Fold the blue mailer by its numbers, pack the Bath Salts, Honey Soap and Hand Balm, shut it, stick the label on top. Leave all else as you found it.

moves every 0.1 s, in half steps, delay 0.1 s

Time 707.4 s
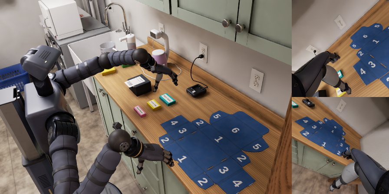C537 R487700408500600500592500539096t515488623i521606624m504606625r487607622l472604602e416705365 L505688520500600500408500461096t515512623i521394624m504394625r487393622l472396602e429667565

hold
R500496500 L500496500
R500484500e500484500 L500484500e500484500
R498466501e500466500 L500468500e500466500
R498454501e502456499 L498454501e500456500
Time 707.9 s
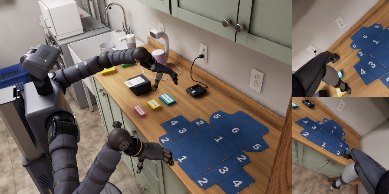C537 R487697408500600500592500539096t515488623i521606624m504606625r487607622l472604602e417703365 L505685520500600500408500461096t515512623i521394624m504394625r487393622l472396602e429666565

R498448501e504454500 L496448501e499454498
R500450500e504454500 L498448501e499454498
R500458500e500458500 L500456500e500458500
R500460500e500458500 L500460500e500460500
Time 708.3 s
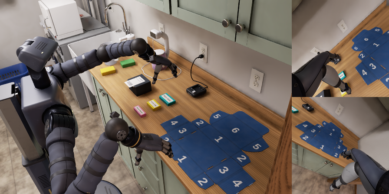C537 R487687408500600500592500540096t515488623i521606624m504606625r487607622l472604602e417693365 L505676520500600500408500461096t515512623i521394624m504394625r487393622l472396602e429656565

R500460500e500460500 L500462500e500460500
R498462501e500462500 L500462500e500460500
R498462501e498462501 L500462500e500462500
R500464500e498462501 L500464500e501462502
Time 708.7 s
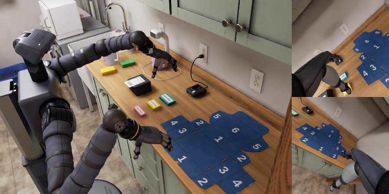C537 R487679408500600500592500540096t515488623i521606624m504606625r487607622l472604602e417685365 L505667520500600500408500461096t515512623i521394624m504394625r487393622l472396602e429647565

R500472500e494466500 L500472500e500468504
hold
L499498503
hold
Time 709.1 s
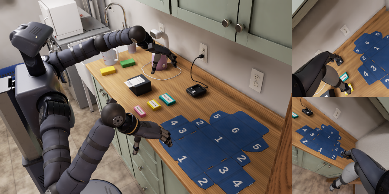C537 R487674408500600500592500539096t515488623i521606624m504606625r487607622l472604602e416678365 L505662520500600500408500461096t515512623i521394624m504394625r487393622l472396602e429641565

hold
hold
L495506509502506499500e493496520
L493516520504514499500e488494539
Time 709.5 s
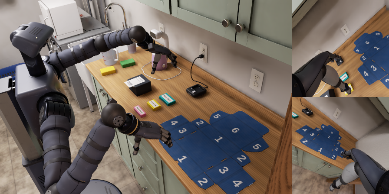C537 R487674408500600500592500539096t515488623i521606624m504606625r487607622l472604602e416679365 L505662520500600500408500461096t515512623i521394624m504394625r487393622l472396602e429641566

R499498503 L489526537505522496500e483508560
L484536547507528495500
L481542555509532496500
L481542555509534496500
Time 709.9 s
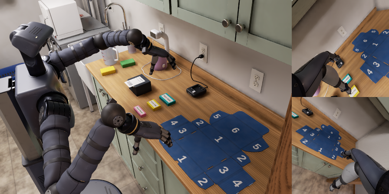C537 R487673408500600500592500540096t515488623i521606624m504606625r487607622l472604602e416678365 L503667527503600504403504475096t515512623i521394624m504394625r487393622l472396602e426643577

L481544555509536494500
L478544554509536494500
L479544556510534494500
L482544557511534496500
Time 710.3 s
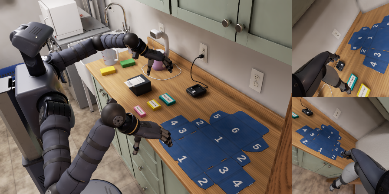C537 R487673408500600500592500540096t515488623i521606624m504606625r487607622l472604602e416678365 L499677539509599510400509501096t515512623i521394624m504394625r487393622l472396602e418652593

L481544555509536496500
L481544555509536494500
L481544555509534494500
L481542555509534496500
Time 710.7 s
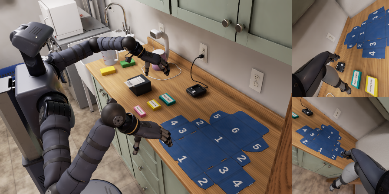C537 R487673408500600500592500540096t515488623i521606624m504606625r487607622l472604602e416678365 L495687553517598514406512531096t515512623i521394624m504394625r487393622l472396602e408660606

L480540553509534496500
L481538550509532494500
L486532540507524495500
L490522530504516499500
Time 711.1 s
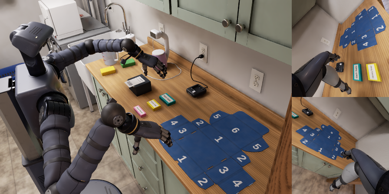C537 R487673408500600500592500540096t515488623i521606624m504606625r487607622l472604602e416678365 L491696564524596516416512553096t515512623i521394624m504394625r487393622l472396602e397666614

L495512515502508499500
hold
hold
hold
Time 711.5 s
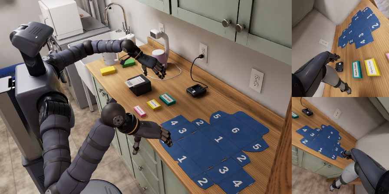C537 R487673408500600500592500540096t515488623i521606624m504606625r487607622l472604602e416678365 L490698566526595516420512558096t515512623i521394624m504394625r487393622l472396602e393668616

hold
R500500500
R503504501
R506510500502498499500
R508516499503496501500e501514504
R511522500504496500500e506522509
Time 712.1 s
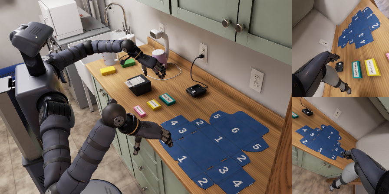C537 R487674408500600500592500540096t515488623i521606624m504606625r487607622l472604602e416679365 L490698566526595516419512558096t515512623i521394624m504394625r487393622l472396602e393668616

R514526503504496500500e506524509
R516530507504494500500e506528510
R520536512506492500500e510532515
R524542518506490500500e514536518
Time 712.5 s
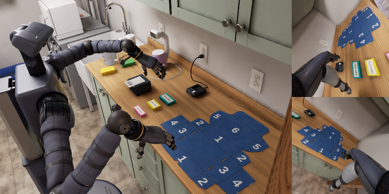C537 R490679408499600503590499543096t515488623i521606624m504606625r487607622l472604602e417684367 L490698566526595516419512558096t515512623i521394624m504394625r487393622l472396602e393668616

R527546524506490500500e516538519
R528546532506488500500e520540524
R530548542508484499500e524542529
R534550553507480497500e529542534
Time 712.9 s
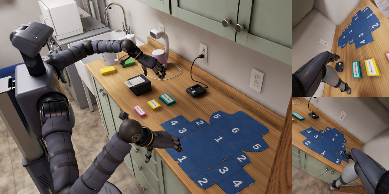C537 R496689414499600508586497550096t515488623i521606624m504606625r487607622l472604602e421692371 L490698566525595516419512558096t515512623i521394624m504394625r487393622l472396602e393668616

R535550566507478495500e534542538
R535544578506476493500e541540544
R535540589503474492500e544536547
R535534598503472490500e549530552
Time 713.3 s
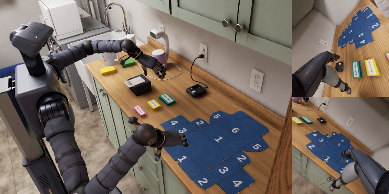C537 R504700428499599513577492564096t515488623i521606624m504606625r487607622l472604602e428700379 L490698566526595516419512558096t515512623i521394624m504394625r487393622l472396602e393668616

R532530608502468488500e552526555
R529522616501468487500e555518558
R525514622499466486500
R520506626497466482500
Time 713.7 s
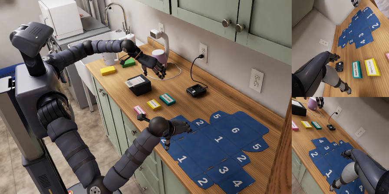C537 R510706447503599514562487577096t515488623i521606624m504606625r487607622l472604602e440705391 L490698566526595516419512558096t515512623i521394624m504394625r487393622l472396602e393668616

R513500626496466480500e555498562
R507494622494466479500e553488558
R503490617492466480500e551484557
R499488610491468478500e548478556
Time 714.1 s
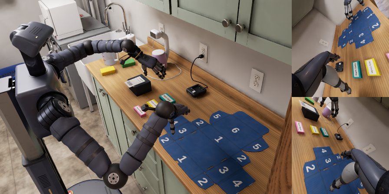C537 R515707477514598512535484592096t515488623i521606624m504606625r487607622l472604602e452705404 L490698566526595516419512558096t515512623i521394624m504394625r487393622l472396602e393668616

R497486602490470476500e544474551
R495484595490472476500e540472547
R493484585491474478500e535472544
R492484572489476478500e531470539 L500498500
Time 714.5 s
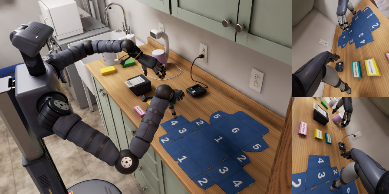C537 R515704497526596509513487598096t515488623i521606624m504606625r487607622l472604602e462699416 L490698566525595516419512558096t515512623i521394624m504394625r487393622l472396602e393668616

R490486562490478480500e527470535
R491488553493482481500e520474529
R494490543494486485500e516478524
R496490534494488490500e514480520
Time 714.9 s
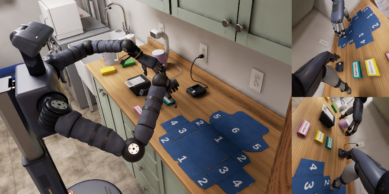C537 R514701514540591507493495600096t515488623i521606624m504606625r487607622l472604602e468693423 L490698567526595516419512558096t515512623i521394624m504394625r487393622l472396602e393668616

R496494523494492491500e510486515
R497496514497494493500e505492507
hold
R498498501
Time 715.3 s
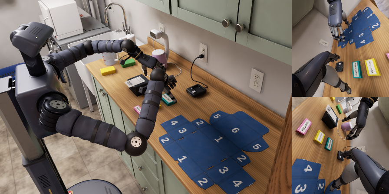C537 R513699519546589506487500599096t515488623i521606624m504606625r487607622l472604602e470689427 L490698567525595516419512558096t515512623i521394624m504394625r487393622l472396602e393668616

hold
R500500500
hold
B500500502
B501500507
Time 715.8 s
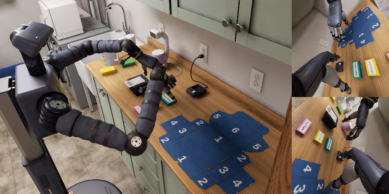C537 R513699519547588507486500599096t515488623i521606624m504606625r487607622l472604602e470689427 L490698566526595516419512558096t515512623i521394624m504394625r487393622l472396602e393668616

B501500514
B502500523
R499500503 L499500503 B503500530
B504500538
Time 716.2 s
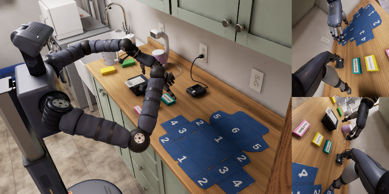C537 R512699527546588509481500598096t515488623i521606624m504606625r487607622l472604602e473689431 L487698573525595517417512554096t515512623i521394624m504394625r487393622l472396602e389668618

R500500504 L499500503 B504500544
B504500550
B505500556
L496500501 B506500562
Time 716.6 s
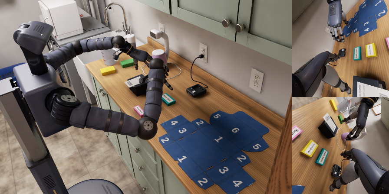C537 R507699549544588515468500595096t515488623i521606624m504606625r487607622l472604602e481689448 L475698591522595520410512542096t515512623i521394624m504394625r487393622l472396602e373668621

B506500567
R499500503 L499500503 B506500572
B507501576
B508501579
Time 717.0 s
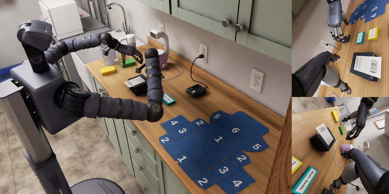C537 R493699580540588524449500586096t515488623i521606624m504606625r487607622l472604602e488689474 L454698615517595524403512523096t515512623i521394624m504394625r487393622l472396602e348668623

B508501581
R498500501 B507501583
B507501584
B508501584
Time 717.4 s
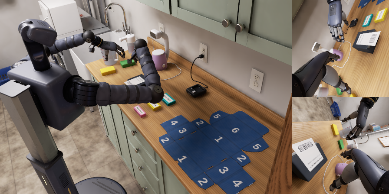C537 R469699612533588533430500571096t515488623i521606624m504606625r487607622l472604602e490689508 L423698636511595528401512498096t515512623i521394624m504394625r487393622l472396602e319668619

B508501584
B508501584
B507501582
B507501580
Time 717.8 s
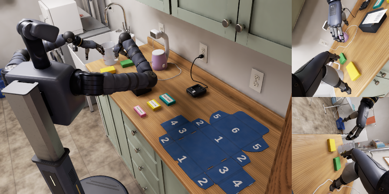C537 R441699635525588539416500554096t515488623i521606624m504606625r487607622l472604602e484689543 L391698648505595530404512477096t515512623i521394624m504394625r487393622l472396602e290668607

B507501576
B507501573
B506501568
R502500499 B506501564
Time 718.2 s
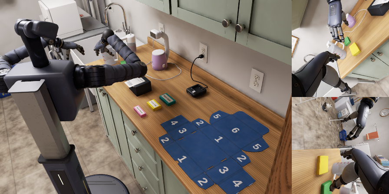C537 R403699654515588545405500531096t515488623i521606624m504606625r487607622l472604602e470689572 L351698653497595530413512453096t515512623i521394624m504394625r487393622l472396602e267668590

B505501558
B505501553
B504501546
R504498499 L502500499 B503501540
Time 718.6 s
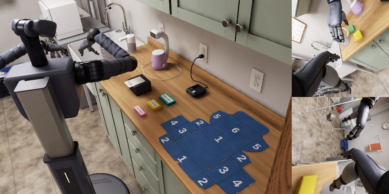C537 R376699660507588547401500514096t515488623i521606624m504606625r487607622l472604602e455689592 L325698651492595529422512439096t515512623i521394624m504394625r487393622l472396602e252668573

B502500532
L504498499 B502500525
R502500499 B502500518
L503500501 B501500511
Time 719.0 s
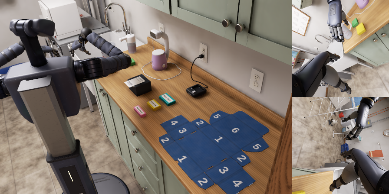C537 R362699662503588547400500505096t515488623i521606624m504606625r487607622l472604602e446689602 L312698648489595528428512432096t515512623i521394624m504394625r487393622l472396602e245668563

R503502501 L503500501 B499500504
B494500500
B485500499
R502496495 B476500499
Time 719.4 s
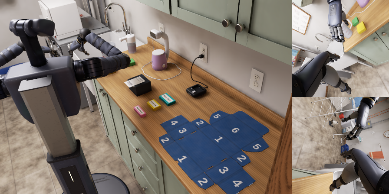C537 R361699662502588547400500504096t515488623i521606624m504606625r487607622l472604602e444689603 L310698647489595528429512431096t515512623i521394624m504394625r487393622l472396602e244668560

L502496493 B467500500
B460500501
B453500500
B447500499
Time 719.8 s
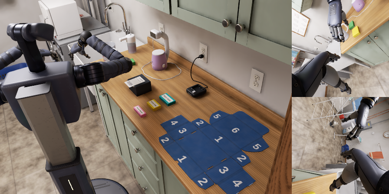C537 R366699646502588547400500505096t515488623i521606624m504606625r487607622l472604602e448689589 L315698632489595528428512432096t515512623i521394624m504394625r487393622l472396602e248668548

B441500498
B436500497
B433500496
B431500496
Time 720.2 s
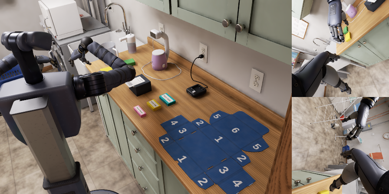C537 R372699621503588547400500505096t515488623i521606624m504606625r487607622l472604602e454689564 L322698607489595528428512432096t515512623i521394624m504394625r487393622l472396602e253668525

B429500496
B429500496
B430501495
B433501496
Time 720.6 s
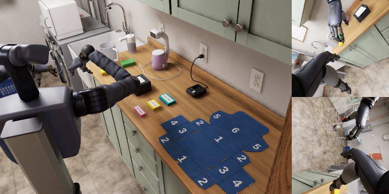C537 R380699591503588547400500506096t515488623i521606624m504606625r487607622l472604602e461689534 L330698578490595528427512433096t515512623i521394624m504394625r487393622l472396602e260668497

B436500497
B440500499
B445500497
B451500497
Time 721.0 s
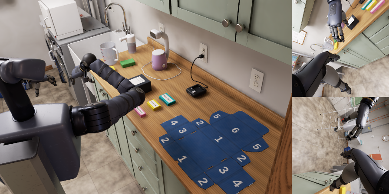C537 R387699564504588547400500508096t515488623i521606624m504606625r487607622l472604602e468689506 L336698552490595528426512434096t515512623i521394624m504394625r487393622l472396602e266668471

B458500498
B466500498
B475500498
B483500499
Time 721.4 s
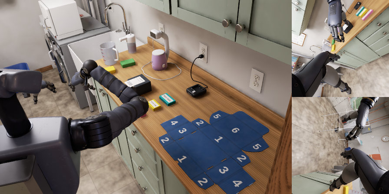C537 R391699548504588547400500508096t515488623i521606624m504606625r487607622l472604602e472689487 L340698536490595529426512434096t515512623i521394624m504394625r487393622l472396602e270668453

B492500499
B499500496
B503500490
B505500481
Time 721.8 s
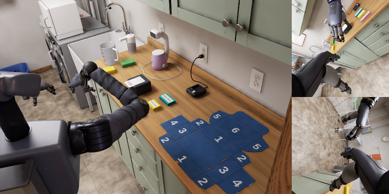C537 R392699544504588547400500509096t515488623i521606624m504606625r487607622l472604602e473689482 L341698532490595529426512434096t515512623i521394624m504394625r487393622l472396602e271668449

B508500473
R504500500 L504498500 B511500466
R504500500 L504500500500502500500 B513500459
B514500451
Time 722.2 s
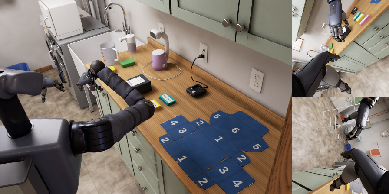C537 R403699547507588547401500515096t515488623i521606624m504606625r487607622l472604602e479689479 L351698538492595529421512440096t515512623i521394624m504394625r487393622l472396602e275668460

B516499445
B519499439
R504500499 L504498500 B521499434
B522499429
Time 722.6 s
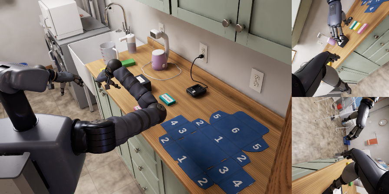C537 R427699549514588545405500531096t515488623i521606624m504606625r487607622l472604602e492689471 L375698549497595530412512453096t515512623i521394624m504394625r487393622l472396602e288668484

B523498424
B524498420
B525498418
B526498416
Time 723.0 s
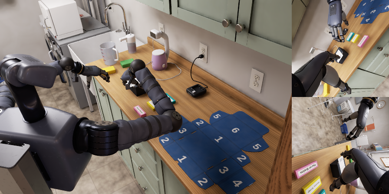C537 R467699546525588540415500553096t515488623i521606624m504606625r487607622l472604602e508689456 L416698559505595530404512477096t515512623i521394624m504394625r487393622l472396602e312668513

R502500499500502500500 B527498414
B527498414
B526498415
L501500497 B526498416
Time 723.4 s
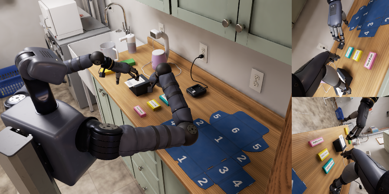C537 R504699533534588532432500573096t515488623i521606624m504606625r487607622l472604602e521689435 L458698558512595527401512501096t515512623i521394624m504394625r487393622l472396602e345668540

B525498418
B525498420
B524498424
B522498429
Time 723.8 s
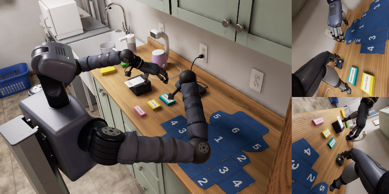C537 R535699511541588523451500587096t515488623i521606624m504606625r487607622l472604602e528689412 L497698547518595524404512525096t515512623i521394624m504394625r487393622l472396602e384668557

B520498434
R497498499 B519498440
L496498500 B517498447
B515499454
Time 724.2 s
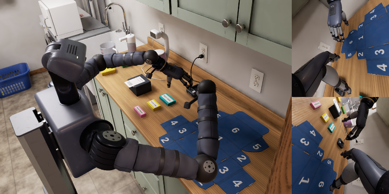C537 R556699489545588514469500595096t515488623i521606624m504606625r487607622l472604602e530689393 L526698531522595520411512543096t515512623i521394624m504394625r487393622l472396602e418668563

R497498503 B513499461
B511499467
R498498501500498500500 L498498501 B508499474
L498498501 B506499482
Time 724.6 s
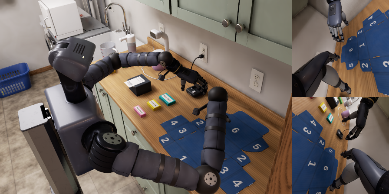C537 R567699475546588509480500598096t515488623i521606624m504606625r487607622l472604602e530689381 L541698520525595517416512553096t515512623i521394624m504394625r487393622l472396602e439668564

R496498501 L496498501 B503499490
hold
R497500503
hold
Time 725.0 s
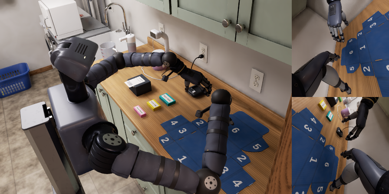C537 R568699472546588509482500598096t515488623i521606624m504606625r487607622l472604602e529689378 L544698518525595517418512555096t515512623i521394624m504394625r487393622l472396602e445668564

L500500500
hold
hold
hold
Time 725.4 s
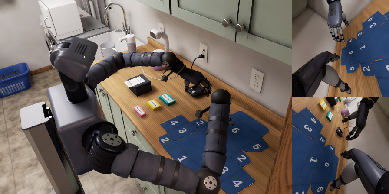C537 R569699472546588509482500598096t515488623i521606624m504606625r487607622l472604602e529689378 L544698518525595516418512555096t515512623i521394624m504394625r487393622l472396602e445668564

B500500500
Li499500500m500505500r500501500
Li497500500m500529496r500518501l500505503
Li496500500m501554477r501548490l503533506
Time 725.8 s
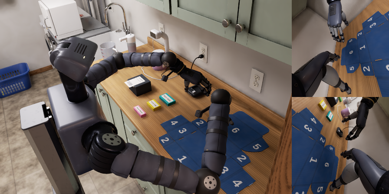C537 R568699472546588509482500598096t515488623i521606624m504606625r487607622l472604602e529689378 L544698518525595516418512555096t515512623i521394624m504395625r487393622l472396602e445668564

Li495500500m502554460r502563461l507560489
Lm502533455r502546449l507559460
Lm501511470r501520459l502532454
Ll501506468
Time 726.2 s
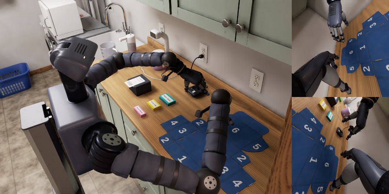C537 R568699472546588509482500598096t515488623i521606624m504606625r487607622l472604602e529689378 L544698518525595516418512555072t515512623i515395624m506456582r489459580l478461581e445668564

Lm500501496r501500496l501499491
Lr501500498l501500498
Lr501500498l501500498
Ri499500500m500496500 Lr500500498l500499497
Ri497500500m500476497r500484501l500495502 Lr500500498l500500498
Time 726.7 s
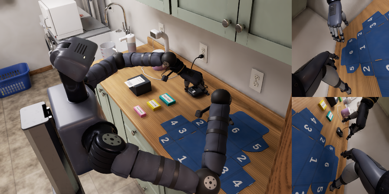C537 R568699472546588509482500598096t515488623i521606624m504606625r487607622l472604602e529689378 L544698518525595516418512555072t515512623i515395624m506457574r490460569l479461561e445668564

Ri496500500m501449480r500456492l502471507 Lr500500498l500500499
Ri495500500m502444456r502437465l506442492
Rm502464456r503451448l507441464 Lr500500498
Rm501486472r503477456l505465455
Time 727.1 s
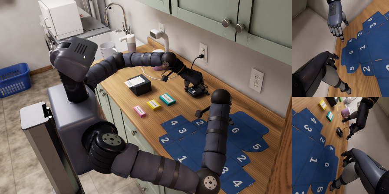C537 R568699472546588509482500598074t515488623i516605624m505549595r488551603l475560605e529689378 L544698518525595516418512555072t515512623i515395624m506457574r490460567l479461560e445668564

Rl501491468
Rm500499495r500500495l500501486
Rr500500496l501500494
hold
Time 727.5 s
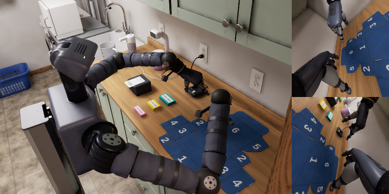C537 R568699472546588509482500598072t515488623i515605624m506543577r490540569l478539563e529689378 L544698518525595516418512555072t515512623i515395624m506457574r490460566l479461560e445668564

Rr500500498l500500498
Rr500500499
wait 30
R507512506t500505502i500489502 L510512503t500495502i500511502
R514526514t500512501i500483498 L520524507t500488501i500517498
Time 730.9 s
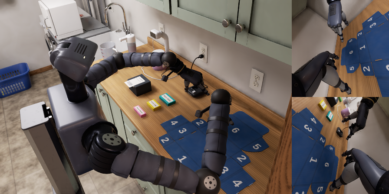C537 R569699472546588509482500598072t515488623i515605624m506544575r490540566l479539560e529689378 L544698518525595516418512555072t515512623i515395624m506457574r490460566l479461560e445668564

R521536520t500511501i500484497 L527532509t500489501i500516497
R523536521t500511500i500488489 L532532509t500489500i500512489
R521536520t500509495i501488485 L530534512t500491495i501512485
R521536520t500512488i501491487 L530534510t500488488i501509487
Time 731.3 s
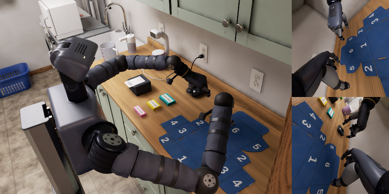C537 R573707476546588508482500598047t515501624i515584618m506544575r490540566l479539560e529692381 L550705520525595516418512555047t515499624i515416618m506457574r490460566l479461560e448671562

R521536520t500512483i500497492 L530534510t500488483i500503492
R521536520500502500500t500507489i500499498 L529534508t500493489i500501498
R521538520t500505493 L530534510t500495493
R521538520t499501501i500497500m500500499 L530532510t499499501i500503500
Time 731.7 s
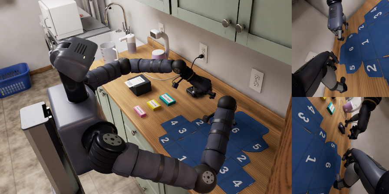C537 R578715480546589508483500599031t516515609i516577607m506544575r490540566l479539560e528694386 L556713522525595516418512555031t516485609i516423607m506457574r490460566l479461560e451675558

R521536520t500504500i501495499m500500497r500501498l500500498 L530534510t500496500i501506499m500500497r500499498l500500498
R521536520t500500499i500499500m500500499r500501500l501500500 L530534510t500499500i500501500m500499500r499500500l501500500
R521536520t501501497i500502500m500500501 L528534510t501499497i500498500r500500501l500500501
R521536520l500500501 L530532510500502500500m500500502r500500501l500500501
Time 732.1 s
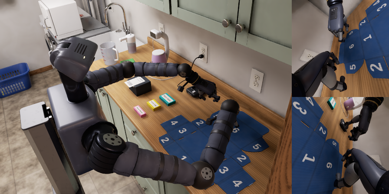C537 R582723484546589508483500599027t515517608i516574607m506544573r490541566l479539559e528696391 L563720524525595516418512555026t515482609i516426607m506456573r490460565l479461559e456678554

R521536520m500500501 L530534510
R521538520 L530534510
R520542518 L527534509
R517548515 L524534507
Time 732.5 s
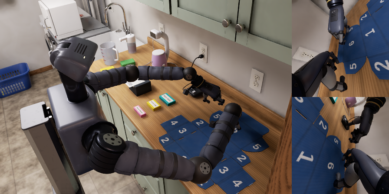C537 R587731489546589508483500599028t516517607i516577607m506544574r490541566l479539560e527697397 L569727526525596516418512556028t516483607i516423607m506456575r490460566l479461560e460681549

R511554511 L517538506
R504556505 L510540503
R501544502 L503538501e505508491
R499530498 L501534502e502508493
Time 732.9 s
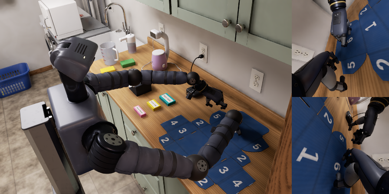C537 R589743491546589508483500599028t516517607i516577607m506544574r490541566l479539560e525699402 L573736527525596516418512556028t516483607i516423607m506456575r490460566l479461560e464685544

R500520500 L500520500
R499526498
R499528498498502501500i500500501
hold
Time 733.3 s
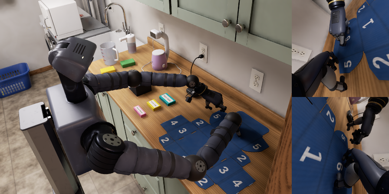C537 R589744491547588509483499599028t515518606i516577607m506544574r490541566l479539560e524701403 L572739527525595516418512556028t516483607i516423607m506456575r490460566l479461560e464686543

Rt502499501
Rt502498501
Ri500500502
R500528500t503498501
L506504504
L509506505
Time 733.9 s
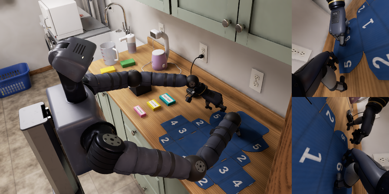C537 R589744491547588508484499599028t515517607i516576607m506544574r490541566l479539560e524701403 L572739527525595516418512556028t516483607i516423607m506456575r490460566l479461560e464686543

hold
Rt504499500i500502502
hold
hold
L505520502499500498500
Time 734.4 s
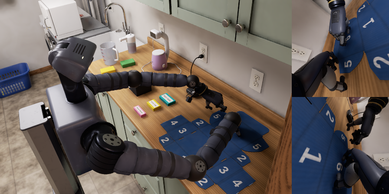C537 R589744491547588508484499599028t515517607i516576607m506544574r490541566l479539560e524701403 L572739527525595516418512556028t516483607i516423607m506456575r490460566l479461560e464686542

L507532502498502494500
Rt504499500 L507530497
Rt505499500i500503502 L509518494
L510510492
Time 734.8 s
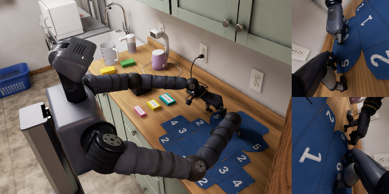C537 R589744491547588508484499599028t515517607i516576607m506544574r490541566l479539560e524701403 L573743527528595515419515557028t516483607i516423607m506456575r490460566l479461560e464689541

Ri499503502 L512508491
L512506491
L509506494
L507506497
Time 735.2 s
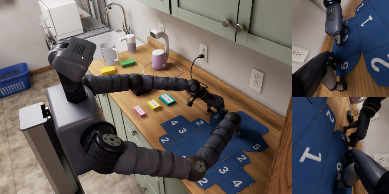C537 R589744491547588508484499599028t515517607i516576607m506544574r490541566l479539560e524701403 L574744525528595515419515557028t516483606i516423607m506456575r490460566l479461560e466689539

Rt505498500i499504502 Lt501500500
Rt506498501i499504503
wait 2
Rt506498500 L506504498497500499500
L506500498497500497500
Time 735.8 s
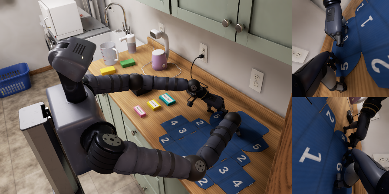C537 R589744491547588508483499599028t515517607i516576607m506544574r490541566l479539560e524701403 L574744525528595515419514557029t515484607i516423607m506456575r490460566l479461560e466689539

Ri499505502 L506496498496502495500t502499500
Rt506498500 L506494498495502493500
L506492498495502493500
Ri499505502 L505490496495502493500t502498499
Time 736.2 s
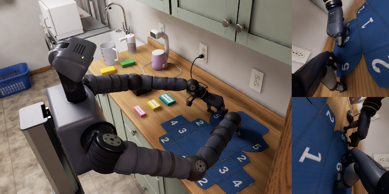C537 R589744491547588508483500599028t516517607i516576607m506544574r490541566l479539560e524701403 L574742524532594513420519557029t516484608i516423607m506456575r490460566l479461560e464690540

Rt507499500 L506486493492504490500
R499530498 L509484490490504487500
Ri499506503 L509480486490506485500t502498498
L512476480486508482500
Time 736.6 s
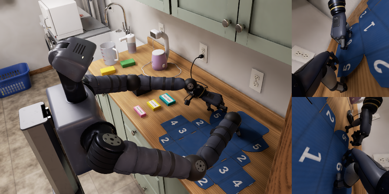C537 R589744491547588508483500599028t516517607i516577607m506544574r490541566l479539560e524701403 L575739524539592507424528558030t516485608i516423607m506456575r490460566l479461560e462692542

L513476478485508478500t502496497
L516480474485508478500
Ri499506502 L517484472485506478500
L518490469486506480500
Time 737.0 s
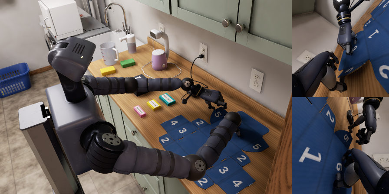C537 R589744491548588508483500599028t516517607i516577608m506544574r490541566l479539560e524701403 L575732522553585497432544559028t516483606i516423607m506456575r490460566l479461560e458696543

R499530498 L517500472484508481500
L515508477483510479500
R500530500 L513514480489506483500t503503501
Rt506498500 L513520480494502490500t503505501
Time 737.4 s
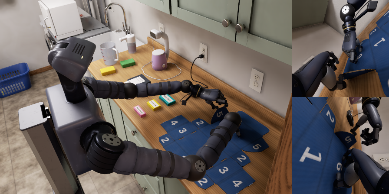C537 R589744491547588509483499599028t516518606i516578608m506544574r490541566l479539560e524701403 L577728517564575485443560557023t515478604i516423607m506456575r490460566l479461560e457703539

L513522484496502495500t504507502
Ri499504502 Lt504508502
Rt505497500 L509526494t504510503
L507526495498500501500t504512503
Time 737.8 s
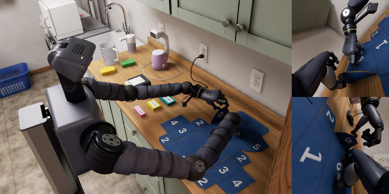C537 R589744491547588509484499599028t516518606i516578608m506544574r490541566l479539560e524701403 L578727515567572483446563556021t515476604i516423607m506456575r490460566l479461560e457705536

Ri500503502 Lt505513503
L507530497497500499500t505514502
L508530493492504490500t505514502
Rt504497500i500503501 L508530488487508484500t505514501
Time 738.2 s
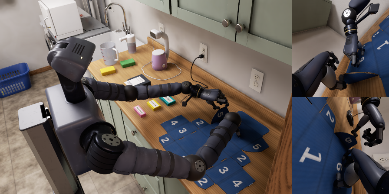C537 R589744491548588508484499599028t516517607i516577608m506544574r490541566l479539560e524701403 L578726515568571482447564555025t516480606i516423607m506456575r490460566l479461560e457705536

L510532487490506487500t505514501
hold
Lt503508499
Rt504497500 Lt500500498
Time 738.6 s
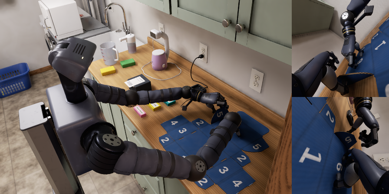C537 R589744491547588508484499599029t516517607i516578608m506544574r490541566l479539560e524701403 L579729513572565476454571554038t520493609i516423607m506457575r490460566l479461560e458710531

Lt499498498
L506504504500500500500t497497499i500504500
L519508520508500503500t496495500i500505500
Rt503497500 L530512538516498509500t497495500
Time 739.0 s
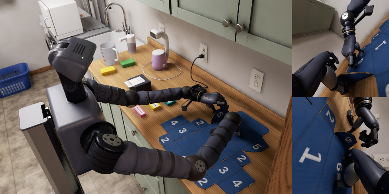C537 R589744491547588508484500599029t516517607i516578607m506544574r490541566l479539560e524701403 L579729514572565477454571554034t518490608i516425607m506457575r490460566l479461560e458710530

Ri500502501 L525514531520496512500i500505500
Ri500502502 L510514515520496512500i500505500
L502512506519498510500i501505500e496484523
L502512506519498510500i501505500
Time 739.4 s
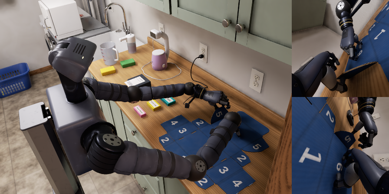C537 R589744491547588508484500599029t516517607i516578607m506544574r490541566l479539560e524701403 L582731519568572487449560561028t516486608i517430607m506457575r490460566l479461560e462704532

Ri500502502 L504514505520496512500i501505501
L502514506520496512500i500505501
Rt503498500 L501512504520498512500i500505500
L502510506520498512500i501506499
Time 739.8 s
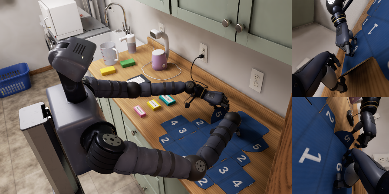C537 R589744491547588508484500599029t516516607i516577608m506544574r490541566l479539560e524701403 L582733520563578499443547568025t516486609i518436608m506457575r490460566l479461560e462700536

L502512506520496512500i501506499
L502512506519496510500i501505500
L500510506514498509500i500505500
Ri500502501 L501510508509500507500i500505500
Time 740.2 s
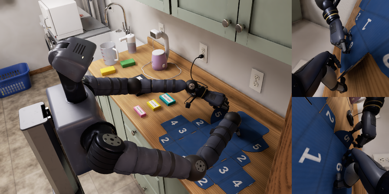C537 R589744491547588508484500599029t516516607i516577608m506544574r490541566l479539560e524701403 L581735521556582513439531573021t516486609i519443608m506457575r490460566l479461560e463695539

L501508508506500504500i500505500
L500510506t500498500i500501499m500500499
L500508506t500495499i501503498m500500498r500500498l500500498
Rt503498500 L500508506t500496498i500502500m500499500r499500500l501500500
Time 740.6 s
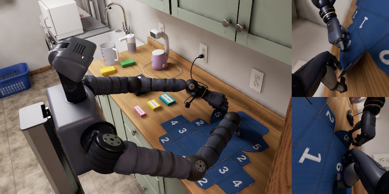C537 R589744491547588508484500599029t516517607i516577608m506544574r490541566l479539560e524701403 L580736523554582517438526574019t516486608i519447608m506457574r490460566l479461560e463693540

L503504503m500500501r500500501
L508500499t501494499r500500501l500500501
Ri500501501
Rt503499500 Lt500499499i500502499
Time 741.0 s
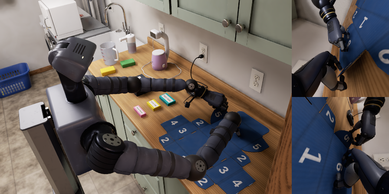C537 R589744491547588508484500599029t516517607i516577607m506544574r490541566l479539560e524701403 L580736523554582516438526574013t516481607i519449608m506457574r490460566l479461559e462694540

Lt500498498i501504497m500500498r500500498l500500499
L505504502t500496498i501507496m500500497r500500497l501500497
Lt501492498i502508495m500500497r500500497
Lt501493499m500500497r500500497l501499497
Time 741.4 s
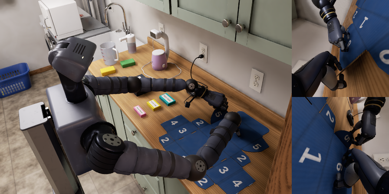C537 R589744491547588508484500599029t516517607i516578607m506544574r490541566l479539560e524701403 L580736523554582516438526574005t516475605i520454605m506457572r490460564l479461558e463693540

Lt501493499i501505497m500500497r500500497l501499497
Li501506497m500500497r500500497
Lm500500497r500500497l500500498
Ri500500502 Lm500500497r500500497l500500498
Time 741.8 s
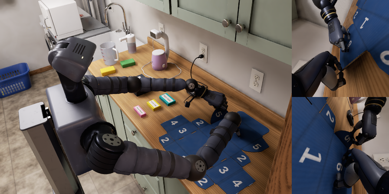C537 R589744491547588508484500599029t516517606i516578607m506544574r490541566l479539560e524701403 L580735522555582516438527574001t517471606i520453606m506457569r490460560l479460554e463693540

Rt503498501 Lm500500497l500500498
hold
Lm500500497r500499498l500499498
R501528497i500500501
R501512497t502499500
R499492496 Lm500498499r499498499l500499499
R483472490
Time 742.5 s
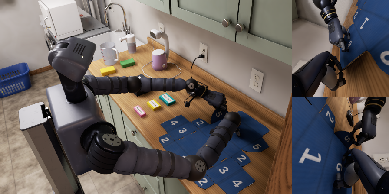C537 R589744491547588508484500599029t516516607i516577608m506544574r490541566l479539560e524701403 L580735522555582516438527574001t517471607i520453606m507457563r491459557l479459551e462693540

R461458483t499502500r500500499
R434472470t498505499i500497499m500500498r500500498l500500498
R414490461t499508499i501494498m500500497r500500497l501500497
R406500458t499499500i500500499m501500500r500500501l501500500
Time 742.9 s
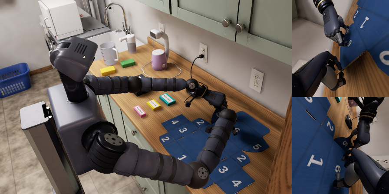C537 R580737487547588508484500599028t517517607i516577609m506544574r490541566l478539559e524702393 L580735523554582516438527574002t517471607i520453606m507455563r490458556l478458550e463693540

R404502459m500500501
R404502459m500500502l500500502e480518433
R404502459
R404502459
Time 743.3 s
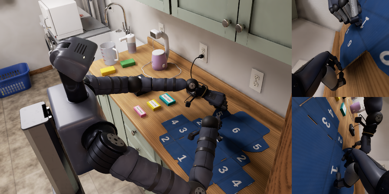C537 R560737478547588508484500599028t516517607i516576608m506544574r491541566l479539559e519708378 L581735523555582516438527574002t517471607i520453606m507455563r490458556l478458550e463693540

R407502461
R420510465
R434522470
R461530483
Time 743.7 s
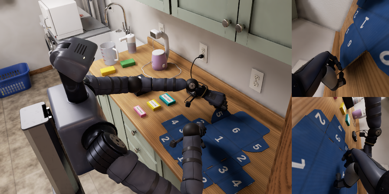C537 R542738471547588508484500599028t516517607i516577608m506544574r490541566l479539560e513711366 L581735523554582516438527574002t517471607i520453606m507455563r490458556l478458550e463693540

R487532494
R500530500 Lt499496497r500499500
R503524501
R500516500
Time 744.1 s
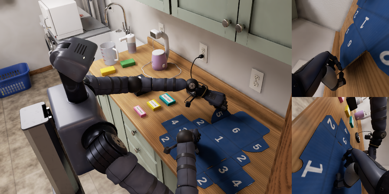C537 R535744468547588508484500599028t516517607i516576607m506544574r490541566l479539560e510714363 L580735523554582516438527574002t517471607i520453606m507455563r490457556l478458550e463693540

Rt501500500
hold
Ri500501501
L500506500
L499490496500500506500
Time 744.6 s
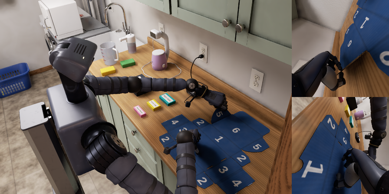C537 R535744468547588508484500599028t515517607i516576607m506544574r490541566l479539560e509714363 L580735523555582516438527574002t517471607i520452607m507455563r490457556l478458550e463693540

Rt502500500 L496470491501502514500
R502516499 L490446480504502520500e515444516
L478430472506502526500
Ri500502501 L466426468506502526500
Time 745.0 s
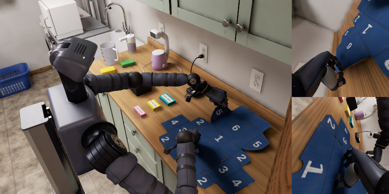C537 R535744468547588508484500599028t515517606i516577607m506544574r490541566l479539560e509714363 L578727520546587517436519575001t517470607i520453607m507455563r490457556l478458550e464687542

L459428467507504523500
Ri500502502 L451434463505508517500
Rt503499500 L443440460503512514500
L436450459505514513500
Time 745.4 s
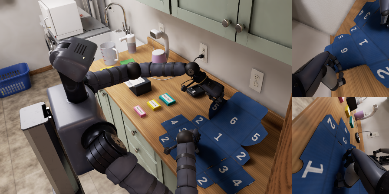C537 R535744468547588508484500599028t515518606i516577607m506544574r490541566l479539560e509714363 L568713512533592519438506578001t517470607i520454606m507455563r490457556l478458550e464676547

Rt504499501 L433460456506514510500e482470524
L430470453511510500500e471478531
Ri499502503 L426482454515508488500e461486537
Rt504498501 L425492457520508479500
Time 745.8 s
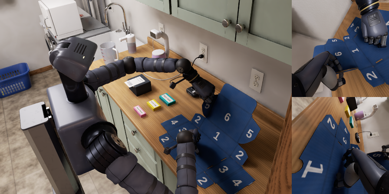C537 R535744468547588508483500599028t515518607i516577607m506544574r490541566l479539560e509713363 L553705503534591523445499583000t516470607i520454606m507455563r490457556l478458550e460671553

L427502458520508475500
L427512458520506475500
L427520458520506475500
Rt504499500 L430530459521506472500
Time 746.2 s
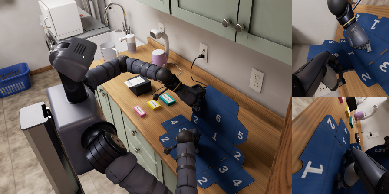C537 R535744468547588508483499599028t515517607i516576608m506544574r490541566l479539560e509714363 L539704495549581533448497585000t516470607i520455605m507455563r490457556l478458550e451671559

Ri499503502 L436538463521506470500
L441546465518504474500
Rt504499500i499504502 L447548469516504474500
L461540477512504480500
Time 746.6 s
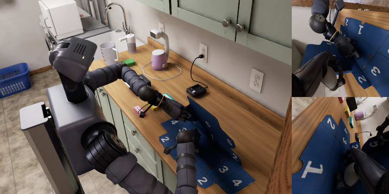C537 R535744468547588509483499599028t516517607i516576608m506544574r490541566l479539560e509714363 L524712487568561541451496587000t516470607i520455605m507455563r490457556l478458550e446681560

L478526487508502488500
Rt504499500 L508500503501498502500
Ri499504502 L534474516491496516500t501497496i501504498
L557458531484496526500
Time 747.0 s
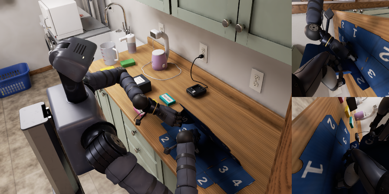C537 R535744468547588508483499599028t516517607i516576608m506544574r490541566l479539560e509714363 L521714485571556543451495587000t516470607i520455605m507455563r490457556l478458550e444688559

Rt504498500i499504502 L571456538482496531500
L578460544479494534500e527430502
Rt505498500 L580466544477494533500e528438495
L582476545476494531500e533458485
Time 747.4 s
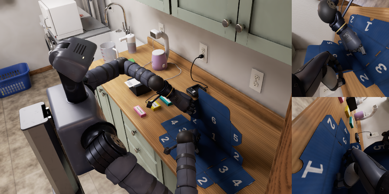C537 R535744468547588509483499599028t516517607i516577608m506544574r490541566l479539560e509714363 L535706493554576536449496586000t516470606i520454606m507455563r490457556l478458550e449674560

L584488544476494531500
Ri499504502 L585500546477492529500
L583510547478492526500
L573518544484490515500
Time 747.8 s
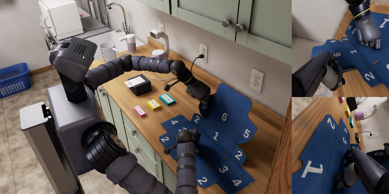C537 R535744468547588508483500599028t516517607i516577608m506544574r490541566l479539560e509714363 L552704502534591523446499584000t515470606i520454606m507455563r490457556l478458550e457668555

Ri499504502 L560522538492490501500
L536516525
hold
Rt504497500
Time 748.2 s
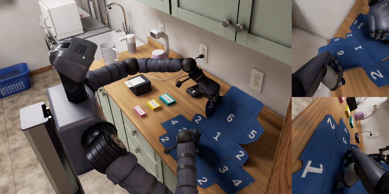C537 R535744468547588508483500599028t516517606i516577608m506544574r490541566l479539560e509714363 L562708508530594519442502581000t515470606i520454606m507455563r490457556l478458550e463671550

L501500504500498500500
Lt502498498i501504498
Lt500499499i500501499
Lt500501500i500499500
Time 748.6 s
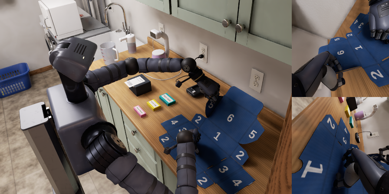C537 R535744468547588508483500599028t516517607i516577608m506544574r490541566l479539560e509714363 L562708508530593519441503581001t515470606i520454606m507455563r490457556l478458550e463671550

L498496501t500502500i500498500
L491490499t500504500i500497501
L483484496t499504499i499496501
L475482497498498501500t499511500i497480501m500501505r500502503l500501503
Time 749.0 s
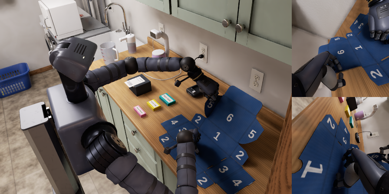C537 R535744468547588508483500599028t516517607i516577608m506544574r490541566l479539560e510714363 L560706508530593519441503581006t515474606i520451607m507455563r490457556l478458550e462670551

Rt503497500 L461482505494490502500t498517508i496473500m500502507r500503504
L446486515490482506500t499522511i497477500m500500505r500502507l501502506e455486539
L433490522487476510500t500510507m500500506r500500504l500501503e446488543
L429492528485474512500t501500499m500500505r500500503
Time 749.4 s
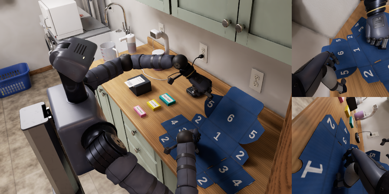C537 R535744468547588508483500599028t516517607i516577608m506544574r490541566l479539560e510714363 L550702509526595517434505575037t514493615i516425607m507456569r490460561l478460555e456668556

L429492528484472513500t502492493i500499500r500500502l500500502
Ri500503501 L433494527483474511500t501492494r500500502
L448496521488480509500t501494495r500500502
L465498516492486507500t501496497m500500501r500500502l500500502
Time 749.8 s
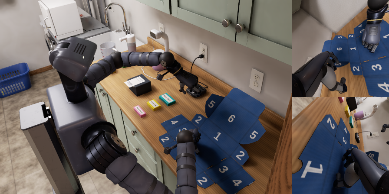C537 R535744468547588508484500599029t516517607i516577608m506544574r490541566l479539560e509714363 L534700515517598510420507560031t515486609i516424607m507456574r490459564l478460557e442668565

L484498508495492504500
hold
Ll501500501
hold
hold
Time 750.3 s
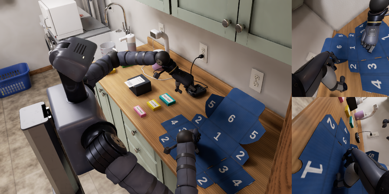C537 R535744468547588508484500599029t516517607i516577607m506544574r490541566l479539560e509714363 L531700516514599508417507556029t516483607i516424607m507456574r490459566l478460559e438667567

hold
L502500499
L501500497
Rt502497500
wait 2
L494508485497494499500
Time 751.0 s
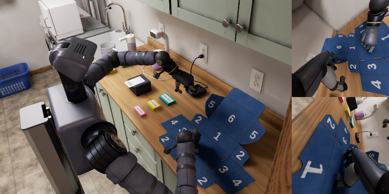C537 R535744468547588508484500599029t516517607i516577607m506544574r490541566l479539560e509714363 L530700516514599508417507556029t516483607i516424607m507456574r490459566l479460559e438667567

R500514500 L485516467496488495500
R501500497i500502502 L472526446494482491500
R504480499 L464532430493476488500
R519454503500498500500i500501501 L458538420492472486500
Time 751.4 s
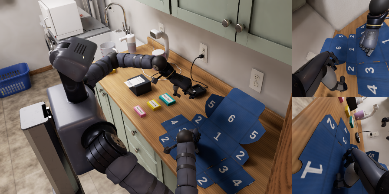C537 R535744468546588507484500599030t517516607i516578608m506544574r490541566l479539560e510713363 L527703509517598507413511549029t516483607i516424607m507456574r490459566l479460559e437670567

R535436508501496502500t499501500i500499499 L453538415490470487500
R563448512499492503500t498502499i500498498 L453538413490470485500
R586466515499488503500 L456538412490470485500
R595474518500488504500 L457538414490470485500e546574447
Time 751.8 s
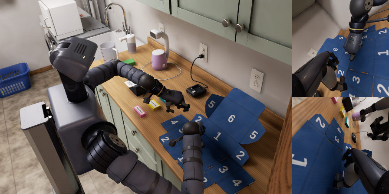C537 R543733469545589508481501598030t517516607i516578608m506544574r490541566l479539560e516708366 L518711491526597505407523528029t516483607i516424607m507456574r490459566l479460559e439680564

R597476517500488504500 L457538414490470485500e552578430
R595476518501488502500 L457538414492470484500e552586415
R590478516501490502500 L460540415492470484500e547588402
R575488515499492503500 L471548421492470484500e537582397
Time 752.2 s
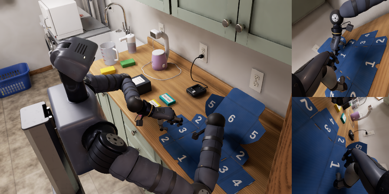C537 R564728473542590512472500596028t516517607i516577607m506544574r490541566l479539560e523701374 L509719473535593504407535505029t516483607i516424607m507456574r490459566l479460559e449698550

R560500515499494503500 L486556428494472485500e525572400
R540514514500496500500 L504562440499478486500e514556415
R526520511 L520564453501482487500e508540432
R519524510 L524556469503486490500
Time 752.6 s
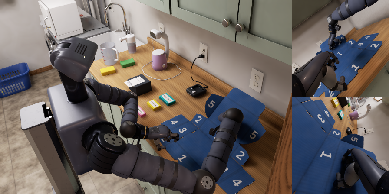C537 R577727476539591514467500594028t516517607i516577607m506544574r490541566l479539560e527697383 L506730457545589508412545485029t516483607i516424607m507456574r490459566l479460559e455713529

R516522509 L520542479502490495500e490526465
R509514507 L511524489501496497500e488520481
hold
hold
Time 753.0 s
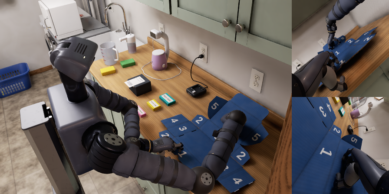C537 R580732478539591514467500594028t516517607i516577607m506544574r490541566l479539560e526698387 L510739452548587513416550479029t516483607i516424607m507456574r490459566l479460559e454719521

hold
hold
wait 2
L498500501
hold
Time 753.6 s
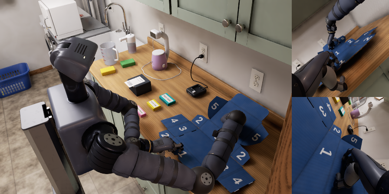C537 R580732478540591514467500594028t516517607i516577607m506544574r490541566l479539560e526698387 L510739452548587513416550479029t516483607i516424607m507456574r490459566l479460559e454719521

hold
hold
L509500505
L517500510
L525500514
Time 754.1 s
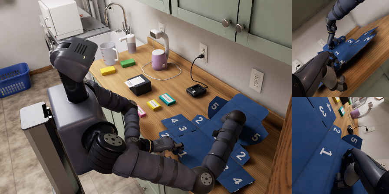C537 R580732478540591514467500594028t516517607i516577607m506544574r490541566l479539560e527698387 L510739453548587513416550479029t516483607i516424607m507456574r490459566l479460559e454719521

L526498516
L525498514
R497498499 L522500513
R489486494
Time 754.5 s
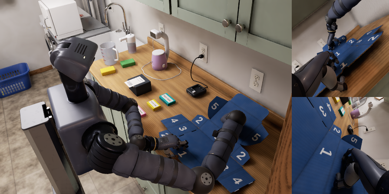C537 R580732478540591514467500594028t516517607i516577607m506544574r490541566l479539560e526698387 L516739456548587513416550479029t516483607i516424607m507456574r490459566l479460559e454717524

R476478488499500503500 L503500503
R466484484498502507500
R459500484496502512500
R457508485494500513500
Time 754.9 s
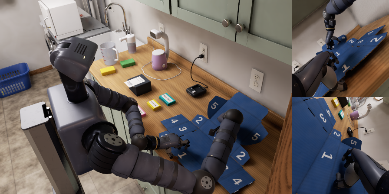C537 R574729476537592513468500595028t516517607i516577607m506544574r490541566l479539560e526698383 L517739457548587513416550479029t516483607i516424607m507456574r490459566l479460559e454717524

R456510487495500515500
R456510487495502515500
R455512484495502515500
R453512484495502515500
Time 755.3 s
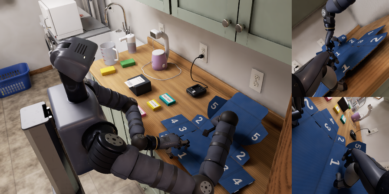C537 R565731472527596509469500595028t516517607i516577607m506544574r490541566l479539560e525699379 L517739457548587513416550479029t516483607i516424607m507456574r490459566l479460559e454717524

R454514486494502517500
R458516487494502517500
R463518489494500517500 L500496500
R465520488496500517500 L503484501500498496500e509492501
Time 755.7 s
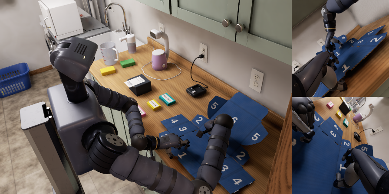C537 R555734469516599505470500595028t516517607i516577607m506544574r490541566l479539560e523701376 L517739457548587513416550479029t516483607i516424607m507456574r490459566l479460559e454717524

R468524489496502517500 L506470504502498488500e512488502
R480532493494502517500 L512462508505494485500e513488499
R493542498494500517500 L519462514505490485500e515490494
R498542501 L527466519505486485500
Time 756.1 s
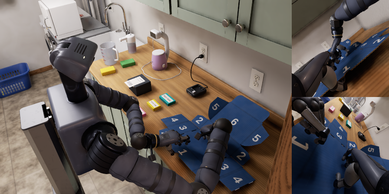C537 R549740467503600501471500596028t516517607i516577607m506544574r490541566l479539560e522703375 L519732458555582516421557478029t516483607i516424607m507456574r490459566l479460559e456715524

R500538500 L533470523505482485500e506504483
R499536498 L540474525504478488500t500498499e499514475
Rt501498501 L548486528502476493500
R499530498 L553496531501478497500t500497498
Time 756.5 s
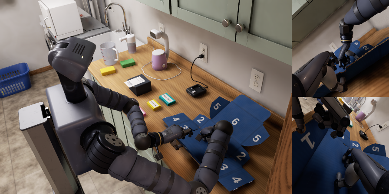C537 R549743467501600500471500596027t515518606i516577607m506544574r490541566l479539560e521704377 L525727463559576526430565469031t516486608i516424607m507456574r490459566l479460559e458716521

Rt501497501i500499501 L553502531501480497500t500496498
R499522496499498503500 L546510529501482497500t500496498
Ri500500502 L535514523500488500500t499497498
Rt502497501 L521512515
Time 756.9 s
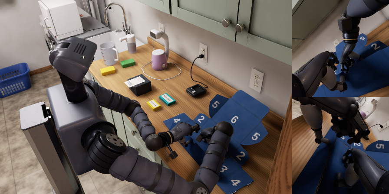C537 R549745467500600500470500595027t515518606i516577607m506544574r490541566l479539560e521705377 L534728469556575534436566461028t516482606i516424607m507456574r490459566l479460559e459716517

L512506508500498500500
Rt503496501
Lt499500500
L501502504t500501500
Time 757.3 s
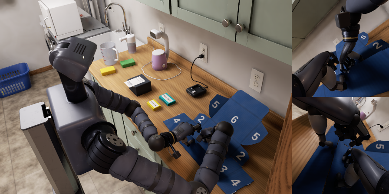C537 R549744468500600500470500595027t515518606i516576607m506544574r490541566l479539560e521705377 L536729470555575535436566460027t516481606i516424607m507456574r490459566l479460559e460716516

L488498503500504504500
Rt503496501 L472498500497510508500t499501500e490498528
L458498502493518514500
Rt504495501 L450500505491522516500
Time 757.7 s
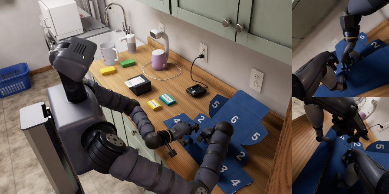C537 R549744468500600500470500595027t515518607i516576607m506544574r490541566l479539560e521705377 L531728469555578531432563462027t516482606i516424607m507456574r490459566l479460559e459716519

Ri500502502 L454510510492526518500t500501500
Ri499502502 L465518514493530520500t500501500
R500518496 L471520518493530520500
L471520518495530519500t500501500e465476568
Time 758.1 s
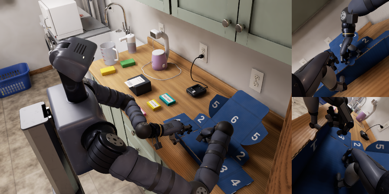C537 R549744468500600500470500595028t516517607i516576608m506544574r490541566l479539560e521705377 L522730471548586516418550474028t516483607i516424607m507456574r490459566l479460559e452716530

Ri499503501 L475518523497532519500
L479514528498532518500
L482514531498532516500
Rt503496500i499503501 L483512533500534515500
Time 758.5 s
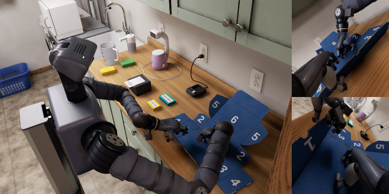C537 R549744468500600500470500595028t516516607i516576608m506544574r490541566l479539560e521705377 L516734475540592506409540490029t516483607i516424607m507456574r490459566l479460560e443710544

L481512533500534515500
L482510535500532515500
Ri499503501 L482510537500530515500
L481508538501528514500e469438547
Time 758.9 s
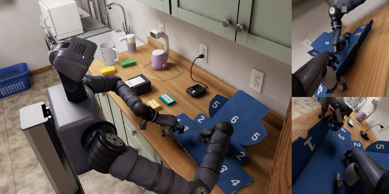C537 R549744468500600500470500595029t516516607i516576608m506544574r490541566l479539560e521705377 L511736483528596496406529516029t516483607i516424607m507456574r490459566l479460560e434700557

L485506532503524512500e477446535
Ri499504501 L490502523501516508500
Rt503497499 L496502512500508506500
hold
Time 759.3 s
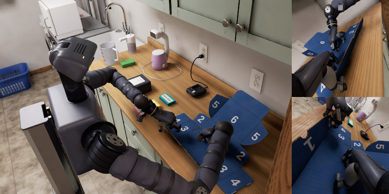C537 R549744468500600500470500595029t516516607i516577608m506544574r490541566l479539560e521705377 L507737488521598494407522530029t516484607i516424607m507456574r490459566l479460560e429689565

hold
L503500501500500500500
Rt502497500i499502502 L503500501
L505500502
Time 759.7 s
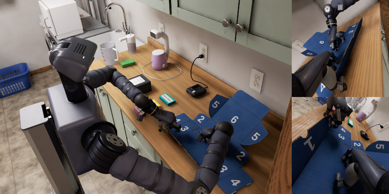C537 R549744468500600500470500595029t516517607i516578607m506544574r490541566l479539560e521705377 L507737489520598494407521531029t516484607i516424607m507456574r490459566l479460560e428688565

L516494507
L529484512
L539480512
L547482509500502500500t500499500
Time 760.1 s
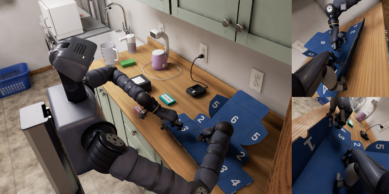C537 R549744468500600500470500595029t516517607i516577607m506544574r490541566l479539560e521705377 L511735490520598494407521531029t516484607i516424607m507456574r490459566l479460560e430687566

L551484503500504500500t500499500
L549486493500508500500
L546492482500510500500
Ri499502502 L544496474500512500500
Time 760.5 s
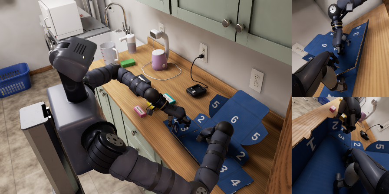C537 R549744468500600500470500595029t516516607i516577607m506544574r490541566l479539560e521705377 L521732490519598493409521535029t516483607i516424607m507456574r490459566l479460560e436684564

L535500464500516500500t500499499e543488483
Rt501498500i499501502 L527504459500516500500e540490482
L521506455500516500500
L513510452500518500500
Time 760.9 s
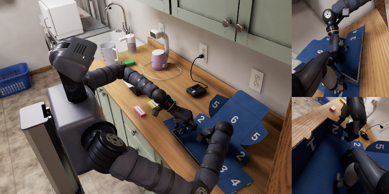C537 R549744468500600500470500595029t516516607i516577608m506544574r490541566l479539560e521705377 L527732482518598491413521545028t516483606i516424607m507456574r490459566l479460560e445682560

L503514454500518500500
L495516455500516500500
L490518459500512500500t500501500
L487516467500510500500
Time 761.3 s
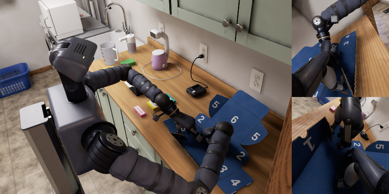C537 R549744468500600501470499595029t516516607i516577608m506544574r490541566l479539560e521705377 L527734472517598489419520556028t516482606i516424607m507456574r490459566l479460560e451683556

L491510482
L498504494498502501500
Ri500501501
hold
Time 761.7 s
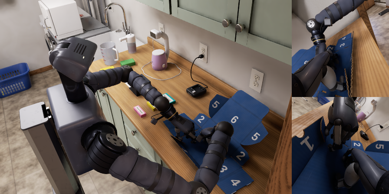C537 R549744468500600501470499595029t516516607i516577608m506544574r490541566l479539560e521705377 L525736469517598488422521558028t516483606i516424607m507456574r490459566l479460560e453684554

Rt501499499
Lt501501500
L504502500
hold
Rt501498500
Ri500500502
hold
Ri500499502
L507494506500496500500
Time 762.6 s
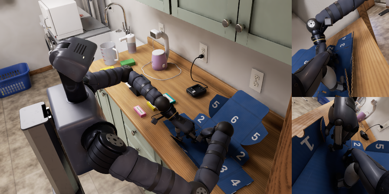C537 R549744467500600501470499595029t516517607i516578607m506544574r490541566l479539560e521705377 L526736469517598488421521558029t516483607i516424607m507456574r490459566l479460560e453684554

L516482517500490500500
L523470530500484500500
Rt500499500 L527466541500480500500
L530466548500480500500
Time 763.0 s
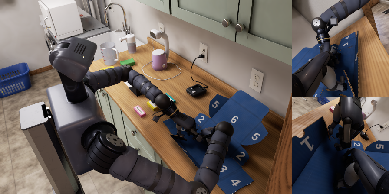C537 R549744468500600501470499595029t516517607i516577608m506544574r490541566l479539560e521705377 L527733471517598488419521554029t516484607i516424607m507456574r490459566l479460560e452683555

L534472553501482502500e494474513
L537488561503482503500t499500500e496476510
L541506570504482505500
Ri500499501 L532516580504482505500
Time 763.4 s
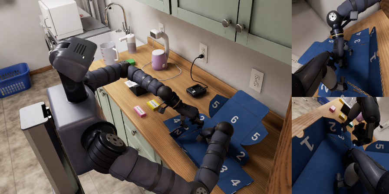C537 R549744468500600501470499595029t516517607i516577608m506544574r490541566l479539560e521705377 L535727484518598492411520541029t516484607i516424607m507456574r490459566l479460560e451678558

L514516589508478503500
L499516595512476502500
L490516594513474499500
L490516594513474499500e463498521
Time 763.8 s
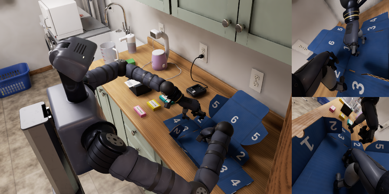C537 R549744468500600501470499595029t516517607i516577608m506544574r490541566l479539560e521705377 L538730502516599500405515527029t516484607i516424607m507456574r490459566l479460560e446678561

L490516594513474501500e467492520
L502524581514474503500
L520542555514476507500
L533548519512480508500
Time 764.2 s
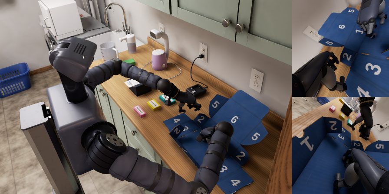C537 R549744468500600501470499595029t516516607i516577608m506544574r490541566l479539560e521705377 L536733523515598512401513510029t516484607i516424607m507456574r490459566l479460560e439678565

L540538486511486506500
L536524466509492505500
L529510458
L519502467
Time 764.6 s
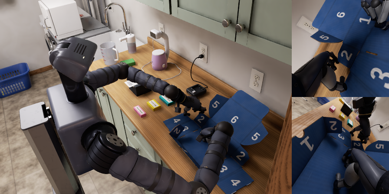C537 R549744468500600501470499595029t516517607i516577608m506544574r490541566l479539560e521705377 L543741522508598521400508500029t516484607i516424607m507456574r490459566l479460560e449682558

Rt501500500 L509502484
hold
hold
Lm499500500
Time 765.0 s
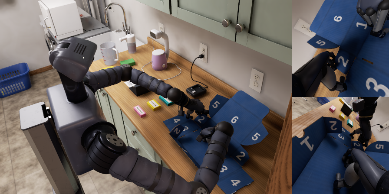C537 R549744468500600501470499595029t516517607i516577608m506544574r490541566l479539560e521705377 L545741518507597521400508499029t516484607i516424607m507456574r490459566l479460560e453683555

L497494497497500497500
Ri500498501 L486484491494502491500
L476476484490504491500e474492521
Rt500499500 L471472477487508494500
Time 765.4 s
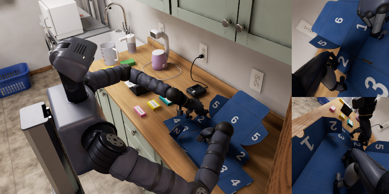C537 R549744468500600501470499595029t516517607i516578608m506544574r490541566l479539560e521705377 L543740517510598520401511499029t516484607i516423608m506456574r490459566l479460560e450683556

L475474469486512497500
L482476460485516500500m501500500
Rt500500499 L493480451484520502500
L505486447484526502500
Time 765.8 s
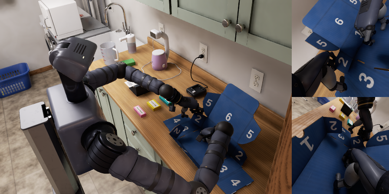C537 R549744468500600500470500595029t516516607i516577608m506544574r490541566l479539560e521705377 L538734512514599509401514505029t516484607i516422608m506457573r490459566l479460560e445681561

L515494447488532503500i500500499m500500502
L522502448494534502500m500500501
Ri500500501 L528510452498534501500
Rt500499500 L533520459500532500500i500498500
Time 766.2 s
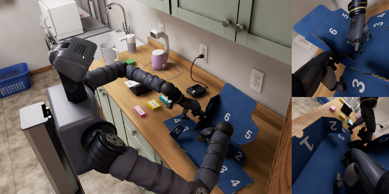C537 R549744468500600500470500595028t516517606i516576607m506544574r490541566l479539560e521705377 L539732501514599497404514523028t516484607i516425607m507457575r490459566l479460560e448680560

Rt500499500 L536526473500526500500e532492479
Ri500500501 L534528482500518500500i500498500
L526522490500510500500
Li500499501
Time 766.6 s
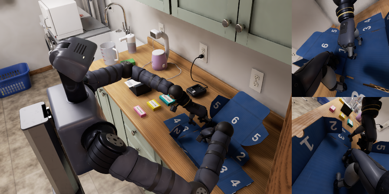C537 R549744467500600501470499595027t516518606i516576607m506544574r490541566l479539560e521705377 L546737494513599495410514541029t516484607i516423607m507456575r490459566l479460560e455679555

L504504500
hold
Rt500498501i500501502
L496494501
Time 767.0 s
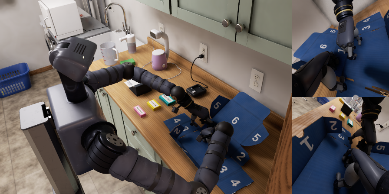C537 R549744467500600500470500595027t516518606i516576607m506544574r490541566l479539560e521705377 L547738494513599494411514543029t516484607i516422608m507456575r490459566l479460560e456679553

L486478503
L477462507500496500500
L471452507
R503508490498502501500 L470460499501500504500i500501500
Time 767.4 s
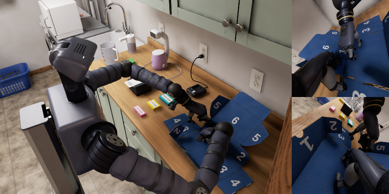C537 R549744467500600500470500595028t516517607i516576607m506544574r490541566l479539560e521705377 L543732495513599495410514541029t516484607i516422608m507456575r490459566l479460560e454677556

R506494478498508501500 L475478486503506507500
R512470461500514500500t500498500i500501501 L483498472504512511500
R518440443502520499500t500500499 L486512465507514512500
R511428431502526499500i500499499 L490518463506516510500
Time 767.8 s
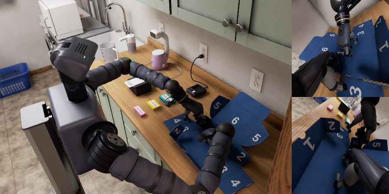C537 R550740462500600500477500597030t516516607i516578609m506544574r490541566l479539560e521704373 L538729491507600496412508546029t516484607i516423608m507456575r490459566l479460560e453674558

R494432421504530499500t500501500 L492524462504518511500
R477446415508532499500 L497528465504518509500
R460460410513534499500 L505532464504518505500e528506474
R449472408515534500500 L512536461501518502500e531512469
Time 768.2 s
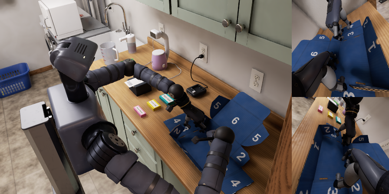C537 R548727445501600505500495600029t516517607i516577608m506544574r490541566l479539560e516698353 L537734484500600500418500558029t516484607i516423608m507456575r490459566l479460560e459674553

R445474406517534500500 L517536461500520500500
R446492418515532500500 L515536468500516500500
R448522434513528499500 L510534477500512500500
R465546460510520498500 L507532486
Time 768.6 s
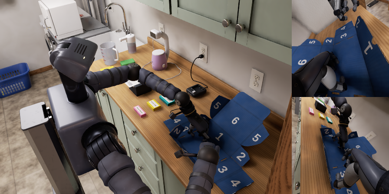C537 R537724427504599516525484596029t516517607i516577608m506544574r490541566l479539560e500683326 L540742476499600500426499568029t516484607i516423608m507456575r490459566l479460560e465678546

R490558487506510500500 L506530493499502498500
R512560504504504500500 L505524496
R523554510 Li500499500
R523538510 Lt501500500
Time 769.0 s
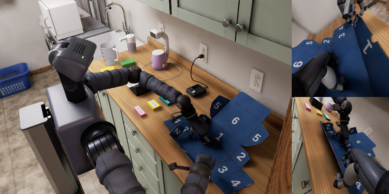C537 R535735424506598520531479593029t516517607i516577608m506544574r490541566l479539560e494676320 L541744475501600500428500569028t516484607i516424607m507456575r490459566l479460560e466680543

R515518505 Li500498500
Lt501499500
R504502499 L501522497i499498501
L501522497i499499501
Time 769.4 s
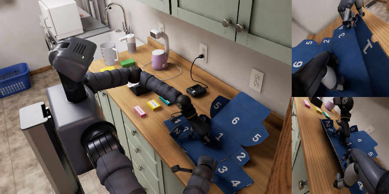C537 R537738425507598520531479593029t516517607i516577608m506544574r490541566l479539560e495682322 L541744475500600501428500569029t516483607i516423607m507456575r490459566l479460560e466680543

hold
R506502500
R508504499 L500520500
R510504498
hold
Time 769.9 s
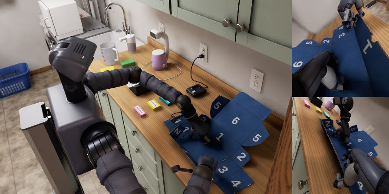C537 R537738425507598520531479593029t516517607i516577608m506544574r490541566l479539560e495682322 L541744474501600500428500569028t516483607i516423607m507456575r490459566l479460560e466680543

Li500499502
Li499499502
Lt501501500
R510496503 Li499498502
R523486504
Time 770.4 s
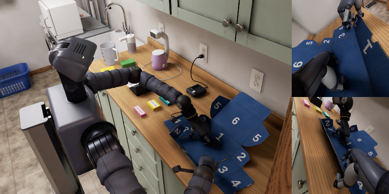C537 R538738425507598520531479593029t516517607i516577608m506544574r490541566l479539560e495682322 L541744474501600500428501569028t516483606i516424607m507456575r490459566l479460560e466680543

R532478511
R536476520 Li499497502
R535478529500498500500
R530482538500496500500t499501499
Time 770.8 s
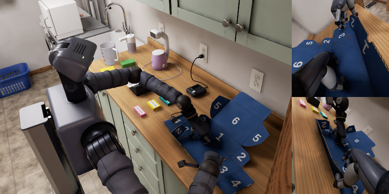C537 R544734428506598520531479593029t516516607i516577608m506544574r490541566l479539560e497685325 L541744474501600500428501569028t516483606i516424607m507456575r490459566l479460560e466681543

R520486544500492500500 Li499496502
R510490548500488500500
R502494549500486500500t500501499
R491498549500484500500
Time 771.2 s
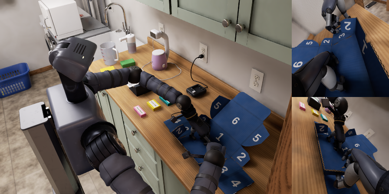C537 R547731437505598520524479595029t516517607i516577608m506544574r490541566l479539560e503694333 L541744474501600500428501569028t516483606i516424607m507456575r490459566l479460560e466681543

R484504545500484500500 Lt501501501
R475510540498484501500 Li499495502
R470514533500484500500
R466520529500484500500
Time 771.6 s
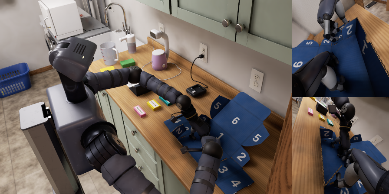C537 R543731445503598520514480597028t516517606i516577608m506544574r490541566l479539560e507699341 L541744474501600500428501569028t516483607i516424607m507456575r490459566l479460560e466681543

R465522520501484502500 Lt500502500
R466520511501486502500
R474516506500492500500 Li499495502
Rt501499500
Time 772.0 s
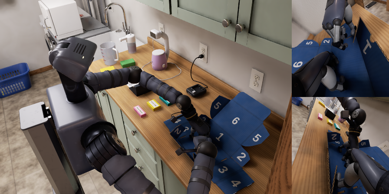C537 R534735450500598521502479598027t516518606i516577608m506544574r490541566l479539560e507702344 L541744474501600500428501569028t516483606i516424607m507456575r490459566l479460560e466681543

R501504502 Lt501502501
hold
Rt501499500
hold
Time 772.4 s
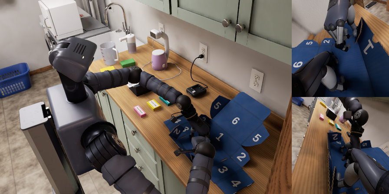C537 R533736450501598521502479598028t516517606i516577608m506544574r490541566l479539560e506703344 L541744474501600500428501569028t516483607i516423607m507456575r490459566l479460560e466681543

R503502501 Li499495502
R501502502
hold
hold
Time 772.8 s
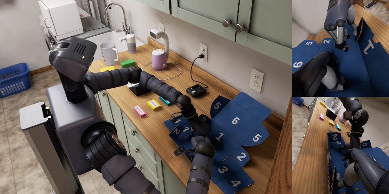C537 R533736450501598521502479598028t516517607i516577608m506544574r490541566l479539560e506703344 L541744474501600500428501569029t516483607i516423607m507456575r490459566l479460560e466680543

hold
R517486500501508502500
R532470498501514502500t500499500
R543462496500518500500
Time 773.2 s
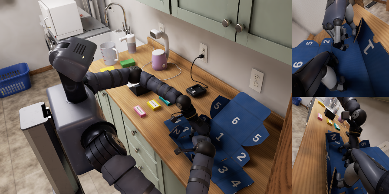C537 R535734450501598521505479598029t516517607i516577608m506544574r490541566l479539560e506703344 L541744474501600500428501569029t516483607i516423607m507456575r490459566l479460560e466680543

R551462493500520500500
R561468491498520501500t500501500 Li499496502
R570480492498518501500t500501500
R580500496496516500500 Lt502502500
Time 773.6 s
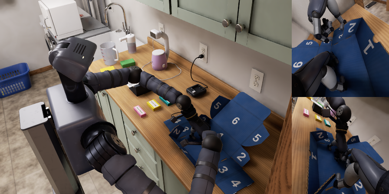C537 R546726449504598520519480596029t516517607i516577608m506544574r490541566l479539560e509700345 L541744474501600500428501569029t516483607i516423607m507456575r490459566l479460560e466681543

R588518493494516500500
R587524474493518498500
R582520452493522494500 Li499497503
R578516437492526490500
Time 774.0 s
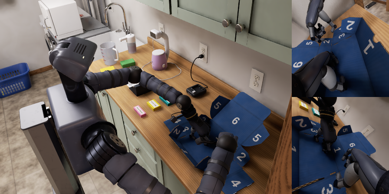C537 R563729445506599515531484594028t516517607i516577608m506544574r490541566l479539560e513700349 L541744474501600500428501569029t516483607i516423607m507456575r490459566l479460560e466681543

R574518432492526490500
R572518433492526490500
R570522438492526490500 Li499496502
R562534462486526493500
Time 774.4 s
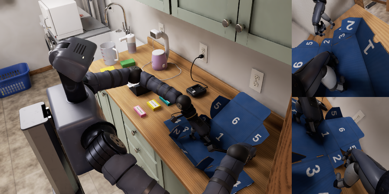C537 R579732430516599507548486587028t516517607i516577608m506544574r490541566l479539560e511697345 L541744474501600500428501569029t516484607i516423608m507456575r490459566l479460560e466681543

R551548493479526495500
R529546525480520497500 Lt502501500
R507534545487512499500
R489518549493506498500
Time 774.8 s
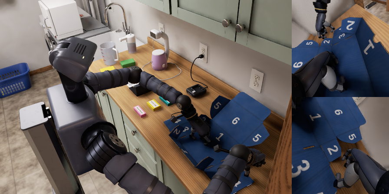C537 R588740429518598492561495579028t516517607i516577608m506544574r490541566l479539560e514700351 L541744474501600500428501569029t516484607i516423608m507456575r490459566l479460560e466681543

R483506543
R490502528
hold
Lt501501500
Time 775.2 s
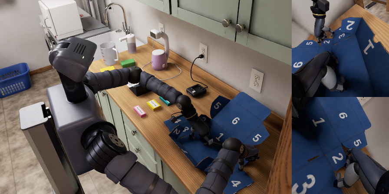C537 R585741436519598490562496578028t516517607i516577608m506544574r490541566l479539560e515703358 L541744474501600500428501569029t516483607i516423608m507456575r490459566l479460560e466681543

hold
R500502500e502494493
R492494497506498500500
R484486493514498499500
R475478491517494500500
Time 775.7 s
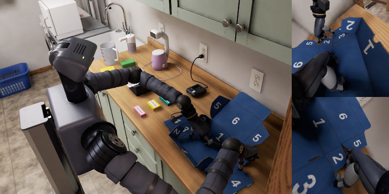C537 R584741436519598492562494578028t516517607i516577608m506544574r490541566l479539560e515703356 L541744474501600500428501569029t516483607i516423608m507456575r490459566l479460560e466681543

R467474494517490504500i500499499 Li499497501
R462474502514486509500
R460474514511484513500 Lt502500500
R461480526510478513500
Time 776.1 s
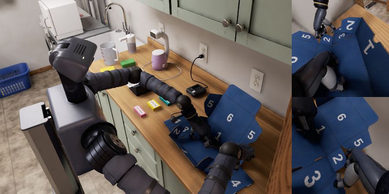C537 R578735435517598504558486581029t516517607i516578609m506543573r490541566l479539560e511700348 L541744474501600500428501569029t516483607i516423607m507456575r490459566l479460560e466681543

R464486538508472514500i501498498
R472496543504468511500m500500501
R477506546502466506500
R486520546501466502500
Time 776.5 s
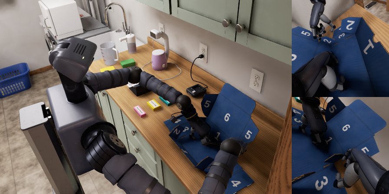C537 R569731441507599512543486589028t516517607i516576607m506544574r490541566l479539560e513699349 L541744474501600500428501569029t516483606i516422607m507456575r490459566l479460560e466681543

R497526546500470500500i500501500
R505530541498478501500
R509530533499486503500 Lt502501500i500499502
R509518518i500501501
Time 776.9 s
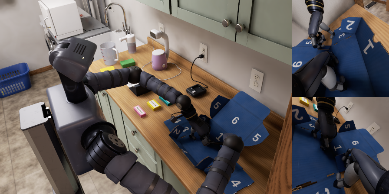C537 R567736451504599513523486596028t516517607i517576606m506543574r490541566l479539560e516702358 L541744474501600500428501569029t516483606i516422607m507456575r490459566l479460560e466681543

R504508505500498500500i499501501
Ri499501501 Li499499502
Ri499501501
R504500499
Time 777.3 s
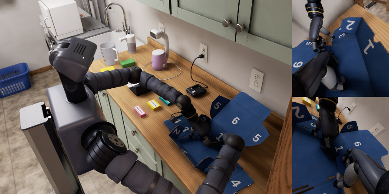C537 R567738453503599513520486597028t516517607i516577607m506543574r490541566l479539560e517703361 L541744474501600500428501569029t516483606i516422607m507456575r490459566l479460560e466681543

R501486491500502500500 Li499499502
R495470483 Lt501501500
R492456473500504500500
R486448471
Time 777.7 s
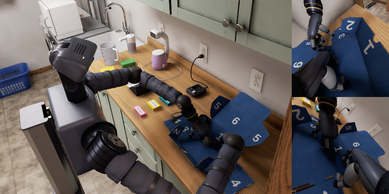C537 R567736452503599513521486597028t516517607i516577608m506543574r490541566l479539560e517702358 L541744474501600500428501569028t516483606i516423607m507456575r490459566l479460560e466681543

R472444468498502501500
R461444462496498501500
R468454446494490502500
R486472428495482504500 Lt501502501
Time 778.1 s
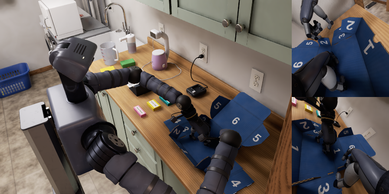C537 R562724445504599513523487596028t516517607i516578608m506543574r490541566l479539560e515696349 L541744474501600500428501569029t516483606i516423608m507456575r490459566l479460560e466681543

R515496414497478503500
R541516408499474503500
R548540414501468502500
R545560428501466502500
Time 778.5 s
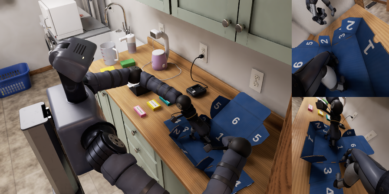C537 R560719429501599510510490599028t516517607i516578608m506543574r490541566l479539560e512691340 L541744474501600500428501569029t516483607i516423608m507456575r490459566l479460560e466681543

R538574444502464499500 Lt500501500
R532578455502464499500
R523566467500472500500
R517548478500480500500
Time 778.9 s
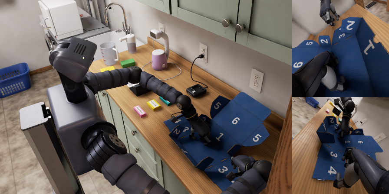C537 R569732414498599512485488598028t516517607i516578608m506543574r490541566l479539560e512694344 L541744474501600500428501569029t516484607i516423608m507456575r490459566l479460560e466681543

R511536489503488501500 L497524503
R504530499505496502500 L497526503
R500524506 L499530503
R499516509 L499532503
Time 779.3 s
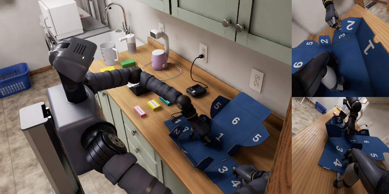C537 R571742411495599514472485595028t516517607i516578608m506543574r490541566l479539560e514697348 L541744474501600500428501569029t516483607i516423608m507456575r490459566l479460560e466681543

hold
hold
hold
Lt500500501
R505504502
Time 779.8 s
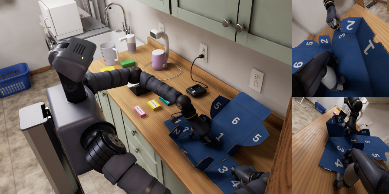C537 R570744412496599515473485595028t516517607i516578608m506543574r490541566l479539560e513698349 L541744474501600500428501569029t516483607i516423608m507456575r490459566l479460560e466681543

hold
R503504507 Li500498501
R502504510 Li499498501
R501504508 Lt499500500
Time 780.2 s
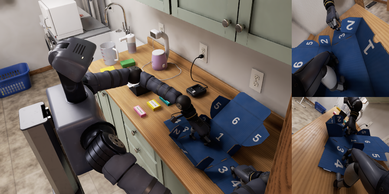C537 R570744412496599515473485595028t516517607i516578608m506543574r490541566l479539560e513698349 L541744474501600500428501569029t516483607i516423608m507456575r490459566l479460560e466681543

R503504507i500499499
Rt500501499
Lt499501501
R502504506
hold
Rt500502498
R504502505503500501500 Lt498501501i499498502
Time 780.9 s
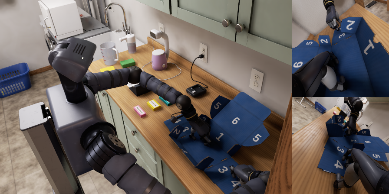C537 R570744413496599514473485595029t516516607i516577607m506543574r490541566l479539560e513699349 L541744474501600500427500569029t516483607i516423607m507456575r490459566l479460560e466681543

R504498505t501503498
R502494506505500502500
R503492507508500503500
R501492508508500503500
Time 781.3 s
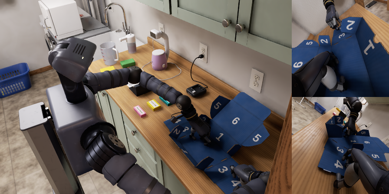C537 R570743413496599516473484595029t516516607i516577607m506543574r490541566l479539560e513698348 L541744474501600500427500569029t516483607i516423607m507456575r490459566l479460560e466681543

R502490510508500503500
R500486511510500504500
R501484513515500505500e499498496 Lt497500500
R498480516517500506500
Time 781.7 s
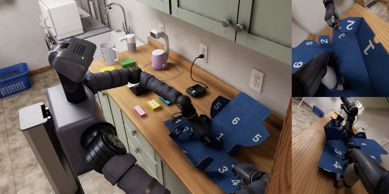C537 R570740413494598521473478594028t516517607i516577607m506543574r490541566l479539560e513699348 L541744474501600500427500569029t516484607i516423607m507456575r490459566l479460560e466681543

R497476519520500507500
R494476524524500507500
R493478526527500509500
R492482529528500510500
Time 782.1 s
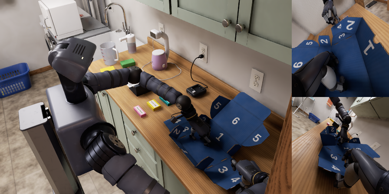C537 R569733415491593536474463589028t516517607i516577607m506543574r490541566l479539560e512699347 L541744474501600500427500569029t515484607i516423607m507456575r490459566l479460560e466681543

R492488529525500509500
R492494529525498509500
R494498524528498510500t500499500 Lt499499500
R497502520526500511500 Lt499499501
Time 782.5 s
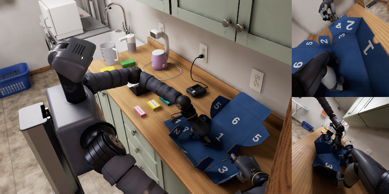C537 R566727419486584552476446581025t516520605i516577607m506543574r490541566l479539560e511702348 L541744474501600500427501569029t515483607i516423607m507456575r490459566l479460560e466681543

R497504520523500508500t500497501
R497506520520500507500t500496501
R498506518520500507500
R501508513t500494501
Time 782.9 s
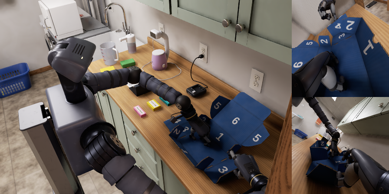C537 R565725422482575564479433572024t516521605i516577607m506543574r490541566l479539560e509706351 L541744474501600500427501569029t515483607i516422607m507456575r490459566l479460560e466681543

R507514506496498501500t500494501
R511514500487498499500t500495501
R510510494483500496500 Lt499500501
R510510492483500494500
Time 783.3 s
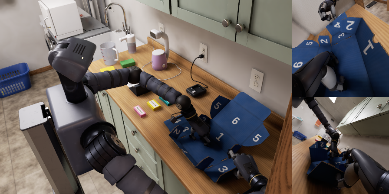C537 R564725424481572566480431570029t516516607i516577607m506543574r490541566l479539560e510706352 L541744474501600500427501569029t515483607i516422607m507456575r490459566l479460560e466681543

R510512494483500494500 Li499499503
R509510496486502497500t500501499e504484490
hold
R506504500498500501500t500502499 Li499499502
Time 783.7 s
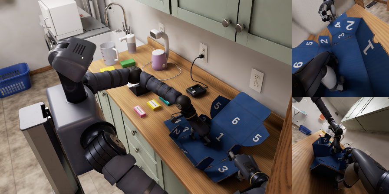C537 R565727422484581556477442578031t516514607i516577607m506543574r490541566l479539560e510703349 L541744474501600500428501569029t515483607i516423608m507456575r490459566l479460560e466681543

R506504500
hold
Rt500501499
R505504502t500499500i500495500
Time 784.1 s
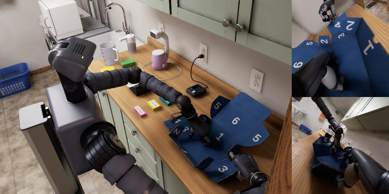C537 R565727421484582555477443579029t516516607i516577607m506543574r490541566l479539560e510703349 L541744474501600500428501569029t515483607i516423608m507456575r490459566l479460560e466681543

R506504504497500499500t500499500 Li500499502
R504502505496500500500t500499500i501495500
R504502505496500500500i501495500
R504502505496500500500i501495500
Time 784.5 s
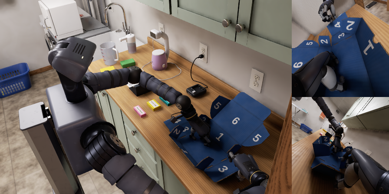C537 R565727422485583554477444580027t516516607i517572607m506543574r490541566l479539560e510702349 L541744474501600500428501569029t515483607i516423608m507456575r490459566l479460560e466681543

R504502505496500500500i500495500
R504502505496500500500i500496500
R504502505496500500500i500496501
R504502505496500500500i500495500
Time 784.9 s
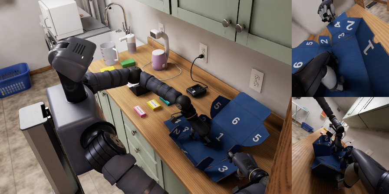C537 R565727422486585551476447582024t516516607i517566607m506543574r490541566l479539560e511702349 L541744474501600500428501569029t515483607i516423608m507456575r490459566l479460560e466681543

R504502505i501495500
R504502505496500500500i501495500
R504504505496500500500i501495500
R504502505496500500500i500495500
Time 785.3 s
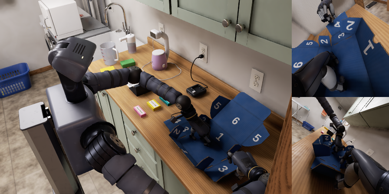C537 R565726423486587548476450583021t516516607i518560608m506543574r490541566l479539560e511701348 L541744474501600500428501569029t515483607i516423608m507456575r490459566l479460560e466681543

R504502505496500500500i500495500
R504502505496500500500i500495500
Ri501495500
R504504505496500500500t500501500i500499499
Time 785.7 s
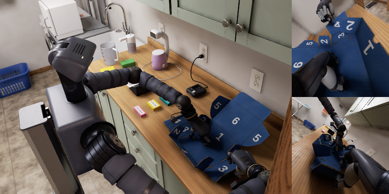C537 R564726424487588546475452584018t516516607i519555608m506543574r490541566l479539560e511700348 L541744474501600500428501569029t515483607i516423608m507456575r490459566l479460560e466681543

R504502505496500500500t500504500i500498498m500500499r500500499l500500499
Rt501507499i501497497m500500497r500500497l500500497 Li499499501
Rt501508499i501495497l501500497
Rm500500497r499500497 Lt498500501
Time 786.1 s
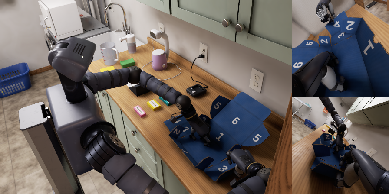C537 R564726424487589544475454585014t516519607i519552606m506543573r491541565l479539559e511700348 L541744474501600500428501569028t515483607i516423608m507456575r490459566l479460560e466681543

Rt501507498i501494498m500500497r499500497l501501497
Rt501506498i501494499m500500497
R505504502498500501500t501506498i501494499m500500497r500500497
Rt501507498i501495498m500500497r500501497l500500498
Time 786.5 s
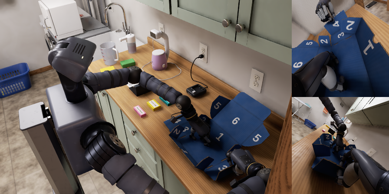C537 R564726424487589544475454585002t517527605i521545604m506543569r490541561l479540555e511700348 L541744474501600500427501569028t515483607i516423607m507456575r490459566l479460560e466681543

Rm500500497l500500498
Ri501495497m500500497r500501497l500500498
Ri501494495m500500497l500501498
R505502507497500499500m500501498r500501498
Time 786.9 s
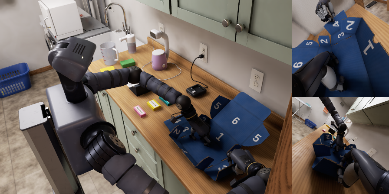C537 R564726424487589543475455586000t517530607i520546606m506543565r490541558l479540553e512700348 L541744474501600500427501569028t515483607i516423607m507456575r490459566l479460560e466681543

R501494514492498497500m500501498r500501498
R494484524483496496500 Li499499502
R490474534476494494500
R488468539471492492500
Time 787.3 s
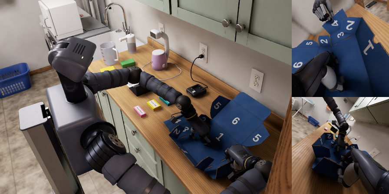C537 R563723426489593535472464589000t517530606i520547606m506544563r490542556l478541551e513698348 L541744474501600500427501569028t515483607i516423607m507456575r490459566l479460560e466681543

R485464543468490489500
R482468548468490489500
R479476551468492489500
R477486556467492487500
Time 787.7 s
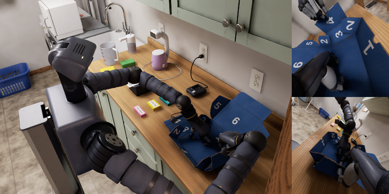C537 R559716434496599512464488592000t517531606i520546605m506544563r490542556l478541551e519693354 L541744474501600500427501569028t515483607i516423607m507456575r490459566l479460560e466681543

R475494562467494487500 Lt498501502
R475502566467496487500 Li500500502
R473512567467498487500
R474522564469498487500e525484570
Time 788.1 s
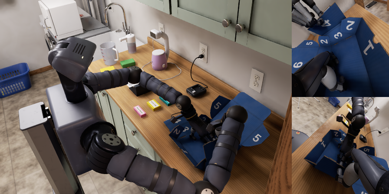C537 R553714445504599490460511591000t517531606i520547606m506544563r490542556l478541551e526689366 L541744474501600500427501569029t515483607i516423607m507456575r490459566l479460560e466681543

R476530559471498488500e518490568
R482528548477500490500
R488524535482500492500
R499510513495500498500 Lt498500502i499499502
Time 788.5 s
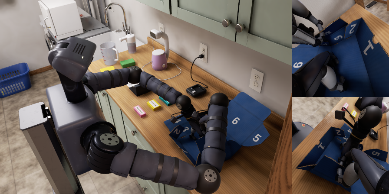C537 R548719456515593467462536585001t517530606i520548607m506544563r490542556l478541551e530687380 L541744474501600500427501569029t515483607i516423608m507456575r490459566l479460560e466681543

R511494489509500505500
R523484465522500511500t500503498i502491493m500501500r500501500l500501500
R531478449530500516500
R538482438534500516500
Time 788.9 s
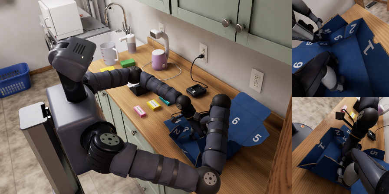C537 R549717453512596475461528588000t517531606i520547606m506545563r490543556l478541551e530687378 L541744474501600500427501569029t515483607i516423608m507456575r490459566l479460560e466681543

R540490433534500516500
R540500433534502516500 Li499498502
R539510435534506516500
R535516441532508515500
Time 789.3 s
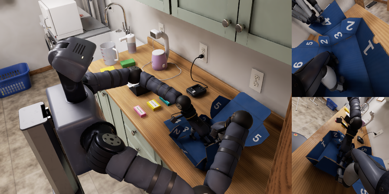C537 R556714440501600500461501592000t517531606i520546606m507545563r490543556l478542551e525689362 L541744474501600500427501569029t515483607i516423608m507456575r490459566l479460560e466681543

R530518451527506513500
R522516468518504508500 Lt498499501
R514510486
hold
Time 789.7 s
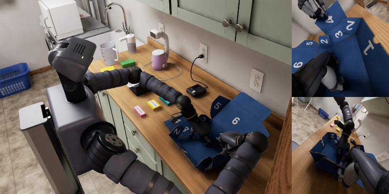C537 R560716432495598517465483592000t517531606i520546605m507545563r490543556l478542551e519692353 L541744474501600500427501569029t515483607i516423608m507456575r490459566l479460560e466681543

Li500498501
hold
Rt500501499i501496497
R506504500501500502500t501500500i500499500
Rt500498500i500501501
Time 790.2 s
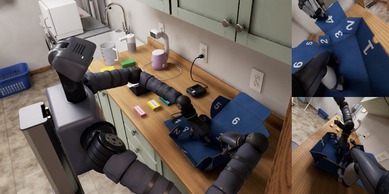C537 R560716432494598516465483592000t517531607i520546605m507545563r490543556l478542551e519692352 L541744474501600500427501569028t515483607i516422607m507456575r490459566l479460560e466681543

R506502500t500497501i500503501
R506496500t499496500i499504501 Lt499500502
R508486499t499492501i498512501m500499503r500499502l500499501
R509472496t498486503i497522501m500499506r500500504l500500503 Li500499502
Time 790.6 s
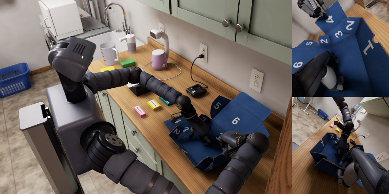C537 R560715431494598517465482592004t517528607i520548606m507545563r490543556l478542551e519692352 L541744474501600500427501569028t515483607i516422607m507456575r490459566l479460560e466681543

R509458494t498488506i497524501m500497506r500499504l500499503
R501458513497506497500t498491503i498519500m500499506l501498506 L498522507
R487472544491514493500t500498498m500500506r500497504 L496506512t498500502
R473490573487522490500t500502495r500498504l500500503e512492515 L493478520t498501502
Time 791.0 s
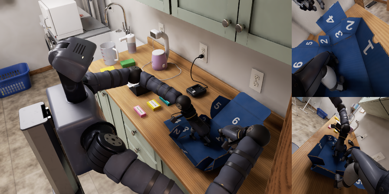C537 R560706432496599515468484593030t515514612i516575607m507543570r490542561l478540556e520689352 L541744474501600500428500569028t515482607i516422607m507456575r490459566l479460560e466681543

R463504592484528487500r500499504l500500502 L488444529i499500501e486462529
R458520590485526484500t501502498r500500502 L484412530t502501499i500501499
R460538572490520485500t501501499r500500502 L482404531t503500498i500502499
R472558548494514490500 L479414539
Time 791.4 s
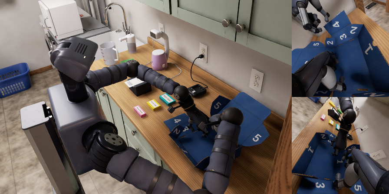C537 R553708450508600504484498599029t516516607i516577607m507544574r490540565l478539559e524688358 L539731480500600500428500569029t514483608i516422608m507456575r490459566l479460560e463674549

R484570524498508494500 L470432555497502499500
R489574511 L460458574494502496500
R490572506 L452486586493500494500e418496558
R490570506499500498500 L449506589493500494500
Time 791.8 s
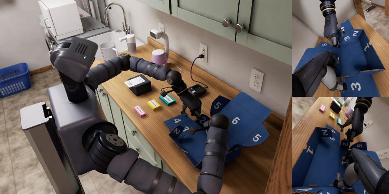C537 R550723455511599501490500599029t516517607i516577607m507544574r490540566l478539559e522694360 L532719493503600498428504569028t516483607i516423608m507456575r490459566l479460560e453668558

R491570504 L450516586493502494500
R492570501501500497500 L456530580494506496500
R492570501501500497500 L464550572497512497500
R493558503 L473564562497516499500
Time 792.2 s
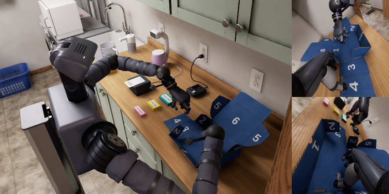C537 R547738456513599501490500599029t516517607i516577607m507544574r490540566l478539559e518700359 L522723510507599493430510571028t516483607i516423608m507456575r490459566l479460560e434671568

R497540503 L480572553497516499500
R498528501 L484568541499516498500
R499524498 L488554530499514498500e492522497
R499528496 L495538519499508498500
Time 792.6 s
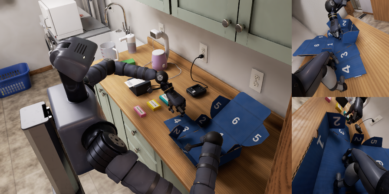C537 R547744457514599502490500599028t516517606i516577606m507544574r490540566l478539559e516703359 L517737521508599491439512579028t516483607i516423608m507456575r490459566l479460560e427679569

Ri499500501 L501534508497504497500
Ri500500502 L506528500495502498500
L509520494
L508510493
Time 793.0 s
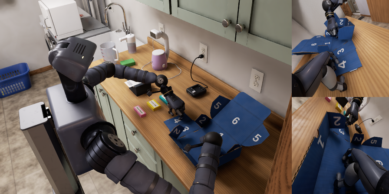C537 R547745457514599502490500599028t516517606i516577606m507544574r490540566l478539559e516703359 L517743522509599488442515580028t516483607i516423608m507456575r490459566l479460560e427682568

Rt501499501i500500503
L504504499500500500500
hold
hold
Ri499501503 L506504498
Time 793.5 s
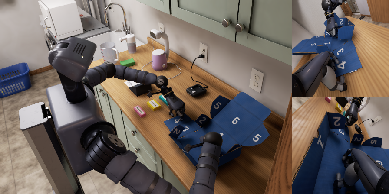C537 R547744457514599502490499599028t516517607i516576607m507544574r490540566l478539559e516704359 L517744521509599488442515580028t516483607i516423608m507456575r490459566l479460560e427683568

L509504494
L510504492
Rt501499500 L508504493
hold
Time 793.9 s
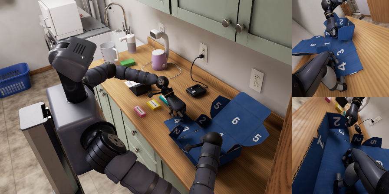C537 R547744457514599503490499599028t516517607i516576607m507544574r490540566l478539559e516704359 L518744520509599488442515580029t516483607i516423608m507456575r490459566l479460560e428683567

Ri499502503 L506504498t501500500
hold
Ri499503503
hold
L506500498497500499500
Ri499504503 L506496498495500498500t501499499
L506492498494500496500t501498499
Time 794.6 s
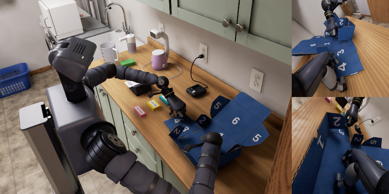C537 R547744457514599503490499599028t516516607i516576607m507544574r490540566l478539559e516704359 L518744520509599488442515580029t516484607i516423608m507456575r490459566l479460560e428683567

Rt502500500 L506490498494500496500
L505488496492498497500
Ri499505503 L506486493491500495500
L508482493489500494500
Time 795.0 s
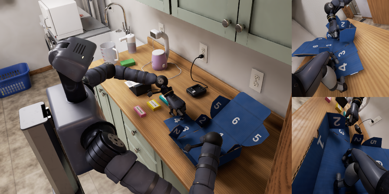C537 R547744457514599503490499599028t516517607i516576607m507544574r490540566l478539559e516704359 L518742520512598484442521579029t516484607i516423608m507456575r490459566l479460560e427684567

L509478490486500491500t501497499
Ri499505504 L511474485485500489500
L512472482481500486500
L515472477477500485500t500496498
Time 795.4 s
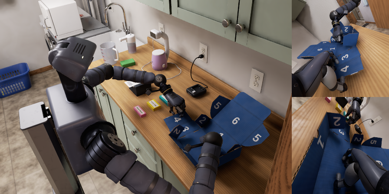C537 R547744457514599503490499599028t516517607i516576607m507544574r490540566l478539559e516703359 L519737519518595475444531577030t516484607i516423608m507456575r490459566l479460560e424686568

Ri499506504 L515476473476500484500e489524494
L516480470477500485500e493524492
Ri499507504 L517488472477500485500e496530489
L516496476477500485500
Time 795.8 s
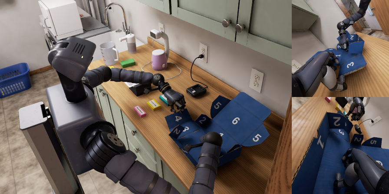C537 R547744457515599503490499599028t516517607i516576607m507544574r490540566l478539559e516704359 L520729515529588462449548571026t516481606i516423608m507456575r490459566l479460560e421689567

L513500480476500484500
Ri499507504 L512502482479500485500t500503501
L513502484480500488500t500504502
Rt502499501 L513502484483502490500t501506502
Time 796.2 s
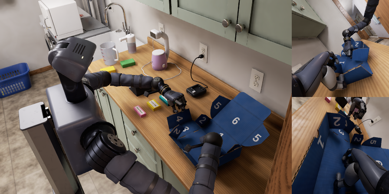C537 R547744457514599503490498599028t516517606i516576607m507544574r490540566l478539559e516704359 L522726511538577449455564563023t516478605i516423608m507456575r490459566l479460560e419696564

L514504486486500491500t501507502
Ri499507504 L509510494495500498500t500507502e499522487
L503514503507500506500t500508501e501504497
L503518507513500512500t500509501
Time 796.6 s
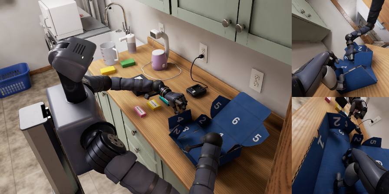C537 R547744457514599503490498599028t516518607i516577607m507544574r490540566l478539559e516704359 L523724508543570443459571557024t516479606i516423608m507456575r490459566l479460560e419701562

Rt502498501i499507504 L504520509513500512500t500509501
L503522507513500512500t500509501
Ri499508504 L503524507513500512500t500509501
Lt500509500
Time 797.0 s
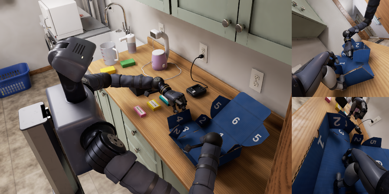C537 R547744457514599503490498599028t516517607i516577607m507544574r490540566l478539559e516704359 L522725511537579451454561564026t516481607i516423608m507456575r490459566l479460560e419696564

L506520498503500503500
hold
L509518494498502501500t501504500
Rt502498500 Lt502503499
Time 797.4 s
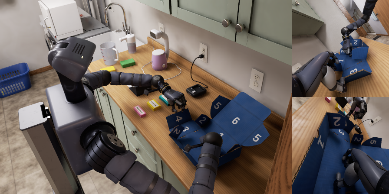C537 R547744457514599503490499599028t516517607i516576607m507544574r490540566l478539559e516704359 L521726512535582455451557567032t515486607i516423608m507456575r490459566l479460560e419694565

L510518492t502502499
Rt502497500 L508518493t502501499
Ri498509504 L506518498502500506500t502501499
L502518506508500510500t502501499
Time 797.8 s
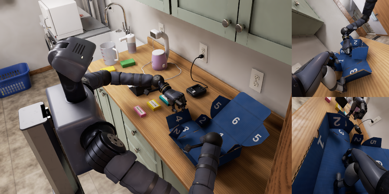C537 R547744457514599503490498599028t516517607i516576607m507544574r490540566l478539559e516704359 L521726512534583455452556567031t515486607i516423608m507456575r490459566l479460560e420694565

L498514516517502515500t502501499
L491510527523502519500t502500499
Ri498510505 L490504534527500519500t500499499
L489506537527498519500t499498499e506454515
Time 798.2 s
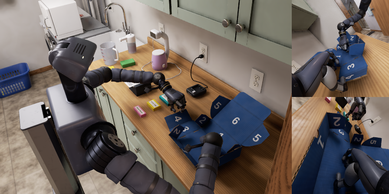C537 R547744457514599503490498599028t516517606i516576607m507544574r490540566l478539559e516704359 L520728516525590465447543573031t517485607i516423608m507456575r490459566l479460560e421689567

Rt502497501 L495520526e503478507
L501536508498500501500e497512497
Ri498510504 L507544491485502489500e493540488
L514540481478502483500e493552481
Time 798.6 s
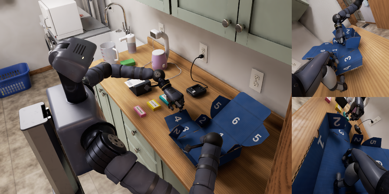C537 R547744457514599503490498599028t516517607i516577608m507544574r490540566l478539559e516704359 L517732521518595475444531577028t516483607i516423608m507456575r490459566l479460560e422685569

Ri498511504 L518526474476500484500e497546482
Rt502496500 L518508474480498487500e499534486
L516490476
L514480481
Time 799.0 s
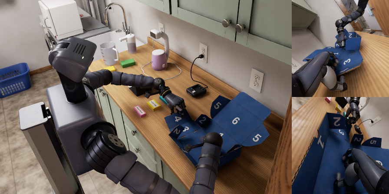C537 R547744457514599503490498599028t516517607i516577607m507544574r490540566l478539559e516704359 L520737515529587461449548571028t516483607i516423608m507456575r490459566l479460560e421694565

L511484489
hold
hold
L504502500t499500500
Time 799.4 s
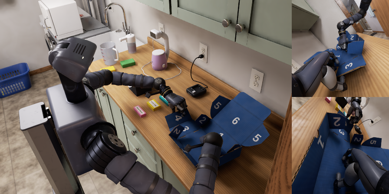C537 R547744457514599503489498599028t516517607i516576607m507544574r490540566l478539559e516704359 L522733512529587460449550570028t516483607i516423608m507456575r490459566l479460560e422693565

Ri498512504 Li501505499
L504500499
L506498498i501505500
Rt502496500 L507496497i500505500
L507494497501500502500i500505500
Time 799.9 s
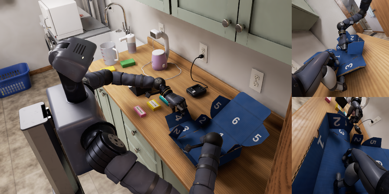C537 R547744457514599503490498599029t516517607i516578607m507544574r490540566l478539559e516704359 L522733512529587460449550570026t516483607i517428607m507456575r490459566l479460560e422693565

Rt501498500i499506502 L506494498i500505500
Rt500502500i500498500m500500499r500500499 L506496498503500501500t501500500i501505500
Rt500505499i501494499m500500497r500500497l501500497 L507496497i501505500
Ri501493499 L507494497i500505500
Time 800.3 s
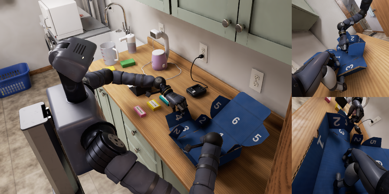C537 R547744457514599503490498599030t517517607i516580607m507544574r490540566l478539559e516704359 L522731511529587461448549570024t516483607i517433608m507456575r490459566l479460560e422692566

R499528498i501494500m500500497r500500497 L505496496501500502500i500505500
Rt500502500m500500497r500500497l500500498 L505496496i500505500
Rt501500501m500500497l500500498 L506496498501500502500i501505500
Ri500500502m500500497r500501498l500501498 L507494497i501505500
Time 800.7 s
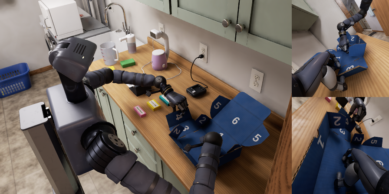C537 R547745457514599502490499599025t516520606i517575606m507544570r490540562l479539556e516704359 L522730510528588462448548571020t516483607i518440608m507456575r490459566l479460560e423691566

Rt501499501m500500499l500501500 L507494497501500502500i501505500
Rm500500501r499501501l500500501 L507494495503500501500i500505500
Ri500501502m500500503l500499502 L505496496i500505500
Rt500498501r500500502l500499502 L506496498501500502500t500497500i500501499m500500499
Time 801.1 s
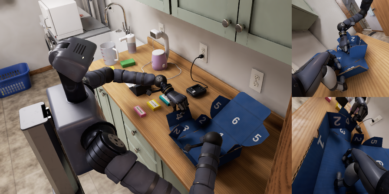C537 R547745457514599502490500599025t516520606i517575606m507544567r491541560l479540555e516704359 L523728510528588462448547571018t516483607i519445608m507456575r490459566l479460560e424690566

Rm500500503r500500502 L506494498t500494499i501502497m500500497r500500498l500500498
Rr500500502l501500502 L507494497501500502500t500492498i501504496r500500497
Rr500500502 L506498498t500493498m500500497l501500497
Rm500500501 Lt501493498i501506498m500500497r500500497
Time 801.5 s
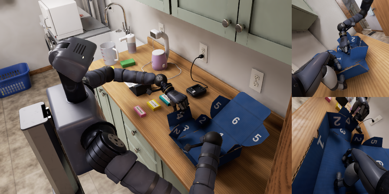C537 R547745457514599502490500599025t516519606i517575606m507544571r490541563l478539557e516704359 L523727509527589463448546572011t516479606i520449605m507456572r490459564l479460558e425689566

Lt501494498m500500497r500500497l501499498
Rm500500501 Lt501494499i501505500m500500497l500500498
Lt501493499i501505499m500500497r500500497l500500498
Rr500500501l500500501 Lt501495499m500500497l500500498
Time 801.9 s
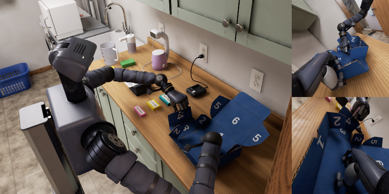C537 R547745457514599502490500599025t516519606i517575606m507544572r490541564l479539558e516704360 L523726509527589463448546572001t517472605i521455604m507456569r490459561l479460555e425689566

Lt500495498i501505497m500500497r500499497l500500498
Lt501495497i502507495m500500497l500499498
L506502498501500502500m500500497r500499498l500499498
L510496492506502504500m500499498
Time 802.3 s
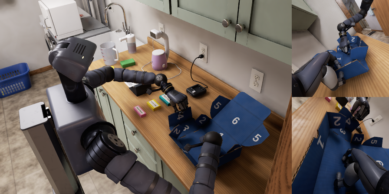C537 R547745457514599502490500599025t516519606i517575606m506544573r490541565l479539559e516704360 L523726509527589463448546572000t517469607i520453606m507456565r490459558l479460553e425689566

L513488484509504507500r499499498l500499499
L518478474518506512500
L519470467524506516500
L523466461526508518500e567440491
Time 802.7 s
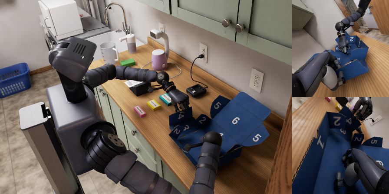C537 R547745457514599502490500600025t516519606i517574606m506544573r490541565l479539559e516704360 L524724506521593470448537577000t517469607i520453607m507455563r490458556l478458551e430684566

L524466458527508519500
L525470456529508519500
L528476450531508518500
L531486443531508518500
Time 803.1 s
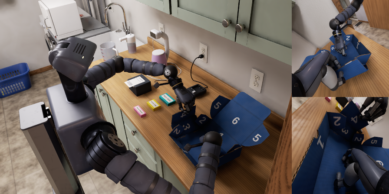C537 R547745457514599502490500600025t516519606i517574606m507544573r490541565l479539559e516704360 L527718500509599486449517584000t517468607i520453607m507455563r490458556l478458551e445672563

L533494437531506518500
L535506437531504518500e587454427
L535514437531502518500t500497497i502508493r500499500
L532522440530500516500
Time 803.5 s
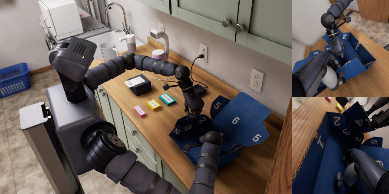C537 R547745457514599502490500600025t516519606i517574606m506544573r490541565l479539559e516704360 L533715487494599511453488587000t517468607i520453607m507455563r490458556l478458551e463662550

L531526447527500515500
L525524460520500512500
L516518474511500506500
L503502501499500498500
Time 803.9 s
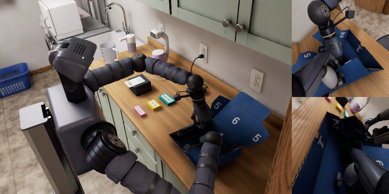C537 R547745457514599502490500599025t516519606i517575606m506544573r490541565l479539559e516704360 L538719477484594530455466583000t517469607i520452607m507455563r490457556l478458551e477659533

L491490525486502493500
L482482546476502488500
L474482560468500485500e431520592
L473488567466498484500t500498499e420526592
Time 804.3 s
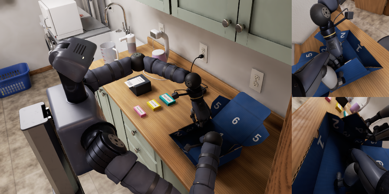C537 R547745457514599502490500599025t516519606i517575606m506544573r490541565l479539559e516704360 L537717479487596526455471584000t517468606i520452607m507455563r490457556l478458551e472660540

L471494568467498483500
L472506565467496483500
L475512562468494485500t500498498i502509493
L478516552473494487500
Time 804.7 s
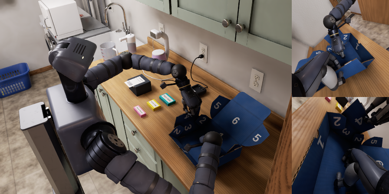C537 R547745457514599502490500599025t516519606i517575606m506544573r490541565l479539559e516704360 L530714493501600500451501587000t517468606i520453606m507455563r490457556l478458551e454666558

L486514540480496488500
L494510522489498494500
hold
hold
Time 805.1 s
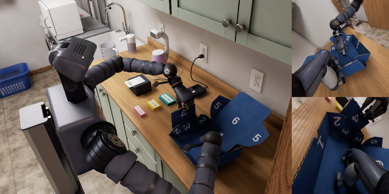C537 R547745457514599502490500600025t516519606i517574606m506544573r490541565l479539559e516704359 L527716501510598486449517584000t517469606i520454605m507455563r490457556l478458551e442674564

hold
hold
L503502501t500498499i502506495
L503500501t500499500i501502499
Lt500501500i500499500
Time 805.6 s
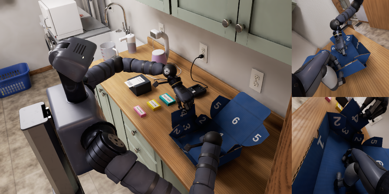C537 R547745457514599502490500599025t516519606i517574606m506544573r490541565l479539559e516704360 L527716501510598485449517584000t517469607i520454606m507455563r490457556l478458551e442674564

L504498500t500503501i500498501
L503488503t500504500i498497501
L502478506t500505501i499496501
L503462507t499510500i497481501m500501505r500501502l501502502e496476506
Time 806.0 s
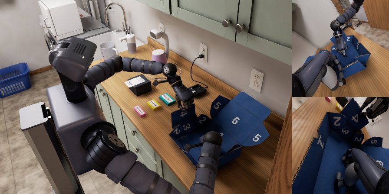C537 R547745457514599502490500599025t516519606i517575606m506544573r490541565l479539559e516704360 L526715501510598485449517584003t517471607i520452606m507455563r490457556l478458551e442673564

L500452506498498501500t498514506i497477501m500500506r500502506l500501503e498472505
L497460503501486502500t498513505i497480500m499500506r500501504l501502506e490474508
L495478498501474504500t499507501i498486500m499500506r500501503e483474511
L496494495501468504500t500500496m499501505r500500502l500500503e481472512
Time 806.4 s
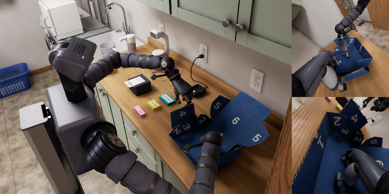C537 R547745457514599502490500599025t516519606i517575606m507544573r490541565l479539559e516704360 L525706502510598486445517582027t515485612i517430608m507456569r490459561l478460555e440668566

L494504491501464504500t501496495l500500502
L494508490502462506500m500500502r500500502l500500502
L494508491501462504500r500500502
L494510491501462504500r500500502
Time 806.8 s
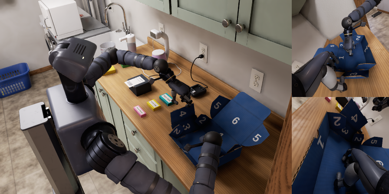C537 R547745457514599502490500599025t516519606i517575606m506544573r490541565l479539559e516704360 L523706500510599491423514563029t516483607i516423607m506457574r490459563l478461559e437663568

L494510491502462506500r500500502
L496508489502462506500
L496508489501462504500
L496508491501462504500r500501501
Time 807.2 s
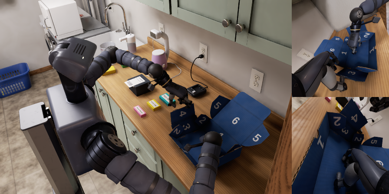C537 R547745457514599502490500599025t516519606i517575606m506544573r490541565l479539559e516704360 L521707498510599495409511539028t516483607i516423607m506456574r490459565l478460559e438660568

L494510490502462506500
L493512481502462506500
L489516468501462504500
L482522443501462502500
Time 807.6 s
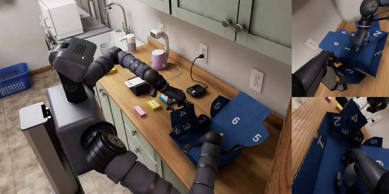C537 R547745457514599502490500599025t516519606i517575606m506544573r490541565l479539559e516704360 L519709496508600498402508516028t516483607i516423607m506456574r490460566l478460559e442661565

L473528422501464502500
L470532409501466502500
L471538406501468502500e595528413
L480554422502474499500e576534420
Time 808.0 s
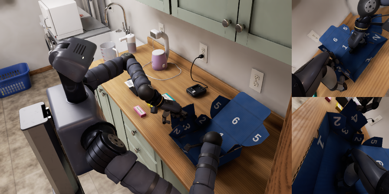C537 R547745457514599502490500599025t516519606i517575606m507544573r490541565l479539559e516704360 L512715478507600501401507486028t516483607i516423607m506456574r490460566l478460559e458666555

L490570444501480497500
L501584470500486496500
L510582487502492493500
L526556505500490496500
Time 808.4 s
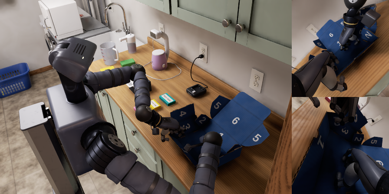C537 R547745457514599502490500599025t516519606i517575606m506544573r490541565l479539559e516704360 L510727467509600503404510474028t516483607i516423607m506456574r490460566l478460559e470676540

L540524519501486497500e502506495
L549496526500484500500e504490499
L548478528500482500500e506484498
L539452528498480505500e506472504
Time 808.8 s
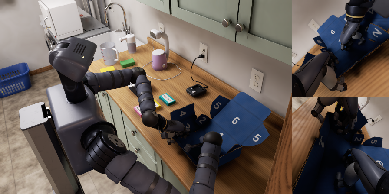C537 R547745457514599502490500599025t516519606i517575606m506544573r490541565l479539559e516704360 L518733471511599505408512463029t516483607i516423607m506456574r490460566l478460559e470680538

L529432529495478509500e505464507
L526422544494474511500t500500499e500462511
L527424558496470510500e496460517
L529434568495466509500e491462521
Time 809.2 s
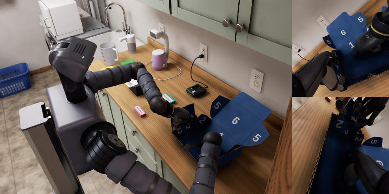C537 R547745457514599502490500599025t516519606i517575606m506544573r490541565l479539559e516704360 L523719479505600503415505447028t516483607i516423607m506456574r490460566l478460559e471673539

L532444571496466506500e491446521
L528458560497472503500e493444516
L521470543499482503500e494458511
L513486523499490503500e497476508
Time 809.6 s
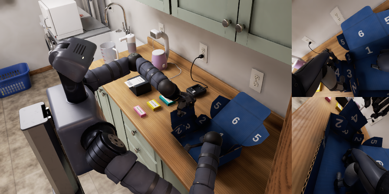C537 R547745457514599502490500599025t516519606i517575606m506544573r490541565l479539559e516704360 L528707492501600500429501430028t516483606i516423607m506456574r490460566l478460559e469662544

Le499490503
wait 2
L505502502
hold
Lt500501501i500498501m500500501
Lt501510509i500487505m500496512r500500506l501501501
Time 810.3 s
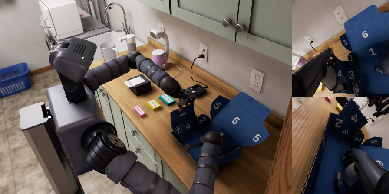C537 R547745457514599502490500599025t516519606i517575606m507544573r490541565l479539559e516704360 L529706494500600500431500428028t516483607i516423607m506456574r490460566l478460559e469659544

Lt501525513i501466506m498473535r498490529l501502514
Lt500540507i503457501m498435538r495455548l497481540
Lt498542493i505462494m498421521r497423537l492438540
Lt496530488m500441502r495422511l488416512
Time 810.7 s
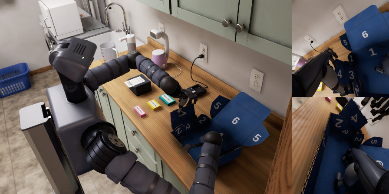C537 R547745457514599502490500599025t516519606i517575606m506544573r490541565l479539559e516704360 L529706494500600500431500428078t517506619i517392614m504433608r488452595l479462576e469659544

Lt499515490i503491496r502453494l493434489
Lm500489495r502483493l499471482
Lt501502497m500494497r503491495l501492491
L513510499r501493496l500495494
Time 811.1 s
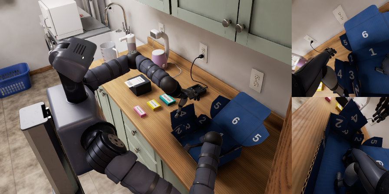C537 R547745457514599502490500599025t516519606i517575606m506544573r490541565l479539559e516704360 L529706494500600500431500428096t515536608i521371607m504374610r486376608l469380589e469659544

L526522494499496503500
L541536490495490504500l500498498
L558546488493486505500
L568554486493484505500
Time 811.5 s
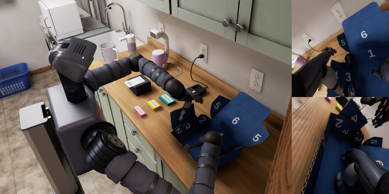C537 R547745457514599502490500599025t516519606i517575606m506544573r490541565l479539559e516704360 L533710492499600499434498425096t515536606i521370607m504369608r487369605l469375583e471662541

L571558483493484505500
L557558486495486504500
L536554492496490501500
L515546494
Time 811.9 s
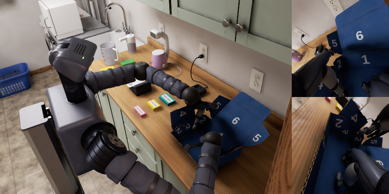C537 R547745457514599502490500599025t516519606i517575606m506544573r490541565l479539559e516704360 L546722489495600493443492418096t515536606i521370607m504369608r487369605l469375584e478668530

L498536494e500512496
L486522493
L481510490500502500500
L477500490501504502500
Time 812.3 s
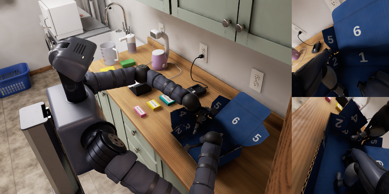C537 R547745457514599502490500599025t516519606i517575606m506544573r490541565l479539559e516704360 L545729487496600493444492418096t515536606i521370607m504369608r487369605l469375584e478672528

L475492491501506502500
L471492492500508500500
L470496495498510501500
L471498497499514503500i499500500
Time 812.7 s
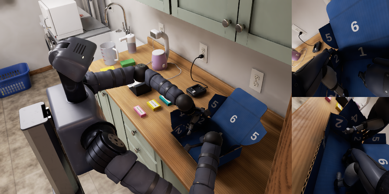C537 R547745457514599502490500599025t516519606i517575606m506544573r490541565l479539559e516704360 L539727485495600493441492420096t515536606i522370607m504369608r487369605l469375584e476672531

L470500495501516502500i498501500m501501500
L470502495500516500500i498502501
L471506497500516500500e485498523
L472510500502516499500i498503502e488492520
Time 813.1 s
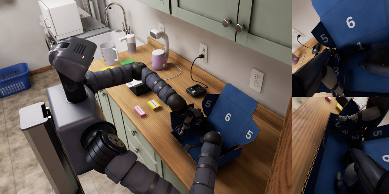C537 R547745457514599502490500599025t516519606i517575606m506544573r490541565l479539559e516704360 L531726484495600494431492428096t515536606i522368605m504370608r487369605l469375584e474672536

L474512500502516499500i498504503m501501501e487498520
L477514501502514499500i498505504
L479516502503514497500i498506504
L486518501506510493500i498507505m501500500
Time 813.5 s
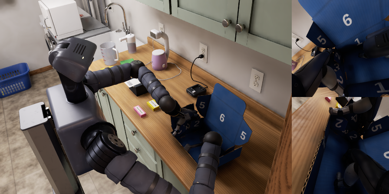C537 R547745457514599502490500599025t516519606i517575606m506544573r490541565l479539559e516704360 L526727484497600497424496435096t515536606i521367604m504370608r487369605l469375584e471671540

L494520500508506493500i498508505
L503516497505496496500
L512512491502484499500i499508505
L516510487499474503500
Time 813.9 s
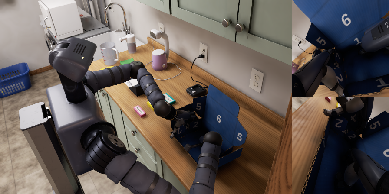C537 R547745457514599502490500599025t516519606i517575606m506544573r490541565l479539559e516704360 L524730483504600503422505437096t515536606i521368606m504370609r487369605l469375584e470672541

L519512484497468503500i499508505m501499499
L522512485497466503500t501500500
L523514487497468503500t503500501e522512457
L522516489497470503500t505500501i498508505
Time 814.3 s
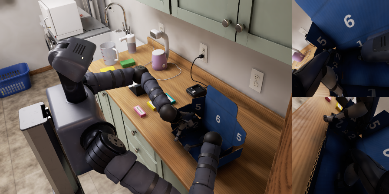C537 R547745457514599502490500600025t515519606i517575606m507544573r490541565l479539559e516704360 L527730480503600503437504422096t511537605i522369606m504369608r487369605l469375584e475675533

L520518492499472503500t507500501e518506463
L517520495499480503500t508500501e513502473
L513518501t508500501e507498486
L510518503499494503500t508500500i499508505
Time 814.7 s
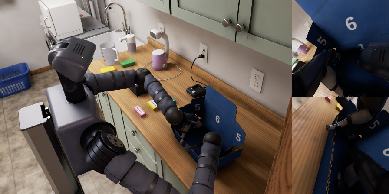C537 R547745457514599502490499600025t515519606i517575606m506544573r490541565l479539559e516704360 L529730478503600503449505414096t512536606i521370606m504369608r487369605l469375584e479675526

Lt508500500
Lt508500500i499507505m501501501
hold
R503518497500498504500 Lt508499501
R507500495500496511500
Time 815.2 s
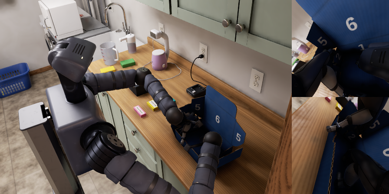C537 R547745457514599502490499600025t515519606i517575606m506544573r490541565l479539559e516704360 L529730478503600504450505414096t514537606i521371607m504369608r487369605l469375584e479674526

R512474493503496518500 Lt508499500
R519440493510494524500 Li499506504m500501500
R520414486515494526500i500501500m500500502r500499501l500500501
R520404479521496522500t500499500 Lt503498502
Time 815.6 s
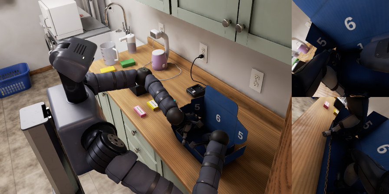C537 R548738456503600505487495599027t516518607i516576608m506544573r490541565l479539559e518702360 L530730478503600504450505413096t518538605i520371607m504370608r487369605l469375584e479674525

R524416463519504514500r500500501
R531440438505514507500 Lt502497503m500501501
R532458423492524501500 Lt501498502i501506504
R528466420486530497500e483452436 Lt501498502
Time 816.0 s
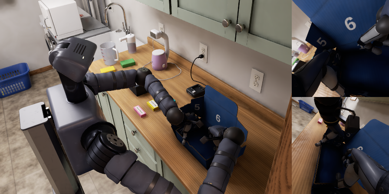C537 R551722450492598517490483598028t516517607i516577608m506544575r490540566l479539560e518696353 L530730478503600504450505413096t518537606i520371607m504370608r487369605l469375584e479674525

R520466430486532497500e479452435 Lt501498502
R506458444490534497500 Lt500498501i502506504
R496454457494534496500
R492454462497534497500 Lt500498501m501501500
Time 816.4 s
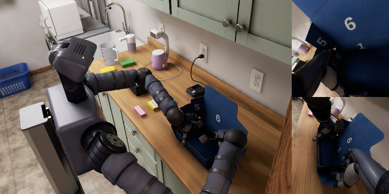C537 R555712432498600509515491599028t516517607i516577608m506544575r490540566l479539560e514686340 L530730478503600504451505413096t517537606i520371607m504370608r487369605l469375584e479674525

R495460470497528497500
R497472477497522499500 Li502506504
R499484487497514499500 Lt500497502
R502494495 Li502505504
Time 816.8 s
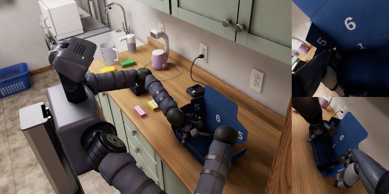C537 R553703425502600507535493593028t516517607i516577608m506544575r490540566l479539560e509678332 L530730478503600504451505413096t516537606i520371607m504370608r487369605l469375584e479674525

R503500501500500500500 Lm500500501
hold
Li502506504
Lt500497503
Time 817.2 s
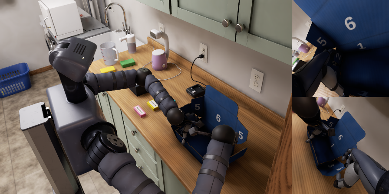C537 R553702424503600507537493593028t516517607i516577608m506544575r490540566l479539560e508677331 L530730478503600504451505413096t515537605i521370607m504369608r487369605l469375584e479674525

Rt501499501i500501502
Rt502495508i500507510m499501511
Rt502486515i502518516m498513533 Lt500497502m500501500
Rt498477515i506525513m499543547
Rt497478509i505518507m501557539
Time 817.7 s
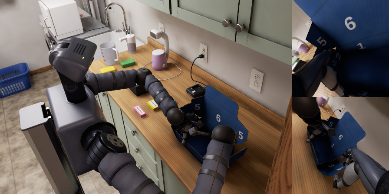C537 R553702424503600506537493593046t518508618i517591621m505548597r490540566l479539560e508677331 L530730478503600504451505413096t515536606i521370607m504370608r487369605l469375584e479674525

Rt499485502i505507502m502544518 Lt501497502i502507504
Rt500494500i503502501m501524502
Rt500497499i502502499m500511499 Li502507505
R505502502 Li501507505
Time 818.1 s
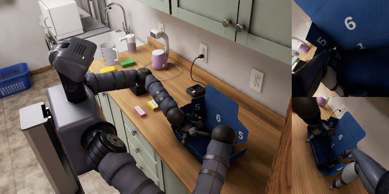C537 R553702424503600506537493593096t516490624i523604625m506599625r490540566l479539560e508677331 L530730478503600504451505413096t515537606i522370606m504370608r487369605l469375584e479674525

hold
R510504498500502500500t500510501i500493500m500489500
R522506489502504499500t500515501i500490500m500488500 Lt501496503
R538510476504508499500t500514501m500488500
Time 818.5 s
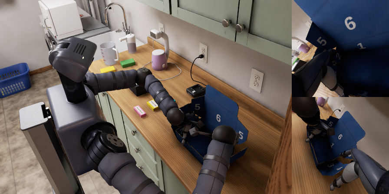C537 R554702423503600507538493592092t515492624i523599626m506600625r490540566l479539560e508677331 L530730478503600504451505413096t515537606i522370607m504370608r487369605l469375584e479674525

R551512465506512498500i501491499m500488500
R555518461507512497500i501489500m500488500 Li501508505
R551528465507510497500i500495500m500495500
R536538477507508497500t500502498i500495500m500496500
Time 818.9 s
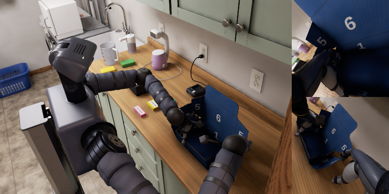C537 R563704417505599510544488589067t515505626i524587625m506587625r490540566l479539560e505676328 L530730478503600504451505413096t515537606i522370607m504370608r487369605l469375584e479674525

R519544493t500498500i500499500
R505546502504502499500t500508501i500494500m500493500r500500498l500500499
R502542506t500504500i500499500m500499500r500500499
R501530504501500497500t500503500 Li501508505
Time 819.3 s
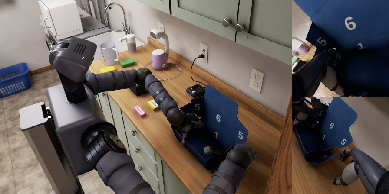C537 R567713414507599514547484587062t515505625i524583625m506582625r490540566l479539560e503676326 L530730478503600504451505413096t515537606i521370607m504370608r487369605l469375584e479674525

R501516504t500502499r500500501 Li500508505
R503506503500500500500t500505500i500497500m500497500r499500500
R503502503t501515499i499492500m500492499r500500497l501500498
Rt500501500i500501500m500501500r500500501l500500501
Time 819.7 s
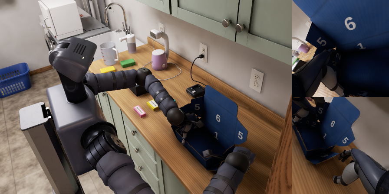C537 R567717414508598515547483587054t515512625i524581625m506581625r490540566l478539559e502677325 L530730478503600504451505413096t515537606i521370607m504370608r487369605l469375584e479674525

Ri500503500r500500501
hold
R503502503 Lt501496503
hold
Rt500499500
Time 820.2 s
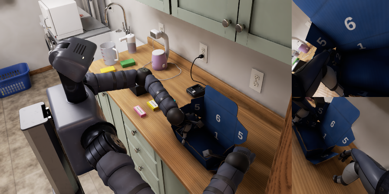C537 R567717414508598515547483587055t515512624i524582625m506583625r490540566l478539560e502677325 L530730478503600504451505413096t515537606i521370607m504370608r487369605l469375584e479674525

hold
Li501507506
R502500506500498500500
R495496515502494499500
R489494526506486498500 Lm500499500
R482494537509478496500 Li502508505
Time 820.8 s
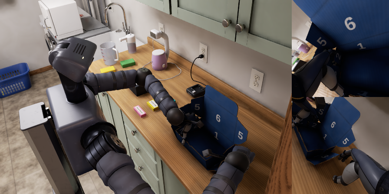C537 R566716415508598516545482587056t515511624i524582625m506583625r490540566l478539560e502677326 L530730478503600504451505413096t515536606i521370608m504370608r487369605l469375584e479674525

R478494543512472497500 Li502508504
R476496544514468497500
R476498542514466497500 Lm500501500
R476502542512466497500
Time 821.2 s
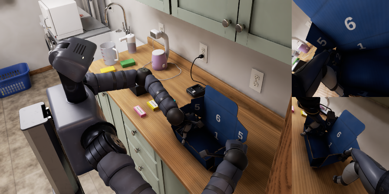C537 R561714424507596526527473593056t515511624i524582625m506583625r490540566l478539560e504681328 L530730478503600504451505413096t515537606i521370607m504369608r487369605l469375584e479674525

R478506543511464500500
R479510545509464501500
R481512544507464502500
R481518540500464500500i500501500e529526547
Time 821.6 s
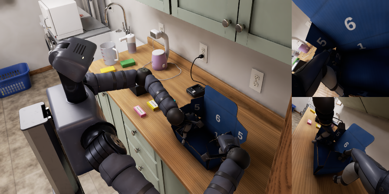C537 R556714432501594534505466594056t515511624i524582625m506583625r490540566l478539560e507689335 L530730478503600504451505413096t515536606i521371607m504370608r487369605l469375584e479674525

R486524536492464497500
R490528534486466497500
R491530532481468497500i501501500 Li502506504
R494534524478472494500
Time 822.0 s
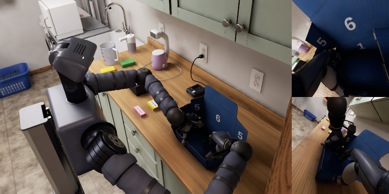C537 R551719440493595530477469592056t515511624i523582625m506583625r490540566l478539560e514694346 L530730478503600504451505413096t515536606i521371607m504370608r487369605l469375584e479674525

R496538517473476491500i501501500
R498540512472480490500
R499538509474482489500
R502532506481486490500i499500500
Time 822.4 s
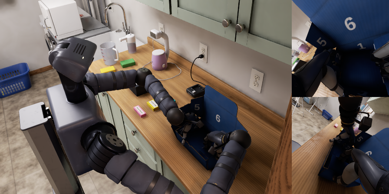C537 R549726443495599511458488590056t515511624i524583625m506582625r490540566l478539560e520695356 L530730478503600504451505413096t515536606i521371607m504370608r487369605l469375584e479674525

R503526503486490493500m501500501
R504516500492496497500
hold
R504504500498500501500
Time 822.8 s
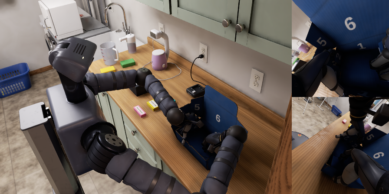C537 R549731443500600501451499587056t515511624i523583625m506583625r490540566l478539560e522695360 L530730478503600504451505413096t515536606i521371607m504370608r487369605l469375584e479674525

Rm500499500
Ri501499500
Rm500499499
hold
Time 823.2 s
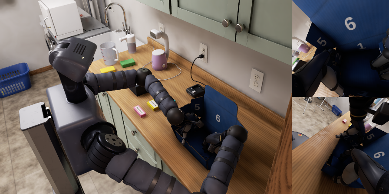C537 R549731443500600500451500587056t515511624i523583625m507583626r490540566l478539560e522695360 L530730478503600504451505413096t515536606i521370607m504370608r487369605l469375584e479674525

R503504501 Li502506504
hold
hold
R503504501i499500500
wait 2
Rt500505500
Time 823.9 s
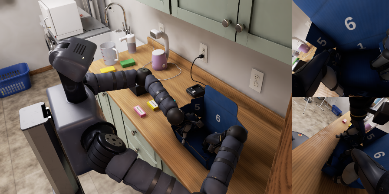C537 R549731443500600500451500587056t515511624i523582625m506582625r490540566l478539560e522695360 L530730478503600504451505413096t515536606i521370607m504370608r487369605l469375584e479674525

hold
R504504499t500505500 Li501506505
Rt500504500i500497500m500497500
R502502499500500500500t500506499i500496500m500496500r500500498l501500498
Ri500495500m500495500
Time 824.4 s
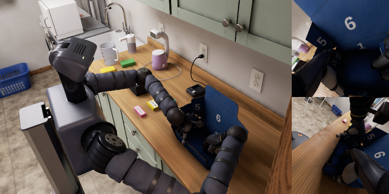C537 R550731443500600500451500587053t515515625i523582625m506582625r490540566l478539560e522695360 L530730478503600504451505413096t515536606i521370607m504370608r487369605l469375584e479674525

R502502499t501506499m500495499r500500497l501500498
Rt501508500i500495500m500494499l500500498
R502500499t501509499i500495499m501493498r500501498 L505518502497496503500
R503500497t501510499i500494499m501492498l500500498 L507518502497494503500m501500500e505494491
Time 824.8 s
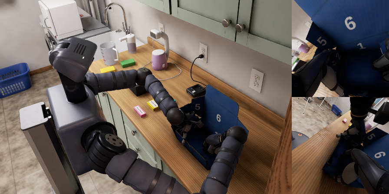C537 R549732442500600500451500587049t515516624i523580625m505581625r490540563l479539557e521695359 L530730478503600504451505413096t515536606i521369607m504369608r487369605l469375584e479674525

Rt501511498i500494499m501491498r500501498 L509518501498492505500t501496503e506490489
R506502498t502512498i500494500m500495500 L509516501497492503500i501508504e506492489
Rt503513498i500494500m500495500l500501499 L509518501497492503500
R504500500t503514498i499494500m500495500r500500499 L509518501497492503500t506497503
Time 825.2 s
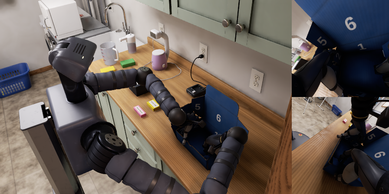C537 R550732441500600500451500587038t514521624i523574625m506575624r490541561l479539556e521694359 L531730478503600504455505411096t511536606i521370607m504369608r487369605l469375584e480671523

Rt503515497i499493499m500494499 Lt507497503i501508505m501501501
Rt503517496i499493499m500494499r500500499l501500499 Lt509497503
Rt503518496i500493499m500494499 Lt510498502
Rt503520495i500493499m500495499r500501499 Lt511498502
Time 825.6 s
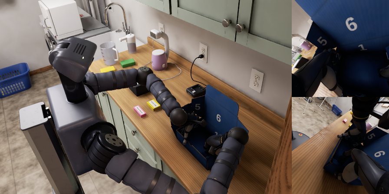C537 R550732441500600500451500587029t515525624i523569625m506569624r490541560l478540555e521694358 L531730478502600504457505410096t510535607i522370606m504369608r487369605l469375584e481671523

Rt504521494i500493498m499495499r500501499l500500499 Lt512498502
R500500506t504523493i499493498m499495499 Li500507505
Rt504524492m500495499r500500499 L506518500t512498501
Rt504525492i499494499r500500499l500501499 Lt512498501i500508506
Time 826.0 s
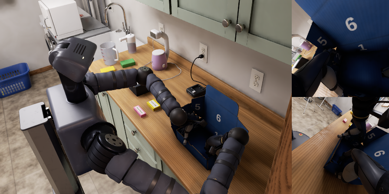C537 R550732440500600500451500587023t515527624i523564624m506565623r490542560l479540554e521694358 L531730478502600504457505410096t512536607i522370606m504369608r487369605l469375584e481671523

R500500506503500503500t504526492m500495499 L508518499499494503500t512498501
R503498501509500505500t504526491i500494499r500501499 L510518498499490503500m500501500e505502485
R506498498511500506500t505527490i500493498m499494498r500501499 L510518498497488503500t512497502e507496484
R506498498514500509500t505529489i499489497m500490497l500500499 Li499508505e503504490
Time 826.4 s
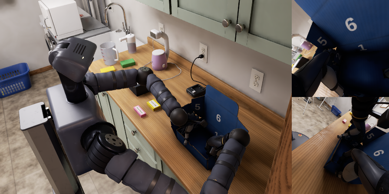C537 R551731440499600502451497587019t515530624i523563624m506564624r490542558l478541553e521694357 L531730477502600504458505409096t514537605i522370607m504369608r487369605l469375584e481671522

R506498498517500510500t505528489i499487496m500489496r500500499
R504498499517500510500t505528489i498486496m500488496r499500499
R505498496520500512500t506529488i498485495m499487495r499500499 Lm501501500
R505498496525500514500r500500499l500501499
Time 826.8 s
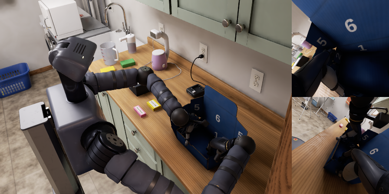C537 R551731439493599512452486586016t515533623i524563625m506564625r490543558l478541552e519696356 L531730477502600503460504408096t516538605i521370607m504370608r487369605l469375584e481670521

R505498496522500513500m499487494 Lt509496502
Rr500501499
R503498501505500502500 Lt508496502
Lt507496503
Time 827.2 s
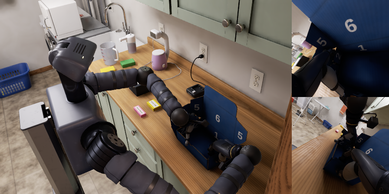C537 R551731438486595526453470583014t514535623i523563625m505564625r490543556l478542551e517698354 L531730477502600503460504408096t516538605i521370607m504370608r487369605l469375584e481670521

R503498503501500502500
Lt506495503
hold
R501502502503500503500t504515495i499491497m500492497 L508518503t505495503m501500501
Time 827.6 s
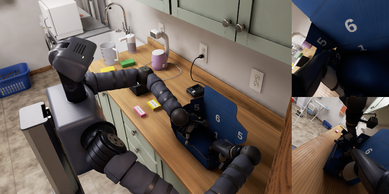C537 R552731438485595526454470583013t514535623i523563625m505564625r490543556l478542551e517699355 L531730477502600503460504408096t516538605i521370607m504370608r487369605l469375584e481670521

R503510501511500506500t500501500i500499500m500499500
R504518499514500507500t500499500i500501500m500501500
R502526499509500507500t500498500i500502500m500502500 Lt505495503
R503530501 Li500507504
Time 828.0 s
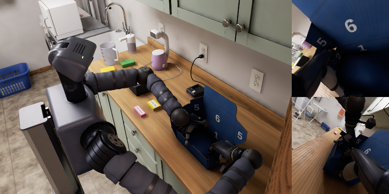C537 R552731438483594531454465582016t514534623i524565626m505565626r490543556l478542551e516700355 L531730477502600504460504408096t515537605i521370607m504370608r487369605l469375584e481670521

R503532503
R503536503494500500500 L508520503499498503500t503497502
R501536504492500501500 Lt503498501
Rm500499499r500499501 Li499506504
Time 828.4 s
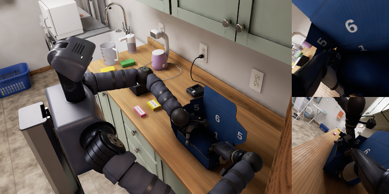C537 R552732438484592535454462580020t514532623i524567625m505567626r490544555l478542551e515701355 L531730477502600503461504408096t517535606i521371608m504370609r487369605l469375584e481670521

Lt502499501
Ri499498499 Lt502499500m500500499
Lt501499500i499505503
Rt500502499 Lt501499500m499500499
R503534501t501503500i500497500m501497499r500497511l501497508 Lt501500500
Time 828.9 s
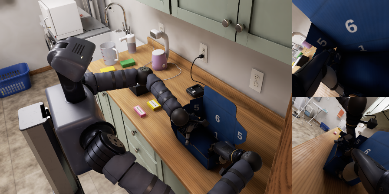C537 R552732438485593534454463581020t514532623i523566625m505567625r490544555l478542551e515701354 L531730477502600503461504408096t516536606i521371607m504370608r487369605l469375584e481670521

R503530501t502514496i500492498m501492497r500497508l501497507
R501526504t504524491i499486496m500486494r500499505l501499503
R500518506497498510500t504526489i498485495m500485494r500502500l501501498 Lt501500500m500500501
R501510504500498511500t504525489i498485495m499486494r500501498 L506518504
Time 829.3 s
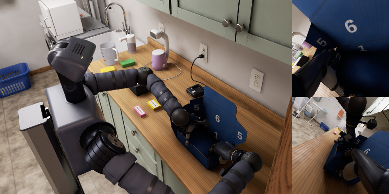C537 R552732438485593535454463581014t515536622i524564625m506564625r490541559l478539557e515701354 L532730477502600504461504408096t515537605i521371607m503370608r487369605l469375584e481671521

R501502504505498513500m499487494r500501498l501501498 Lt502500500i500504504
R503498503509498512500t504526488r500501498l500501498e503500503 Li501503503
R503496503508500510500r500501498
R501494504507500508500r500500498l500500498
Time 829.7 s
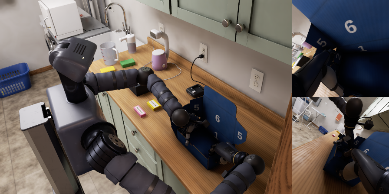C537 R552732438480590538455457578012t514535623i523562625m505563625r490543558l479541554e515701354 L532730477502600504461505408096t514537605i520372608m503370608r487369605l469375584e482670521

Li502502502
hold
Li503502501
Lm501500500
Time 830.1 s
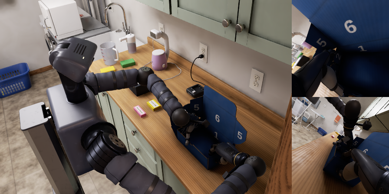C537 R552732438478589540456454577012t514535623i524562625m505563625r490543557l478541552e515702354 L532730477502600504461504408096t514537605i520371608m503370608r487369605l469375584e482670521

R502498506498500501500t502515495i499493498m500493497 Lt504499500
R502504506492500497500t500501500i500499500m500499500
R500510506490500496500t500499500i500501500m500501500 Li502503502
R500520504t500498500i500502500m500502500r500500501
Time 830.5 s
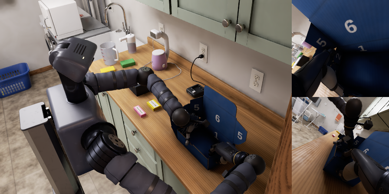C537 R552732438480591537455458579014t514534623i524563625m505564625r490543556l478541552e515701354 L532730477502600504461504408096t514537605i521370607m504369608r487369605l469375584e482671521

R501528504
R501534504r500500501
R501536504 Li500503503
R501538504m500500499
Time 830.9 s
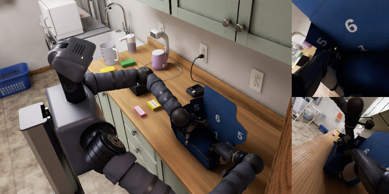C537 R552732438482591538455458579019t514532623i524566625m505566625r490543556l478541552e515701354 L531730477502600503461504408096t515537605i523370606m504369608r487369605l469375584e481671521

R500530504493500503500r500500501 Li499504503
R500518504486500501500t500500499i500499499 Lt503500500i499504503
R498508507480498499500 Lm500501500
R497504510476498493500 Li499505503
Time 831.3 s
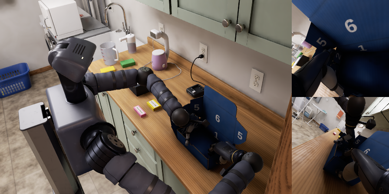C537 R552732438484593534455463581019t514532623i524566625m505567625r490543556l478541552e515700354 L532730477502600503461504408096t515537605i522369606m504369608r487369605l469375584e481671521

R497500510472500490500t501499501i499500500m501500500r500497510l501498508
R499494509471500488500t502506500i499498500m501498500r500497508l501498506
R500494506477500490500t502514497i499495499m500495499r500499504l500499503 Li499505504
R501498504489500494500t502518495i499493499m500493498r500500497l500500498
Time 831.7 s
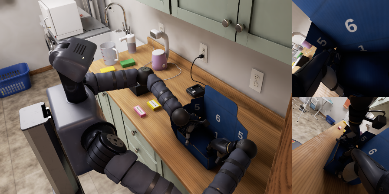C537 R551732439490598517452480586022t514529624i523566625m506566625r490540563l479539557e518697355 L532730477502600503461504408096t515537605i522369606m504369608r487369605l469375584e481671521

Rt501513496i500495499m500495498r500500497l501501497
R503498503500500500500t501509498i500498500m500498500r500500497 Li499506504m501502501
Rt501505499i501499500m500500501r500500497l501501498
Rt501503499i501500500m500501500l500500498
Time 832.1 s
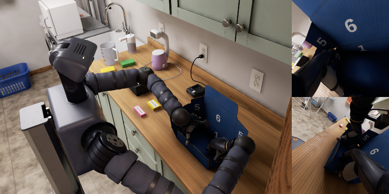C537 R551731439493599512452486587017t515532624i523564625m506564625r490540560l479540555e519696355 L532730477502600503461504408096t515537605i521369607m503369608r487369605l469375584e481671521

Rt501502499i500501500m500501500r500501498l500501498 Li499506504
Rt500501500m500501500r499501500l500501500 Lm502502501
Rt500505499r499501502l500500502 Lt503499500i499507504
R503502501501500502500t501515496i499494499m500495498
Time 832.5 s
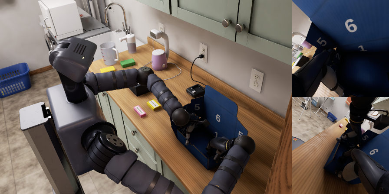C537 R551731439493599512452486586021t515530624i524565625m506566625r490541558l479541553e519696355 L532730477502600504461504408096t515537605i521370607m504369608r487369605l469375584e481671521

R503504501503500503500t503527490i499489497m500489496r500500501l500500501
R504502500503500503500t504531486i498486495m499486494r500501498l500501498 Lm502501501
R503500501506500504500i499488496m499489495
R503500501514500509500t504529487i498487496m499488495r500501497
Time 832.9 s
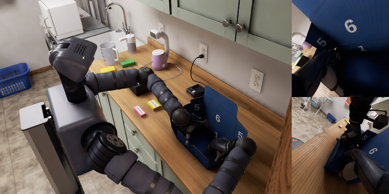C537 R551731438492599514452484586012t515535623i523562624m506562624r490542559l478541553e519696355 L532730477502600504461504408096t514537605i521370607m504370608r487369605l469375584e482671521

R504498500525500514500t504528488r500501498l500500498
R504498499530500516500r500501498
R504498499527500515500i498486495m500487494
R503498501519500510500
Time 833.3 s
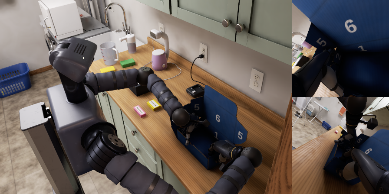C537 R552731438483594530455465582011t514537623i523563625m506563625r490543556l478541551e516699354 L532730477502600504461504408096t514537605i521370607m504370609r487369605l469375584e482671521

Lm502500500
hold
hold
R500504506497498499500t502513495i499492498m499493497
R500512506495498498500t499500500i500500501m499500500
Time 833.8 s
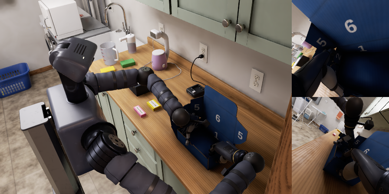C537 R552731438481592535456460580011t515537623i523563625m507563625r490543556l478541551e515701354 L532730477502600504461504408096t514537605i521370607m504370608r487369605l469375584e482671521

R500520504498500501500t500498500i500501500m500502500
R500528504t500497500i500503499m501503500 Lm501500500
R501532504i500502499 Lt504499501i498506505
R501536504496500501500m500501500e499502503
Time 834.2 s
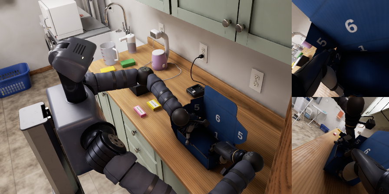C537 R552732438482592534455461580016t514534623i523565626m506565625r490543556l478541551e515701355 L532730477502600504461504408096t515537605i522370607m504370608r487369605l469375584e481671521

R501536504492500501500
R501536504490498502500
Rt500499501i500498500m499498499r500497511l501498508 Lt502499501
Rt501503500i500496499m499496499r500497509l501498507 Li497507504
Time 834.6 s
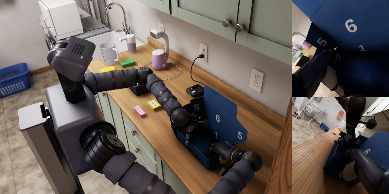C537 R552732438485593534454463580020t515532623i523567625m507567625r490543555l478541551e515700354 L532730477502600504461504408096t516537605i522370607m505369608r487369605l469375584e481670521

Rt501507499i500495499m500494498r500499505l501499503 Lt501499501
Rt500496501i500499500m500499500r500500506l501500503 Lm500501500
Rr500500506
Rt500493502m500502501r500499507l501499502
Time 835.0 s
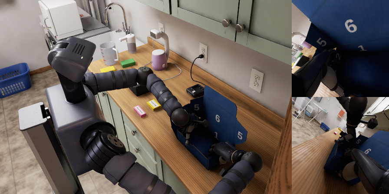C537 R552733438485593534454463580014t515534623i523563625m506563624r490541561l478539556e515700354 L532730477502600503461504408096t515537605i521370607m504369608r487369605l469375584e481671521

Rt500499501i500498500m500499501l500500502 Li497507504
R498526507t500505500i500495500m500496500r500501504l500500501
R498522507t500507500m500495500r500501502 Lt502499500i498507503m501500501
R498516507494498507500t500506500i500500499m500499500
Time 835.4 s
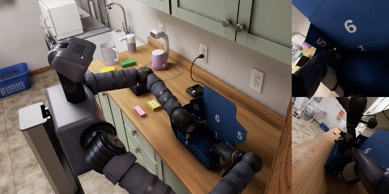C537 R552733438485593534454462580021t515529625i523564625m506565626r490539564l479539559e515700354 L532730477502600503461504408096t515537605i521370607m504370608r487369605l469375584e481671521

R500508506498498507500t500505500i500501500
R501500504504498509500t500504498i500496499m500497498
R501494504508498510500t502516494i499489498m500490496r500501500l500500498
R501494502507500508500t503528488i498483495m499485494r500500497l501500497 Li499506505
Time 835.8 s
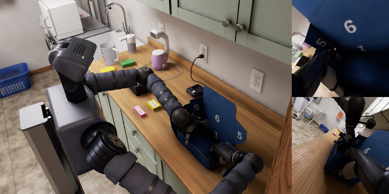C537 R552733438481591536455459580016t515533625i524564626m506564626r490540565l479539560e515701354 L532730477502600503461504408096t514537605i520371606m504369608r487369605l469375584e481670521

R503492501507500506500t504534484i497485494m499486494r500500497 Lm501501500
R501492504506500504500t505534484i498490496m499491496r500500497l501501497 Lt504499501i500506504
Rm500491496r500500497 Li501506504
Rl501500498
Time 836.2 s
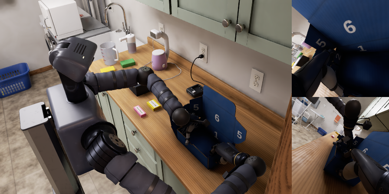C537 R552732438478589540457454578006t514535624i523556624m506557624r490540563l479539557e515702355 L532730477502600503461504408096t513537605i519371607m504369608r487369605l469375584e481670521

Ri498489496r500500497l500500498 Li501505504
Rt505530487l500500498 Lt505499501i502505504
R500498504497498497500t504524490i499492497m499494497r500501497l500500498
R500502504490498496500t503520492i499494498m499496498l500501498
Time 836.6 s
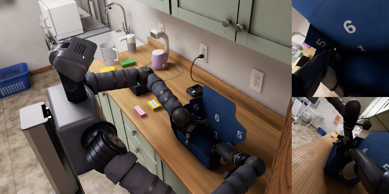C537 R552732438478589540457454578006t514536624i523557624m506557624r490540559l479540554e515701354 L532730477502600503461504408096t514537605i520371607m504370608r487369605l469375584e481670521

R500506504492500497500t503518494i500496499m500497499 Li502505503
R500508504497500499500t503516494m500498499r499501499 Li502505503
R500514504t502515495i500497499l500501499
R500522504t502514495m500498499r500501499
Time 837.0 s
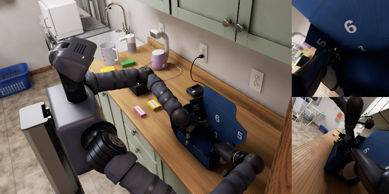C537 R552732438480591536456459580007t515536624i523557625m506558624r490541557l479541552e515701354 L532730477502600504461504408096t515537605i520371607m504370608r487369605l469375584e482670521

R500528504t502513496i499497499m500499500r500501499 Li502504503
R500532504
R500534504t501512496m500497498r500501498 Lt503498501
R500532504495500504500
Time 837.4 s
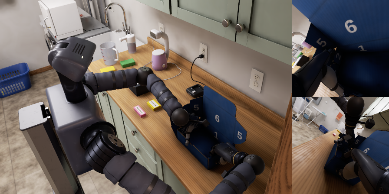C537 R552733438481591537455458579007t515536624i523558625m506558625r490543557l478541551e515701355 L532730477502600503461504408096t516537605i522370607m505370608r487369605l469375584e481670521

Rt501511497 Lt502498501
Rm500497499
Rt501509498i500497499r500500499 Lm500501501
R500532504t500504499i500499500m500499500 Lm499501501
Rt500499500i500501500m500501500r500500499 Li500505504
Rt500498500i500501500r500500499 Lt502499501
Rt500499500r500499500 Lm500501500
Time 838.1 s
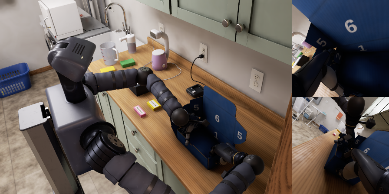C537 R552733438482591537455459579009t515535624i523559625m507559625r490544557l478541551e515701355 L531730477502600503461504408096t515537605i522370607m504370609r487369605l469375584e481671521

Rm500501500r500499500 Lt501499501
Rm500500499r500500501 Li499505503
Rr500501500
Rm500499500
R500524504
R500514504 Lm501500500
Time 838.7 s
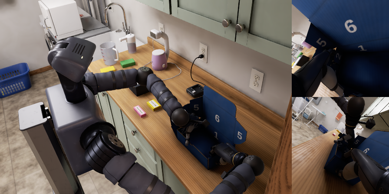C537 R552733438482591538455458579010t515534624i523559625m507560624r490544557l478541551e515701354 L532730477502600503461504408096t515537605i521370607m504370608r487369605l469375584e481671521

R500518504t500501499 Li500506503
R500528504t500502499
R500534504
R500536504 Lm501499500
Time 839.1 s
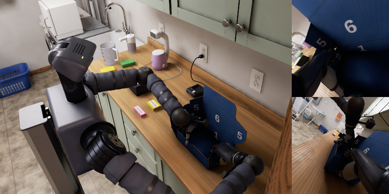C537 R552733438482591538455458579010t515534624i523559625m507559624r490544557l478541551e515701354 L532730477502600503461504408096t515537605i521370607m504370608r487369605l469375584e481671521

R500538504
Li499505504
R500532504r500499500
R500524504 Lm500501500
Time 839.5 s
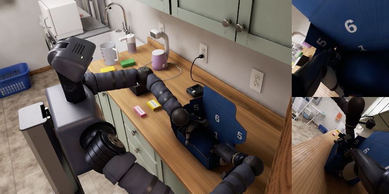C537 R552733438483590539455458579010t515534623i523559625m507559624r490544557l478541551e514702354 L532730477502600503461504408096t515537605i522370606m504369608r487369605l469375584e481671521

R500516504t501502500
R500510504
R500508504t501503500 Lt502498501
hold
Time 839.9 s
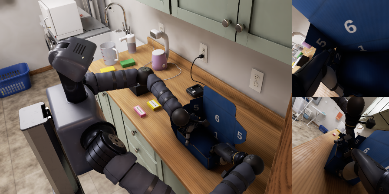C537 R552733438481591537455459579010t515534624i523559625m507559624r490543557l478541551e515702354 L532730477502600503461504408096t514537605i521370607m504370608r487369605l469375584e481671521

hold
hold
R501516504t501500500i500496500m500497501r500497509l501498509
R501522504 L503514503t503498501
R500522504t500499500i500497500m500501500 L503500501e502486499
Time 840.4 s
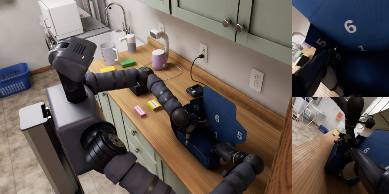C537 R552733438481591537455459579010t515534624i524558626m507559625r490540560l479540555e515701355 L532730477502600503461504408096t514537605i521370607m504370608r487369605l469375584e481670521

Rt501512497i499495498m499496498r500501503l500500501 L498484501499500503500e503458503
Rt502523491i498490495m499491494r500502500l500500497 L484466502500510500500e501434513
R499522503t504531486i497485493m499486493r500501498e500506504 L468456506502522499500t500501500i500497498e491432532
Rr500501497e504498505 L458454513502532499500t499502499i500496497e479446545
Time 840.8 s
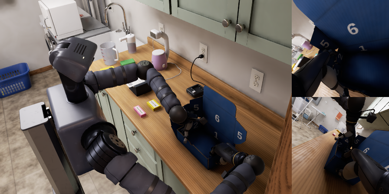C537 R552733438481591538455458579006t515536624i524557625m506558625r490541562l479539558e514702354 L529725477502600503456504410096t516534607i521375610m504370608r487369605l469375584e482663522

Rm499487493l501501498 L455456516500536500500i500496497e473456552
Rt504529486r500501497l501501498 L457460517500536500500
Rl501501498 L462466517502538499500
Rl500500498 L472474522502538499500
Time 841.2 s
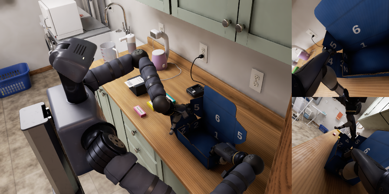C537 R552733438482591537455459579005t515537623i524557625m506557624r490543560l479540555e515701354 L519715480504600504434505425096t515536606i521371607m504370608r487369605l469375584e476652532

Rr500501497l500500498 L482482526501536502500
L488486530501536502500
Rl500501498 L488486530500538500500
L488486529500538500500
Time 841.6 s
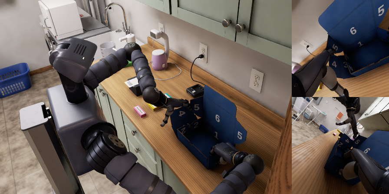C537 R552733438482591537455459579005t515537623i524557625m506557624r490545559l479540553e515701354 L515711485505600504418506443096t515536606i521371607m504370608r487369605l469375584e468648544

L488486529500538500500
L488486529500536500500
L488488529498536501500
L488488529498536501500
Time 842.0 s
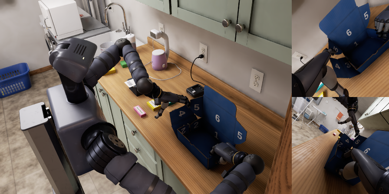C537 R552733438482591537455459579005t515537623i524557625m506557624r490545559l478541552e515701354 L511707491506600502404507472096t515536606i521371607m504370608r487369605l469375584e455646556

L490488528499534498500
L492490523499526498500
L495494515500518500500
L500498506500510500500
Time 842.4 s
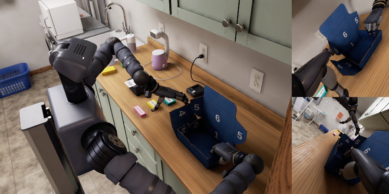C537 R552733438482591537455459579005t515537623i524557625m506557624r490545559l478541552e515701354 L508705496507600500401507492096t515536606i521371607m504370608r487369605l469375584e442646564

L503500503
hold
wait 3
L503504503
hold
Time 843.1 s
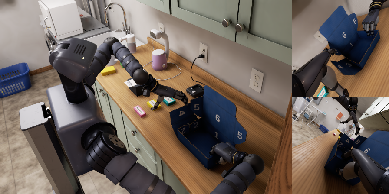C537 R552733438482591537455459579005t515537623i524557625m506557624r490545559l478541552e515701354 L508704496508600500400508496096t515536606i521371607m504370608r487369605l469375584e440646566

hold
hold
Le501512502
Le500540506
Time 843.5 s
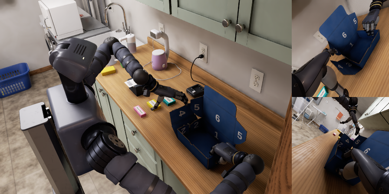C537 R552733438482591537455459579005t515537623i524557625m506557624r490545559l478541552e515701354 L508704497508600500400508496096t515536606i521371607m504370608r487369605l469375584e439647566

Le500558506
Le501568504
Le502568499
Le501566497
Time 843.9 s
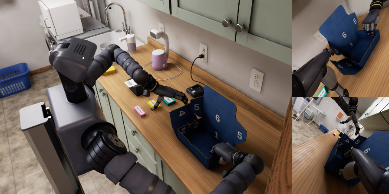C537 R552733438482591537455459579005t515537623i524557625m506557624r490545559l478541552e515701354 L508704497508600500400508496096t515536606i521371607m504370608r487369605l469375584e440657567

Le503566492
Le503568490
L504502500e505564485
Le504566483
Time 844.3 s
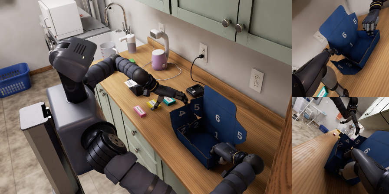C537 R552733438482591537454459579005t515537623i524557625m506557624r490545559l478541552e515701354 L508704497507600500400507496096t515536606i521371607m504370608r487369605l469375584e440672566

Le503548486
L503502503501500502500
hold
hold
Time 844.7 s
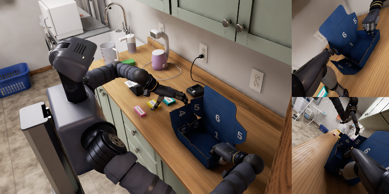C537 R552733438482591537454459579005t515537623i524557625m506557624r490545559l478541552e515701354 L508704497507600500400507496096t515536606i521371607m504370608r487369605l469375584e440681563

hold
Lt500499502i501502502m500500501
Lt501493507i501507508m500505505r500515507l500504504
Lt502486512i502516514m501511510r500556507l502529520
Lt499480514i502518513m502520514r502585479l507569513
Lt499483510i502518510m502515511r502572460l509579480
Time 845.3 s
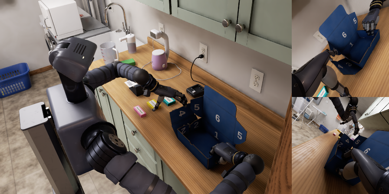C537 R552733438482591537455459579005t515537623i524557625m506557624r490545559l478541552e515701354 L508704497507600500400507496096t516527615i522380617m505377615r487405614l470391597e441681563

Lt500488506m501514508r503536456l507555459
Lt500494502l503520465
Ll501502487
Lt499497501i500505501m500504500r500500497l501500494
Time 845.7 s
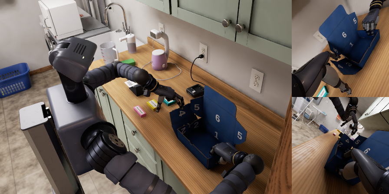C537 R552733438482591537455459579005t515537623i524557625m506557624r490545559l478541552e515701354 L508704497507600500400507496096t516512623i524394624m506393625r490460568l478461564e441681563

L505504513499502498500t500490501i500514501m500511500
L508504531499504496500t500484501i500515501m500512500
L508506553500506496500i500512500m500512500
L509508567500508494500t500489500i500511500m500512500
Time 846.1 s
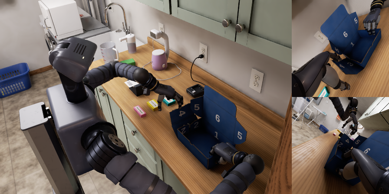C537 R552733438482591537454459579005t515537623i524557625m506557624r490545559l478541552e515701354 L509705501509600500400509498079t515500624i524408625m506404625r490460566l479461560e437681565

L512514568499508492500t500493500i500505500m500512500
L512524562499508492500t500493500i500505500m500505500
L509536539500506494500t500498500i499500500
L507544517500502496500t500494500i500503500m500501500r500500499l500500499
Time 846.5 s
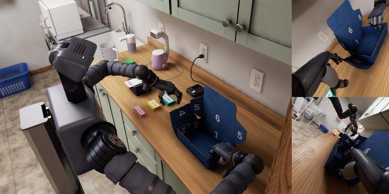C537 R552733438482591537455459579005t515537623i524557625m506557624r490545559l478541552e515701354 L510707513514599499401514504061t515491624i524416625m506416625r490460566l479461560e423681569

L505546502500500496500t500499500i500501500
L506542498t500495500i500503500m500503500
L504528499499500498500t500501500i500501500
Lr500500501
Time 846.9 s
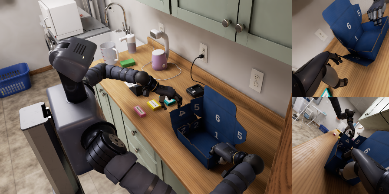C537 R552733438482591537455459579005t515537623i524557625m506557624r490545559l478541552e515701354 L511717515517599499402517505055t515487624i524418625m506417625r490460565l479461559e419685569

Li500499500
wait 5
L504500500
hold
hold
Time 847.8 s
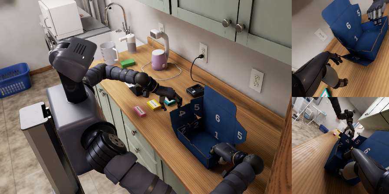C537 R552733438482591537455459579005t515537623i524557625m506557624r490545559l478541552e515701354 L511717514518598499402518505056t515488624i524418625m506418625r490460566l479461559e418685569

hold
L510496487499506498500
L519490471500512496500
L523488461499520492500
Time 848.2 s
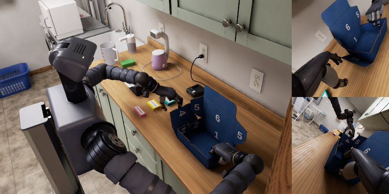C537 R552733438482591537455459579005t515537623i524557625m506557624r490545559l478541552e515701354 L512716512519598498402519508056t515488624i524418625m506418625r490460566l479461559e419685569

L524490458497526488500
L524492458497530486500
L524496456495534487500
L524500456495536487500
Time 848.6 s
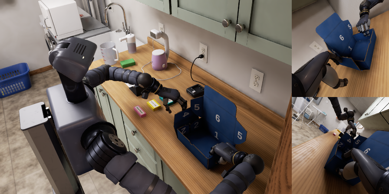C537 R552733438482591537455459579005t515537623i524557625m506557624r490545559l478541552e515701354 L517714503526596493407527526056t515488624i523418625m506418625r490460566l479461559e423687567

L526506457496536489500e520496496
L526510457494536491500
L525514456495538493500i502497500
L524524452500538500500i503490501
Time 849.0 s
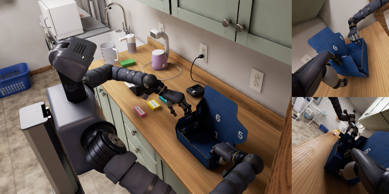C537 R552733438482591536455460579005t515536624i524556624m506557624r490545559l478541552e515701354 L522714495531593482420536548051t515488624i521427624m506418625r490460566l479461559e427686567

R499522503 L525532456506538509500i504488501
L525530466509536512500i503491501
L523530476511534513500
L517534483517530517500i501496500
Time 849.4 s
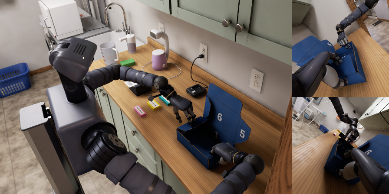C537 R552733438482591537454459579005t515536623i524556624m506557624r490545559l478541552e515701354 L526719486521595478434530569057t515489624i525415626m506418625r490460566l479461559e438685563

L512536487522526517500i501499500
L509538490524522516500i499503500
L507538495524518516500i498504500
L504534500520514513500i498504499l500500501
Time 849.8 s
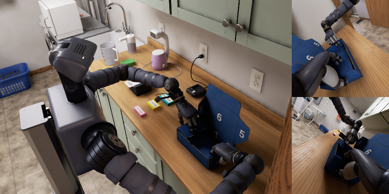C537 R552733438482591537454459579005t515536623i524556624m506557624r490545559l478541552e515701354 L527727483506599491446511584058t515489624i525415626m506418625r490460566l479461559e449683557

L503528501514510509500
L503516503i500501500m500499500
hold
L503504503501500502500
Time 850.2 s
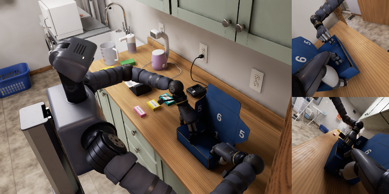C537 R552733438482591537454459579005t515536623i524556624m506557624r490545559l478541552e515701354 L527731483501600500451501587056t515489624i524418625m506418625r490460566l478461560e455682554

hold
hold
L503502501t500496500m500504500
L501502502t500495500m500505500
L499502503500498500500
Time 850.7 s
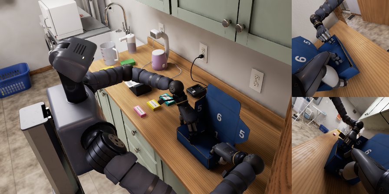C537 R552733438482591537455459579005t515536623i524556624m506557624r490545559l478541552e515701354 L527731483500600500451500587056t515488624i524418625m506417625r490460566l478461560e455682554

Lt500496500m500498500
L498504501t500494500i500503500m500503500r500500499l500500499
Li500504500r500500498l500500498
L500502500t501494499m500506499r500500497
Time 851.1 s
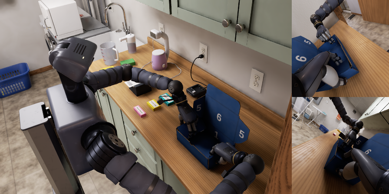C537 R552733438482591537454459579005t515536623i524556624m506557624r490545559l478541552e515701354 L526731484501600500450500587051t515484624i524418625m506419625r490460566l478461560e454682554

L498502501498498501500t502492499i500505500m500506499l501500498
Lt502490499m500507499r500499498l501500498
L499500503t502490499i499505500r500499498
Lt502489498i499505499m501509498r500499498l500500498
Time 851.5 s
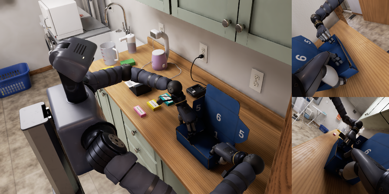C537 R552733438482591537454459579005t515536623i524556624m506557624r490545559l478541552e515701354 L526731484500600500449501586047t515483624i524421626m506421625r490460563l479461557e454682555

L500500504t502488498i499506499m501510497
Lt502487498i500507499m501511497r500500498
L500500504t501487498m500513497l500499499
Lt501486498i499508499
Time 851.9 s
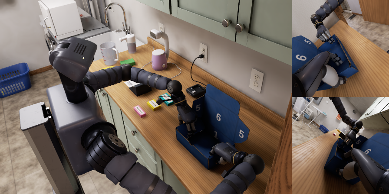C537 R552733438482591537454459579005t515536623i524556624m506557624r490545559l478541552e515701354 L526731484500600500449501586045t515480624i524422625m506420626r490459561l479460556e453682555

Lt501486497m500514496
Lt502485497i499509499m500515495r500499499l500500499
hold
Lt502483497i499510499m500516495r500499499
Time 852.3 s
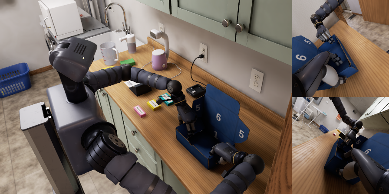C537 R552733438482591537454459579005t515536623i524556624m506557624r490545559l478541552e515701354 L525731484500600500449500586043t515479624i523422625m506420626r490459560l478460555e453682555

L501500504
L501502504500500500500t502481495i499511498m500518494r500500499l501499499
L500502506
L500502506t502479495i499512498m500519494r500500498
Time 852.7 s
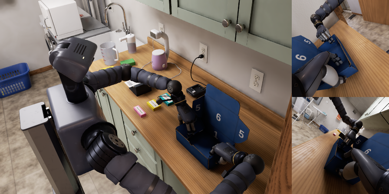C537 R552733438482591537454459579005t515536623i524556624m506557624r490545559l478541552e515701354 L525731484500600500450500586043t515479624i523422625m505420626r490458559l478460554e453682555

hold
L500502506t502479495i499514498m500521493l500500499
L500504506t503478494
hold
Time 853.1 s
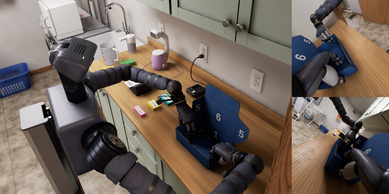C537 R552733438482591537454459579005t515536623i524556624m506557624r490545559l478541552e515701354 L525732484500600500449500586041t515477623i523422625m505420627r490458558l479459553e453682555

Lt503476493i499516497m500523491r499499499l500500499
hold
hold
hold
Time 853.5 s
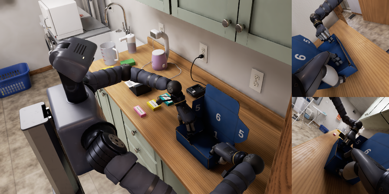C537 R552733438482591537454459579005t515536623i524556624m506557624r490545559l478541552e515701354 L525732485500600500449500586040t515476623i523422625m505420627r490457557l478459551e453682555

hold
L501500504
L503502503
hold
L503502501
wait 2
L503504503
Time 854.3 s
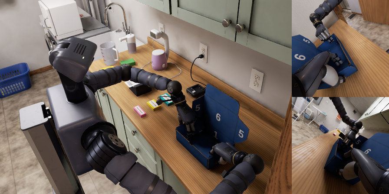C537 R552733438482591537454459579005t515536623i524556624m506557624r490545559l478541552e515701354 L525732485500600500449499586040t515476623i523423625m505420627r490457557l478459551e453682555

hold
L501504504
hold
L501506504
Lm500523490r500499499l500499499
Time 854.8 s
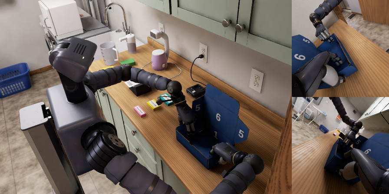C537 R552733438482591537454459579005t515536623i524556624m506557624r490545559l478541552e515701354 L525732485500600500449499586040t515476623i523423625m506420627r490457557l478459551e453682555

hold
hold
L500496506494500496500e487500510
L497488510488500492500e476502516
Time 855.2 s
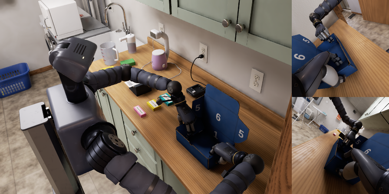C537 R552733438482591537454459579005t515536623i524556624m506557624r490545559l478541552e515701354 L525733485500600500449500586039t515475623i524423625m506420627r490456556l478458551e453683555

L496490512484500491500m500521491e469508519
L496494512481500490500
L496498512480500488500
L496496512480500487500t502480495i498518497
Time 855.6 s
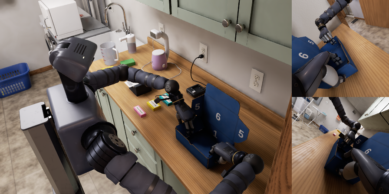C537 R552733439482591537454459579005t515537623i524556625m506557624r490545559l478541552e515701354 L524731486505599490450511586040t515474623i524421625m506418627r490456556l478458551e448684558

L496496512476500484500
L496498512472500483500
L496498512480500487500
hold
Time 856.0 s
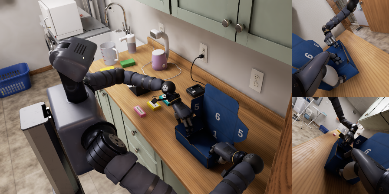C537 R552733439481591537454459579005t515537623i524557625m506558624r490545559l478541552e515701355 L524731486513596476451528583045t515477623i523419626m505416628r490456556l478458551e441689560

hold
hold
L499506509489500494500
L499514509483500490500
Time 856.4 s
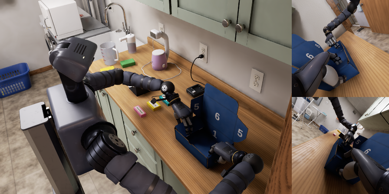C537 R552733439481591537454459579005t515538623i524557625m506558624r490545559l478541552e515701355 L524731486514596475452529583046t515478624i523419626m505416628r490456556l478458551e440691560

L499520509486500491500
L499528509491500493500
L500530506495500498500
L501532504498500501500t503473492i499521497m500525492
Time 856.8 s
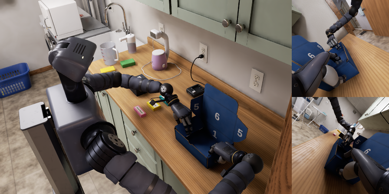C537 R551733439482591537454459579005t515538623i524557625m506558624r490545559l478541552e515701355 L524732487519593468454537580046t515476623i523417625m506415628r490456556l478458551e436695559

L501532504501500502500
L501532504501500502500
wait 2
L501530504
L501526504
L501518504496500501500
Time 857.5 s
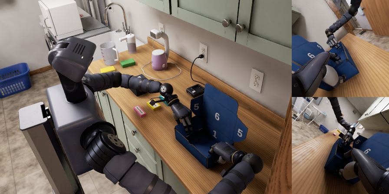C537 R551733439482591537454459579005t515538623i524557625m506558624r490545559l478541552e515701355 L524732487519593469453536581045t516475623i524416625m506414627r490456556l478458551e437695559

L501510504493500498500
L501502504489500494500
L501498504486500493500
L501494504486500493500
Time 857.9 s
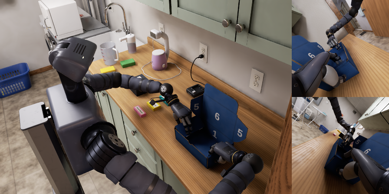C537 R551733439482591537454459579005t515538623i524557625m506558624r490545559l478541552e515701355 L524732487519593467454538580046t515476623i524416625m506414628r490456556l478458551e436696559

L503494501487498494500t502473490i499510498m500508499
Li500508498m500506500e490504502
L504500499495500498500t502474489i500509498r500501499
Lt502473488i499511497m500509498
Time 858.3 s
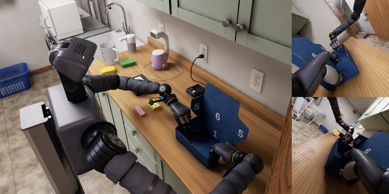C537 R552733439482591537454459579005t515538623i524557625m506558624r490545559l479541552e515701354 L523731488523589461455546577018t516467622i523434624m506434623r490456556l478458551e433698559

Lt502472488i499512497m500510497
L505500496
Lm500510498
Lt501475490i499510497m500508498
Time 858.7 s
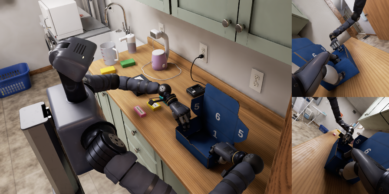C537 R552733439482591537454459579005t515538623i524557625m506558624r490545559l479541552e515701354 L523731488524588460456547577016t516466622i523434624m506435624r490456556l478458550e432698559

L504506494503500503500t500488496i499505499m500504499
L506512493509500507500t500501500i500499500m500500499r500500501
L506518493509500507500t500502500i500498500m500498499r500500501
L505522496t500502500i500497500m500497500
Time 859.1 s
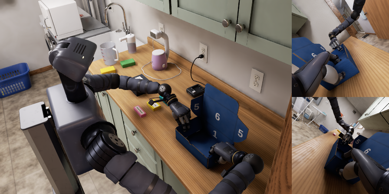C537 R552733439482591537454459579005t515538623i524557625m506558624r490545559l478541552e515701354 L523732488522590463455544578018t516467623i523434625m506435625r490457556l478458550e433697560

L503528497
L503532497
L503534497
hold
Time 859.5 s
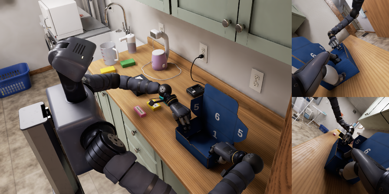C537 R552733439482591537454459579005t515538623i524557625m506558624r490545559l479541552e515701355 L524732488523590464455543578024t517470623i523431625m507431625r490456556l478458550e434697559

L504526494504502511500t499499499m499500500r500501500
L504512494510502513500
L505504491515500516500
L506500489520500518500m500500499r500500501
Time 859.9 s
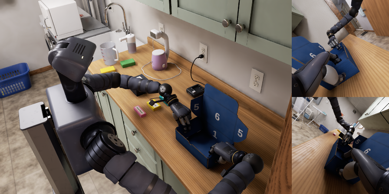C537 R552733439482591537454459579005t515538623i524557625m506558624r490545559l479541552e515701355 L524732488522592467454540580024t517470623i523431625m506431625r490456555l478458550e435695560

L507496491525500520500t499500500i500498500m500499500r500501503l500501502e548454496
L508492493526500518500t500500501i500500501m501501500r500503510l501503509e549450493
L507494495520500512500t501496500i500502500m500503500r500502507l501502507
Lt502490498i500506499m500506499r500500502l501501502
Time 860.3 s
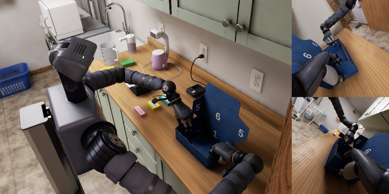C537 R552733439482591537454459579005t515538623i524557625m506558624r490545559l479541552e515701354 L524731487511598481451521584027t515472623i523430625m506430624r490457557l478458551e444686559

Lt501491498i500505499m500504499r500500497
L504500500501500502500t501494499i500503500m500502500r500500497
Lt501497500i499500500r500500497l501499498
Lt501498500
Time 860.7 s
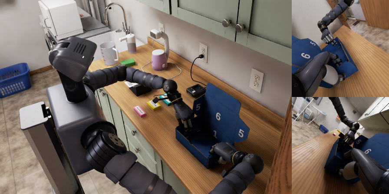C537 R552733439482591537454459579005t515538623i524557625m506558624r490545559l479541552e515701354 L524731487507599488450514585023t516470623i524433625m506433624r490459561l479460555e446684559

L504502499498500501500t501489497i499504499m500504499r500499499l500499499
L503502501497500499500t503478492i499510497m500510496
L503504501495500498500t504470488i499513496m500513495r500499499l500500499
L503502501495500498500r500499498l500499498
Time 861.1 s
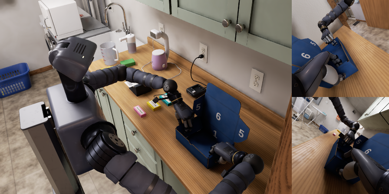C537 R552733439482591537455459579005t515538623i524557625m506558624r490545559l479541552e515701354 L524731487507599488450514585022t516470623i523433625m506434625r490459559l479459554e445685559

L503502501489500494500t503472489i499512497m499513495
L501502502478500487500r500499498
L500502504471500486500l500500499
L500502504470500484500i499512496
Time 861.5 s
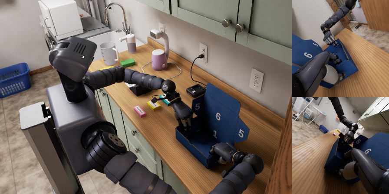C537 R552733439482591537455459579005t515538623i524557625m506558624r490545559l479541552e515701354 L524731487511598482451522584017t516467623i523435625m506435624r490457557l478458552e441688560

L503502501478500487500
hold
hold
hold
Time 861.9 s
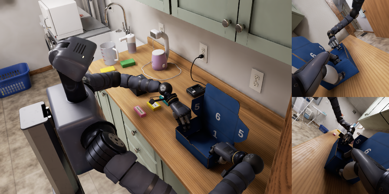C537 R552733439482591537454459579005t515538623i524557625m506558624r490545559l479541552e515701354 L523731488520592465454540579016t516466623i524435625m506436625r490457557l478458551e435695560

L506508498503500501500t502483494i499508498m500509497
L506516498505500502500t500496499i500502500m500502500
L505520496501500502500t500501500i500499500m500499500
L503524497t500502500i500498500m500498500
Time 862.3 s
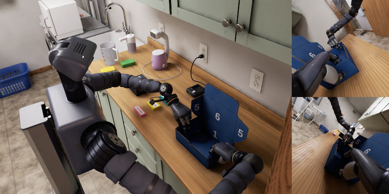C537 R552733439482591537454459579005t515538623i524557625m506558624r490545559l479541552e515701355 L524732488520592467454538580017t516467623i524435625m506435625r490457556l478458551e436694560

L503530497
L503534497501500504500
L503534497505500507500r500500501
hold
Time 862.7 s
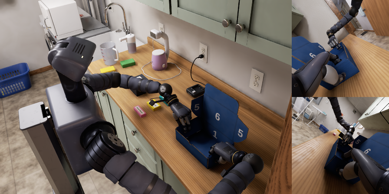C537 R552733439482591537455459579005t515538623i524557625m506558624r490545559l479541552e515701355 L524732488522592467454539580022t516470623i524433625m506433625r490456555l478458551e435695560

Lm500500499
L501534497501502508500t499498499r500501502
hold
Lt499497499r500501503
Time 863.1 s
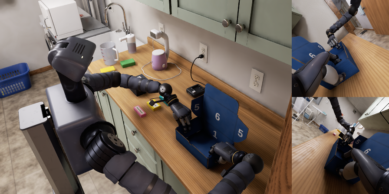C537 R552733439482591537455459579005t515538623i524557625m506558624r490545559l479541552e515701355 L524732488522593469454538580022t516469623i524432625m506433625r490456555l478458551e436694560

Lt499501501i500502500r500503511l501503509
L503530497t500491498i499507498m500505498r500503509l501502507
L502526495t501480493i498512496m500511496r500501505l501501504
L502518495497502508500t502473489i498515495m500514495r499499501l501499498
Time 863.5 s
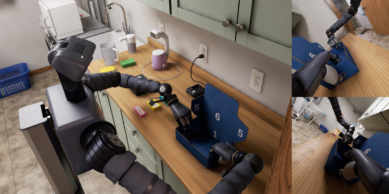C537 R552733439482591537455459579005t515537623i524557625m506558624r490545559l479541552e515701355 L524732488522593469454538580019t516468623i524434625m506434624r490460559l479461557e436694560

L503510497491502506500t502475490r499499499e499504498
L501504497488502503500t503474490i499513496m499512496r500499499l501499498
L501498497487502499500t503474489r500499498l500500498
L501494497488500496500l500500498
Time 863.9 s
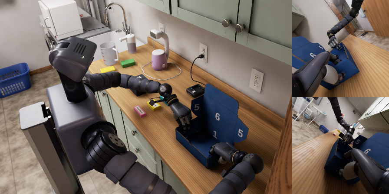C537 R552733439482591537454459579005t515538623i524557625m506558624r490545559l479541552e515701355 L524732488522591465455542579015t516467623i523437624m506437624r490458558l479460555e435695560

L504494499490500497500l500500498
L504496499493500498500m500511494l500499498
hold
hold
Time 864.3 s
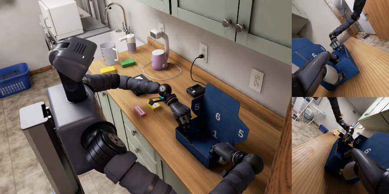C537 R552733439482591537455459579005t515538623i524557625m506558624r490545559l479541552e515701354 L524731488524589460456546577015t516467623i524437625m506437625r490457557l478459552e433697560

Lt503474489i498513496m499512494r500500499l500499499
L503502497498500501500t502480493i498510497m499509496
L503508497504500505500t501493498i499503499m500503499
L503514497509500507500t500501500i500499500m500499500r500500501l500501501
L503520497507500506500t500502500i501498500m500498500r500500501
L503524497i501498500m500498500
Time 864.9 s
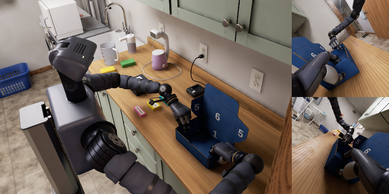C537 R552733439482591537454459579005t515538623i524557625m506558624r490545559l479541552e515701354 L524732488522591464454542578017t516468623i523436625m506436625r490457556l478458551e434695560

L501528497
L503534497
hold
L501532497502502506500i499501499
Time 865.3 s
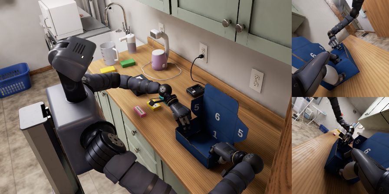C537 R552733439482591537454459579005t515537623i524557625m506558624r490545559l479541552e515701355 L524732488523591464455542578022t516470623i524433625m506433625r490456556l477459552e434696560

L503522497506502509500m500501499
L504508494510500513500r500501502
L505502491517500517500t500499499
L505498491523502519500t499500500i500499500m500501500r500503510l501502507
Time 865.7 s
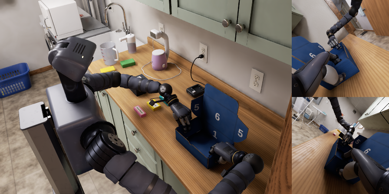C537 R552733439482591537454459579005t515538623i524557625m506558624r490545559l479541552e515701355 L524732487521593468454538580022t516470623i524433624m506434625r490457556l477459552e436694560

L506494493524500518500t500495499i500500501m500502500r500503507l501501505
L507494495526500516500t501489498i500502500m500504499r500501502l501500502e543454496
L505496496517500510500t502487497i499505499m500505498r500500497l501499498
Lt501490498m500505499
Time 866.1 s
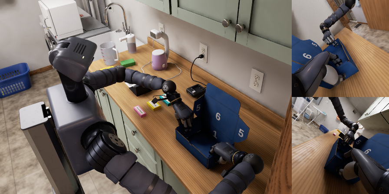C537 R552733439482591537454459579005t515538623i524557625m506558624r490545559l479541552e515701354 L524731487510598483451520585023t515471623i524433625m506434625r490460564l478461557e445685559

Lt501493499i500501500m500502500r500500497l501499498
Lt501496499i500499500m500501500r500499497l500499498
Lt501495499
L504502500497500499500t502485495i499505499m499506498r500499499
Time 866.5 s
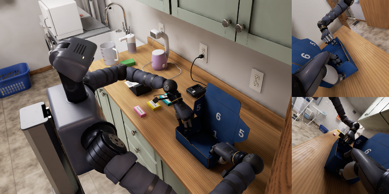C537 R552733439482591537455459579005t515538623i524557625m506558624r490545559l479541552e515701354 L524731487507599488450514586020t515469624i523435624m507436625r490459560l479460554e446684559

Lt503474490i499511497m499512496l500500499
L503502501496500500500t504471488i499513497m499513495r500499499
L503502501492500497500t504471488i499512496m499513495r500499498l500499498
L503502501484500491500i499512496m499513494
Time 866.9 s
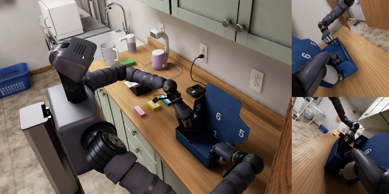C537 R552733439482591537455459579005t515538623i524557625m506558624r490545559l479541552e515701354 L524731487508599487450515585016t515468623i523437624m506437624r490458558l478459553e445684560

L501502504475500486500
L500502504472500483500m500513494
L501502504473500485500
L503502501481500490500
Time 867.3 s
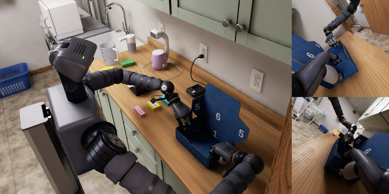C537 R552733439482591537455459579005t515537623i524557625m506558624r490545559l479541552e515701354 L523731487516595472453532582014t516466623i524437625m505437625r490457557l478458551e438690561

hold
L504500499
hold
Lt503480493i498510497m500511496
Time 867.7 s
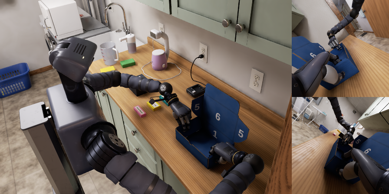C537 R552733439482591537454459579005t515538623i524557625m506558624r490545559l479541552e515701354 L523731488520592465454540579014t516465622i524436625m506437625r490457557l478458551e435694560

L500504500495496498500t501493498i499503499m500504499
L494510500491494495500t500501500i500499500m500499500
L494514500491496495500t500502500i500498500m500498499
L496518501t500503500i500498500m500498499
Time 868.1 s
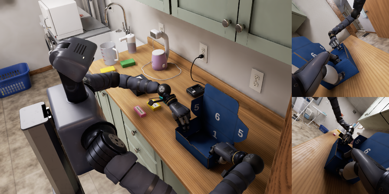C537 R552733439482591537454459579005t515537623i524557625m506558624r490545559l479541552e515701354 L523732488523590463453544577018t515466623i524434625m506434626r490457557l478458551e433695561

L499522503497500499500t501504500i500497500m500498499
L500530500t500508501i500496500m500497499r500501502l501502502
L501534497t500508501i500495500m500497499r500504505l500501502
L503538497i500496500r500502509l501502505
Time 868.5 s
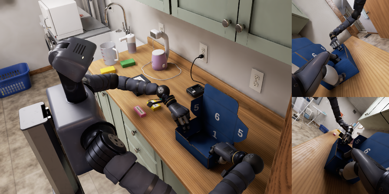C537 R552733439482591537454459579005t515538623i524557625m506558624r490545559l479541552e515701355 L523732488526588461454547576028t516472623i524429625m506430625r490457557l478459552e431697560

L504540494t500503501r500501508l500501503
L505540491r500501508
L508540488i500501500r500500508l501501503
Li500503500m500502500r499500509l501501503
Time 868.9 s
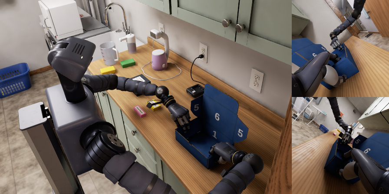C537 R552733439482591536455459579005t515537623i524556625m506558624r490545559l479541552e515701355 L523733488529588462454548575035t515477624i524426625m506428625r490461563l478461556e430698560

L507534491500504511500r499499508
L507534491r499498509l500500502
Li500501500
Lr500497508
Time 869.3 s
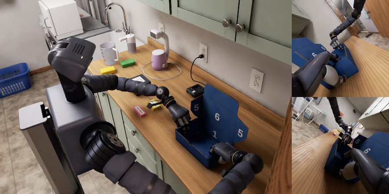C537 R552733439482591536455459579005t515537623i524556625m506558624r490545559l479541552e515701355 L523733488528588461454548575033t515477624i524429625m506429625r490462565l479461559e431699560

Lt500496500i500504500m500504500r500498505
Li500505500m500505500r500498502
Lt500496500i500505500m500505500r500498501
Lt500496500i500505500m500499500
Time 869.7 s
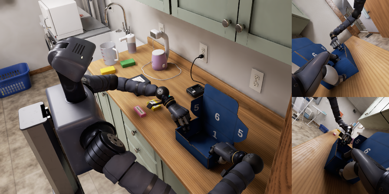C537 R552733439482591536455459579005t515537623i524556625m506558624r490545559l479541552e515701355 L523733488528588461454548575028t515474624i524431625m506431625r490461565l479461559e431699560

L505532491t500496500i500505500
Lt500496500i500506500
Lt499500500i500501500m500501500
Lt501489497i499506498m500508498r500500502l500499499
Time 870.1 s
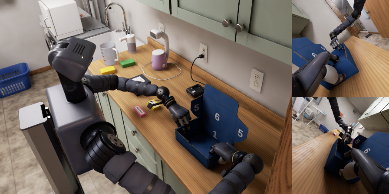C537 R552733439482591537455459579005t515537623i524556625m506558624r490545559l479541552e515701355 L523733487528588461454548575022t515471625i524437626m506431625r490460563l479461559e431699560

Lt502477492i498511496m499513496r500499500l501500498
Lt503469487i497515494m499515494r500499498l501500497
Lr500499498l501499497
Lt503470487i498514495m500510496r500499498l501500497
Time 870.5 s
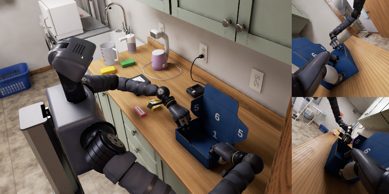C537 R552733439482591537455459579005t515537623i524556625m506558624r490545559l479541552e515701355 L523733487528588462455547576013t515468624i523440624m506440623r490458561l479461557e431699560

Lr500499498
L504530494r500499498l500500498
L504528494r500499498l500500498
L502526495l500500498
L503522497
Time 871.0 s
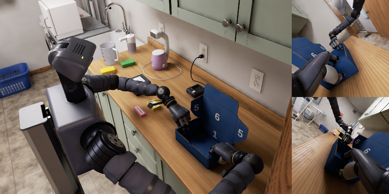C537 R552733439482591537455459579005t515537623i524556625m506558624r490545559l479541552e515701355 L523733487527589462455546576013t515468624i524441625m506440623r490455559l479461554e432698560

L501518497l500499498e504498499
Rt505529486i497487495l500501499 L501514497
L501508497
L501504497
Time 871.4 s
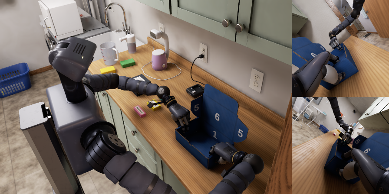C537 R552733439482591537455459579005t515537623i524556625m506558624r490545559l478541552e515701354 L523733487526589462454546576012t515468624i523441625m506441623r490455559l479460552e432697560

L503500497t504468486i498514495m499511496r500501499l500499500
L503496497
L503494497t504467486
L504494499t504467485m500506497l500499499
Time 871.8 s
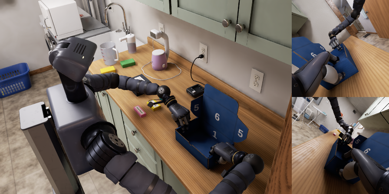C537 R552733439482591537454459579005t515537623i523557625m506558624r490545559l478542551e515701354 L523733487524589462454545576007t515467624i523446624m506445622r489455559l478459551e432697560

L502496499
Lm500507497
hold
hold
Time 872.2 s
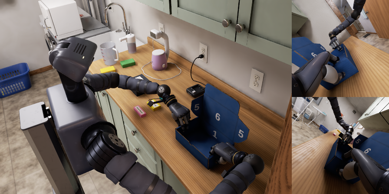C537 R552733438482591537455459579005t515537623i523557625m506558624r490545559l478542551e515701354 L523732487524589462454545577007t515466624i524445624m506445623r489455559l478458551e432696560

L501502497501498504500t503473490i498508497m499505498
L500502496507498506500t503477492i498506498m499503499
L500506496t502480493i499505498m500502499
L500512496t502483494i499504499m500501499r500501499
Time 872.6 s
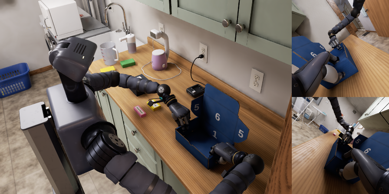C537 R552733438482591537454459579005t515537623i523556625m506558624r490545559l478542551e515701354 L523732487522591466452541578007t515466624i523445624m506444623r490455558l478458551e433694561

L501518497t502484495r500501499
L501520497t502485495i499503499m500501499
L501524497t502486496r500501499
L501530497m500501500
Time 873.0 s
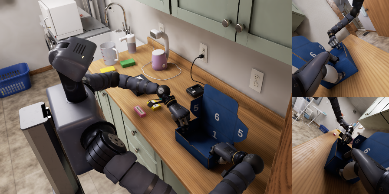C537 R552733438482591537454459579005t515537623i523556625m506558624r490545559l478542551e515701354 L522733487523591465452542577008t515466624i523444625m506443623r490455558l478458551e433695561

L501530497500500504500t501487496i500503499m500501500
Lt501488496
hold
hold
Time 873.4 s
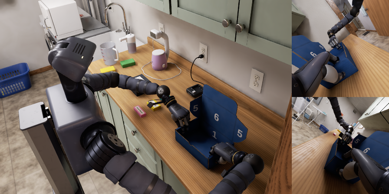C537 R552733438482591536454459579005t515537623i523556625m506558624r490545559l478542551e515701355 L522733487524591466452542577008t515466624i523444625m506443624r489455558l478458551e433695561

hold
Lt500494499i500502500m500501500r500500499
Lt500500501i499500500m500500501r500500501
Lt500502500i500499500m500498500r500500501
L503530497r500501500
L503524497t500500499
L501512497m500501500
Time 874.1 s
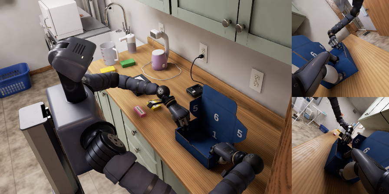C537 R552733438482591536454459579005t515537623i523556625m506558624r490545559l478542551e515701355 L522733487525591465452542577011t515468624i523443625m506442624r489455558l478458551e433696561

Lm500501500
L501522497
L501528497
L501534497r500500501
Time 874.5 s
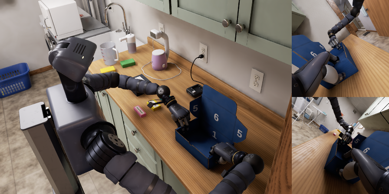C537 R552733438482591536454459579005t515537623i523556625m506558624r490545559l478542551e515701354 L523733487524591465452542577012t515469624i524443625m506442624r489456558l478458551e433696561

L501536497t500498500
hold
L501530497t500498500
L501522497
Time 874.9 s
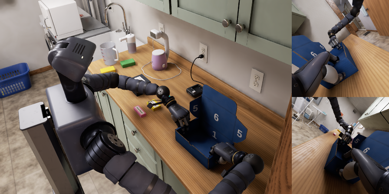C537 R552733438482591536455459579005t514537623i523556625m506558624r490545559l478542551e515701355 L523734487525590465453543577011t515468624i524443625m506442624r489455558l478458551e432696560

L501516497t500498500
L501508497e507492502
L501504497
Lt501498499
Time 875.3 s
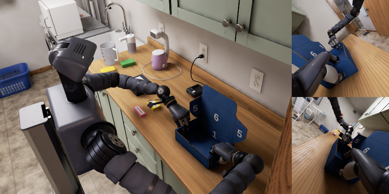C537 R552733438482591537454459579005t515537623i523556625m506558624r490545559l478542551e515701354 L522733487523591465452542577011t515468624i524443625m506442624r490455558l478458551e433695561

hold
hold
R500522500498494505500t503515494i499494497m500493497r500500499 Lt501497499
R501524502498488505500t500501500i500499500m500499500r500500499
R499528503t500498500i500501500m500501500r500500501
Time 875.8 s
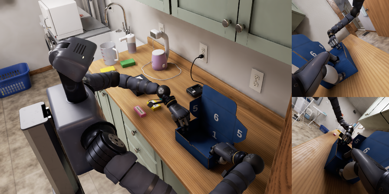C537 R552733438481591537453459578005t515537623i523557625m506558624r490545559l478542551e516701355 L522733487522591465452541577011t515468624i524443625m506442624r490455558l478458551e433694561

R498532501495498504500t500498500i500502500m500503500r500500501 Lt502497500
R498536501r500500501
R498538501
Rr500499500 Lt502496499
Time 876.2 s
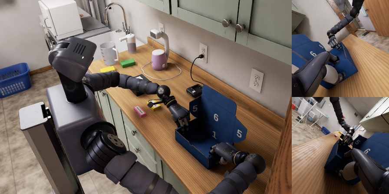C537 R552734438480591537451458576010t515535623i523560625m506561625r490546559l478542551e516701357 L522733487522591465452541577011t515469624i524443625m506442624r490455559l478458551e433694561

R498538501491498506500t499499500m500499500
R498530501
R498522501 Lt502496499
R498514501 Lr500500499
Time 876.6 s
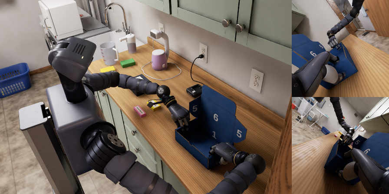C537 R552734439480591538450458576011t515534623i523560625m506561625r490546559l478542551e516701357 L522733487522591465452541577011t515468624i524443625m506442624r490455559l478458551e433694561

R498508501 L504506500
R498506501r500499500 Lt502496499
hold
hold
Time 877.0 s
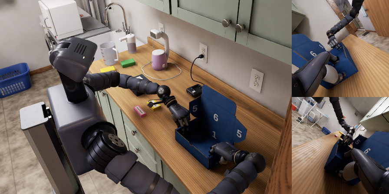C537 R552733439479591535451459577011t514534623i523560625m506560625r490545559l478542551e516701357 L522733487522591465452541577011t516468624i524443625m506442624r489455558l478458550e433694561

Lt501495499
R500506500t501502501i501496500m500496500r500496508l501497509 L502504499t500499500i500504501m500502502r500505508l501503509
R500504500 L502502499t499500500
R498502505t501503501m500496500 L500500504i500505500m500503501
R494504511t501505499i499498499m500498499r500500502l500500502 L496502512i500501499m500505500
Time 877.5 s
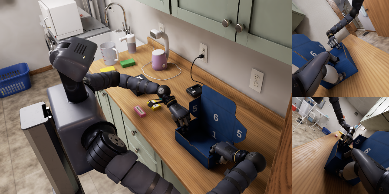C537 R552733439478591535451459577010t514534624i524558625m506558625r490541564l479539557e517701357 L522733487522591465452541577011t516469625i524444626m506443625r490460563l479461557e433694561

R485506523t502517493i498493497m499493496r500500498l500500498 L489504526m500506500
R475506536498502501500t504528487i497487494m499488493r500500497 L481504540500502500500t500492498i499506498m500503498
R468504549t504530485i497486494m499487493r500500497l501500497 L477504546t502480494i497512496m499507495r500499499l500499498
R465504557498502501500t504530486m499487493r500500497l501501497 L479504540501502502500t503469488i496517494m499512492r501500497l501500497
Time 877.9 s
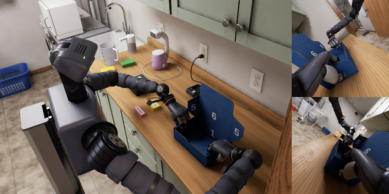C537 R549733443478591535451459577006t515535624i523556625m506556624r490541564l479539558e516702358 L520733491522591465452541578009t515469624i524445626m506446626r490460565l479461559e430694563

R466504556501502502500r500500497e500510515 L483504533t504467486i496516493m499513492
R470504549501502502500m499489494l500500498 L486504529498504501500t505466485r500500497l501499497
R472504543i499490496m500490495r500501497l500500498 L485504527t505467485m498510494r500500497l501499497
R472504543 L485504527i496513494
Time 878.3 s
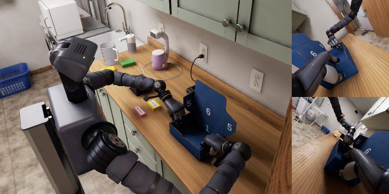C537 R544733452480592534452460579005t514534624i522554624m506554624r490541560l479540555e517703360 L516733500521592466452540578005t515469625i524449625m508449624r490460562l479461556e424693565

R471504546503502503500r500501497l500501498 L484504526r500499497l500500498
R466504550 L486504525497504499500
R466504550 L485504527r500499497l500500498e481496506
R470506544503500501500i497489495m498489494r500501498l500501499 L484504534e479494506
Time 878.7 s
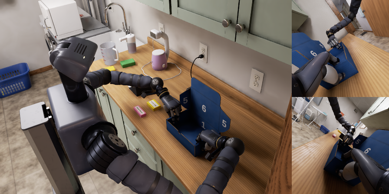C537 R539733459480592534454460579005t515533624i523553624m507554624r490542557l479540552e517705363 L512733507520592466453540579005t514469624i523449625m504449624r490459559l479460553e419692566

R478506532 L483504533
R486504519 L486504525497502499500r499499499l500499499
L491504516
L497502508499502498500
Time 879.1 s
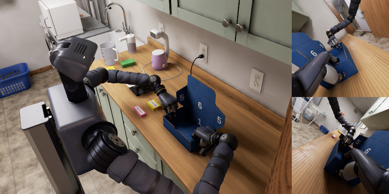C537 R536733464480592535454460579005t514534624i522554624m505554624r490543556l478541551e517706366 L509733513520592465454540579005t514468624i523448625m504448624r490459557l479460552e415691568

Rt504529487i499486494m500487492l500500499 Lt505468486m501512493r500499499l500499499
hold
hold
R500504500t501515495i498493497m499493496 Lt502483495i498508497m498507497
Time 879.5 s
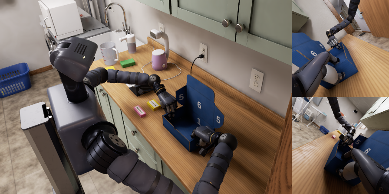C537 R535733465480591535454459579005t515535623i524555625m507555624r490543556l478541551e517707366 L508733514520592465455540580005t515467624i523447625m508447624r490458556l478459551e414691568

Rt499500500i498500500m499500500l500500501 Lt499500500i499500500m497500500l500501501
Rt499499500i499502500m499501500 Lt499501500i500499500m497499500r500501500
Rt499498500i500503500m499502500 Lt500502500i500497500m498497500
Rt500497500i500503500m499503500 Lt500503499i500497499m499496499
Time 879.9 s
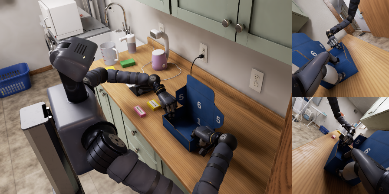C537 R535733465480591535454459579007t515534624i523556625m507556625r490543556l478541551e516707366 L508733514520592465455540580008t514469624i523446626m507446625r490457556l478459551e414691568

Rt500494500i499506500m499508500r500499502l501500501 Lt500507500i501489501m500490500r500501502l501500502
Rt500494500i500506500m500507500r500499505l501497503 Li500490500m500490500r500501504l501500503
Rt500497500r500496507l501499503 Lt501502501m500493501r500501505l501501503
Rr500498509l501499506 Lt501497501r500501509l501501505
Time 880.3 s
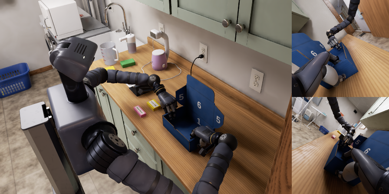C537 R535733465480591536454459579017t514529624i523561625m506562625r490542557l478541552e516707366 L508733514520591465455541580019t514473624i524439626m506439624r490459557l478460552e414691568

Ri501501501r499500508l501500504 Lr500500508l500501504
R500494500r499501508l500499504 L499492498m501500500r500500508l500501504
R500476500498500501500i500501500r500501507l500500502 L494474496r500499506l500500502
R501452497r500501504 L490450496r500499502
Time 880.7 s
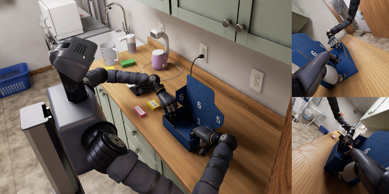C537 R535733465479591536454459579022t514527624i524565626m506565625r490540567l479539558e516707366 L508732514520591465455541579023t515472625i523434625m506435625r490460567l478461558e414691568

R502434495r500500499 L483428496r500500499
R508434482494500496500r500500498 L478430500501492504500
R521450460484500491500r500500498 L477448513504480509500r500500498
R533468442475500486500r500500498e519448473 L479472523503472514500r500500498e460456514
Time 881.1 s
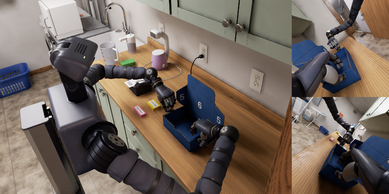C537 R536721463480592534454461580023t514528624i523565625m506565625r490540569l479539559e519702365 L505720514520592466453540579022t515472625i523434625m507435625r490460568l479461559e410685570

R536480434472500483500r500500498 L481488527503468514500
R537486431470500484500r500500498 L481494529503466514500
R536488434470500484500r500500498 L480496532506466515500
R531490443475500486500 L480498532506468515500
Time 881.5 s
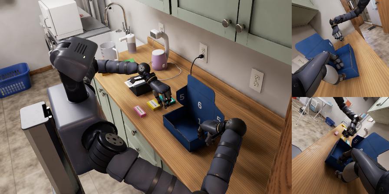C537 R544716449491599515451483585023t514528624i523565625m506565625r490540567l479540559e523692359 L501716520518594473432532566022t515472625i523434625m507435625r490460567l479461559e402677572

R524492456481500490500 L482498531504468516500
R515496473489500494500 L482498531504466516500
R506498489494500496500 L485496532506466515500
L489498532505466513500
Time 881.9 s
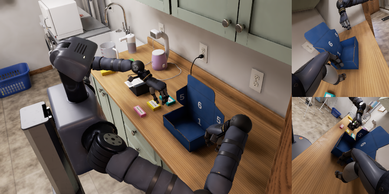C537 R550714439499600501450499587023t514528624i523565625m506565625r490540566l479540559e524687357 L496715527513597480415521548022t515472625i523434625m507435625r490460567l479461559e395671573

R498500501500500500500 L497502536504464511500
L505504541504464509500
L515504543506464509500
L520506544505464507500
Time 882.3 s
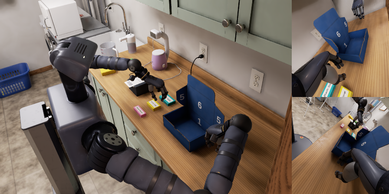C537 R550714439500600500450500587023t514528624i523565625m506565625r490540566l479540559e524687356 L495715535509599486404512525022t515472625i523434625m507435625r490460567l479461559e392669573

L522508545505464507500
L522508545505464507500
L524506544505464507500
L522506545505464507500
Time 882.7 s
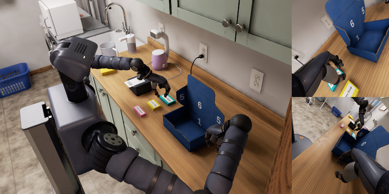C537 R550714439500600500450500587023t514528624i523565625m506565625r490540566l479540559e524687356 L500717545507599492400507499022t515472625i523434625m507435625r490460567l479461559e396670573

L522506545505464507500e527504502
L522508545504464505500e529502502
L524508544506464504500
L521518543507466506500
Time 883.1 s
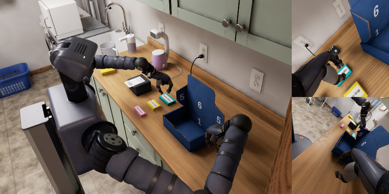C537 R550714439500600500450500587023t514528624i523565625m506565625r490540566l479540559e524687356 L504718553504600495403503476022t515472625i523434625m507435625r490460567l479461559e402671573

L520534539505468507500
L514546529502476506500
L505548513
R500500500 L501538502
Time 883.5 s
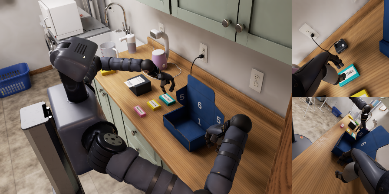C537 R550714439500600500450500587023t514528624i523565625m506565625r490540566l479540559e524687356 L509725563500600499413499451022t515472625i523434625m507435625r490460567l479461559e409675573

hold
hold
hold
L500500500
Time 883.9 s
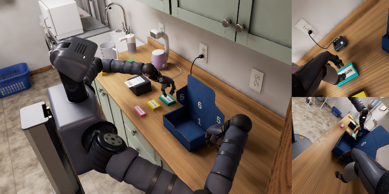C537 R550714439500600500450500587023t514528624i523565625m506565625r490540566l479540559e524687357 L509730563500600500413499451022t515472625i523434625m507435625r490460567l479461559e409676572

L498500501
R497496499 L496500500
hold
hold
hold
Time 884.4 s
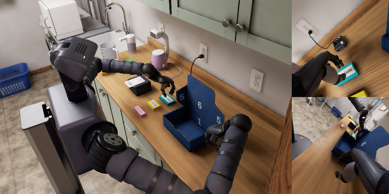C537 R550714439500600500450500587023t514528624i523565625m506565625r490540566l479540559e524687356 L508730563500600500413500451022t515472625i523434625m507435625r490460567l479461559e409676572

hold
Lt500502500i501497501m500499500
Lt499512502i500486503m500491502r500501505l501501503
Lt499526502i499475502m499477503r499495532l501503517
Lt500535499i498467498m498471502r496467552l498485542
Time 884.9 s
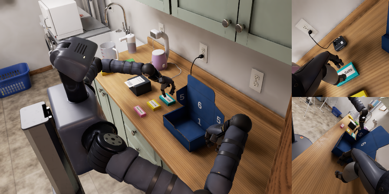C537 R550714438500600500450500587023t514528624i523565625m506565625r490540566l479540559e524687356 L508730563500600500413500451035t515478626i524426628m507430626r490461569l479462561e409676572

Lt501529496i497476497m497470499r497443548l493452545
Li498484496m498479497r501444525l492437527
Lr498463505l493451504
Lr500482498l500479495
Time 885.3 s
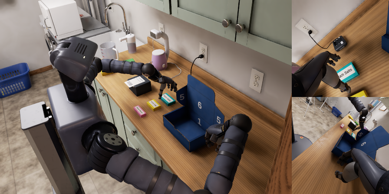C537 R550714438500600500450500587023t514528624i523565625m506565625r490540566l479540559e524687356 L508730563500600500413500451096t515510623i521397625m504396626r488406623l472411609e409676572

Lt500501500r499491498l500490495
hold
Rt501500501i500502501m500501501
Rt500491502i500512503m500507502r500500503l500499501
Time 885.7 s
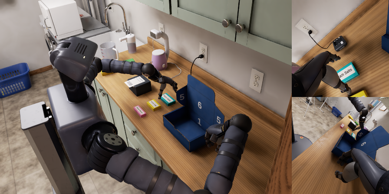C537 R550714438500600500450500587023t514528624i523565625m506565625r490540566l479540559e524687356 L508730563500600500413500451096t515512623i521398626m504394625r488393621l472396602e409676572

Rt500477503i499524503m500519503r499501525l502496513
Rt500466500i498534499m499530502r498526551l499509538
Rt501469497i497526497m498532499r496556551l495541547
Ri498517496r499558531l491566529
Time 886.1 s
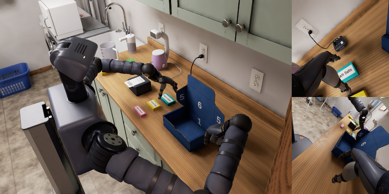C537 R550714438500600500450500587076t515501626i522595627m506588628r489549605l480539585e524687356 L508730563500600500413500451096t515512623i521398626m504394625r488393621l471395602e409676572

Rm499513498r500539507l492555508
Rm500505499r501517498l499526496
Rr500511498l501508497
Rl501505498 L498506501t500492501i500506500m500508500r500509500l501506503
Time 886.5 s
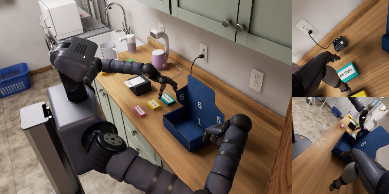C537 R550714439500600500450500587096t515488623i521605624m504606626r488600623l471600605e524687356 L508730563500600500413500451096t515512623i521398626m504394625r488393621l471395602e409676572

L497516499502500499500t500489501i500509500m500512500r500513500l501509505
Rr500501500 L497528497t500492501m500512500
L497536497t500494500i501502499m500505500l500505503
L497536499t500496501
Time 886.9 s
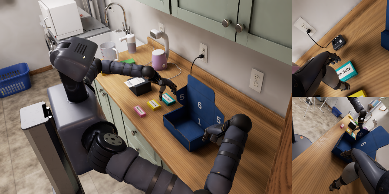C537 R550714439500600500450500587096t515488623i521606624m504606626r488607621l472603603e524687356 L508733563500600500413500451082t515503624i521407626m504404625r488405621l472403606e408678572

L500532500t500489501i500503500m500502500
L500522500t500497500i500502500m500501500
Lt500493500i500505501m500503500
Lt500504499i500498500m500501500
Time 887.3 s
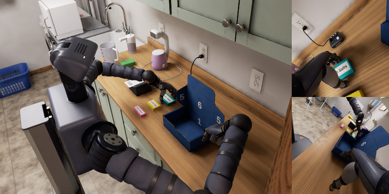C537 R550714439500600500450500587096t515488623i521606624m504606626r488607621l472603603e524687356 L508740563500600500413500451072t515495625i521409625m504407625r488406621l473407608e409680572

Li500498500
Lm500499500
hold
Lt500495500i500504500m500504500r500505500l500505501
Lt500494500m500505500r500506500
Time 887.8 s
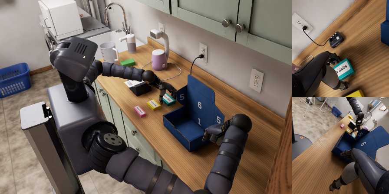C537 R550714438500600500450500587096t515488623i521606624m504606626r488607621l472603603e524687356 L508740563500600500413500451076t515498624i521407626m504407625r488406621l473407608e408680572

Lt500494500i500504500m500505500l500506501
Lt500495500i500505500m500505500r500506500l499501499
Lt500495500m500505500r500505500l499499499
Lt500495500i500505500m500505500r500505500l499497498
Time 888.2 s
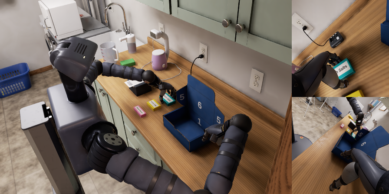C537 R550714438500600500450500587096t515488623i521606624m504606626r488607621l472603603e524687356 L508740563500600500413500451066t515493624i521412625m504412625r488412621l473416611e408680572

Lt500495500i500505500m500505500r500505500l499497498
Lt500496500i500505500m500505500r500505500l499497498
Lt500496500i500505500m500505500r500505500l499492498
Lt500501500i500505500m499500500r500505500
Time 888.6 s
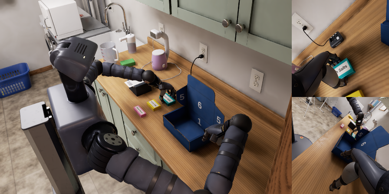C537 R550714438500600500450500587096t515488623i521606624m504606626r488607621l472603603e524687356 L508740563500600500413500451054t515487624i521418626m504419625r488419621l473418611e408680572

Lt500497500i500501500m500501500r500500501
Lt500491499i500503499m500501499r500501500
Lt500484498i500504499m500503499
Lt500484498i500506499m500504499
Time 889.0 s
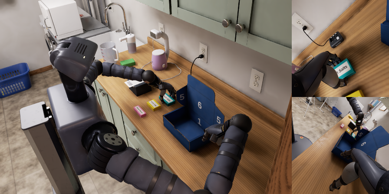C537 R550714438500600500450500587096t515488623i521606624m504606626r488607621l472603603e524687356 L508740563500600500413500451052t516487624i521420625m504420625r488420622l472410609e408680572

Li500508499m500505499
Lr500502500
hold
hold
Rt500512501i500492501m500492499r500491500l500493504 L500478500
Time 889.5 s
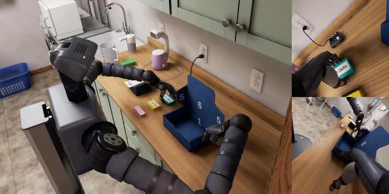C537 R550714439500600500450500587096t515488623i521606624m504606626r488607621l472603603e524687356 L508740563500600500413500451050t516485624i521420625m504420625r487420622l472410609e408680572

Rt500516501i500488501m500488499r500488500l500490505 L499456498
Rt500515501i500487501m500489500r500488500l500490505 L496432489e494474507
Rt499512500i500489500m500487500r500488500l500489503 L490422474e492472507
Rt499513500i500488500m500488500r500488500l500489502 L479432446e498474505
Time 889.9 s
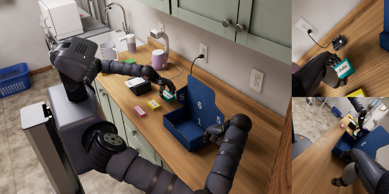C537 R550714439500600500450500587075t516504624i521593626m504595625r488595621l472592608e524687356 L507730562500600500413500451050t516485624i521420625m504420625r487420622l472410609e408677572

Rt500513500i500489500m500488500r500488500l500487500 L468454420
Rt500511500i500489500m500488500r500488500l500489500 L465468406500498500500
Rt500510500i500488500m499488500r500488500l500490500 L465472402
Rt500509500i500488500m499488500r500488500l500495500 L469476400
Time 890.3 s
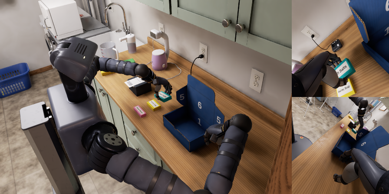C537 R550714438500600500450500587049t515516625i521580626m505581625r488581622l472578609e524687356 L502721547501600501413501450050t515485624i521420625m504420625r488421622l472410609e408674573

Rt500502500i500498500m500499500r500494500l500498500 L475480398
Rt501513497i500493498m500496499r500495500l500498500 L493484395
Rt500501500i500498500m500499500 L513488396
Rt501511497i500491498m500495499 L533494399e617520464
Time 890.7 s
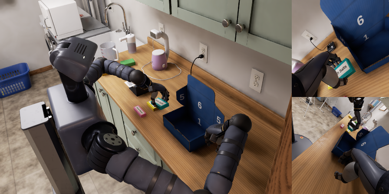C537 R549714439500600500450500587033t515524624i521572625m504573625r488571622l472573609e524687356 L497716526501600501413501450050t515485624i521420625m504420625r488421622l472410609e419677571

Rt500496501i500500501m500498501 L548498404e621516452
Rt500505499i500498500m500499500 L555500405e618516440
Rt499494502i500503501m500499501 L556500407r500502500e609514433
Rm500499500 L560500412e599506429
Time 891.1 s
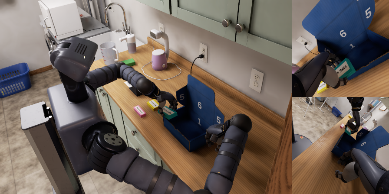C537 R550714439500600500450500587023t515530623i521567625m504569625r488569622l472571609e524687356 L507716502500600500413500450050t515485624i521420625m504420625r488421622l472410609e444681561

L566500422
Rt500498500 L577502439
L584506458
R498500501 L585514471
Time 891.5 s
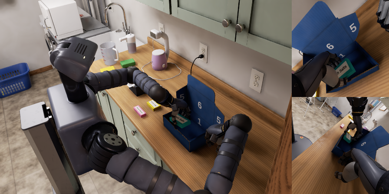C537 R550714438500600500450500587028t515525625i521568625m504568625r488569622l472571609e524687356 L522716487500600501413500450050t515485624i521420625m504420625r487422622l472410609e462682546

L577524478
L547534488
L516540498
L501528502
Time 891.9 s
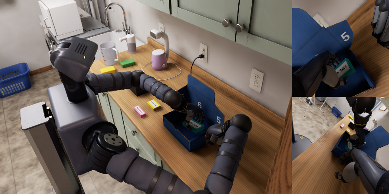C537 R550714438500600500450500587028t515525624i521568625m504568625r488569622l472571609e524687356 L536722482500600501413500450050t515485624i521420625m504420625r487422622l472410609e470683537

L499510503
hold
hold
L500518500e497502503
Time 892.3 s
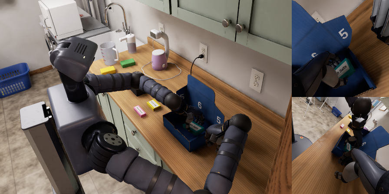C537 R549714439500600500450500587028t515525624i521568625m504568625r488569622l472571609e524687356 L536725483500600500413501450050t515485624i521420625m504420625r487422622l472410609e469686537

L501538502e494510502
L499554503500502500500
L500556500
L500546500
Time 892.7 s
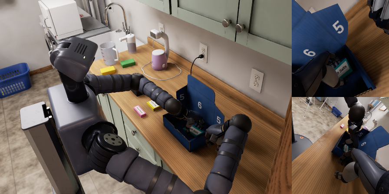C537 R549714439500600500450500587028t515525624i521568625m504568625r488569622l472571609e524687356 L536733483500600500413500451050t515485624i521420625m504420625r487422622l472410609e468688537

L500530500
L498518501
hold
hold
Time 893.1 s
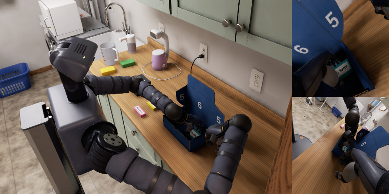C537 R549714438500600500450500587028t515525624i521568625m504568625r488569622l472571609e524687356 L536738483501600500413501451050t516485624i521420625m504421625r487421622l472410609e467691537

hold
L498508501t500489499i499506500m500503500
Lt500496500i500502500m500501500r500501500
Lt500501500i500499500m500499500r500499500l500499500
Lt500502500i500498500m500498500r500498500l500498499
Lt500503500i500497500m500497500r500496500l500496499
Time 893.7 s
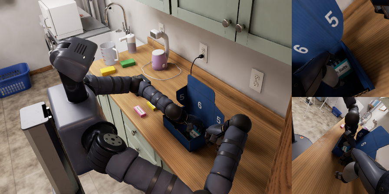C537 R549714438500600500450500587028t515525624i521568625m504568625r488569622l472571609e524687356 L536739483501600500413501451053t515487624i521419625m504419625r487420622l472410609e466692537

Lt500504500i500496500m500496500r500495500l500495498
Lt500505500i500495500m500495500r500494500
Li500497500m500497500l500499500
Ll500503501
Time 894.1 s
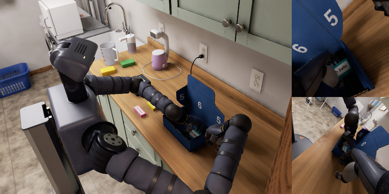C537 R549714438500600500450500587028t515525624i521568625m504568625r488569622l472571609e524687356 L536739483500600500413501451062t515491624i521414625m504415625r487414622l472405607e466692537

Ll500506502
L500494500
L500478500
L497456499
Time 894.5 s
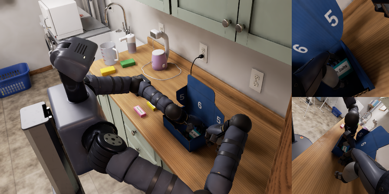C537 R549714438500600500450500587028t515525624i521568625m504568625r488569622l472571609e524687356 L536739483500600500413501451064t515493624i521414625m504414625r487413622l473414610e466692537

L496430500l500498499e513464506
L491414499e513456510
L470416510l500498499e500462522
L442432521l500498499e482476535
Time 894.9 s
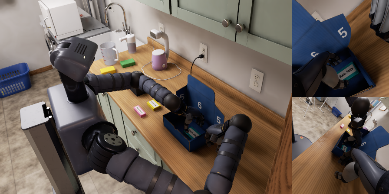C537 R549714438500600500450500587028t515525624i521568625m504568625r488569622l472571609e524687356 L535725483501600500413501451064t515493624i521414625m504414625r487413622l474416610e468685538

L419456534e462486552
L406478546l499497499
L410492561
L421498577
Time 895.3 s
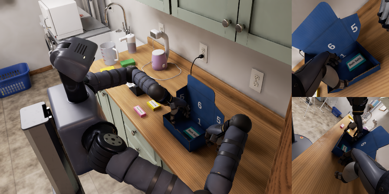C537 R549714438500600500450500587028t515525624i521568625m504568625r488569622l472571609e524687356 L517715491501600500413501451064t515493624i521414625m504414625r487413622l474417611e461682548

L433500587e402490573
L443500594e394482568
L446502597e384480561
L446504597
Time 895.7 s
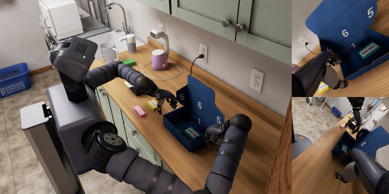C537 R549714439500600500450500587028t515525624i521568625m504568625r488569622l472571609e524687356 L503715510501600500413501451064t515493624i521414625m504414625r487413622l474417611e441680563

L453504598
L458510601
L463514603
L470520602500498500500
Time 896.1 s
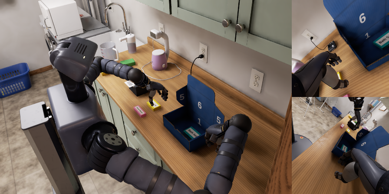C537 R549714439500600500450500587028t515525624i521568625m504568625r488569622l472571609e524687356 L494716528501600500413501451064t515493624i521414625m504414625r487413622l474417611e414676572

L476532591
L480548575
L487554544
L495550515
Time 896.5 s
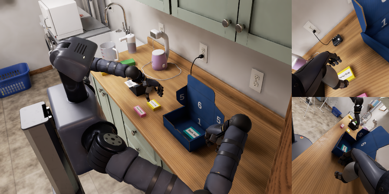C537 R549714439500600500450500587028t515525624i521568625m504568625r488569622l472571609e524687356 L488724549500600500413500450064t515493624i521414625m504414625r487413622l474417611e395671573

L501530502
hold
hold
hold
hold
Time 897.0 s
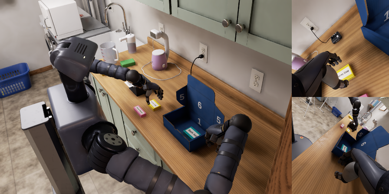C537 R549714438500600500450500587028t515525624i521568625m504568625r488569622l472571609e524687356 L488730550500600500413501450064t515493624i521414625m504414625r487413622l474417611e393673572

hold
L501512497t500505500i500495500m500494500r500495500l499491497
L499524496
L499534496l499491497
L499538498e506506500
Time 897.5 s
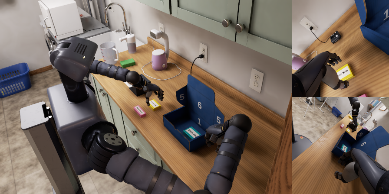C537 R549714438500600500450500587028t515525624i521568625m504568625r488569622l472571609e524687356 L488732550501600500413501450071t515496624i521410625m504410625r487410622l474414610e394674572

L499536498l499494498
L500528500
L498516501
hold
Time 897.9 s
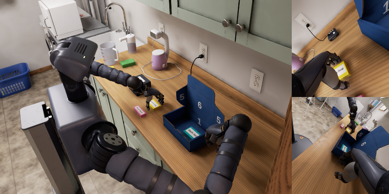C537 R549714439500600500450500587028t515525624i521568625m504568625r488569622l472571609e524686356 L488739549500600500413500450074t515497624i521409625m504408625r487408622l473409608e395675572

L500500500
hold
Lt500495500i500505500m500505500r500503500l500504501
Lt500494500i500506500r500504500l500505501
Li500506500m500505500r500504500l499505501
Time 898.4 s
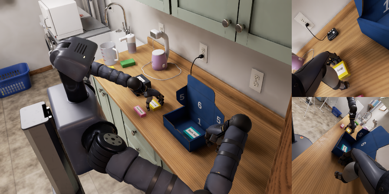C537 R549714439500600500450500587028t515525624i521568625m504568625r488569622l472571609e524687356 L488740549501600500413501450073t515497624i521410625m504409625r487409622l473409608e395675572

Lt500495500i500506500m500505500r500504500l499501499
Lt500495500i500506500m500505500r500505500l499499499
Lt500495500i500505500m500505500l499497498
Lt500496500i500505500m500505500r500505500l499497498
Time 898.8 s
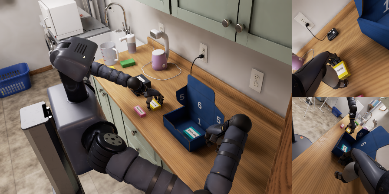C537 R549714439500600500450500587028t515525624i521568625m504568625r488569622l472571609e524687356 L488740549501600500413501450058t515490624i521418625m504416625r487414622l473417611e395675572

Lt499496500i500505500m500505500r500505500l499496498
Lt499496500i500505500m500504500r500505500l499492498
Lt500501500i500499500m500504500r500505500
Lt500498500i500501500m501500500r500506500
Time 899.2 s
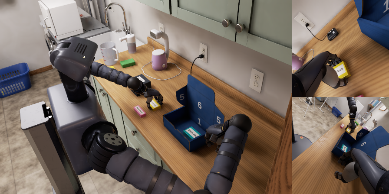C537 R549714439500600500450500587028t515525624i521568625m504568625r488569622l472571609e524687356 L488740549501600500413501450050t515487624i521423625m504421625r487420622l473416611e395675572

Lt501492500i500503500m501500500
Lt501485499i500507500m500501500r500502499
Lt501484498i500507499m500503500r500503499
Lt500485498i500509499m500504500
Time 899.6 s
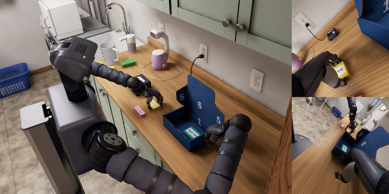C537 R549714438500600500450500587028t515525624i521568625m504568625r488569622l472571609e524686356 L488740549501600500413501450049t516486625i521423626m504422625r487423622l472410609e395675572

Lm500505499
hold
hold
L500482500t499485498
L499460498
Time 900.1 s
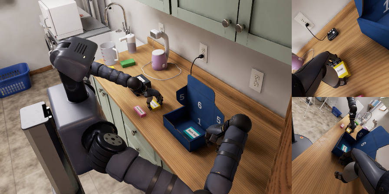C537 R549714439500600500450500587028t515525624i521568625m504568625r488569622l472571609e524687356 L488740549500600500413500450047t516485625i521423626m504423625r487423622l472410609e395675572

L502436493
L503426481
L511430457
L518442432
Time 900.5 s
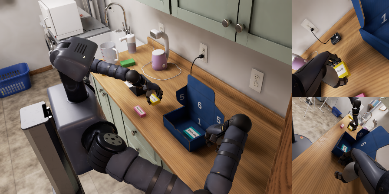C537 R549714439500600500450500587028t515525624i521568625m504568625r488569622l472571609e524686356 L489726547501600500413501450047t516485625i521423626m504423625r487423622l472410609e394672573

L525456417501502502500
L529466411e597516496
L532474408
L537480408
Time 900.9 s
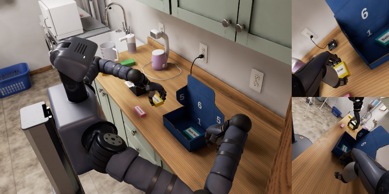C537 R549714439500600500450500587028t515525624i521568625m504568625r488569622l472571609e524687356 L494717529500600501413501451047t516485625i521423626m504423625r487423622l472410609e410676573

L541488408
L546494411
L550498414e609514450
L553500417e600510448
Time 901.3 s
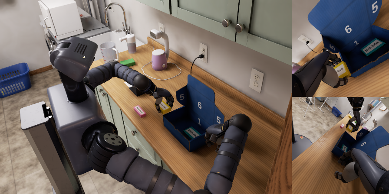C537 R549714439500600500450500587028t515525624i521568625m504568625r488569622l472571609e524687356 L503715509500600501413500451047t516485625i521423626m504423625r487423622l472410609e435681566

L564502438e581506450
L575506466e559502459
L575518498e530502477
L564528520
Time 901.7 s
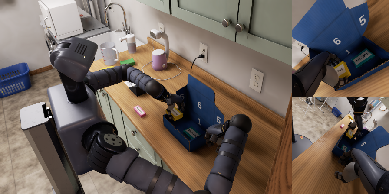C537 R550714438500600500450500587028t515525624i521568625m504568625r488569622l472571609e524687356 L518716498500600501413500451047t516485625i521423626m504423625r487423622l472410609e453682555

L538538519
L513540510t498485497r501503500
L499526503
L498508501499500498500
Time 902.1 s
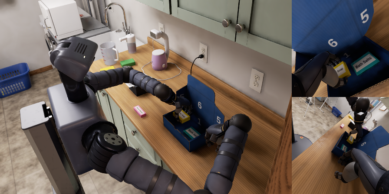C537 R549714439500600500450500587028t515525624i521568625m504568625r488569622l472571609e524686356 L525724501500600501413500451048t515485624i521423626m504423625r487423622l472410609e454685553

L498500501
hold
hold
hold
L500518500t501485498
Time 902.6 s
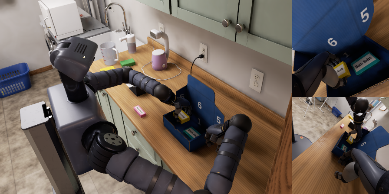C537 R549714439500600500450500587028t515525624i521568625m504568625r488569622l472571609e524686356 L525725501500600500413500451048t514486624i521424626m504423625r488423622l472410609e453685553

L500540500
L500554500
L501556502
L500546500e495514498
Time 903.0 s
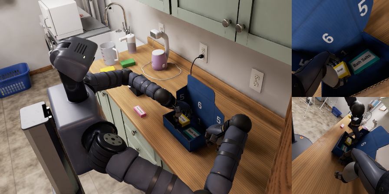C537 R549714438500600500450500587028t515525624i521568625m504568625r488569622l472571609e524686356 L525732501500600500413500451048t515486624i521424626m504423625r488423622l472410609e452689553

L500532500
L500514500
hold
hold
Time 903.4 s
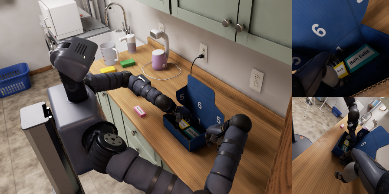C537 R549714438500600500450500587028t515525624i521568625m504568625r488569622l472571609e524687356 L525739501500600500413500451048t515486624i521424626m504423625r488423622l472410609e451691552

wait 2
L500500500t500492499i499504499m500502499r500502500
Lt500501500i500501500m500501500r500501500
Lt500502500i500498500m500498500r500498500l500499499
Lt500502500i500497500m500497500r500497500l500497499
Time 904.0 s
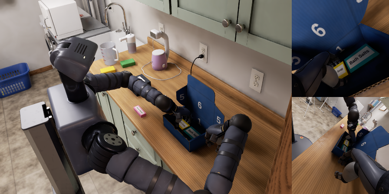C537 R549714438500600500450500587028t515525624i521568625m504568625r488569622l472571609e524687356 L525739501500600500413500451050t515487624i521423625m504423625r487423622l472410609e451692552

Lt500503500i500496500m500495500r500495500l500496498
Lt500505500i500493500m500494500r500492500l499494498
Lt500503500r500494500l500497499
Ll500499500
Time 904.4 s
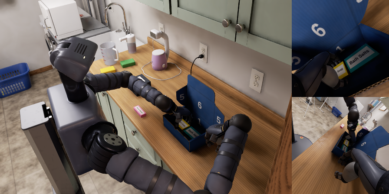C537 R549714438500600500450500587028t515525624i521568625m504568625r488569622l472571609e524687356 L525739501500600500413500451057t515490624i521419626m504418625r487418622l473408608e451692552

Ll500503501
Ll500505502
L500490500l500505501
L498472501r500500499
L497450499
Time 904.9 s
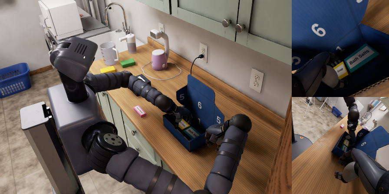C537 R549714438500600500450500587028t515525624i521568625m504568625r488569622l472571609e524687356 L525739501500600500413500451062t515492624i521415626m504415625r487414622l472411609e451691552

L497428497
L489418494
L473418487e511464506
L450434488e499470513
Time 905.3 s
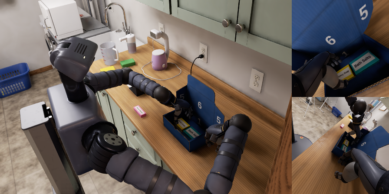C537 R549714439500600500450500587028t515525624i521568625m504568625r488569622l472571609e524687356 L524727501501600500413501451062t515492624i521415626m504415625r487414621l472413609e453686553

L426458493e482484520
L420482516e457494532
L431494553e427492548
L441500579e404490555
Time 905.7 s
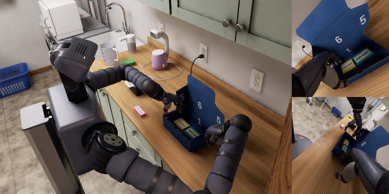C537 R549714438499600500450500587028t515525624i521568625m504568625r488569622l472571609e524687356 L510715500501600500413501451062t515492624i521415626m504415625r487414621l472413609e449682558

L445502589e390484554
L443502585499500503500e385478548
L439504578498500505500e382474538
L430508569495498509500
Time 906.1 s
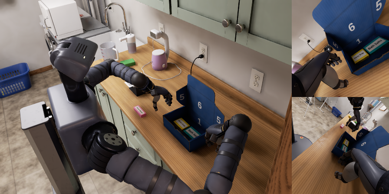C537 R549714439500600500450500587028t515525624i521568625m504568625r488569622l472571609e524687356 L499715516500600500413500451062t515492624i521415626m504415625r487414621l472413609e427678569

L421512561494498511500
L416514555493500514500
L417516550493500514500
L423524544494500511500
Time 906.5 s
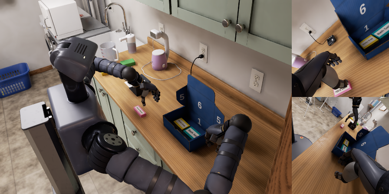C537 R549714439500600500450500587028t515525624i521568625m504568625r488569622l472571609e524687356 L481717531493600495413491451062t515492624i521415626m504415625r487414621l472413609e401672573

L435540537497500508500
L456550524501500502500
L480550510503498497500
L496536501502500495500
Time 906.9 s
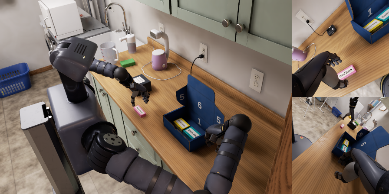C537 R549714438500600500450500587028t515525624i521568625m504568625r488569622l472571609e524687356 L467725539487599493414486451062t515492624i521415626m504415625r487414621l472413609e382665571

L502516499
hold
hold
hold
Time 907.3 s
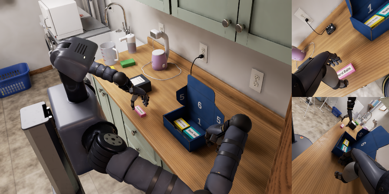C537 R549714439500600500450500587028t515525624i521568625m504568625r488569622l472571609e524687356 L467730539490599494414488451062t515492624i521415626m504415625r487414621l472413609e381666570

L500512500503500497500t500497500i500501500r500503500l500503500
L499526498506500493500t501492500i500503500m500502500
L499536496504500490500t500497500i500501500m500501500l500502500
L499538498506500489500t500493500i500504500m500503500
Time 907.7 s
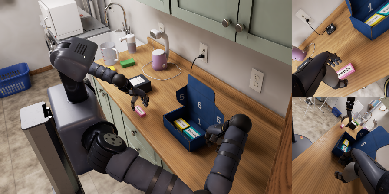C537 R549714439500600500450500587028t515525624i521568625m504568625r488569622l472571609e524687356 L467732539492600496414491451059t515489624i521416626m504416625r487416621l473415609e381667570

L497534499506500489500t500502500i500501500m500501500
L497526499505500491500t500502500
L497516499502500495500
L500506500
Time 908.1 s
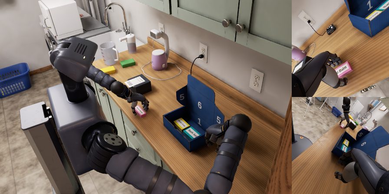C537 R549714439500600500450500587028t515525624i521568625m504568625r488569622l472571609e524687356 L467739539499600500413499450054t515487624i521418626m504418625r487417621l472415609e380668570

hold
hold
Lt500496500i500504500m500504500r500504500l500505500
Lt500495500i500505500m500505500r500505500
Li500505500r500505500l500505500
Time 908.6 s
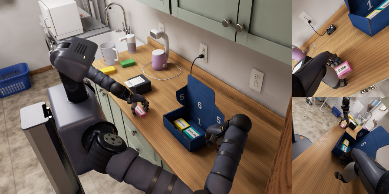C537 R549714439500600500450500587028t515525624i521568625m504568625r488569622l472571609e524687356 L467740539500600500413500450055t515488624i521419626m504418625r487418621l472416609e380669570

Lt500496500i500505500m500505500r500505500l500505500
Lt500496500i500505500m500505500r500505500l500505500
Lt500496500i500506500m500505500r500505500l500505500
Lt500496500i500506500m500505500r500505500l500505500
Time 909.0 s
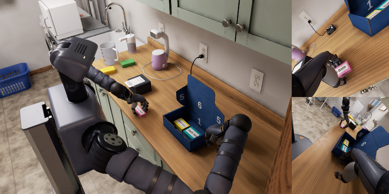C537 R549714439500600500450500587028t515525624i521568625m504568625r488569622l472571609e524687356 L467740539500600500413500450044t515483624i521424626m504424625r487423621l472422609e380669570

Lt500496500i500506500m500505500r500504500l500505500
Lt500496500i500506500m500505500r500504500l500505500
Lt500496500i500506500m500505500r500504500l500505500
Lt500501500i500501500m500505500r500504500l500505500
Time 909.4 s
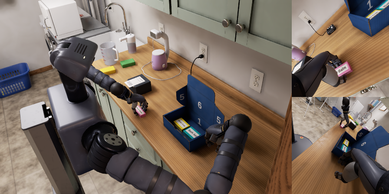C537 R549714439500600500450500587028t515525624i521568625m504568625r488569622l472571609e524687356 L467740539500600500413500450033t515479624i521431626m504430625r487429621l472429609e380669570

Lt500496499i500503499m500500499r500507500l500505500
Lt500490498i500505498m500500499
Lt501483497i499507498m500500499r500501500
Li499507498m500502499r500502499
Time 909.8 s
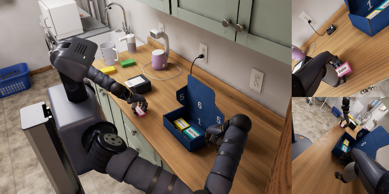C537 R549714439500600500450500587028t515525624i521568625m504568625r488569622l472571609e524687356 L467740539500600500413500450031t515479624i521434625m504432625r487435622l472435609e380669570

Li500508498m500503499
Li500509498l500501500
Lt500486497
Lm500503500
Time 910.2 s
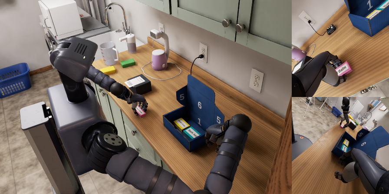C537 R549714439500600500450500587028t515525624i521568625m504568625r488569622l472571609e524687356 L467740539500600500413500450029t516477625i521433626m504433624r487434622l472436609e380669570

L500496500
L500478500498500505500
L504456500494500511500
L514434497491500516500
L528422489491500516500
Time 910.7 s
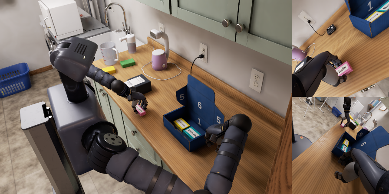C537 R549714439500600500450500587028t515525624i521568625m504568625r488569622l472571609e524687356 L467736539496600498413496450029t516477625i521433626m504433625r487434622l472437609e380667570

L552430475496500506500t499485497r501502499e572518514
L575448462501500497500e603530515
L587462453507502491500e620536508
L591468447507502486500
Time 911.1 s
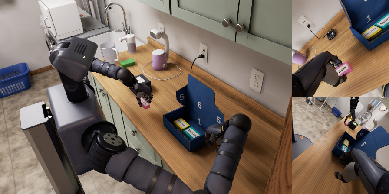C537 R549714439500600500450500587028t515525624i521568625m504568625r488569622l472571609e524687356 L475722535491599495414489450029t516477625i521433626m504433625r487434621l472437609e394671573

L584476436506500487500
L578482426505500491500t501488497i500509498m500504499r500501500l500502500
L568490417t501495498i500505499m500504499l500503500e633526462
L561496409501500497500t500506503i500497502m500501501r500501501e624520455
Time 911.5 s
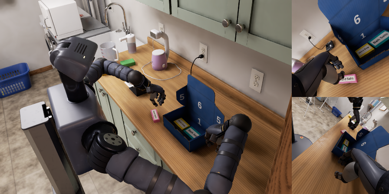C537 R549714439500600500450500587028t515525624i521568625m504568625r488569622l472571609e524687356 L494716523499600499413498451011t515464622i521441624m504435625r488436621l472437609e422679570

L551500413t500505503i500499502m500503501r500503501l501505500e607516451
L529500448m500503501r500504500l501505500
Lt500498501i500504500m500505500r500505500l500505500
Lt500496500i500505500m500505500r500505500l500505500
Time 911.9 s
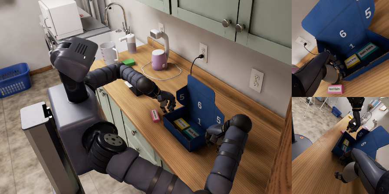C537 R550714438500600500450500587028t515525624i521568625m504568625r488569622l472571609e524687356 L506715505500600500413500451011t515467624i521442625m504439625r488438622l473442609e444682561

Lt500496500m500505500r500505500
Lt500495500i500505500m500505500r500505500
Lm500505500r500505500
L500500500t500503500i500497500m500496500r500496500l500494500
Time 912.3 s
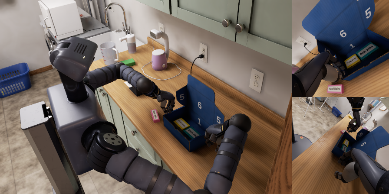C537 R549714439500600500450500587028t515525624i521568625m504568625r488569622l472571609e524687356 L506715505500600500413500451003t515463624i521447625m504445625r488443622l472447609e443682561

L490500513500506500500t500513500i500486500m500486500r500486500l500485500
L476502527500512500500t500521500i500479501m500481500r500481500l500478500
L463504543500518500500t500524500i500478500m500481500r500480500l500475500
L453504555500524500500i500481500m500486500l500485500
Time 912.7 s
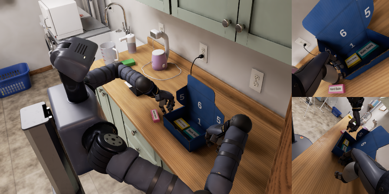C537 R550714438500600500450500587028t515525624i521568625m504568625r488569622l472571609e524687356 L504716507500600501411500455021t515472625i521437626m504435625r488434622l472434609e439681564

L447504562498526501500i500488499m500488500r500489500l501492500
L447504562498528501500l500495500
L453514555500526500500
L460524546500520500500
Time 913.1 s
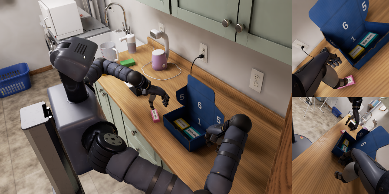C537 R549714439500600500450500587028t515525624i521568625m504568625r488569622l472571609e524687356 L493717520500600500404500472055t515488624i521418625m504419625r488418622l473417610e414677572

L475536529500512500500
L492546512
L501546502
L502540499
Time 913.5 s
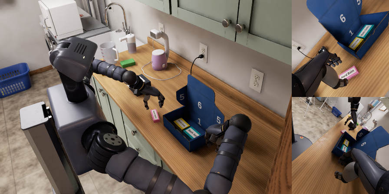C537 R549714438500600500450500587028t515525624i521568625m504568625r488569622l472571609e524687356 L488724527500600500402500482056t515489624i521418625m504418625r488417622l472415610e400675573

L500526500
hold
hold
hold
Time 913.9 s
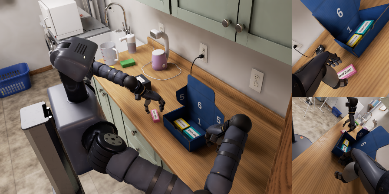C537 R549714439500600500450500587028t515525624i521568625m504568625r488569622l472571609e524687356 L488730527500600500402500482056t515489624i521418625m504418625r488417622l472415610e399677572

L500510500
L500524500e502502499
L499534498
L499536498
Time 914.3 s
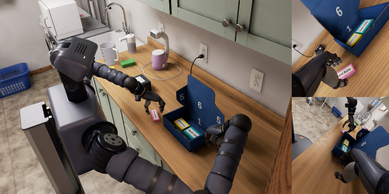C537 R549714438500600500450500587028t515525624i521568625m504568625r488569622l472571609e524687356 L488732527500600500402500482056t515489624i521418625m504418625r488417622l472415610e400677572

L497536499
L498530501
L500516500
L500504500
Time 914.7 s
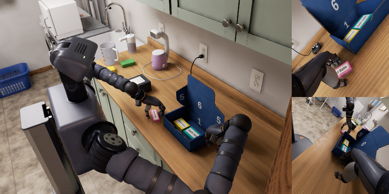C537 R549714439500600500450500587028t515525624i521568625m504568625r488569622l472571609e524687356 L488739526500600500402500482056t515489624i521418625m504418625r488417622l472415610e400680572

L500500500
hold
Lt500494500i500504500m500504500r500504500l500503500
Lt500493500i500505500m500505500r500505500l500504500
Li500505500m500505500r500505500
Lt500496500i500505500m500505500r500505500l500503500
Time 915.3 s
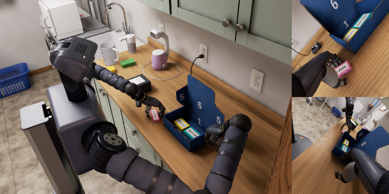C537 R549714439500600500450500587028t515525624i521568625m504568625r488569622l472571609e524687356 L488740527500600500402500482050t515485624i521420625m504420625r488420622l472417610e400680571

Lt500496500i500505500m500505500r500505500l500503500
Li500505500m500505500r500505500l500503500
Lt500496500i500504500m500505500r500505500l500503500
Lt500496500i500504500m500505500r500505500l500503500
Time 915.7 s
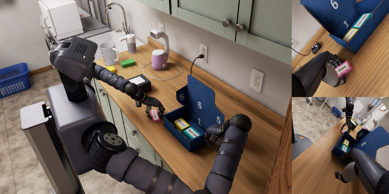C537 R549714438500600500450500587028t515525624i521568625m504568625r488569622l472571609e524687356 L488740527500600500402500482039t515480624i521426625m504426625r488426622l472421610e400680571

Lt500496500i500504500m500505500r500505500l500503500
Lt500496500i500504500m500505500r500506500l500504500
Lt499501500i500504500m500500499r500506500
Lt500497499i500501500m500501499l500507500
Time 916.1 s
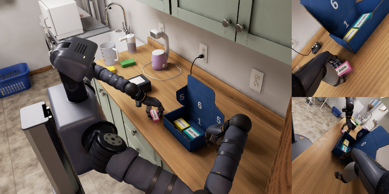C537 R549714438500600500450500587028t515525624i521568625m504568625r488569622l472571609e524687356 L488740527500600500402500482032t516478625i521431625m504431626r488432622l472425610e400680571

Lt500490498i500502499m500502499r500501499l500508500
Lt501484496i500504498m500504499r500502499
Lt500484496i500506498
Li500507499r500502499
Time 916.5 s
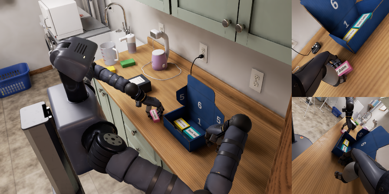C537 R549714439500600500450500587028t515525624i521568625m504568625r488569622l472571609e524687356 L488740527500600500402500482030t516476624i521431625m504432625r487433622l472433610e400680571

Lt499487497m500504499
hold
Li500508498
L500496500
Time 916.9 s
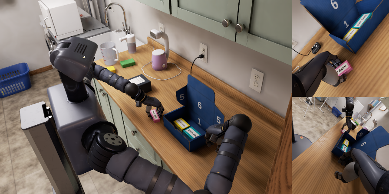C537 R549714438500600500450500587028t515525624i521568625m504568625r488569622l472571609e524687356 L488740527500600500402500482029t516475624i521431625m504432625r487433622l472434610e400680571

L500478500
L500456500
L504430499500496500500
L509416496500488500500
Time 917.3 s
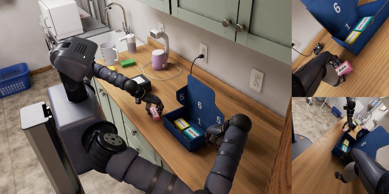C537 R549714439500600500450500587028t515525624i521568625m504568625r488569622l472571609e524687356 L488734527500600500402500482029t516476624i521431625m504432625r487433622l472434610e400678572

L519424494500476500500
L528444489501468502500e569502501
L538458472501466502500e601512490
L550466452500468500500e623518479
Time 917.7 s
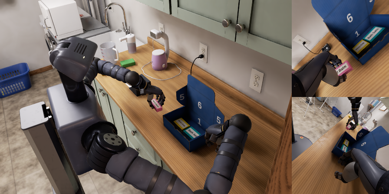C537 R549714439500600500450500587028t515525624i521568625m504568625r488569622l472571609e524687356 L492719525500600500407500464029t516476624i521431625m504432625r487433622l472434610e408677572

L556480428500478500500e634524464
L555492411500490500500e630522453
L555498405e623518441
L555498405e610518437
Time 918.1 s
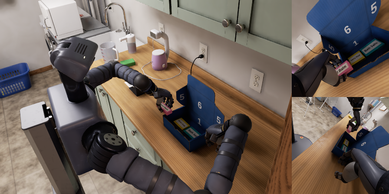C537 R550714438500600500450500587028t515525624i521568625m504568625r488569622l472571609e524687356 L504715509500600500413500451029t516476624i521431625m504432625r487433622l472434610e435681565

L556500409e601512430
L564502417e590506428
L576504436t498487497m501505499e573500434
L585506453e559496442
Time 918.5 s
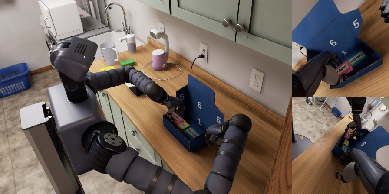C537 R549714438500600500450500587028t515525624i521568625m504568625r488569622l472571609e524687356 L517716490500600500413500451029t516476624i521431625m504432625r487433622l472434610e457683551

L588514467
L579524477
L549536489
L518542497
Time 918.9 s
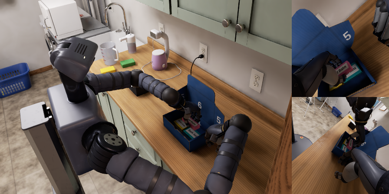C537 R550714438500600500450500587028t515525624i521568625m504568625r488569622l472571609e524687356 L535720483499600500413499451029t515476624i521432625m504432625r487433622l472434610e468683539

L501528502
L497510503
hold
hold
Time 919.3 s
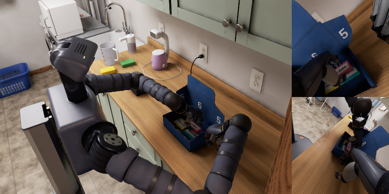C537 R549714439500600500450500587028t515525624i521568625m504568625r488569622l472571609e524687356 L535725483500600500413500452029t515476624i521432625m504432625r487433622l472434610e468686538

L500514500
L498528501
L498536501
L498536501e496510500
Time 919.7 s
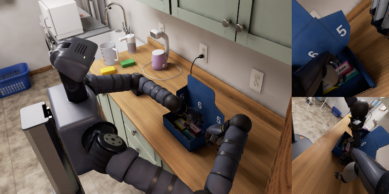C537 R549714438500600500450500587028t515525624i521568625m504568625r488569622l472571609e524687356 L535728483500600500413500452029t515476624i521432625m504432625r487433622l472434610e467688538

L498532501
L501522502
L500512500
hold
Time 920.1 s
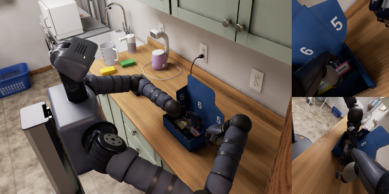C537 R549714438500600500450500587028t515525624i521568625m504568625r488569622l472571609e524687356 L535734483500600500413500452029t515476624i521432625m504432625r487433622l472434610e466690538

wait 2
Lt500493499i500503499m500503499r500501500
Lt501500500i500501500m500501500r500501500
Lt500501500i500498500m500498500r500498500l500498500
Lt500502500i500497500m500497500r500497500l500497500
Lt500503500i500496500m500496500r500495500l500495500
Lt500505500i500495500m500494500r500492500l500491500
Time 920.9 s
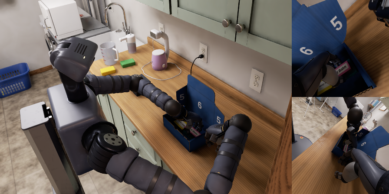C537 R549714438500600500450500587028t515525624i521568625m504568625r488569622l472571609e524687356 L535735483500600500413500452034t516478624i521429625m504430625r487430622l472432610e466690538

Lr500494500l500490500
Lt500502500
Li500499500
hold
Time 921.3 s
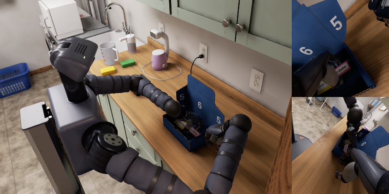C537 R549714438500600500450500587028t515525624i521568625m504568625r488569622l472571609e524687356 L535735483500600500413500452043t515482624i521425625m504425625r487424622l472422610e466690538

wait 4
L500490500
L498472501
L496448500
L491428499
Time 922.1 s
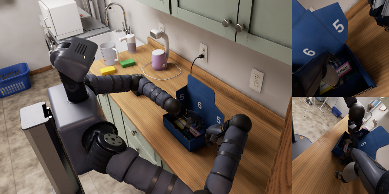C537 R549714438500600500450500587028t515525624i521568625m504568625r488569622l472571609e524687356 L535731483500600500413500451043t515482624i521425625m504424625r487424622l472421610e467689538

L472426507
L443442520e482474535
L421462534
L411476542498502501500
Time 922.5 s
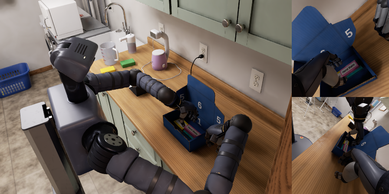C537 R550714438499600500450500587028t515525624i521568625m504568625r488569622l472571609e524687356 L527717486500600500413500452043t515482624i521425625m504424625r487424622l472421610e466684542

L414486554492504497500
L426490568486510491500
L439492580480514487500e359496590
L446492586474516484500e333486583
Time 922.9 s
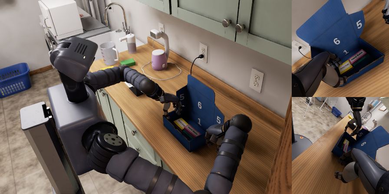C537 R550714438499600500450500587028t515525624i521568625m504568625r488569622l472571609e524687356 L512714496504600494411501455043t515482624i521425625m504424625r487424622l472421610e449684557

R493500509 L451490584474516482500e322476566
R482502520 L454490580474516482500
R467506537 L463488575476516482500
R457508554 L471484568475516480500
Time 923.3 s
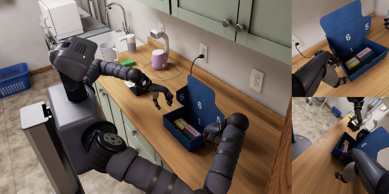C537 R547714441500600500450500587028t515525624i521568625m504568625r488569622l472571609e524687357 L501712515515595473406506467043t515482624i521425625m504424625r487424622l472421610e412679571

R450510563502502499500 L480482558474514478500
R447510566 L488480550473512476500
R450512563 L494480543475512475500
R456516556 L498480538476512477500
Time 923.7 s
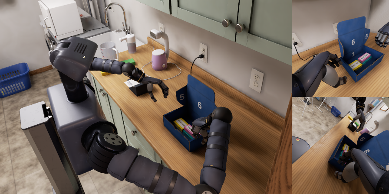C537 R536716455500600500451500587028t515525624i521568625m504568625r488569622l472571609e525691364 L497707526526585454405516475043t515482624i521425625m504424625r487424622l472421610e387669572

R466524546 L499480535479512478500
R485532527 L498482533482508481500
R500538511 L499484530483508483500
R508542503 L499488524486508486500
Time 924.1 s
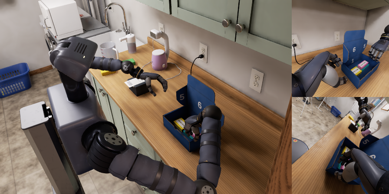C537 R531721463500600500451500587028t515525624i521568625m504568625r488569622l472571609e525694370 L497703532533574441406525478043t515482624i521425625m504424625r487424622l472421610e380665570

R508542503 L500490517489506487500
R505532502 L500492511492504490500
hold
hold
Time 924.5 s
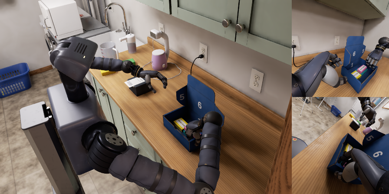C537 R532729464500600500451499587028t515525624i521568625m504568625r488569622l472571609e524698371 L497701537537565434407532480043t515482624i521425625m504424625r487424622l472421610e379665570

L499498498
R502500499
hold
Rt500505500i500495500m500495500r500495500l500495500 L503500501t500504500i500496500m500496500r500496500l501497500
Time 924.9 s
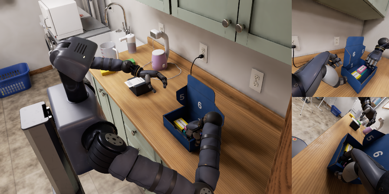C537 R532730464500600501451499587028t515525624i521568625m504568625r488569622l472571609e524698371 L497700537537565433408532480043t515482624i521425625m504424625r487424622l472421610e379666570

L519500510
Rt500505500i500495500m500495500r500495500l501494500 L538500519
R500500500t500504500i500495500m500495500r500495500l501494500 L560500532
Rt500504500i500495500m500495500r500495500l500494500 L575502537
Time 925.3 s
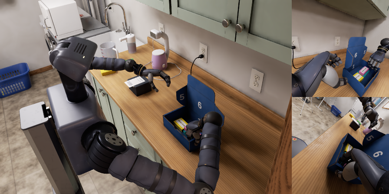C537 R532729464500600501451499587019t515530624i521563625m504564625r488564622l472567610e524698371 L501700539537564433408532480050t515486624i521421625m504421625r487420622l473418610e382669571

Rt500504500i500495500m500495500r500495500l500494500 L582500532
Rt500504500i500495500m500495500r500495500l500494500 L577500515500498500500
Rt500499500i500495500m500495500r500495500l500494500 L562498484
Rt500499500i500494500m500495500r500495500l500494500 L546498458
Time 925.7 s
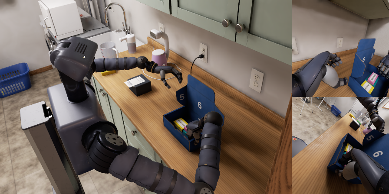C537 R532730464500600500451500587009t515533625i521557626m504557625r488557622l472558610e524698371 L519701545537564433407532480050t515486624i521421625m504421625r487420622l473418610e398677572

Rm500499500r500495500 L534498445
Rt501515495i500494497m500497498r500495500l500497500 L529500443
Rt503528490i499490495m501495497r500497499 L527500448
Rt504535484i499486492m501492495r501495498 L521498460
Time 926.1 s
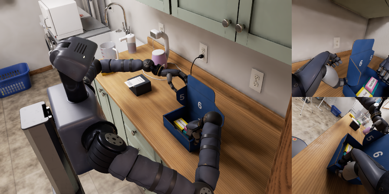C537 R532729464500600501451499587007t515532625i521554626m504555625r487554622l472553610e524698371 L526701535537564433408532479050t515486624i521421625m504421625r487420622l473418610e407678572

Rt504533485i499486493m501493496r501494497l501497499 L510498477
Ri499484493m500492496r501494497l501496499
hold
R500498500500502500500
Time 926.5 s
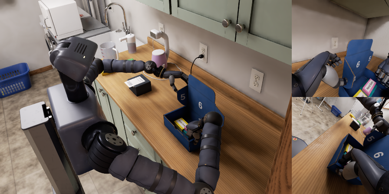C537 R532730464500600501451500587004t515535624i521554625m505554625r488554622l472553610e524698371 L529700529537564433408532479050t515486624i521421625m504421625r487420622l473418610e410678572

hold
hold
hold
hold
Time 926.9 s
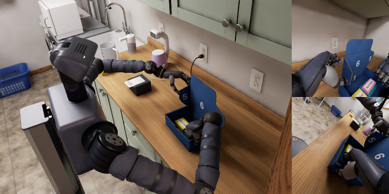C537 R532730464500600500451500587004t515536624i519555625m504554625r488553622l472552610e524698371 L529700529537564433408532479050t515486624i521421625m504421625r487420622l473418610e410678572

L500500500
R500498500
hold
Rt502530486r501496498l502499499
hold
R500498500
R500502500 L514500497500506500500
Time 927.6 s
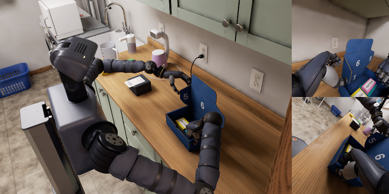C537 R532729464500600500451500587004t515536624i519555625m504554625r488553622l472551609e524698371 L529700529537564433408532479050t515486624i521421625m504421625r487420622l473418610e410678572

R500512500 L538500492500514500500
R500514500 L539500480500516500500
R502514499 L524502469e533502496
L512502465
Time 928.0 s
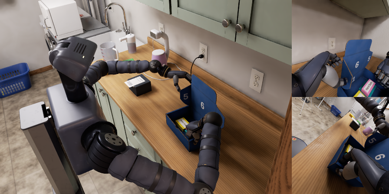C537 R532730464500600501451499587003t515536624i519555625m504554625r488553621l472552609e524698371 L534700527532564430406532487051t515486624i521421625m504421625r487420622l473418610e418682570

L512500465t500499500
L513500473
Ri501483492l500499500
hold
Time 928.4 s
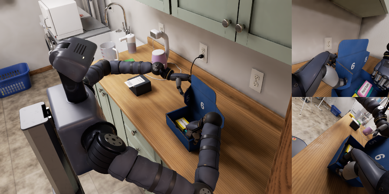C537 R532730464500600501451499587003t515536624i519555625m504554625r488553621l472552609e524698371 L536700520532564430406532487050t514486624i521421625m504421625r487420622l473418610e421680570

hold
Rt500531486i495485494 Lm500501500r500501500l500499500
L503502497i500505500m500505500r500505500l500503500
L504502494
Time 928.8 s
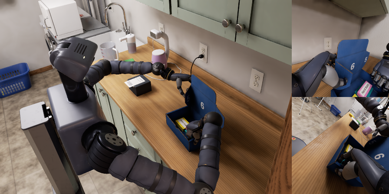C537 R533730464501600501452499587003t518535624i526554625m504553624r488552621l473551609e524698371 L536700520532564430406532487050t515486624i521421625m504421625r487420622l473418610e421680570

Ri496484492 L506502493m500505500r500505500
L507502495i500504500m500505500r500505500l500503500
L507504495i500504500m500505500r500505500
Ri501483493l502499499 L507504495i500504500m500505500r500505500l500503500
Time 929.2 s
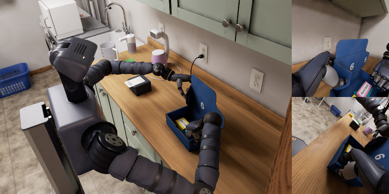C537 R532730464500600501451499587003t516536624i519554625m504554625r488553621l471551609e524698371 L537701519532564430406532487044t515486624i521426625m504427625r487426622l473421610e422680570

L507502495i500504500m500505500r500505500l500503500
L507502497i500501500m500505500r500505500
Rt500530486i500483492 L506502500i500499500m500505500r500505500l500503500
L506502500i500498500m500505500r500505500l500503500
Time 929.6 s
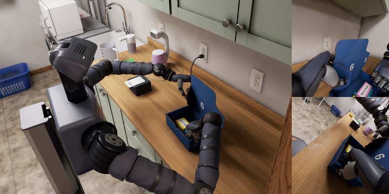C537 R532730464501600501451499587003t516536624i520555625m504554625r488553621l472552609e524698371 L538701518532564430406532487039t515486624i521430625m504433625r487432622l473425610e423680570

L506502500m500505500r500505500l500503500
L506502500m500505500r500506500l500504500
L506502500m500505500r500506500l500504500
L506502500m500505500r500506500l500505500
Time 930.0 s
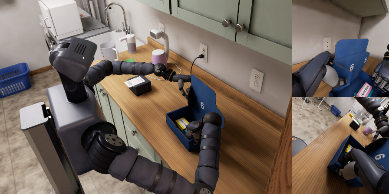C537 R532730464500600501451499587003t516536624i519554625m504554625r488553621l472552609e524698371 L539701518532564430406532487038t515486624i521428625m504438625r487438622l473428610e424681569

L508502499t500496500m499500500r500499500l500507500
Lt501485498i500505499m500501499
Lt501474495i499511498m500503498
Lt502470492i499514496m501507496
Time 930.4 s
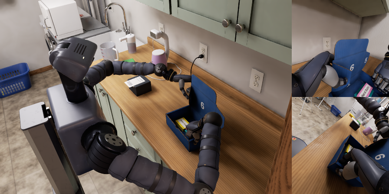C537 R532730464500600501451499587003t516536624i519554625m504554625r488553621l472552609e524698371 L539701518532564430406532487033t515483624i521429625m504441625r487441622l472436610e425681569

Lt502478494i500512497m501510495
L503500501t501483495i500514496m501514495r500505500l500505500
Rt499530487l500499500 Li500512497m500512496
Lt499496499i500507498m500509497
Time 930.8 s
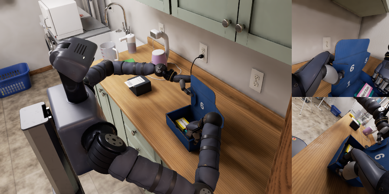C537 R532730464500600501451499587003t516536624i519555625m504554625r488553621l472552609e524698371 L540701517532564430406532487004t517462620i521440623m505447623r487440622l472438610e425681569

Lt499493498i500508498m500511496r500505500l500505499
Lt499492498i500508498l500505500
Lt499491497i499508498r500504500
Lt500488496i499509497m501511495l500503500
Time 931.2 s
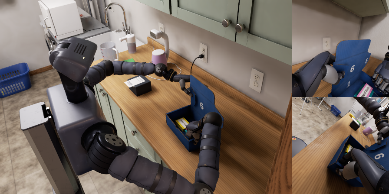C537 R532730464500600501451499587003t515536624i519555625m504554625r488553621l471551609e524698371 L540701517532564430406532487003t516464622i521442623m504449624r487446622l472444609e425681569

Lt500482494i499511496m501512494
Lt500479492i500512495m500513493
Lt498486495i500507497m499511494r500501500
Lt499486495i500508497
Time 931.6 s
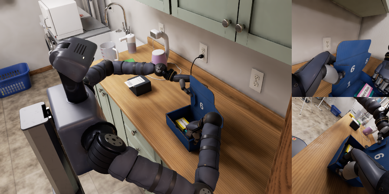C537 R532730464501600501451499587003t515536624i519555625m504554625r488553621l471551609e524698371 L540701517532564430406533487002t517464622i520444623m505450625r487449622l472448609e425681569

Lt499483493i499510496m502511494
Lt499480492i499512496m503511494
hold
Rt498530486m501493497r500497498l502498499 L500504504t499490497i500506498m502506497
L497504510t501500500i501500500m499500500
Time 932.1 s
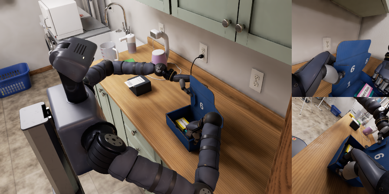C537 R532730464501600501451499587003t515536624i519555625m504554625r488553621l471551609e524698371 L540701518532564430406533487002t517464622i520444624m503451625r487450622l472448609e425681569

L494504517t500502500i501498500m499499500r500498500l500498500
L492504523t500503499i500497499m499498499r500497500l500497500
L492502523t499504500i500497500m500496500r500496500l500495500
L491500521t498508500i500492500m499490499r500489500l499490500
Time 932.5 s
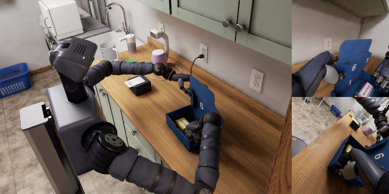C537 R532730464500600501451499587003t515536624i519555625m504554625r488553621l472551609e524698371 L538701520532564430406532487008t518467623i521441624m501449625r487448622l472446609e423681569

L489500522t497517501i500482501m499473500r499476500l500480500
L487502522t497525501i500473500m501469501r500478500l500475500
L484502524t498518501i500482500m502481500
L481500527t500505500i500495500m503493499r501490499l501489499
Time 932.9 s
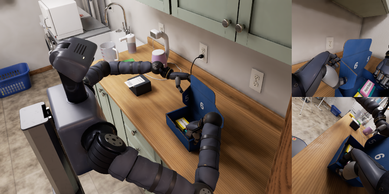C537 R532730464500600501451499587003t515536624i519555625m504554625r488553621l472551609e524698371 L535701524532564430406532487044t515484624i521423625m500425626r486428622l471427610e420682570

L476500531t500497500i500504500m502500499
L472500537
L471502542e465494505
L473502541t500499500
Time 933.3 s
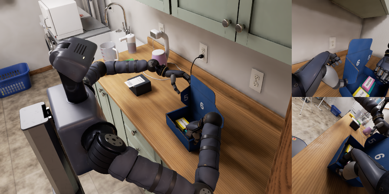C537 R532730464500600501451499587003t515536624i519555625m504554625r488553621l472551609e524698371 L529701532532564430406533487055t515489624i521419625m504419625r487418621l472416609e413682571

L480502532
L491502514
hold
hold
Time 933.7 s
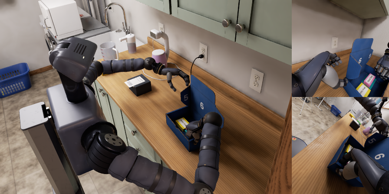C537 R532730464500600501451499587003t515536624i519555625m504554625r488553621l472551609e524698371 L525701537532564430406533487055t515488624i521419625m504419625r487418621l472416609e408681571

hold
Rt498529487i501482492r500498499l501499500
hold
L505502502
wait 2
L503502501
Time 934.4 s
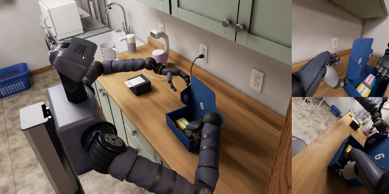C537 R532730464500600501451499587003t515536624i519555625m504554625r487553621l472552609e524698371 L526701537532564430406532487055t515488624i521419625m504419625r487418621l472416609e409682571

hold
Rt498522491i501485494m500494497 L500504500t500495500i500504500m500504500r500504500l500506500
Rt499508497i501495498m500498499r500499500l500499500 L491506493504498505500t500488500i500512500m500511500r500512500l500513500
Rt500499500i500501500m500501500r500501500l500501500 L479508485510496509500t500488500i500512500m500511500r500512500
Rt500498500i499502500m500502500r500503500l500502500 L462510474518494512500t500497500i500501500m501500500r500505500l500503500
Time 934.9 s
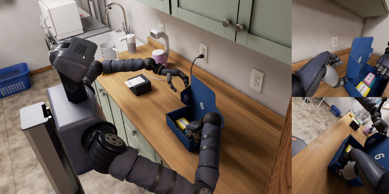C537 R532730464500600501451499587005t515535624i520555625m504554625r487553621l471551610e524698371 L524702536531567432406531487041t515481624i521426625m504425625r487425621l472425609e408681571

R499508498t499497500i499504500m500504500r500504500l500503500 L450516466522492517500t501488498i500505499m501502500r500504500l500502500
R497484499t500497500i499504500m500505500r500505500l499505500 L441518459525492520500t500498500i500502500m500504500
R497458497t500489500i500513500m500513500r500512500l500516500e510478498 L438520453525492520500m500504500
R498434494500502500500t500482500i501519500m500518500r500515500l500523500 L440522446525490520500t500502501i500499501m499500500
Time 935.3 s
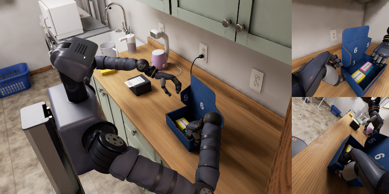C537 R532728464500600501451500587013t515531624i519559625m504559625r487558621l471556609e524698371 L513706529525580446403521486028t515473624i521431625m504430625r487431621l472429609e401672573

R499424492503506501500i502518500m500514500r500519501l500521500 L450526440523490521500t501489497i500505499m500502499
R505442485507516508500m500512500r500514501l500514500 L478526429515488516500t500500501i500501500m500502500
R511470478513526512500l501507499 L506528418506488510500t500494499i500504499
R515488473515532516500 L524528413498488507500t499506502i500498501
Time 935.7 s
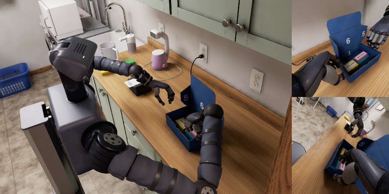C537 R532716462498600503456496590046t515515624i520578625m504575625r487577622l471578610e526693368 L504711518518589459402511481021t516469623i521434625m504431624r487431621l472429609e401671573

R516492470517532515500 L529528415495488504500e585542486
R514492471516532513500 L527530422494490502500
R511492474516532513500 L523534433494492502500t500502500
R511490474514530514500 L514544460496494501500
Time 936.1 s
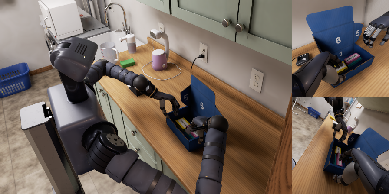C537 R535713456490598518483480597050t515514624i521579625m504579625r487580622l472582609e520694356 L510718498519589458404507472027t515474625i521432626m504432625r487431621l472429609e419680571

R513492473515530516500 L505552485
R515492477515530516500 L499550498
R518490480516530517500 L500540500
R521486483514528520500 L500524500
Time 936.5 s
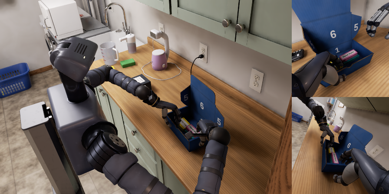C537 R537711452485594530505470595050t515514624i521579625m504579625r487580622l472582609e514694345 L512727494519588457405506470028t515474624i521432626m504432625r487431621l472429609e423688567

R527486487513526523500
R530486490514526525500
R531486492514524525500e490494485
R529486493514524525500
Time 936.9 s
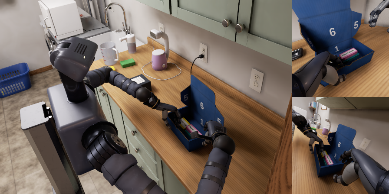C537 R543708449476586545532463587050t515514624i521579625m504579625r487580622l472582609e510693340 L512730494519588457405506471028t515474624i521432626m504432625r487431621l472429609e423689567

R529484493512524525500
R529484493512524525500
R532484494514524525500
R529486493514524525500
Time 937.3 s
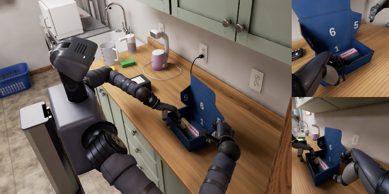C537 R550704448470576558554463576050t515514624i521579625m504579625r487580622l472582609e508692338 L512730494519588457405506471028t515474624i521432626m504432625r487431621l472429609e423689567

R526488494513522523500
R519490494509516518500
R516492496507512512500
hold
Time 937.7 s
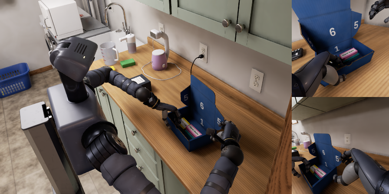C537 R555701447468565569569466564050t515514624i521579625m504579625r487580622l472582609e507692336 L512730494519588457405506471028t515474624i521432626m504432625r487431621l472429609e423689567

R502498499501502502500
hold
hold
R498500501500500500500
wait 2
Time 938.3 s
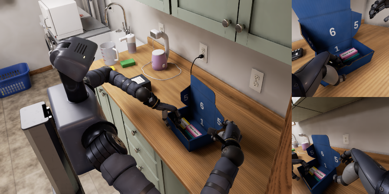C537 R555700447468564570571467562050t515514624i521579625m504579625r487580622l472582609e506692336 L512730494519588457405506471028t515474624i521432626m504432625r487431621l472429609e423689567

L497498499
hold
R500500500
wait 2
R516500509 Lt500495500i500506500m500504500r500505500l500505500
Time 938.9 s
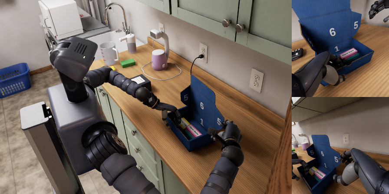C537 R555700447468564570571467562050t515514624i521579625m504579625r487580622l472582609e506692336 L511730494519588457405506471028t515474624i521432626m504432625r487431621l472429609e422689567

R534500516
R557500525 Lt500495500i500506500m500504500l500505500
R573500531 Lt500496500i500506500m500504500r500505500l500505500
R579500537 Lt500496500i500506500m500504500r500505500l500505500
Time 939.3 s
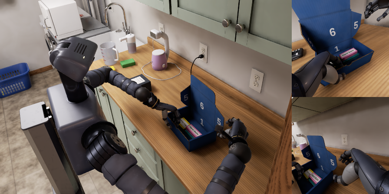C537 R562700450468564570571467562050t515514624i521579625m504579625r487580622l472582609e510695342 L511730494519588458405507471018t515470624i521438626m504436625r487436621l472434609e422689567

R576500541 Lt500496500i500506500m500504500l500505500
R552498550 Lt500496500i500507499m500505500r500505500l501505500
R525498559 Lt500496500i500506499m500504500r500505500l501505500
R496498560e517496532 Lt500495500i500505500m500505500r500505500l500505500
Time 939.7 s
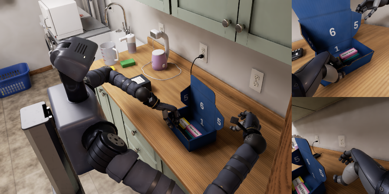C537 R577700459468564570571467563050t515514624i521579625m504579625r487580622l472582609e519697358 L511730494519588458405506470008t515465624i521445626m504440625r487441621l472440609e422689567

R476498555 Lt500495500i500501500m500505500r500505500l500504500
R473498545 Lt500500499i500500499m500505500r500505500l500504500
R476498537 Lt500501500i500500499m500505500
R487500522 Lt501487496i499511496m500501499r500506500l500506500
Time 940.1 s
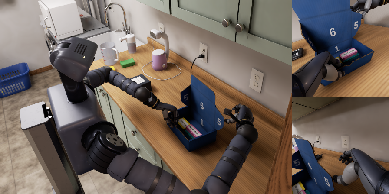C537 R574700472468564570571467562050t515514624i521579625m504579625r487580622l472582609e522697364 L511730494519588457405506470001t515463625i521446626m504447625r487448622l472446609e422689567

Lt503475490i498517494m500503497
Lt504467484i498522491m501506496
Lr502506497
Li501522490r502507497
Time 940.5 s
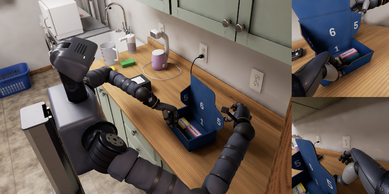C537 R573700474468564570571467562050t515514624i521579625m504579625r487580622l472582609e522697365 L511730494519588457405506471000t515460624i519448626m504448624r487451623l472451609e422689567

hold
Lm500505497r501505497
Lr501505497
hold
R500502500
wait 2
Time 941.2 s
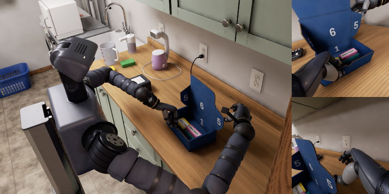C537 R573700474468564570571467562050t515514624i521579625m504579625r487580622l472582609e522697365 L511730494519588457405507471000t516461624i521448626m505449624r487452622l472451609e422689567

R492498497 L500508500t503469485m500504498
R484500493 L500516500
R477502490 L498516501
R471506486
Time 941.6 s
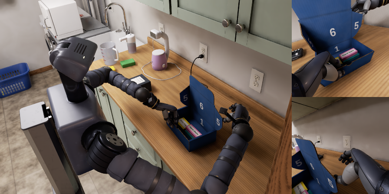C537 R571700473468564570571467562050t515514624i521579625m504579625r487580622l472582609e522698364 L511730494520588457405507471000t516460624i521448626m505449624r487452622l472451609e422690567

R466508485
R462508485t501499501
R460506492
R460506501
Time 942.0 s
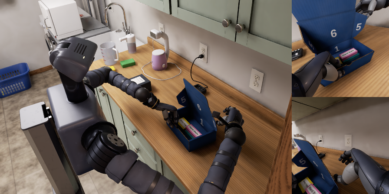C537 R563702470469564570571467562047t514517624i521579625m504579625r487580622l472582609e519698357 L511730494520588457405507471000t516460624i521448626m505449624r487452622l472451609e422690567

R460508514 Lt502469485m500503499
R462506524t503496500
R470502533t504495500
R478496541
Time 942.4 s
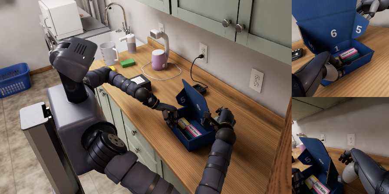C537 R555702472469564570571467562048t512517624i521579625m504579625r487580622l472582609e517698355 L511730494520588457405507471000t516460624i521448626m505449624r487452622l472451609e422690567

R485494543t505495500
R489494539e512498525
R497496525t504499500
hold
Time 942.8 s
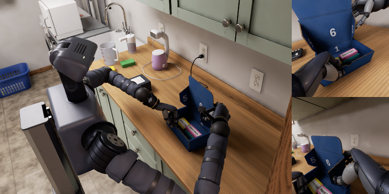C537 R552701479468564570571467562053t515511624i521579625m504579625r487580622l472582609e519699360 L511730494520588457405508471000t516460624i521448626m505449624r487452622l472451609e422690567

Rt503502500
Lt501470485m500502499r502506497
Rt503503501
Rt502503501
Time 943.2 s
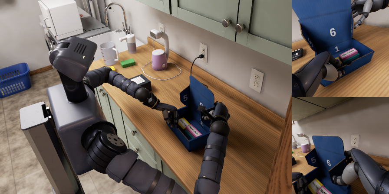C537 R552701480468564570571467562053t516511624i521579625m504579625r487580622l472582609e519699360 L511730494520588457405508471000t516460624i521448626m504449624r487452622l472451609e422690567

Rt502503501
Lr501505497
Rt501503500
R501502502
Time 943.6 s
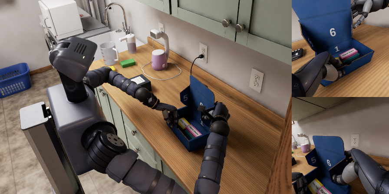C537 R552701480468564570571467562051t516514625i521579625m504579625r487580622l472582609e519699360 L511730494520588457405507471000t516460624i521448626m504449624r488452621l472451609e422690567

R501502504t499500499i500495500m500496500r500495500l500493500
R503502507
R504500509i500495500m500496500r500494500l500493500
R504500511i500495500m500496500r500494500l501494500
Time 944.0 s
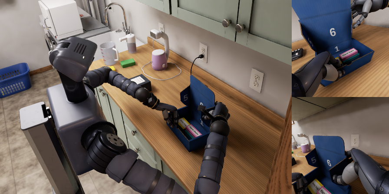C537 R552701481468564570571467562047t515513624i521575625m504576625r487575622l472576609e520699361 L511730494520588457405508471000t516460624i521448626m504449624r488452621l472451609e422690567

R504502511i500495500m500496500r500494500l501494500
R504502511i500495500m500496500r500494500l500494500
R504502509i501500500m500496500r500494500l500495500
R505502507m500496500r500494500l500495500
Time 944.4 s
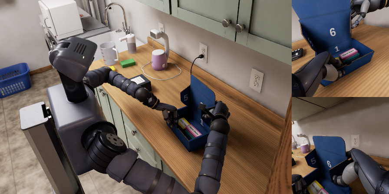C537 R553701483468564570571467562044t515512624i521570625m504572625r487568622l472569609e520699363 L511730494520588457405507471000t516460624i521448626m504449624r488452621l472451609e422690567

R505502507i500502500m500496500r500494500l500495500 Lt500470485i498523489m500502499r500504498
Rm500496500r500494500l500495500
R504502505m500496500r500494500l500496500
R504502505m500496500r500494500l500496500
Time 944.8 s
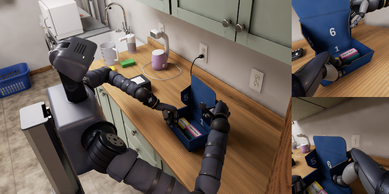C537 R553701484468564570571467562041t515513624i521572625m504567625r487561622l472563609e521699364 L511730494520588457405507471000t516460624i521448626m504449624r487452621l472451609e422690567

R505502507m500496500r500494499l500496500
Rm500496500r500494499l500496500
R502502506m500496500r500495500l500496500 Lt499470485m500501500r501505498
R502502506m500496500l500496500
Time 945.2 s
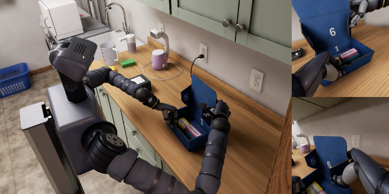C537 R554701484468564570571467562039t515513624i521572625m504562625r487554621l472558609e521699365 L511730494520588457405507470000t516460624i521448626m504449624r487452621l472451609e422690567

R502502506m500496500l500496500
Rm500496500
R501502504t500510500i500497500m500499500r501509500l500504500
Rt501523497i500491498m500497498l500509500
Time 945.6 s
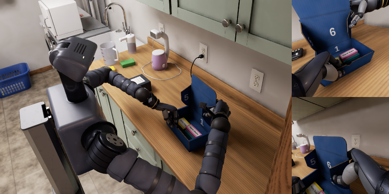C537 R554701485468564570571467562037t515513624i521572625m504558625r487552622l472554609e521699365 L511730494520588457405507470000t516460624i521448626m504448625r487452622l472451609e422690567

Rt502534492i500485496m501494497
Rt502532491i500485496m501491496
Rt502524492i499483495m501486495r500499500l500499500
Rt501514495m500487495r500494500l500494500
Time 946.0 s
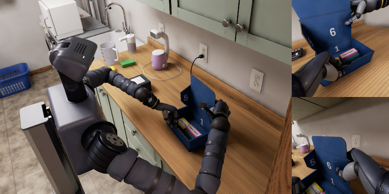C537 R554701485468564570571467562005t516538620i521562623m504555623r488560622l472562609e521699366 L511730494520588457405507471000t516460624i521448626m504448625r487452622l472451609e422690567

Rt500511497i500488497m500488496r500493500l500493500 Lr502506497
Rt500509498i500490498m501489496r500493500l501494500
Rt501514495i500488496m502489495
Rt501518493i499487495m502488494
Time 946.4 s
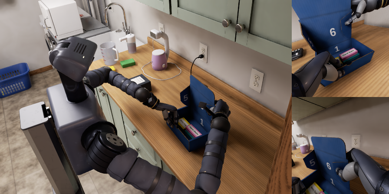C537 R554701485469564570571467562003t516536622i521558624m503551624r488554622l472556609e521699365 L511730494520588457405507471000t516460624i521448626m504448625r487452622l472451609e422690567

Rl500499500
Rt500521492i499485494m502486493r500497500l500496500
Rm501485493
hold
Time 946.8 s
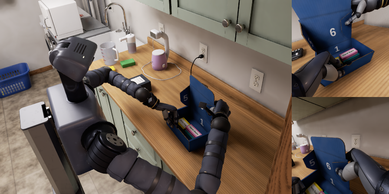C537 R554701485469564570571467562002t517536622i520556624m505550625r488551622l472552609e521699365 L511730494520588457405507471000t516460624i521448626m504448625r488452622l472451609e422690567

hold
R504504494t499516494i501489496m501489494
R507504486t500506498i501497499m501496498
R510504481t500499500i500501500m500501500r500501500l500501500
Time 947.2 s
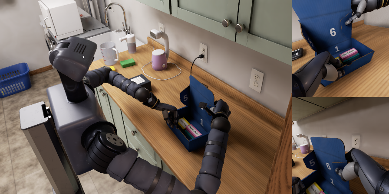C537 R554701485468564570571467562002t517536623i519556624m504549626r488549622l473550609e521699365 L511730495520588457405507471000t516460624i521448626m504448625r488452622l472451609e422690567

R511504478t499498500i499502500m499502500r500503500l500503500
R512502476t498497500i499503500m500503499r500505500l500505500
R510500477t499496500i499504500m500504500r500505500l500505500
R508500477t498488500i500514500m500522500r500520500l499515500
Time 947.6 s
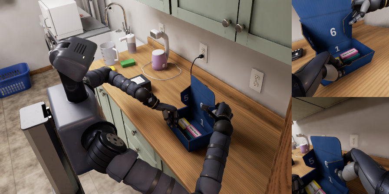C537 R556701481469564570571467562009t518532623i519560624m504553626r488552622l473553609e520699362 L511730494520588457405507471000t516460624i521448626m504448625r488452622l472451609e422690567

R507500476t497480500i501519500m500526498r500524500l499520501 Lt498470485m500501500r501506497
R508500471t497480500i502519500m500520498l500520500
R506496467498502501500t499492501i502507501m500508499l500514500
R509480468494510500500t500502501i501499501m500500501l501507499
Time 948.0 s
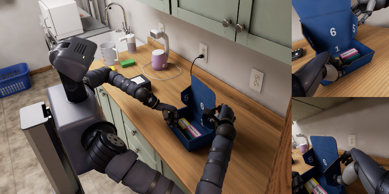C537 R557701474469564570571467562052t515512623i520580625m504578625r488576622l472575610e519698358 L511730494520588457405507471000t516460624i521448626m504448625r487452622l472451609e422690567

R510460477487518501500
R510442487483524500500m500499500
R511432496480528499500
R513430499480528499500
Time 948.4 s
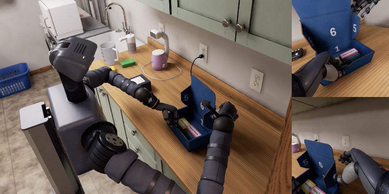C537 R559692469478571567580473554046t515516624i521577626m504577625r488577622l473580609e520691353 L511730494520588457405507471000t516460624i521448626m504448625r487452622l472451609e422690567

R513434499482528498500
R510448498485522500500
R508464499489516500500
R504484500494508500500
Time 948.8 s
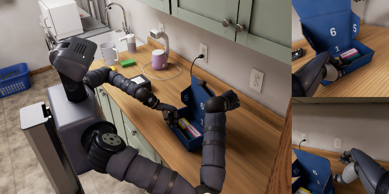C537 R562679469491579561588478542045t515516624i521577626m504577625r488577622l473580609e526684358 L511730494520588457405508471000t516460624i521448626m504448625r487452622l472451609e422690567

R501496502
hold
R503502501
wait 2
R503502501
R503504503
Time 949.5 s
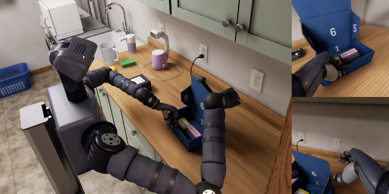C537 R562678469492580560589479540045t515516624i521577626m504577625r488577622l473580609e527682360 L511730494520588457405507471000t516460624i521448626m504448625r487452622l472451609e422690567

hold
Lt497471485i497524488
hold
hold
R494500513496502495500t500505500i500494500m500495500r500494500l500494500
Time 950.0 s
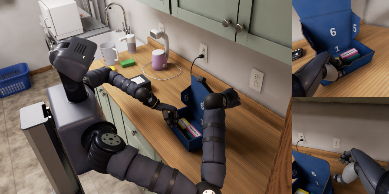C537 R562678469492580560589479540045t515516624i521577626m504577625r488577622l473580609e527682360 L511730494520588457405507471000t516460624i521448626m504448625r487452622l472451609e422690567

R488500529489504489500
R478498547484508483500i500494500l500494500e523486551
R472498560480510478500t500504500i500497500m500496500r500497500l500497500
R470498566478510477500t500502500i500498500m500499500
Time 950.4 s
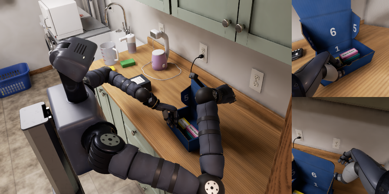C537 R559678475502585553588474539035t515521624i521571626m504572625r488571622l473573609e530681366 L511730494520588457405507471000t515460624i521448626m504448625r487452622l472451609e422690567

R471498563479510478500t500511498i500493499m500497500
R477498550482508481500t500503499i500498499m500499500
R484500536486506486500t500509498i500495498m500497499
R492500518t500496501i500503500m500500501
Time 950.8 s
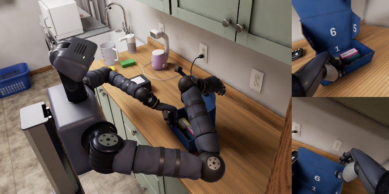C537 R554678486517590540587467537025t515528623i521566625m504570625r488570622l473572609e534677384 L511730494520588457405507471000t515460624i521448626m504448625r487452622l472451609e422690567

Rm500500501
hold
hold
Rt500504500i500498500m500495499r500495500l500496500
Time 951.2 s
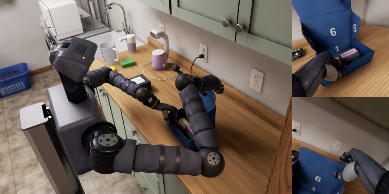C537 R553678488520591537586465537029t515525624i521569625m504569626r488570622l473572609e534676388 L511730494520588457405507471000t515460624i521448626m504448625r487452622l472451609e422690567

Ri500497500m500494499r500494500l500495500
Rt500505500m500494499r500494500l500495500
Rt500504500i500497500m500495500r500494500l500495500
Rt500504500i500497500m500496500r500494500l500495500
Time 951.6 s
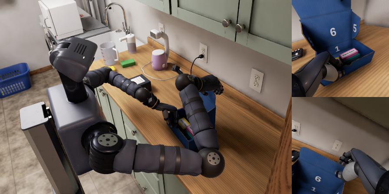C537 R553678488520591537586465537020t515529624i521566625m504563625r488564622l473567609e534676388 L511730494520588457405507471000t515460624i521448626m504448625r487452622l472451609e422690567

Ri500497500m500496500r500494500l500495500
Rt499504500i500497500m500495500r500494499l500496500
Rt499504500i500497500r500494499l500496500
Rt500504500i500497500m500495500r500494500l500496500
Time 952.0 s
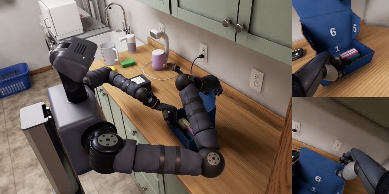C537 R553678488520591537586465537012t515533624i521562625m504558625r488557622l472562609e534676388 L511730494520588457405507471000t515460624i521448626m504448625r487452622l472451609e422690567

Rt500504500i500496500m500495500l500496500
Rt500504500m500495500r500497500l500495500
Rt500505500i500496500m500496500l500495500
Rt500499500i500496500l500496500
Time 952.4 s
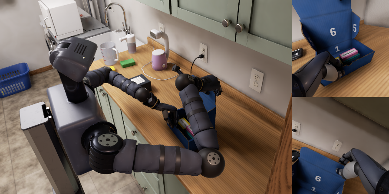C537 R553678488520591537586466537004t515537625i521558625m504553625r488552622l472556609e534676388 L511730494520588457405507471000t515460624i521448626m504448625r487452622l472451609e422690567

Rt500499500m500500499
Ri500496500m500500499l501500500
Ri500496501
Ri500496500
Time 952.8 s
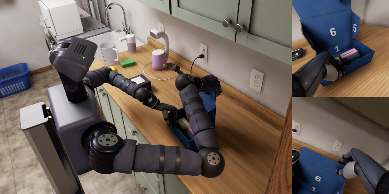C537 R553677488520591537586465537003t515536625i521554625m504552625r488552622l472554609e534676388 L511730494520588457405507471000t515460624i521448626m504448625r487452622l472451609e422690567

Rt501512496i500496498m500498499r500499499
Rt502522492i499492495m500495498r500498499
Rt503530486i499488493m500493496r500497499l500499500
Rt503527488r501496498
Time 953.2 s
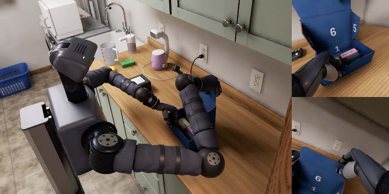C537 R553678488520591537586466537000t515539624i520553625m504552625r488552621l473554609e534676388 L511730494520588457405507471000t515460624i521448626m504448625r487452622l472451609e422690567

Ri500486494m501492496
Rr501495498l500498499
Ri499487494r500496498
hold
Lt497471486i497525487m500499500
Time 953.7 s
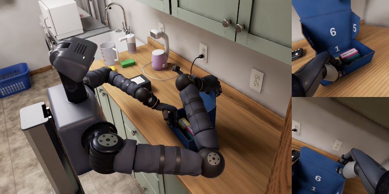C537 R553678488520591537586466538000t516539624i523552625m504551625r488551621l473554609e534676388 L511730494520588457405507471000t515460624i521448626m504448625r487452622l472451609e422690567

hold
hold
R501498502 Li497525488m500506496
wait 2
Rr501496498l502499500 Lm501503498
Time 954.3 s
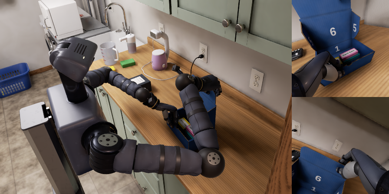C537 R553677488520591537586466538000t515539624i521553625m504552625r487551621l473554609e534676388 L512730494520588457405507471000t515461624i521449626m504449623r487452621l472451609e422690567

hold
R498500501500500496500
R493502498503500490500
R487504494507502484500
R479508491511502478500
R477510490514500471500e492524473
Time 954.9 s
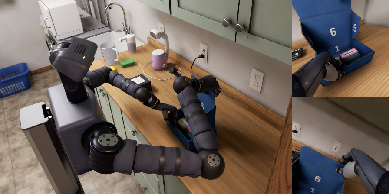C537 R552678487526588539583459537000t515539624i521553625m504552625r488551621l473554609e534678386 L512730494520588457405507471000t515461624i521449626m505449623r487452621l472451609e422690567

R479514491515500468500e490526474
R482518492513502469500 Lm500502499
R483522494513502469500
R487528494513502469500t502524489i499487494m500491495l500498499
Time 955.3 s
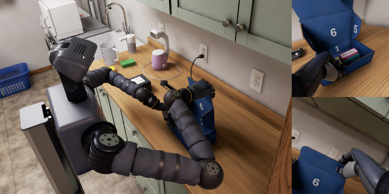C537 R548679486545576548572438532000t516540624i521553625m504552625r488551621l474555609e532683381 L511730494520588457405507470000t515461624i521449626m505449624r487452621l472451609e422690567

R490534496513500469500
R492540497513502469500
R495546498514502471500t503525489m502493497r501497499l500498499e478544483
R497550499514502471500
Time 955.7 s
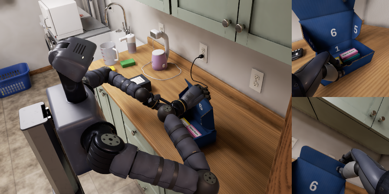C537 R544680484561556555553419524000t515541623i520555625m502552625r487552621l473556609e528692377 L511730494520588457405508471000t515461624i521449626m505449624r487452621l472451609e422690567

R503552501512502471500
R505548502512502471500
R506542504513502473500t503524488l499499500
R506538504511500478500
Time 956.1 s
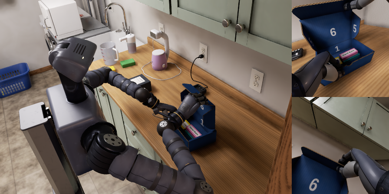C537 R543686483572534560532406514000t515542623i520554625m504554626r488554622l473555609e524699374 L511730494520588457405508471000t515461624i521449626m505449624r487452621l472451609e422690567

R506532504509500484500e493512498
R506524504504500490500e496506501
hold
hold
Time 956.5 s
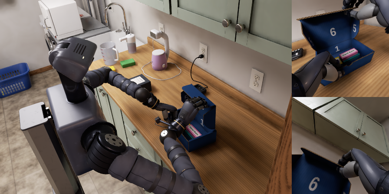C537 R542689483576519562518402508000t515541624i520554625m504554626r488555622l473555609e522703373 L511730494520588457405508471000t515461624i521449626m505449624r487452621l472451609e422690567

hold
Rt504526487i500488495m500490495l501500500
Le489536487
Lm499501500r502506497e480562476
Le477570468
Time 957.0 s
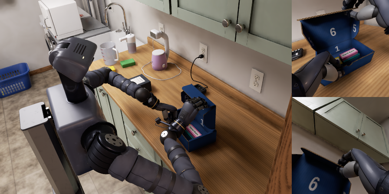C537 R542689483577518562517402508000t515541624i521554625m504554626r488555622l473555609e522703373 L511730494520588457405508471000t515461624i521449626m505449624r487452621l472451609e421692566

Le477568464
L500516500e479568459
Le480568454
Le481570447
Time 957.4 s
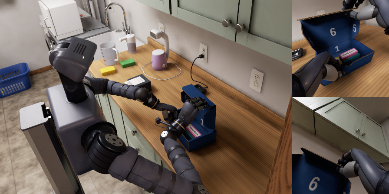C537 R543689483577518562517402508000t515541624i522553625m503554626r488555622l473555609e522703373 L511730494520588457405507470000t515461624i521449626m504449624r488452621l472451609e417706559

Le481570441
Le484570433
Le486568426
L500514500e489566418
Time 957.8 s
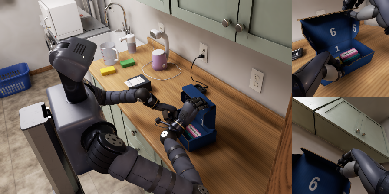C537 R543689483577518562517402508000t515541624i522553625m503554626r488555622l473555609e522703373 L511730494520588457405507470000t515461624i521449626m504449624r488452621l472451609e414720547

Le492560415
L500516500e494540436
Le495518470
hold
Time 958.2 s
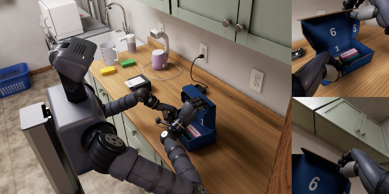C537 R543689483577518562517402508000t515541624i522553625m503554626r488555622l473555609e522703373 L511730494520588457405507470000t515461624i521449626m504449624r488452621l472451609e413731532

hold
R508506503496500510500t503514495i499494498m501495498r500497499 L498510501t498484494i498513495r500503499
R507502506492500518500t501500500i500499500m500499500r500499500 L499506503499504503500t499500500i500499500m500501500r500501500
R507494508489500526500t500499500i500502500m500501500r500502500l500502500 L499502503t500502500i500499500m500498500r500499500l500498500
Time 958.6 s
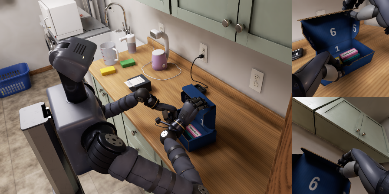C537 R543689483576520562519402509000t515541624i521554625m503554626r488555622l473555609e522703373 L511730494520588457405507470000t515461624i521449626m504449624r488452622l472451609e413731531

R506486509487500533500t500498500i500503500m500503500r500503500l500503500 L499500503t500503500i501497501m500497500r500497500l500497500
R506480509486500536500t500497500i500504500m500504500r500504500l500505500 L498498501501500502500t500503500i500496501m500495500r500496500l499495500
R504480511484500536500t500492500i500508500m500508500r500511500l500507500e521468522 L498492501t499507499i500486500m500492500r501490500l500488500
R503480514484500536500t500484500i500517500m500519500r500515500l499512501e524464529 L499476503504504499500t500514500i500479497m500485501r500481500l500479500
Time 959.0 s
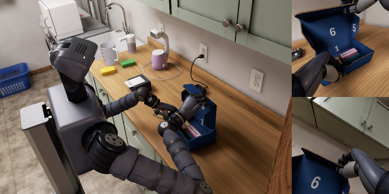C537 R543687484570541559539409517004t515538624i521557625m503558626r487558623l474557609e524699375 L511730495519588457404506472004t516465625i521446627m504446624r488449622l472448609e413731532

R505482517484500536500t500477500i500525499m501523499r500523498l499518501e522464534 L499460509506506500500t500521500i500476497m500482501r500479500l500479501
R506484519484500536500t500473500i499530499m501520499r500524499l497527500 L497446519510512498500t500525500i500480499m500473501r499471500l499475501
R506486521482500535500t500473500i499524500m501519500r500521500l498527497 L492440529512520497500t500519500i500482501l500481500
R505496528478498532500t500479501i500519501m500521500r500521500l500521495 L484458545512526497500m500485500r500485499l502488499
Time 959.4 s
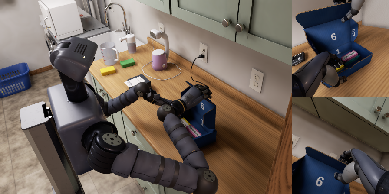C537 R544684488555564553561426526050t515516624i521582625m504581625r487581622l472578611e529692382 L511722497517590460403508477046t515484625i521422625m504426626r488426622l471423610e417728536

R503506535478496530500t500487500l502511495 L478478558512532497500r500494499l502495498
R501514540475494529500t500492499l501507497 L476488563512536497500l501496499
R499516541474494527500e510468552 L476488563511536496500
R497518536474494527500 L476488563511534496500
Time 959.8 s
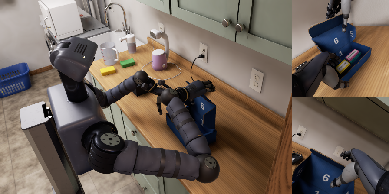C537 R544685494537583542576447539091t515495625i521602626m504601626r487601622l472599605e531686392 L506716508511593465401511500070t515496625i521411626m504411626r488411621l473411609e415719548

R495516526474494527500 L476490563512534497500
R491512516476492527500 L478490563512536497500e482470526
R492508512480492525500 L479490560511536496500
R492506507483494522500 L485496549510534492500
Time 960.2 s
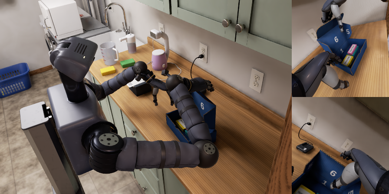C537 R542689500517595526582472550094t515492624i521601626m504601625r487602622l472601604e532680402 L501713522505596472405513527070t515496625i521411626m504411626r488411621l472408608e409711556

R493504505487496516500 L495504536504532488500
L510510520498530484500
R500500500499500503500 L519516505492530480500
L525520499491530478500
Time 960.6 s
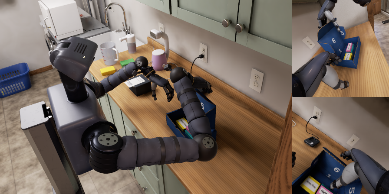C537 R540690501505598517582487555094t515492624i521601626m504601625r487602622l472601604e532678406 L500714530507596473415520549070t515496625i521411626m504411626r488411621l472408608e408710557

L525520499491528478500
L525520499491528478500
L523520499491528478500
L523520499489528478500
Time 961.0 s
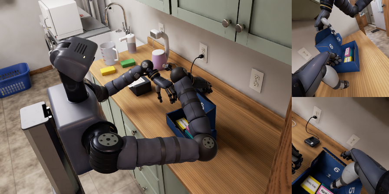C537 R540690501504598517582487555094t515492624i521601626m504601625r487602622l472601604e532678406 L506718530516592464432537564070t515496625i521411626m504411626r488411621l472408608e413714553

L525520499490528480500
L525520499492528480500
L523518499492526480500
L518514502493520483500
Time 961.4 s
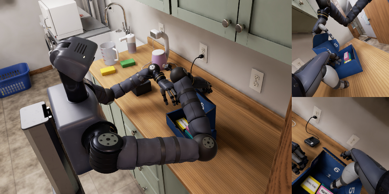C537 R540690501504598517583487555094t515492624i521601626m504601625r487602622l472601604e532678406 L511722529521586453454551573070t515496625i521411626m504411625r488411621l472408608e422716549

L513510501496514489500
L506504500498508494500
hold
hold
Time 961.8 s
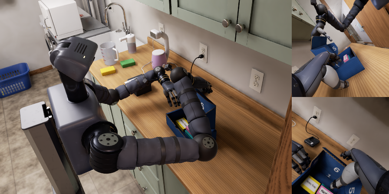C537 R540690501504598517583487555094t515492624i521601626m504601625r487602622l472601604e532678406 L514724529523582447468558575070t515496625i521411626m504411626r488411621l472408608e428716547

hold
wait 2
R497500499
hold
hold
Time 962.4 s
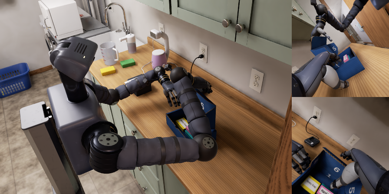C537 R540690501504598517582487555094t515492624i521601626m504601625r487602622l472601604e532678406 L514724529523582447467557575070t515496625i521411626m504411625r488411621l472408608e428716547

hold
L500514496
L502526493
L502528493
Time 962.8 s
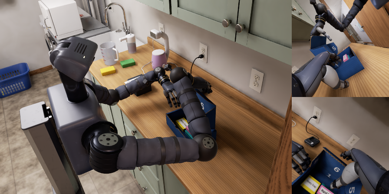C537 R540690501504598517583487555094t515492624i521601626m504601625r487602622l472601604e532678406 L514726529523582447467557575070t515496625i521411626m504411625r488411621l472408608e428716547

R497500499 L499520498
R484500493498500505500 L499516498
R471500486496502510500 L500514500
R464502484493500516500 L499512498
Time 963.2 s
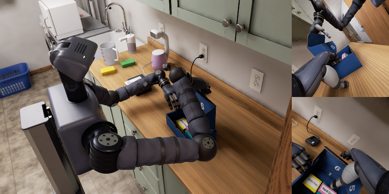C537 R538690500502599516583490555094t515492624i521601626m504601625r487602622l472601604e532678406 L514729528523581447468558575072t515496625i521410626m504408625r488411621l472408608e427717546

R463506487491500521500 Li500502500m501504500
R461512489490500523500 L501510497
R461516489490500523500 Li500503500m501505501
R462520491490500523500i499498500 Lm501506501
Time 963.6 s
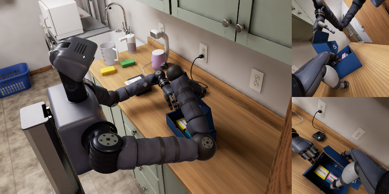C537 R529692497487599510584505555095t515492624i521603625m504601625r487602622l472601604e532679407 L514729528524581446468559574073t515496625i521409625m504407625r488411621l472408608e427718545

R465524494490500523500 Lm500507501
R468530500489498522500m500499500e496508510 Li500503500
R471534503490498519500e500500504 Li500503500m500508501
R477538503494500513500i501498500e502496495 Li500503500
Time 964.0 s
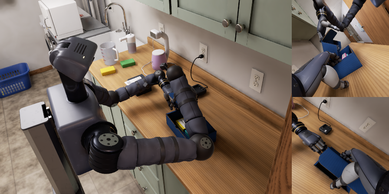C537 R521697495472596503581522554095t515492624i520602625m504602625r487602622l472601604e531681410 L514729528524581446468559574072t515496625i521410625m504408625r488411621l472408608e427718545

R483538500e501504491 Li500503500m501508500
R491524499 Lm501509500
R498510501
Ri500501500 Lm501509500
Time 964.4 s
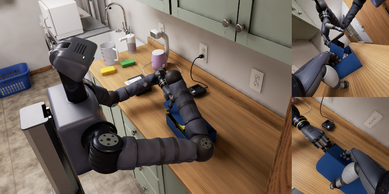C537 R517702495469595502581526554094t515492624i521600625m504602625r487602622l472601604e531682409 L514729528524581446468559574071t515496625i521412625m504408625r488411621l472408608e427718545

Lm501510500
Rt500506500i500494500m500495500r500496500l500499500 Li500501500
Rm500494500l500495503
Rt500506500r500496500 Lm500511500
Rm500494500r500496500 Li500500501
Rt500505501i500496501m500497501 Lm500512500
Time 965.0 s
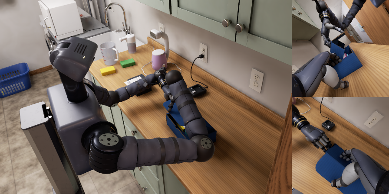C537 R518703495468595502580526553084t515498624i521595625m504599625r487598622l472597606e531682409 L515729528524581446468559574071t515496625i521412625m504409625r488411621l472408608e427718545

R509506505500500500500t500501500i500499500m500495500
R514510509500498496500i500499501m500494501 Li499500500
R513514506503498490500 Lm501512499
R507516502506500487500m500497500 Lm501513499
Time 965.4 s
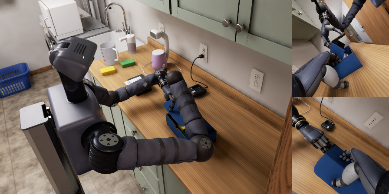C537 R519704496471596502581524554080t515499624i521594626m504594625r487595622l472596607e531682409 L514729528524581446468559574070t515496625i521412626m504409626r488411621l472408608e427718545

R506520500507502486500m500498500 Li500499500
R509520501507500484500m500499500
R510522503507500486500t499503501 Lm501513499
R508522503506500489500i500500499m500501500
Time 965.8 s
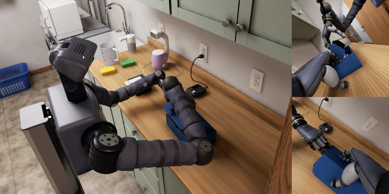C537 R521707497481598507582512555081t516497624i521594626m504592625r487595622l472596607e531684406 L514729528524581446468559574070t515496625i521412626m504409625r488411621l472408608e428718545

R510522503504500490500t498505501 Li500498499m501514499
R512520504503500490500t498507501m500501500
R515520505503500492500i500501500
R517520506t498508501m500501501 Lm501514499
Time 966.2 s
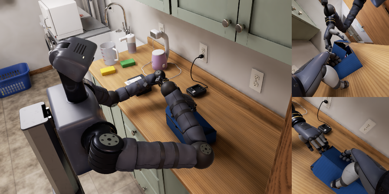C537 R522711497487599510583505556083t516495624i521594625m504593625r487595622l472596607e530686405 L514729528524581446468559574071t515496625i521411625m504410625r488411621l472408608e428718545

R517518506501502497500t498509501
R517518506501502497500t497510501 Li500501501
R513514506t497510501
Rt497510501
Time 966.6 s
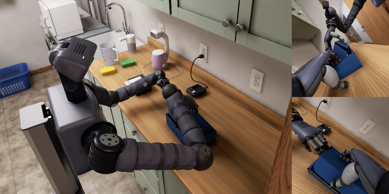C537 R524714499490599511583502555083t515496624i521595625m504595626r487595622l472596607e530688404 L514729528524581446468559574071t515496625i521410625m504410625r488411621l472408608e428718545

R507506502t498510501m500499500
Rt498510501
Lm501514499
Rm500499500 Li501501499
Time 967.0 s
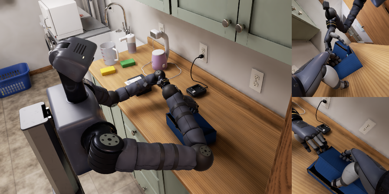C537 R525714499490599512583502555081t515499624i521595625m504595625r487595622l472596607e530688404 L514729528524581446468559574071t515496625i521410626m504410625r488411621l472408608e428718545

hold
hold
R504508500500500496500
R499510498503500490500m500498500
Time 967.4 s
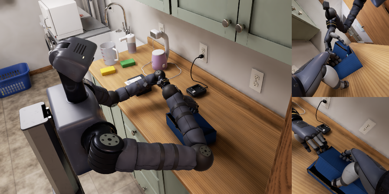C537 R525714499491599512583501555080t515500625i521595625m504595625r487595622l472596607e530688404 L514729528524581446468559574070t515496625i522411625m504410625r488411621l472408608e428718545

R495514498507500486500 Li499500501
R494516496509500484500
R494518496508502482500t499506500
R495518498506502483500t499505500
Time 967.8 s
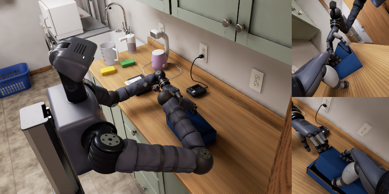C537 R523717498500599516583491555078t515502625i521595625m504595625r487595622l472596607e529690402 L515729528524581446468559574070t515496625i521411626m504411625r488411621l472408608e428718545

R495516498505500485500t499504500
R495514498506500489500t499503500m500497500
R499508498504500494500i500499500e500500496
Rt500503500
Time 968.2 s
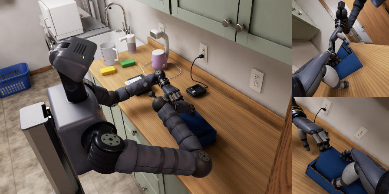C537 R522720497511597521582479554079t514501624i521595625m504596625r487595622l472596607e528693401 L515729528524581446468559574070t515496625i521411626m504411625r488411621l472408608e428718545

Rt500503500m500496500
Ri500498500m500496500 Li501500499
hold
Rt499503501i500498501m500495501
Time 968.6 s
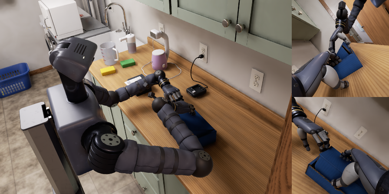C537 R522719497512597521581479554080t515500624i521595625m504595625r487595622l472596607e528692401 L515729528524581446468559574070t515496625i521411626m504411625r488411621l472408608e428718545

Rt499500501i500502501m500498501r500502500l500502499
R500504500499500503500t499493500i500510500m500507501r500508500l500507496 Li499500501m501514500
R497504499496500506500t499492499i500511498m500509500r500508500
R496502500495500509500t499492499i500506499m500510500r500507500
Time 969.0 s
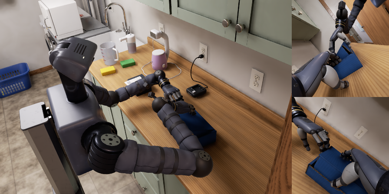C537 R522719497511597520582479554085t515497624i521598626m504596626r487598622l472598605e528692401 L515729528524581446468559574070t515496625i522411625m504411625r488411621l472408608e428718545

R496500500497500510500t500496499m499507499l501500500 Lm501514499
R495500498497500510500l500499501
R495502498495500509500m500501499
R498502501494500511500m500499500l499500500
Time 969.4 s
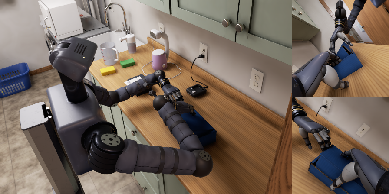C537 R520719496504598517583487554096t515489623i521605625m504608625r487605622l472602603e528692401 L515729528524581446468559574070t515496625i521411626m504411626r488411621l472408608e428718545

R501502502493500516500m500497500l500501499
R501504502491500521500m500496501
R501510502489500526500i500498501m500495501l500501500
R501514502489500526500i500498501l500501500
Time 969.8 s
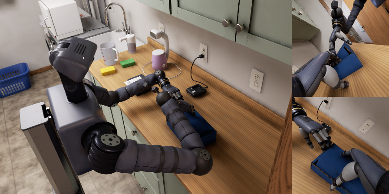C537 R520719496495599514584497555096t514490623i521605624m504609624r487605622l472602603e529692402 L515729528524581446468559574070t515496625i521411626m504411626r488411621l472408608e428718545

R501518502489500522500m500494501
R500516500493500516500i500501500m500493502
R500512500497500510500m500493502
Rm500493502
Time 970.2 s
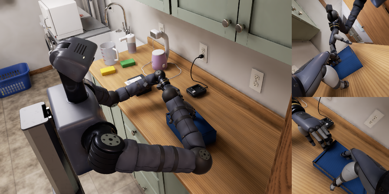C537 R520720496481598508583512554096t514490623i521603625m504607624r487605622l472603603e528692403 L515729528524581446468559574070t515496625i521411626m504411626r488411621l472408608e428718545

Rm500492502
Lm501513499
Rm500491502
R498510501t501506501i500494500r500496500l500497502 L498510501t500496500i500502500m500511499r500505500l500506501
R500494496t501514501i500486501m500485501r500489500l500491504 L497494503t500489500i500510500m500514500r500513500l500514501
R504476488i500486501m500486501r500489500l500491504 L495472509t500489500m500513500l500514501
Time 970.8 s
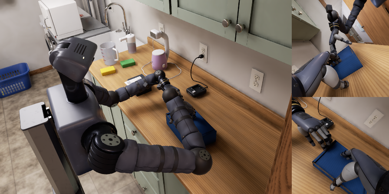C537 R520720496481598508583511554096t515490623i521603625m504606625r487604622l472603603e528692403 L515729528524581446468559574069t515495625i521411626m504411626r488411621l473410609e428718545

R518460474500500500500i500488500m500489500r500489500l500493503e514474475 L486452519503490501500t500489500i500510500m500512500r500512500l500511500
R533458459503502497500t500503499i500489500m500489500r500489500l500492503 L476440527502480499500t500490500i500512500m500505500r500505500l500504500
R547470445508506493500t499502498i500490500m500488500r500489500l500485502 L468452532500470500500t500491500i500505500m500505500r500505500l500504500
R553484438510506492500t499509500i500489500m500488500r500489500l500483501 L465464537498464501500t500497500i500507500m500505500r500504500l500503500
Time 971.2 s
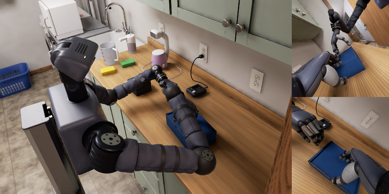C537 R524714491481598508583511554068t516504625i521586626m504589626r487590622l472593608e531688398 L512720532527582449462558572043t515482625i521424626m504426626r488426621l473425609e423717548

R557492437509506490500t500511500i500488500m500488500r500488500 L464472540498462501500t500497500
R557492439509506490500t500510500i500488500m500487500r500488500l500488500 L463474543499462498500t500495499i500506499m500502499
R547492449509504490500t500509500i500489500m500487500r500488500l500494500 L459478542499462498500t500498500i500501500m500501500
R532494461506504493500t500510500i500494500m499494500r500494500l500494500 L453480540499462496500
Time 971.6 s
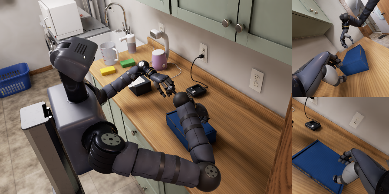C537 R536711478489598516586502550044t515514625i521572626m505574626r487575622l472575609e530688381 L505713541540581458444558559031t515476625i521431626m504430625r488430621l472428610e407718550

R518498480503502497500t500511500i500496500m500495500r500494500l500496500 L444486537498462494500
Rt500502499m500498499r500496500 L436494538500462494500
Rt501508498i500494499m500495499 L429500539499464492500
R498500501t500504500i500499500m500499500 L424504537499464492500
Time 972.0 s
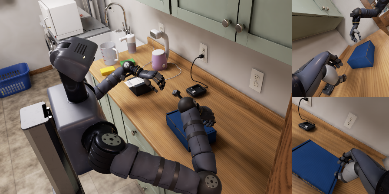C537 R541710473492598519587497549026t515525625i521565626m504565626r487566622l472568609e529688374 L494710550554579471432561540030t515476625i521431626m504431625r488430621l472428610e388719546

Rt500508499i500497499m500498500 L423504535499464492500
Rt501514497i500494498m500497499 L423504535501464491500
Rt500501500i500501500m500501500 L424504537501464491500
Ri500504501 L422506537499462492500
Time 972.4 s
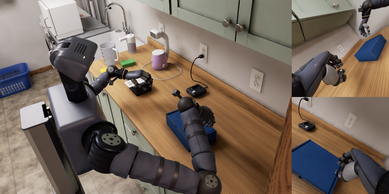C537 R541710473492598519587498549017t515530624i521562625m504563625r488565622l472567609e529688374 L479710557564576484428565523030t515476625i521431626m504431625r488430621l472428610e372723532

Rt499493502 L422504537498462490500
L424504537500464489500
L426504536501464491500
L425504534499464492500
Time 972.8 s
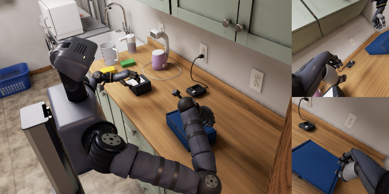C537 R541710473492598519587498549019t515530624i521564626m504564625r488565622l472567609e529688374 L461711568571570506430571500030t515476625i521431626m504431625r488430621l472428610e363727514

L426504536499464492500
L426504536501464491500
L429508537500462489500
L435514537499464487500
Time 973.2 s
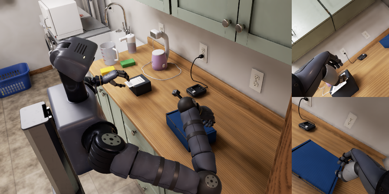C537 R541710473492598519587498549020t515529624i521564626m504564625r488565622l472567609e529688374 L445711576572565525437576482030t515476625i521431626m504431625r488430621l472428610e361729498

L464534534504474483500
L494552528511486478500
L514556520511494478500
L519546514509498484500
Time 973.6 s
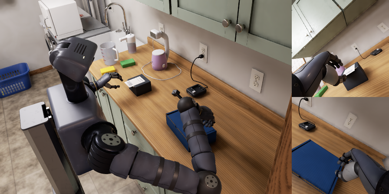C537 R540710473492598519587497549020t515529624i521564626m504564625r488565622l472567609e529688374 L436716583572557540450582473030t515476625i521431626m504431625r488430621l472428610e371734487

L511526506505500491500
hold
hold
hold
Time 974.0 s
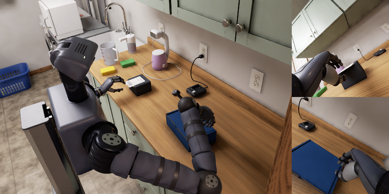C537 R541710473492598519587498549020t515529624i521564626m504564625r488565622l472567609e529688374 L439723586577547544459588477030t515476625i521431626m504431625r488430621l472428610e379737486

L514502507
L527506515
L531506518
L527504515
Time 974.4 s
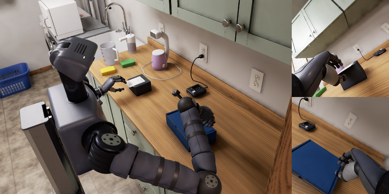C537 R541710473492598519587497549020t515529624i521564626m504564625r488565622l472567609e529688374 L441724587577547544459588477030t515476625i521431626m504431625r488430621l472428610e381738487

L527500513
L525500514
L514500509
hold
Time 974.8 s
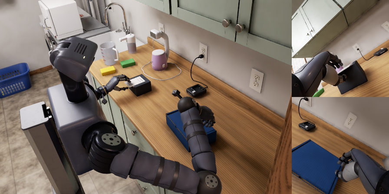C537 R541710473492598519587497549020t515529624i521564626m504564625r488565622l472567609e529688374 L447724590577547544459588477030t515476625i521431626m504431625r488430621l472428610e383739491

hold
hold
hold
Lt500495500i500506500m500505500r500504500l500504500
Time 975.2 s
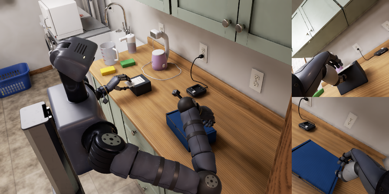C537 R541710473492598519587497549020t515529624i521564626m504564625r488565622l472567609e529688374 L448724591577547544459588477030t515476625i521431626m504431625r488430621l472428610e384739492

Li500507500l500505500
Lt500495500i500507500m500505500r500505500
Lt500495500i500507500m500506500r500505500l500505500
Lt500495500i500507500m500505500l500506500
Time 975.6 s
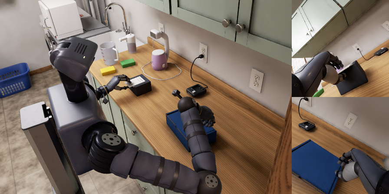C537 R541710473492598519587498549020t515529624i521564626m504564625r488565622l472567609e529688374 L448724591577547544459588477019t515471625i521437626m504436626r488434621l472432610e384739492

Lt500495500i500507500m500506500r500505500l500506500
Lt500495500i500508500m500506500r500505500l500506500
Lt499495500i500507499m500506500l500506500
Lt499495500m500506500r500505500l500506500
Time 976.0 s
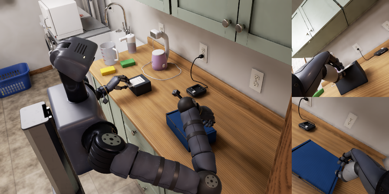C537 R541710473492598519587498549020t515529624i521564626m504564625r488565622l472567609e529688374 L448724591577547544459588477007t516466625i521445626m504442626r488440621l472439610e384739492

Lt500495500m500505500r500505500l500506500
Lt500496499i500503499m500501499r500505500l500505500
Lt501489496i500507497m500502498r500509500l501507500
Lt502481493i499511496m500504497
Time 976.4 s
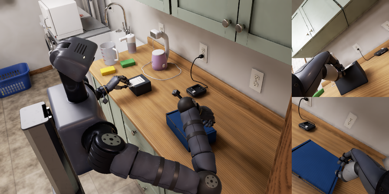C537 R541710473492598519587497549020t515529624i521564626m504564625r488565622l472567609e529688374 L448724590577547544459588477002t515464625i521449626m504447626r488446622l472447610e384739492

Lt503476490i499515494m500506497
Lt502478491r501504498
Lr501505498
L502506499m501504498
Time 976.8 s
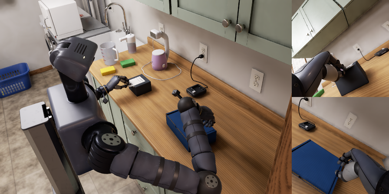C537 R541710473492598519587497549020t515529624i521564626m504564625r488565622l472567609e529688374 L448724591577546544460589477000t516461624i526451625m504449624r487451622l473451610e384739492

Li493514494
hold
L501504497
L497496499
L495484498t503479492m500502499r501505497
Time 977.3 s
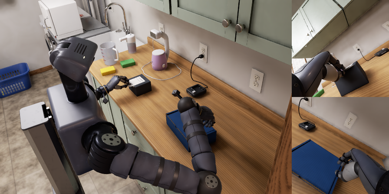C537 R541710473492598519587497549020t515529624i521564626m504564625r488565622l472567609e529688374 L448723591577546544460589477000t515461624i523450625m504449624r487451622l473451610e384739492

L491466495500500500500
L488450492502498495500
L491438493505500491500
L499434492506504489500t505481492i497512495m500505498r500500501
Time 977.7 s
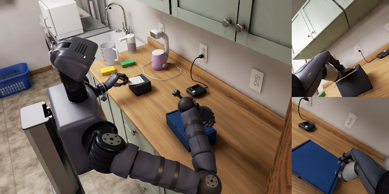C537 R541710473492598519587498549020t515529624i521564626m504564625r488565622l472567609e529688374 L447717590577545544461589477000t514460624i523452625m504447625r488454620l473451610e382738492

L519440477504514490500
L541454462503524490500
L557472449502532493500t506480492m500507497r500501500e499500520
L566488444501536497500t506483493i495510495m500506497
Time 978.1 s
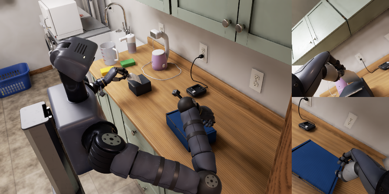C537 R541710473492598519587498549020t515529624i521564626m504564625r488565622l472567609e529688374 L450705585584538538465592484000t514461624i524454624m504447625r488454621l473451610e381738495

L568498443499538498500t506486495i495508497m500505498e490494528
L568500445499538498500m501504498e486492536
L568500443499538498500t507485495i500508497e498496538
L570498442499538498500t506485494e517500536
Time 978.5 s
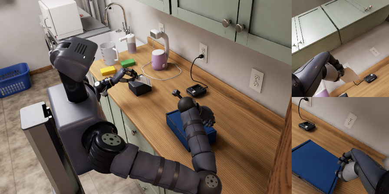C537 R541710473492598519587497549020t515529624i521564626m504564625r488565622l472567609e529688374 L465703572592537514464593494000t514461624i520451625m504448625r488455621l473451610e380737501

L570498442499538498500t506483493i500511496m500504498e527500536
L567498441499538498500i499512495e532500537
L565500442499538498500t506481492i498513494m500505497e536502537
L565500442499536498500i498513494e541500538
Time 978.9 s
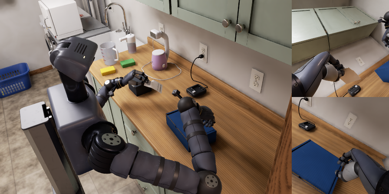C537 R541710473492598519587497549020t515529624i521564626m504564625r488565622l472567609e529688374 L480703558593535487465594503000t515460624i522451625m504448625r488455621l473451610e385737509

L564498440499536498500i499513495
L564498438499538498500t506481492i503512496m500503499
L561498437499538498500
L559498438499538498500
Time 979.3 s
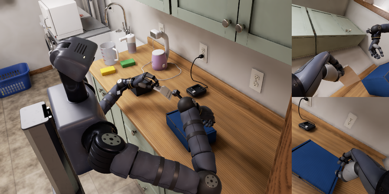C537 R541710473492598519587497549020t515529624i521564626m504564625r488565622l472567609e529688374 L492702546587534465468594511000t515460624i517450625m504449624r488455621l473451610e394737517

L559498438499536498500i498514494m501504498
L558498436500536500500
L558498434500538500500
L558498434499538498500
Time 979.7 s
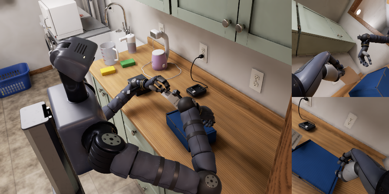C537 R541710473492598519587497549020t515529624i521564626m504564625r488565622l472567609e529688374 L505702531575532442473595519000t516460624i521451625m504448625r488455621l473451610e408736522

L558498436499536498500t504481492i500513495
L556498435499536498500
L556500435499536498500
L552502436499534498500t502480492i493514493m500506497e573470510
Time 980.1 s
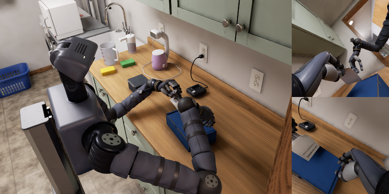C537 R541710473492598519587497549020t515529624i521564626m504564625r488565622l472567609e529688374 L517702516556532423481595525000t517461624i524452625m505448625r488455621l473451610e426732524

L540514450502524499500e547474516
L523524467502512499500e524486506
L509518486500504500500i496513494
hold
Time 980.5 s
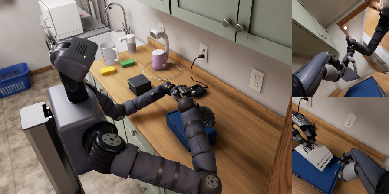C537 R541710473492598519587498549020t515529624i521564626m504564625r488565622l472567609e529688374 L526705503538531413488595529000t516461624i522452625m505448625r488455621l473451610e437727526

L500500500
hold
L500502500
L499516498
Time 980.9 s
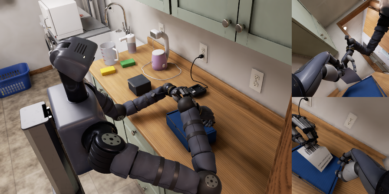C537 R541710473492598519587498549020t515529624i521564626m504564625r488565622l472567609e529688374 L527705502538531413488595528000t516461624i524452625m505448625r488455621l473451610e437727525

L499532498
L500540500503500501500t504480492i495514493
L501538502505500502500
L498532505508500503500
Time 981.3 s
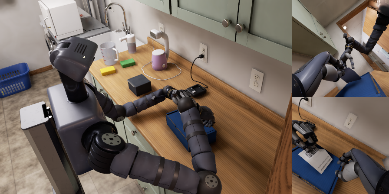C537 R541710473492598519587498549020t515529624i521564626m504564625r488565622l472567609e529688374 L527711502538532413487595529000t516461624i524452625m505448625r488455621l473451610e437728524

L495528509513500506500
L495520509516500507500
L496512506515500505500
L499506503508500503500
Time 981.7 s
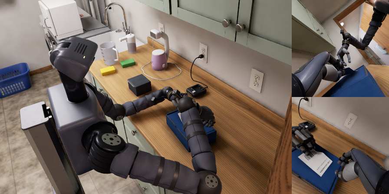C537 R541710473492598519587498549020t515529624i521564626m504564625r488565622l472567609e529688374 L526717504536540416484592537000t516461624i523452625m505448625r488455621l473451610e436727527

hold
hold
R497506514497500499500
R491512532
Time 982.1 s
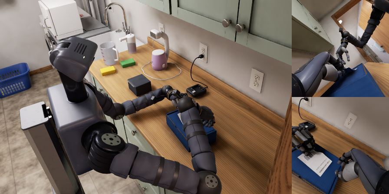C537 R540710473492598519587497549020t515529624i521564626m504564625r488565622l472567609e529688374 L526718504536543417483590540000t516461624i523452625m505447625r488455621l473451610e435727528

R487516544495500498500e508502546
R484520547495500498500e506502553 Lr501501499
R485522545494502496500
R488526539492502497500
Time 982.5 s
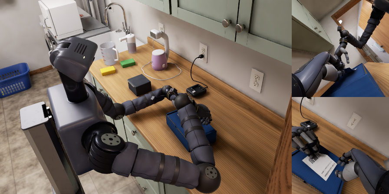C537 R539713480493598516587498549020t515529624i521564626m504564625r488565622l472567609e530688383 L526718504536543417483590540000t516461624i523452625m505447625r488455621l473451610e435727528

R491532527492500497500
R494534513492500497500
R497528503495500498500
R500518500497500499500
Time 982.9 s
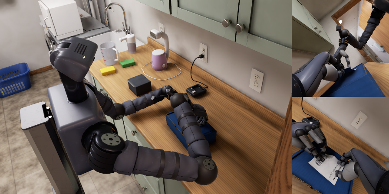C537 R536720487496599510587499549020t515529624i521564626m504564625r488565622l472567609e530691391 L526718504536543417483590540000t516461624i523452625m505447625r488455620l473451610e435727528

R500516500
R500518500
R499518498498500501500
hold
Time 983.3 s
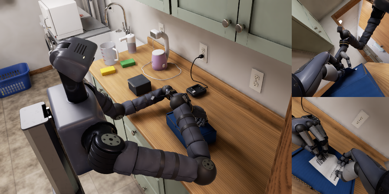C537 R536722487498600509587498549019t515529624i521564625m504563624r488565622l472567609e529692392 L526718504536543417483590540000t517460624i524452625m505448625r488455620l473451610e436727528

Rm499503502
hold
Rm499503503 Lt502486495i496513495m500504498
Rm500504503 Lt501495498i498504498m500501499
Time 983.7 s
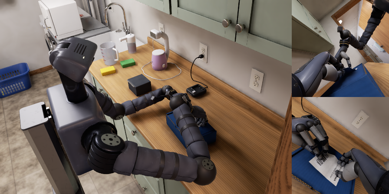C537 R536722487498600509587497549019t515529624i521564625m504563624r488565622l472567609e529692392 L526718504536543417483590540000t517460624i524451625m505448625r488455620l473451610e436727528

Lt500501500i500499500m500499500r500499500l500499500
Lt500502500i500497500m500497500r500498500l500498500
Ri500501500m500505503 Lt500503500i501496500m500496500r500496500l500496500
Rt501500500m499505504 Lt500504500i501495500m500495500r500495500l500495500
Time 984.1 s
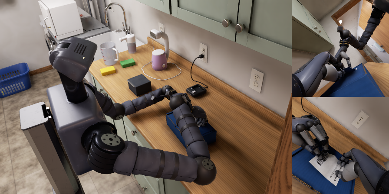C537 R536722487498600509587497549019t515529624i521564625m504563624r488565622l472567609e529692392 L526718504536543417483590540000t517462624i524450625m505447625r488454621l473451610e436727528

Rm499506504 Lt499511500i500486501m500491500r500481502l499487500
Ri500501500 Lt499512500i500489500r499484501l499485500
Lt499511500i498492500m500494501r499489500l500489500
Rm500507504 Lt499507500i497497500r499496500l500494500
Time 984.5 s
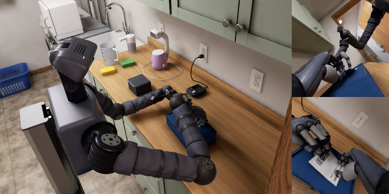C537 R536722487498600509587497549019t516529624i521565625m504563624r488565622l472567609e529692392 L526718504536543417483590540018t516471624i524438626m505438625r488439622l472439610e435727528

Rt499500500i500499500 L501500502503500501500
Rm500508504 L501496502505500502500t499501500m499499500
L501492504505500502500
Rm499508505 L501494504503500503500t500499500
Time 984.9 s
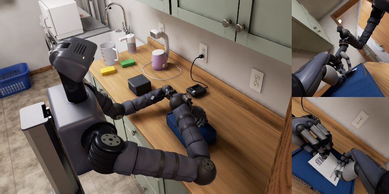C537 R536722487498600509587497549019t515529624i521564625m504563624r488565622l472567609e529692392 L526718504535545418482589541027t515477624i521435626m504436626r487436622l472433610e435727528

Rm499509505 L502496506503500501500t500498500
L498498512t500497500
L494498522t500497500
L492498529t500497499
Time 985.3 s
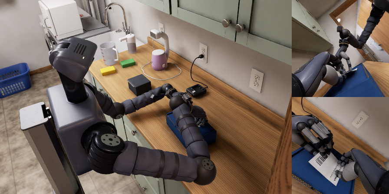C537 R536722487498600509587497549019t515529624i521564625m504563625r488565622l472567609e529692392 L525717504535547419482588543026t515476625i521435626m504435625r487435622l472433610e435727529

Rm499510504 L490496534t500497499
L487494537t500497500
L488494535
L482490548505502502500
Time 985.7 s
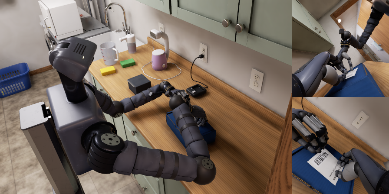C537 R536722487498600509587497549019t515529624i521564625m504563625r488565622l472567609e529692392 L523716511535547419482588543022t515472624i521435626m504435625r487435622l472433610e434726532

Rm500510504 L476482563509500505500t500499500e485476545
L472476576509500505500e483470550
L468476577510500504500
L470476576510500504500
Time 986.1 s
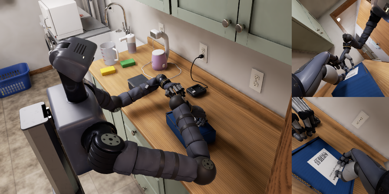C537 R536722487498600509587497549020t515529624i521564625m504564625r488565622l472567609e529692392 L517713523534552421480586547021t515471624i521435626m504435625r487435622l472433610e431721540

L474476570509500505500
Rm499510504 L480482558506500504500
L486488540505502502500
Rm499511504 L495496519
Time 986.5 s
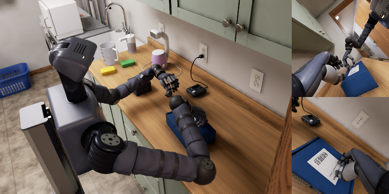C537 R536722487498600509587497549020t515529624i521564625m504564625r488565622l472567609e529692392 L511708538533557425477582553021t515471624i521435626m504435625r487435622l472433610e429715548

L500500506
L504502500501500502500
hold
R504514499
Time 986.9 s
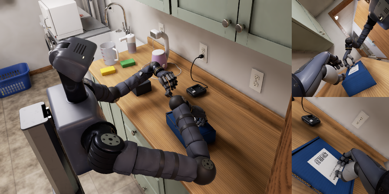C537 R536722487498600509587497549020t515529624i521564625m504564625r488565622l472567609e529692392 L510707541532558425477581554021t515471624i521435626m504435625r487435622l472433610e429713549

R503500501500500504500
R499484509502502506500
R492478529504502505500
R483482543m500497499e500492543
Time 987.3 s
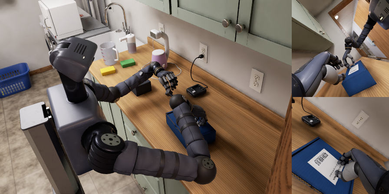C537 R536721488497600509588499548024t515529624i521564625m503572629r488565622l472567609e530691393 L510707541531559426477581554021t515471624i521435626m504435625r487435622l472433610e429713549

R483502539499500498500m501492497e498494539
R488520524497500497500m501491496
R496526510
R499524503498500501500
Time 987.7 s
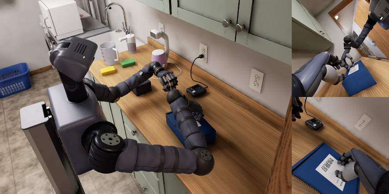C537 R533721495497600509588498548021t515529624i521564625m504567626r488565622l472567609e529691401 L510707541532559426477581554021t515471624i521435626m504435625r487435622l472433610e429713549

Rm500499500
hold
R497494499501500502500
R496478506503500503500i500501500m499500502
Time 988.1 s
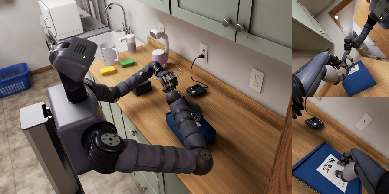C537 R533723496497600509588498548020t515529624i521564625m504564624r488565622l472567609e529691402 L510707541532559426477581554021t515471624i521435626m504435625r487435622l472433610e429713549

R489474526505500502500
R481484544
R481504544497500499500m500500499
R488522530495500498500
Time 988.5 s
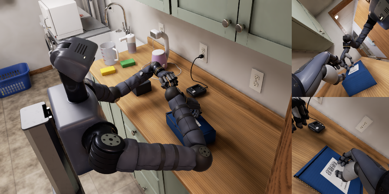C537 R531719501496599511588498548020t515529624i521565625m503564626r488565622l472567609e528690407 L510707540531559426477581554021t515471624i521435626m504435625r487435622l472433610e429713549

R494528513
R498522501
R499512496500500500500
R499512496m500501502
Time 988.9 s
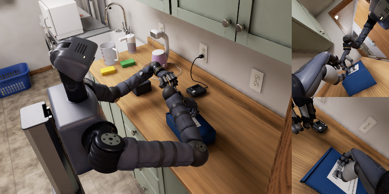C537 R529723505497600509588498548020t515529624i521565625m504564624r488565622l472567609e526692411 L510707541531559426477581554021t515471624i521435626m504435625r487435622l472433610e429713549

R499512498i500499500
Rm501501502
Rt501500500
hold
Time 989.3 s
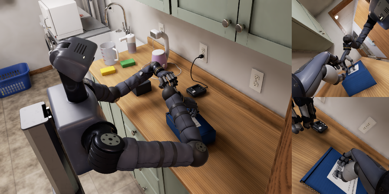C537 R529723505498600509588498548020t515529624i521564625m504563624r488565622l472567609e526692411 L510707541532559426477581554021t515471624i521435626m504435625r487435622l472433610e429713549

R499508498t500495500i500505500m500507502r500505500l500505500 Lt500504500i500496500m500496500r500496500l500496500
R497492499t500485500i500514500m500516502r500510500l500512500e504488500 Lt500512500i500488500m500488500r500487500l501489500
R499470496t500477500i500521500m500526502r500517500l499520500 Lt500520500i500480500m500480500r500479500l499480500
R500444485t500474500i500525500m500529500r500522500l499521499 Lt500521500i500479500l500480499
R498434468t500478500i500523500m500523499r500519501l500519496 Lm500486500r500487500
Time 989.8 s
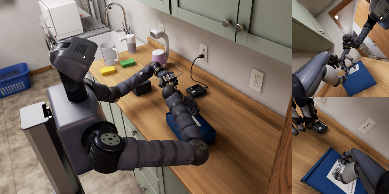C537 R529721505497600508588498548037t515521624i521572625m504573626r487572622l472575609e527689411 L510707541531559426477581554035t515478625i521428626m504428626r487428622l472426610e429713549

R496442437t500486500m500513499r500517499 Lr500493500
R497456411m500504500r500511499l501507497 Ll501499499
R498466397e517488414
R497470394
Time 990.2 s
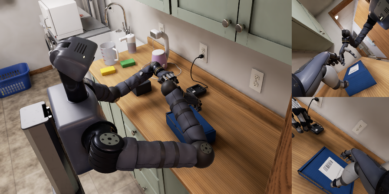C537 R528708493497600509588498548090t515495625i521599625m504600625r487597622l473595607e531686403 L510707541531559425477581554070t515495624i521411626m504411626r487411622l472409609e429713549

R495470396
R494472403
R495478422 Ll499496499
R498484445
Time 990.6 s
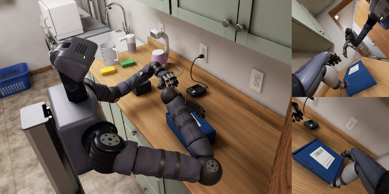C537 R527701471497600509588498548090t515494625i521599625m504599626r487600622l472600605e532684383 L510707541531559425477581554070t515496624i521411626m504411626r487410622l474412610e429713549

R500492472
R501498491
hold
hold
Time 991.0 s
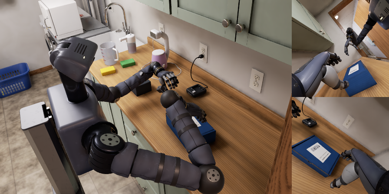C537 R527699463497600509588498548090t515494625i521599625m504599626r487600622l472600605e531683376 L510707541531559426477581554070t515496624i521411626m504411626r487410622l473409608e429713549

hold
hold
hold
hold
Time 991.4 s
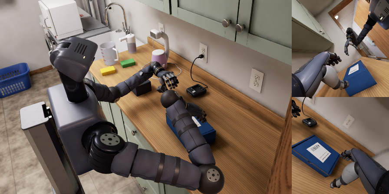C537 R527699463497600508588499548090t515494625i521599625m504599626r487600622l472600605e531683377 L510707541531559426477581554070t515496624i521411626m504411626r487410622l473409608e429713549

hold
hold
hold
hold
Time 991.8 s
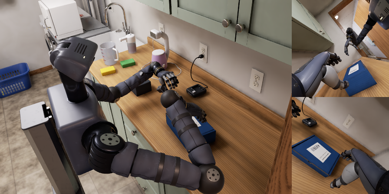C537 R527699463497600508588499548090t515494625i521599625m504599626r487600622l472600605e531683377 L510707541531559426477581554070t515496624i521411626m504411626r487410622l473409608e429713549

done
